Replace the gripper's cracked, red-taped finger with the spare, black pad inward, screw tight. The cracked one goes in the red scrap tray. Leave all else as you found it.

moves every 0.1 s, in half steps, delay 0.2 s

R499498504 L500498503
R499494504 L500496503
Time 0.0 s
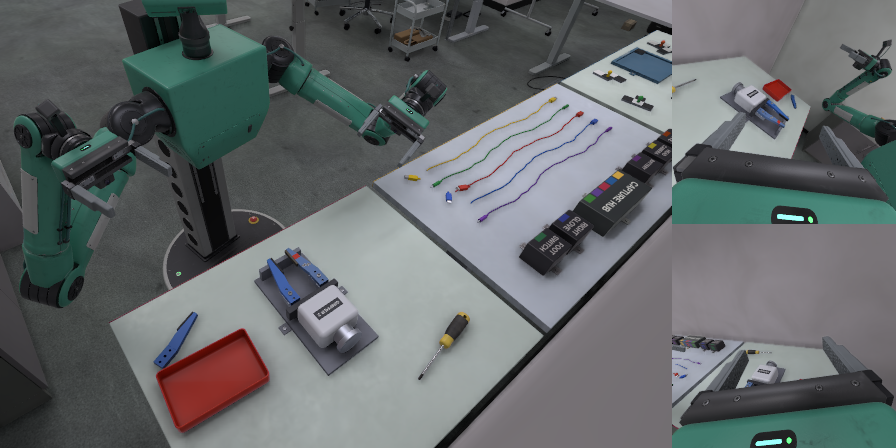C548 R425623375587512452452495412110e350702381 L530653449443531424418467547110e542707548

R500486503e500490500 L498488503e498490499
R499476502e502480501 L498476503e498478499
R498464503e503470502 L499464504e498464499
R499456504e502458501 L500456503e500456500
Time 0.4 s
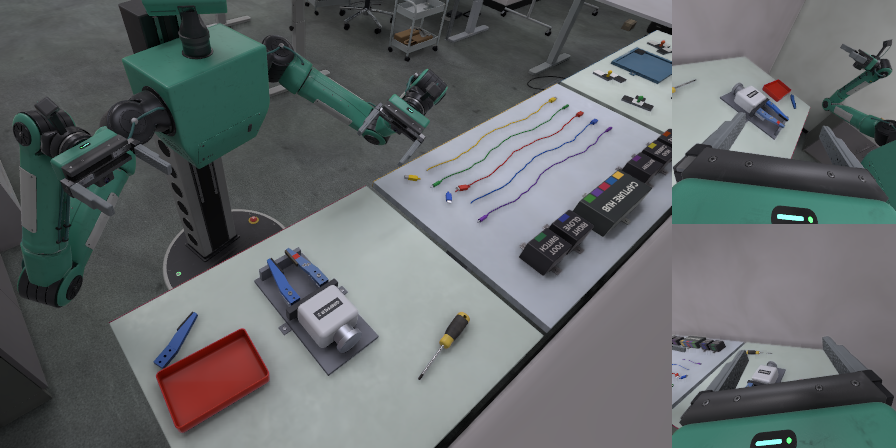C548 R425621375587512452452495412110e350700381 L530650449443531424418467547110e542704548

R499444504e500446497 L500446503e502448497
R499442504e497442495 L500442503e504448495
R500446503e497448498 L499446504e502452494
R499452502e500456500 L498452503e500456497
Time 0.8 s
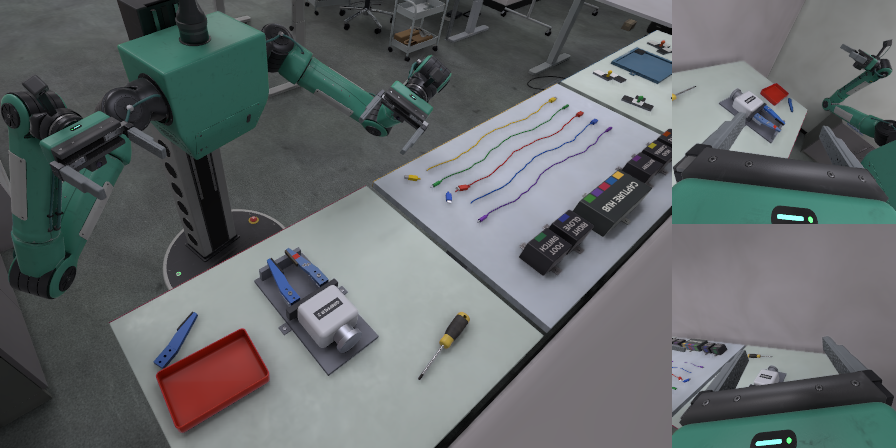C548 R425611375587513452452495412110e349689380 L530640449443531424418466547110e542694547

R499454502e502458501 L499454502e498456499
R499454504e502458501 L500454503e500454500
R499452504e502456501 L499452504e500454500
R499452504e502458501 L499454504e498456499
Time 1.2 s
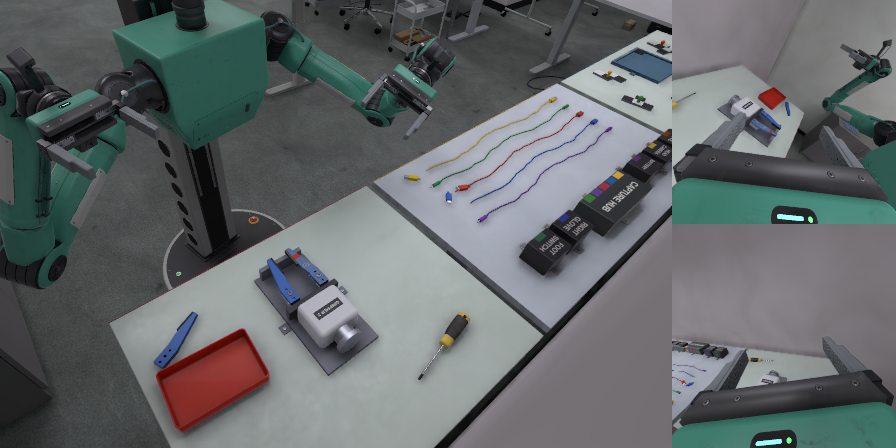C548 R425601375587513452452495412110e349679380 L530631449443531424418466547110e542685547

R499450504e500454500 L499450502e500454497
R500452503e500456500 L499452502e500454497
R499454502e502458501 L499454504e500456500
R498454503e503458500 L499456504e500456500
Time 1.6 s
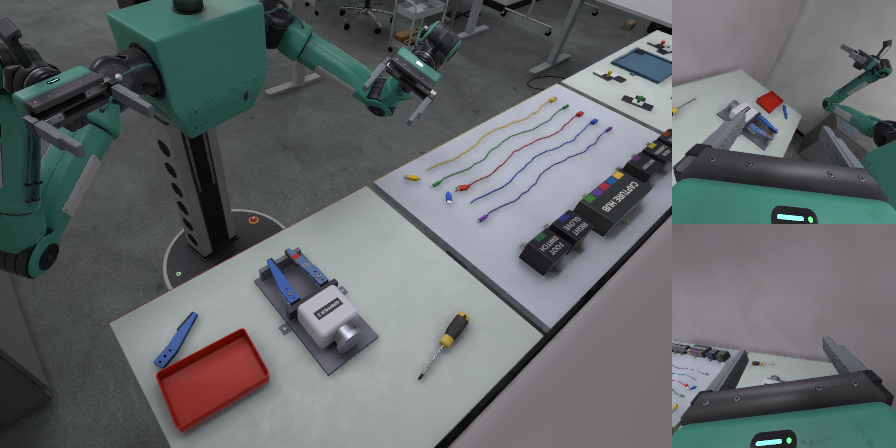C548 R425591375587512452452495412110e349670380 L530621448443531424418467547110e542675547

R499456504e502460501 L500456503e500458500
R499456504e502460501 L500456503e500458497
R499454504e500458500 L499454504e500458497
R499454504e500458500 L498454503e500456497
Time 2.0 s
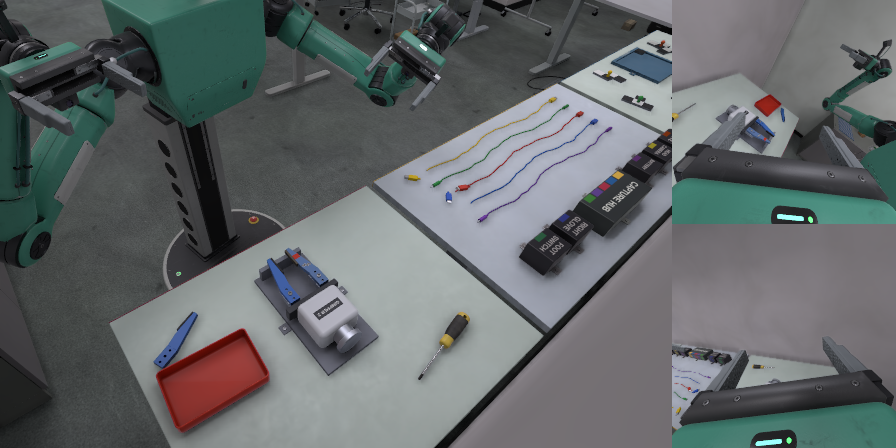C548 R425583375587512452452495412110e349661380 L530612449443531424418467547110e542666547

R499460504e503466502 L498462503e497460500
R499472502e507478508 L500472503e496468502
R500484503e505490507 L500484503e499482502
hold
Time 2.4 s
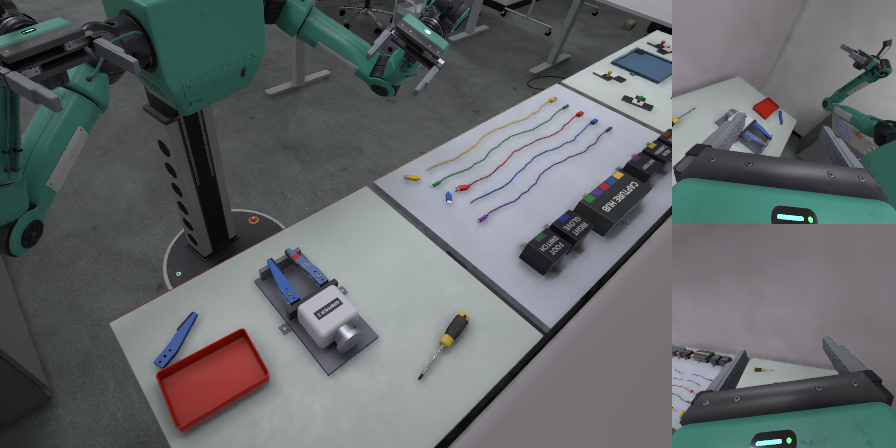C548 R424575375587512452452496412110e350653381 L530604449443531424418467547110e542658548

hold
hold
R498496503
hold
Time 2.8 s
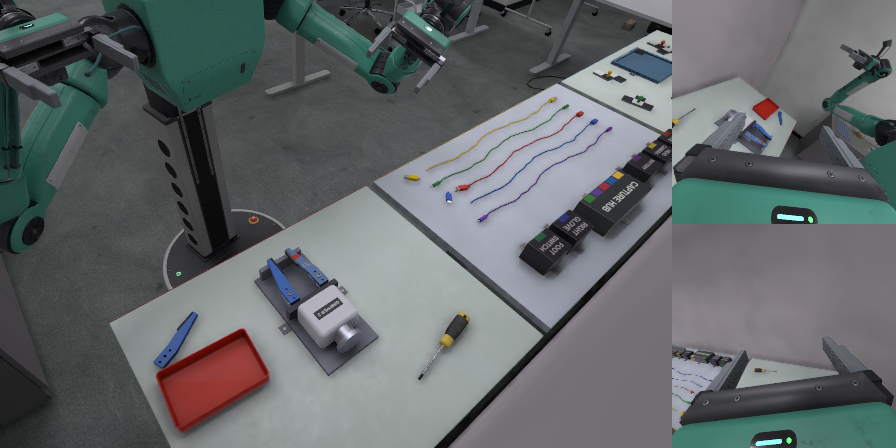C548 R425574375587512452452496412110e350653381 L530604448443531424418466547110e542657548

B503499500
B510498500
B522496500
B533493500
B543491500
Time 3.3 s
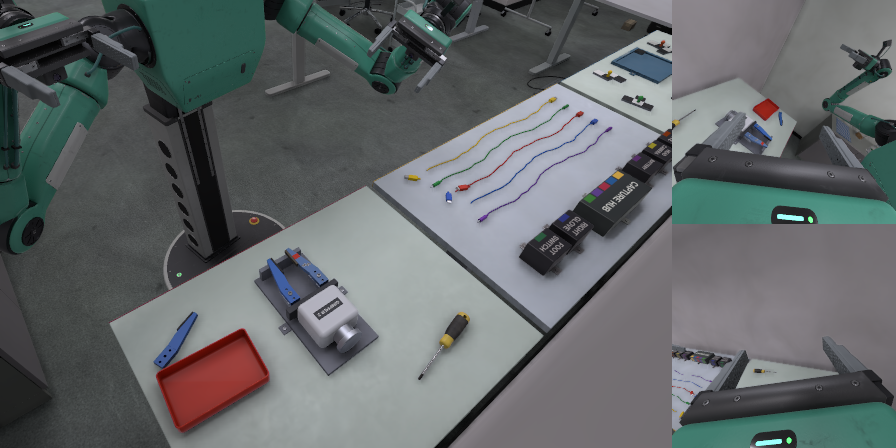C548 R426574373587512452452495412110e352653378 L532603446443531424418467547110e544657545

B550489499
B555488499
B556488500
B555489500
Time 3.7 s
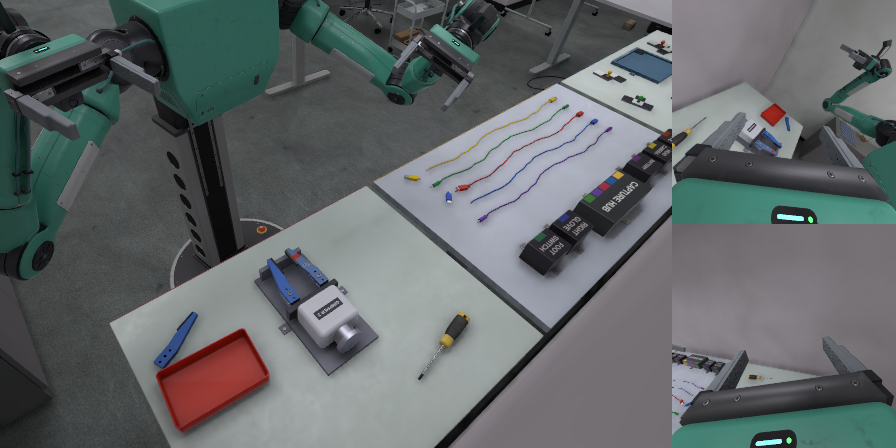C548 R440574355587513452452496413110e365653362 L545604429443531424419466547110e557657528

B552489499
B546490499
B537492500
B527495500
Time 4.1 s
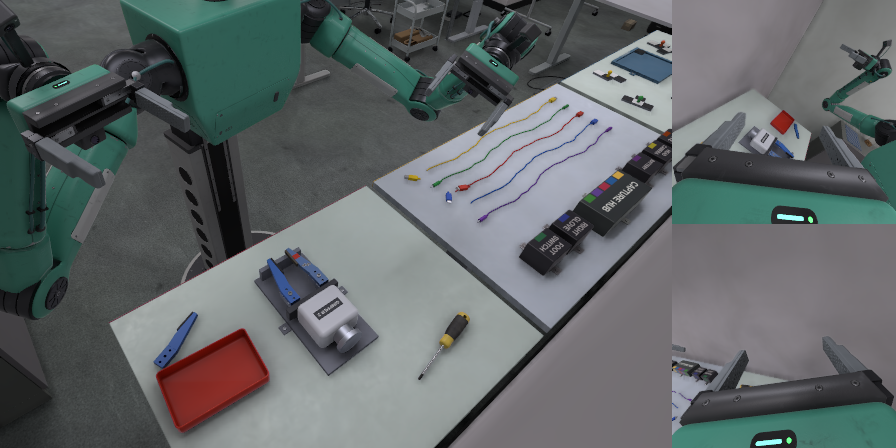C548 R453574338587513452452496413110e378653344 L559604411443531424419466547110e570657511

B515497500
hold
hold
hold
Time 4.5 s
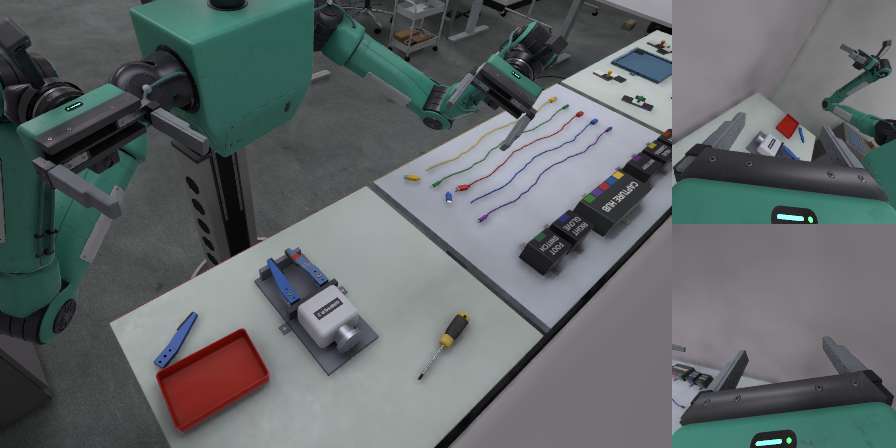C548 R458574332587513452452495413110e383653338 L564604405443531424419466547110e575657505

hold
hold
hold
L499498504
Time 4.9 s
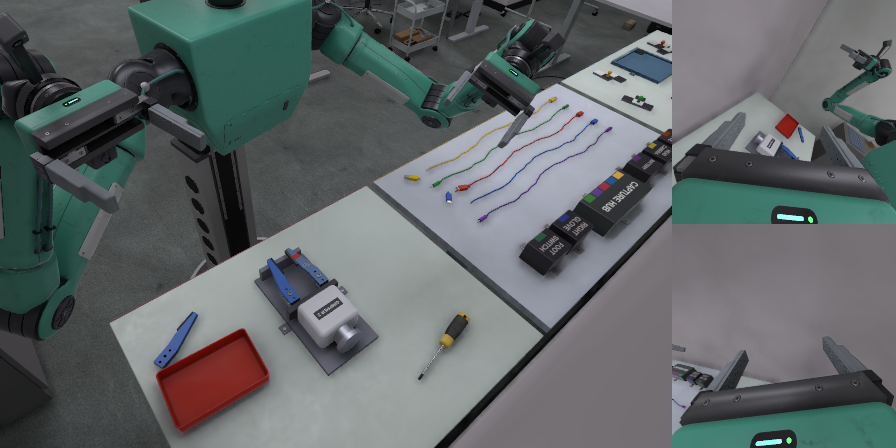C548 R458574332587512452452495413110e383653338 L563604406443531424419466547110e575657505

hold
hold
hold
R513512506499496502500
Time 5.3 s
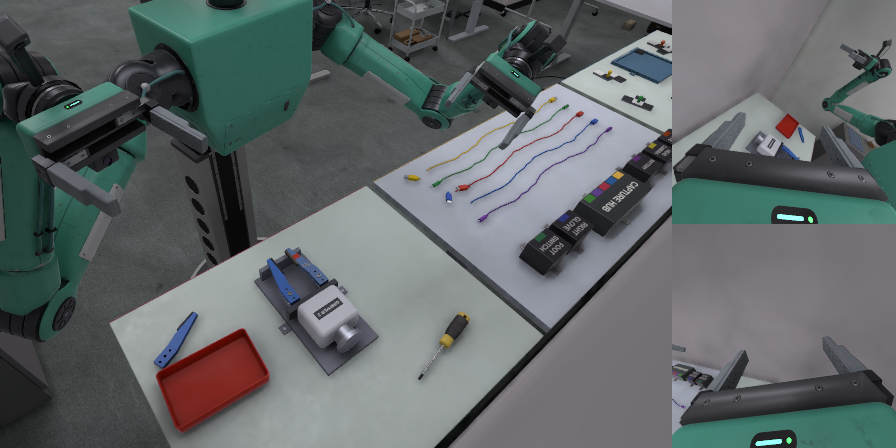C548 R457574332587512452452495413110e383653338 L563603406443531424419467548110e575657505

R528528510499492504496
R546548516499486507500
R559562519499482507496
R571574520500478510500
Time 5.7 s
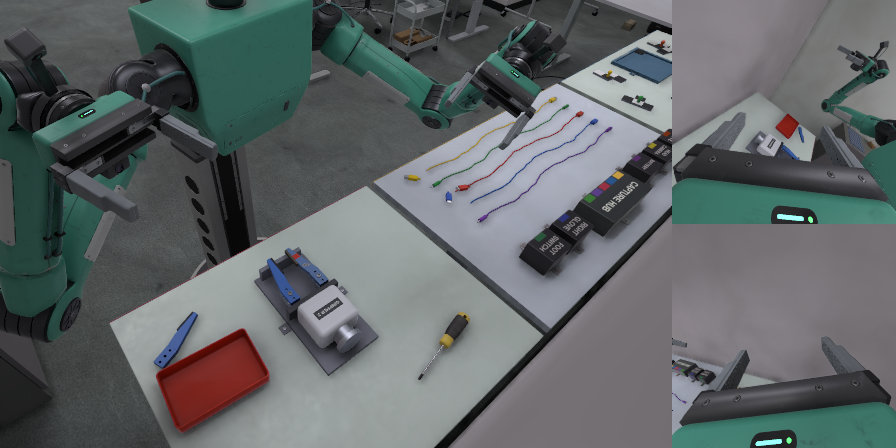C548 R463580334589515456457494410106e385657340 L563604406443531424419467547110e575657505

R577580523498478512496
R577582523498478512500
R577584525498476512497e526552531
R575584524500476510500
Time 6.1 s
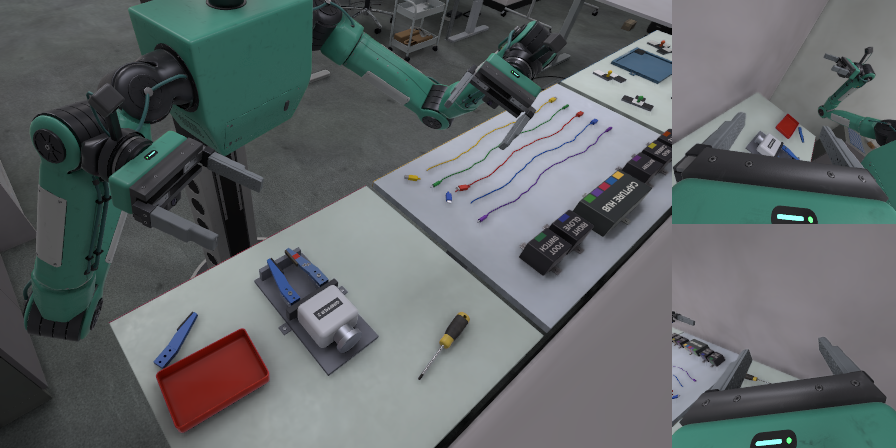C548 R478596338593521470472490405099e388668346 L563604406443531424419467547110e575657505

R578584524500476510497
R577584523498476512500
R575582524498476512497
R574584523498476512500
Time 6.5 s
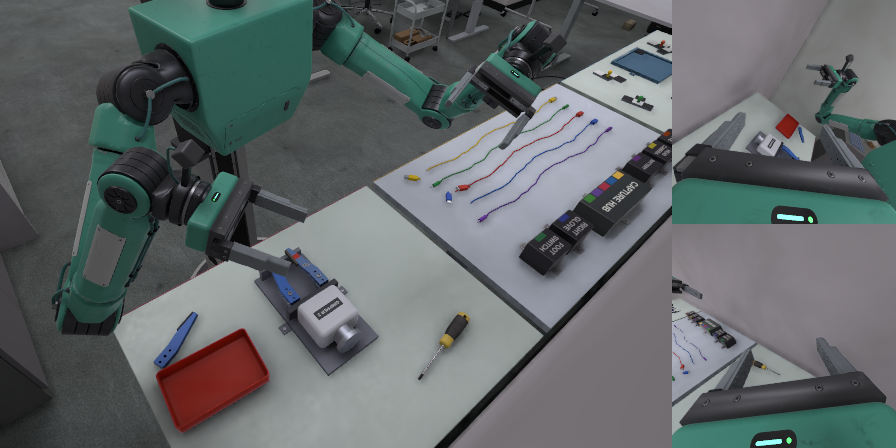C548 R494614342595528486489488401093e393677352 L563604406443531424419467547110e575657505

R574584523498476512496
R574582523500476510500e536522516
R574582523500476510497e542520515
R574582523498476512500e543516511
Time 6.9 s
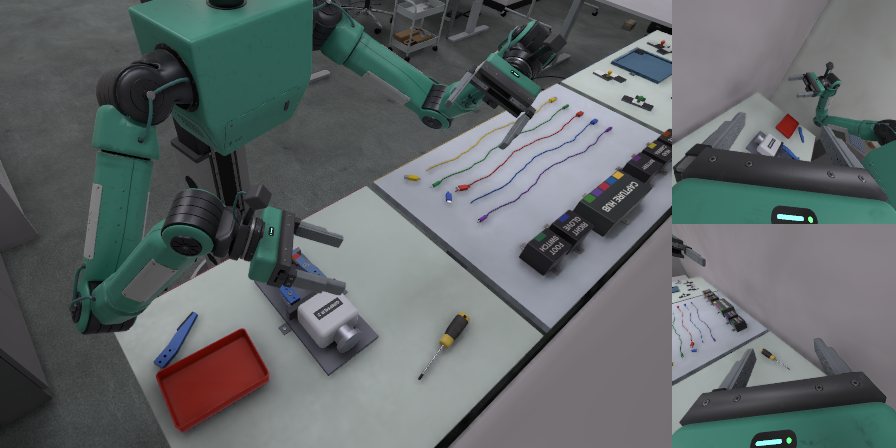C548 R510632347593536503508487401086e398681355 L563604406443531424419467547110e575657505

R573582524498476512497e545510508
R571582523498476512500e548510507
R572582522498476512497
R572584522498476512500
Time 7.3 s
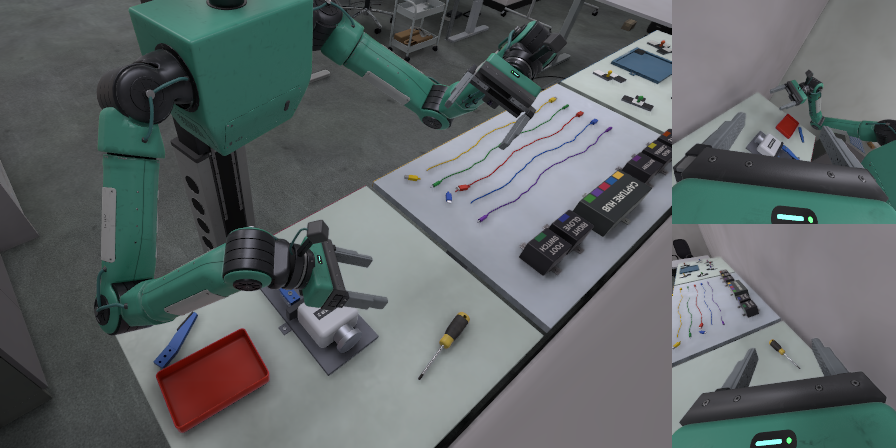C548 R526649351588543518526488404080e407684358 L563604406443531424419467547110e575657505

R572582522500478510497
R571582523500478510500
R569580522498476512496
R571582520498476512500e575494511
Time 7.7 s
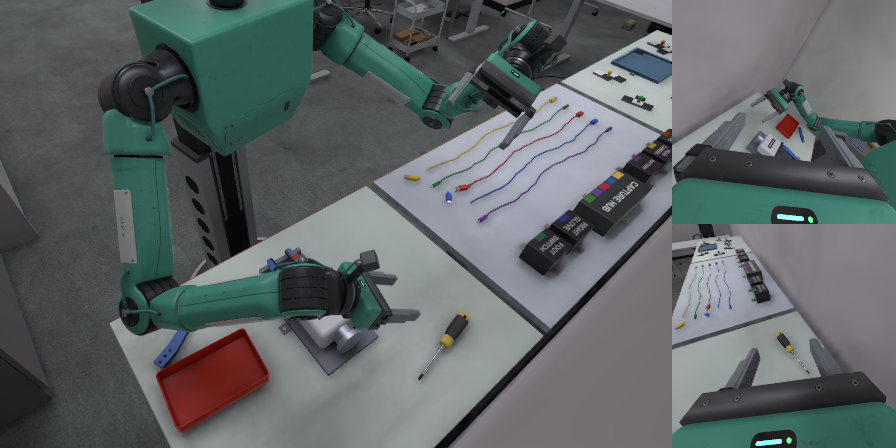C548 R541667356580550532543490410074e418685359 L563604406443531424419467547110e575657505

R571582520498478512497e579494517
R571584523500478510500
R569580519497476510497
R569580519497476510500
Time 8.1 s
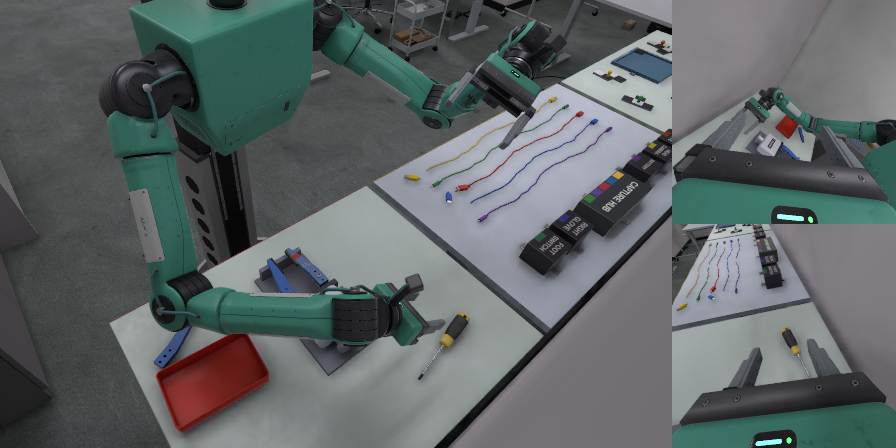C548 R557685360569556545558493419067e434683362 L563604406443531424419467547110e575657505

R569578519498478512497
R563576520500480510500
R558568518498482509500
R544554515498486506500
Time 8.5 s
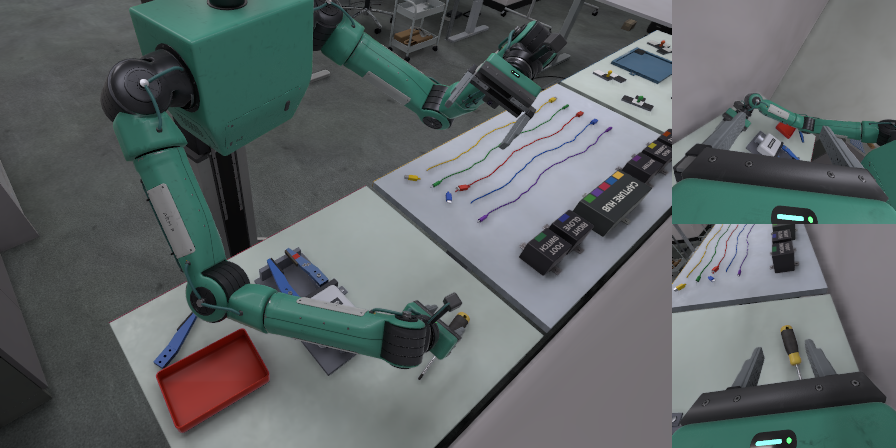C548 R571702364556562555571498430061e452677365 L563604406443531424419467547110e575657505

R531536509498490506500
R513520503
R502504501499498502500
hold
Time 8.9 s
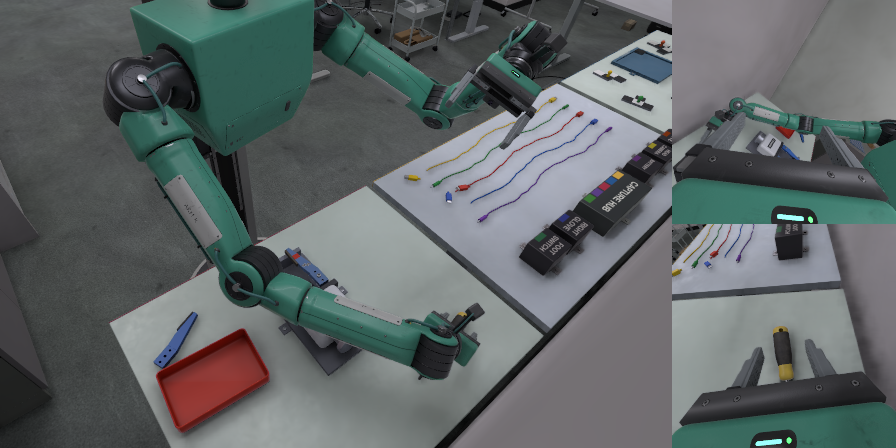C548 R579711366549564559577500436061e465670369 L564604406443531424419466548110e575657505

hold
hold
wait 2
R494496501
hold
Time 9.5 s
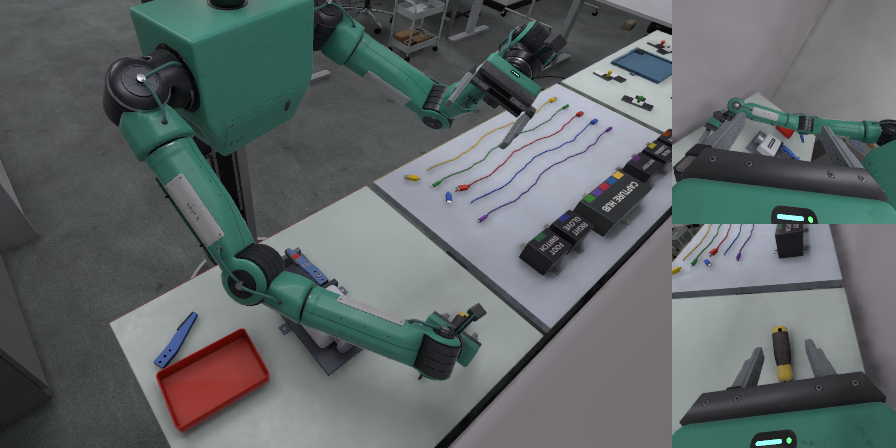C548 R579711366549564559577500436061e465669369 L563604406443531424419466548110e575657505

hold
hold
R499506507501500498497
R502516514501500498491
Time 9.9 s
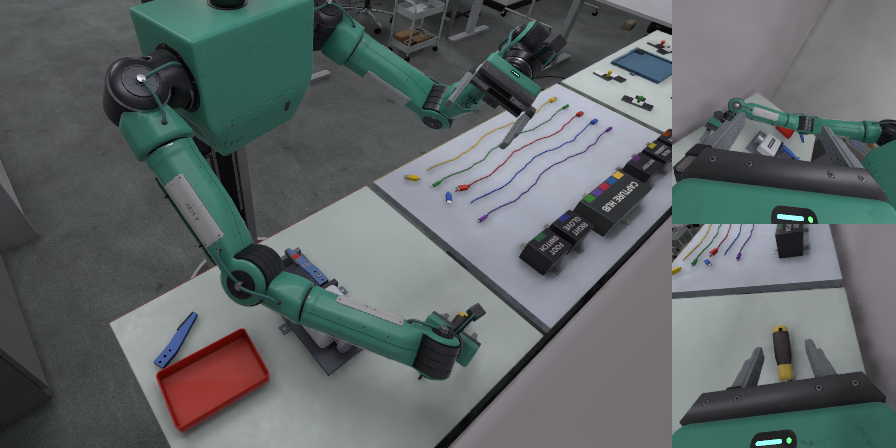C548 R578711366549564559577500436061e465670369 L563604406443531424419467548110e575657505

R502530520
R504536521
R502538517
R500536513
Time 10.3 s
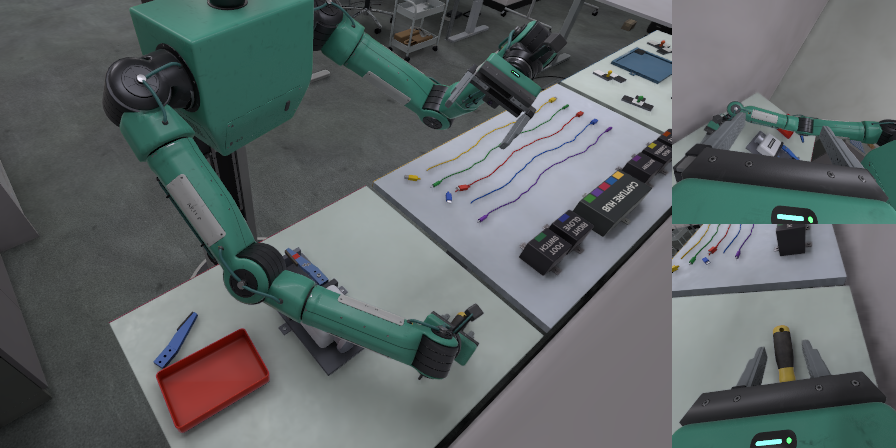C548 R579716370549564559577500436052e466671371 L563604406443531424419467548110e575657505

R498528506
R498518503
R497506500
hold
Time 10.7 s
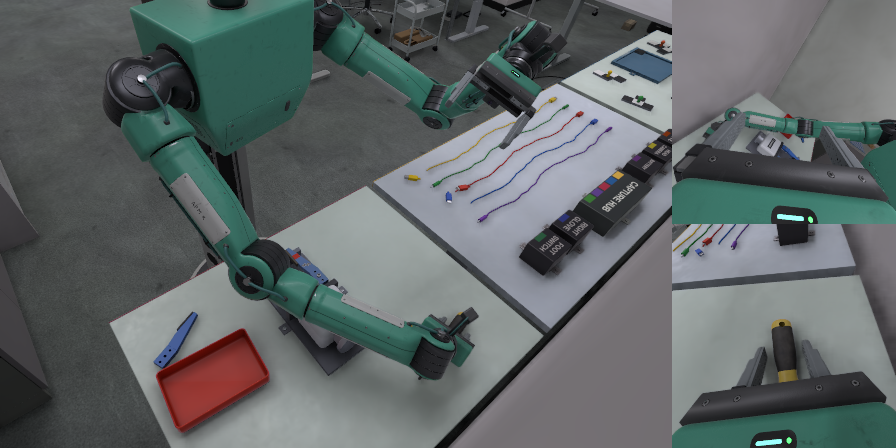C548 R580723371549564559577500436052e467671373 L563604406443531424419467548110e575657505

hold
R494496501500500500460
R494498501500500500460
R497498500500500500463
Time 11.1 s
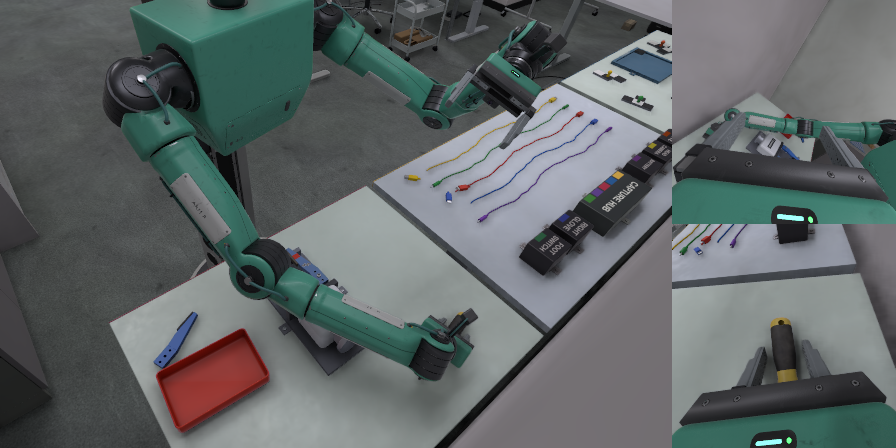C548 R580723371549564559577500436037e467671373 L563604406443531424419467548110e575657505

R497498500
hold
hold
hold
hold
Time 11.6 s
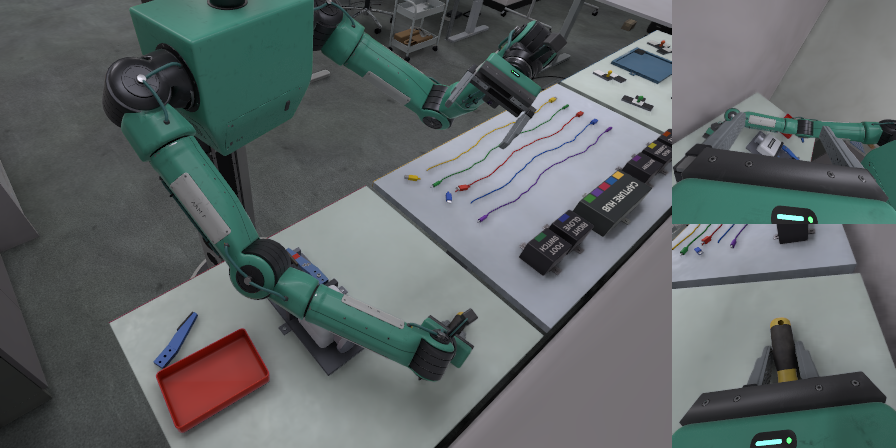C548 R580723371549564559577500436033e467671373 L563604406443531424419466548110e575657505

R497484500 L494502498495504496500
R497470500e501498498 L494506495491508493496
R495450496497502500500e493500492 L491512493486512489500
R487438490496504502500e484502485 L489516491481514485495
R478430480495510503500 L486520489475518483500
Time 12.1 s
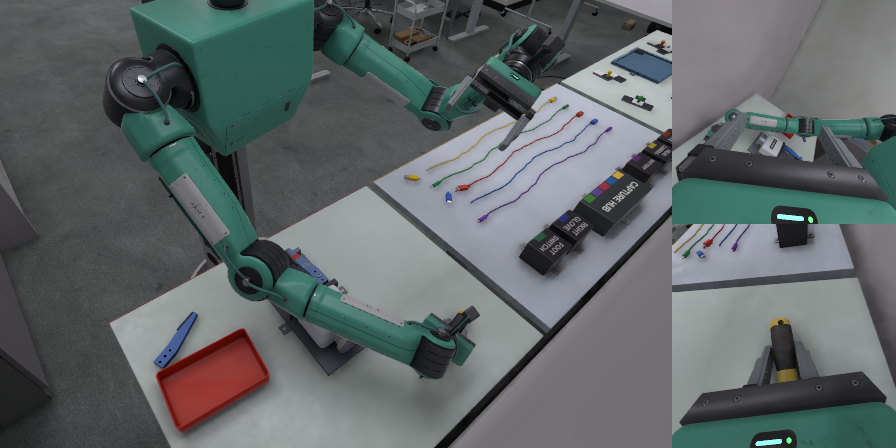C548 R580718371549564559577500436033e466672372 L563605405440529425420473553106e574659504

R464430474493518502500 L486522486474520482497
R447432470493526502500 L487522484475522480500
R433432475496530502500 L486522486475522480497
R424430486498530499500 L486524489475520480500
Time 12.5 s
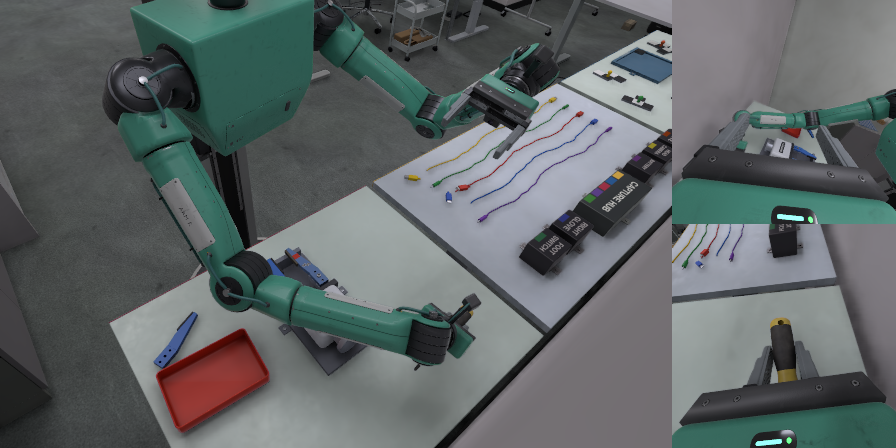C548 R573704366554568549568498427033e454676366 L561610402434525429426494567099e570663500

R422430502503530492500e409536489 L486524489474520482496
R419428515508528486500e406542502 L489524488472522480500
R420428526511526483500e409542512 L489524488473522479497
R423428533512524479500e413540520 L489524488475520480500
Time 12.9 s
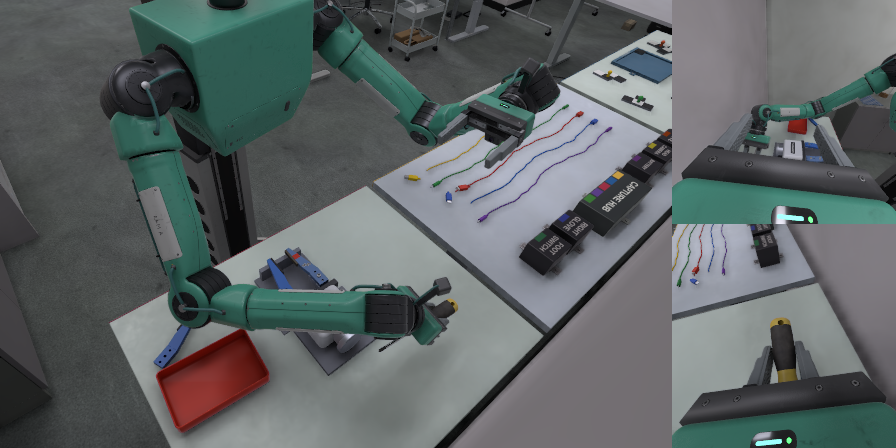C548 R557690365567565537550497414033e434684362 L559615400426522436438517577092e567666496

R425428537513522474500e415540530 L489524488475520480497
R429428538514518470500 L490526490475520480500
R432428538514516470500 L490524490474520482496
R436432536512516472500 L489526488474522482500
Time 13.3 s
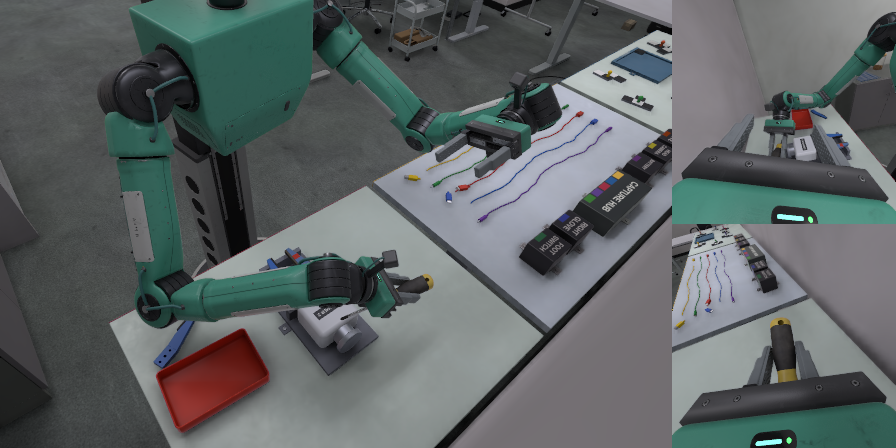C548 R542676371582549530535498406033e415692368 L557621397421522443454540579086e565668491

R442440531511514473500 L489526488475522480497
R454452525507510478500 L490524490473520479500
R468466518505506484500 L492524491473520479497
R483480512 L492526491475520480500
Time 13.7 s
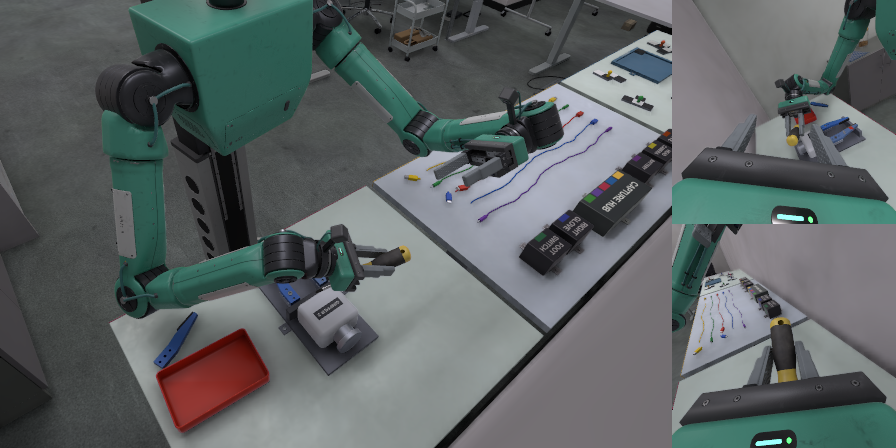C548 R530663377592530524525500403033e402698376 L555626394416523452473559576079e563667487

R493492505501502496500 L490528490475522480496
L490528490474522482500e504484488
R499500502500500500500 L490526490474520482497e517476498
L492526491473520479500e514478496
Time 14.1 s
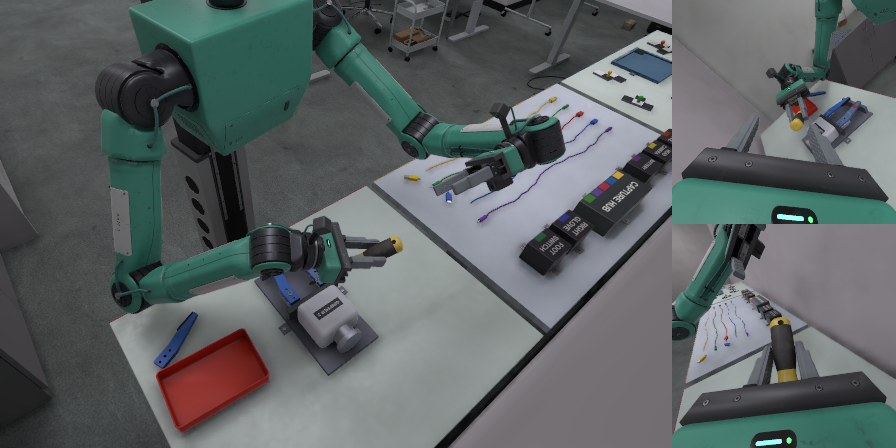C548 R528661378594526523524500403033e400699378 L553632391412527460494575566072e562666483

L492526491473520479497e510478490
L490526490475522480500e509478489
L492526488475520480496e515472494
L492528488474520482500e510478490
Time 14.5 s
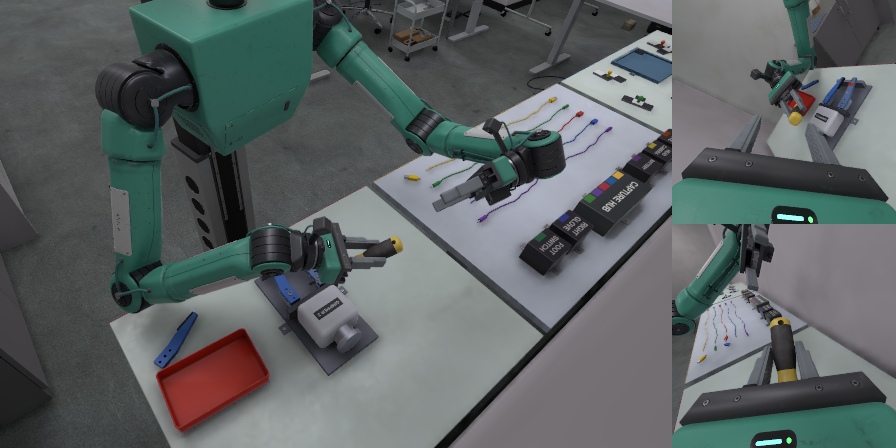C548 R528661378594526523524500403033e400699378 L552638389411533468514585550066e565661482

L493526489472520480497e501484483
L492528491475522480500
L490526490475520480497
L483528489478518483500
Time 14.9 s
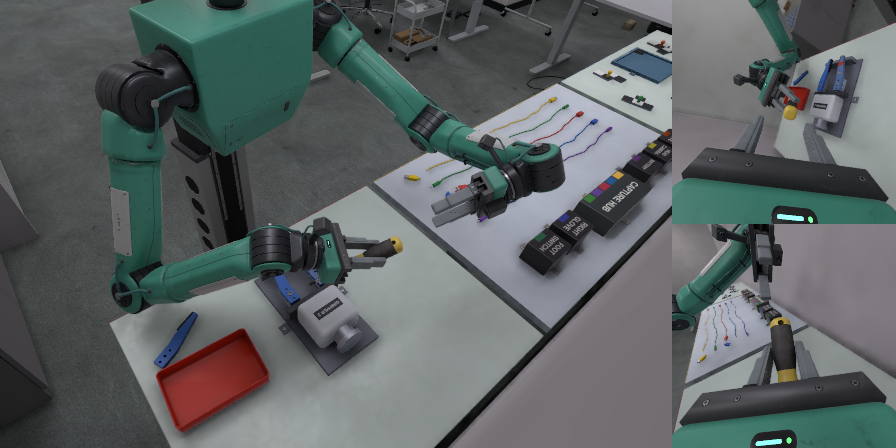C548 R528661378594526523524500403033e400699378 L551644386412540475532590530059e565658480

L477528490481514485500
L469528491487510490500
L463526491492506494500
L465520493
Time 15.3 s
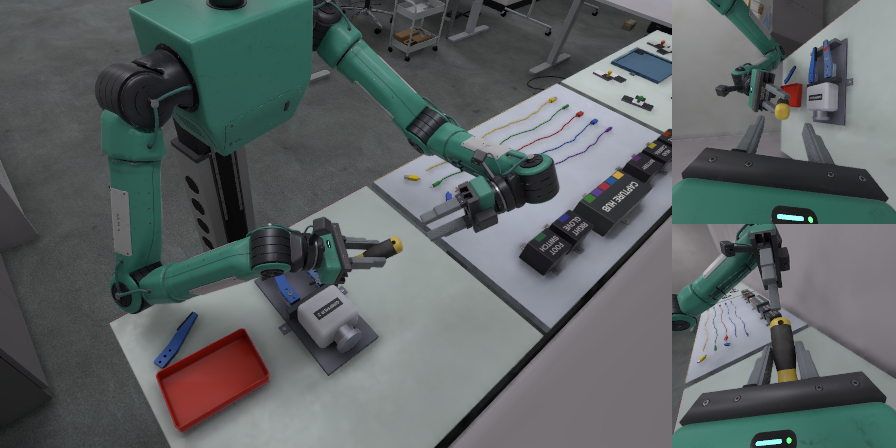C548 R528661378594526523524500403033e400699378 L547650383414546478544589514056e564659477

L473512496498500499500
L484506500
hold
hold
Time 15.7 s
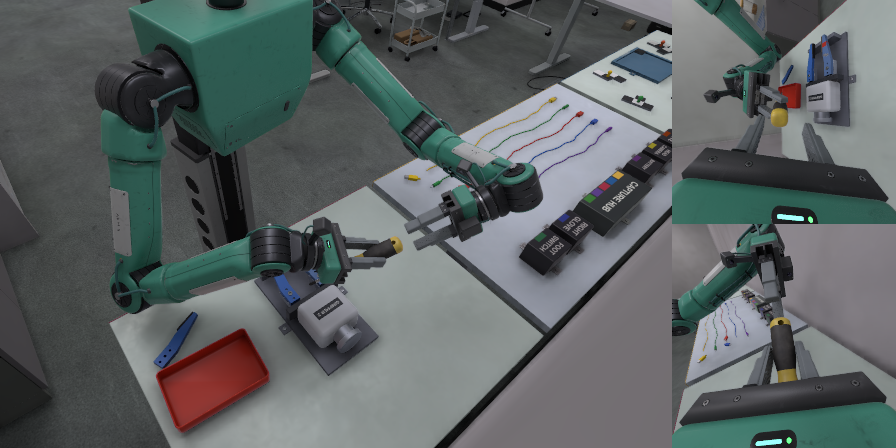C548 R527661378594526523524500403033e400699378 L541654382414547478546588512056e562662477

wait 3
R502498504 L498496503
hold
L499496504
hold
hold
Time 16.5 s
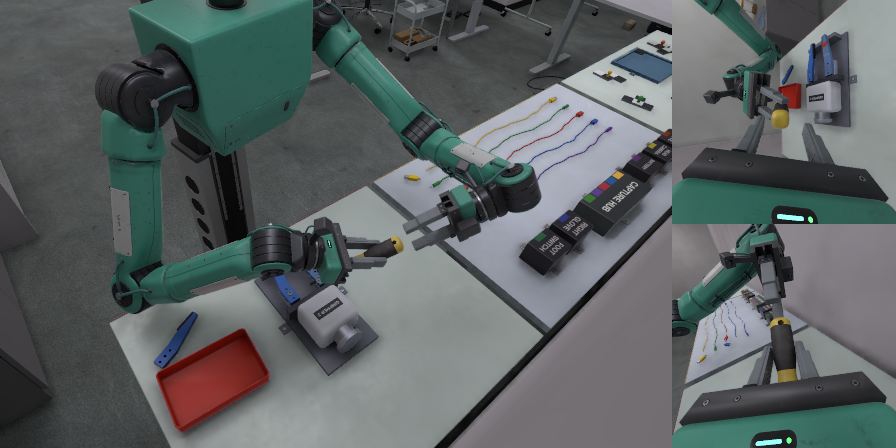C548 R528661378594526523524500403033e400699378 L541654382414547478546588512056e562662477

L488502498
L477506494
L462514490
L454518487500502500494
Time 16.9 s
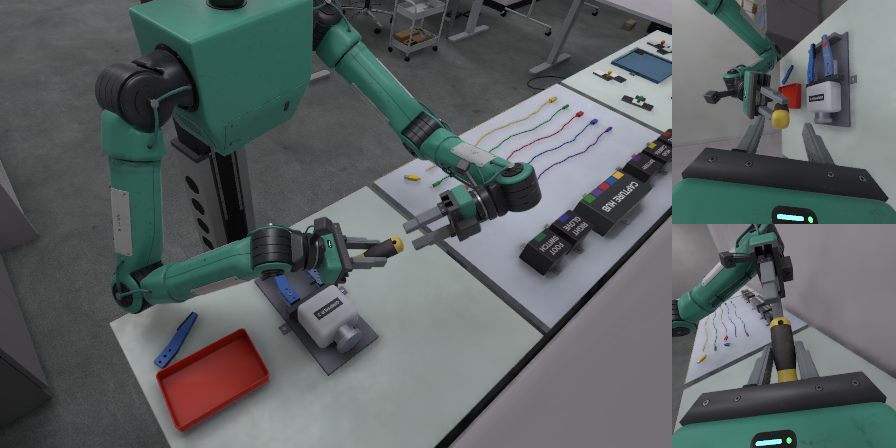C548 R528661379594526523524500403033e400699378 L540654381414547478545588512056e561662476

L447524486
L444524486500500500497
L449524490
L459518493
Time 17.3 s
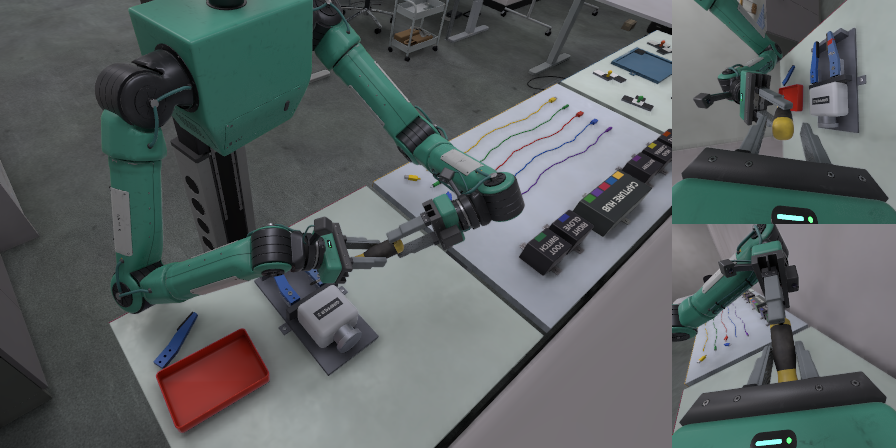C548 R528661378594526523524500403033e400699378 L530658378414547479546588512048e557666475

L474512497
L483508499
hold
L496500502
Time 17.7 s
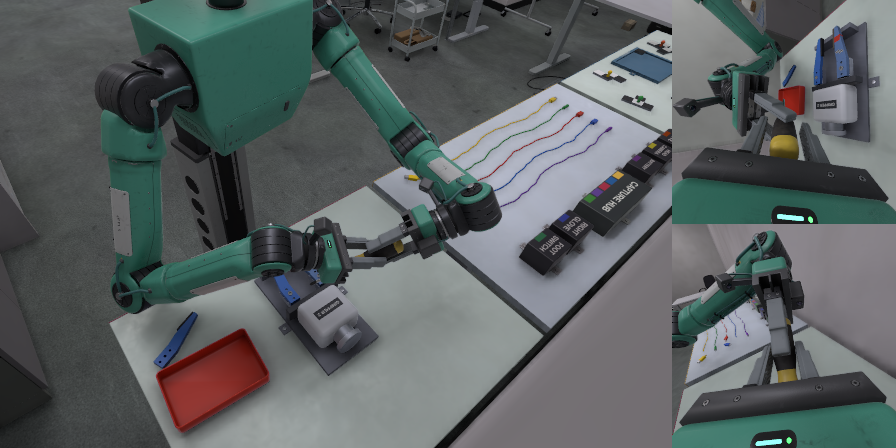C548 R528661378594526523524500403033e400699378 L523662376414547479546588512048e554669474

hold
L499498504498500499460
L499498504498500499460
L499498504500500500460
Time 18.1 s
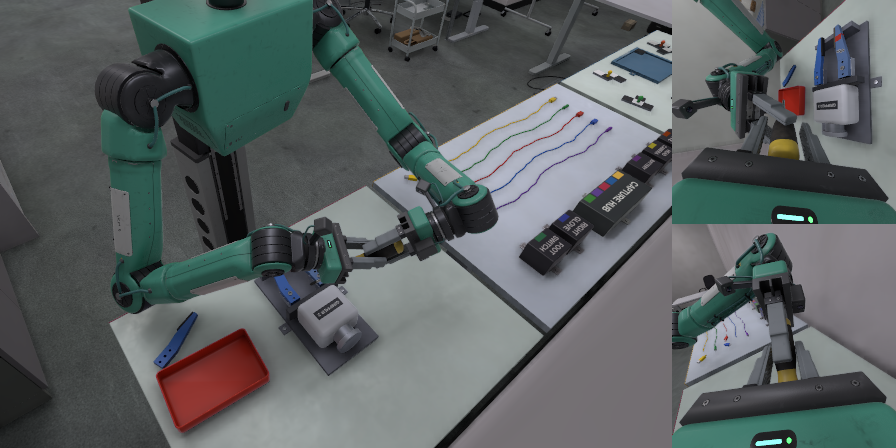C548 R528661378594526523524500403033e400699378 L522663376414547479546588512042e554669474

L500498503500500500490
L499498502500500500490
L499498502500500500490
hold
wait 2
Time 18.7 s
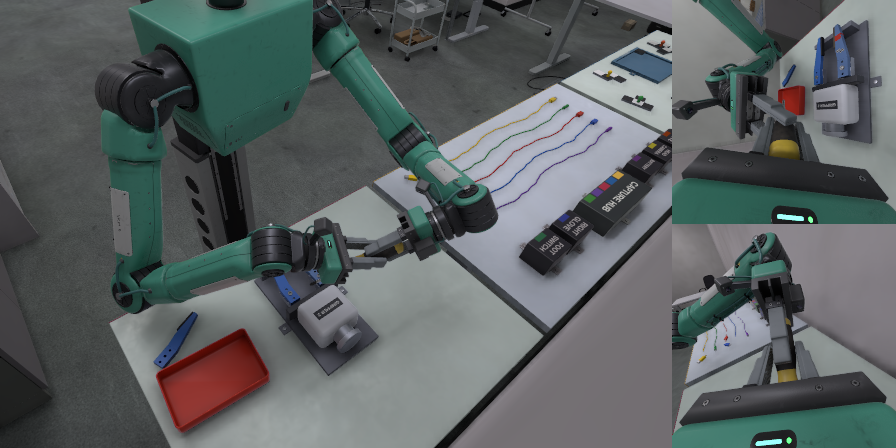C548 R528661378594526523524500403033e400699378 L522663376414547479546588511029e554669474

hold
R499498504500500500527
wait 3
R492496501
R477492497
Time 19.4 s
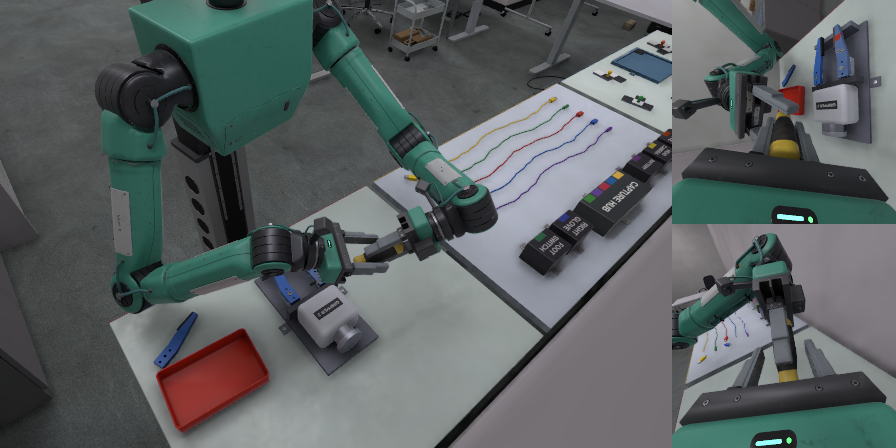C548 R528661379594526523524501403060e400699378 L522663376415547479546588512029e554669474

R457486494
R437482489
R426484490e436486497 L496496505500500497500
R424494493499500502500 L493498509502500491500
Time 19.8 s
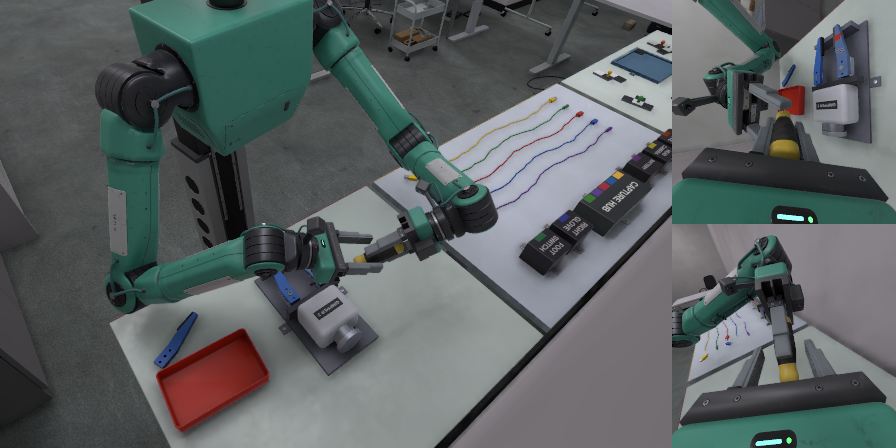C548 R522660377594526523524501403060e393697377 L522663376415547479546588512029e554669474

R433508501498500503500 L486498514504500485500
R443520508498500506500 L481498518506500479500
R450530514498498506497 L475498521506500474500
R455536518498498506500 L473498524506500469500e510484497
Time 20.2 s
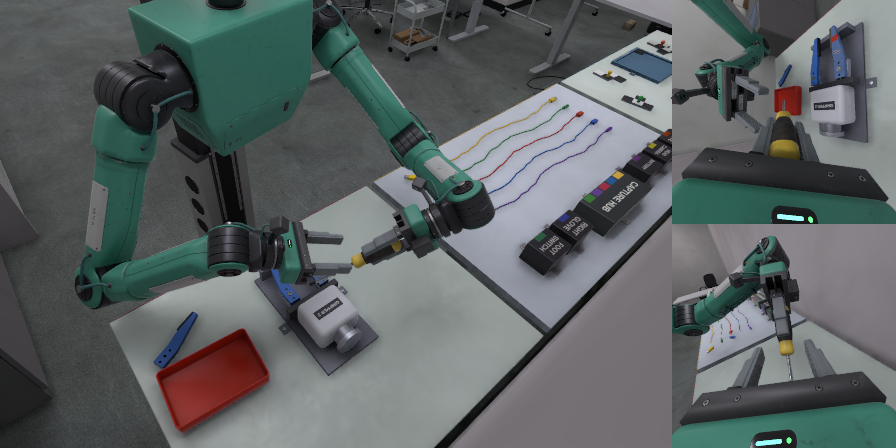C548 R507660375593528523524500403060e377694379 L520663377418554480553584514029e556668475

R458542518498500509500 L470500528508502468500
R459542519498500509500 L470502528509502466500
R461544520498500509500 L472504526507500465500
R464544523499500507500 L472504526507500465500
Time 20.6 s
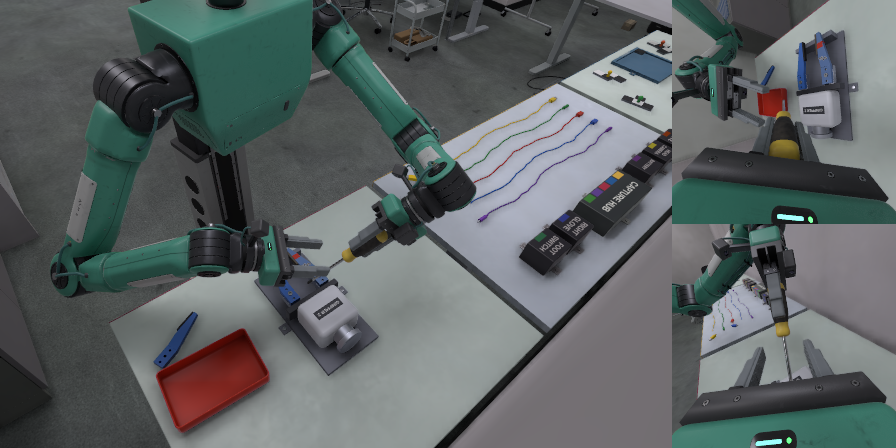C548 R498668378592533523524500403057e365692384 L514663382433572484570569517029e558664474

R464544525497500508497 L472504526508500468500e517464485
R467546525497500508500 L472506526508500468500e520454485
R470548525498500509500 L473508527509500466500e522444482
R472548526498500509500 L472508529509500466500e519436477
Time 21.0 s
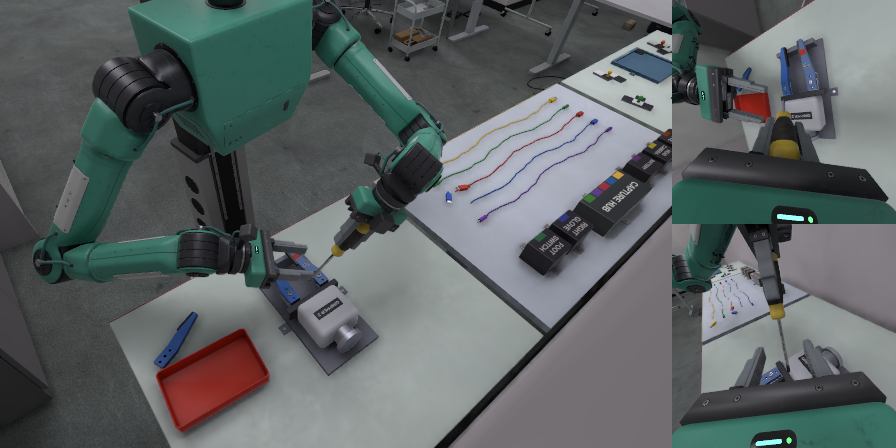C548 R490677382590538522524500403054e355689391 L508665386453587488585548521029e562657472

R475550529497498510500 L473510527507502465500e516434474
R478550531497498510500 L473510527507502465500e509430469
R482548529498500509497 L474510526508500468500e505426465
R485546529498500509500 L476510524508500471500e499426463
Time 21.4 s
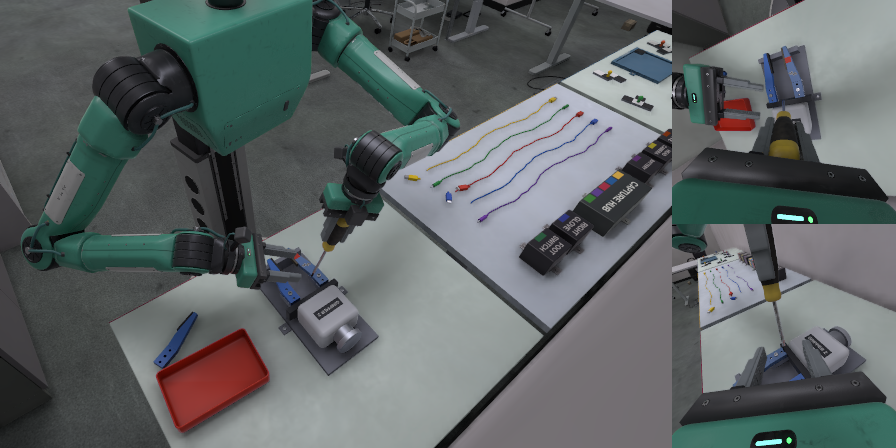C548 R485688387587544522525500403054e349687397 L503668391477597494594524523029e565643467

R490538525497500508500 L480508522506500477500e493436467
R494528521498500506500 L485506516504500482500e495456478
R497518513 L491502511503510490500e498460486
L495500506501526496500e499464489
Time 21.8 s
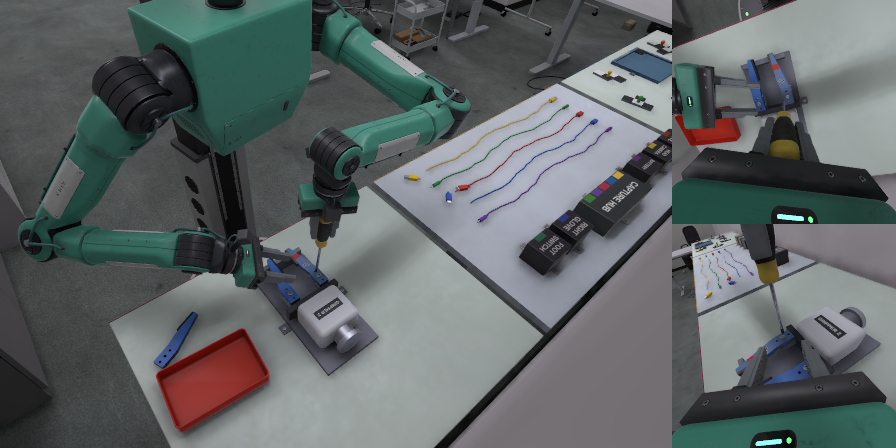C548 R482697392585549521524500403051e347687403 L498670395497600499597504524029e564630460

R499500504 L499498504500528500500
L500498503500516500500
L500496503
hold
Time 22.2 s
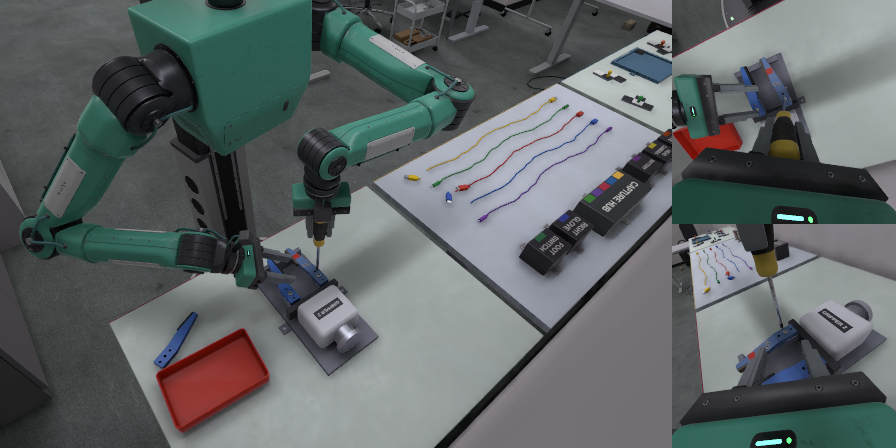C548 R482698393584550521524500403051e347688403 L497671396500600500600500510029e565626459

hold
L503506500
L507514498
L506516499
L502510501
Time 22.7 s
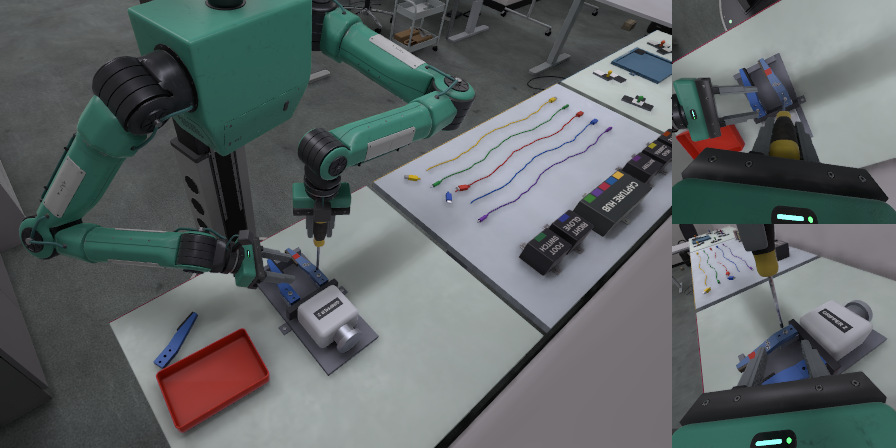C548 R482698393584550521524500403051e347688403 L498672396500600501600500509029e565626459

hold
hold
hold
L500500503
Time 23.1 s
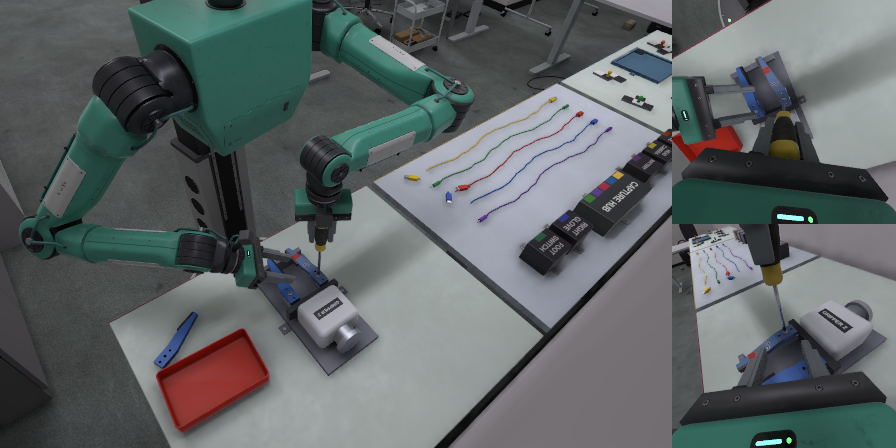C548 R482698393584550521524500403051e346688403 L498674395500600501600500509029e565627460

L502504504
L502508504
L500508503
L500506503
hold
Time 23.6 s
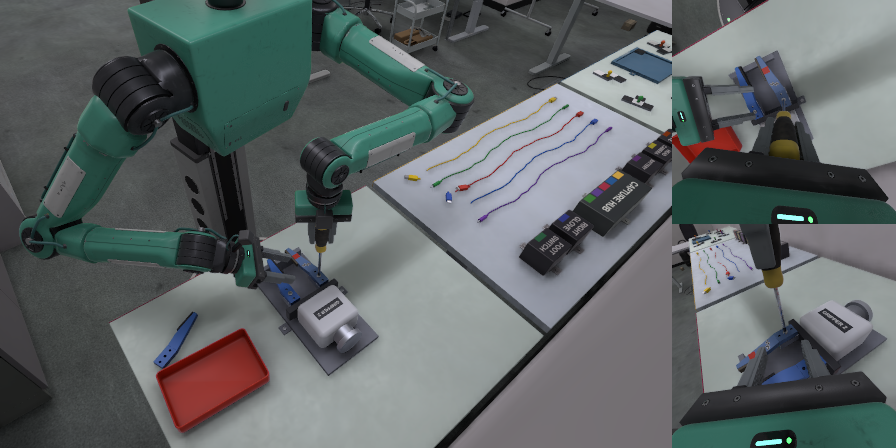C548 R482698393584550521524500403051e346688403 L498675395500600500600500509029e565628460

hold
L500506503500458500500
L499506502500414500500
L499506502500392500500
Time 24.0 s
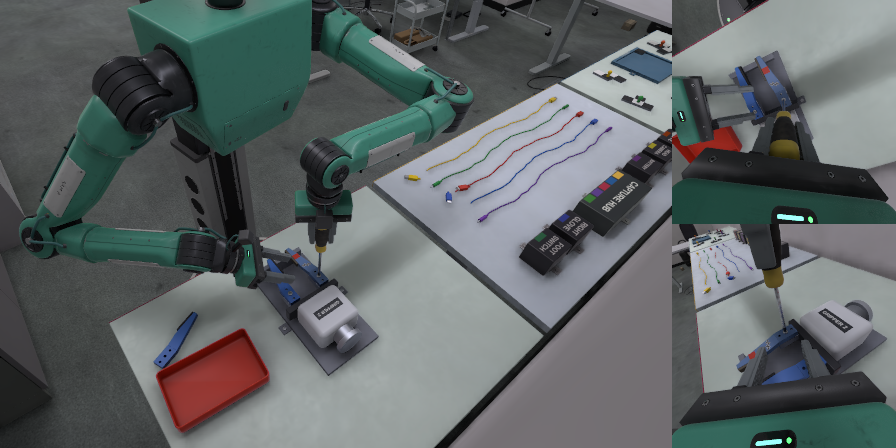C548 R482698393584550521524500403051e347688403 L498675395500600501598500519029e565628460

L499506502500390500500e496528505
L499504502498390499500
L499504502498390499500
L499502502498390499500
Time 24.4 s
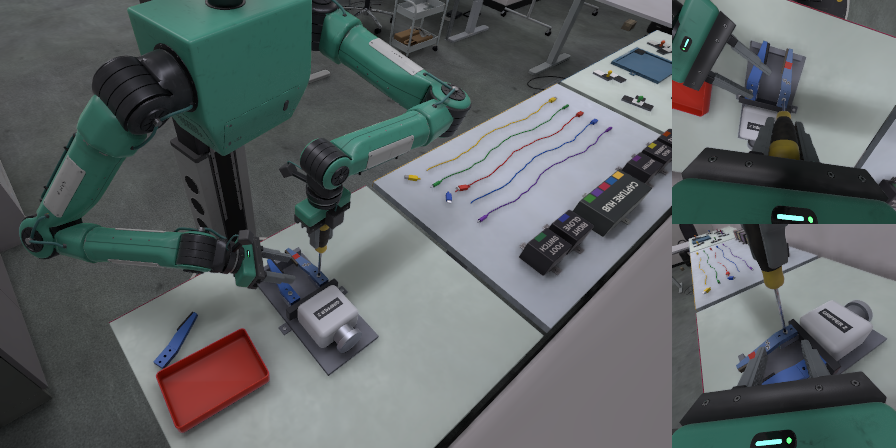C548 R482698393584550521524500403051e347687403 L498675395500600501557499582029e564632460

L500502500500390500500e502500501
L500502500500390500500e504490501
L502502501498388499500
L500502503497388498500
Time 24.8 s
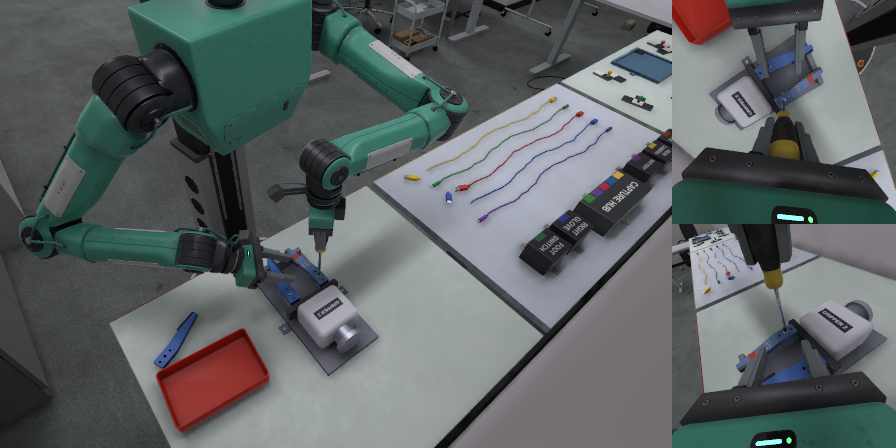C548 R482698393584550521524500403051e347687403 L498675395499600502483498599029e563632460

L502502501498390499500
L502502501498392499500e503488500
L502502501498390499500
L502502501500390497500
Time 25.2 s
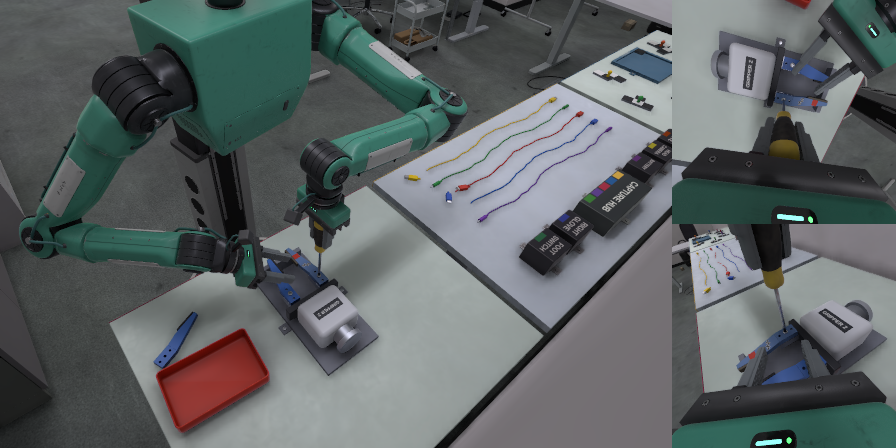C548 R482698393584550521524500403051e347687403 L498675395499600501419499558029e563633460

L502502501500390497500
L502502501500390497500e500498500
L503502502500390497500e506486502
L503502502500390497500
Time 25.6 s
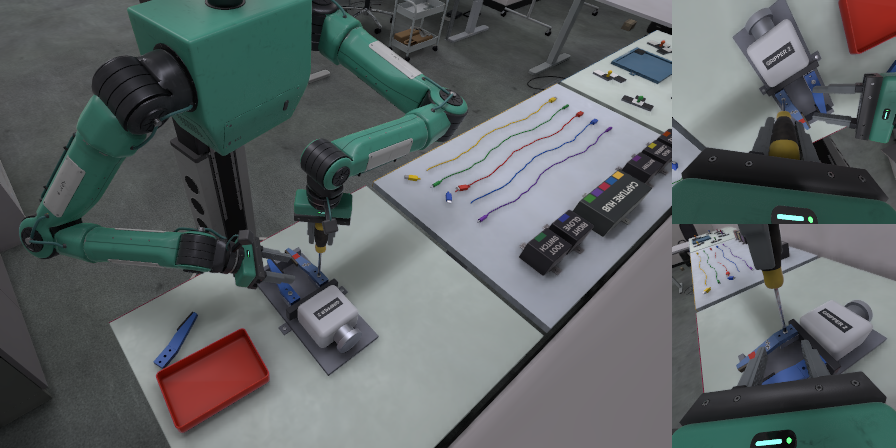C548 R482698393584550521524500403051e347687403 L498675395499600501401499485029e563634460

L503502502500388497500
L502500504500390497500
L502500504500390497500e503490500
L502500504500390497500e504480498
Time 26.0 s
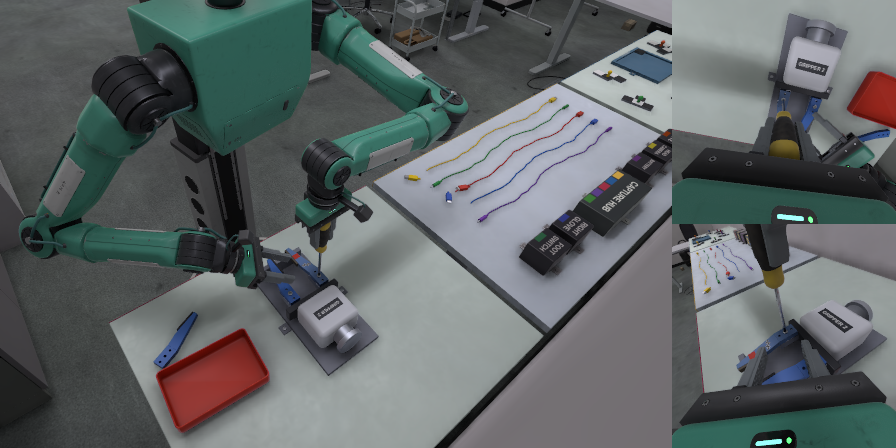C548 R481698393584550521524500403051e347687403 L498675395499600500441500419029e563635460

L500500503500390497500
L500500503500392497500
L500500503501398498500
L502500504501432498500
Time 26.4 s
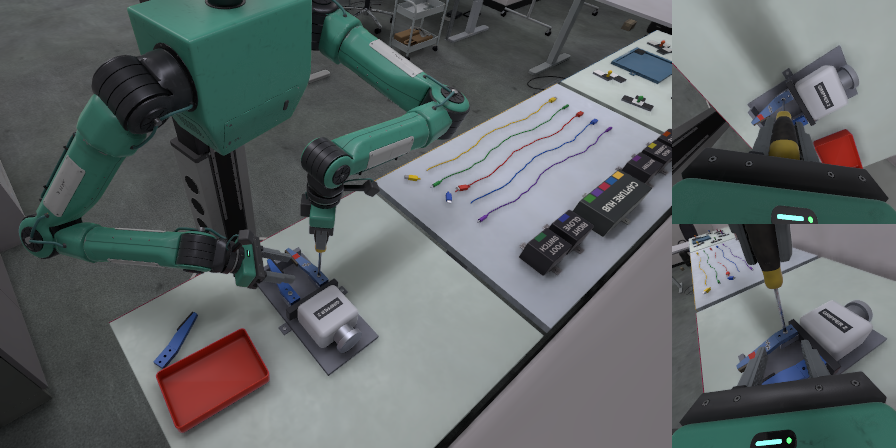C548 R482698393584550521524500403051e347687403 L498675395500600500515500401029e564634460

hold
R500498503
L500500503
hold
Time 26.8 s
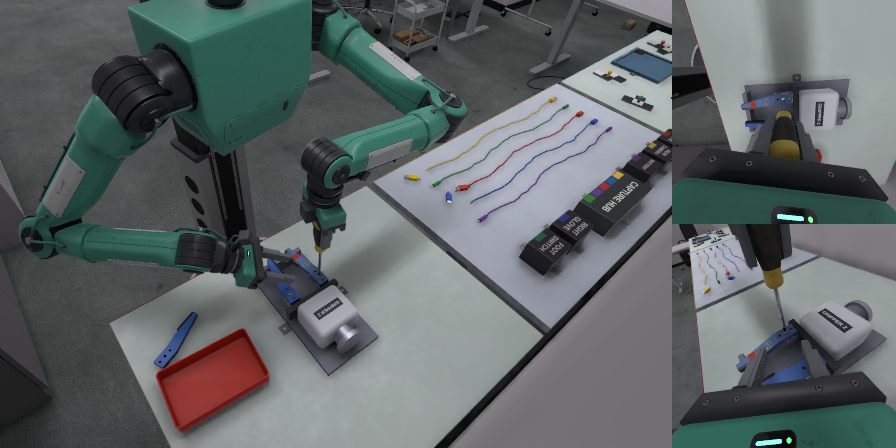C548 R482698393584550521524500403051e347687403 L498675395500600500543500410029e563636461

L502492501
L502484501500508500500
L502484501498544499500
L500492503498584499500
L498496503498606499500
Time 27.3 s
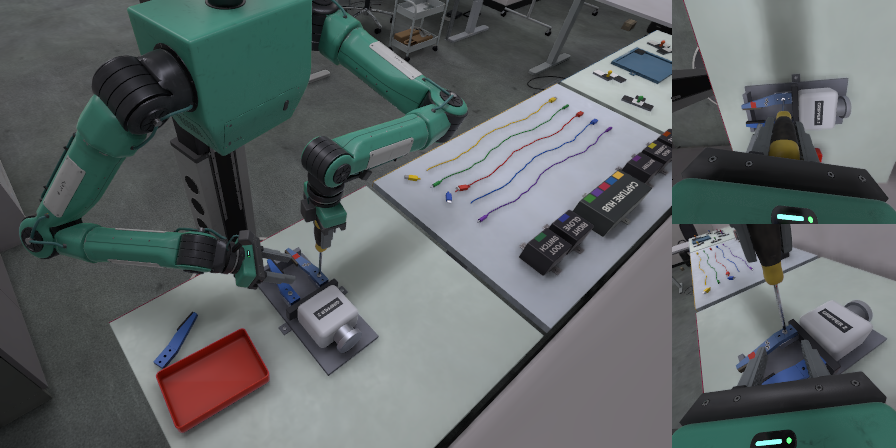C548 R482698393584550521524500403051e347687403 L499673395500600500532500405029e563634460

L499496502499610502500
L499498502499612502500
L499498502499612502500
L498498503498610499500
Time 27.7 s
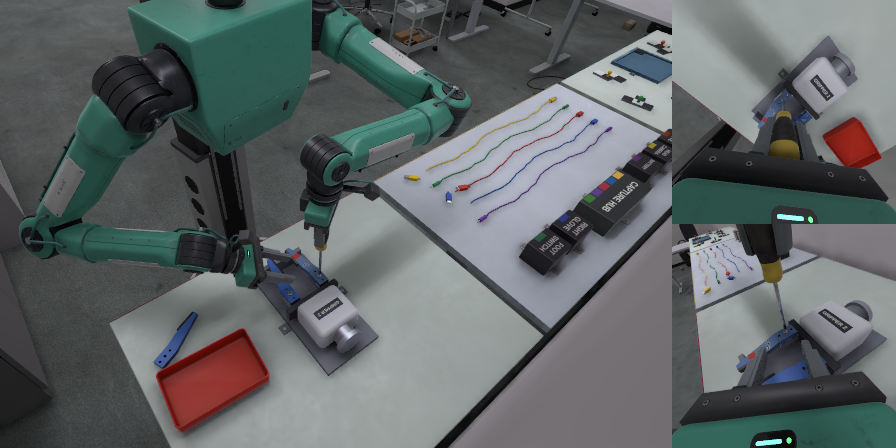C548 R482698393584550521524500403051e347687403 L499673395500600500457500410029e564630460

L498498503498612499500
L498498503500612500500
L499496504499612502500
L499498504499610502500
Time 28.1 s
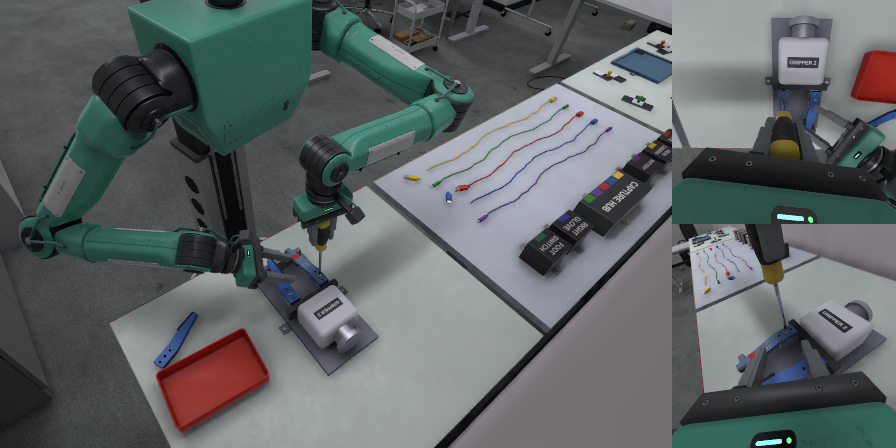C548 R482698393584550521524500403051e347687403 L498673395500600500405500468029e565626459

L499498504499610502500
L499498504500612500500
L499496504500612500500
L499496504497612500500
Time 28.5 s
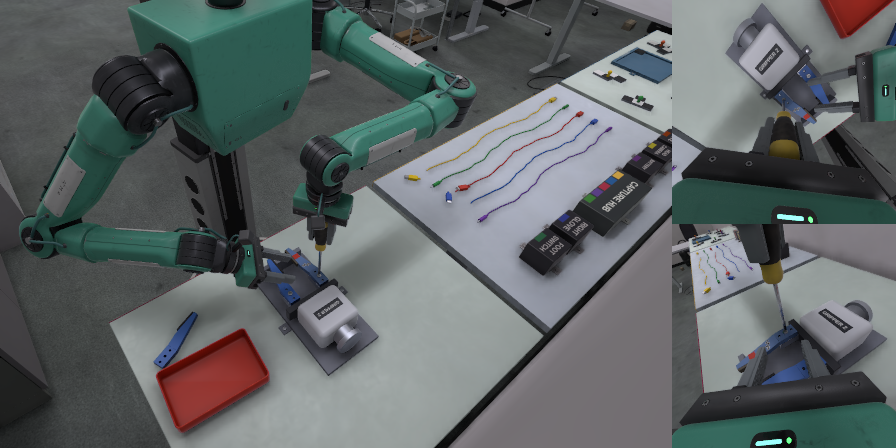C548 R482698393584550521524500403051e347687403 L498674395500600500411500545029e565623459

L499498504499612502500
L502498504500612500500
L502498504500610500500
L499498504499610502500
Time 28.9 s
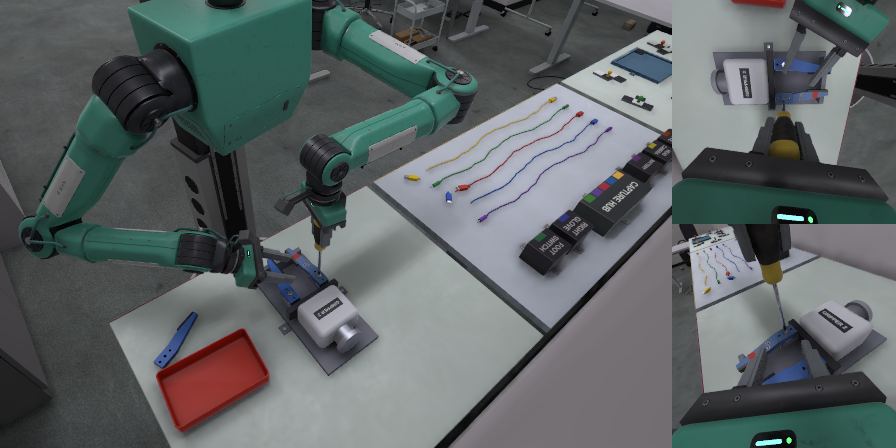C548 R482698393584550521524500403051e347687403 L498674395500600500471500596029e565621459

L499498504499610502500
L502496504498612499500
L502498504498612499500
L500498503500612500500
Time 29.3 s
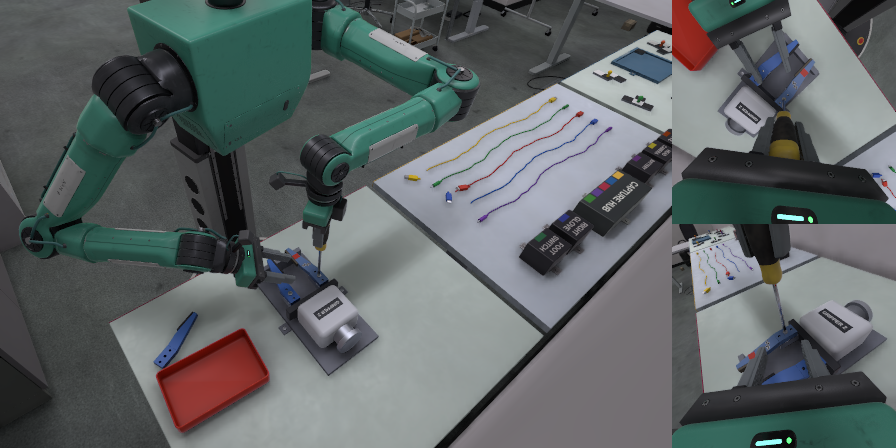C548 R482698393584550521524500403051e347687403 L498674395500600500547500588029e566619459

L500498503500604500500
L500504503500568500500
L500512503500520500500
L499510504500460500500
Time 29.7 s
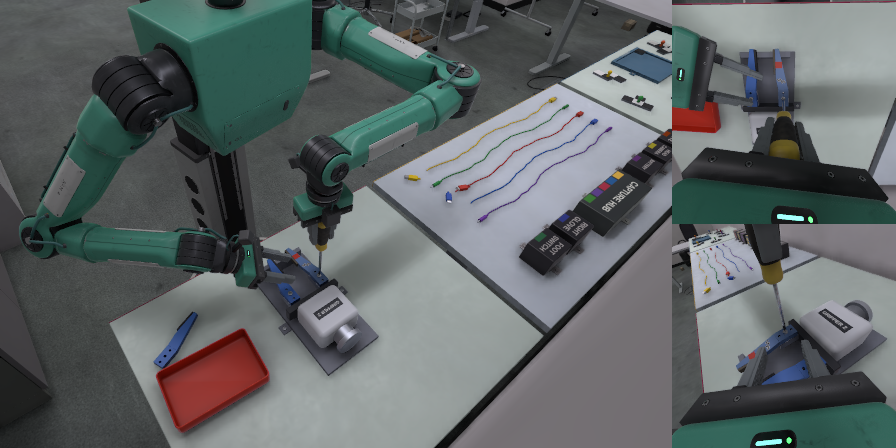C548 R482698393584550521524500403051e347687403 L498674395500600500592500539029e566618459

L500504503500416500500
L500502503500392500500
L499502502500386500500
L499502502501386498500
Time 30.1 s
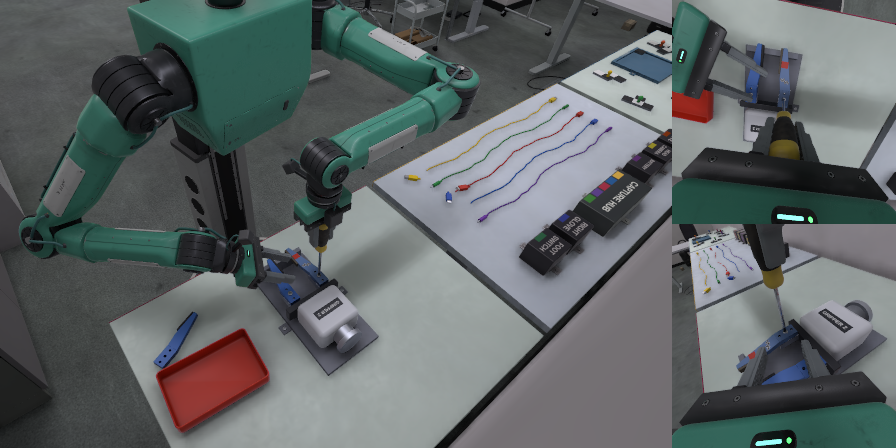C548 R482698393584550521524500403051e347687403 L498675395500600500565500576029e566619459

L499502502500388500500e497522500
L499502502498388499500
L499502502498386499500
L500502500500386500500
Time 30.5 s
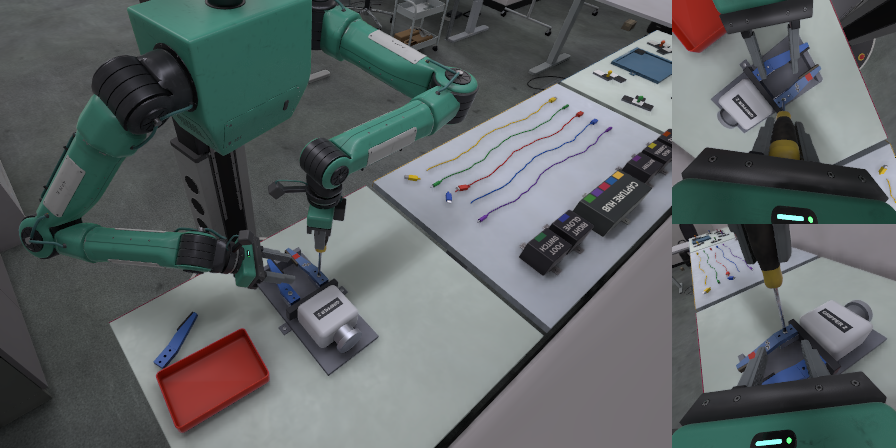C548 R482698393584550521524500403051e347687403 L498675395500600501491499600029e565622459

L500502500500388500500
L500502500498388499500
L500502503498388499500
L502502501498386499500
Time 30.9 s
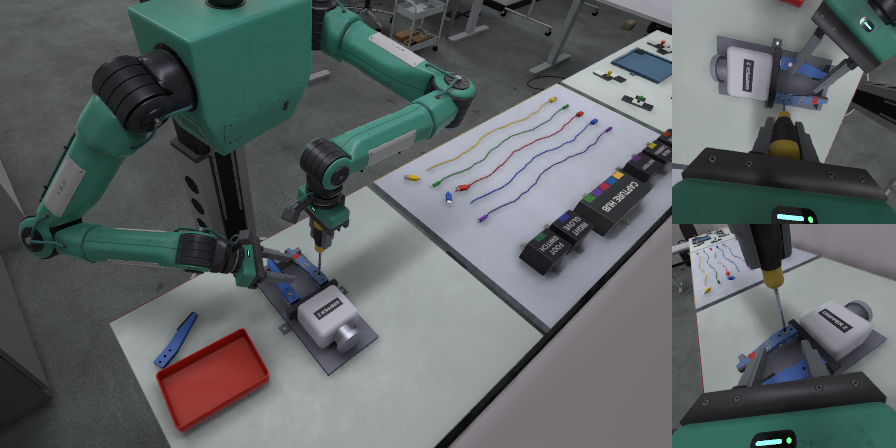C548 R482698393584550521524500403051e347687403 L498675395500600501423499563029e565625459

L502502501498386499500
L502502501500386497500
L502502501500388497500
L502502501500388497500
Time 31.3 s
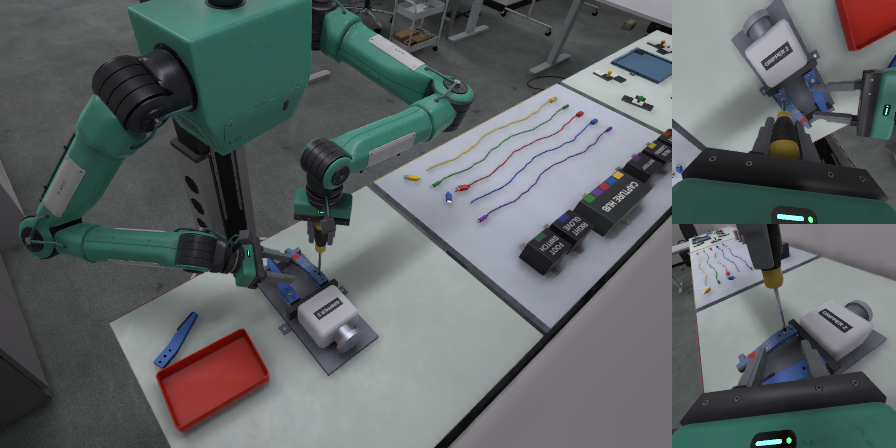C548 R482698393584550521524500403051e347687403 L498675395499600501401500488029e565628460

L503502502498388499500
L503502502498386499500
L503502502500386497500
L502502501500386497500e491526498
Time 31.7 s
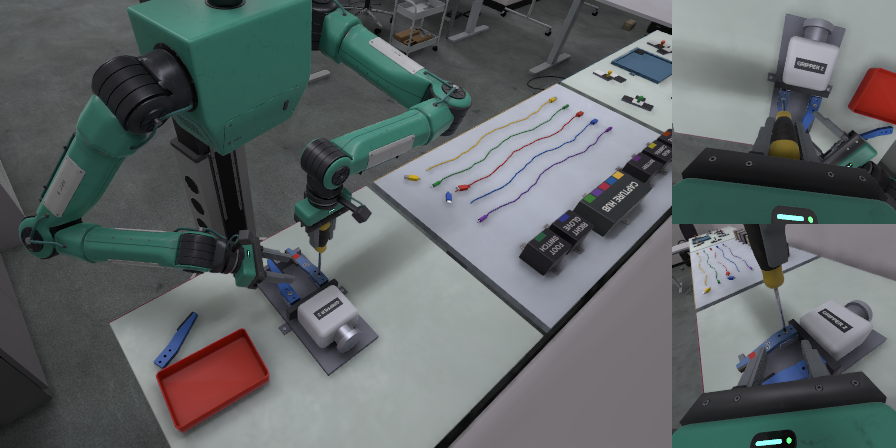C548 R482698393584550521524500403051e347687403 L498675395499600500439500421029e564631460

L502502501500386497500
L502502504500386497500
L502502504500394497500
L502502504500430497500
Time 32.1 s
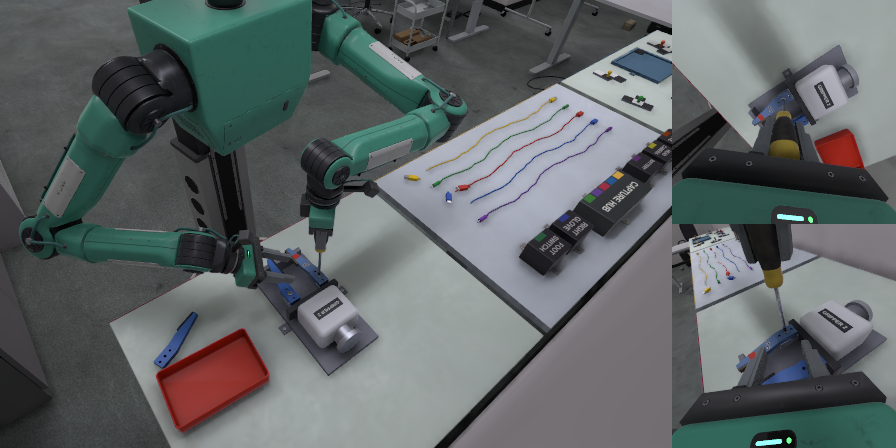C548 R482698393584550521524500403051e347688403 L498675395499600501514501401029e563636460

hold
hold
hold
L503492502
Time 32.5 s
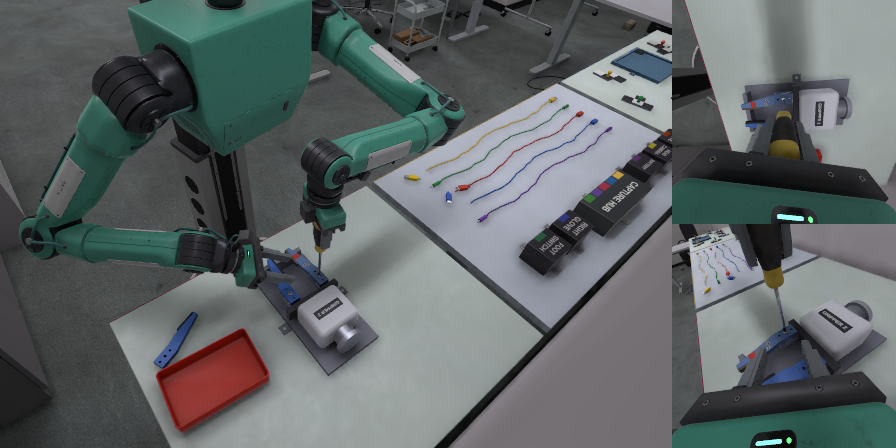C548 R482698393584550521524500403051e347688403 L498675395500600500543501410029e562638460

L503484502498506499500
L502484504498542499500
L498492503498584499500e511452496
L499496502500606500500e512448497
L500496500500612500500
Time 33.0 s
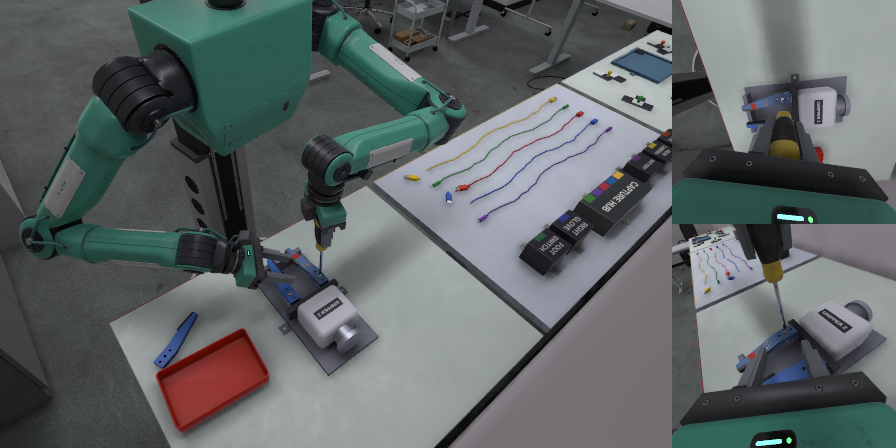C548 R482698393584550521524500403051e347688403 L499673395500600500524500403029e564633460

L499498502499612502500
L498498503499612502500
L498498503499610502500
L499496502497610500500
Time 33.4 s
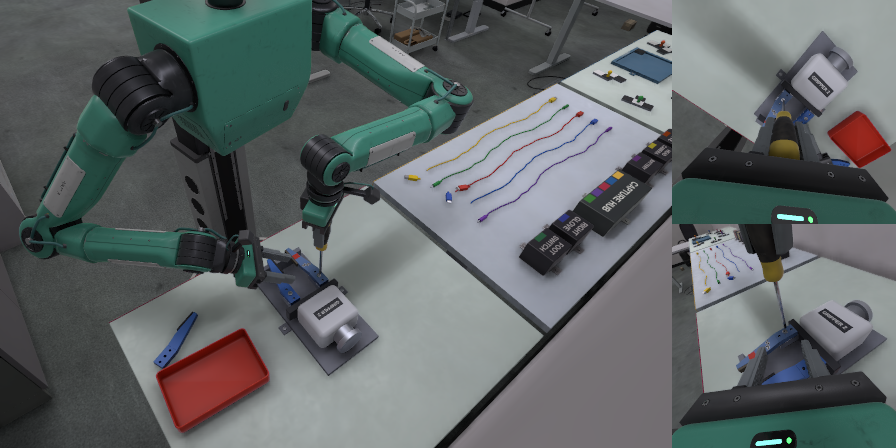C548 R482698393584550521524500403051e347687403 L499673395500600500448500415029e565627460

L499498502498612499500
L498498503500612500500
L498498503500612500500
L499496504499612502500
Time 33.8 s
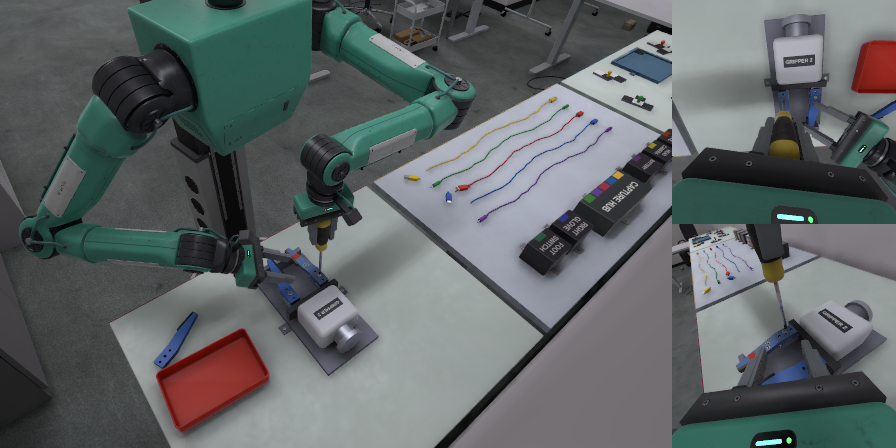C548 R482698393584550521524500403051e347687403 L498673395500600500403500477029e565624459

L499498504499612502500
L499498504499610502500
L499498504500612500500
L499496504500610500500
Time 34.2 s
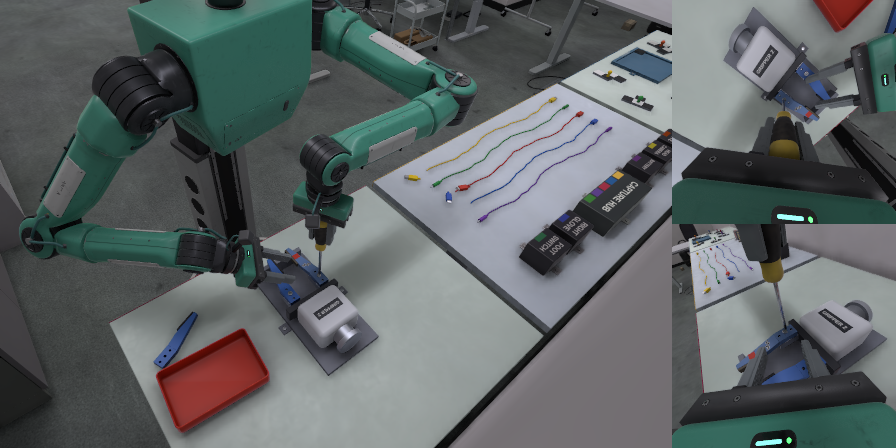C548 R482698393584550521524500403051e347687403 L498673395500600500416500554029e565622459

L499496504499610502500
L499498504499610502500
L501498506497612500500
L501498506498612499500
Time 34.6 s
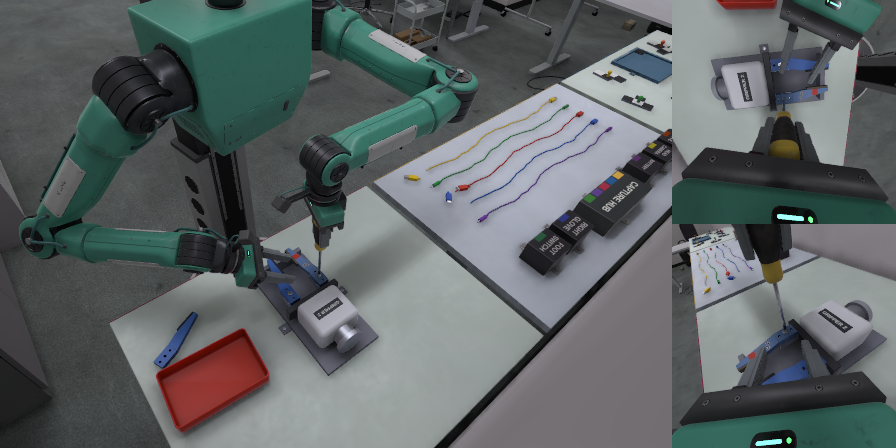C548 R482698393584550521524500403051e347687403 L498673395499600500480500598029e565620459

L502498504500610500500
L500498503500610500500
L500496503500612500500
L502498504500606500500
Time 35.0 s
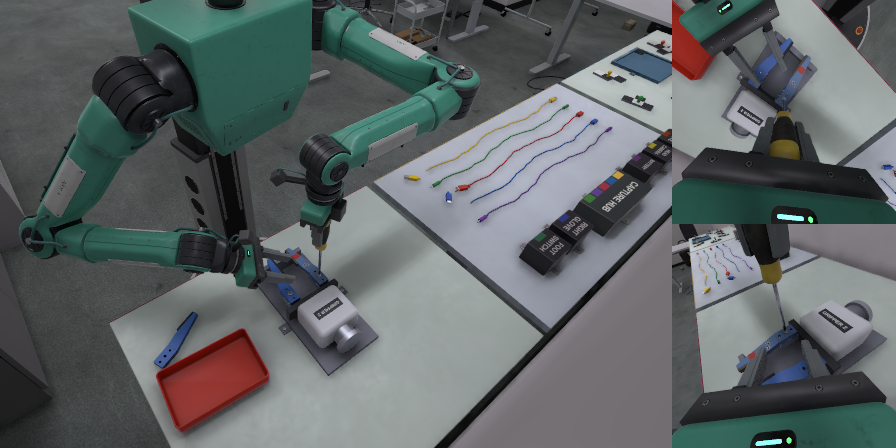C548 R482698393584550521524500403051e347687403 L498674395500600500556500583029e566618459

L502506504499568502500
L499514504499518502500
L498510503500460500500
L499502502501416498500
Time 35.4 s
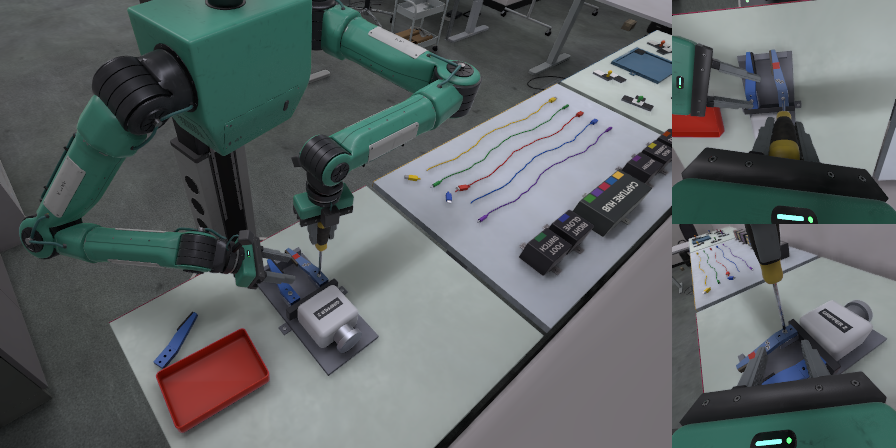C548 R482698393584550521524500403051e347687403 L498675395500600500593500537029e566618460

L499502502500392500500
L499502502500386500500
L499502502500388500500
L499502502500386500500
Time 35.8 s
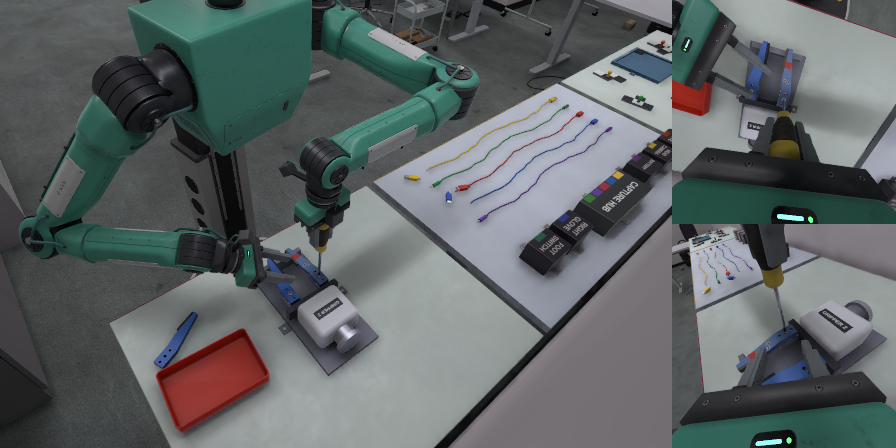C548 R482698393584550521524500403051e347687403 L498675395500600500557500582029e565619459

L499502502500386500500
L500502500498386499500
L500502500498386499500
L500502500498386499500
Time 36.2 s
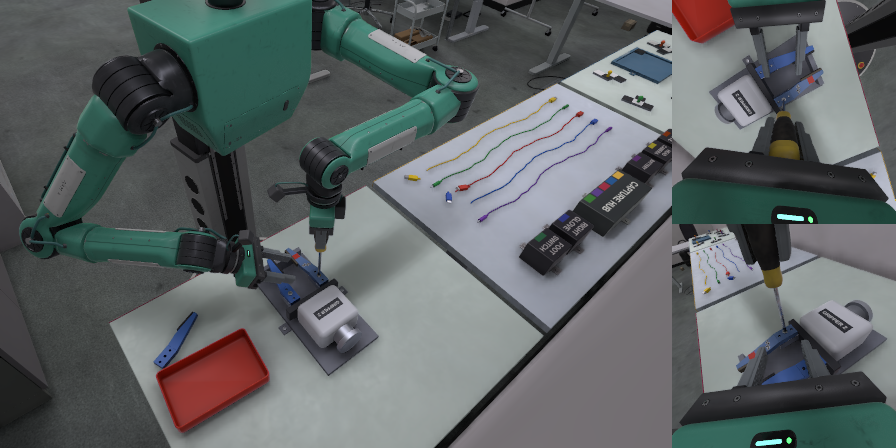C548 R482698393584550521524500403051e347687403 L498675395500600501481499598029e565621459

L502502501498388499500
L502502501498386499500
L502502501498386499500e501526506
L503502500498388499500
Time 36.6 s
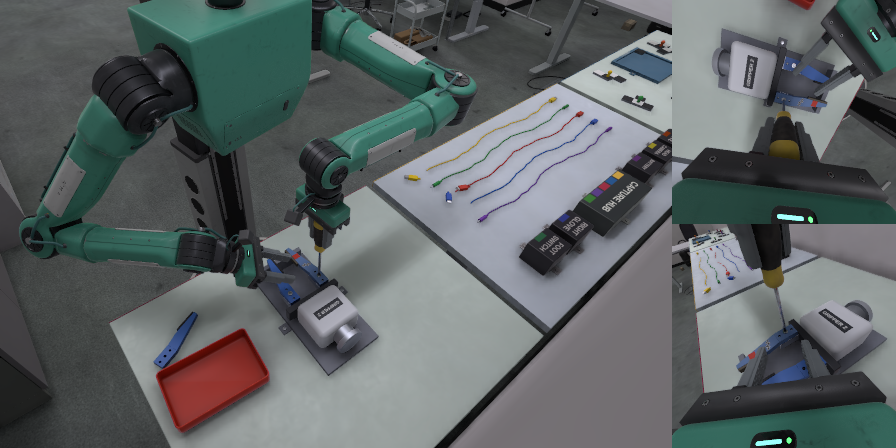C548 R482698393584550521524500403051e347687403 L498675395500600501416499555029e565623459

L503502500498388499500
L503502500498386499500
L502502501500386497500
L502502501500386497500
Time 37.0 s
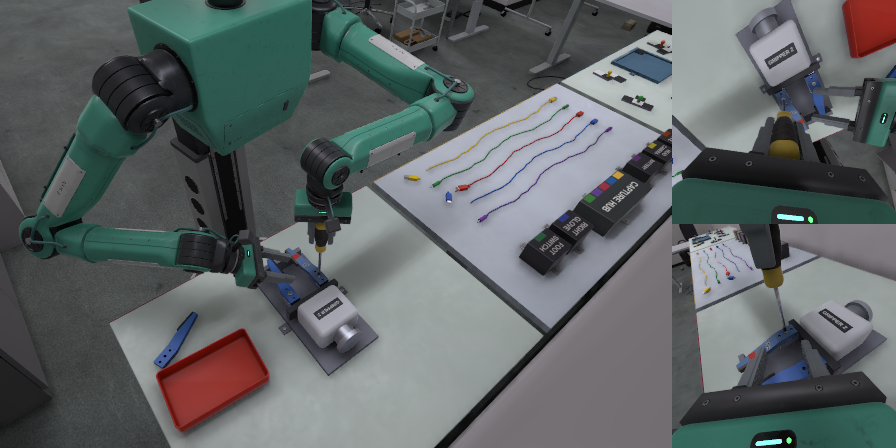C548 R482698393584550521524500403051e347687403 L498675395499600501402499479029e565628460

L503502502500386497500
L503502502500386497500
L502502504498386496500
L502502504498386496500
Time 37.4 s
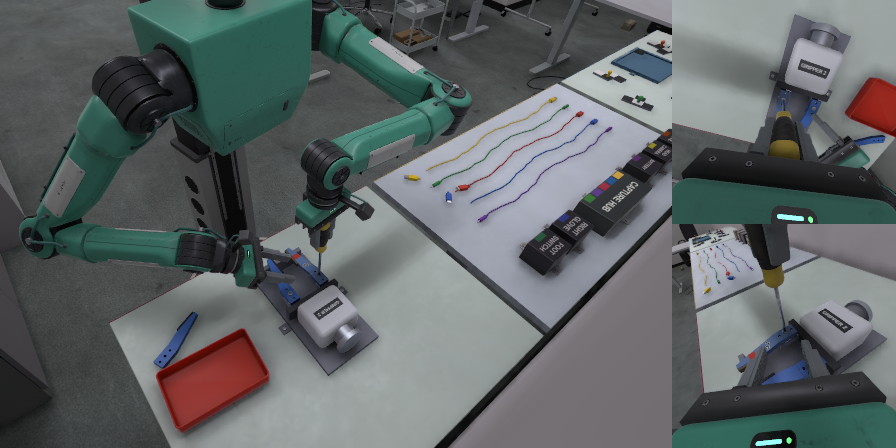C548 R482698393584550521524500403051e347687403 L498675395499600501447500415029e564631460

L502502504500388497500
L503502502501394498500
L503502502500430497500
hold
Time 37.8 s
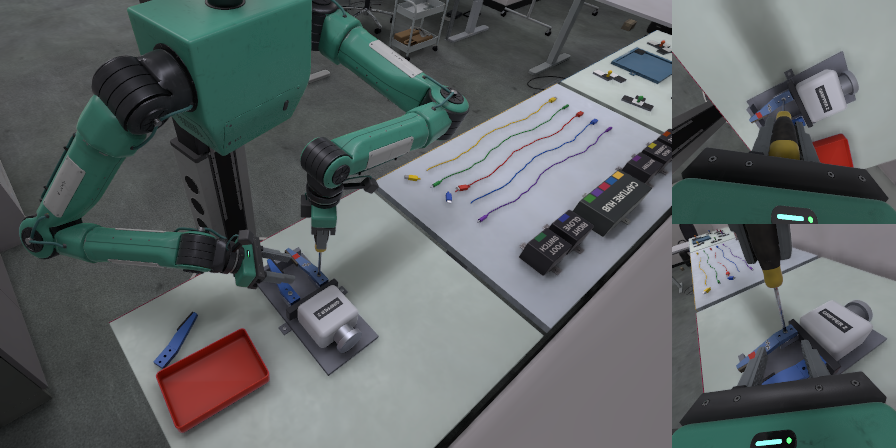C548 R482698393584550521524500403051e347687403 L498675395499600500523501403029e563635460

hold
L502502504498498499500
hold
hold
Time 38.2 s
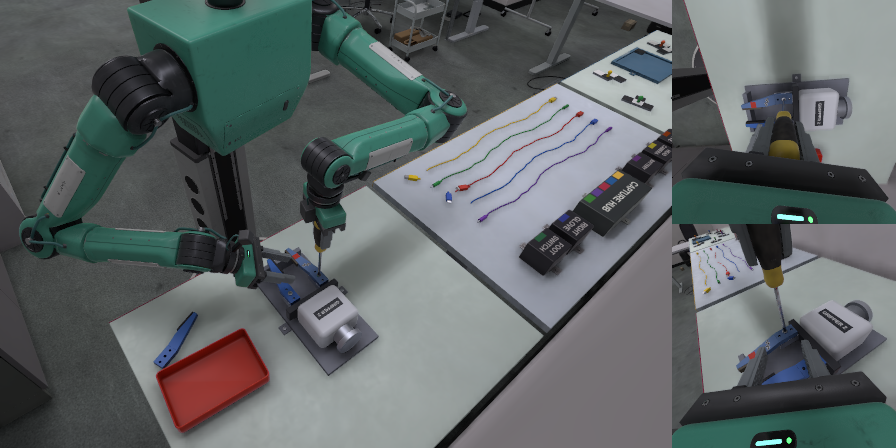C548 R482698393584550521524500403051e347687403 L498675395499600500542500409029e563635461

L502492501
L502484501500506497500
L502484501500542497500
L499492502498584499500
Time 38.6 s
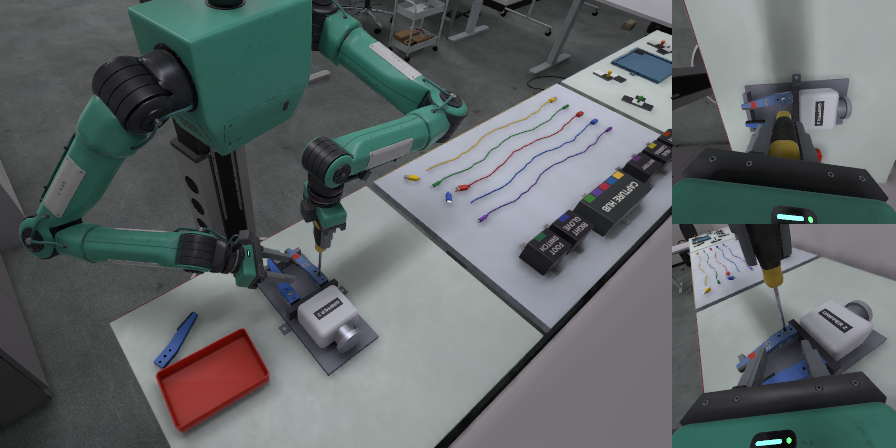C548 R482698393584550521524500403051e347688403 L499674395499600500542500409029e563635460

L499496502500606500500
L499496502499610502500
L499498502499612502500
L499498502499612502500
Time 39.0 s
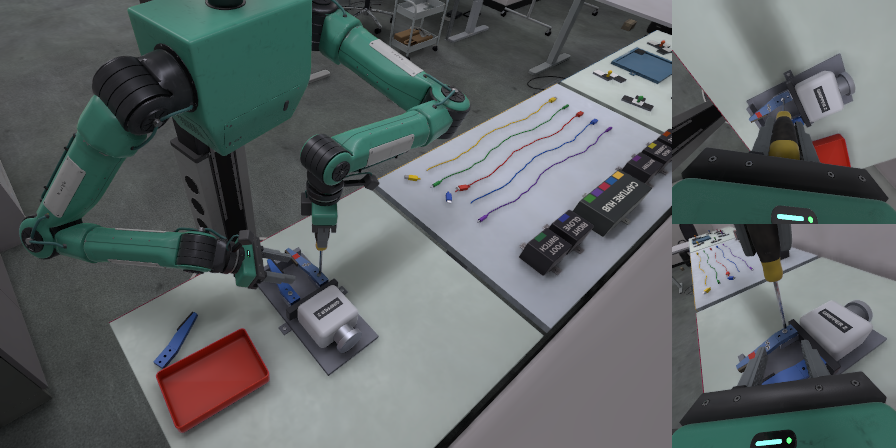C548 R482698393584550521524500403051e347687403 L499673395500600500485500401029e564630460

L498496503500612500500
L498498503498612499500
L498498503497610500500
L499498504499610502500
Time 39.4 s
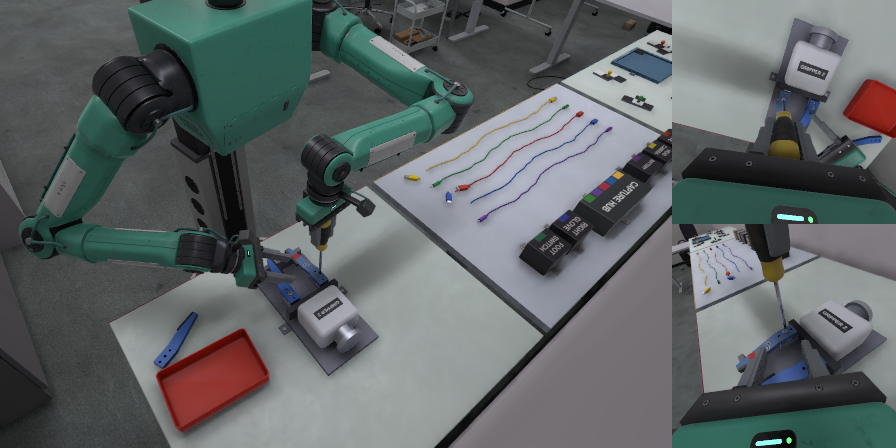C548 R482698393584550521524500403051e347687403 L498673395500600500419500442029e564627459

L499498504500612500500
L499498504500612500500
L498496503499612502500
L499496504499610502500
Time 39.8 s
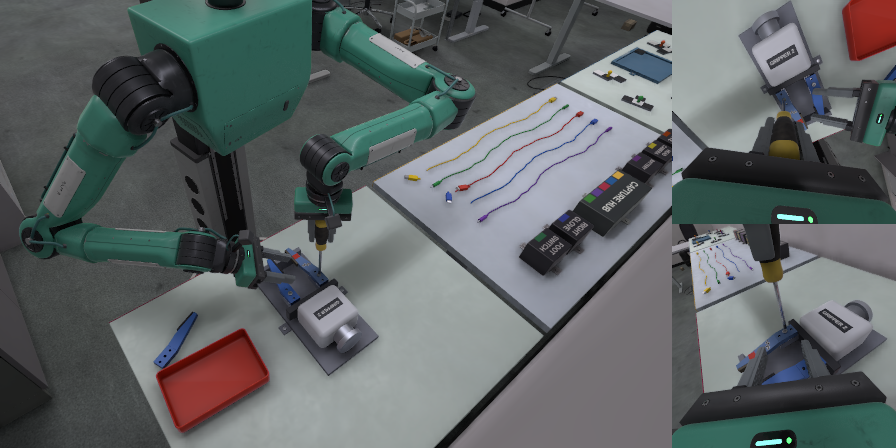C548 R482698393584550521524500403051e347687403 L498673395500600500402500517029e565624459

L499498504499610502500
L499498504500612500500
L499498504500612500500
L501496506497610500500
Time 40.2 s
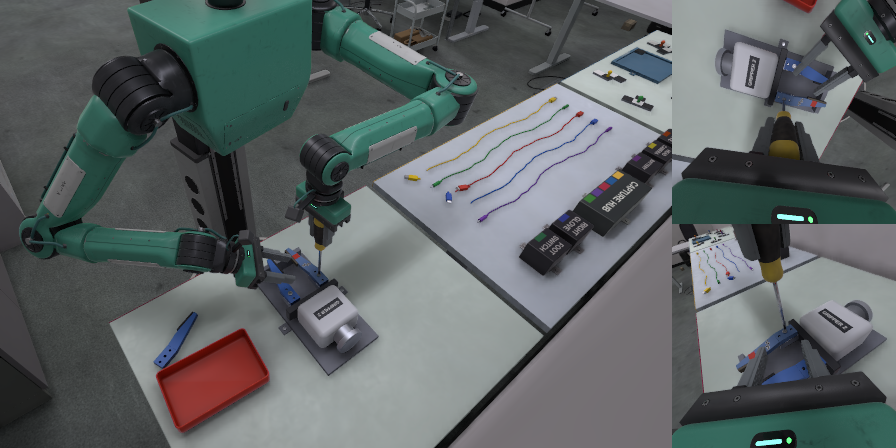C548 R482698393584550521524500403051e347687403 L498673395499600500443500582029e565622459

L501496506499610502500
L502498504500612500500
L500498503500612500500
L500498503499610502500
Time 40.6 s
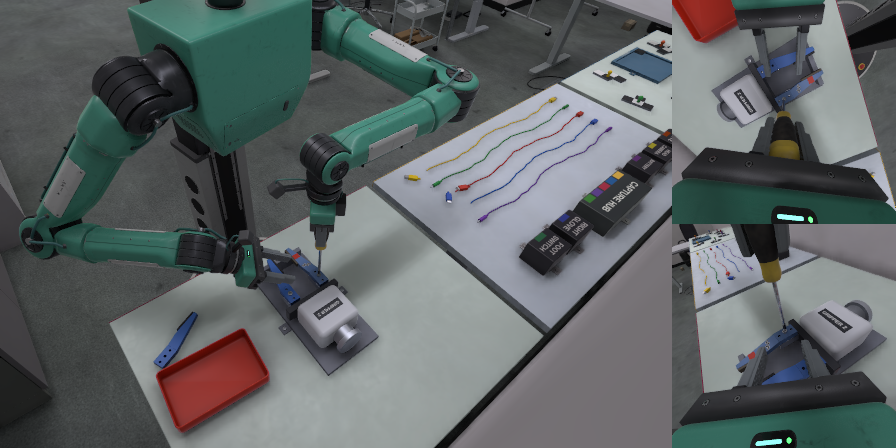C548 R482698393584550521524500403051e347687403 L498673395500600500519500598029e566619459

L502498504499610502500
L502500504498604499500
L502506504498568499500
L499512504500520500500
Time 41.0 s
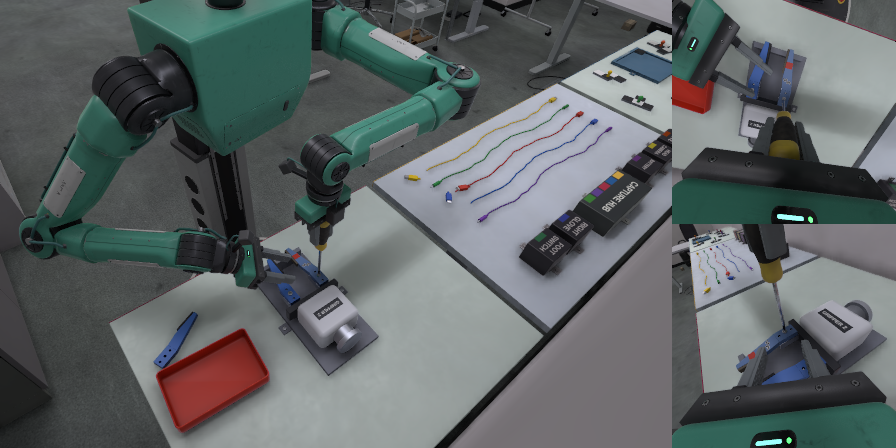C548 R482698393584550521524500403051e347687403 L498673395500600500583500555029e566618459

L498508503500462500500
L500502503501416498500
L499502502500392500500
L499502502500386500500
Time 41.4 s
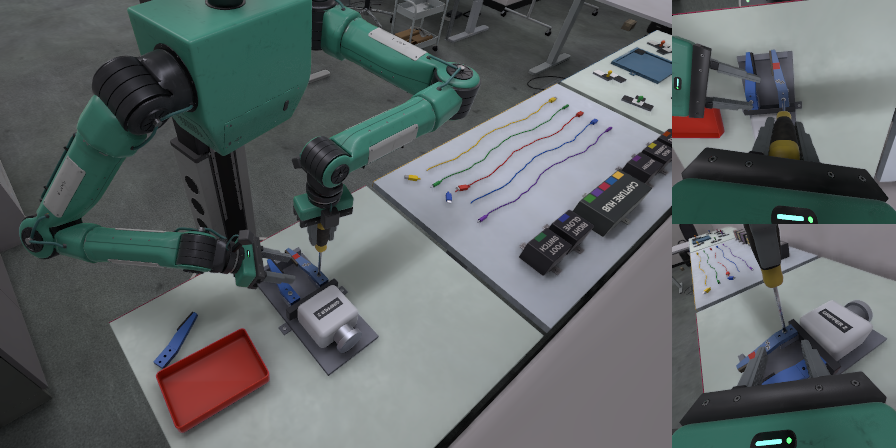C548 R482698393584550521524500403051e347687403 L498675396500600500584500554029e566619459

L499502502500386500500
L499502502500386500500e497520500
L499502502500386500500
L499502502500386500500
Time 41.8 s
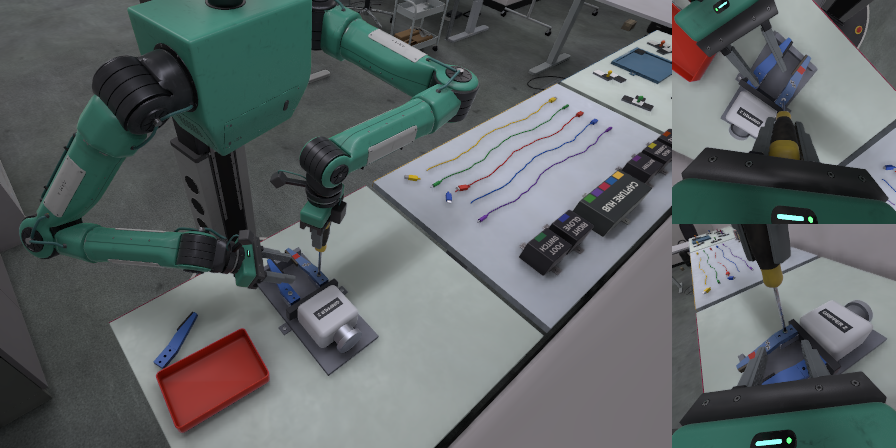C548 R482698393584550521524500403051e347687403 L498675395500600501521500598029e565621459

L500502500500386500500
L500502500498386499500
L500502500498386499500
L500502500498388499500
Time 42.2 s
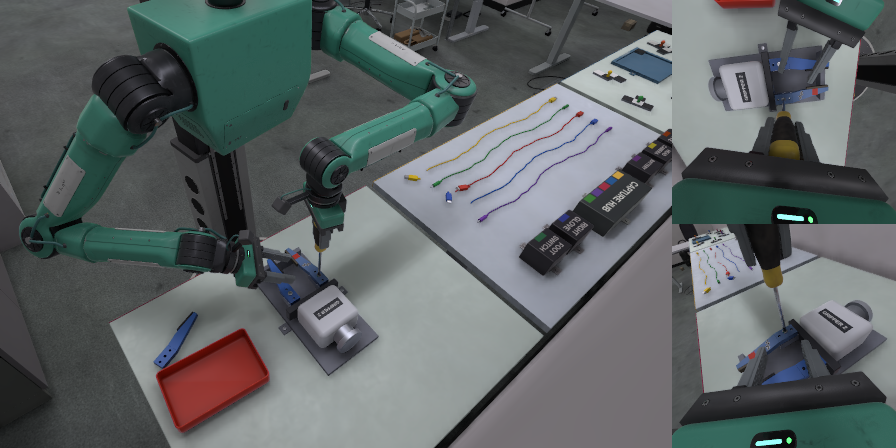C548 R482698393584550521524500403051e347687403 L498675395500600501444499583029e565624459

L502502501498388499500
L502502501498386499500
L502502501498386499500
L503502500498386499500
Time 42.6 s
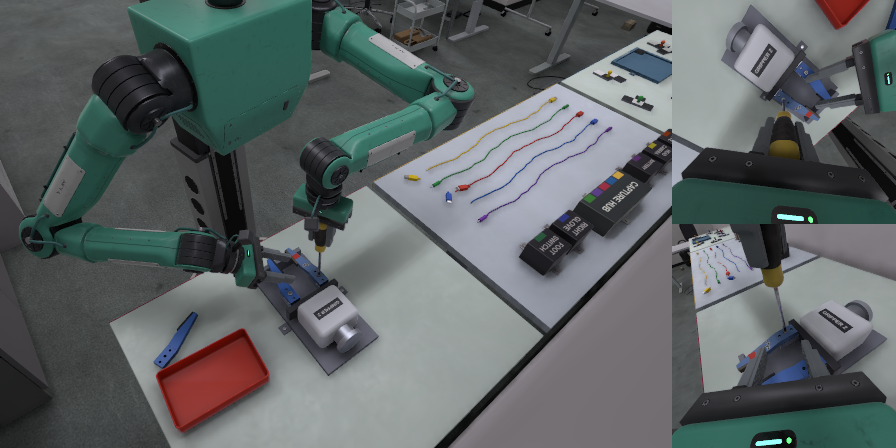C548 R482698393584550521524500403051e347687403 L498675395500600501402499519029e565627460

L503502500500386497500e496526502
L502502501500386497500
L503502502500386497500
L503500502498386499500
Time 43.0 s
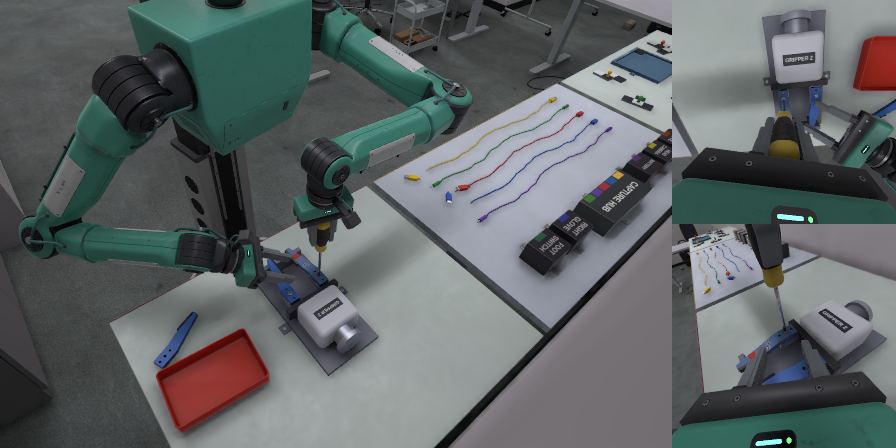C548 R482698393584550521524500403051e347687403 L498675395499600501418500442029e564631460

L503500502500386497500
L502500504500386497500e503488500
L502500504500388497500
L502500504500396497500
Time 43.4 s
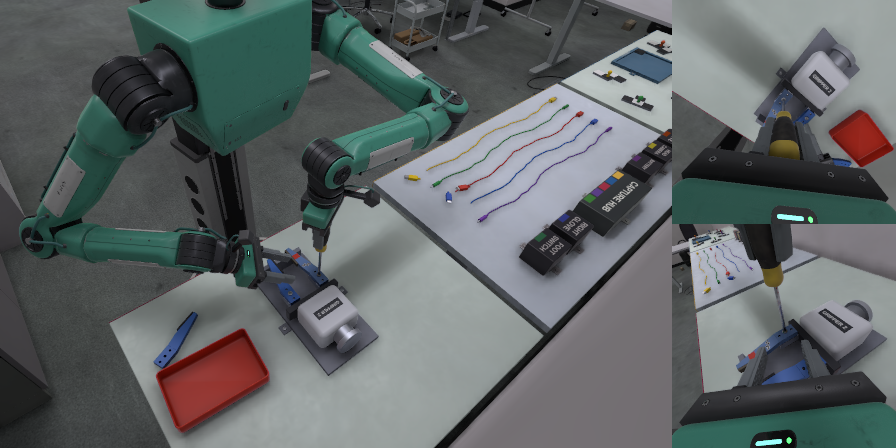C548 R482698393584550521524500403051e347687403 L499675395499600501485501401029e564633460

L500500503500432497500
L502500501500472497500
hold
hold
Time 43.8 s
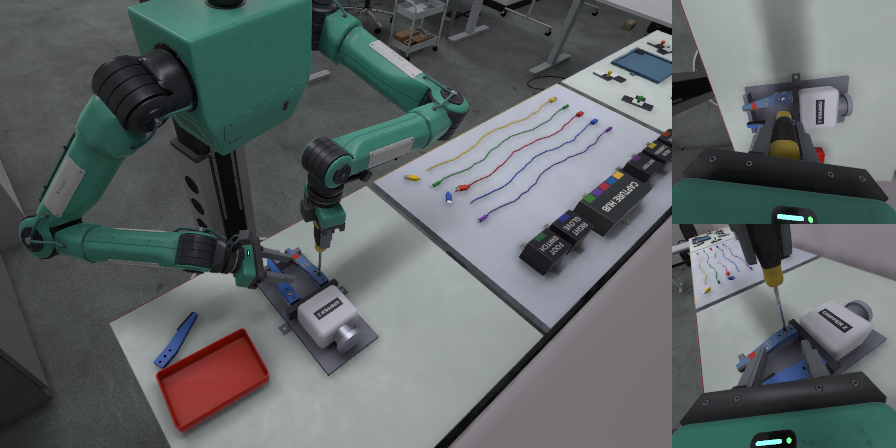C548 R482698393584550521524500403051e347687403 L499675395499600500543501410029e563634460

L502492504
L502484504498508499500
L500484503498544499500
L499490502498586499500
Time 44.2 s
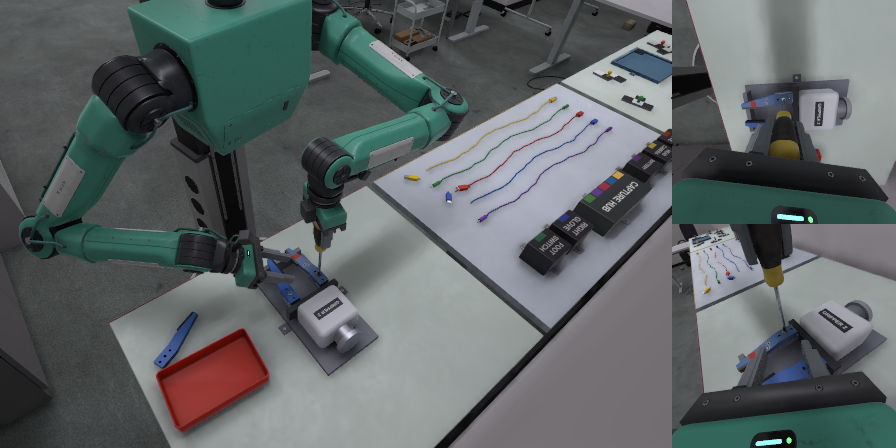C548 R482698393584550521524500403051e347687403 L499674395499600500543500410029e564633460

L499496502498608499500
L499498502500612500500
L499496502499610502500
L499496502499610502500
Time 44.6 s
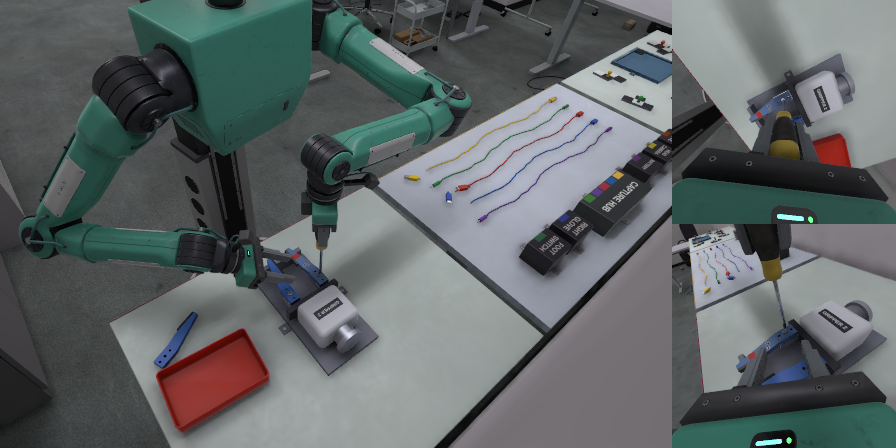C548 R482698393584550521524500403051e347687403 L499673395501600500485500401029e564629460

L498498503499612502500
L498498503500612500500
L498498503498610499500
L498498503497610500500
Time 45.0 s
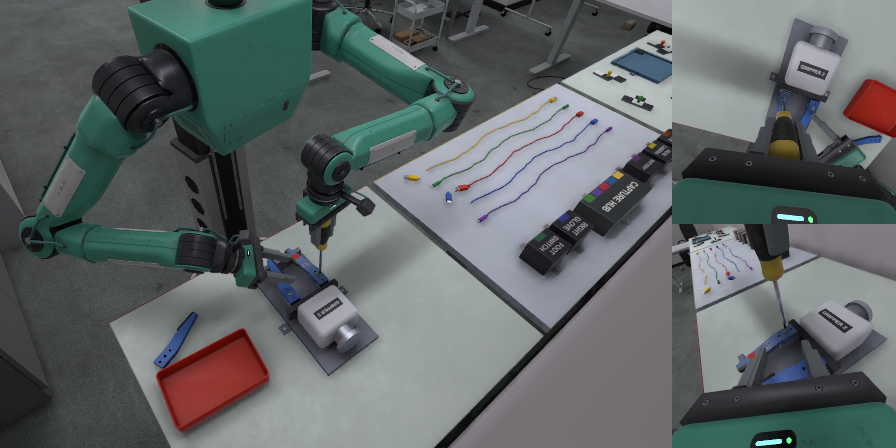C548 R482698393584550521524500403051e347687403 L498673395500600500419500442029e565626459

L498498503499610502500
L499496504500612500500
L499496504500612500500
L499498504499612502500
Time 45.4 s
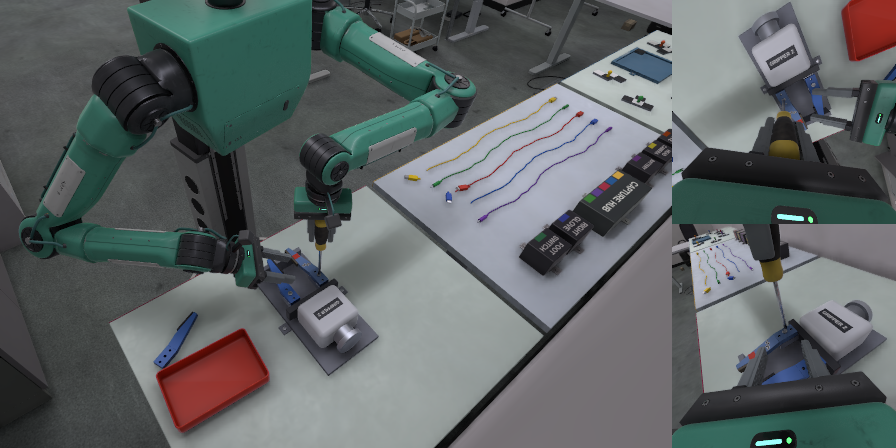C548 R482698393584550521524500403051e347687403 L498673395500600500401500517029e565623459

L499498504499610502500
L499498504500610500500
L501496506500610500500
L500496503499612502500
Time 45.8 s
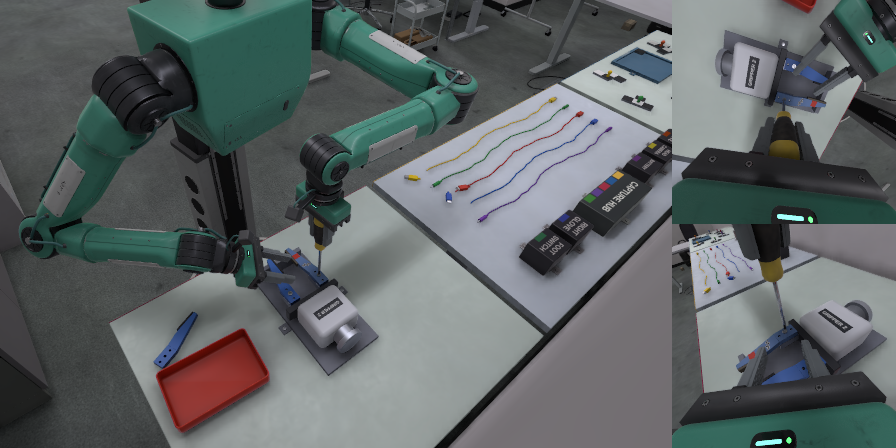C548 R482698393584550521524500403051e347687403 L498673395500600500443500582029e565621459

L500498503499612502500
L502498504498612499500
L501498506498610499500
L501498506500612500500
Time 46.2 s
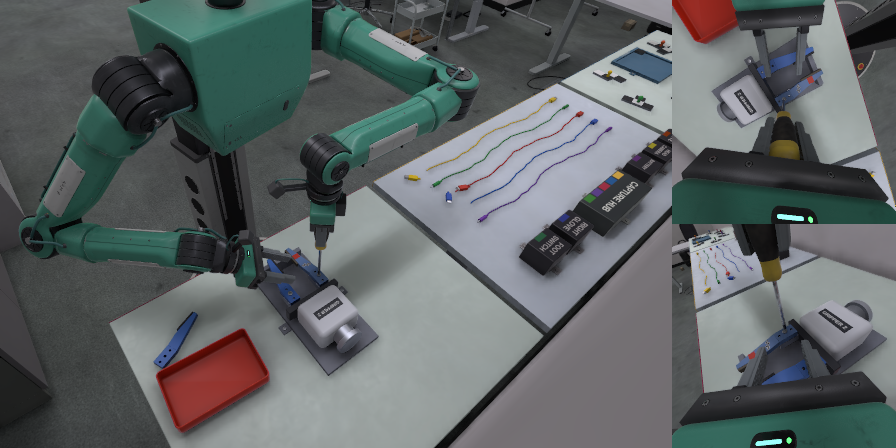C548 R482698393584550521524500403051e347687403 L498673395500600500519500598029e566619459

L500498503500612500500
L502498501499604502500
L500506503499566502500
L499512504500520500500
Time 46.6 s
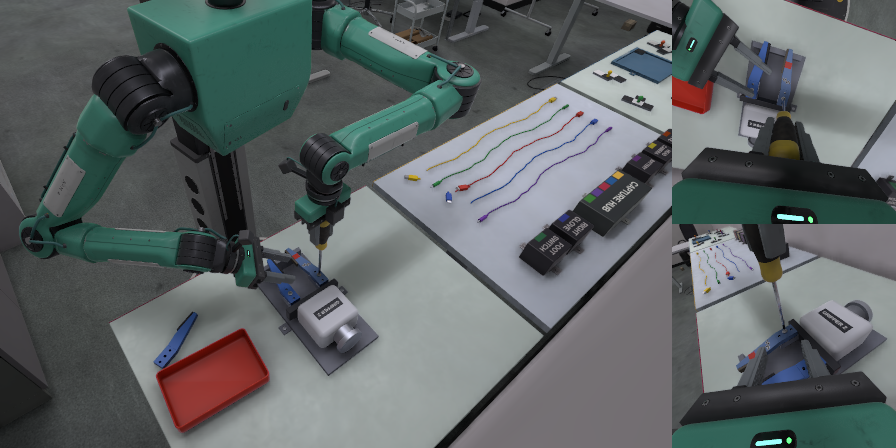C548 R482698393584550521524500403051e347687403 L498673395500600500584500555029e566617459

L499510504500460500500
L500502503501416498500
L499500502500392500500
L499500502500386500500
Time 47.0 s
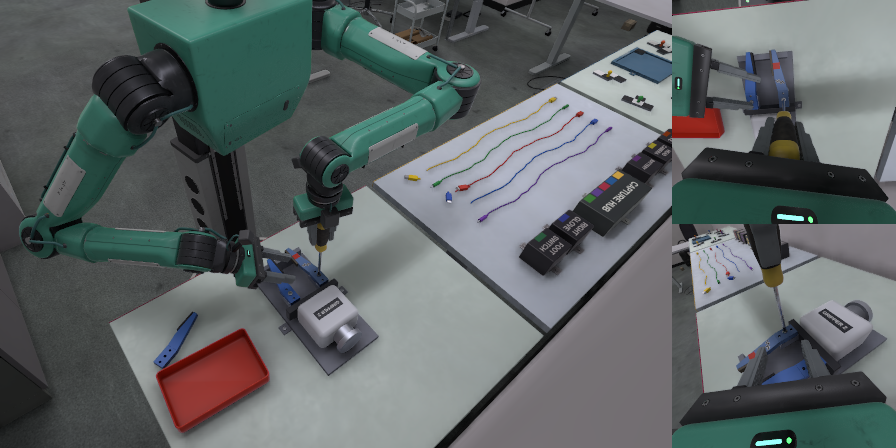C548 R482698393584550521524500403051e347687403 L498675395500600500584500555029e566618459

L499500502500388500500
L499500502500388500500
L499500502498388499500
L499500502498386499500
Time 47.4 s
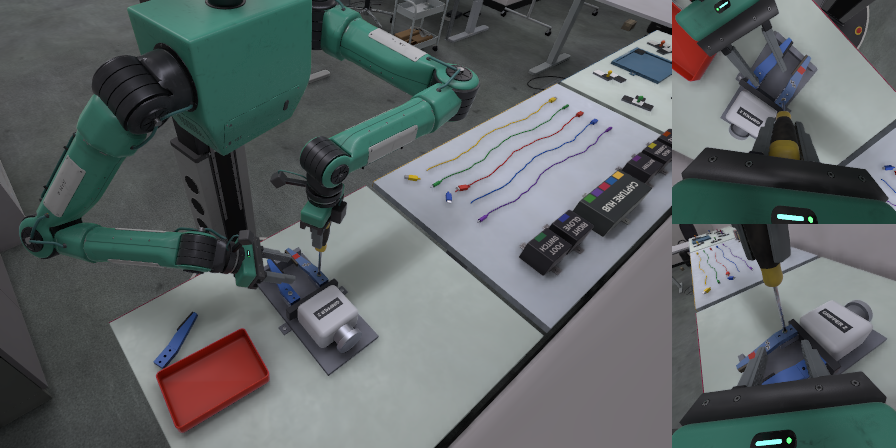C548 R482698393584550521524500403051e347687403 L498675395500600501521499598029e565620459

L500500500498388499500
L500500500500388500500
L500500500498388499500e499520502
L500500500498388499500
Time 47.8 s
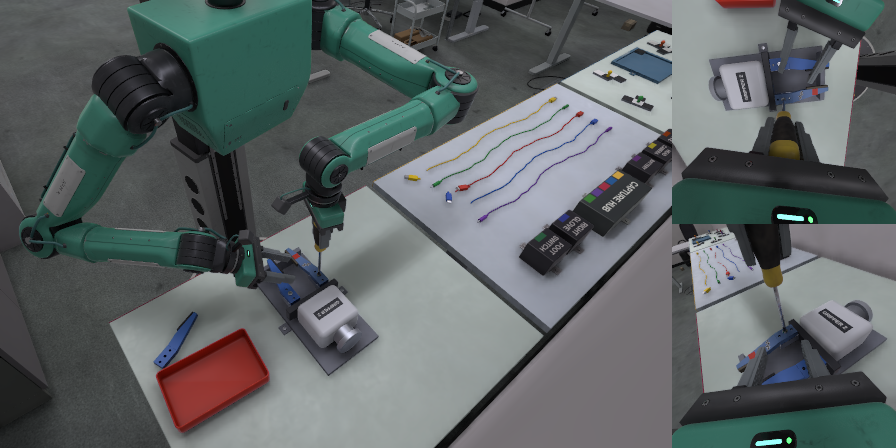C548 R482698393584550521524500403051e347687403 L498675395500600501444499583029e565622459

L502500501498388499500
L503500500498388499500
L503500500498390499500
L502500501498388499500
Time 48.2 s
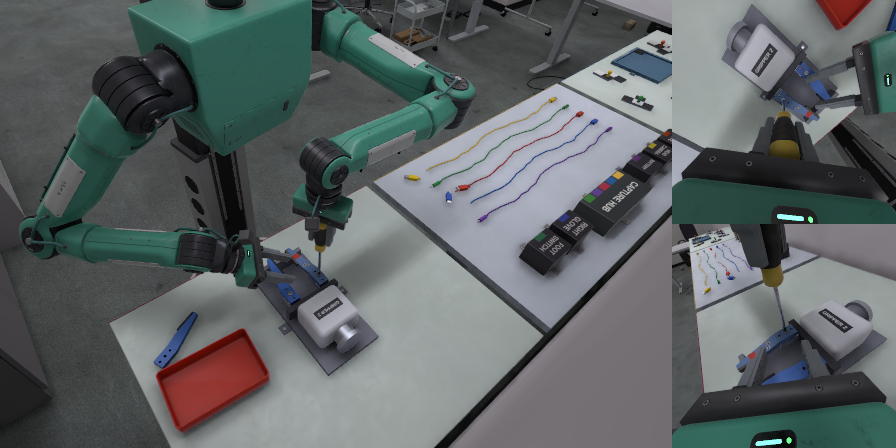C548 R482698393584550521524500403051e347688403 L498675395500600501402499517029e565626459

L502500501498388496500
L502500501498388496500
L503500502498388499500
L503500502498388499500
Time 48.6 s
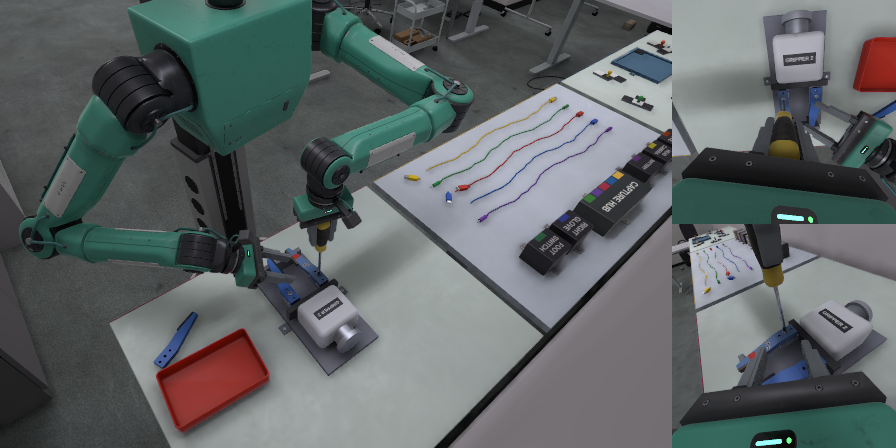C548 R482698393584550521524500403051e347688403 L498675395500600501419500442029e564628459

L503500502500390497500
L503500502500390497500e493524499
L502500504500388497500
L502500504500394497500
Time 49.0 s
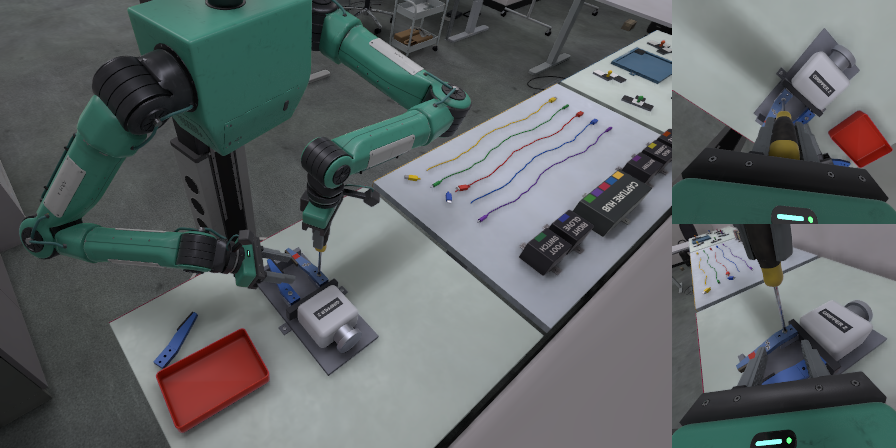C548 R482698393584550521524500403051e347688403 L498675395499600501485501401029e564633460

L502500504500432497500
L503500502500474497500
hold
hold
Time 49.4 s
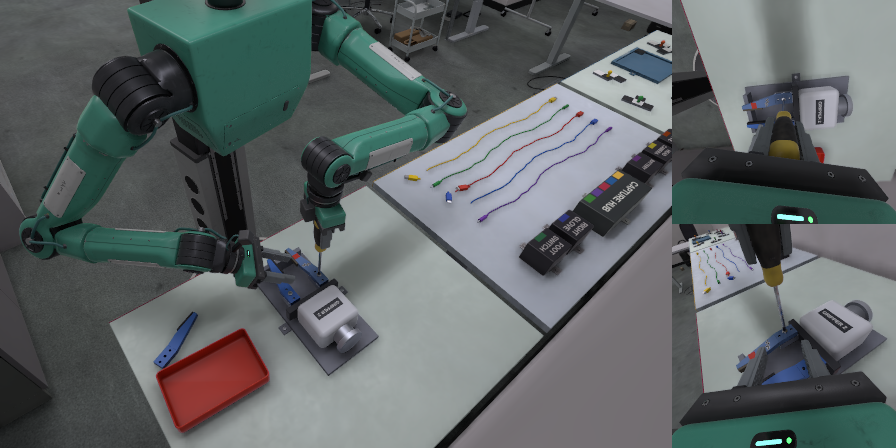C548 R482698393584550521524500403051e347688403 L499675395499600500543501410029e563636460

L500490503
L500484503500508497500
L500484503498544499500
L500492503499586502500
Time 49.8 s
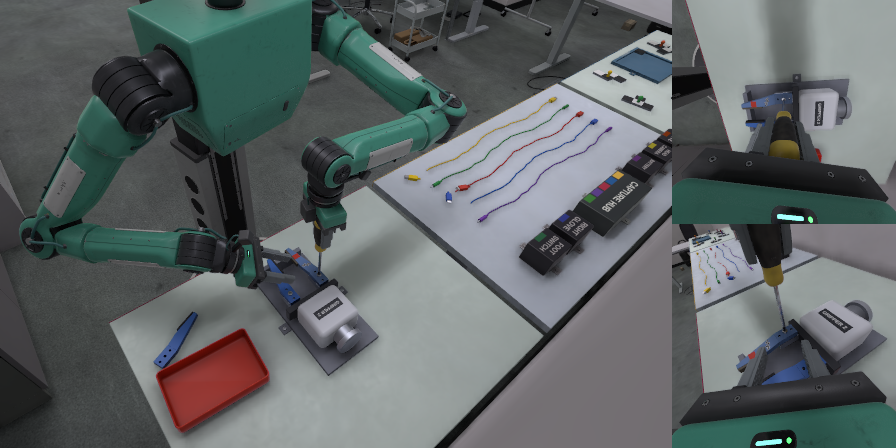C548 R482698393584550521524500403051e347688403 L499674395500600500543500410029e563635460

L500496503499608502500
L499496502498612499500
L499498502498612499500
L499498502499612502500
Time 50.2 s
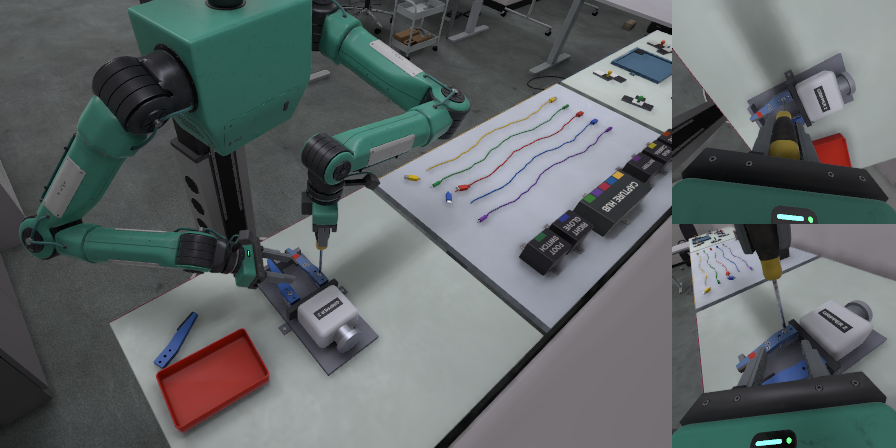C548 R482698393584550521524500403051e347688403 L499673395500600500485500401029e564631460

L499496502499612502500
L498496503499612502500
L498498503500612500500
L498498503500612500500
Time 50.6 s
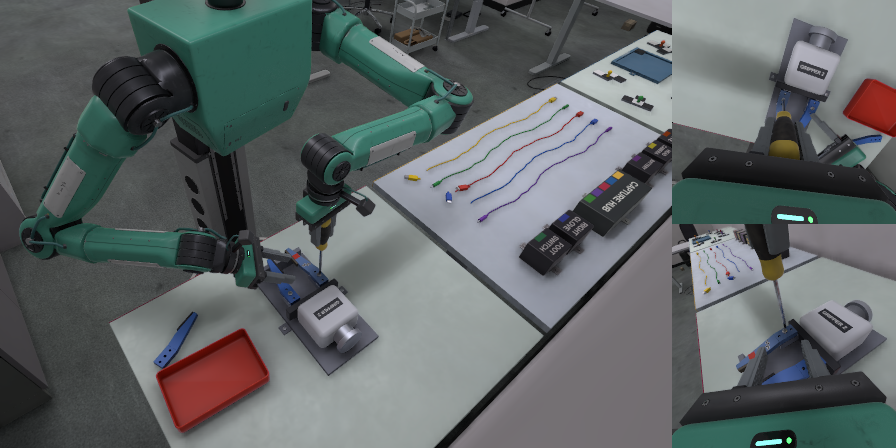C548 R482698393584550521524500403051e347688403 L499673395500600500418500442029e565627459

L498498503497612500500
L499498504499612502500
L499498504499612502500
L499496504500612500500
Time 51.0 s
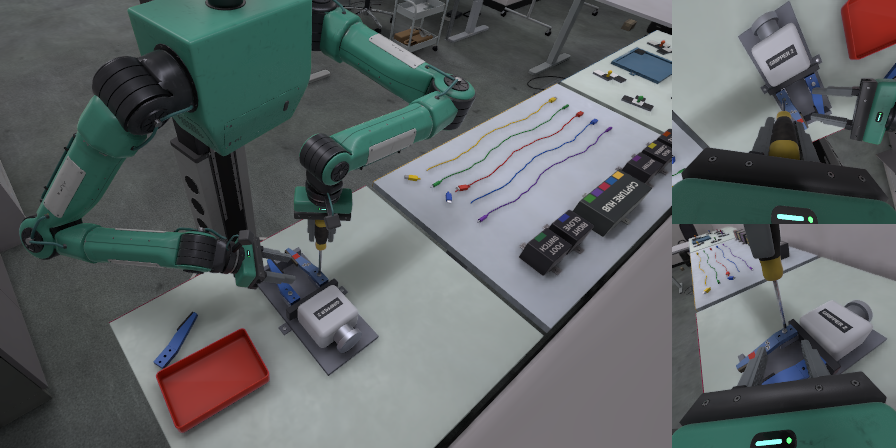C548 R482698393584550521524500403051e347688403 L498673395500600500402500519029e565624459

L499496504498612499500
L499498504499604502500
L499506504499568502500
L500512503500520500500
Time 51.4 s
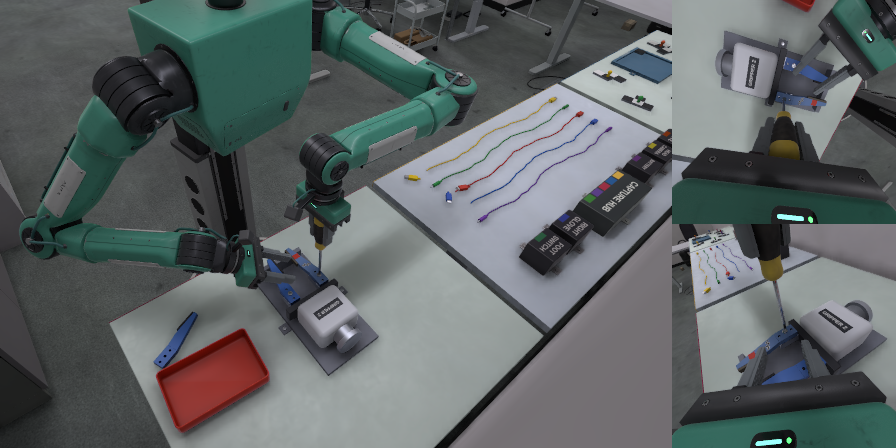C548 R482698393584550521524500403051e347688403 L498673395500600500445500583029e565622459

L500510503500460500500
L500504500500414500500
L500500500498392499500
L500500500498388499500
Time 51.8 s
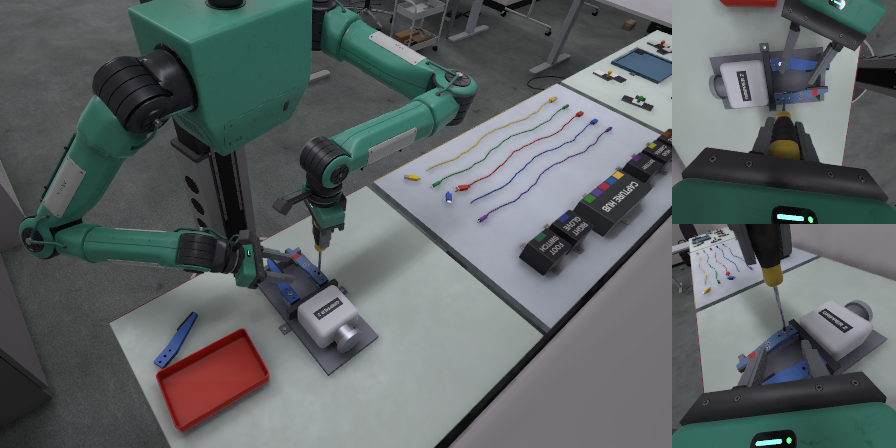C548 R482698393584550521524500403051e347688403 L498675395500600501445499584029e565623459

L502500501498388499500e499524504
L502500501498386499500
L502500501498386499500
L502500501498386499500
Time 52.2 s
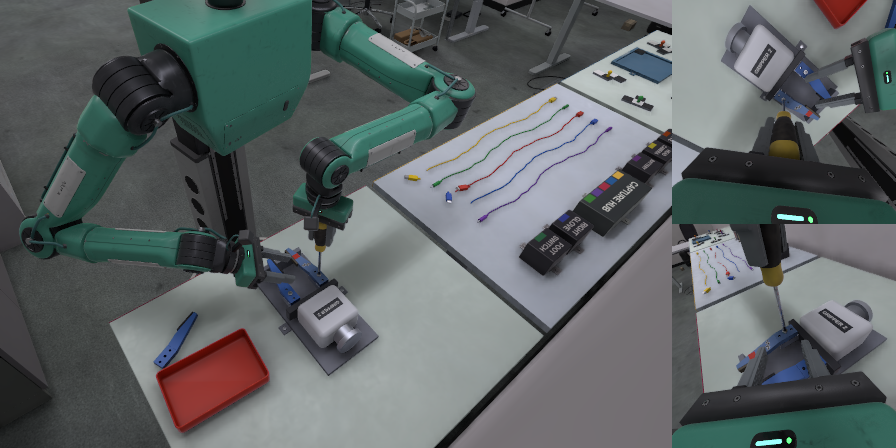C548 R482698393584550521524500403051e347687403 L498674395499600501402499520029e565627459

L502500501498388499500
L502500501500388497500
L502500501500388497500
L503500502500386497500
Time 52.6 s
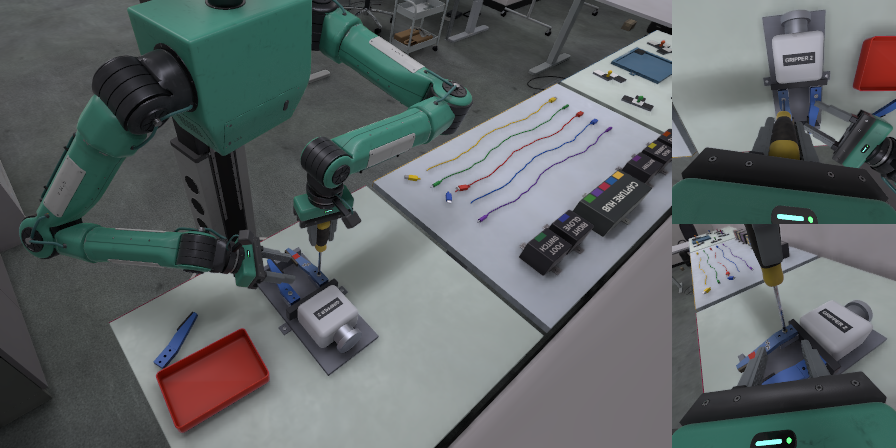C548 R482698393584550521524500403051e347687403 L498674395499600501418500443029e564630460

L503500502498388499500
L502500504498388499500
L502500504500388497500
L502500504500394497500
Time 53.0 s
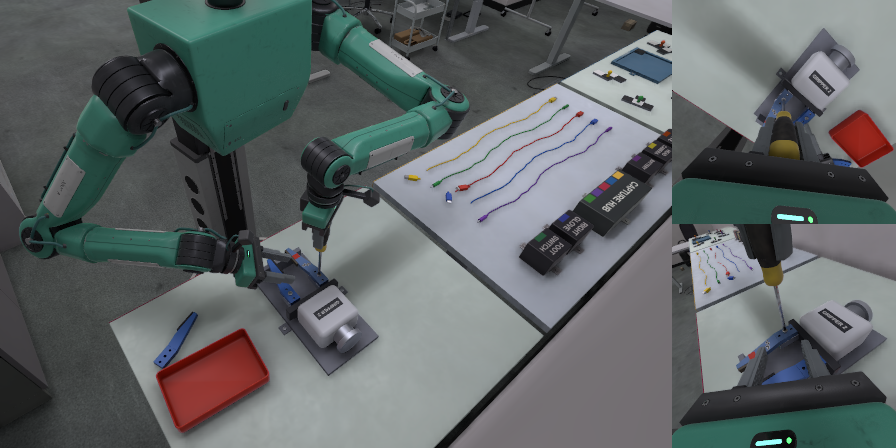C548 R482698393584550521524500403051e347687403 L499674395499600500484500401029e563634460

L500500503501432498500
hold
L500500503498496499500
hold
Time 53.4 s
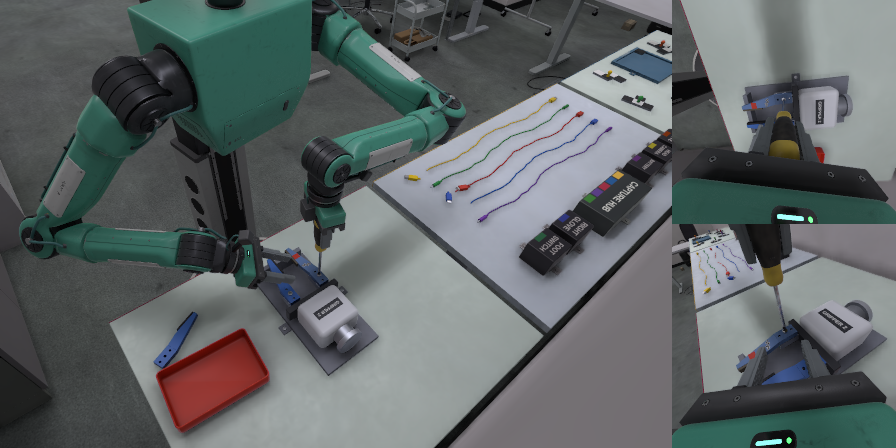C548 R482698393584550521524500403051e347687403 L499674395499600501543501410029e563637460

hold
L502492501
L502484501
R499500502499502507500 L504470501498502499500e505472497
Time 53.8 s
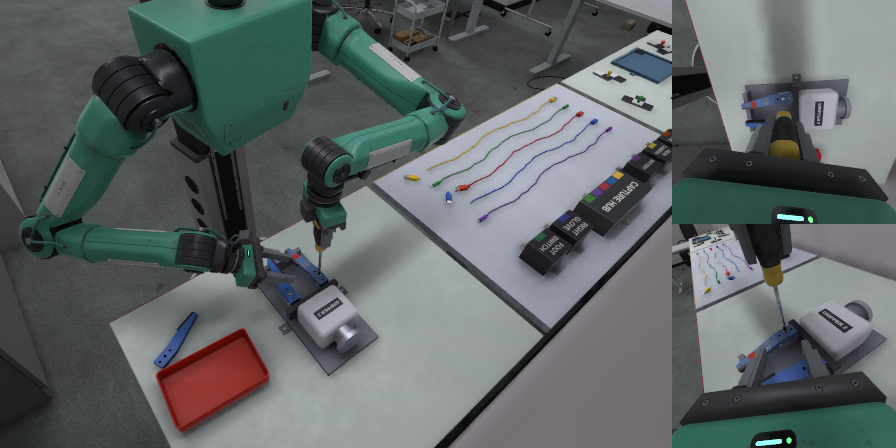C548 R482698393584550521524500403051e347687403 L499674395499600500543500410029e563637460

R497504498500504513497 L509462502498506499500e512448497
R495506493499508520500 L517458501500514500500e514450501
R493510492499510527500 L528460500500522500500e513462506
R492510491499512533500 L539460496500530500500e517458511
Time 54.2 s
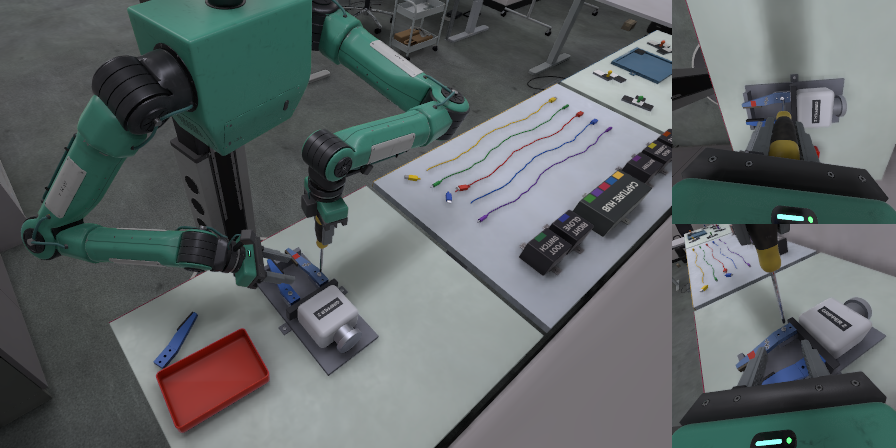C548 R481699393581555520522501403048e349689403 L500669395500600500541500409029e565629460

R490510490500514536500 L548462495500534500500e523442519
R487506490500516536500 L548462495500538500500e522446520
R488502493501518534497 L549462496500538500500
R487498494501518534500 L549462496498538499500
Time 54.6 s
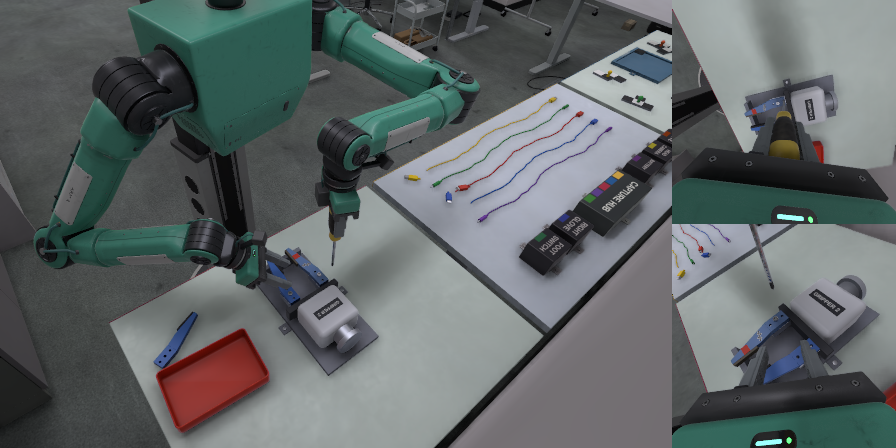C548 R480702390568572513513505401048e357693398 L508661393500600500520500402029e569619464

R488494496501518534500 L551462494498538499500
R492490497502520532500 L548466495500536500500
R496488499504522531496e574514459 L542470495500532500500
R499484502505526529500e576504446 L532474498498526499500
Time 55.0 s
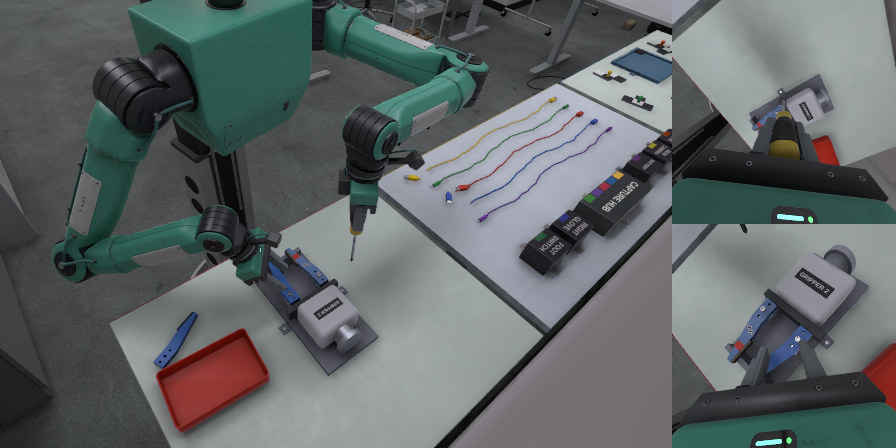C548 R477701388550586505498507400045e370697392 L519654392500600500492500400029e572614467

R505482504503526528500e579498440 L521482499498518499500
R513482506503528525500e585498445 L510490500500510500500
R523482510505530522495e589496448
R533482513506532518500e586478430
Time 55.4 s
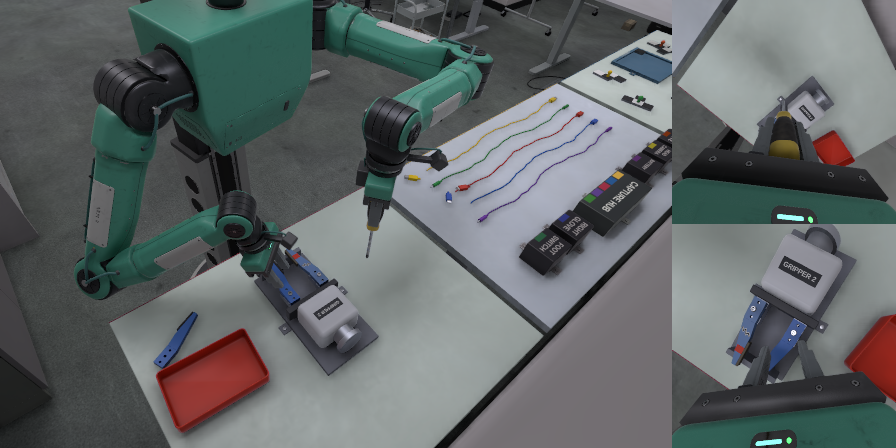C548 R478698388532595500478507403041e385698381 L525650391501600500476500403029e573612469

R542486515506534515496e580458413
R546496513504536514500e575452419
R550504517506538512500e577460441
R551512520506536512500e573472463 L499498504
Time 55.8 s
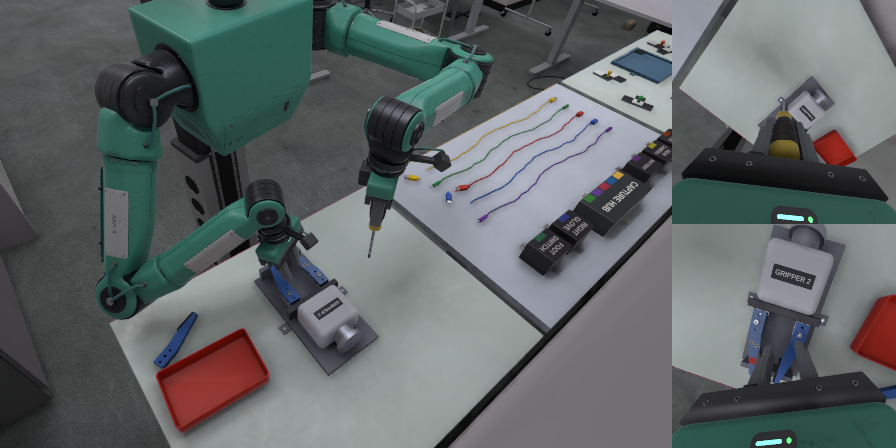C548 R485696390519598498455507411032e402691366 L525650391500600500475500403029e573612469

R548520523506534512495e569480478
R537526524504532514500e556486488
R527528524506528515500e546490493
R518524519506522512500e534492496
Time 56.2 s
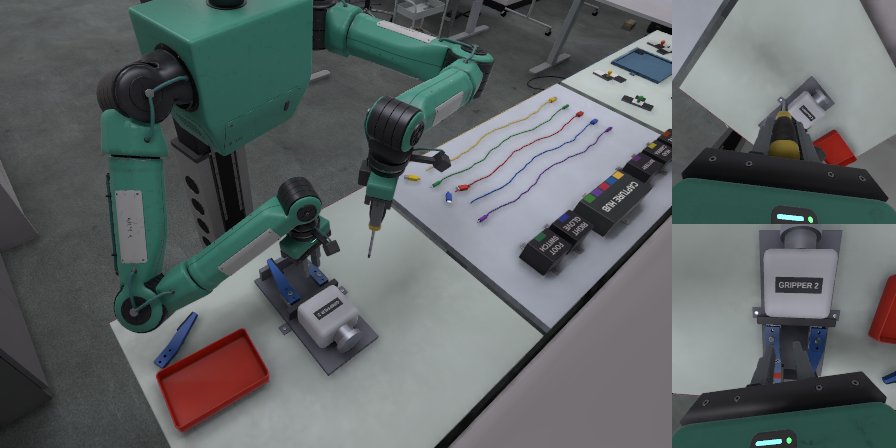C548 R495700394509600497434504425027e416687361 L525650391500600500475500403029e573612469

R512518514504514508500e522496497
R505508509502506504500e513498500
Re506498499
R498498503500500500500
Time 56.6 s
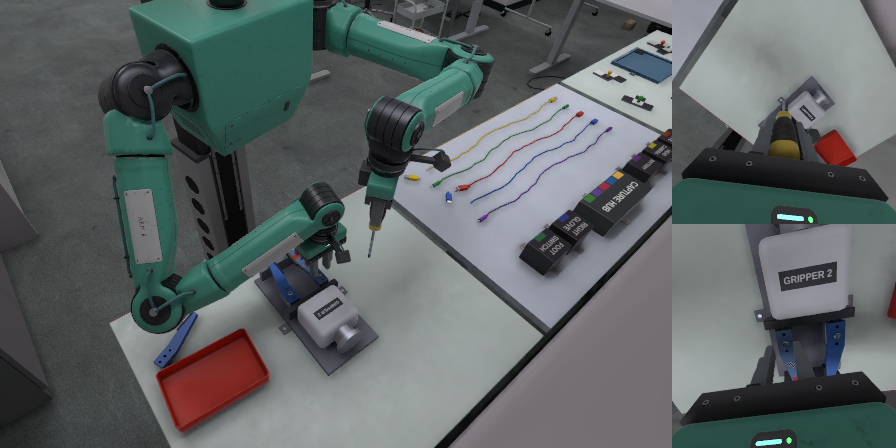C548 R498705397500600500424500435027e421686360 L525650391500600500475500403029e573612469

hold
hold
R499502502e499494494
R497506500e496488486
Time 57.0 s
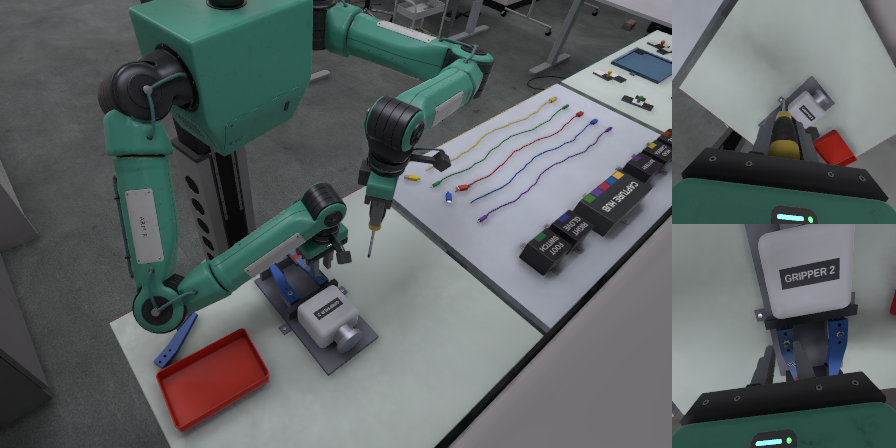C548 R498705398500600500424500435027e421685360 L525650391500600500475500403029e573612469

R496508499e494486482
R496510499500500500496e494486482
R496514499e492486484
R496514499e494486485
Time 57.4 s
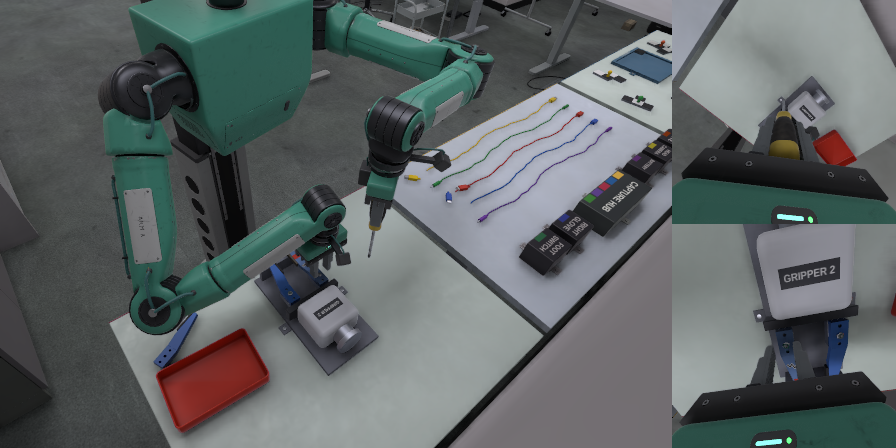C548 R498706397500600500424500435025e420683357 L525650391500600500475500403029e573612469

R496510502e497486485
R499506502e498486486
Re502490491
hold
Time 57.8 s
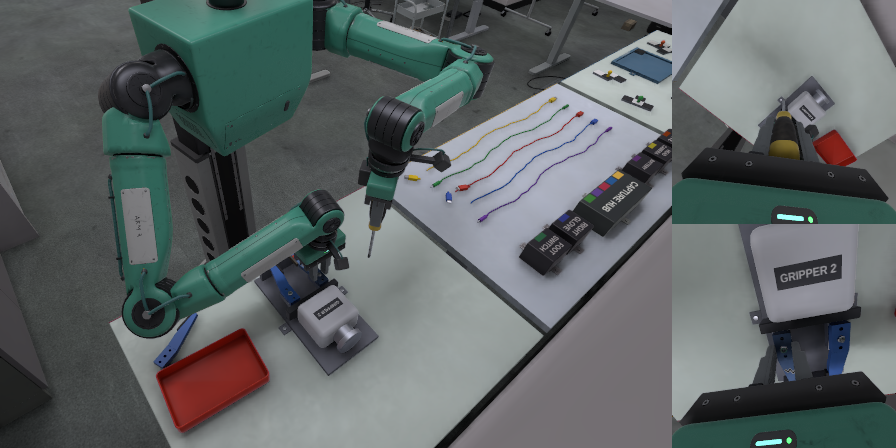C548 R497709397500600500424500435023e419680354 L525650391500600500475500403029e573612469

hold
R499498504500500500494
hold
R499498502500500500494
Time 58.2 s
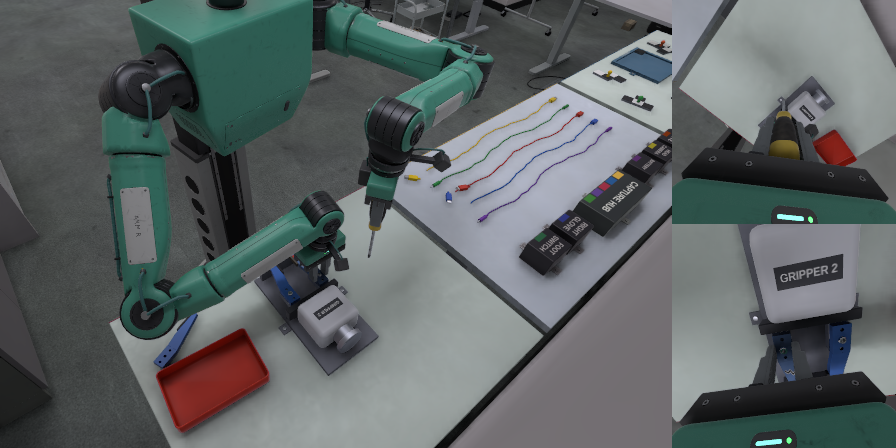C548 R497709397500600500424500435019e419680354 L525650391500600500475500403029e573612469

R499498502
R499498502500500500497
hold
R500498503500500500497
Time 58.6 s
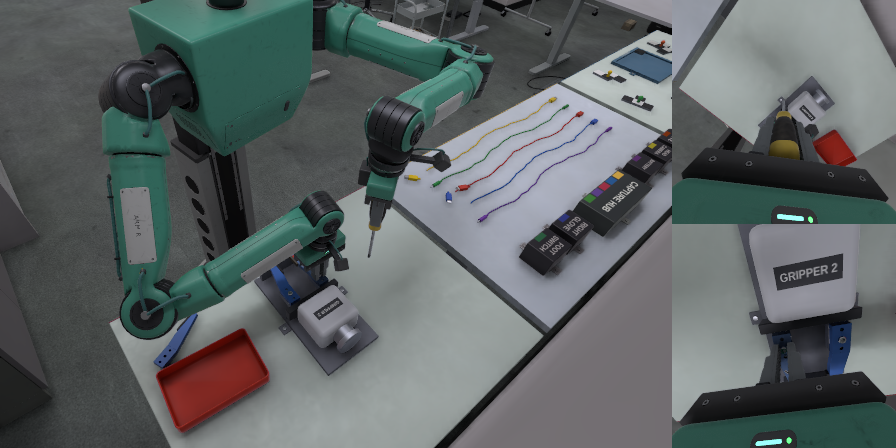C548 R497709397500600500424500435010e419680354 L525650391500600500475500403029e573612469

R500498503498500499497
R500498503498500499497
hold
hold
R499494502e503492492
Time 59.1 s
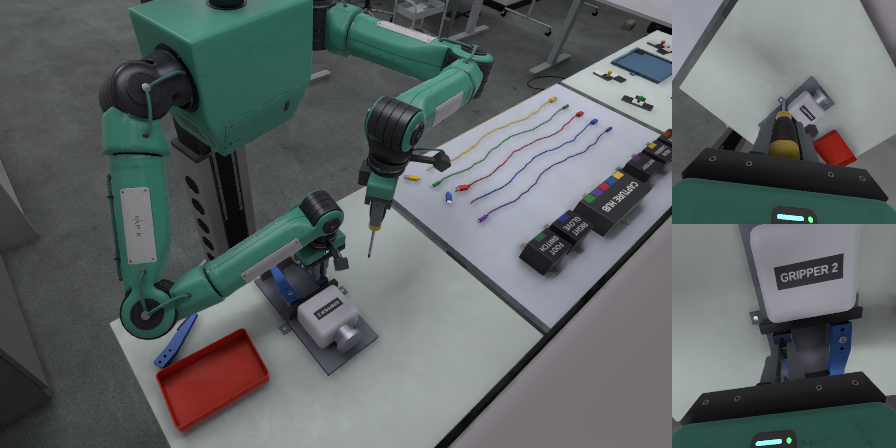C548 R497709397500600500424500435010e419680354 L525650391500600500475500403029e573612469

R499488502e507482485
R499478502e511472476
R499472502e514462470
R493464499500500500497e510454465
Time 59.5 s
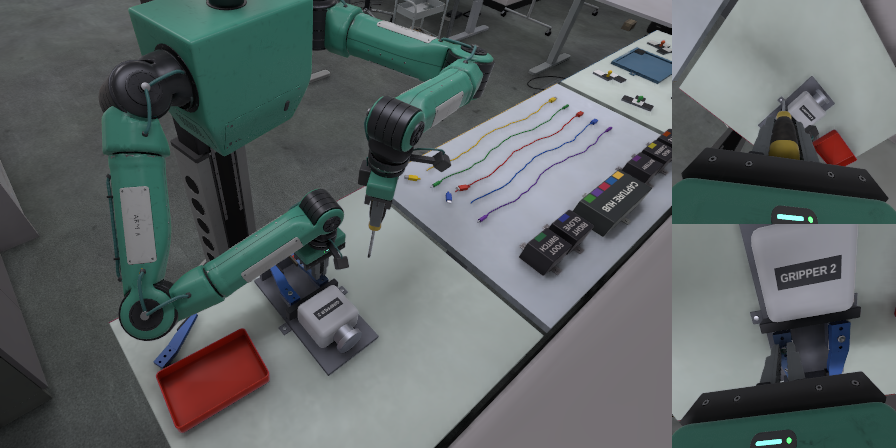C548 R497707397500600500424500435010e420677351 L525650391500600500475500403029e573612469

R484458495e501448460
R465460483e479438453
R448466472e454428448
R426474462e422436456
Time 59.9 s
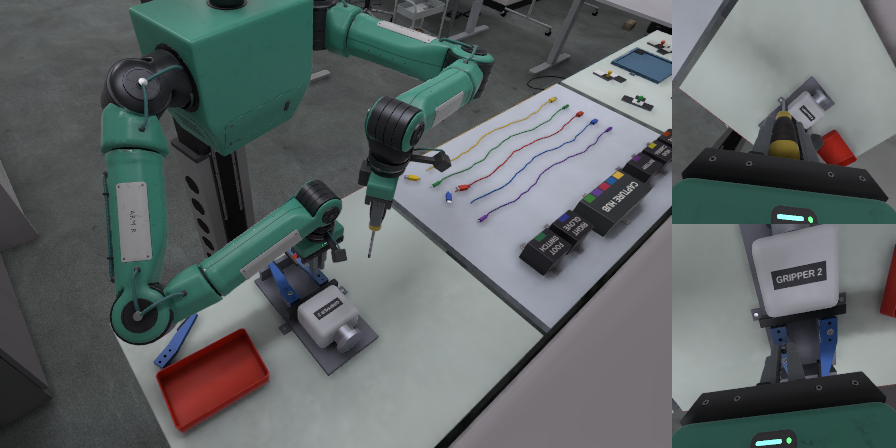C548 R494700395500600500424500435010e420666343 L525650391500600500475500403029e573612469

R412482456e397448469
R406488451
R406490448
R405496450
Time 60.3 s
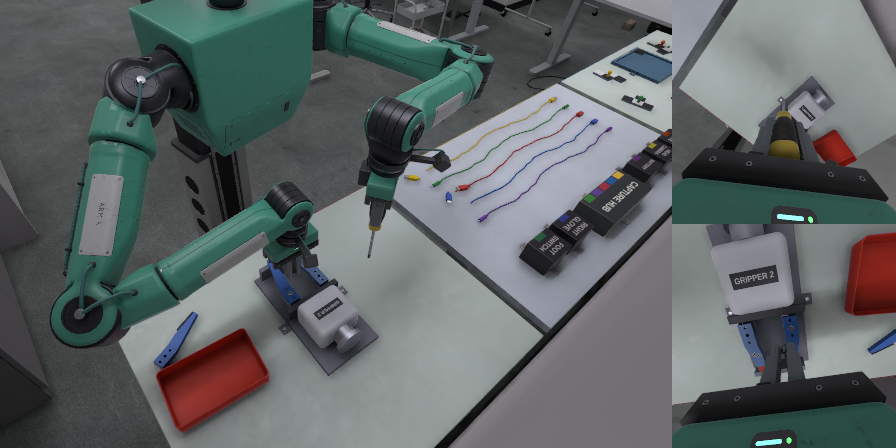C548 R477696385501600500424500435010e400654336 L525650391500600500475500403029e573612469

R405498450
R405502450
R406504448
R406508451
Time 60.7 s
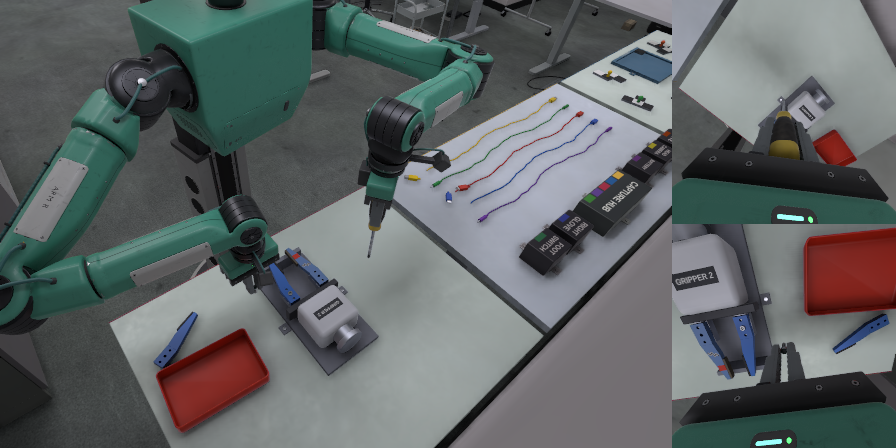C548 R458696374500600500424500435010e373640337 L525650391500600500475500403029e573612469

R406510451
R407514449
R407516449
R409520451
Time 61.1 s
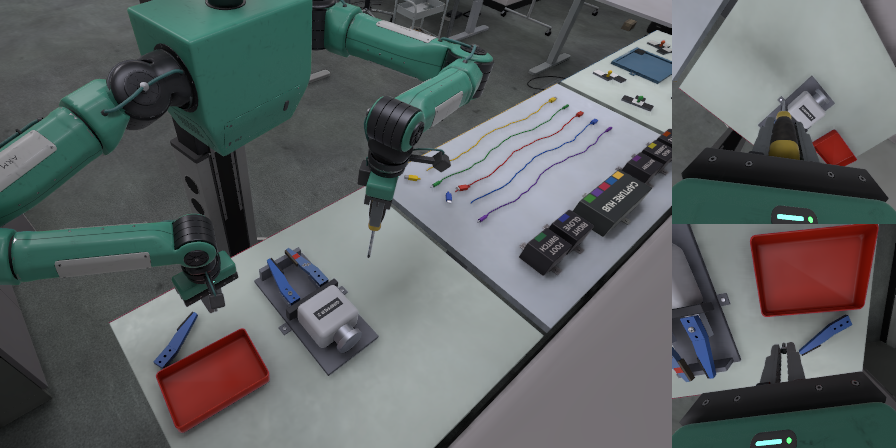C548 R439698363500600500424500435010e351619344 L525650391500600500475500403029e573612469

R414524454
R424532460
R441538471
R461542482
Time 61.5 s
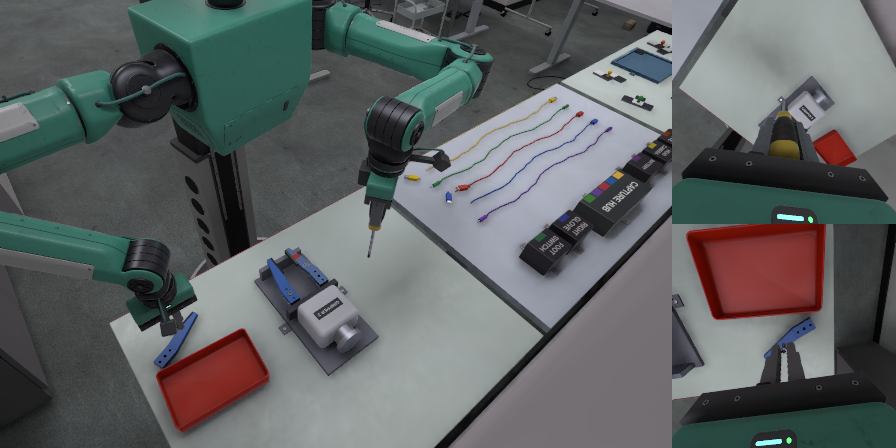C548 R421704353500600500424501435010e340602352 L525650391500600500475500403029e573612469

R480542489
R492536497
R499526502
R499512504
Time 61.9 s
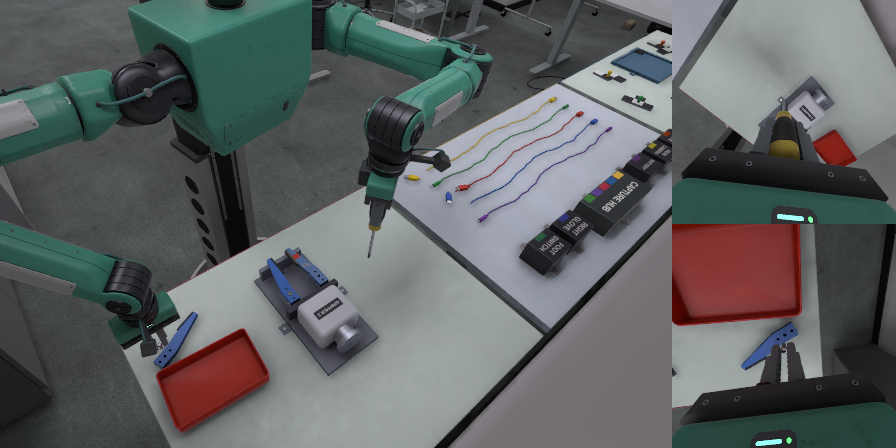C548 R416713350500600501424501435010e341602352 L525650391500600500475500403029e573612469

hold
hold
R500498503
hold
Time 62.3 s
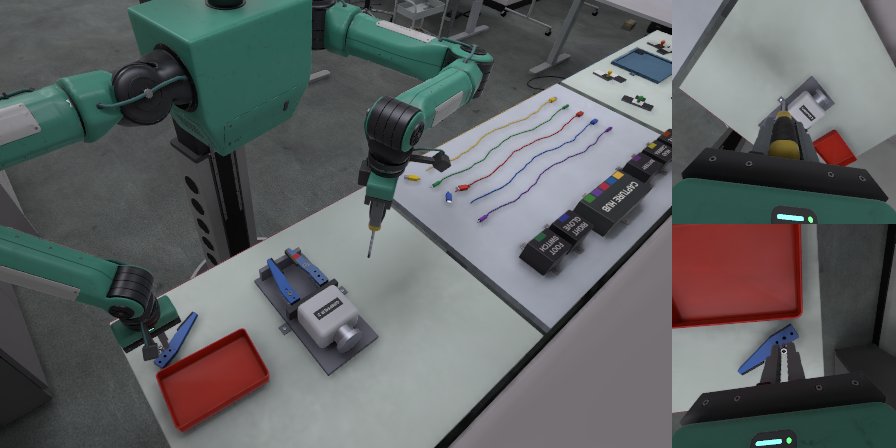C548 R416715350500600500424500435010e341603351 L525650391500600500475500403029e573612469

hold
R502500501
R502504501
R500506500
R501508498
R501510498
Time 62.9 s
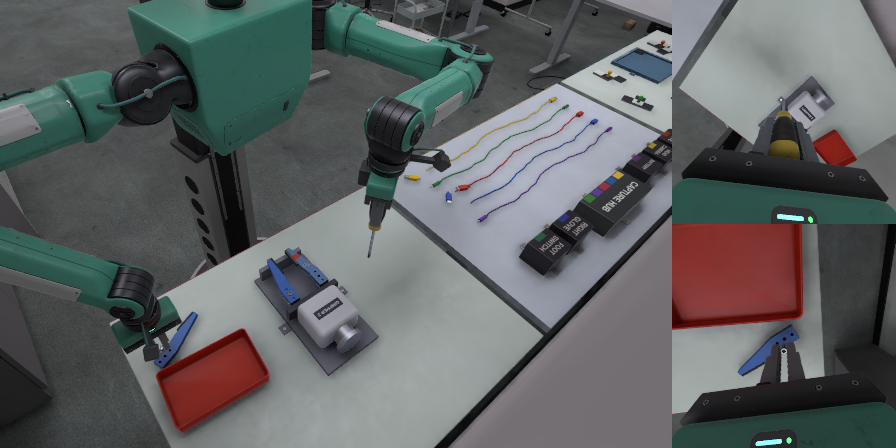C548 R416716350500600500424500435010e342604351 L525650391500600500475500403029e573612469

R500510500
R500508500
R500506503
R500504503
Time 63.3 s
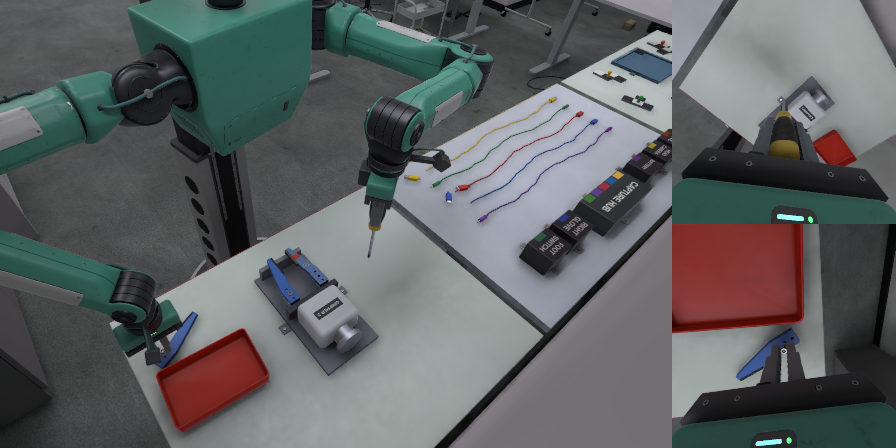C548 R416718349500600500424500435010e342606350 L525650391500600500475500403029e573612469

R500502503
hold
hold
hold
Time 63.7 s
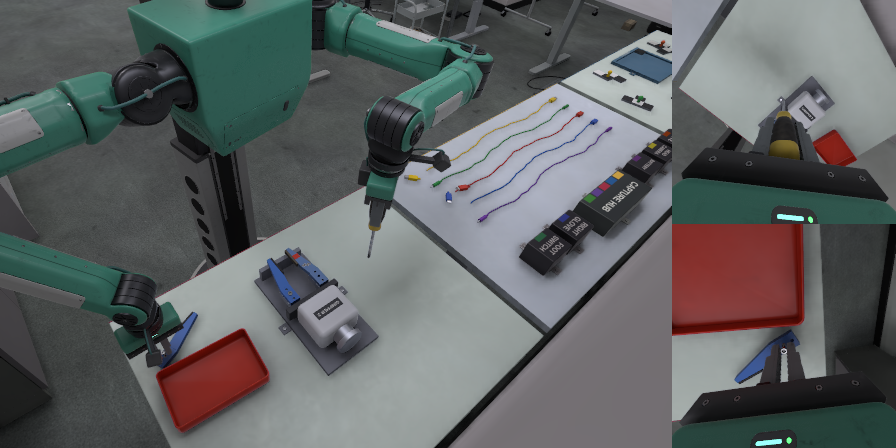C548 R416719349500600500424500435010e342607350 L525650391500600500475500403029e573612469

R500502503
R500506503
R499508504
R498506503
hold
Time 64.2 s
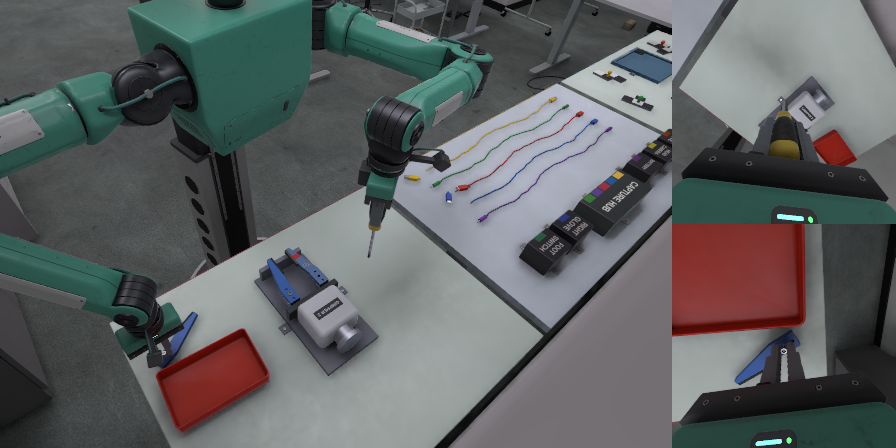C548 R416720349500600500424500435010e343608349 L525650391500600500475500403029e573612469

R499500502500500500518
hold
hold
R500498503
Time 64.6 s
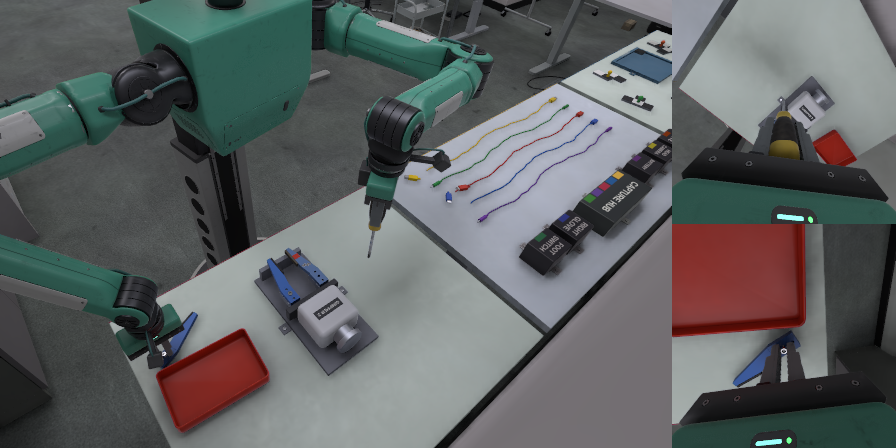C548 R416721349500600501424501435026e343608349 L525650391500600500475500403029e573612469

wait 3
R500496503
R500488503
R500476503
R509464505497500500500
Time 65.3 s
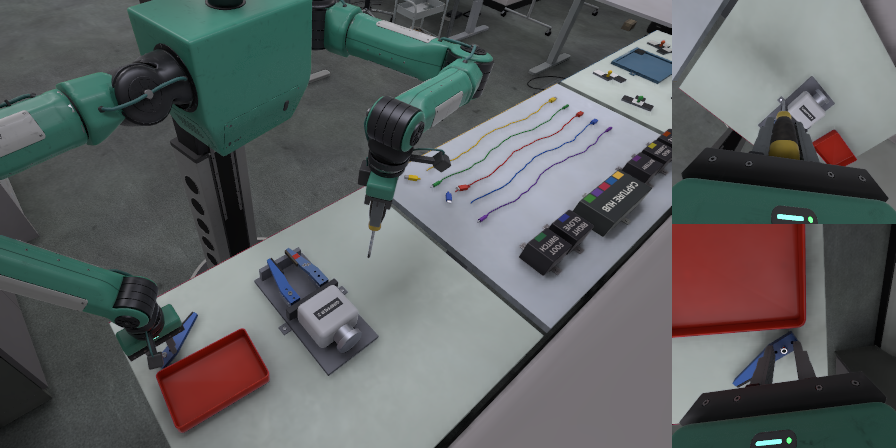C548 R416721349500600501424501435028e343608349 L525650391500600500475500403029e573612469

R521456506497500498500
R544456509494500495500
R561458513492500494503
R583464518491500493500
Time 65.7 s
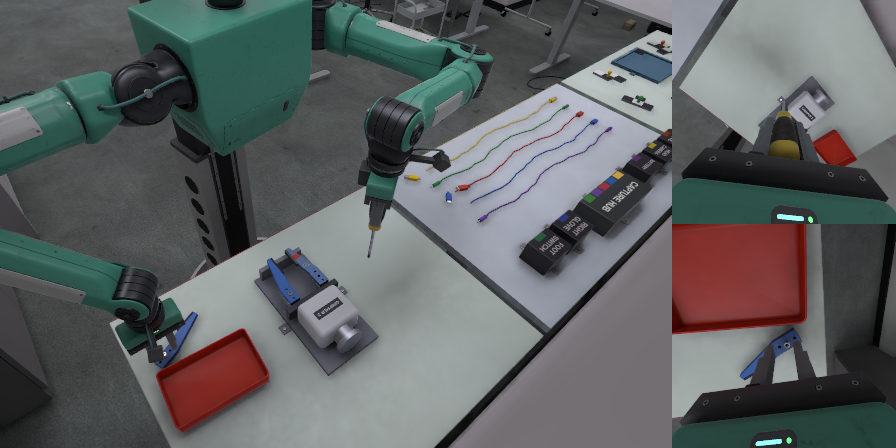C548 R419714349501600499424500436028e342606350 L525650391500600500475500403029e573612469

R597470523491500493503
R600478531491500493500
R601480537489500491500
R598482544489500491500
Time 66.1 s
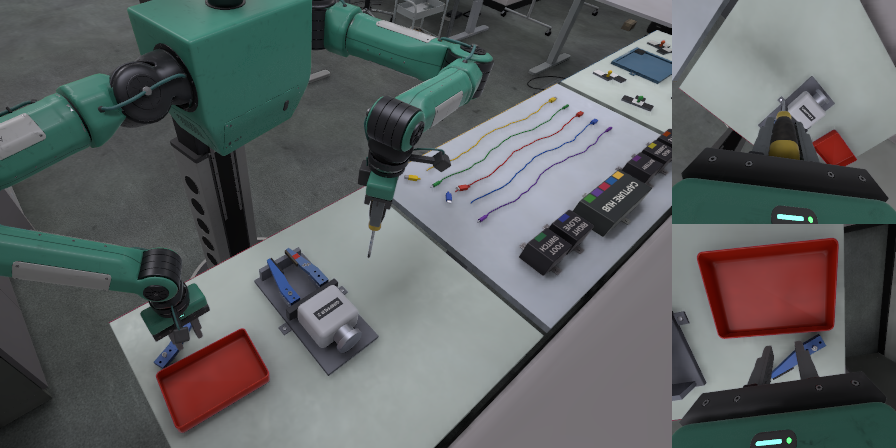C548 R437707353506600493424500435032e349619345 L525650391500600500475500403029e573612469

R594484549489500491504e582590471
R592488555487500490500
R591492559487500490500
R589498565486500489500
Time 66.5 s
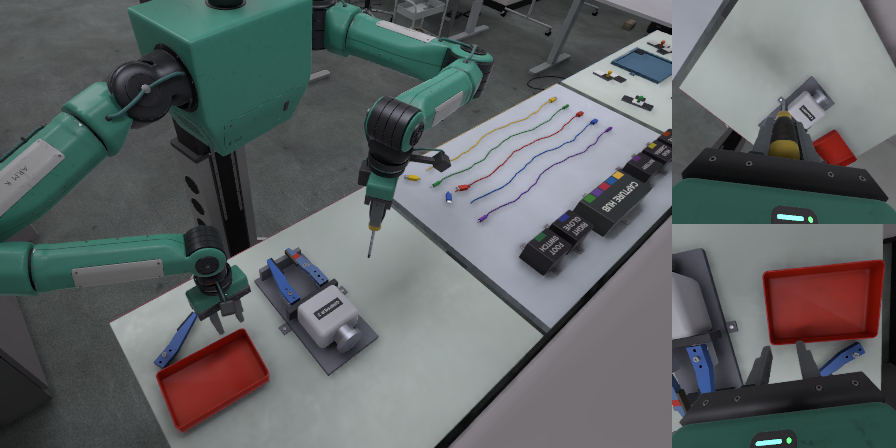C548 R457704362512598485424500436036e366638339 L525650391500600500475500403029e573612469

R586500568484500488504
R581502572482500484500
R577502574480500484500
R574504574478500483500e611572527
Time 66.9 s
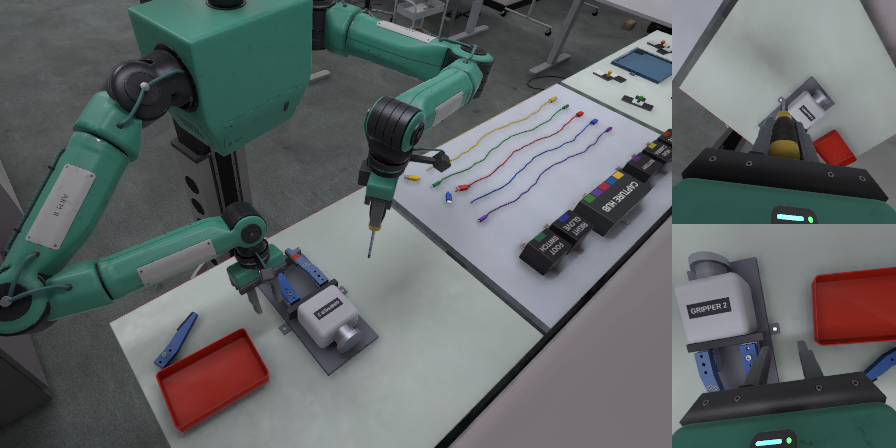C548 R475704375521595475424500436040e388658340 L525650391500600500475500403029e573612469

R570502573477500481504e621540515
R559502564477498481500e629490492
R547500553480498484500e640440471
R536498541484500485500e639418473
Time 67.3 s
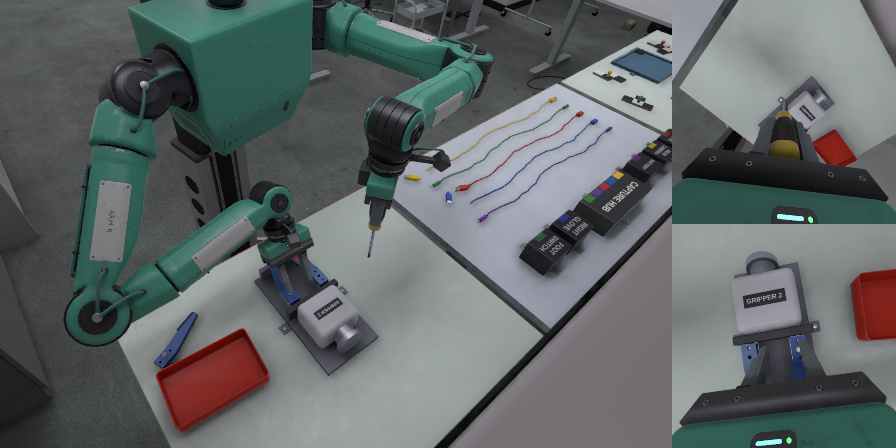C548 R489704390533586461423500436044e413667343 L525650391500600500475500403029e573612469

R526498531486500489500e617430488
R517498524491500493500e580454499
Re537478501
hold
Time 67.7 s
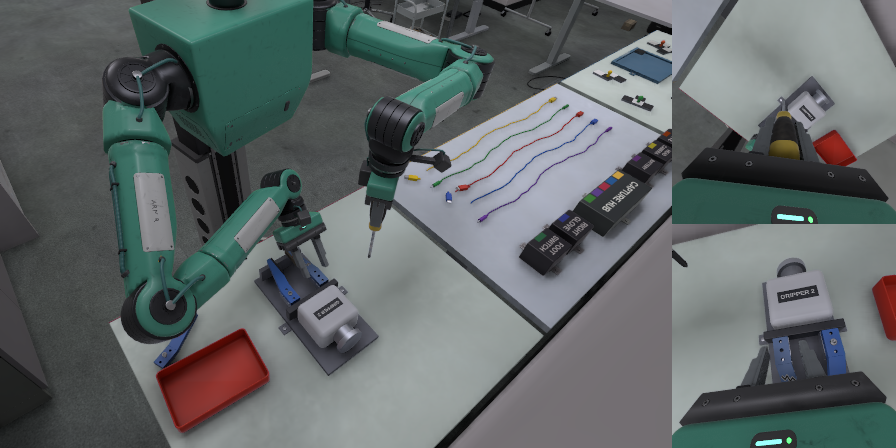C548 R497705398541577451424500435044e437654340 L525650391500600500475500403029e573612469

hold
hold
hold
R498504503
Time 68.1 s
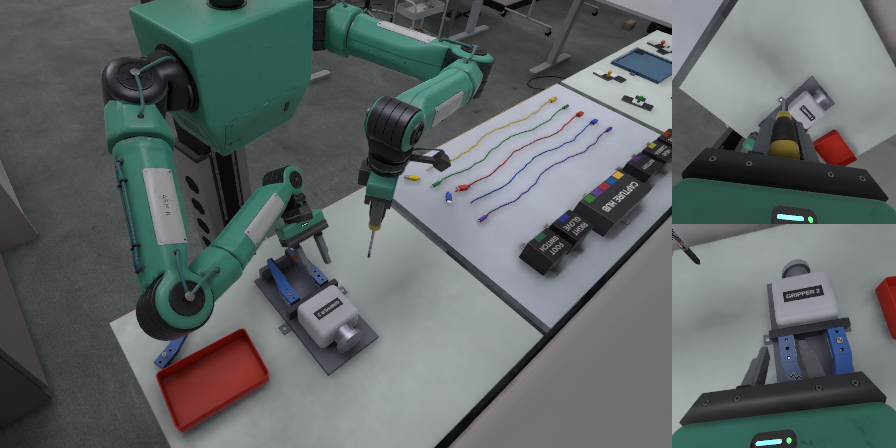C548 R497704398542577451424500435044e438653340 L525650391500600500475500403029e573612469

R496508502e502492497
R497514500e508484496
R498516499500500500496e511482496
R497518500e510484497
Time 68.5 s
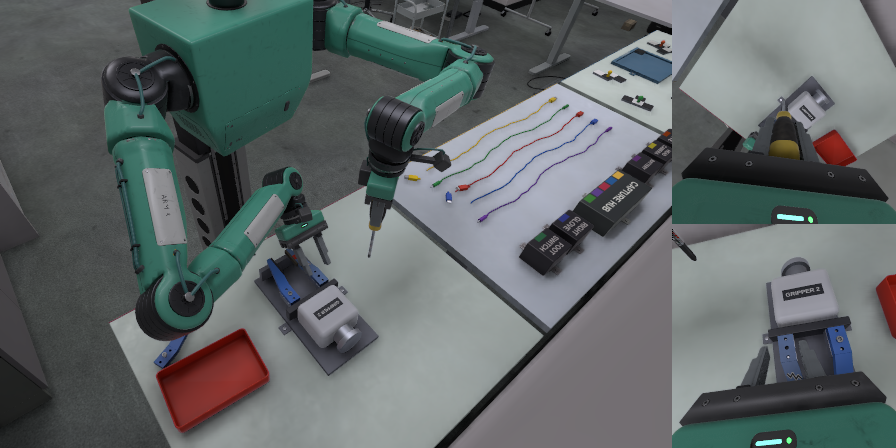C548 R497706398542577451424500435044e439652340 L525650391500600500475500403029e573612469

R497516500e511486499
R499512502e510490500
R500510503e507494501
Re504496501
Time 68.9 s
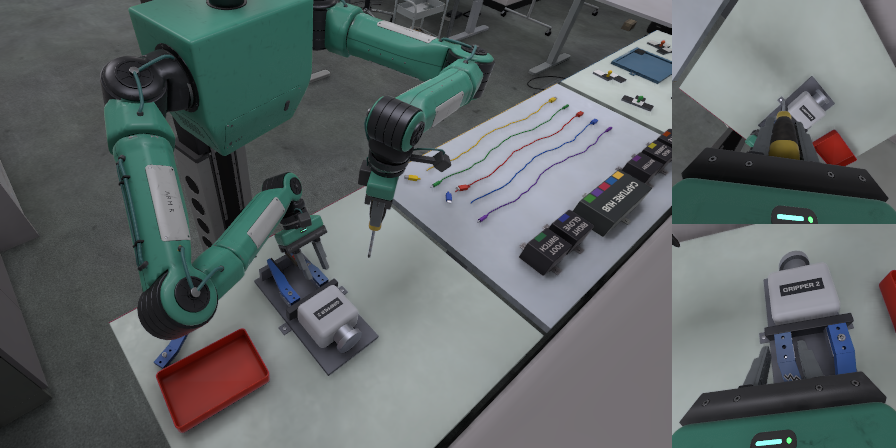C548 R496710398541577451424500435040e441649340 L525650391500600500475500403029e573612469

hold
hold
R499498502500500500460
hold
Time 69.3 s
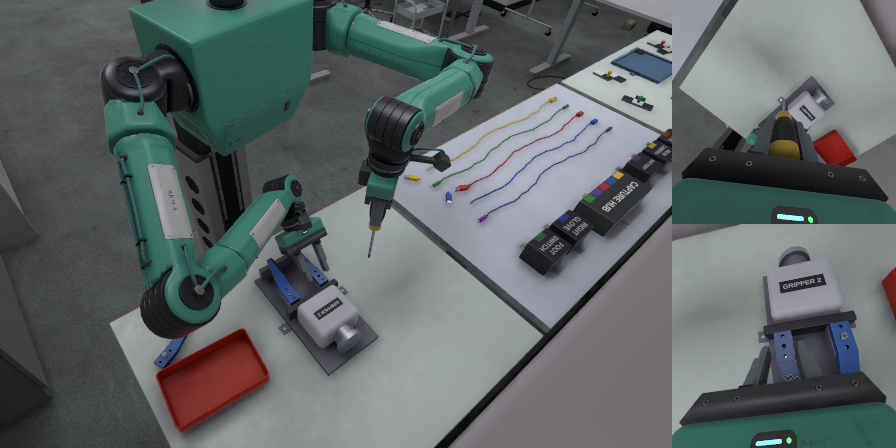C548 R497711398541577451424500435040e442649340 L525650391500600500475500403029e573612469

hold
hold
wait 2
R499494504e508488499
R499488504e515478497
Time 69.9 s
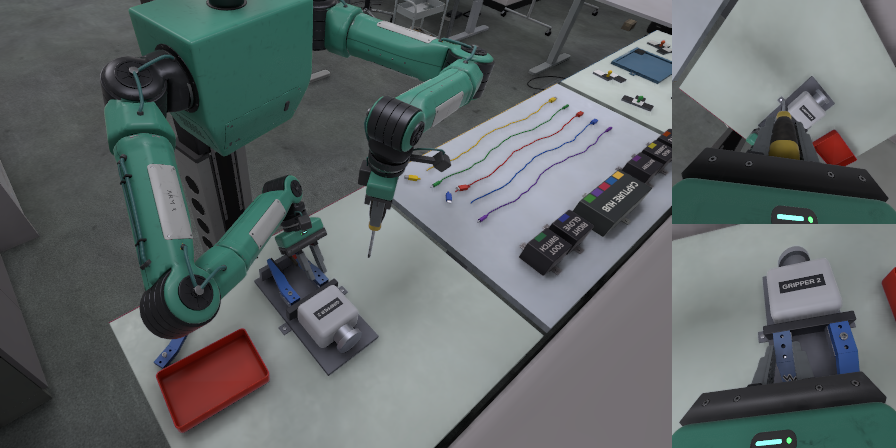C548 R496711398541577451424500435025e442649340 L525650391500600500475500403029e573612469

R500476503e524462496
R500466503e528450494
R498456499500498500500e523438490
R496452492502496501500e504438482
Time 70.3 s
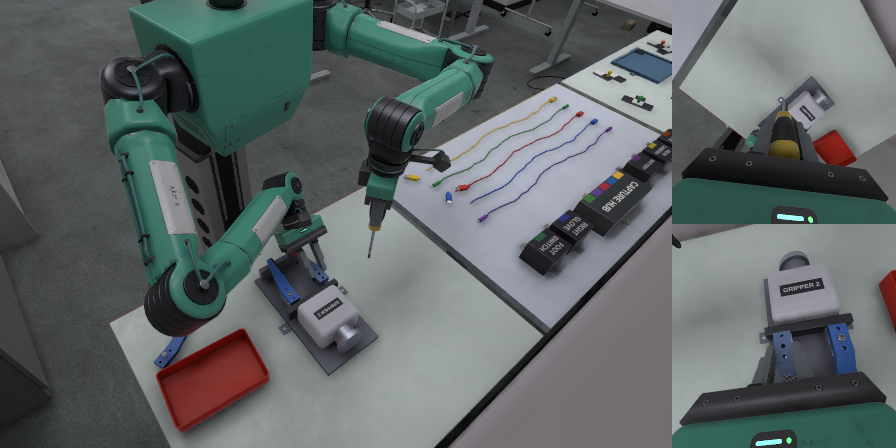C548 R497707398541577451424500435025e446642339 L525650391500600500475500403029e573612469

R496458473503490505500
R494466457507484508500
R487478436510476510500e383436451
R481488421511470512500e351436453
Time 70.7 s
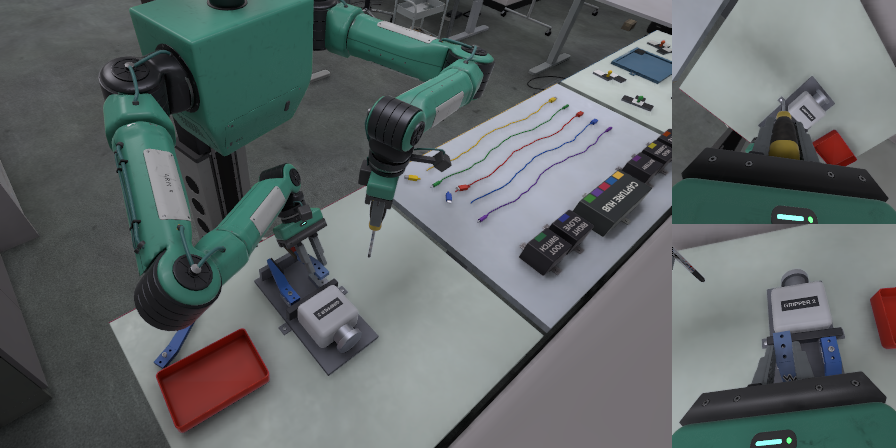C548 R496699392542579456428499430025e441629333 L525650391500600500475500403029e573612469

R471496411511466512500e335436466
R465500409510464510500e338434481
R461504410507462508500e343450498
R456506414503462505500e342476512
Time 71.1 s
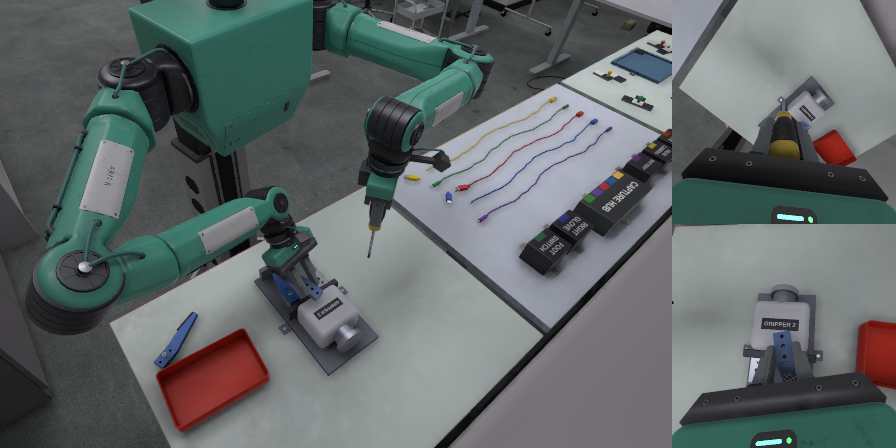C548 R491698375543586472446500416025e409616326 L525650391500600500475500403029e573612469

R448512418500462503500e348496525
R441516420500462500500e360508537
R439520426498460496500e374508543
R435522433498460493500e390504545
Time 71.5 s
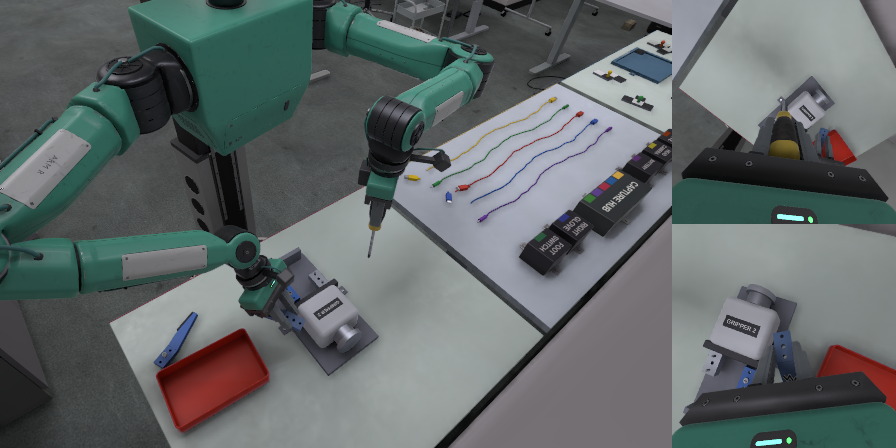C548 R481701357547587486471501404025e377614330 L525650391500600500475500403029e573612469

R434526445496462489500e404504547
R432528454497464488500
R438526466498468486500
R445522476498472486500
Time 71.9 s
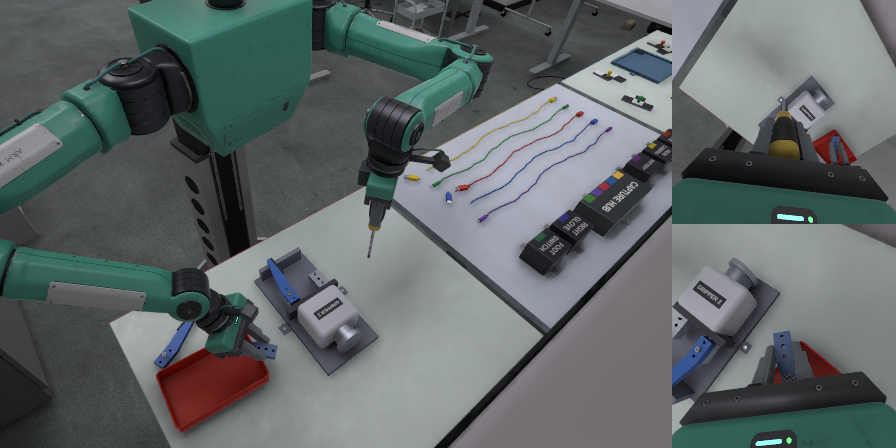C548 R467706344555583499497501400025e356614340 L525650391500600500475500403029e573612469

R456518485500478487500
R463514491500482490500
R478508495499488494500
hold
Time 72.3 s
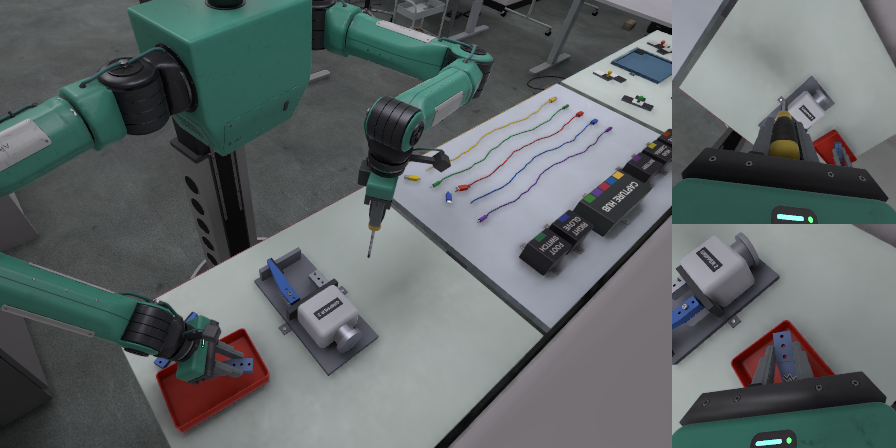C548 R458711339562578509513500401025e347614346 L525650391500600500475500403029e573612469

hold
hold
hold
hold
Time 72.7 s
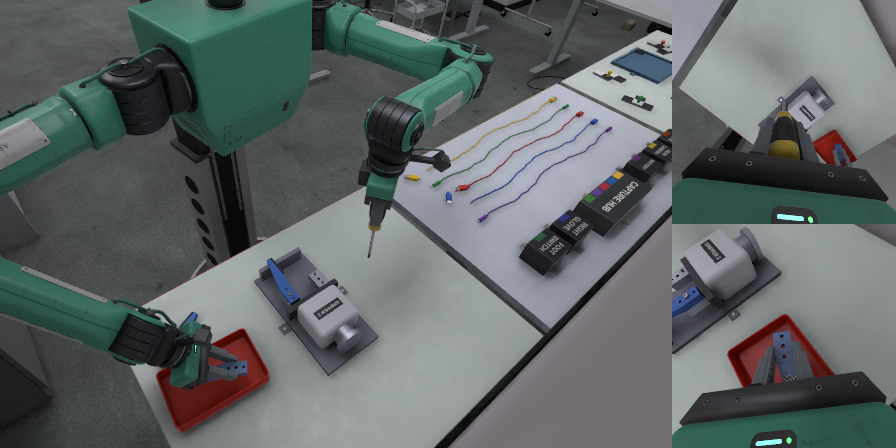C548 R456711339563577510515500401025e347614346 L525650391500600500475500403029e573612469

hold
R501496506
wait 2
R498502509
R496508512
R494516513
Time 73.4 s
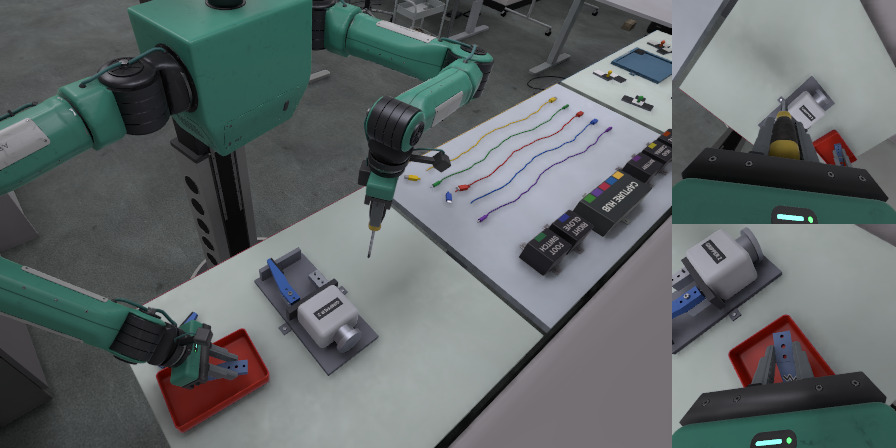C548 R457711339563577510515500401025e347614346 L525650391500600500475500403029e573612469

R496524512
R497532510
R498536509
R499532504e523512487
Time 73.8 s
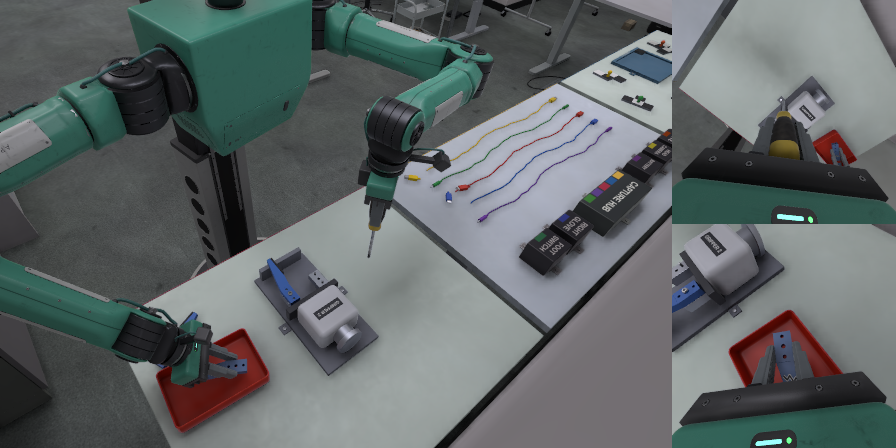C548 R456715341563577510516500401025e349615345 L525650391500600500475500403029e573612469

R500524503e516510490
R500514503e509508495
R500506503e507504495
hold
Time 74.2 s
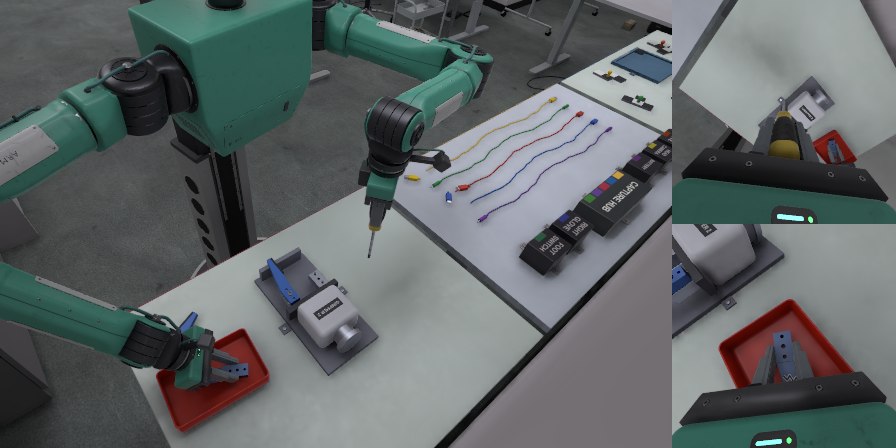C548 R456722342563577510516500401025e352617343 L525650391500600500475500403029e573612469

R499500504500500500517
hold
hold
hold
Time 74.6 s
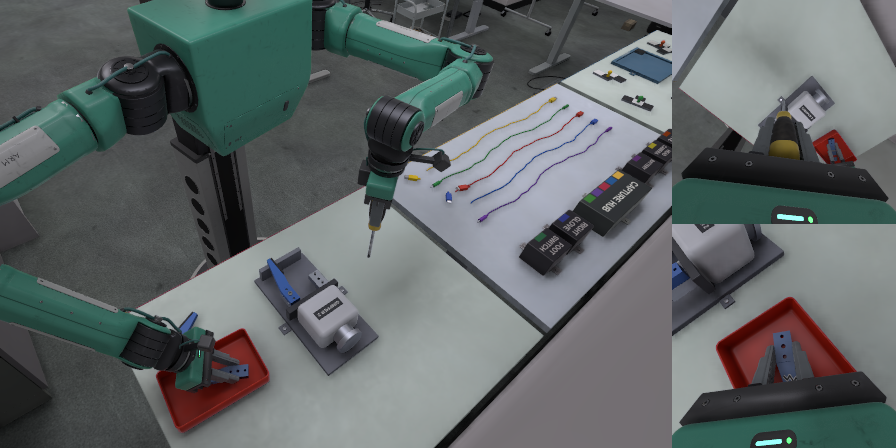C548 R455723342563577510515500401039e352617343 L525650391500600500475500403029e573612469

hold
hold
R500484503
R500468503
R500450503
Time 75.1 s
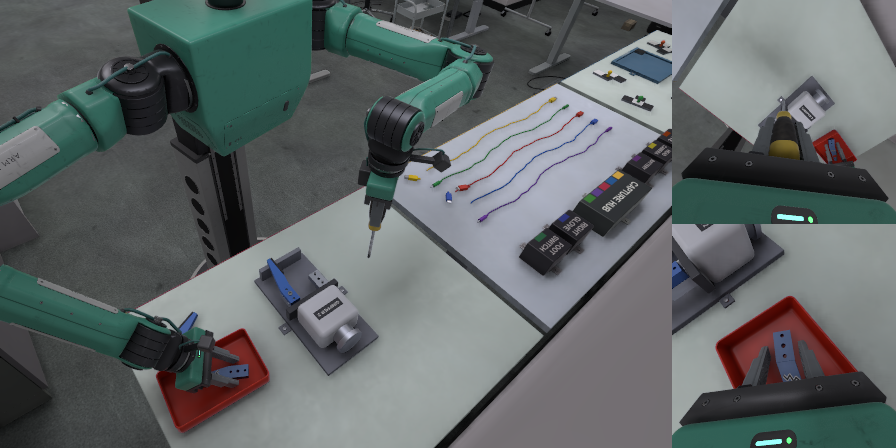C548 R455723342563577510516500401042e352617343 L525650391500600500475500403029e573612469

R499438504499502502500
R493440505500510503500
R491450505501516506500
R485468506501524508500
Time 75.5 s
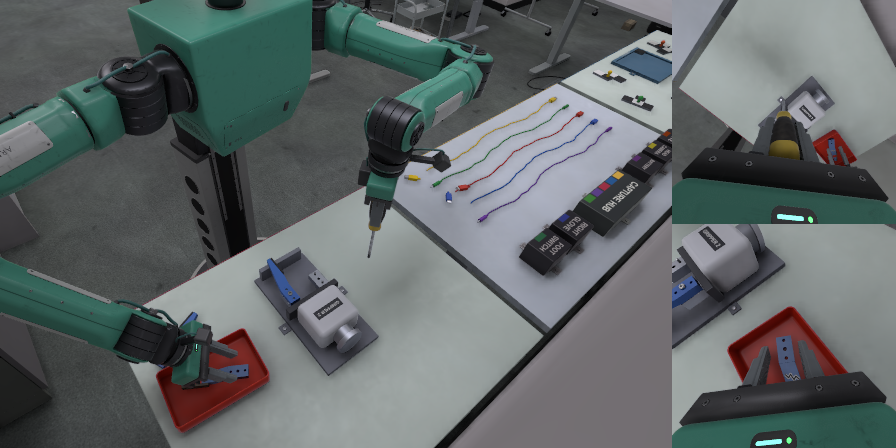C548 R455712342563577509514500401042e345614348 L525650391500600500475500403029e573612469

R483482505501532511500
R481492505504536511500
R481494505504538511500
R478496505504538511500
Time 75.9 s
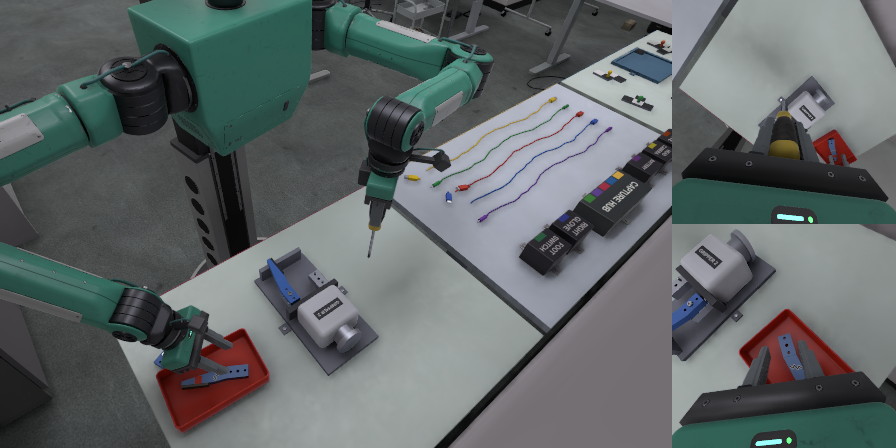C548 R452707342558581498495501400042e341613351 L525650391500600500475500403029e573612469

R477496507503538510500
R477498507504540508500
R477498507504540508500
R477498507505538507500
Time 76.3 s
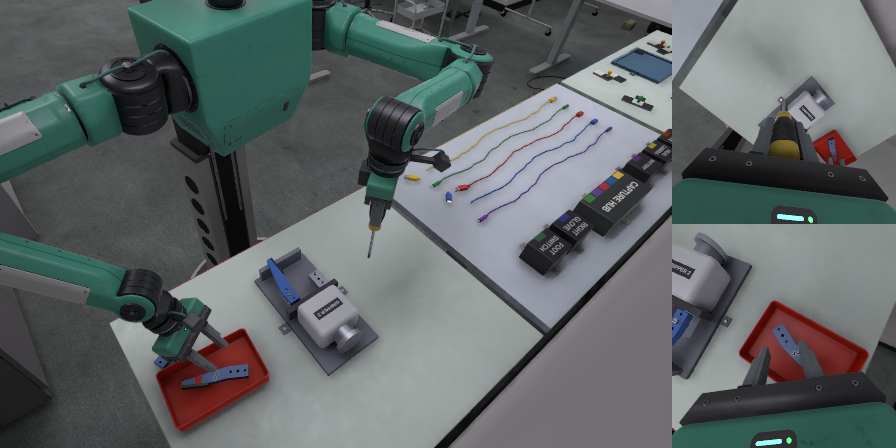C548 R447706343550586486469503405042e339612352 L525650391500600500475500403029e573612469

R478498508505538507503
R475500509505538507500
R477500510505538504500
R475502509503540502500
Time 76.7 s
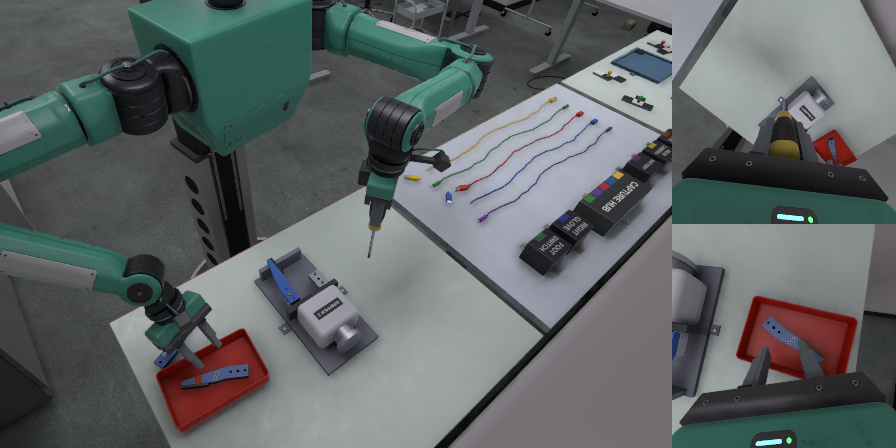C548 R443706344540589477444504417045e339613352 L525650391500600500475500403029e573612469

R477502510503540502500
R475502509503540502500
R475502509503540502500
R477504510502538501500
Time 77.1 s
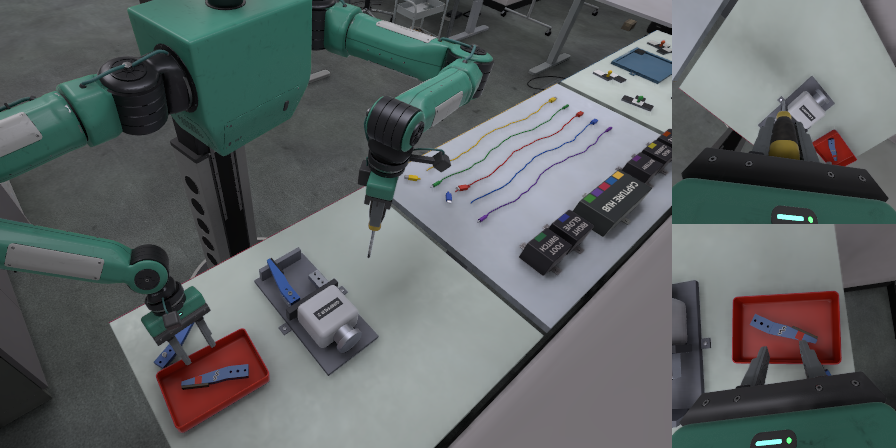C548 R438707345530590469423504437045e340613352 L525650391500600500475500403029e573612469

R477504510499538502500
R475504509499538502500
R475506509500540500500
R475506509500540500500
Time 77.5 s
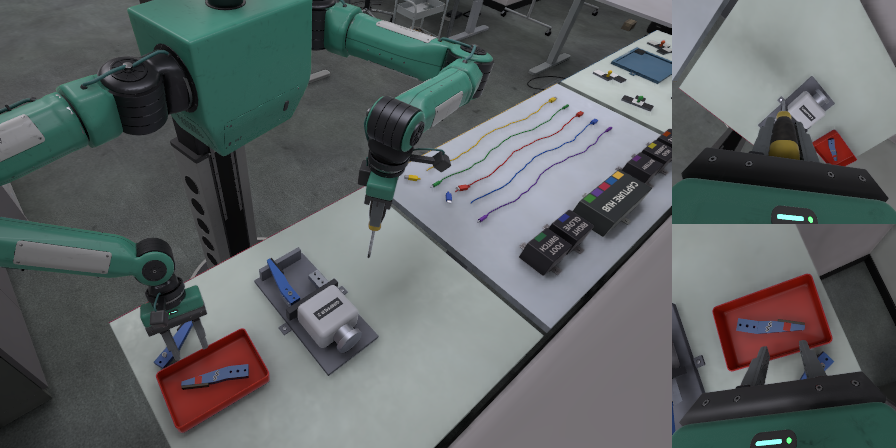C548 R433708346520591463408504460045e342613350 L525650391500600500475500403029e573612469

R477508510499538502500
R476508511496538502500
R476508511496540502500
R476508511496540502500
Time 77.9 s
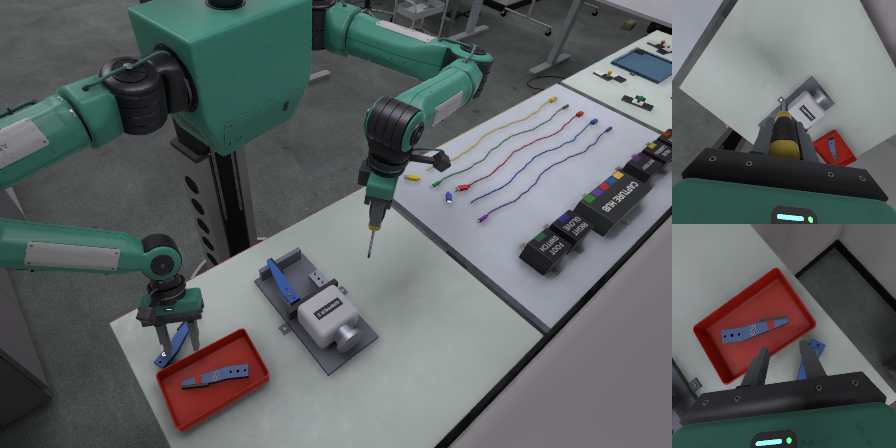C548 R428710347508591458401503488045e346615347 L525650391500600500475500403029e573612469

R475510509496538502500
R474510510495538503500
R474510510495538503500
R477510510495536503500
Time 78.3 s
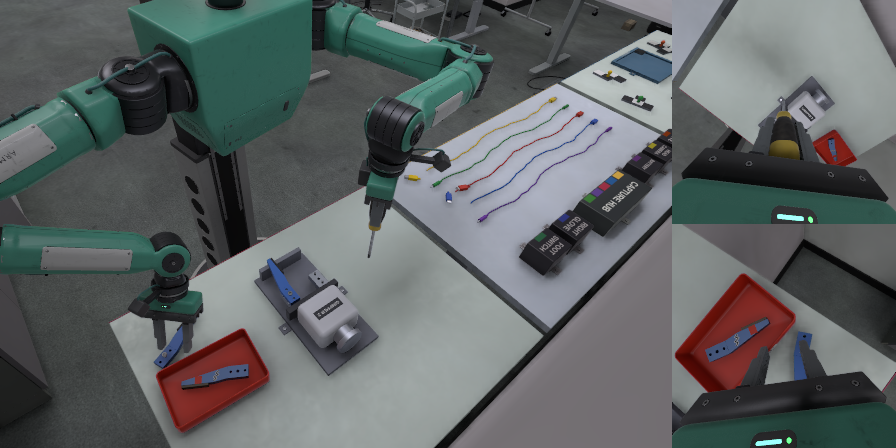C548 R423712349495589455401502516045e351617343 L525650391500600500475500403029e573612469

R480510509495532503500
R484508510495526503500
R488506508498518503500
R493502505499510502500
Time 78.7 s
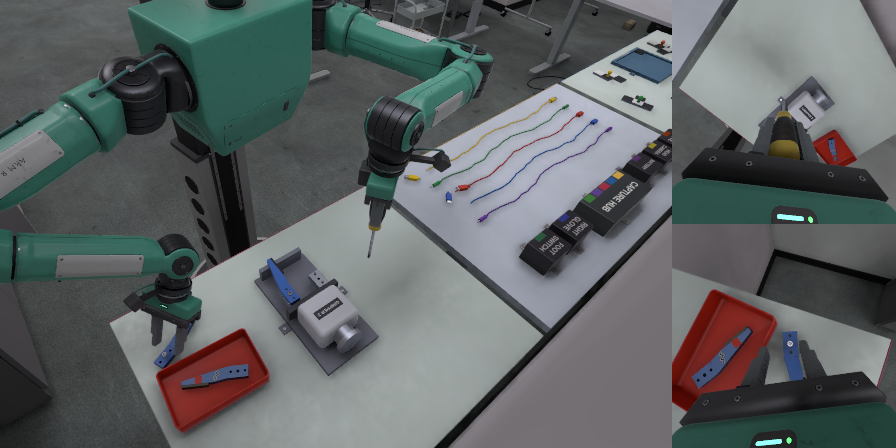C548 R418715350481587455408501540045e357620340 L525650391500600500475500403029e573612469

hold
hold
R499504502
R498510499
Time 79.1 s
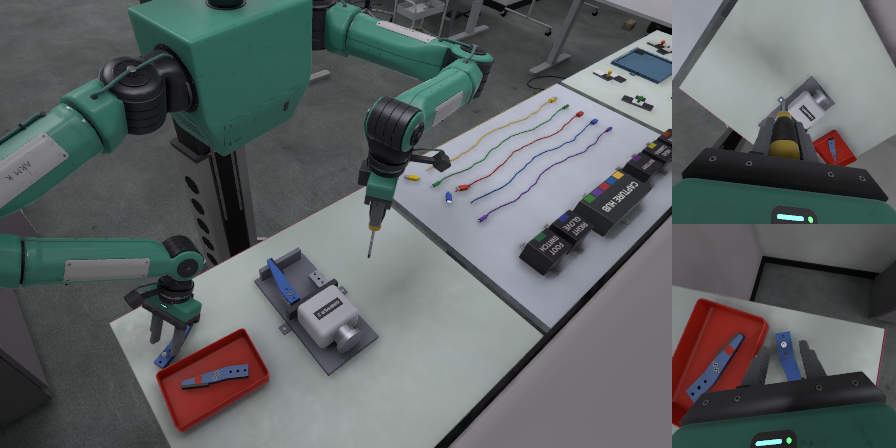C548 R417715351477587456411500545045e358620340 L525650391500600500475500403029e573612469

R497518498500498500500
R497522498500498500496
R498524499
R500522500
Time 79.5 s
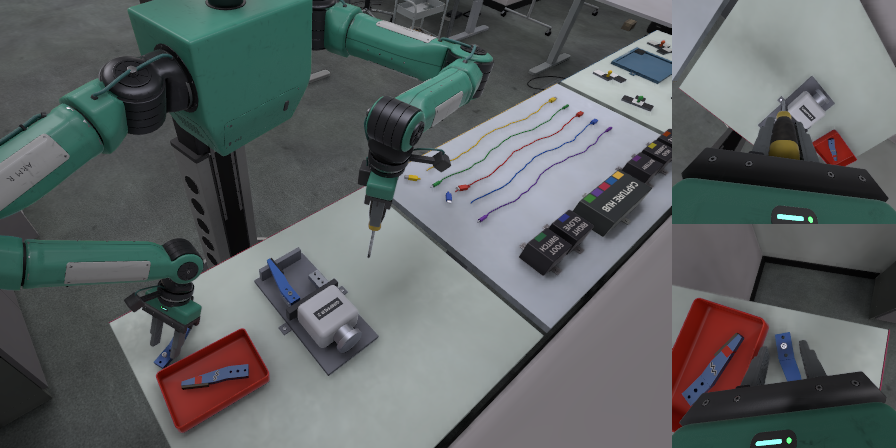C548 R416719350478587455411500545044e359622339 L525650391500600500475500403029e573612469

R500518503
R500512503
hold
hold
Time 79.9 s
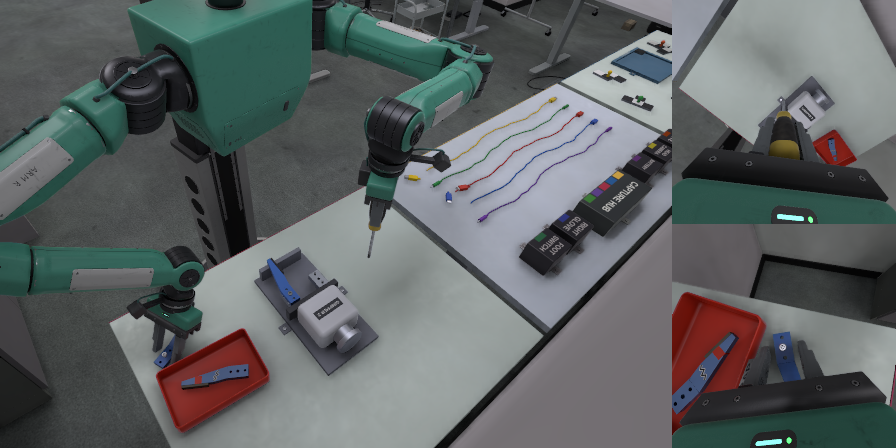C548 R416723349478587455411500545041e361623338 L525650391500600500475500403029e573612469

R500498503500500500460
hold
hold
hold
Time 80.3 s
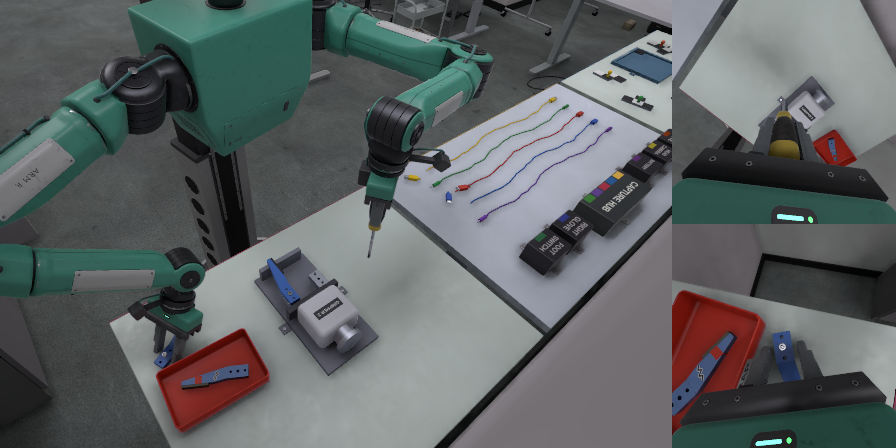C548 R416724349478587455411500545025e361623338 L525650391500600500475500403029e573612469

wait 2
R498486503
R498472503
R500456503
R508446503500498500500
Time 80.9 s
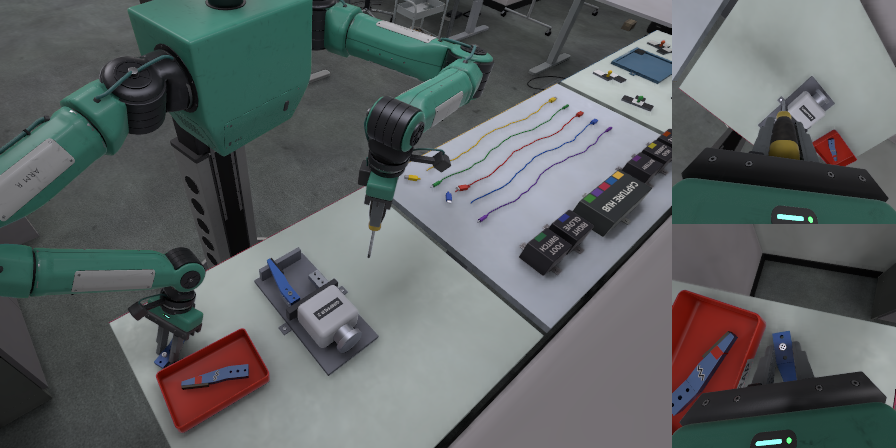C548 R416722350478587456410500545025e359622339 L525650391500600500475500403029e573612469

R522442507503494500500
R543446511504488498500e509486492
R569456516507482498500
R591466521508476496500
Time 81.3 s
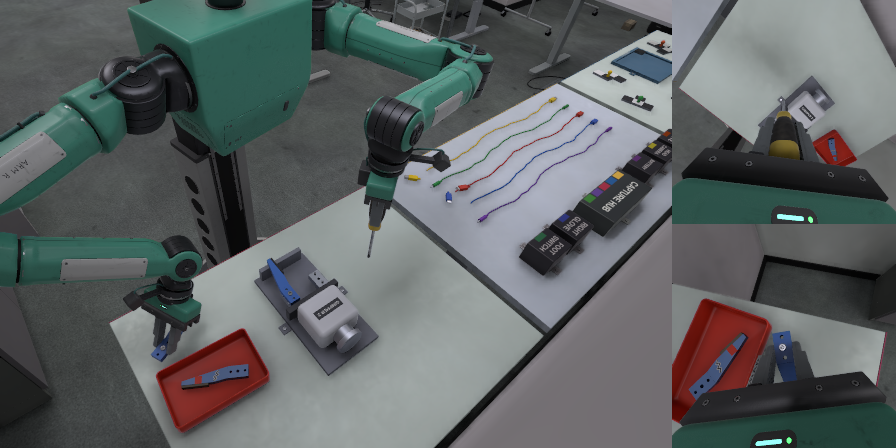C548 R419712350479587456409500542025e357619340 L525650391500600500475500403029e573612469

R606472528510470497500
R609474533510468497500
R609476540510464497500e600506464
R608478545510464497500e605502468 L499496504
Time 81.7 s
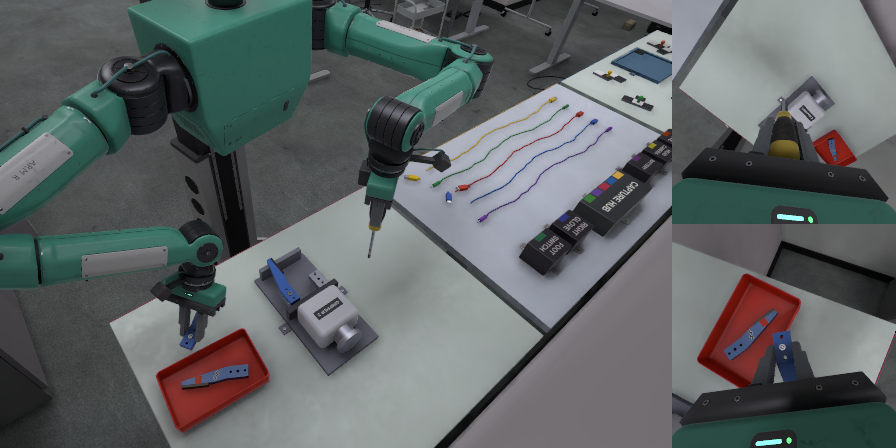C548 R438705354489590459403499524025e373621333 L525650391500600500475500403029e573612469

R604480549507462498500e607506475
R599484553504462498500e607506481
R590486557501460498500
R585488560500460500500
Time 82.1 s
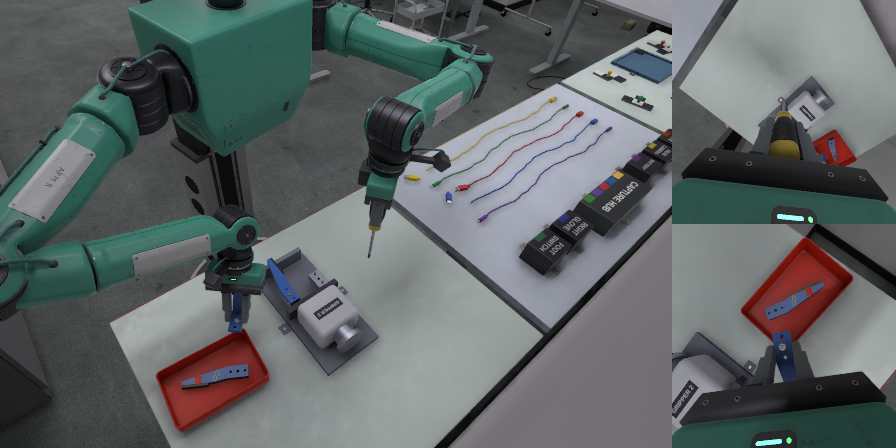C548 R460701364500593462400499498025e395622327 L525650391500600500475500403029e573612469

R580492563497460500500
R575494567496462499500e607512506
R569498570492462497500e608510512
R565500572491462495500e608510519
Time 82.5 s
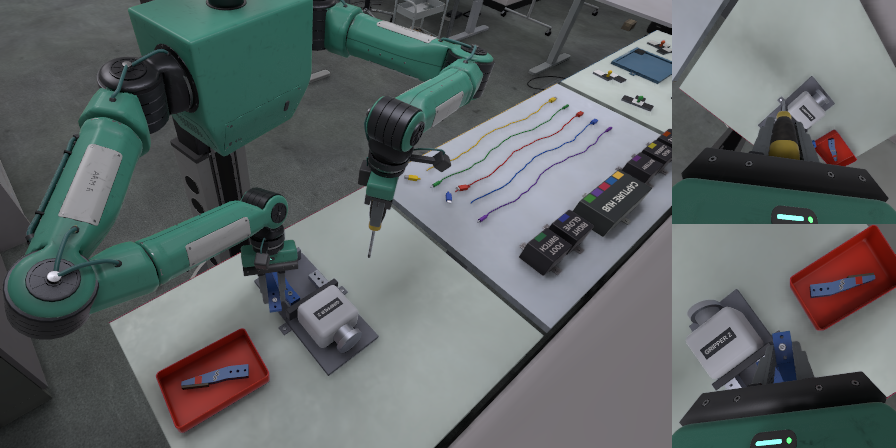C548 R477699376511592463405499470025e417625327 L525650391500600500475500403029e573612469

R558504574489464494500e601516524
R554508574491466493500e595520532
R543514562492472494500e574520529
R534518547494478495500
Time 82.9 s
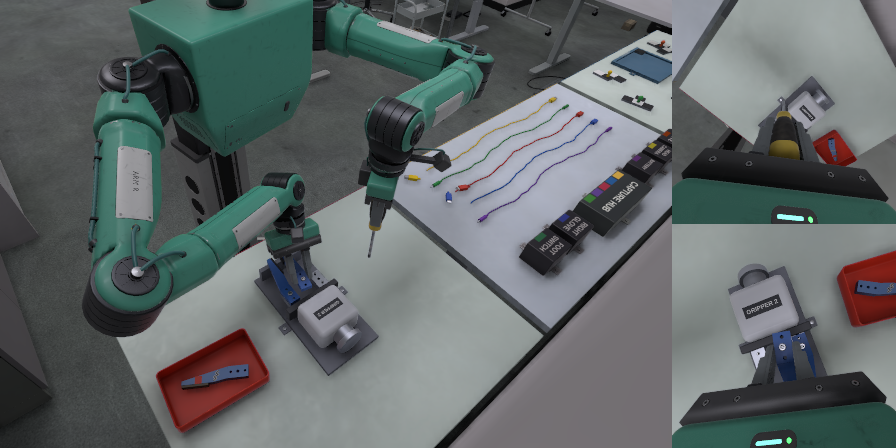C548 R490700390524589462416499446025e439628332 L525650391500600500475500403029e573612469

R520524526495488496500
R510526510497494498500
R503522502
R502516501
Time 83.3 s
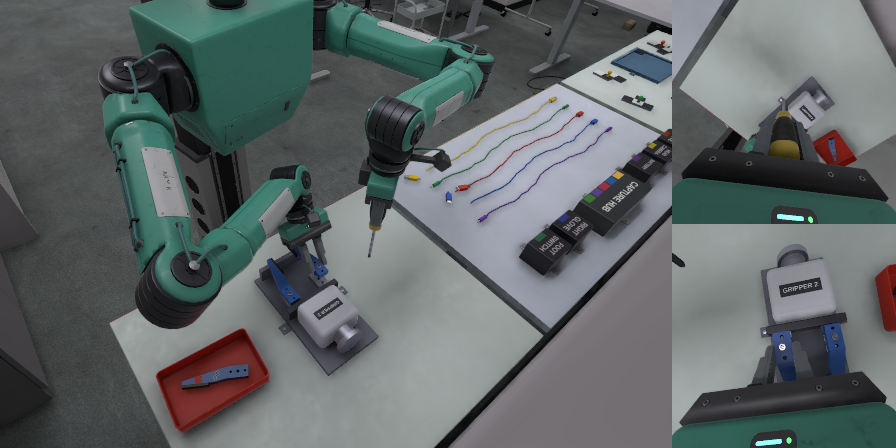C548 R496705398532587462423500436025e447632336 L525650391500600500475500403029e573612469

hold
R499500502
R499498502
hold
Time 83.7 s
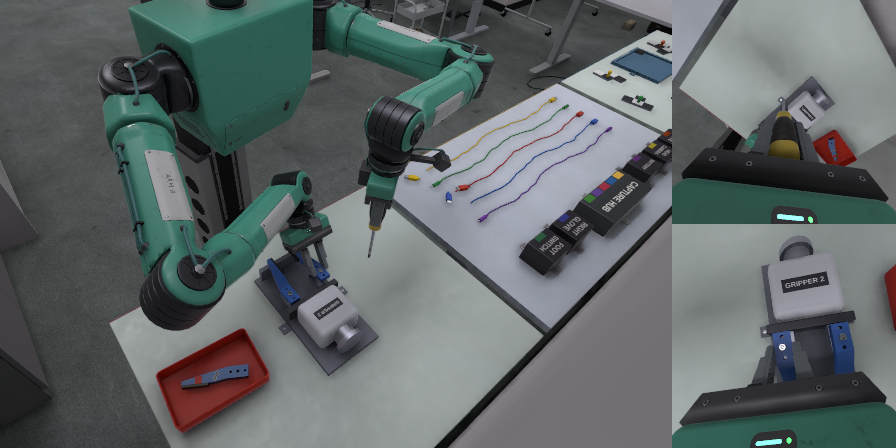C548 R497708398532587462424500435025e447634337 L525650391500600500475500403029e573612469

hold
hold
R499498502
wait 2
R497500500
R498502499
R498502499
R498502499
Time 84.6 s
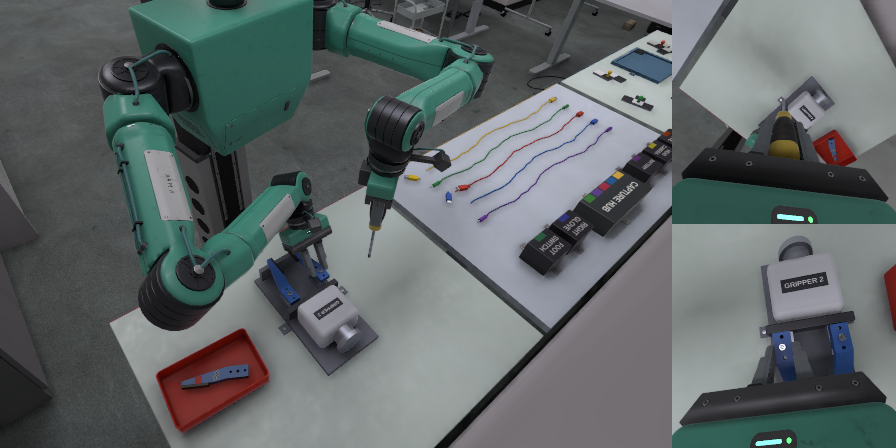C548 R497708398532587462424500435025e446634337 L525650391500600500475500403029e573612469

R496504499
R497506500
R497506500
R499506502
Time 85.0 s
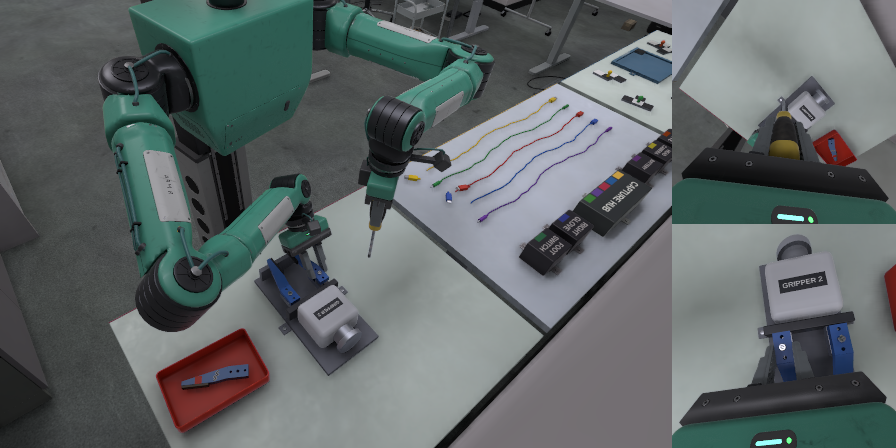C548 R496709397532587462424500435025e445634336 L525650391500600500475500403029e573612469

hold
R499506502
hold
hold
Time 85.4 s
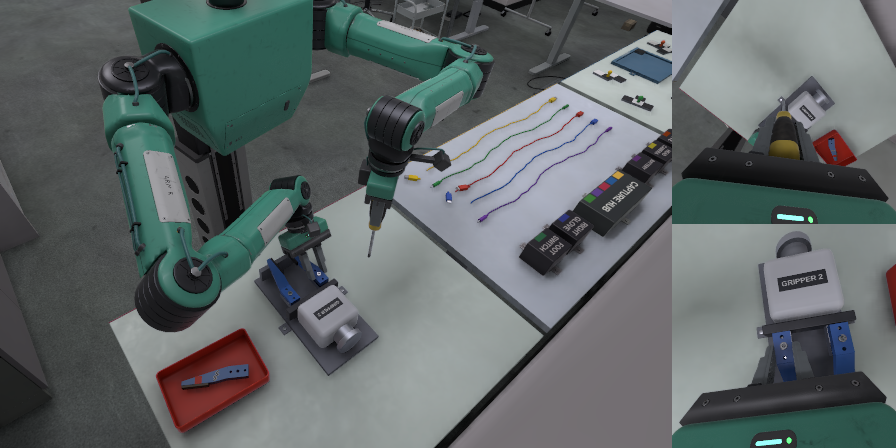C548 R496710397532587462424500435025e445635336 L525650391500600500475500403029e573612469

hold
R499500502
R499502502
R499502502
R499502502
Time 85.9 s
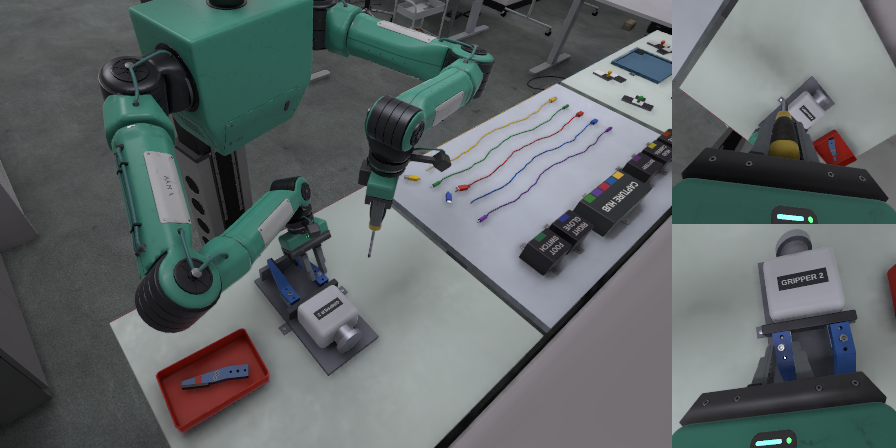C548 R496711397532587462424500435025e445635336 L525650391500600500475500403029e573612469

R499502502
R499500502500500500517
R499500502
hold
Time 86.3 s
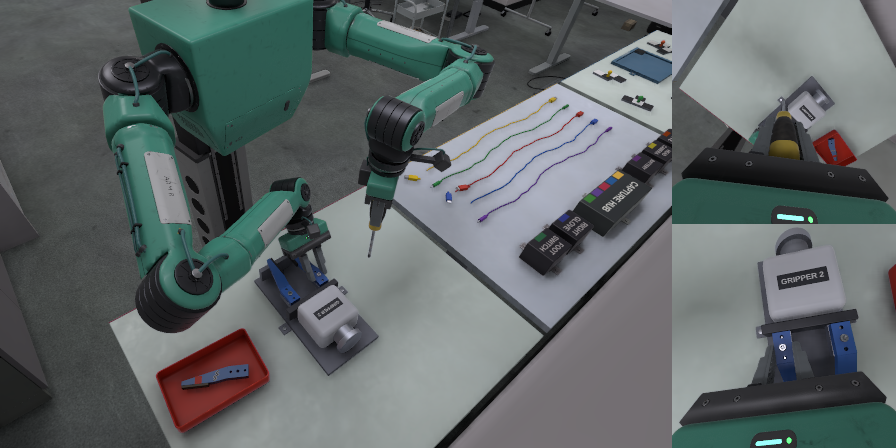C548 R496711397532587462424500435031e445636337 L525650391500600500475500403029e573612469

hold
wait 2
R500488503e504488498
R499476502e504478495
R499464502500498500500
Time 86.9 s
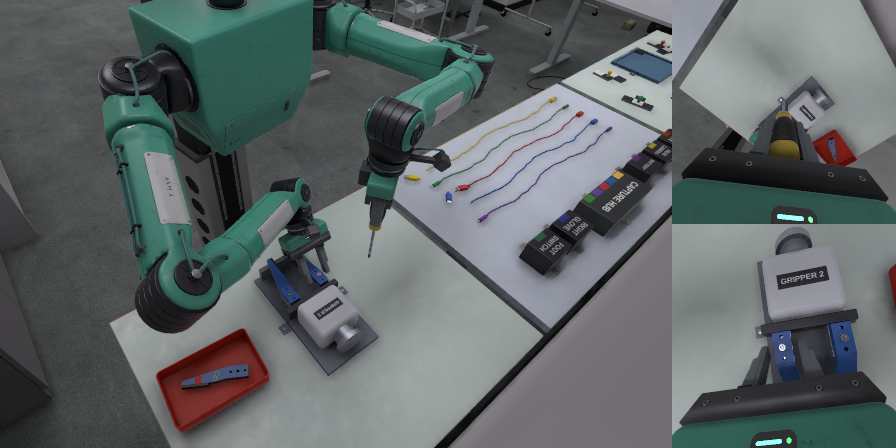C548 R496711397532587462424500435042e445635336 L525650391500600500475500403029e573612469

R501456498500496500500
R506454492501492498500
R510458485501486498500
R511470473504478498500
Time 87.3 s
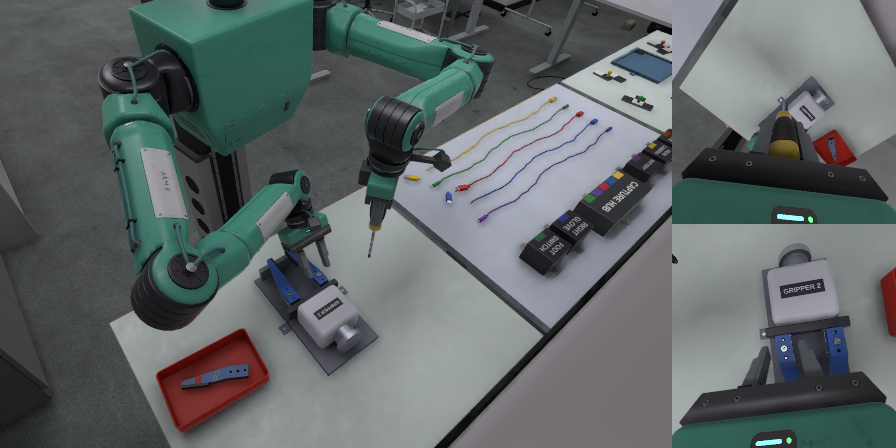C548 R497703396534587464426500433042e444629334 L525650391500600500475500403029e573612469

R513480467504470498503e437452473
R507490465504466495500e427456476
R503494467502464494500
R497498472499464494500
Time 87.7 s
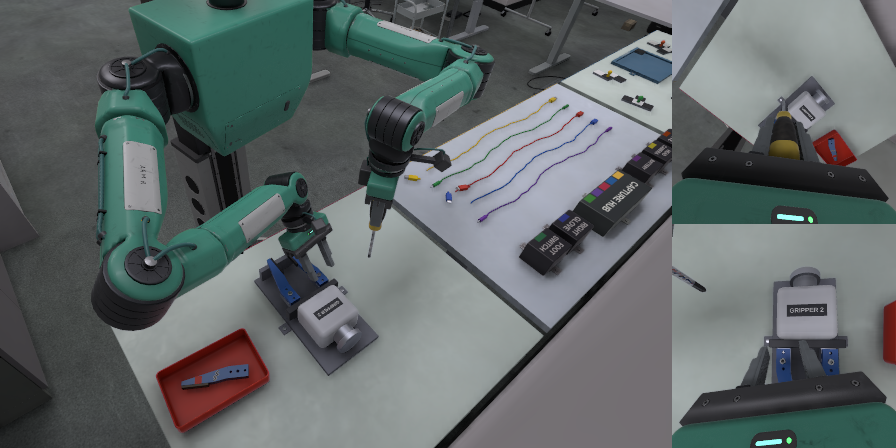C548 R499699390541587473440503420045e432620329 L525650391500600500475500403029e573612469

R493500477498464493500 L498498503
R488504483497464490500 L491502505500494500500
R486504486496466489503 L481508508500488500500
R481504492496466486500e414514498 L468518508500480500500
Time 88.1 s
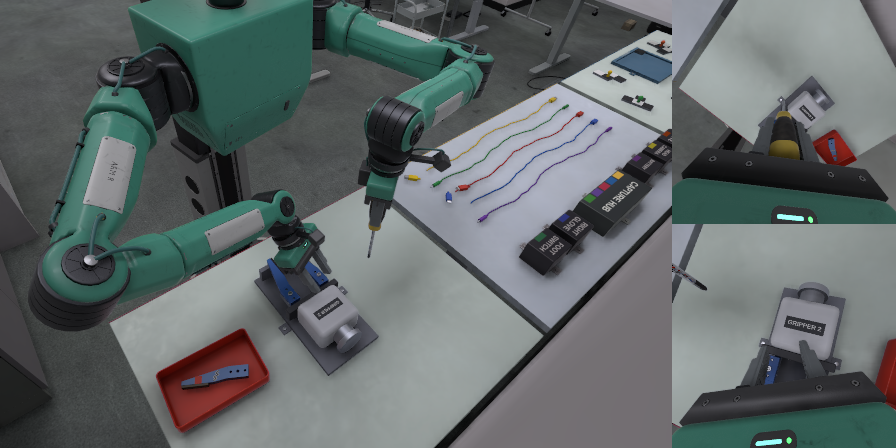C548 R498699384551584485463506407045e416616326 L524650391500600500476500403029e573612469

R480502499495468483500e408530503 L458524510500476500500
R478504505495470483500e410536507 L453526511500472500500
R478502511497474482500e404554518 L453524511500470500500
R480502515498476483500e398572529 L457524512499472502500
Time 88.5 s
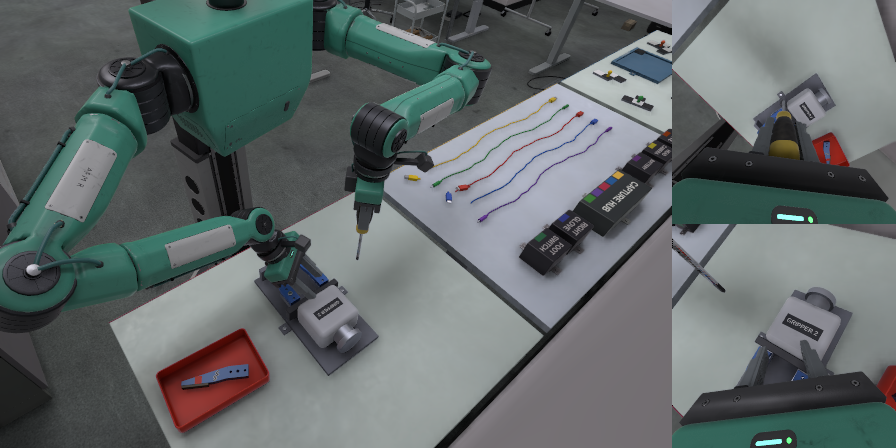C548 R494700383563578496486505401048e398621327 L517655392501600500493500400029e571615466

R482500513497480485500e399578537 L463522511499476502500
R483500512497484485500e414568541 L467518509500480500500
R483500515498484486500e421556542 L468518508500482500500
R482498516500484484500e428546542 L471518508500486500500
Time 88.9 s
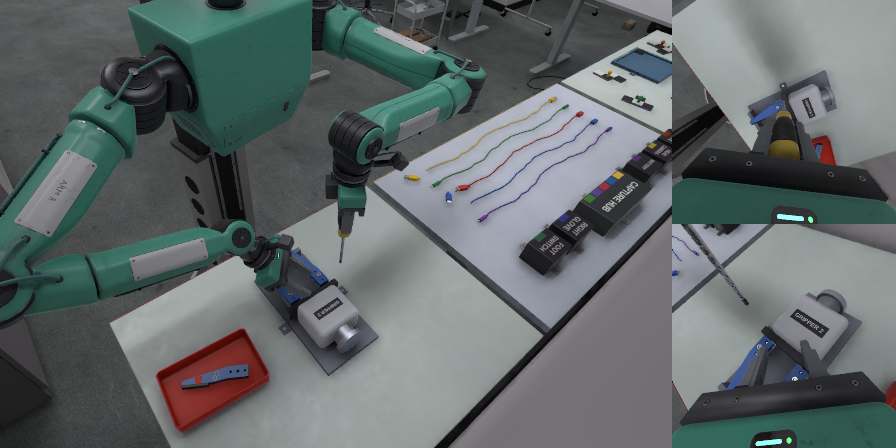C548 R491700386571570504502504400048e378636333 L509660394500600500511500401029e569618463

R481496518498486483500e432536541 L474520507500488500500
R479496519498486483503e440528540 L475520509500488500500
R477496523499484482500e438522543 L475522509500490500500
R474496526499482479500e438516543 L478522508500494500500
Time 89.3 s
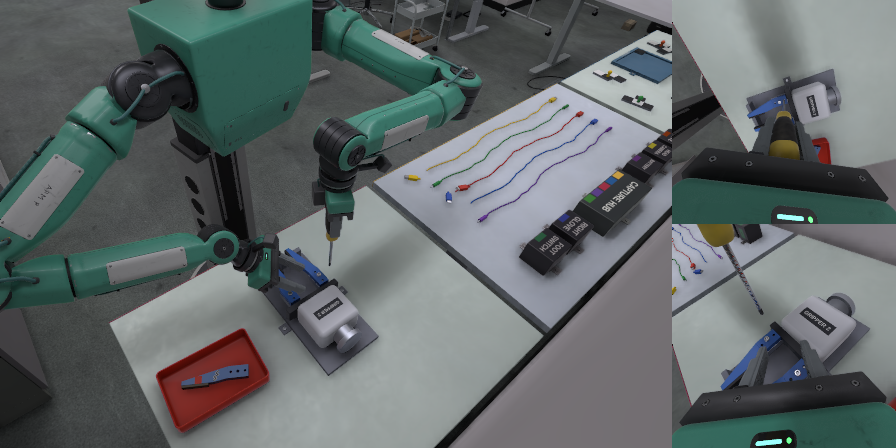C548 R487700389578562512513503401049e364643342 L503665394500600500521500402029e567621461

R476496524499484482500e453508534 L482520506
R481496521500488484500e467502522 L488514506
R490496513e483500512 L495508503
hold
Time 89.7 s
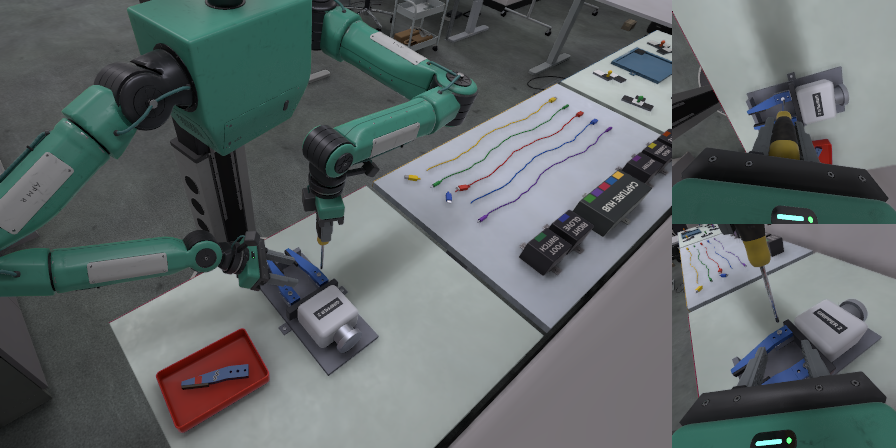C548 R482699393583551521524500403051e353645349 L499669395500600500523500403029e565624460

hold
hold
L495502503
L492508504
L493512505
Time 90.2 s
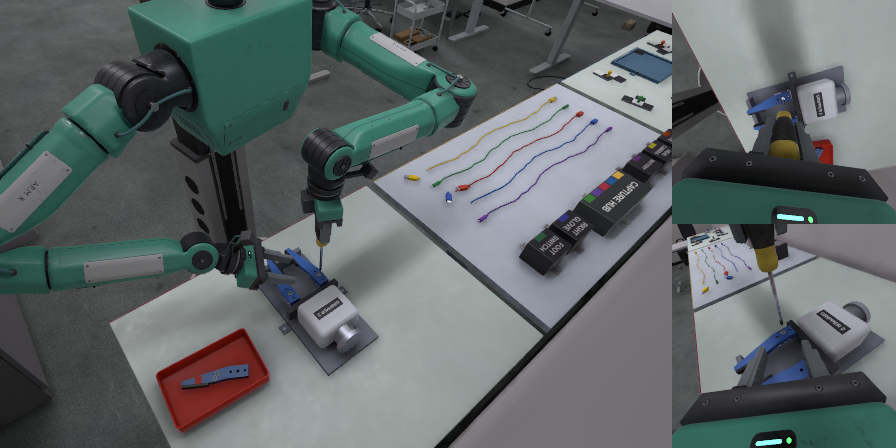C548 R482699393584550521525500403051e352645350 L499670395500600500523500403029e565624460

L498510503
hold
hold
hold
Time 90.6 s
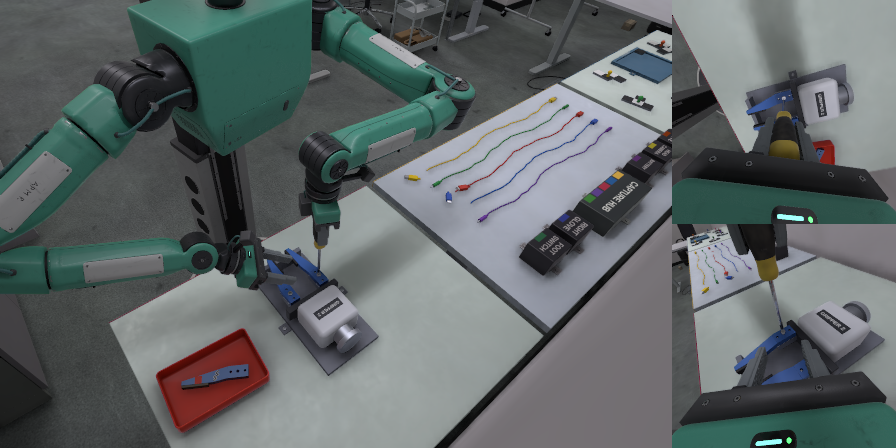C548 R482699393584550521524500403051e353645349 L498672395500600500523500403029e565625459

L501500506
L501504506
L502510504
L500510503
L500506503
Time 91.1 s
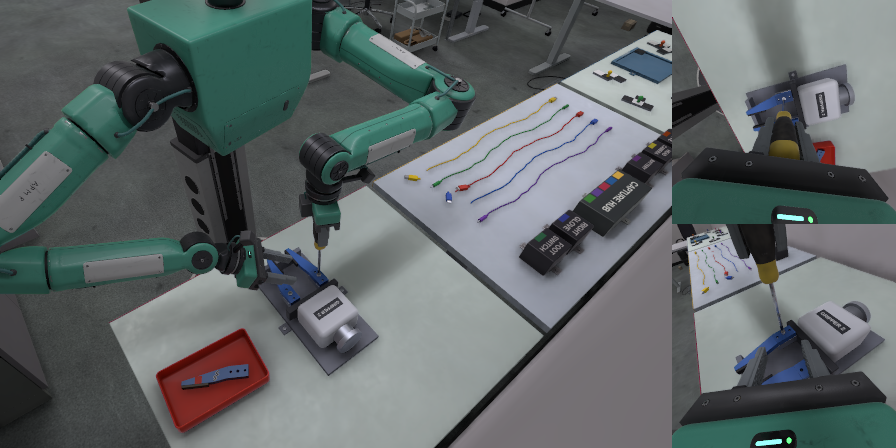C548 R482699393584550521524500403051e353645350 L498673395500600500523500403029e565626460

hold
hold
L500504503500544500500
L499504502500588500500
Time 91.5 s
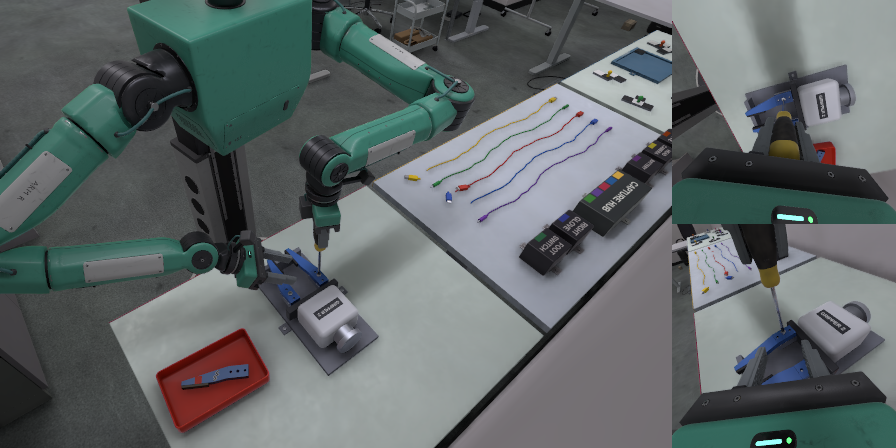C548 R482699393584550521524500403051e353645350 L498674395500600500523500403029e565626460

L499504502500610500500
L499504502499612502500
L499504502499612502500
L499504502499612502500
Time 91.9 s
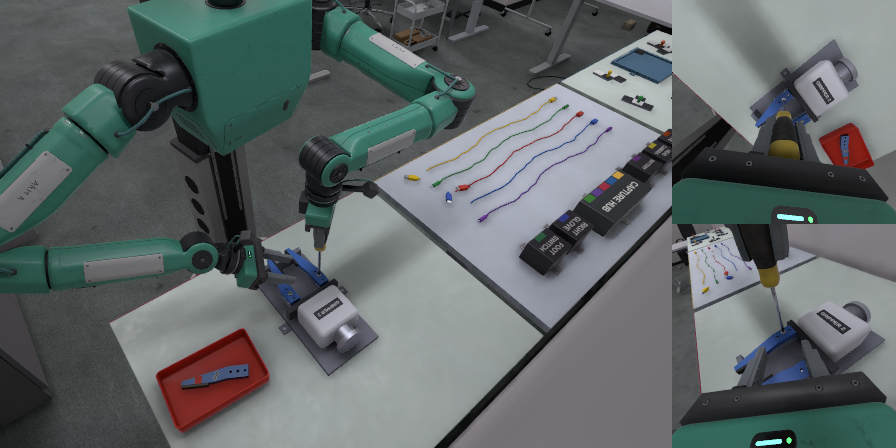C548 R482699393584550521524500403051e353645350 L498674395500600500465500406029e565624459

L499504502499612502500
L499502502499612502500
L498502503497612500500
L498502503497612500500
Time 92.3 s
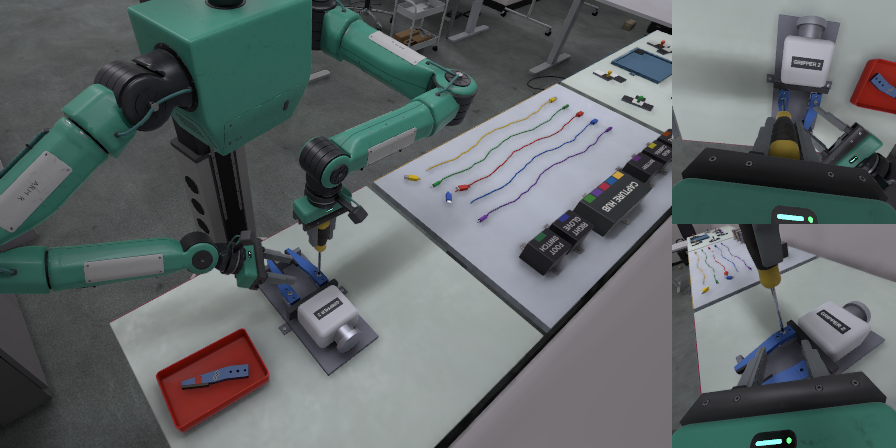C548 R482699393584550521524500403051e353645349 L498674395500600501409500459029e565621459

L498502503499612502500
L499502502499612502500
L498502503499612502500
L498502503499612502500
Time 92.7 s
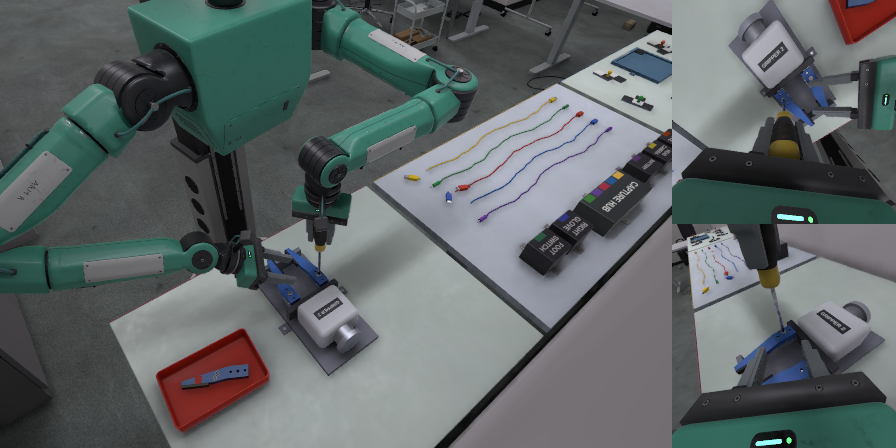C548 R482699393584550521524500403051e353645349 L498674395500600501407500536029e565619459

L498502503499612502500
L498502503499612502500
L498502503499612502500
L498502503498612503500
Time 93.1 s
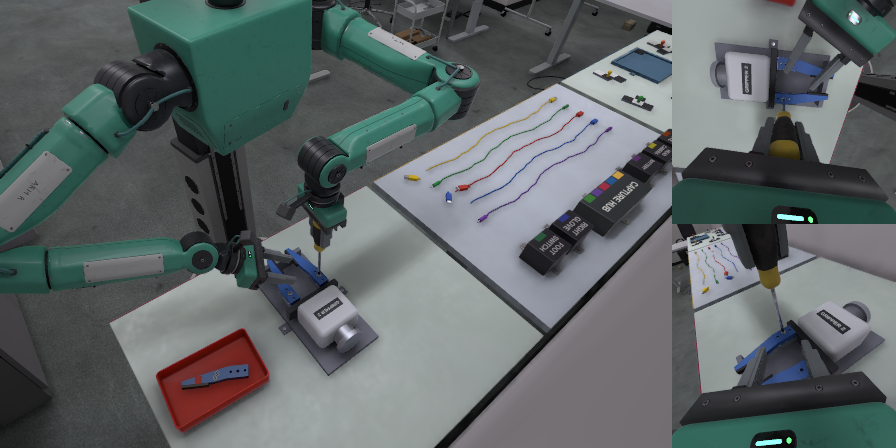C548 R482699393584550521524500403051e353645349 L498675395501600501460500592029e565617458

L498502503499612504500
L498502503500612503500
L498502503499612502500
L498502506499612502500
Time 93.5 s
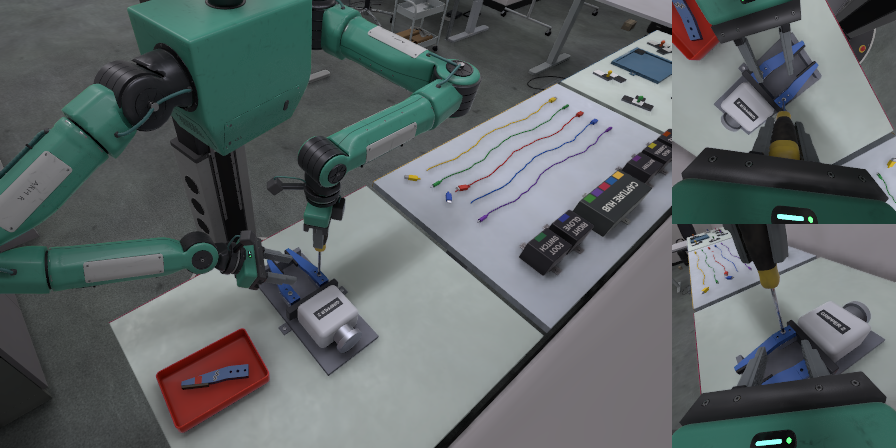C548 R482699393584550521524500403051e353645349 L498675395501600500538499593029e565616458

L499502504500612503500
L499502504500612503500
L499502504500612503500
L499502504500612503500
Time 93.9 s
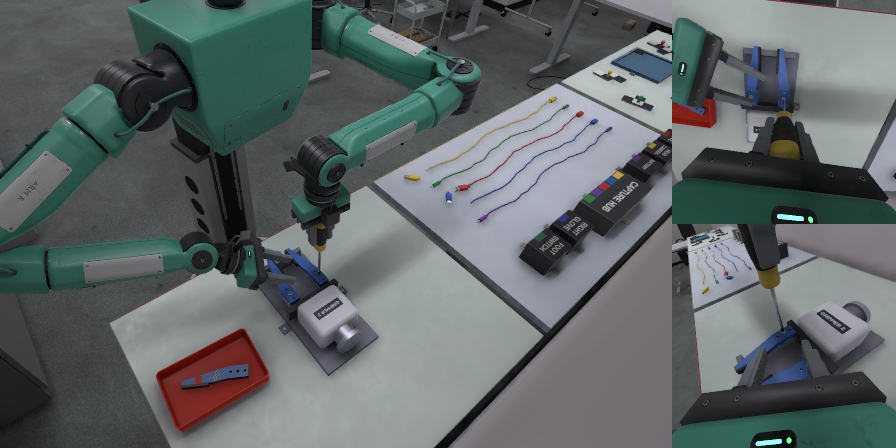C548 R482699393584550521524500403051e353645349 L498675395501600500592499538029e565615459

L499502504500612503500
L499502504500604503500
L499502504500568500500
L499502504500528500500
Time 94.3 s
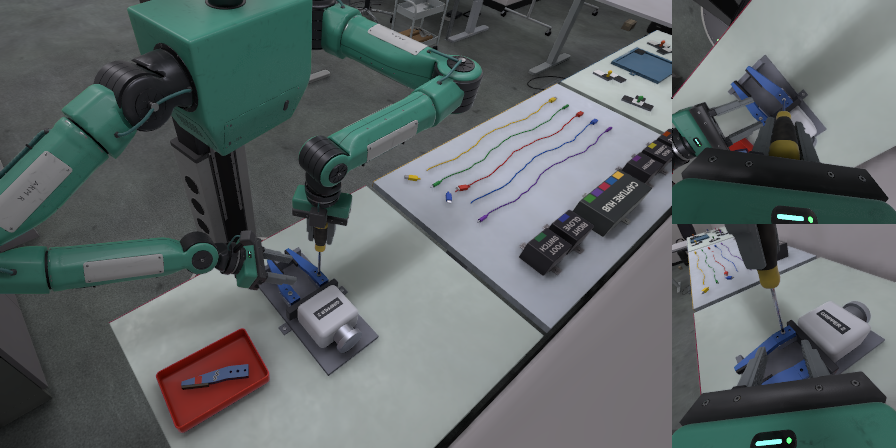C548 R482699393584550521524500403051e353645349 L498675396500600500592499462029e566614459

hold
hold
L500494503
L499486504502492501500
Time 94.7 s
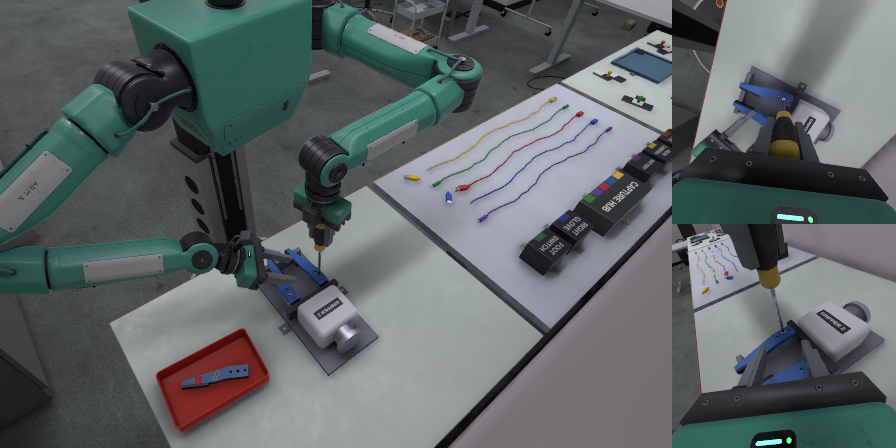C548 R482699393584550521524500403051e353645349 L498675396501600500582499443029e566614459

L499486504502456501500
L499492504500416500500
L498496503500394500500
L498498503500390500500
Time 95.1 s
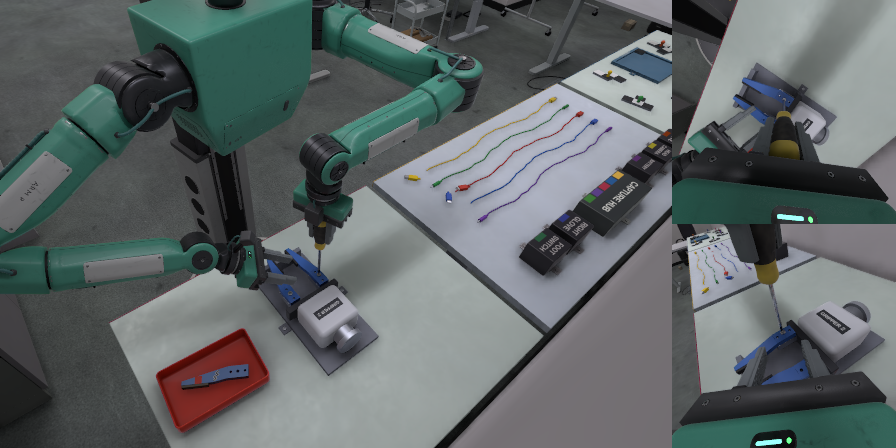C548 R482699393584550521524500403051e353645349 L498673396500600500595500470029e566613459

L498498503500390500500
L498498503500388500500
L498496503500388500500
L499498502500388500500
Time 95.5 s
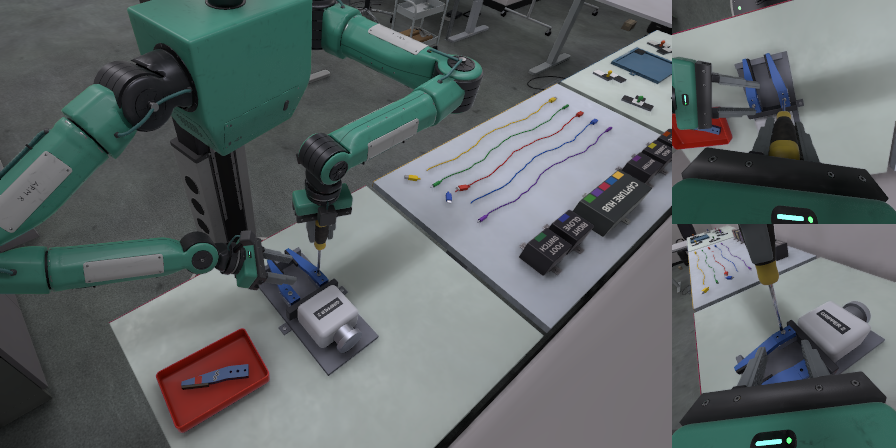C548 R482699393584550521524500403051e353645349 L498673396500600500588500547029e566614459

L499498502500388500500
L499498502500390500500
L499496502501390498500
L499498502501390498500
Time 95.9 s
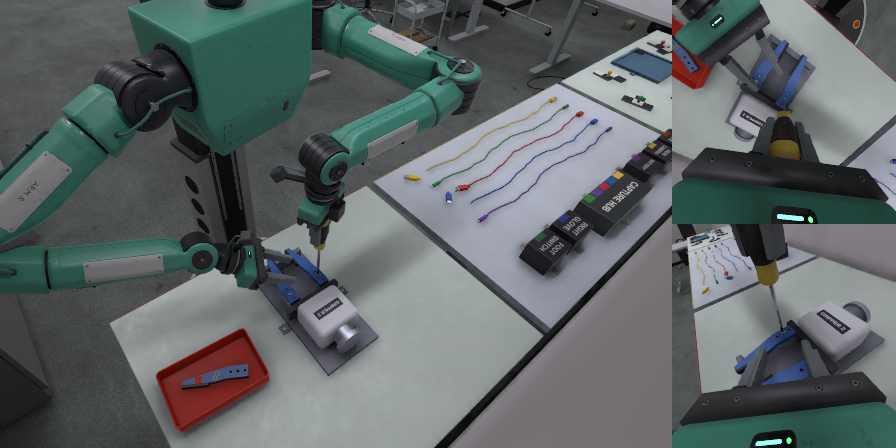C548 R482699393584550521524500403051e353645349 L497673395500600500528500596029e566615459

L500498503500388500500
L500498503500388500500
L500498503500388500500
L499498502500388500500
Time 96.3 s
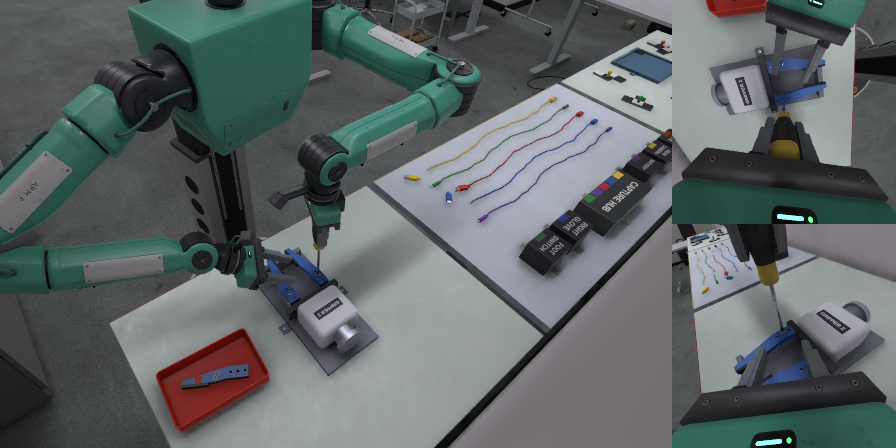C548 R482699393584550521524500403051e353645349 L497673395500600500451500587029e566616459

L502498501500388500500
L502498501501388498500
L500498503501388498500
L500496503500390500500
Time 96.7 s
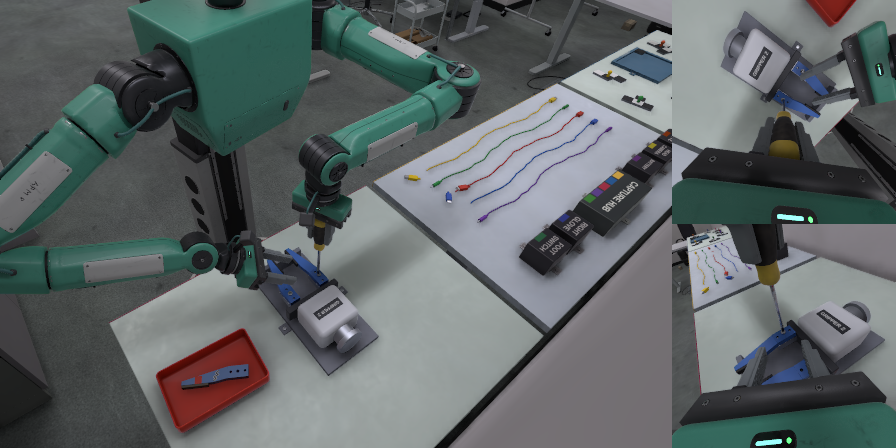C548 R482699393584550521524500403051e353645350 L498673395500600500403500526029e565618459

L502496504500390500500
L502498504501388498500
L502498504501388498500
L500500503500396500500
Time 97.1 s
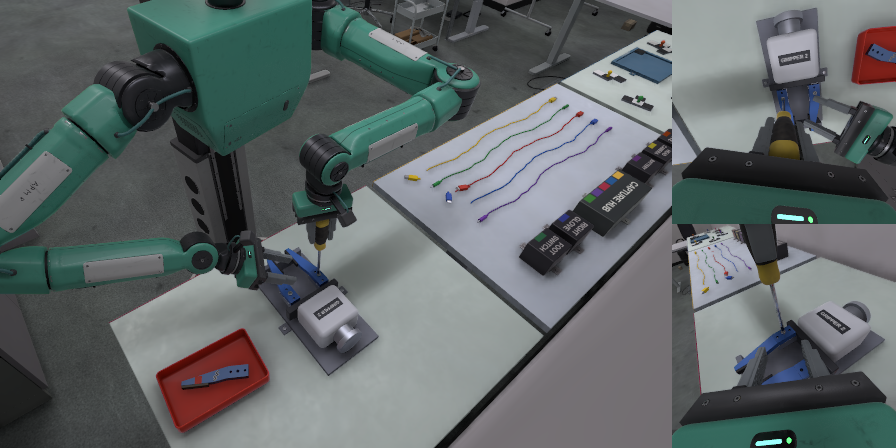C548 R482699393584550521524500403051e353645349 L498673395500600500414500449029e565619459

L500506503500432500500
L499512504500480500500
L499510504500540500500
L499504502500586500500
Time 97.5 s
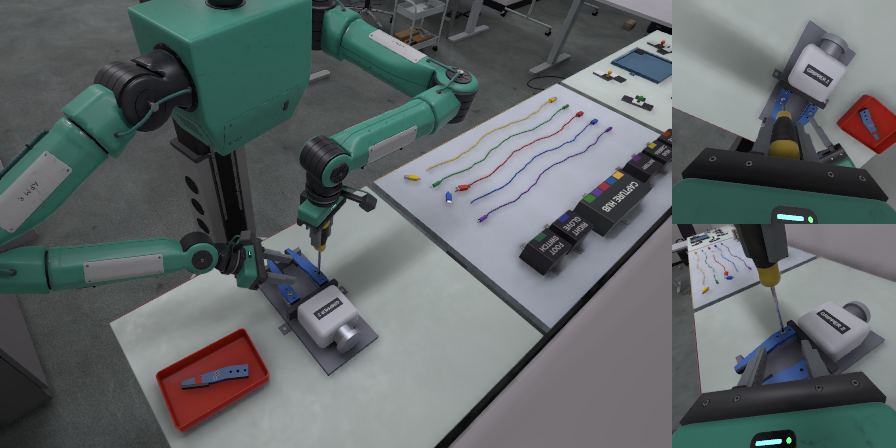C548 R482699393584550521524500403051e353645350 L498675395500600500448500415029e565621459

L499504502499608502500
L499504502499612502500
L498504503499612502500
L498506503499614502500
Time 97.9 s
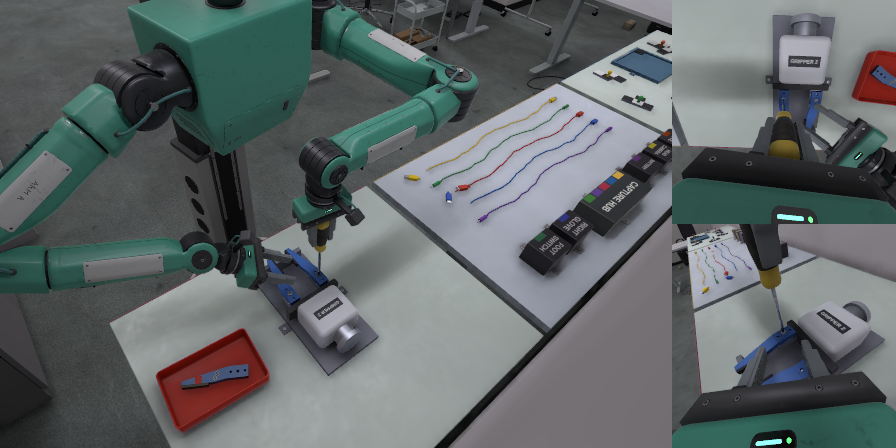C548 R482699393584550521524500403051e353645349 L498675395500600501406500466029e565619459

L498506503499616502500
L498506503499614502500
L498506503499614502500
L498506503498614503500
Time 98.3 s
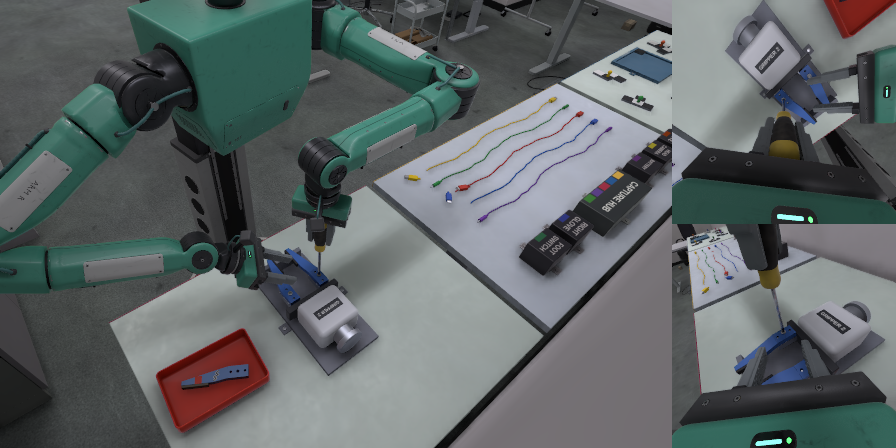C548 R482699393584550521524500403051e353645350 L498675395501600501410500544029e565617458

L498506503498614503500
L496506505498614503500
L496506505499614502500
L498506503500614503500
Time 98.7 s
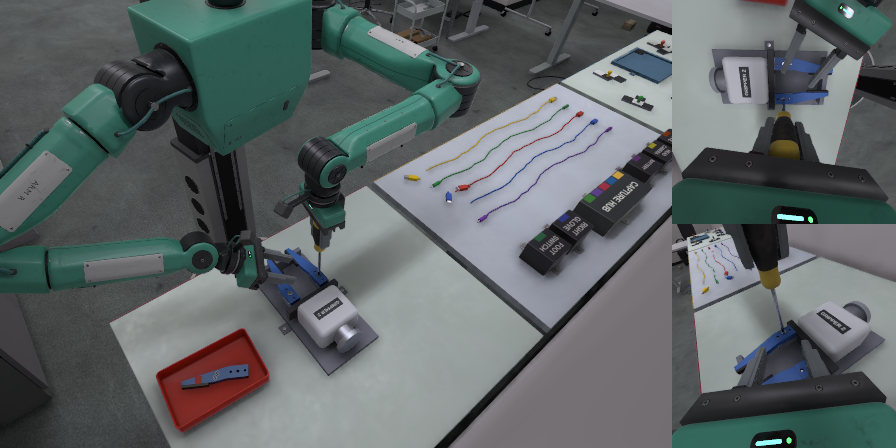C548 R482699393584550521524500403051e353645349 L498675395501600500468500595029e565616458

L499506504500614503500
L499506504499614504500
L499506504499612504500
L499506504500614503500
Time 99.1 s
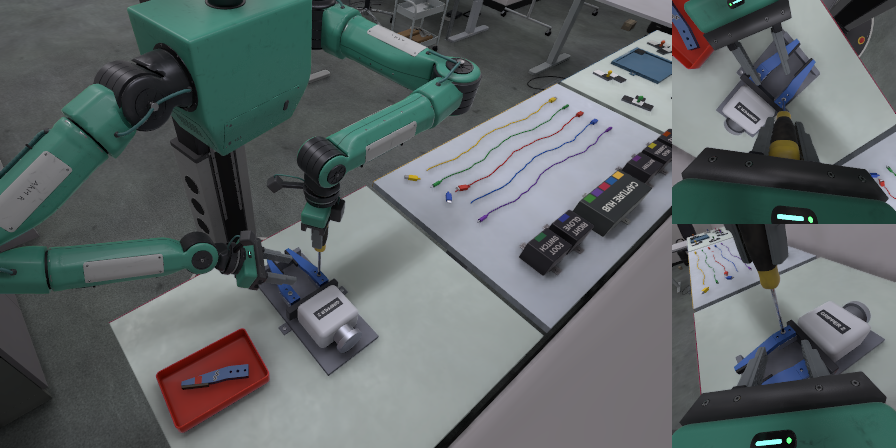C548 R482699393584550521524500403051e353645349 L498675395501600500545499589029e565615458

L499506504500614503500
L499506504499614502500
L499506504499614502500
L499506504500616503500
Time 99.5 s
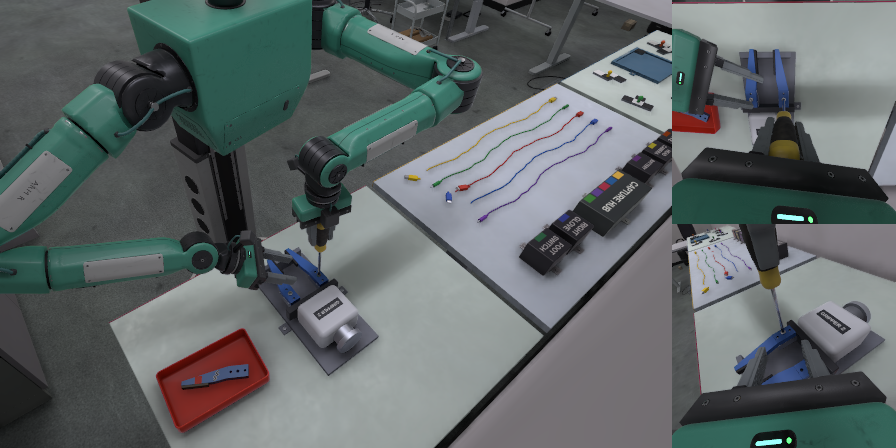C548 R482699393584550521524500403051e353645349 L498675396501600500595499530029e566614459

L500506503502614501500
L499506504502606501500
L499506504500570500500
hold
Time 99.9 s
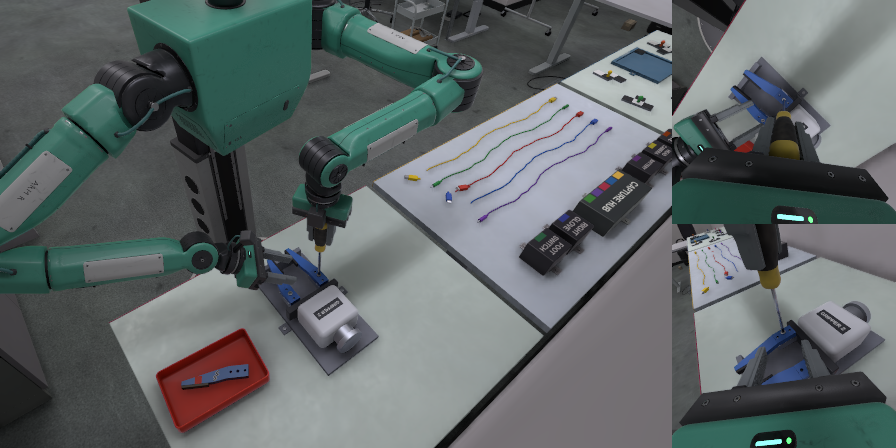C548 R482699393584550521524500403051e353645349 L498675395501600500589500454029e565613459

hold
hold
L499496504502502501500
L499488504502494501500
L499488504502458501500
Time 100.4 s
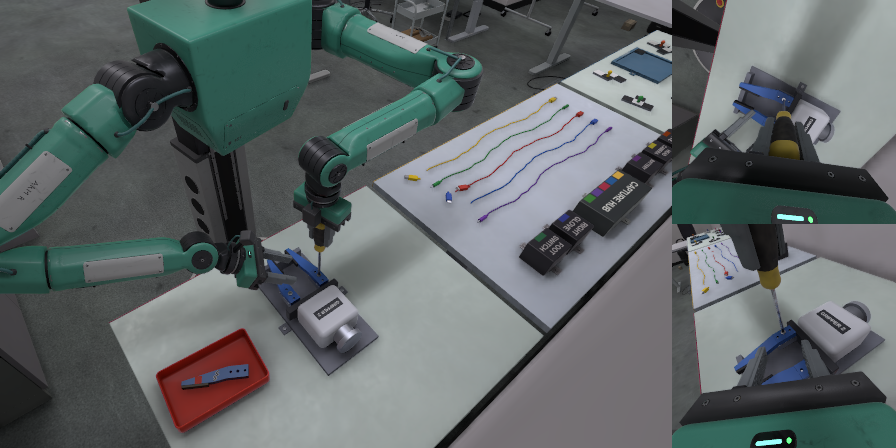C548 R482699393584550521524500403051e353645349 L498675395501600500582499443029e566613459

L499492504500416500500
L499496504500392500500
L498496503500388500500
L498498503500388500500
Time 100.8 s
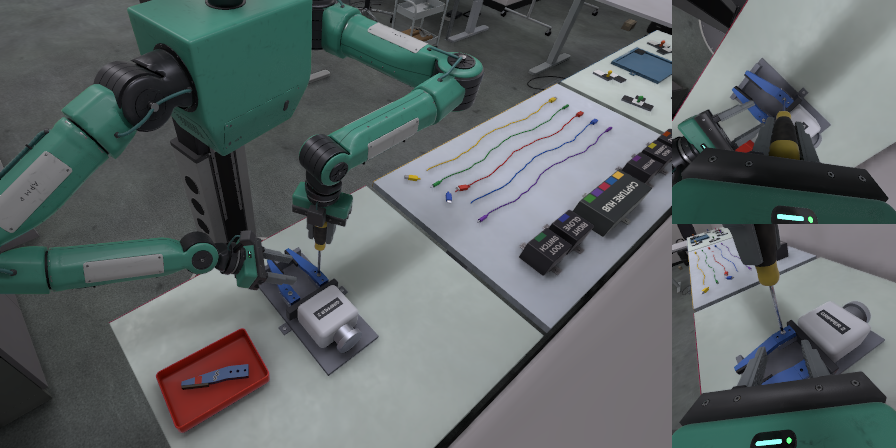C548 R482699393584550521524500403051e353645349 L498673396500600500599500489029e566613459

L498498503500388500500
L498498503500390500500
L498498503500390500500e498500499
L499498502500388500500
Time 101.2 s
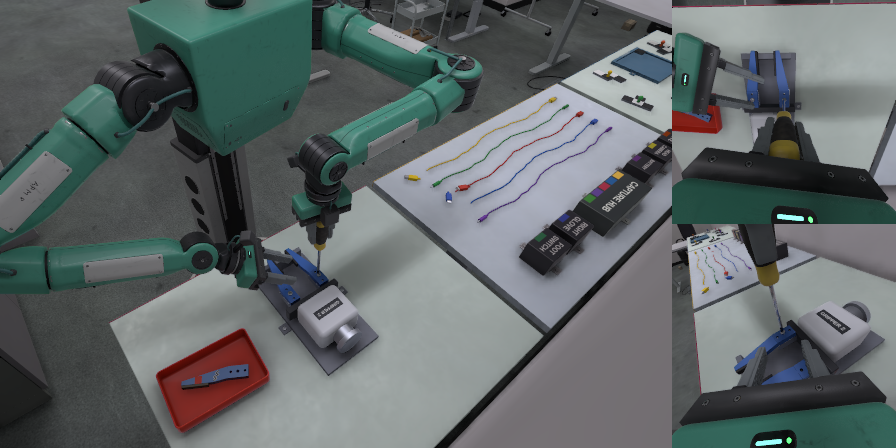C548 R482699393584550521524500403051e353645349 L498673396500600500577500563029e566613459

L499498502500390500500
L499500502500390500500
L500498500500388500500
L502498501501388498500
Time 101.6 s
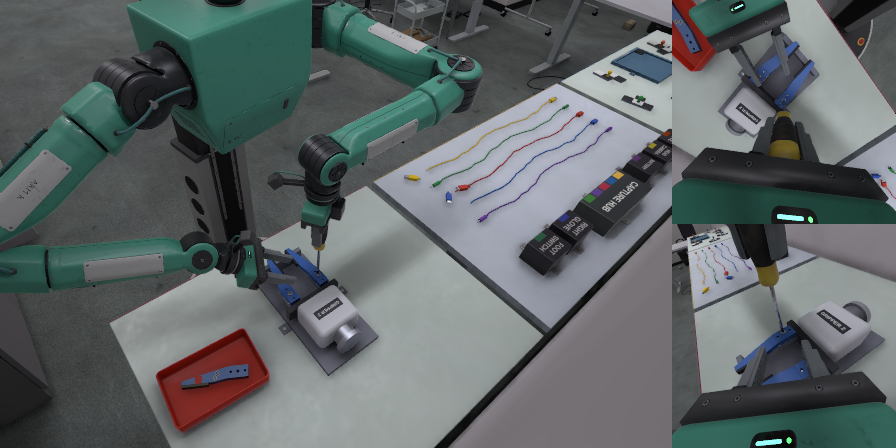C548 R482699393584550521524500403051e353645350 L497674395500600500509500600029e565614459

L500496503501388498500e500498497
L499496502500390500500
L500496503500388500500
L502496501500388500500
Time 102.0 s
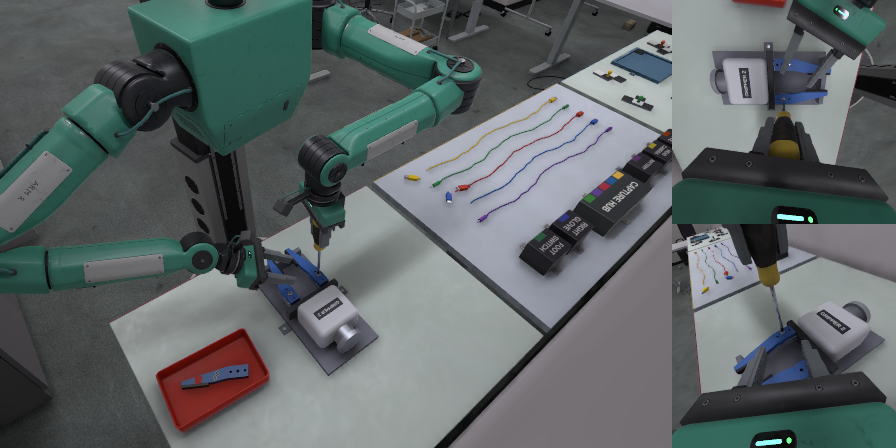C548 R482699393584550521524500403051e353646349 L497674395500600500435500576029e565614458

L500500503500388500500
L500498503500388500500
L502498504501388498500
L502498504501390498500
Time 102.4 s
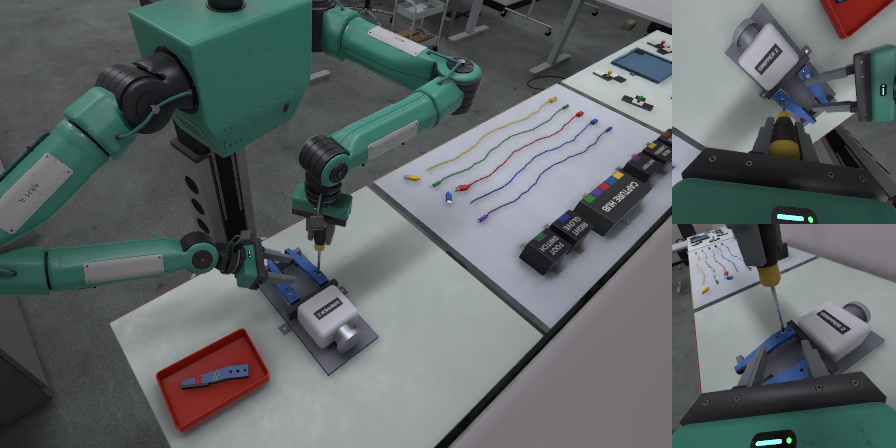C548 R482699393584550521524500403051e353646349 L498674395500600500400500506029e566615459

L500498503500390500500
L500498503500388500500
L502500504501396498500
L502506504501432498500
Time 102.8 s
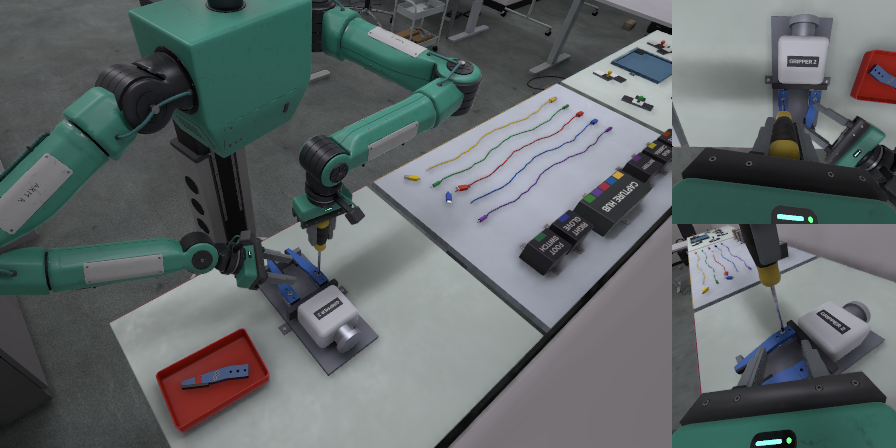C548 R482699393584550521524500403051e352646349 L498674395500600500426500433029e566616459

L499512504500480500500
L498510503500540500500
L499506502499586502500
L499506502499608502500
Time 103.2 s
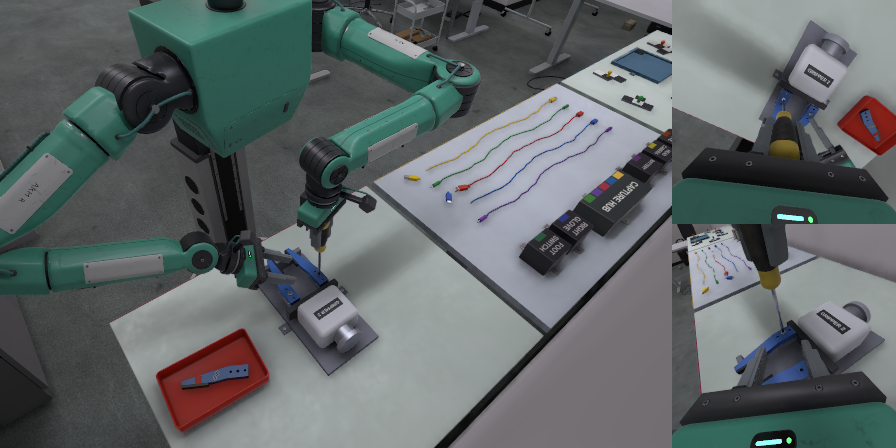C548 R482699393584550521524500403051e353646349 L498675395501600500440500420029e565617459

L499506502499612502500
L498506503499612502500
L498506503499614502500
L498506503499614502500
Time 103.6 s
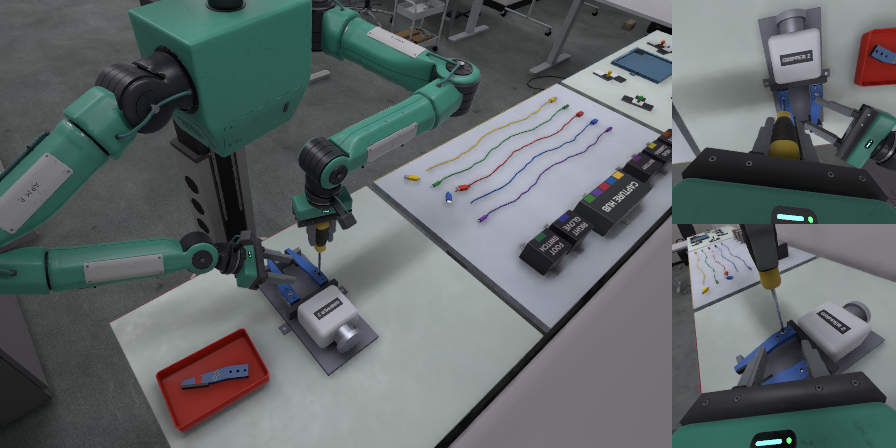C548 R482699393584550521524500403051e353646349 L498675395500600500401500485029e565616458

L498506503499614502500
L498506503499614502500
L498506503499614502500
L498508503499614502500
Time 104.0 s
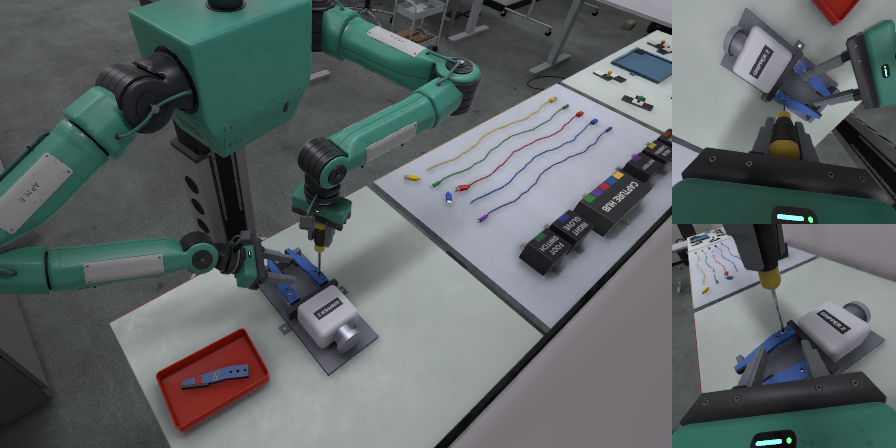C548 R482699393584550521524500403051e353646349 L498675395501600500420500560029e565615458

L498508503499614502500e500494500
L499508504499614504500
L499508504499614504500
L499508504500614503500
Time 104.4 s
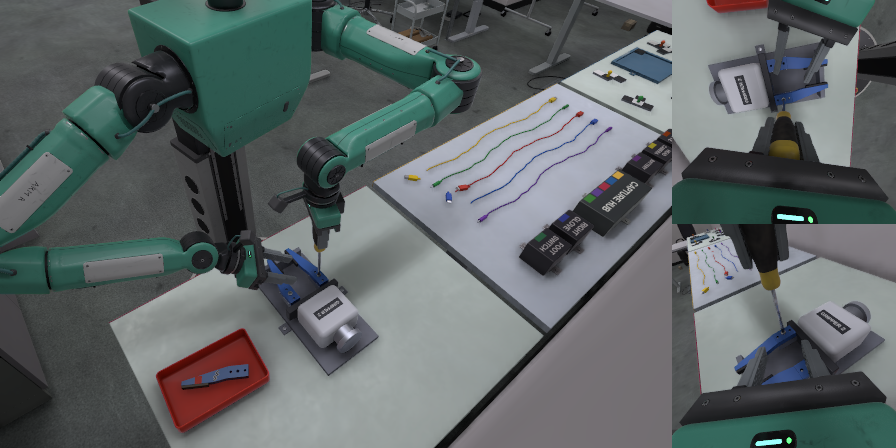C548 R482698393584550521524500403051e353645349 L498675395501600500487500599029e565613458

L498508503499614502500
L499508504499614502500
L499508504500614503500
L499508504500614503500
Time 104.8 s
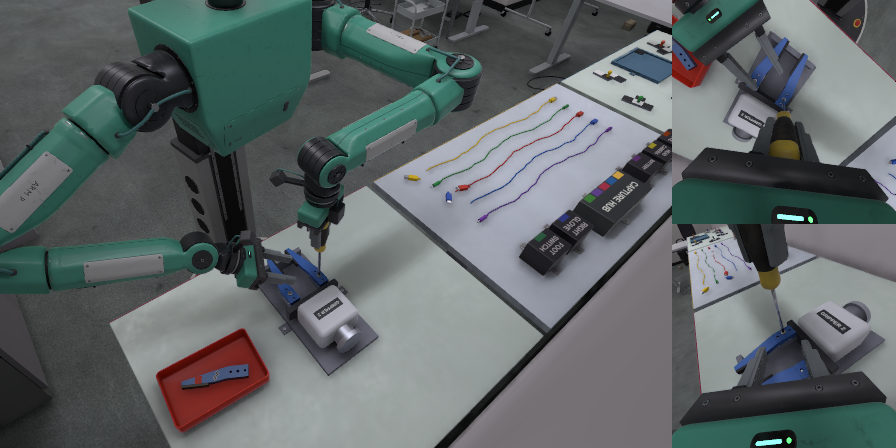C548 R482699393584550521524500403051e353646349 L498675395501600500562499578029e565612458

L499508504500616503500
L499508504500614503500
L499508504500614503500
L499508504500614503500
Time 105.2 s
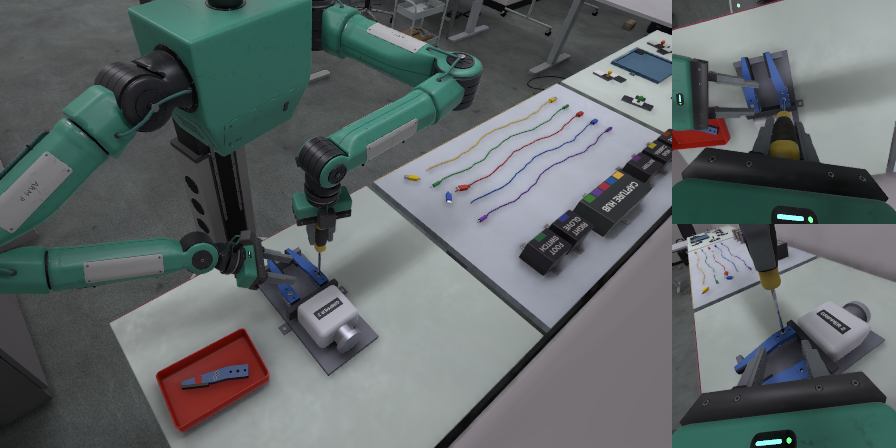C548 R482699393584550521524500403051e353646349 L498675395501600500599499510029e565612458

L499508504499606502500
L499508504499570502500
hold
hold
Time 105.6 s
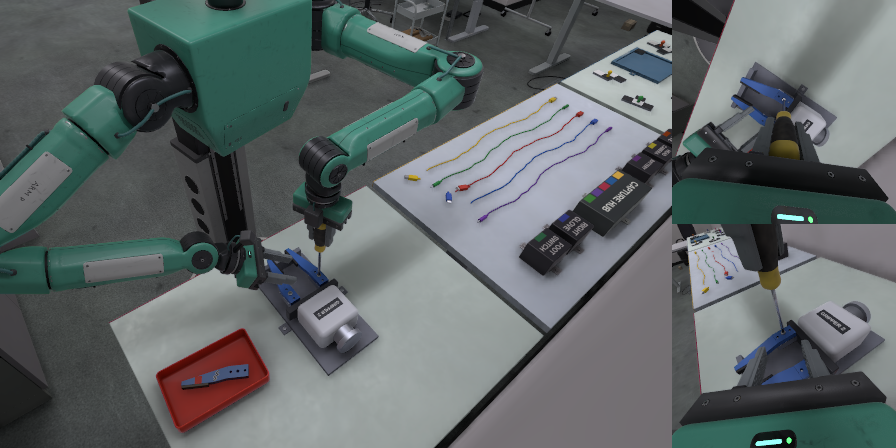C548 R482699393584550521524500403051e353646349 L498675396501600500584499446029e566612459

L499508504502502501500
hold
hold
L499498504
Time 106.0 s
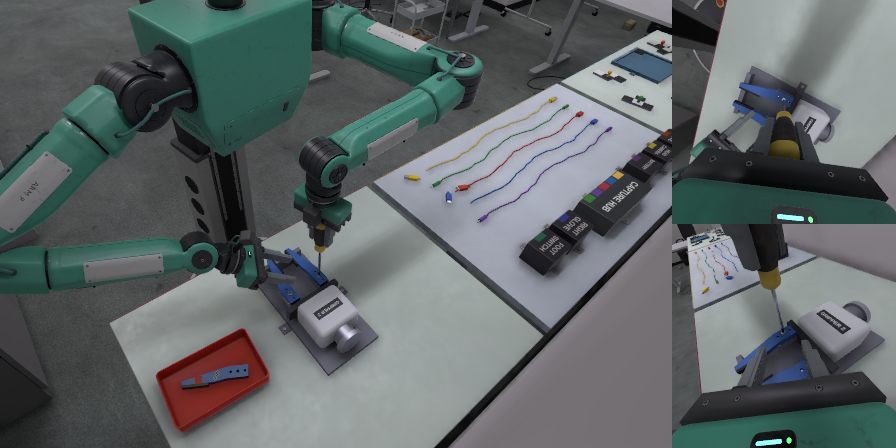C548 R482699393584550521524500403051e353646349 L498675395501600500582500443029e566612459

L499490504500494500500
L499488504500456500500
L496490505500416500500
L496496505500394500500e500498497
L498498503500390500500
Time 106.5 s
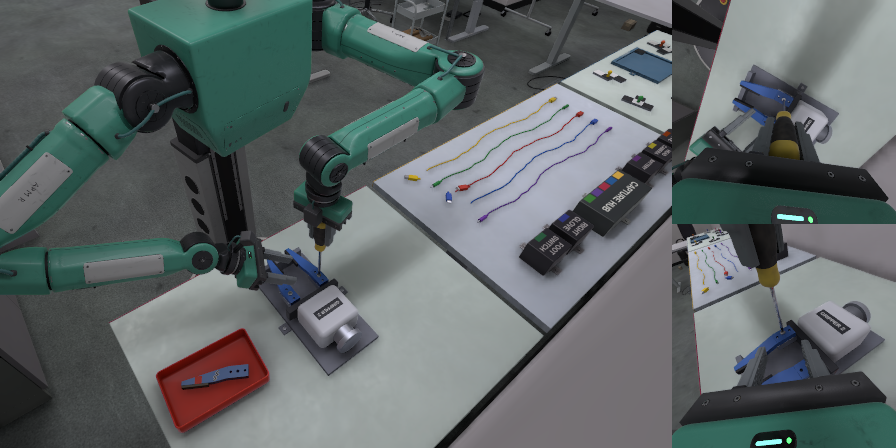C548 R482699393584550521524500403051e353646349 L498674396501600500592500462029e566611459

L499498502500388500500
L498498503500390500500
L498496503500388500500
L499498502500390500500
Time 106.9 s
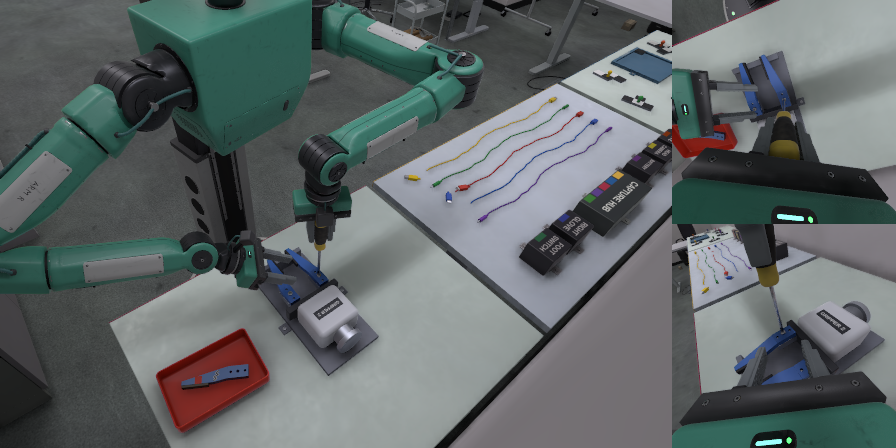C548 R482699393584550521524500403051e353645349 L498674396500600500592500538029e565611458

L499498502500388500500
L499498502500388500500
L499498502500388500500e500494497
L500498503500390500500
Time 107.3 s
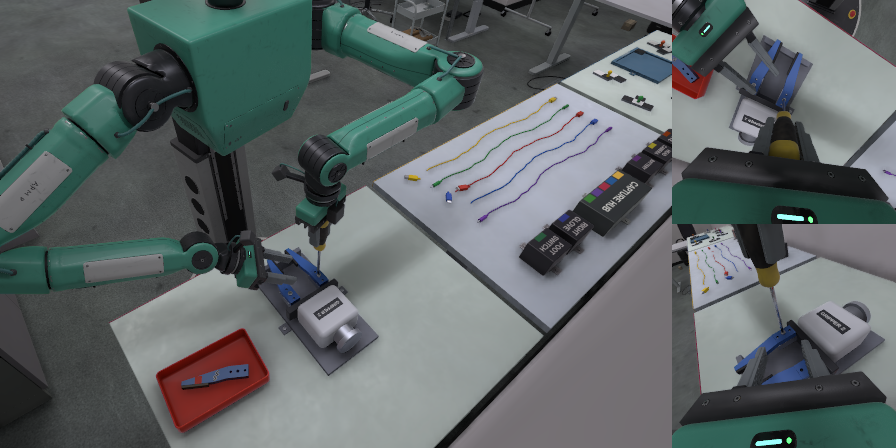C548 R482699393584550521524500403051e353645349 L497674395500600500537500593029e565612458

L502496501500390500500
L500498503500388500500
L502498501500388500500
L500498503501388498500
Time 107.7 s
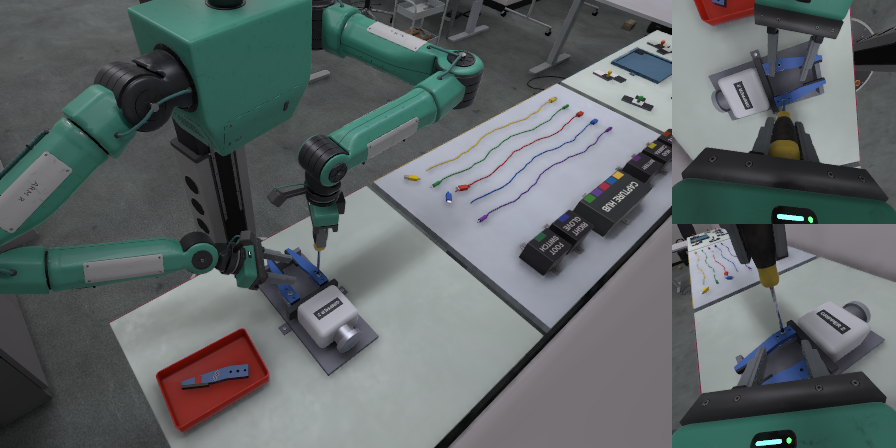C548 R482699393584550521524500403051e353645349 L497674395499600500460500592029e565611459

L502498501501388498500
L499498502500388500500
L500498503500390500500
L502496504500390500500
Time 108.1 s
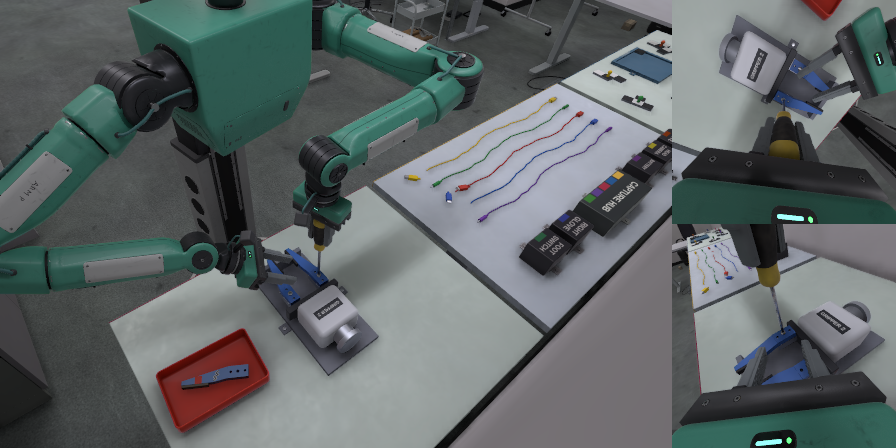C548 R482699393584550521524500403051e353645349 L498674395500600500406500535029e565612458

L502496504501388498500
L500498503501388498500
L500498503501388498500
L502500504500396500500
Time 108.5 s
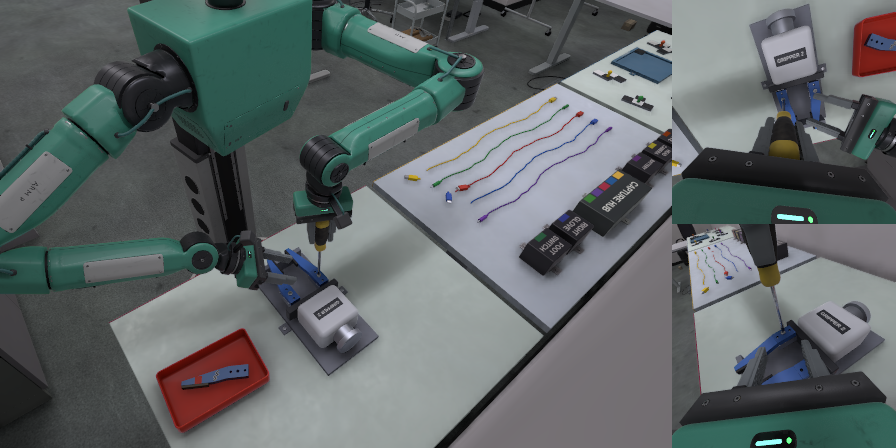C548 R482699393584550521524500403051e353645349 L498674395500600500409500458029e565612459

L502506504500434500500
L499512504500482500500
L498510503500540500500
L499508502500584500500
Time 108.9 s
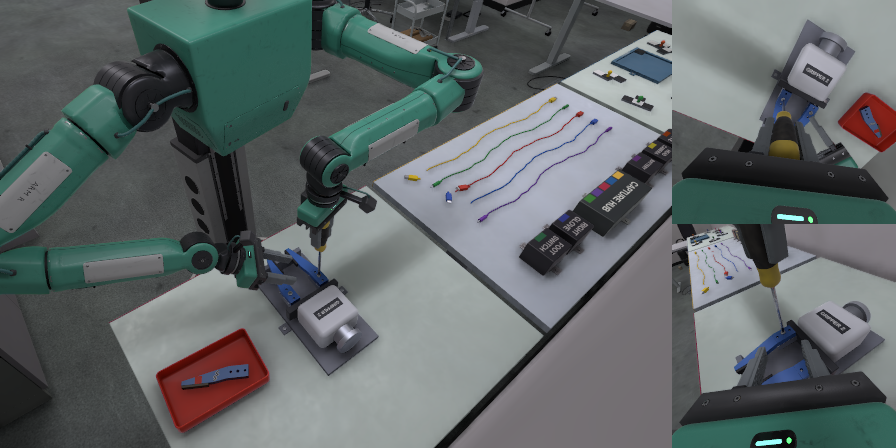C548 R482699393584550521524500403051e353645349 L498675395500600500448500415029e566614459

L499508502499606502500
L499508502499612502500
L498508503499614502500
L498508503499614502500
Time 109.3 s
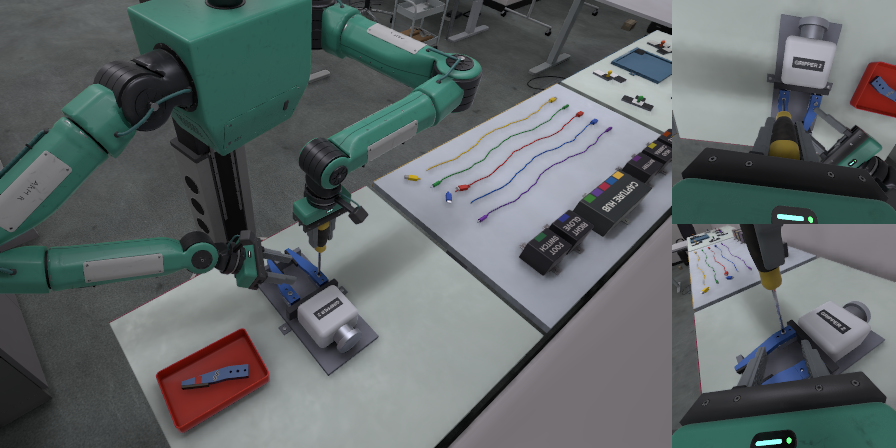C548 R482699393584550521524500403051e353645349 L498675395500600501410500457029e565613458

L498508503499614502500
L498508503499614502500
L498508503499614502500
L498508503498614503500
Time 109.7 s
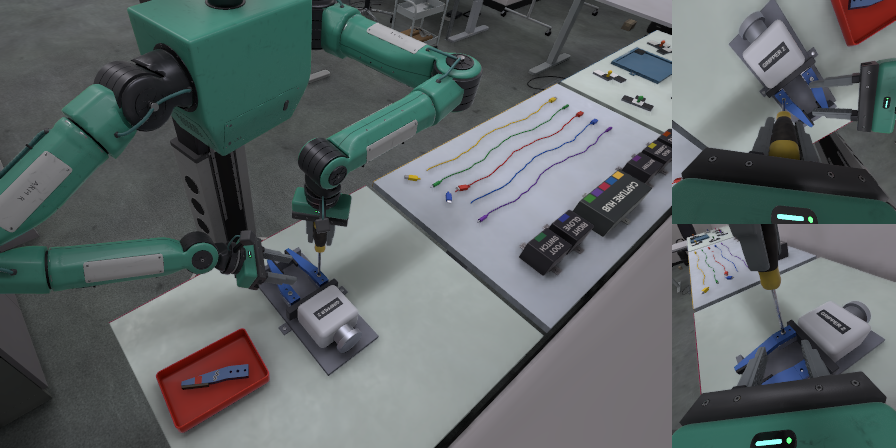C548 R482699393584550521524500403051e353645349 L498675395501600501406500534029e565612458

L499508504498614503500
L499508504498614503500
L498508503499614502500
L498508503499614502500
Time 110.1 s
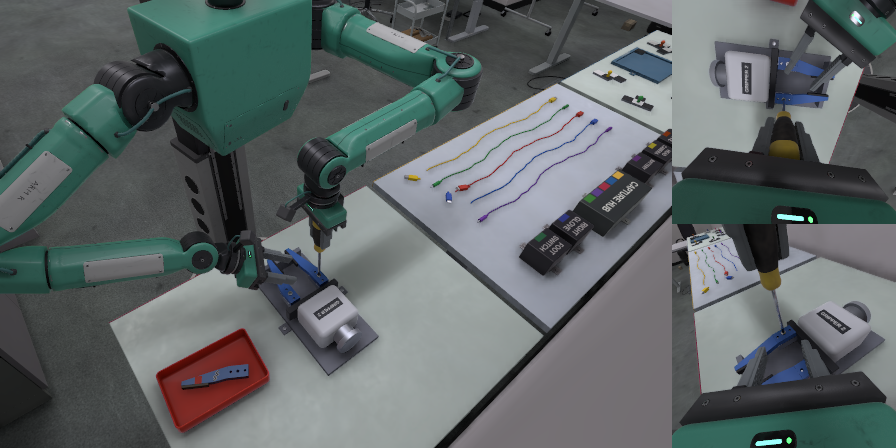C548 R482699393584550521524500403051e353645349 L498675395501600500459500591029e565612458

L499508504500614503500
L499508504499614504500
L499508504500614503500
L499508504499614502500e502498501
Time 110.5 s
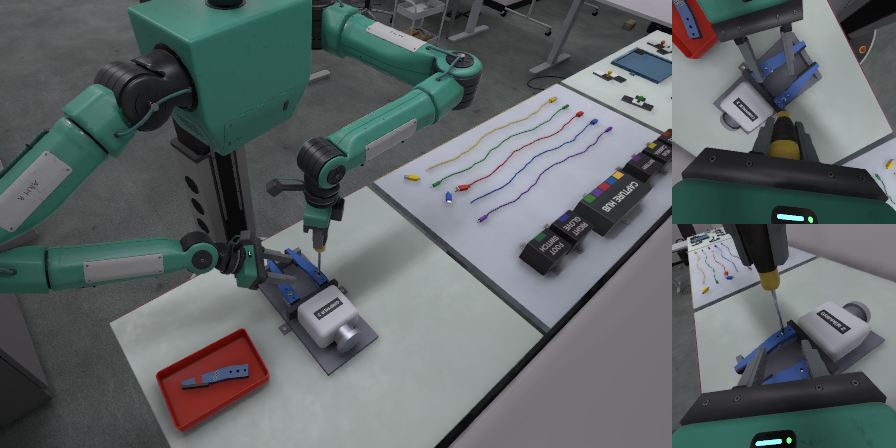C548 R482699393584550521524500403051e353645349 L498675395501600500536499593029e565611458

L499508504500612503500
L499508504500614503500
L499508504500614503500
L499508504500614503500
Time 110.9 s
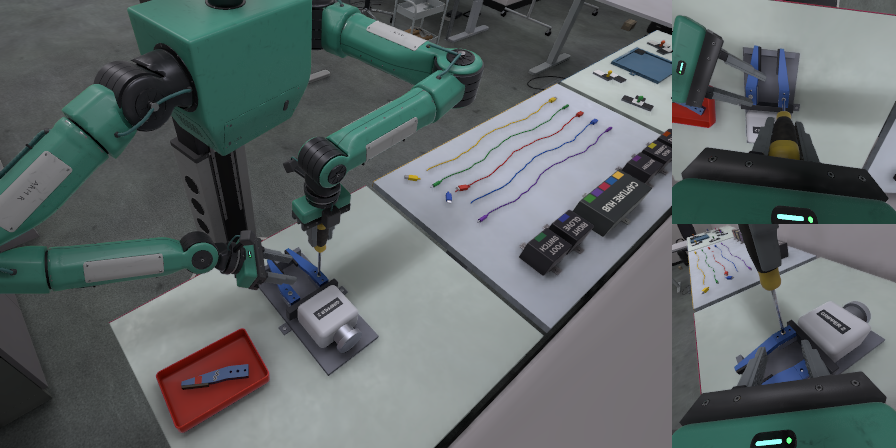C548 R482699393584550521524500403051e353645349 L498675395501600500592499539029e565610458

L499508504500614503500
L499508504499608502500
L499508504499570502500
L499508504502530501500
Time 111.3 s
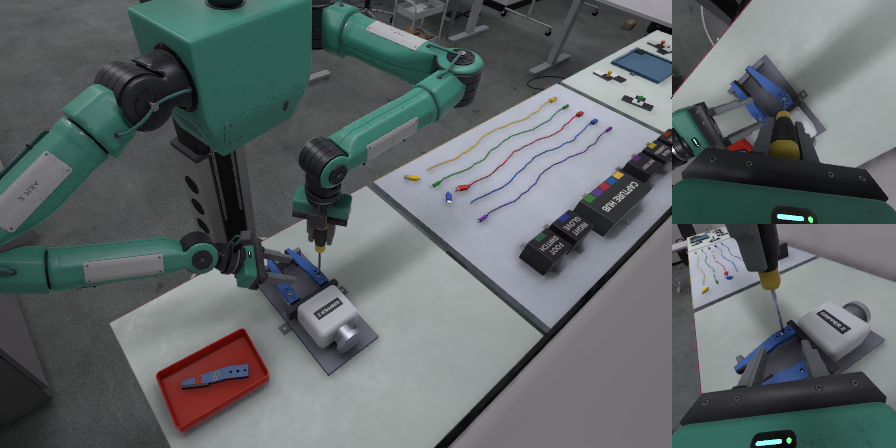C548 R482699393584550521524500403051e353645349 L498675395501600500593499462029e565610458

hold
hold
L499498504
L499490504500494500500
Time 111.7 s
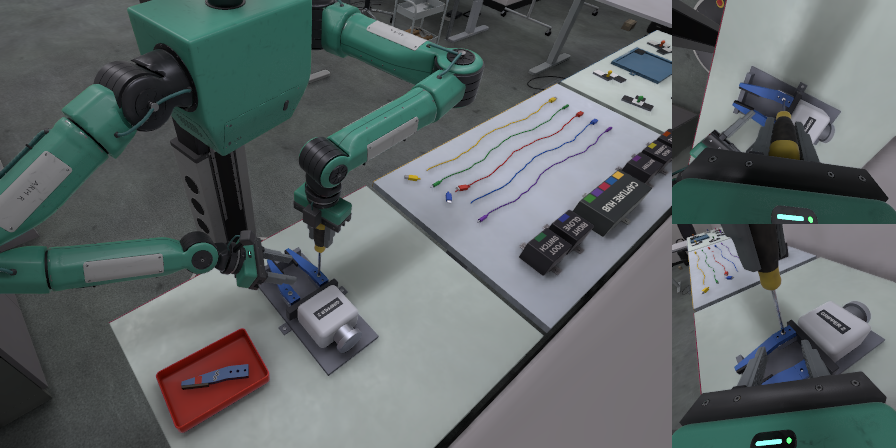C548 R482699393584550521524500403051e353645349 L498675395501600500582499443029e565610458

L499488504500456500500
L498492506500416500500
L498496506500394500500
L498498503500390500500
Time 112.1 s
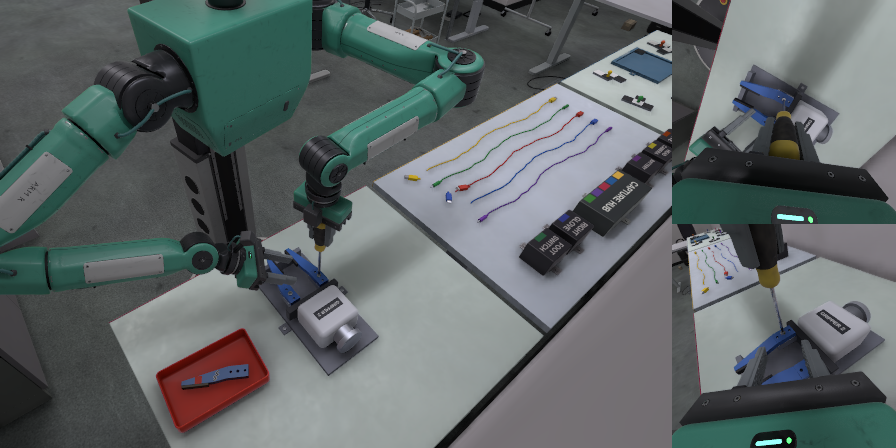C548 R482699393584550521524500403051e353645349 L498674396501600500592500461029e565610459

L499498502500390500500e500496500
L498498503500388500500
L498498503500388500500
L498496503500388500500
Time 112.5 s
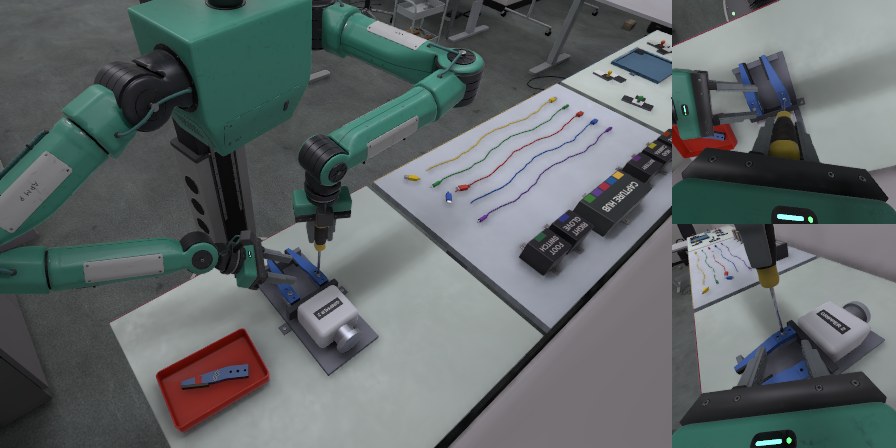C548 R482699393584550521524500403051e353646349 L498674396500600500593500538029e565609458

L499498502500390500500
L499498502500390500500
L499498502500390500500
L499498502500388500500
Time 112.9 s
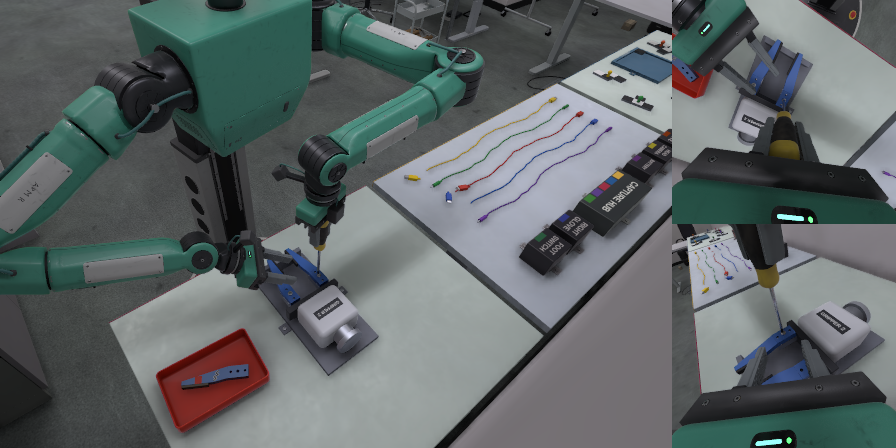C548 R482699393584550521524500403051e353646349 L497674396500600500538500593029e565610458

L500498500500388500500
L502498501500388500500
L502498501500388500500
L500498503500388500500
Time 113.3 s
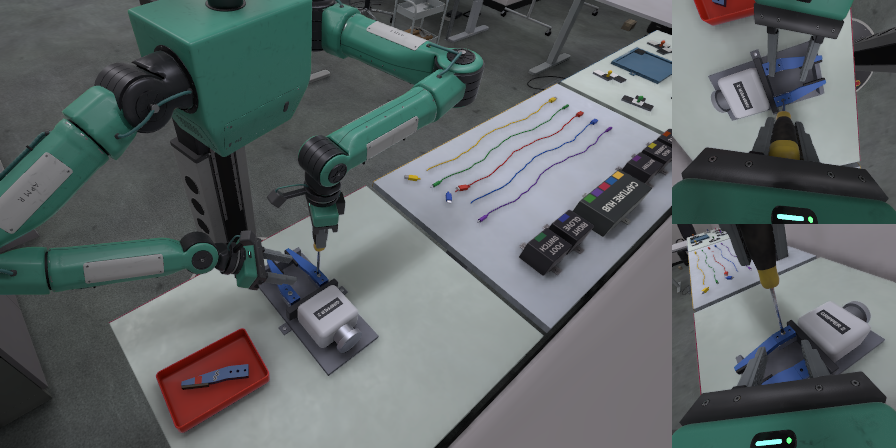C548 R482699393584550521524500403051e353646349 L497674395500600500460500592029e565610458

L500498503501390498500
L500498503501390498500
L502498501501388498500
L502498501500388500500
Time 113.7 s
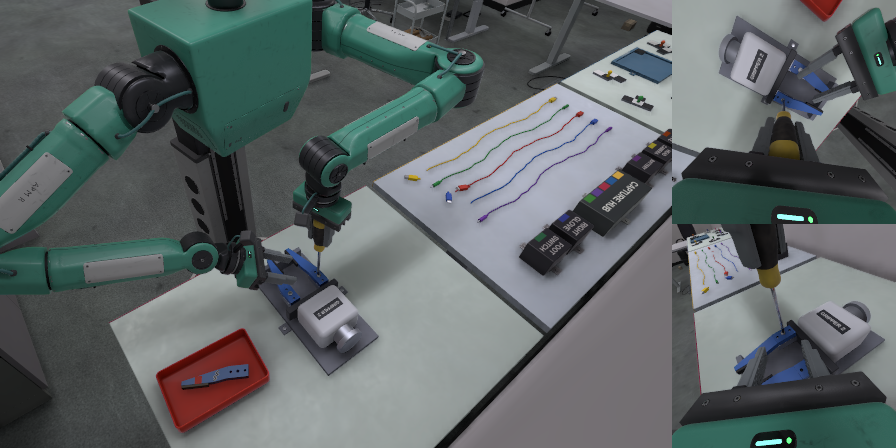C548 R482699393584550521524500403051e353646349 L498674395500600500406500535029e565610458

L502496504500388500500
L501496506500390500500e500496500
L501498506501390498500
L502500504501396498500
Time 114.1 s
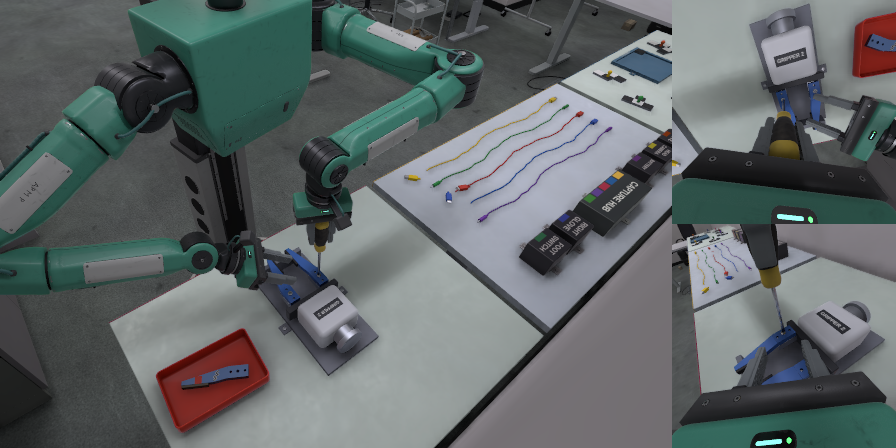C548 R482699393584550521524500403051e353645349 L498674395500600500409500458029e565610459

L500508503500434500500
L500512503500480500500
L499510502500538500500
L499508502500584500500
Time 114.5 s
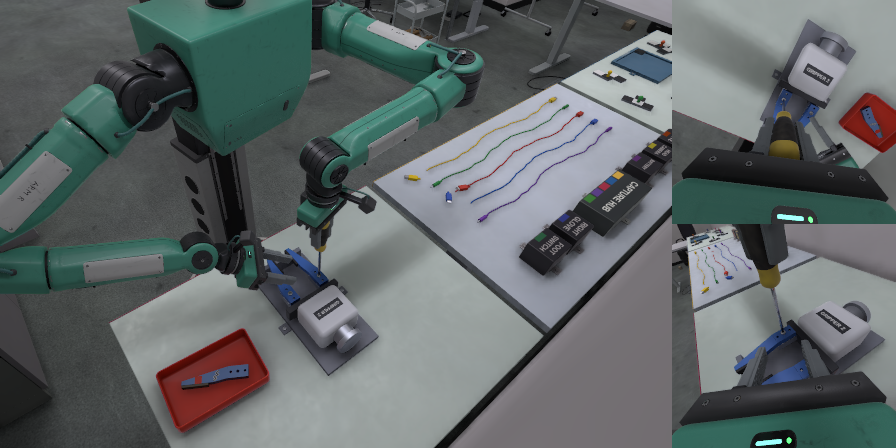C548 R482699393584550521524500403051e353645350 L498675395500600500448500415029e565610458

L499508502499610502500
L499508502499614502500
L498508503499614502500
L498508503497614500500
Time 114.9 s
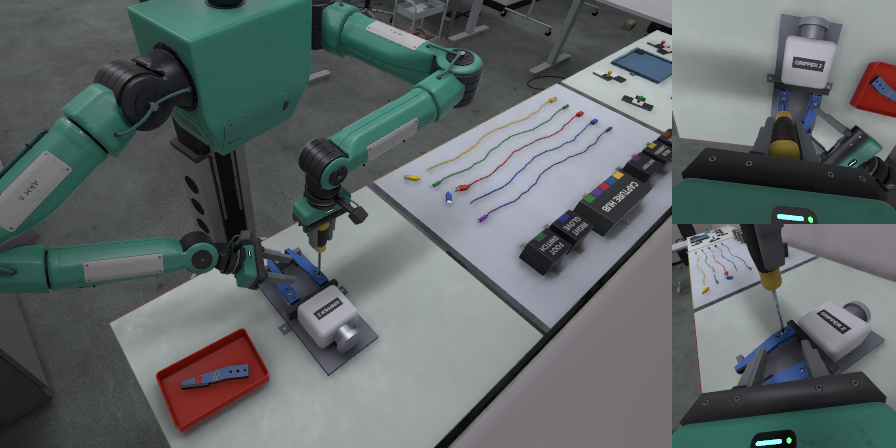C548 R482699393584550521524500403051e353645349 L498675395500600501410500457029e565610458

L498508503499614502500
L498508503499612502500e500500500
L498508503498614503500e500502500
L499508504498616503500e503506502
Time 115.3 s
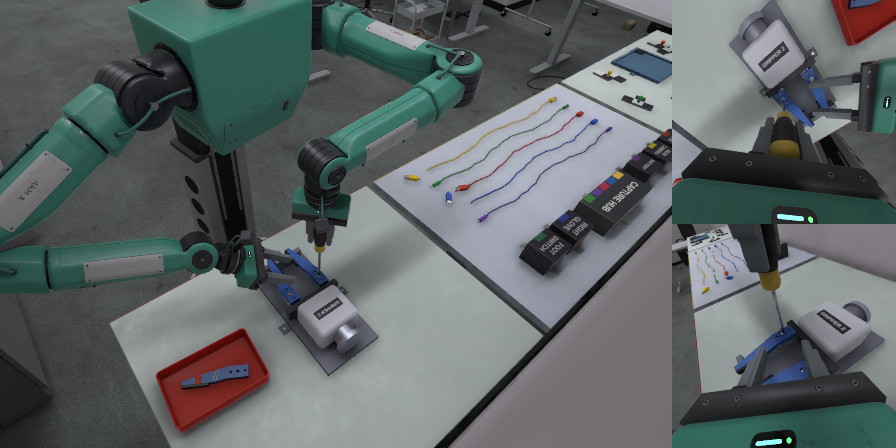C548 R482699393584550521524500403051e353645349 L498675395501600501406500534029e565610457

L499508504498614503500e503508505
L499508504498614503500e503508502
L498508503499614502500e502508501
L498508503500614503500e497506500
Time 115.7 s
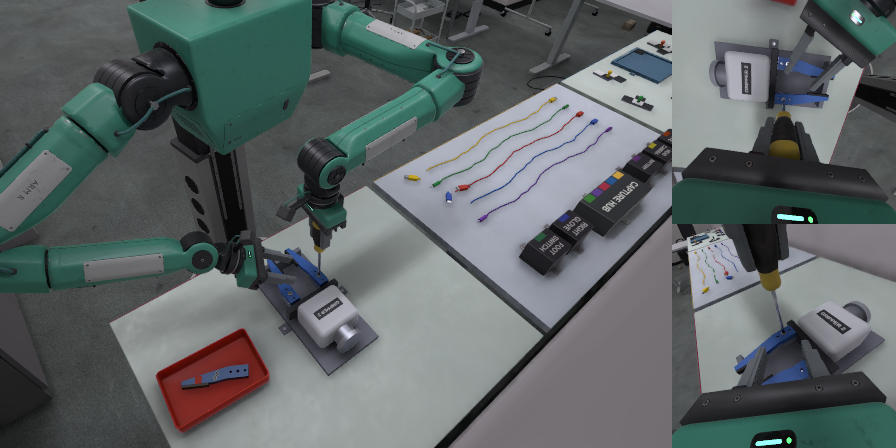C548 R482699393584550521524500403051e353645349 L498675395501600500459500591029e565609458

L499508504500614503500e500508500
L499508504499614504500e503510502
L499508504499614504500e503508505
L498508506500614503500e502508501
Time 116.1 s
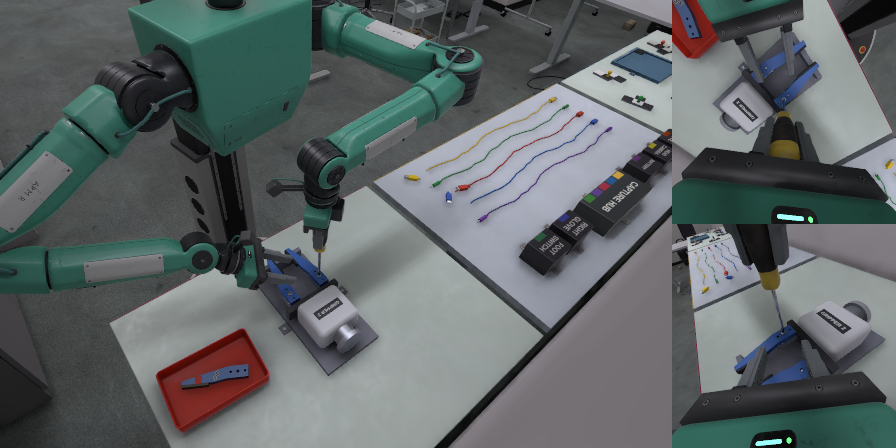C548 R482699393584550521524500403051e353645349 L498675395501600501536499593029e565609458

L499508504500614503500e502510501
L499510504500614503500e502508501
L501510506500614503500e503508502
L501510506500614503500e503506505
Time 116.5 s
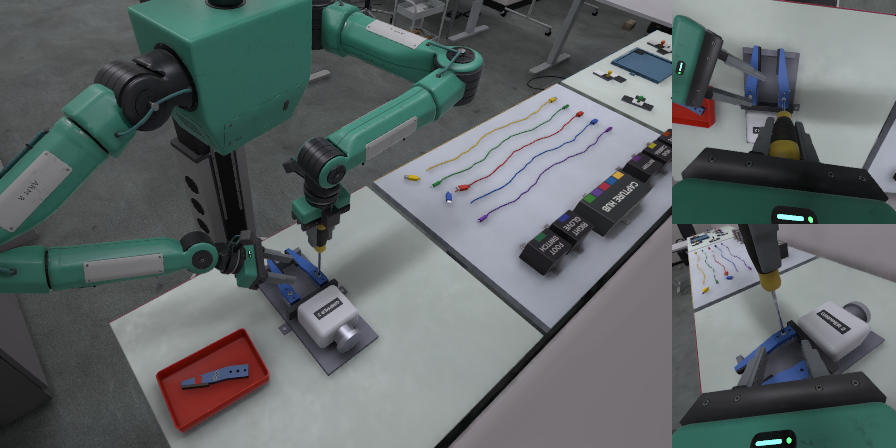C548 R482698393584550521524500403051e353645350 L498675395501600500592499539029e565609458

L500510503500614503500e500508500
L500510503502608501500e502508501
L499510504500570500500e502506501
L499510504499530502500e500510500
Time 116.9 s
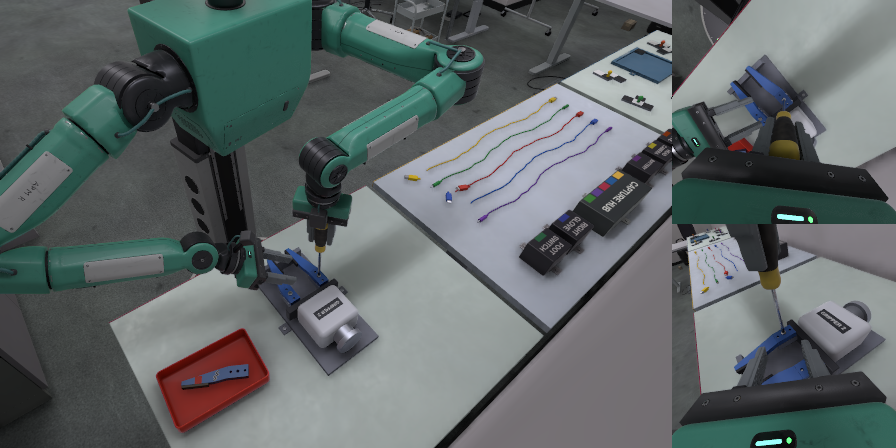C548 R482698393584550521524500403051e353645349 L498675395501600500593499462029e565609458

Le500508500
hold
L499508504
L499500504
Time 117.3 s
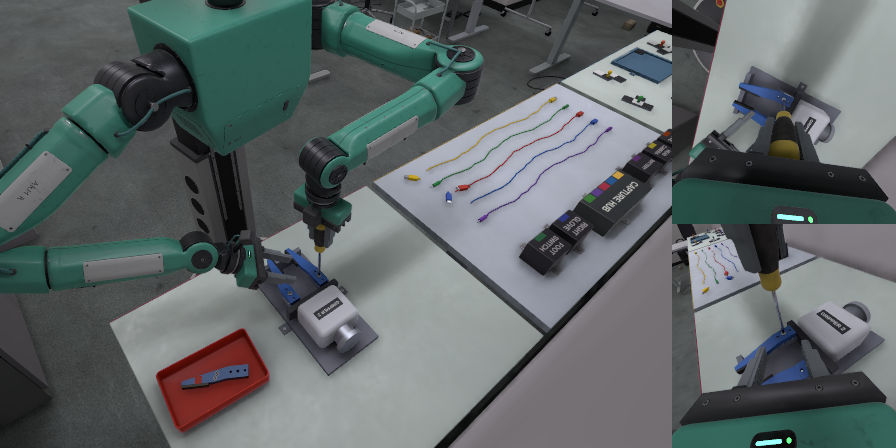C548 R482699393584550521524500403051e353645349 L498675395501600500582499443029e565608458

L499492504502494501500
L499490504502458501500
L498492506500416500500
L498496506500394500500
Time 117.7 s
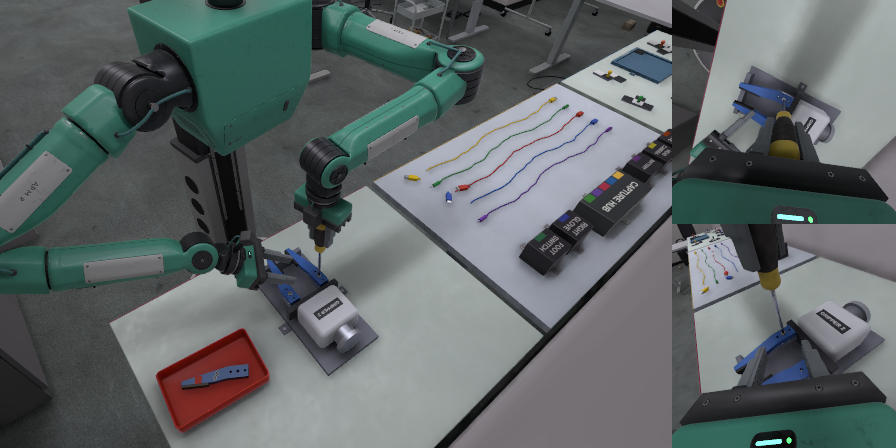C548 R482699393584550521524500403051e353645349 L498675395500600500585500447029e565608459

L498496503500390500500
L498498503500388500500
L498498503501388498500
L498498503500388500500
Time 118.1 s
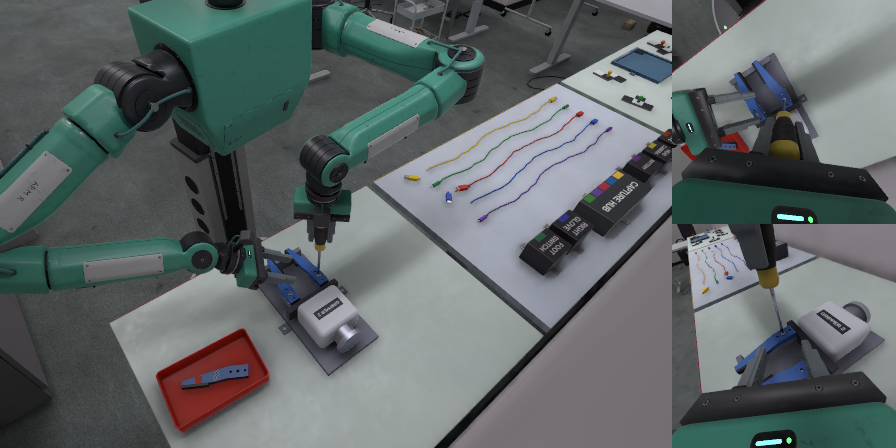C548 R482699393584550521524500403051e353645349 L498674396500600500598500519029e565608459

L499498502500388500500
L499498502500390500500e498494499
L499498502500390500500
L499498502500388500500
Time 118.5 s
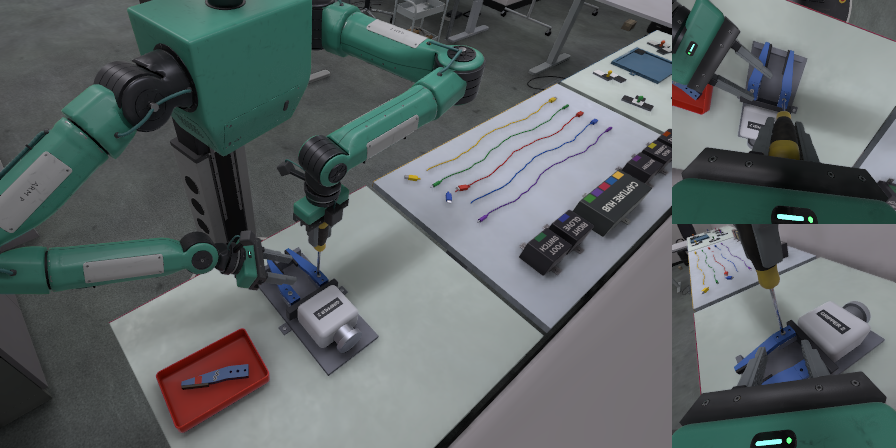C548 R482699393584550521524500403051e353646349 L497675396500600500555500584029e565608458

L499496502500388500500
L499498502500390500500
L500498500500388500500
L502498501500388500500
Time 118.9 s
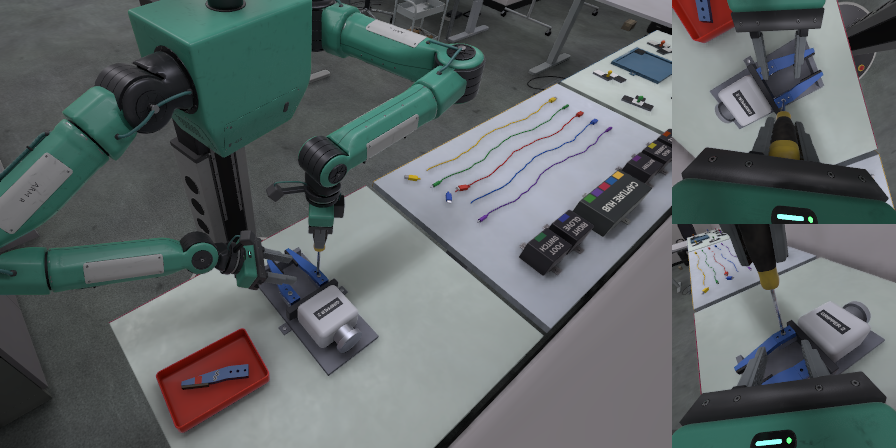C548 R482698393584550521524500403051e353646349 L497674395500600500479500598029e565607458

L502498501501388498500
L500498503501390498500
L500498503500388500500
L502498504500388500500
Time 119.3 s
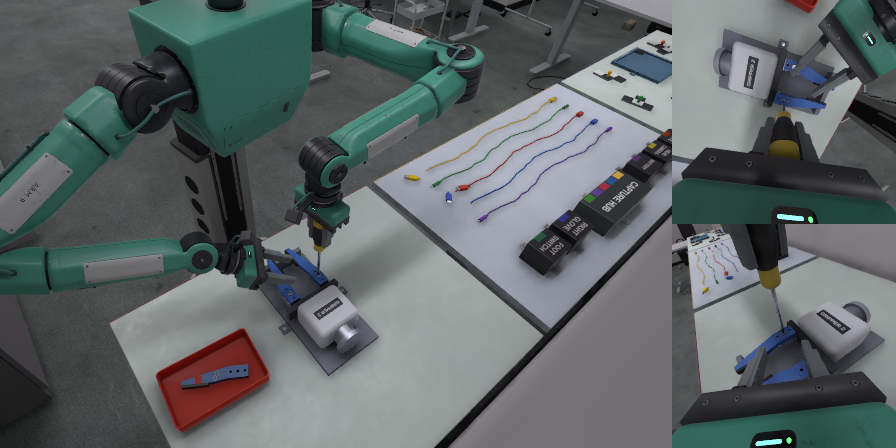C548 R482699393584550521524500403051e353646349 L497675395500600500415500553029e565607458

L503498502500388500500
L502498501500390500500
L500496503501388498500
L502496504501388498500
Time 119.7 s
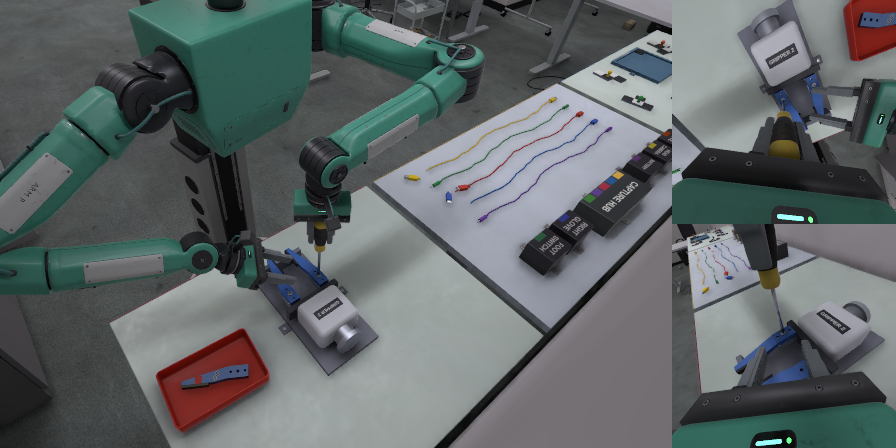C548 R482699393584550521524500403051e353646349 L498675395500600500403500477029e565607458

L502498504500396500500
L499506504500434500500
L499514504500480500500
L499512502500536500500
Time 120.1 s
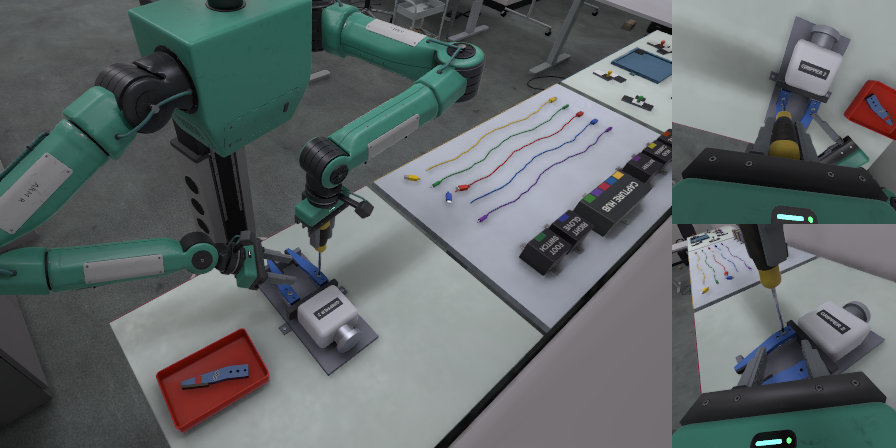C548 R482699393584550521524500403051e353646349 L498675395500600500445500416029e565607458

L499510502500576500500e500502497
L499510502499598502500
L499510502499602502500
L499510502499602502500
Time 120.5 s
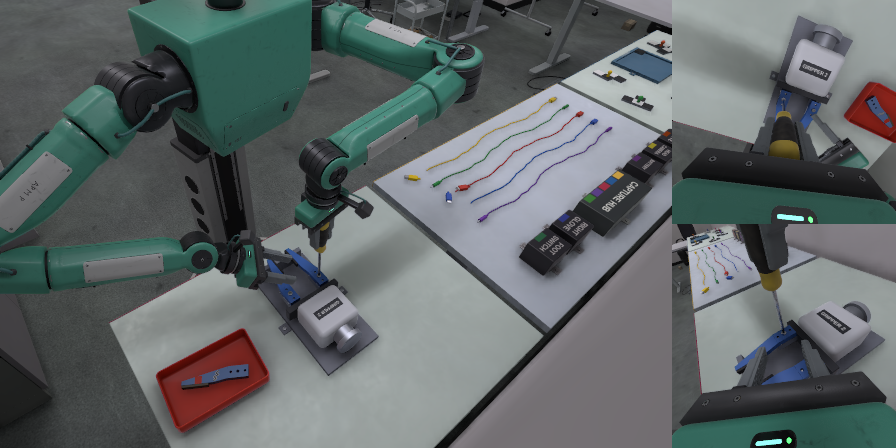C548 R482698393584550521524500403051e353644350 L498675395501600500423501437029e565606458

L498510503499602502500
L498510503499604502500
L498510503498604503500
L498510503498602503500
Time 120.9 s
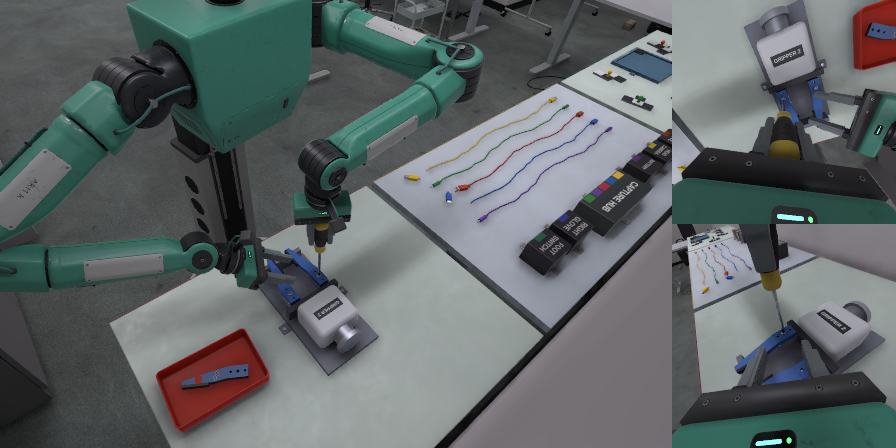C548 R482699393584550521524500403051e353645350 L498675395501600501400501503029e564607457

L498510503498602503500
L498510503498602503500
L498510503498604503500
L498510503498604503500
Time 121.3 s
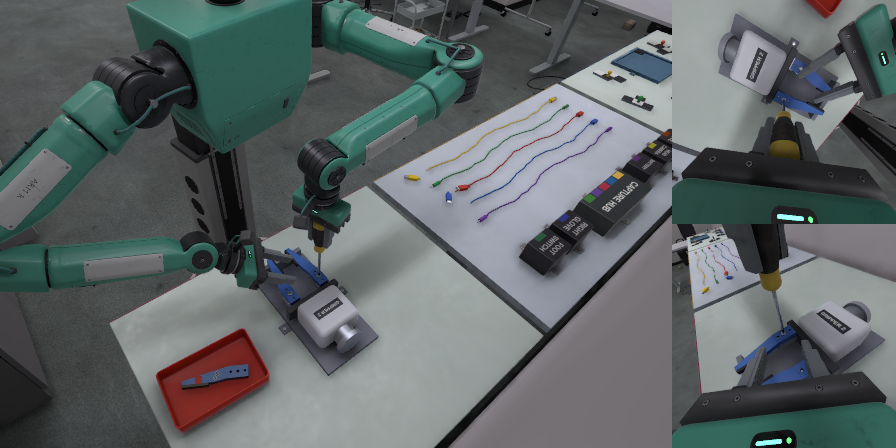C548 R482699393584550521524500403051e353645350 L498675395501600501427500568029e564607457

L498510503498598503500
L498510503498566503500
hold
L498510503
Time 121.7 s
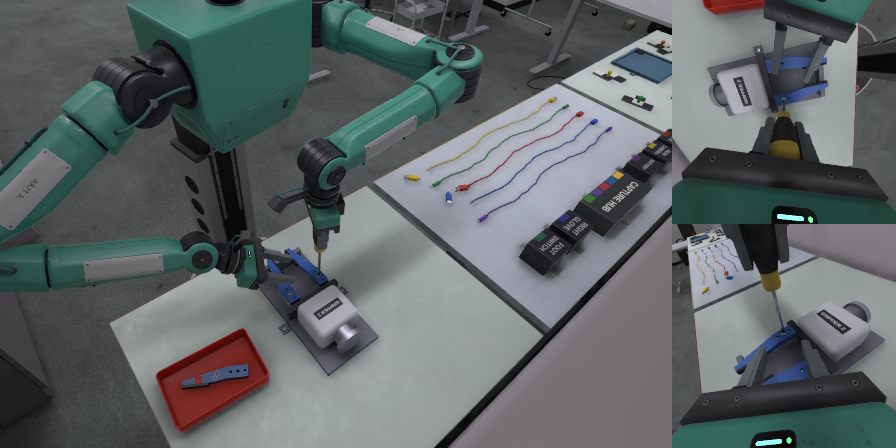C548 R482699393584550521524500403051e353645350 L498675395501600501484500599029e564607457

hold
L498510503499512502500
L499510502500538503500
L500510503500568503500
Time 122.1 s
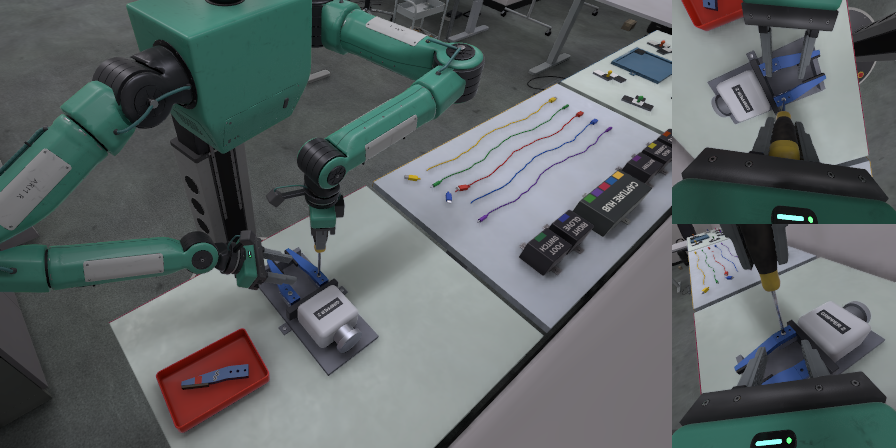C548 R482699393584550521524500403051e353645350 L497675395501600500489500599029e564607457

L500510503498584503500
L500510503498588503500
L502510501499590502500
L502510501499586502500
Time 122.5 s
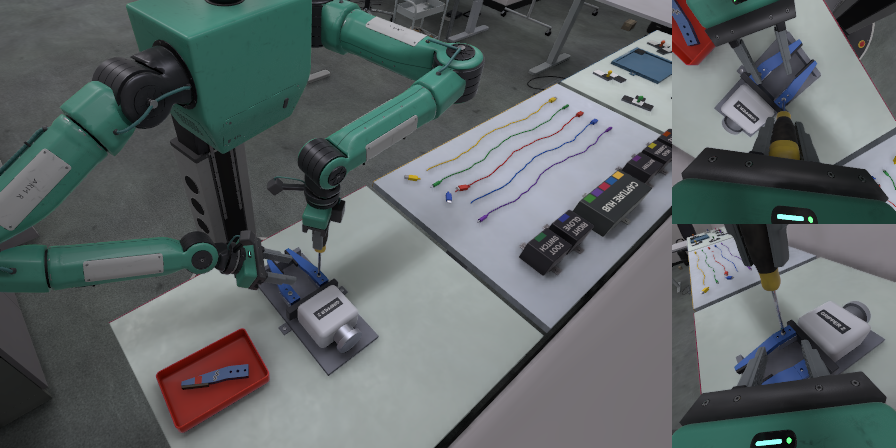C548 R482699393584550521524500403051e353645350 L498675395501600501537499593029e565607458

L499510502499560502500
hold
hold
hold
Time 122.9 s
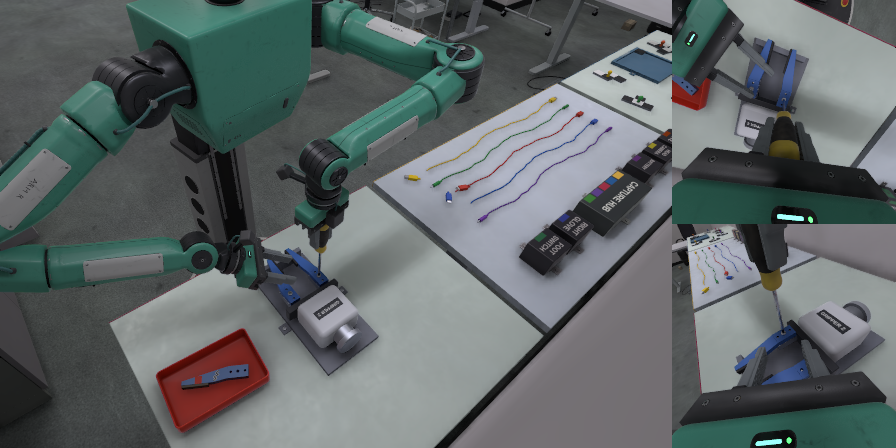C548 R482699393584550521524500403051e353645350 L498675395500600501567499574029e565607458

L499504504497504500500
L499496504499500502500
L499486504499500502500
R500496503 L500478503
R502484497500500497500e498500496 L503478500496504505500
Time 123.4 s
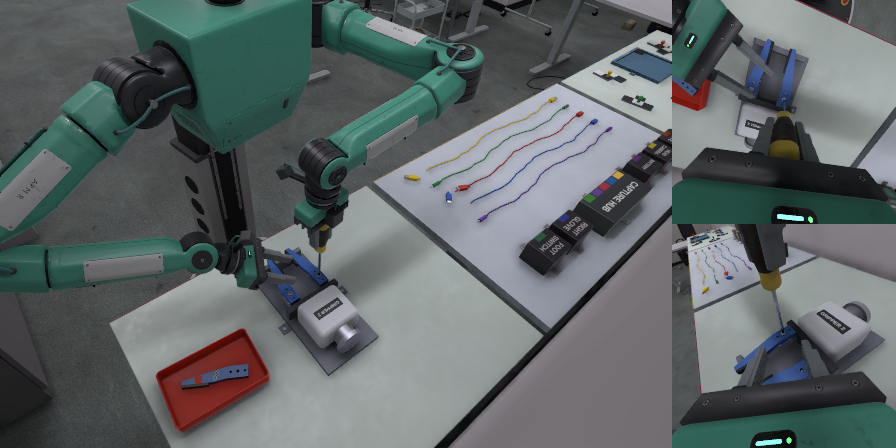C548 R482699393584550521524500403051e353645350 L498675395500600501567499574029e565607458

R507470491501500496500e495498496 L508484496494506511500
R518454481502500491500e499492494 L516484490488510518500
R527440473502500488503e502486494 L522480485486512524500
R536430467503500487500e507490491 L525482481483516528500
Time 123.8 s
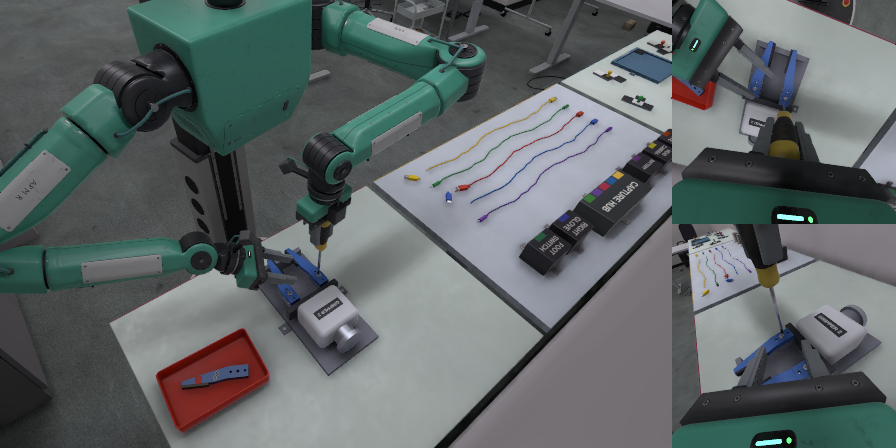C548 R483695391585548522524500403051e352644349 L499672394495600498569505572029e568608462

R543420465503500487500e514488483 L526480480482516529500
R550418466504500485500e527492478 L525482479482516529500
R556420468504500485500e536496475 L526482480481516531500
R561426472503502487500e546508475 L526484480481518531500
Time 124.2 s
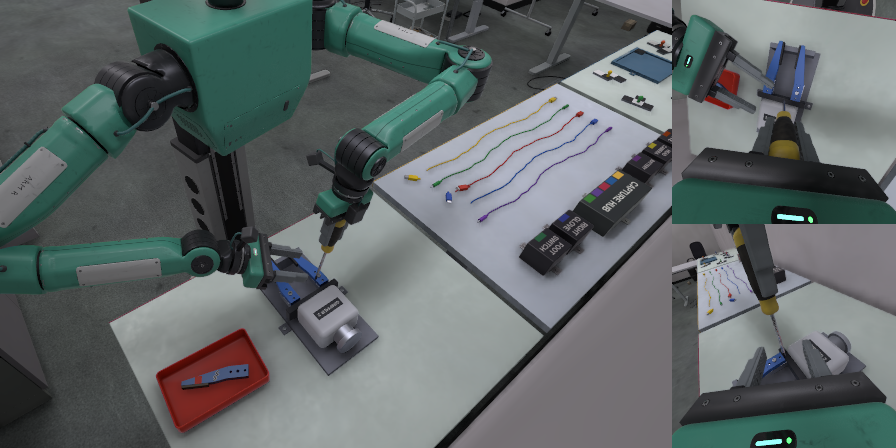C548 R491680384589540522525500403054e355641346 L504668390474596487573528562029e575616472

R563428476503502487500e551516477 L527486478481518531500
R562434480502500488503e550520479 L526486480481518531500
R554444484503500490500 L526488480482516529500
R542458490 L526490483484516530500
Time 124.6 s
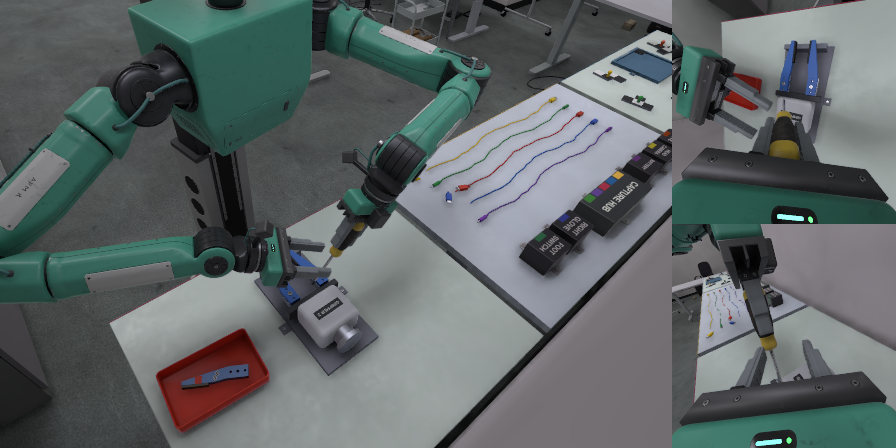C548 R504665378592531523524500403054e365644341 L510665385452585480572551547029e577627480

R532468495501500493500 L524492483482518532500
R520482498 L525494481481518531500
L526494483482516529500
R498498503 L525496484482516529500
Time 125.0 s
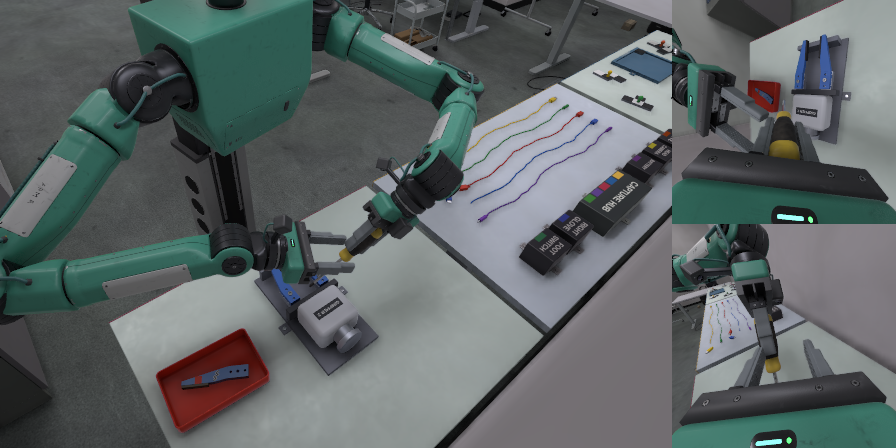C548 R513657375594526524524500403057e371646340 L516663380432570477563571531029e576638483

L523498487484514526500
L519498489487510520500
L513496493490508515500
hold
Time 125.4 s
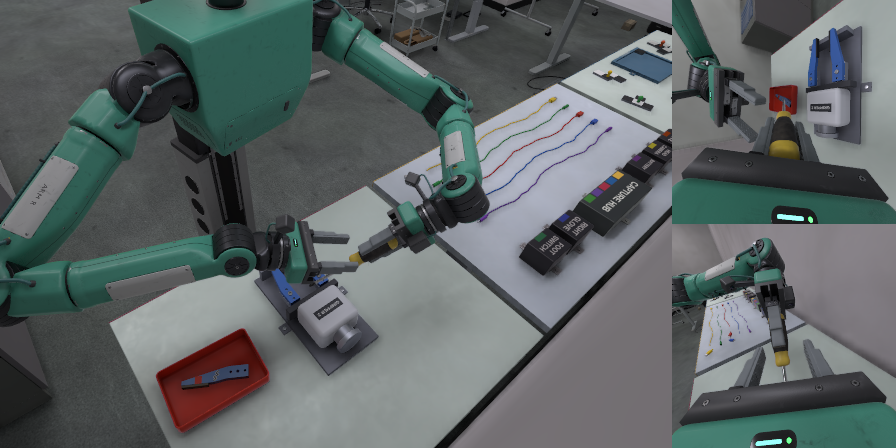C548 R513657375594526523524500403057e371646340 L521663377418552478550585516029e572646481

hold
L499498504
hold
hold
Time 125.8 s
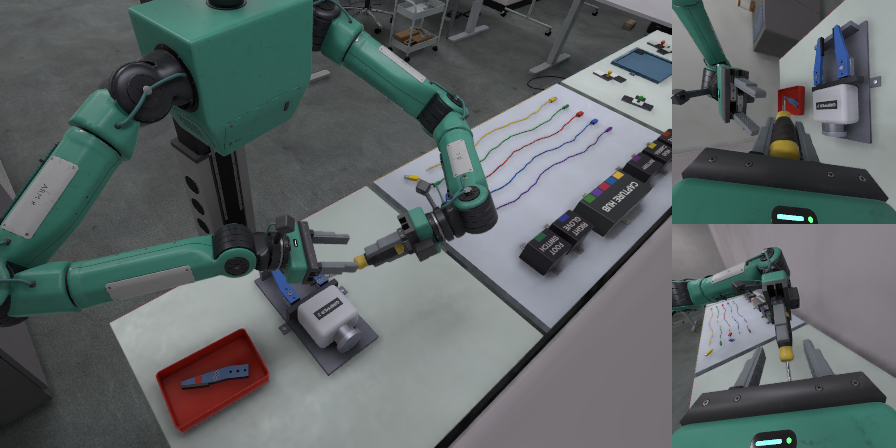C548 R513657375594526523524500403057e371646340 L522663376414548479546588512029e571648480

hold
hold
L500498503499500502500
R501498506
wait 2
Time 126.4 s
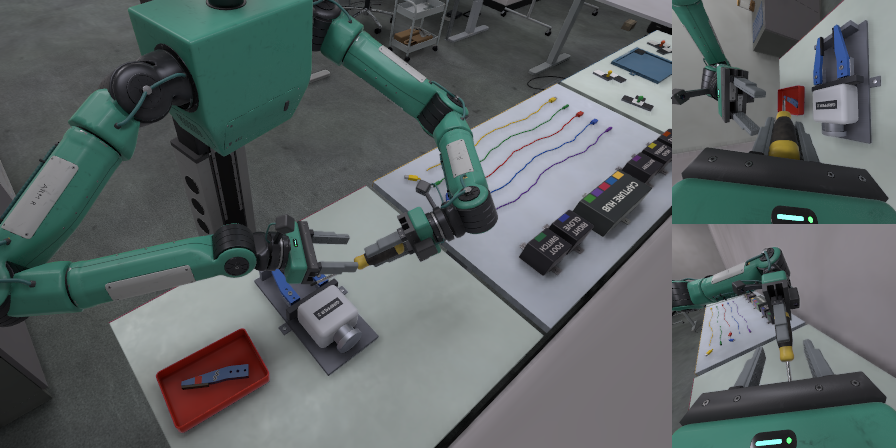C548 R513657375594526523524500403057e371647340 L522663376414547479546588511029e571648480

hold
R508502506
R517504508500500500493
R530508511
R537510511500502500490
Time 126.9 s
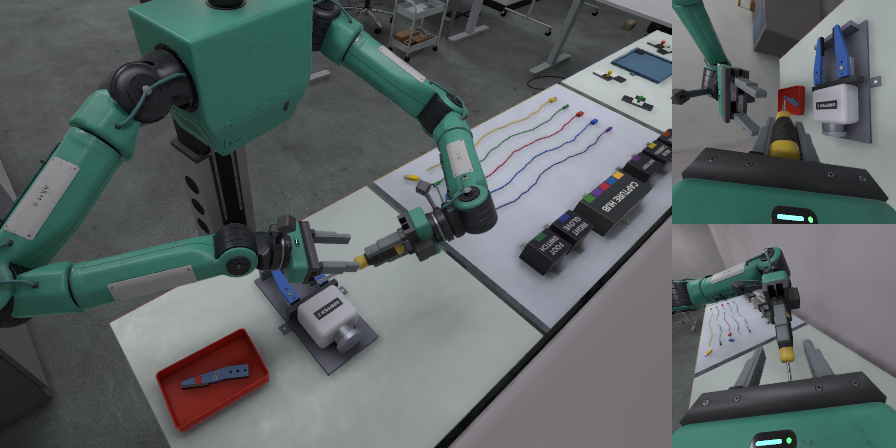C548 R514658375594526523524500403056e373649340 L522663376414547479546588511029e571648480

R543512514
R543510514
R538508513
R530506511
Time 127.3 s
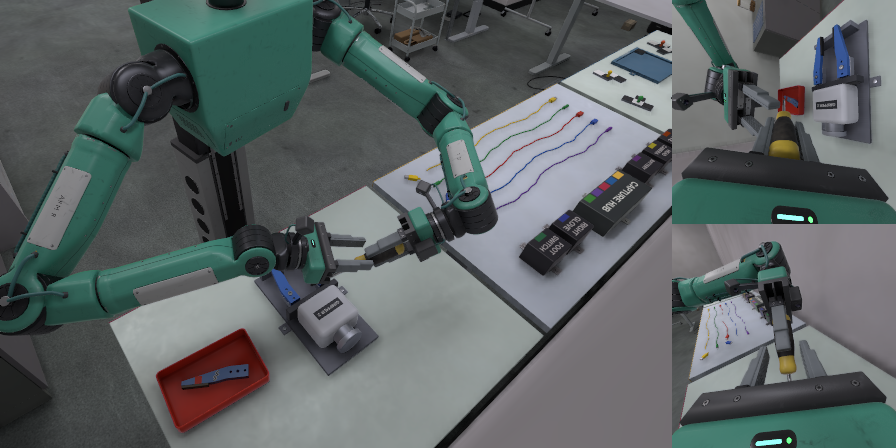C548 R523660377594526523524500403046e382658341 L522663376414547479546588512029e571648480

R519506508e527504496
R512502507e517500495
Re510500497
hold
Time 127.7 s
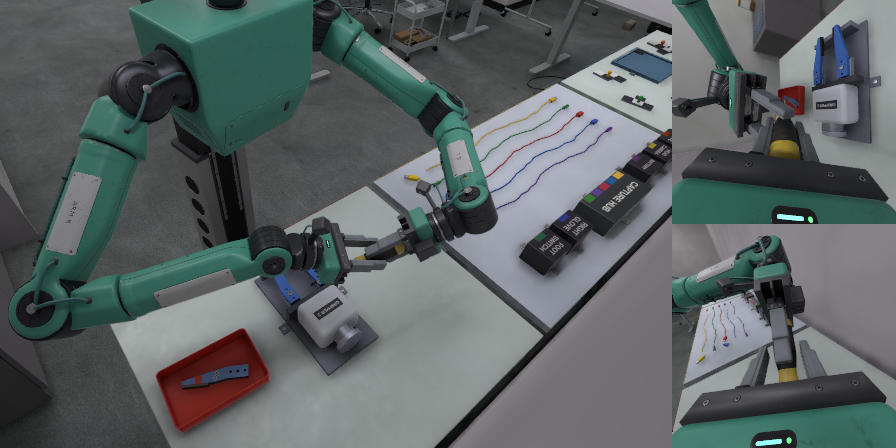C548 R528662378594526523524500403046e387660341 L522663376414547479546588511029e571648480

hold
R499498504500500500460
R499498504500500500460
R499498504500500500460
R499498504500498500490
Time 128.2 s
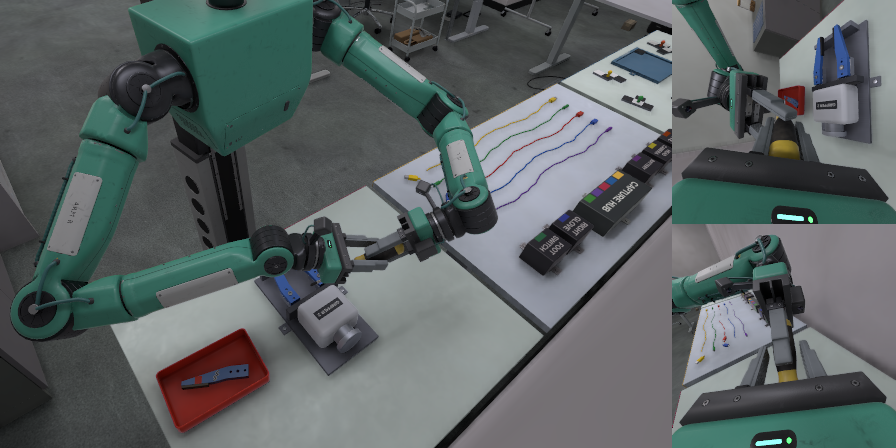C548 R528662379594526523523500403034e387661341 L522663376414547479546588511029e571648480

R499498504500498500490
R499498504500500500490
hold
hold
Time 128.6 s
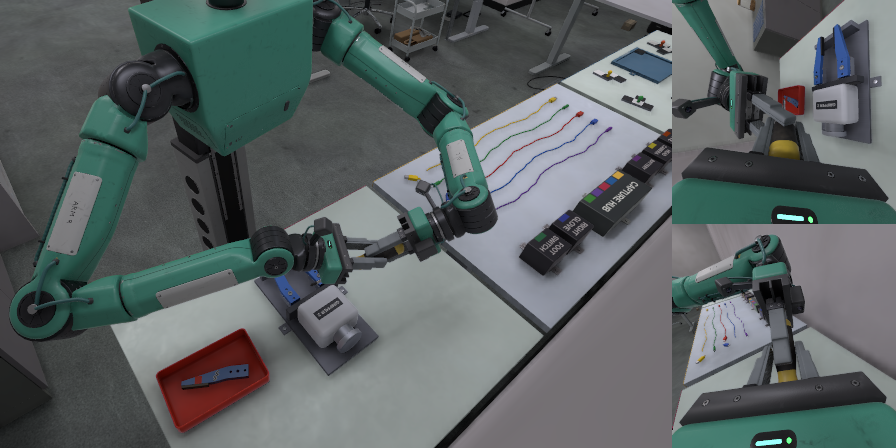C548 R528662378594526523524500403033e387660341 L522663376414547479546588512029e571648480

hold
hold
L499498504500500500531
hold
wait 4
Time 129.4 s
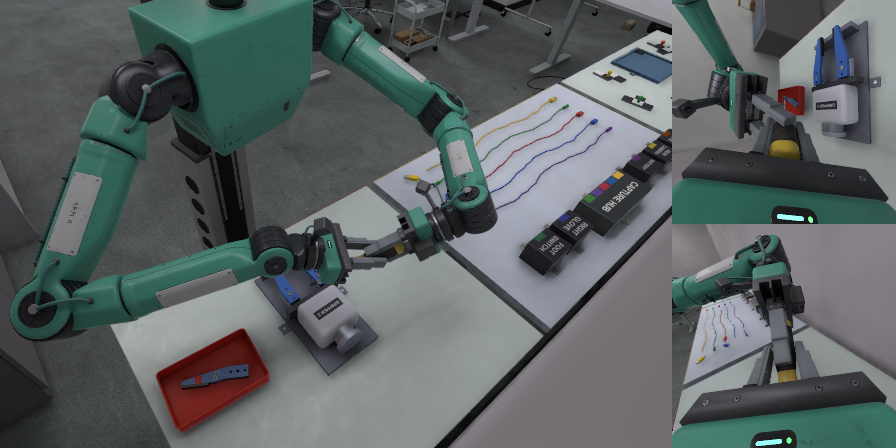C548 R528662379594526523524500403033e387661341 L522663376414547479546588512030e571648480

hold
hold
L506494505
L518488507
L533480511
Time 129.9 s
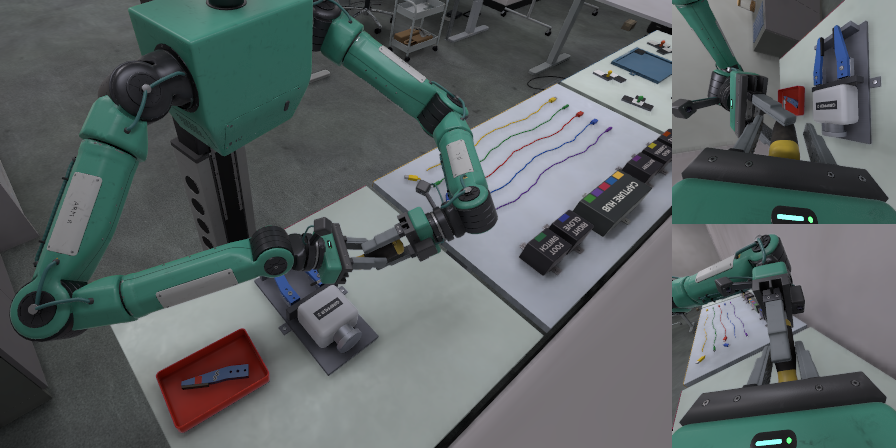C548 R528662379594526523524500403033e387660341 L522663376414547479546588512060e571648480

L547472515
L561464520
L568460524
R506502502499498502500 L572464532498500499506
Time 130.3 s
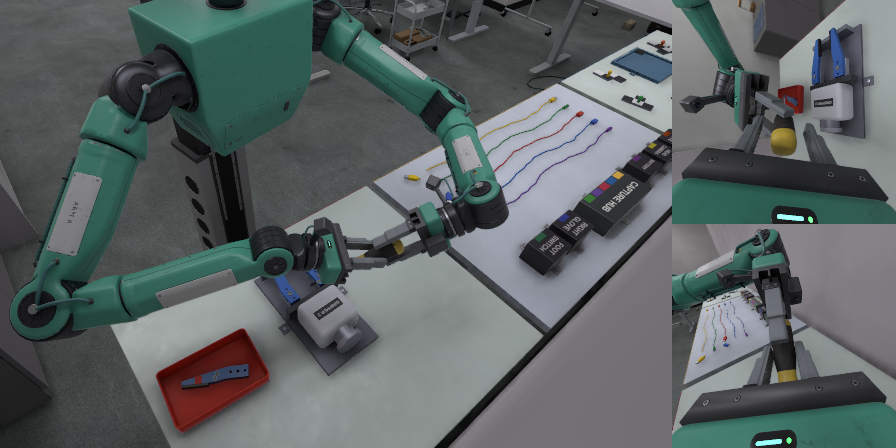C548 R528662379594526523524500403033e387660341 L530659378414547479546588512060e574644482

R520510501496492505500 L572468542e522474527
R538522500495486509500 L566474552500500500512
R557532496493480512500 L558484559
R571544495492476514500 L548490556
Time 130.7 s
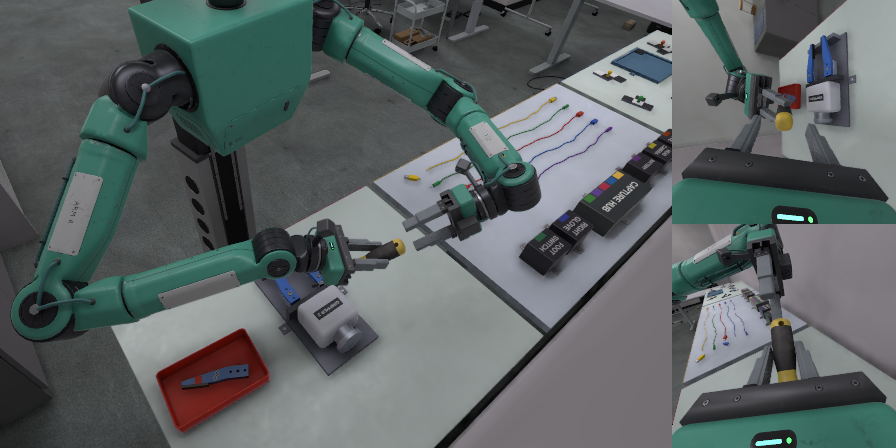C548 R530664378592528526527499404033e392657338 L545652385415548479546588511076e578640489

R577552493489474517500 L535494546
R579560491489472517500 L519496531
R577564493489472517500 L506496515
R575568493490472515500 L501498506500500500503
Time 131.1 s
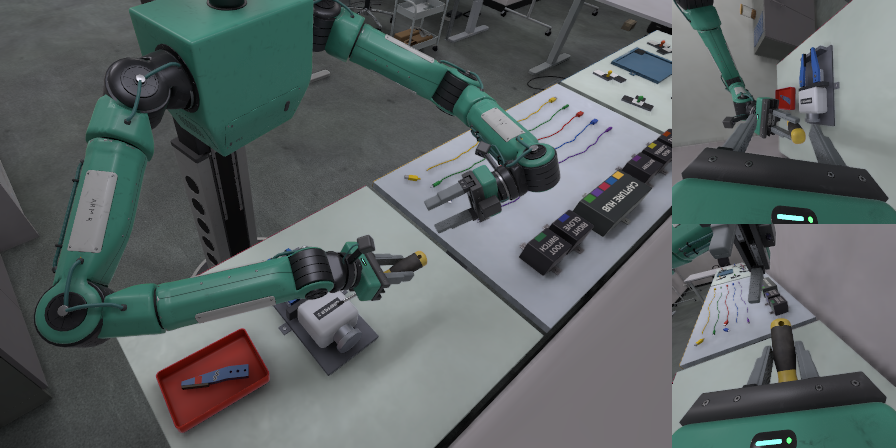C548 R546674377583539539544497410033e411652335 L554650395414547479546588512077e581639497

R572568493490474515500
R570572492490474515500 L498498503
R567574492489476514500
R565576493489476514500
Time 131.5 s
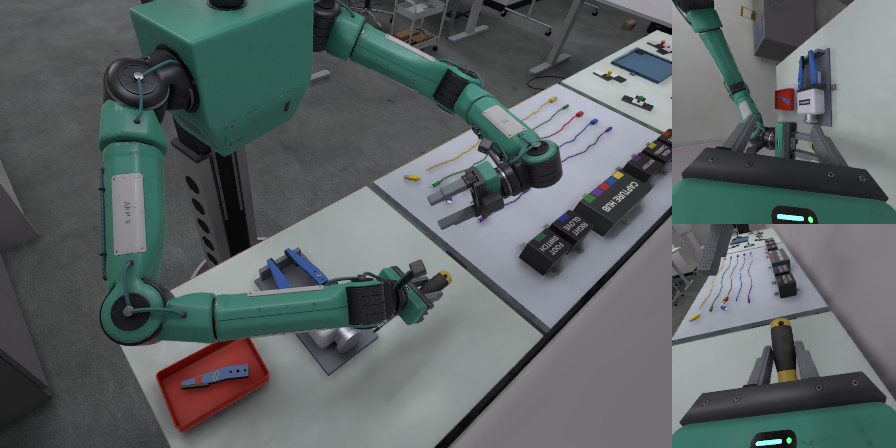C548 R562689375569551552561497421033e433657341 L555650395414547479546588512080e581639497

R560578492489478514500
R550576491491482511500
R539574493494488508500
R524568496495492506500
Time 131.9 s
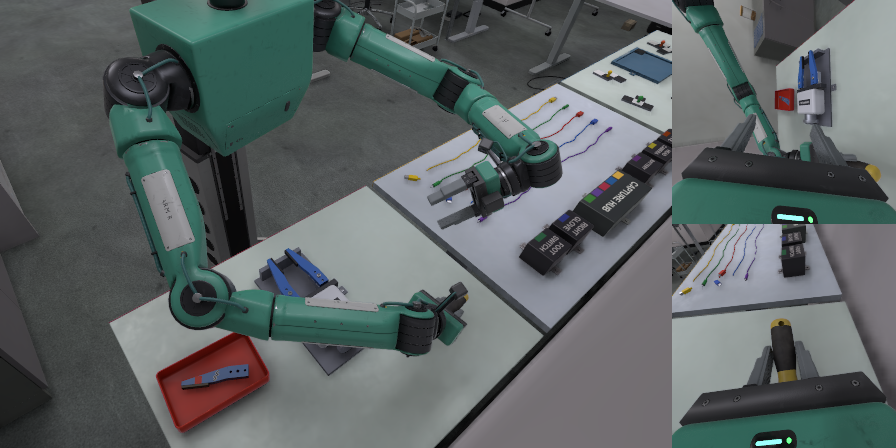C548 R575705373554561559574499433033e456658352 L555650396414547479546588512080e581639498

R510558497
R501544498
R497534500
R497520500
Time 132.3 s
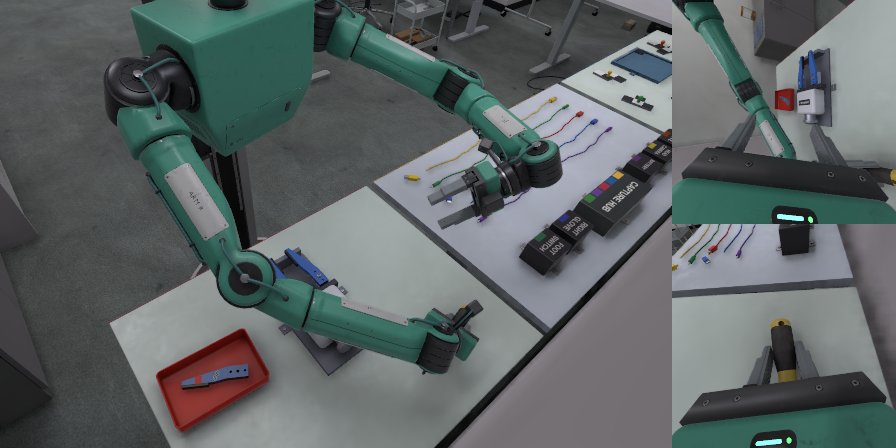C548 R580719372548564560578500437033e466660361 L555650396414547479546588512080e581639498

R496510502
R497504500
hold
hold
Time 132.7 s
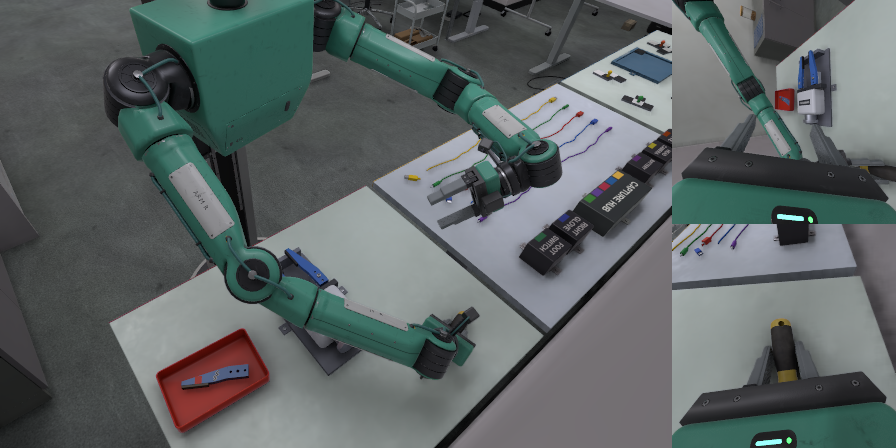C548 R581723372549564560578499437033e467661363 L554650396414547479546588512080e581639498

hold
hold
R496504502499500502500
L498498499
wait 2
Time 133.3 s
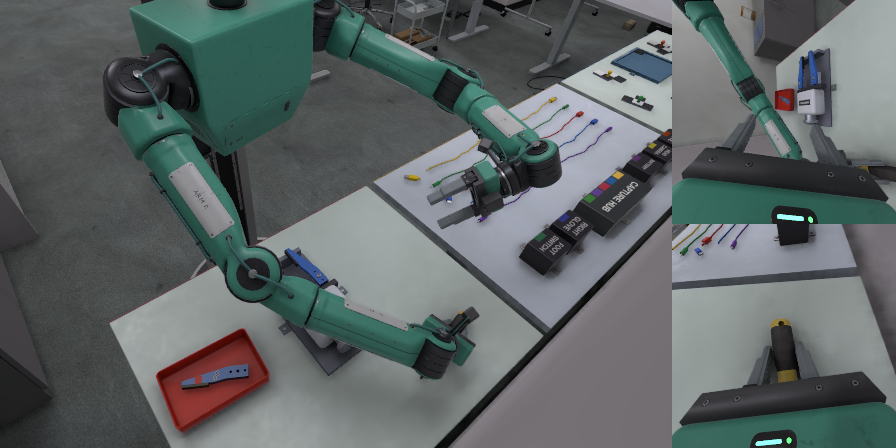C548 R581723372549564560578499437033e467661363 L554650396414547479546588512080e581639497

hold
R497504500499500502522
L497500500
R496502502
R496498502 L497498500
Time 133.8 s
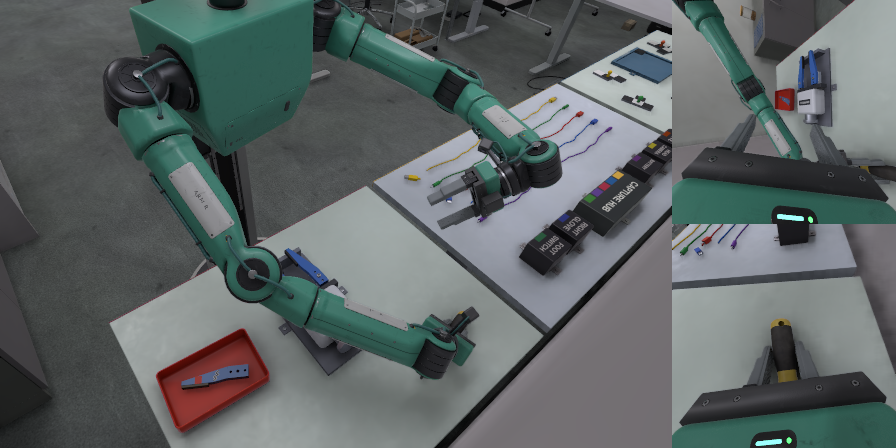C548 R581724372549564560578500437050e467661363 L554650396414547479546588512080e581640497

R496492502
R496482502
R496464499
R494446495
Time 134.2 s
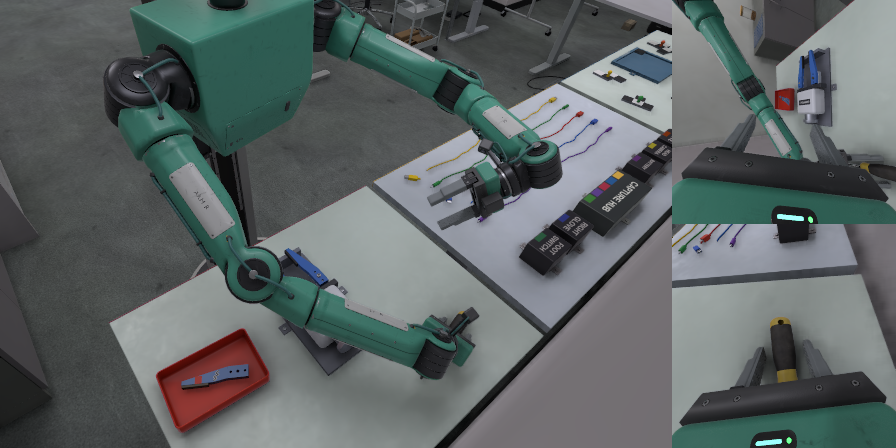C548 R580723372548564559578500437055e466661362 L554650395414547479546588512080e581640497

R489430491500500500507
R483416486
R481408482500500500507
R481410482
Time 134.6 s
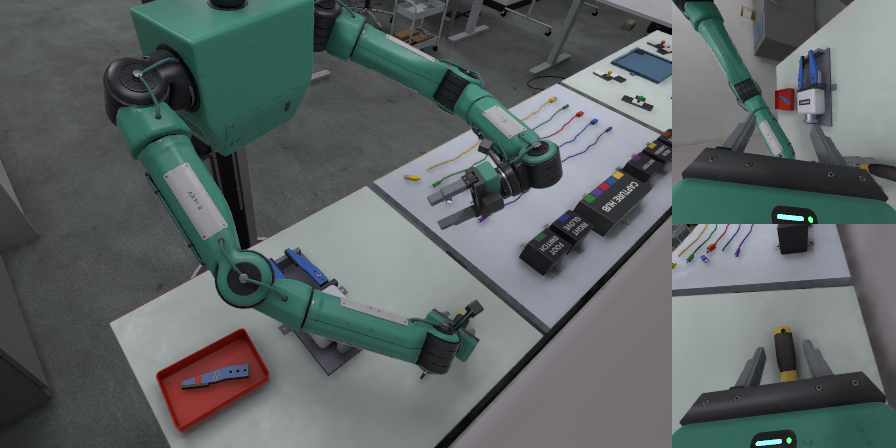C548 R579712371548564559578500437062e462656355 L554650395414547479546588512080e581639497

R484424485
R487442487
R491464493
R494484498
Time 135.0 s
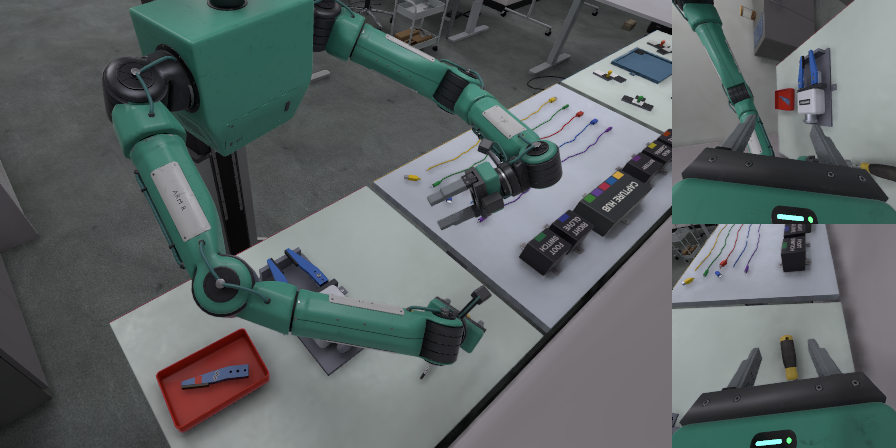C548 R576695367548565559577500437069e457650348 L554650395414547479546588512080e581639497

R497494500
hold
hold
hold
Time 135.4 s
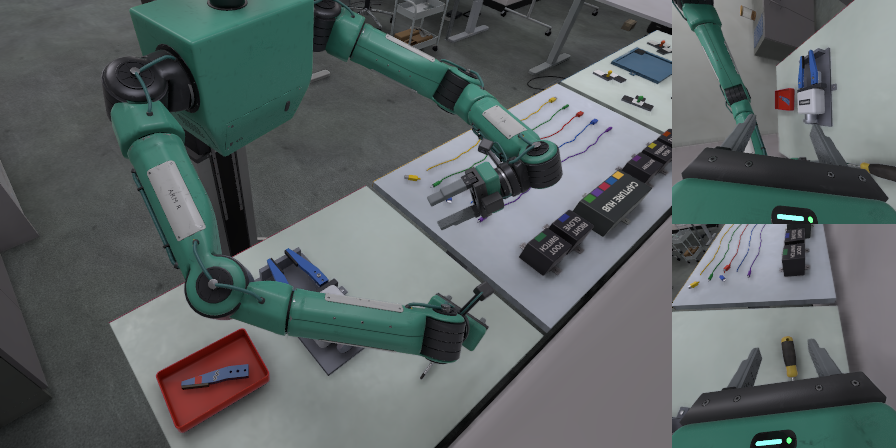C548 R576692366548564559578500437069e456649347 L554650395414547479546588512080e581639497

hold
R496498499
hold
hold
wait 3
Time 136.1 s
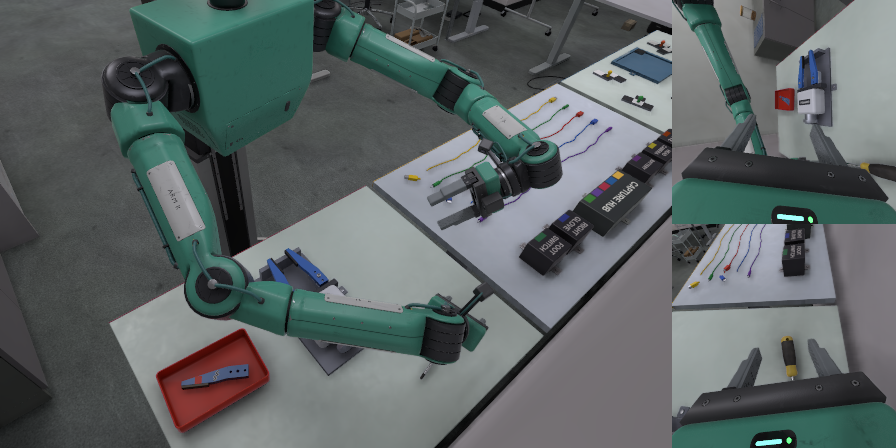C548 R575692365548564559578500437069e456649347 L554650395414547479546588512080e581639497

hold
hold
hold
hold
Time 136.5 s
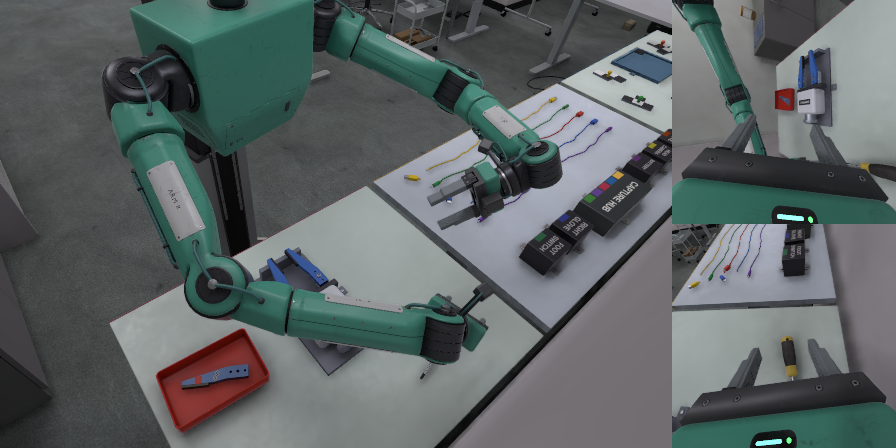C548 R575692366548564559578500437069e456649347 L554650395414547479546588512080e581639497

hold
hold
hold
hold
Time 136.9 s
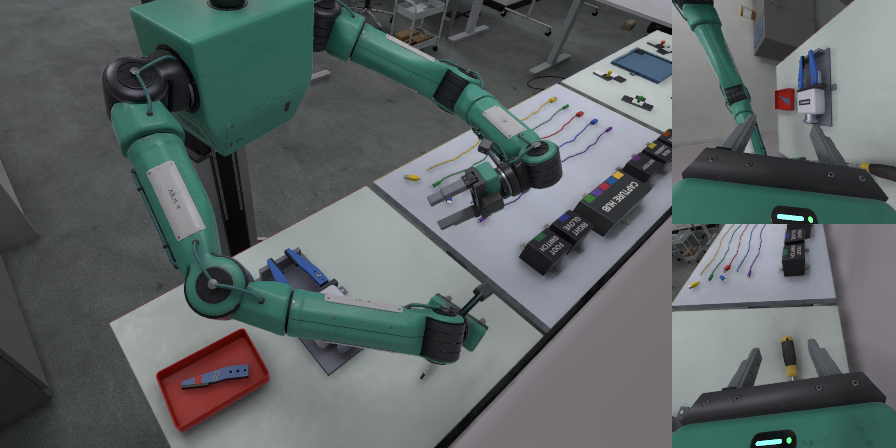C548 R575692366548564559578500437069e456649347 L554650395414547479546588512080e581639497

done
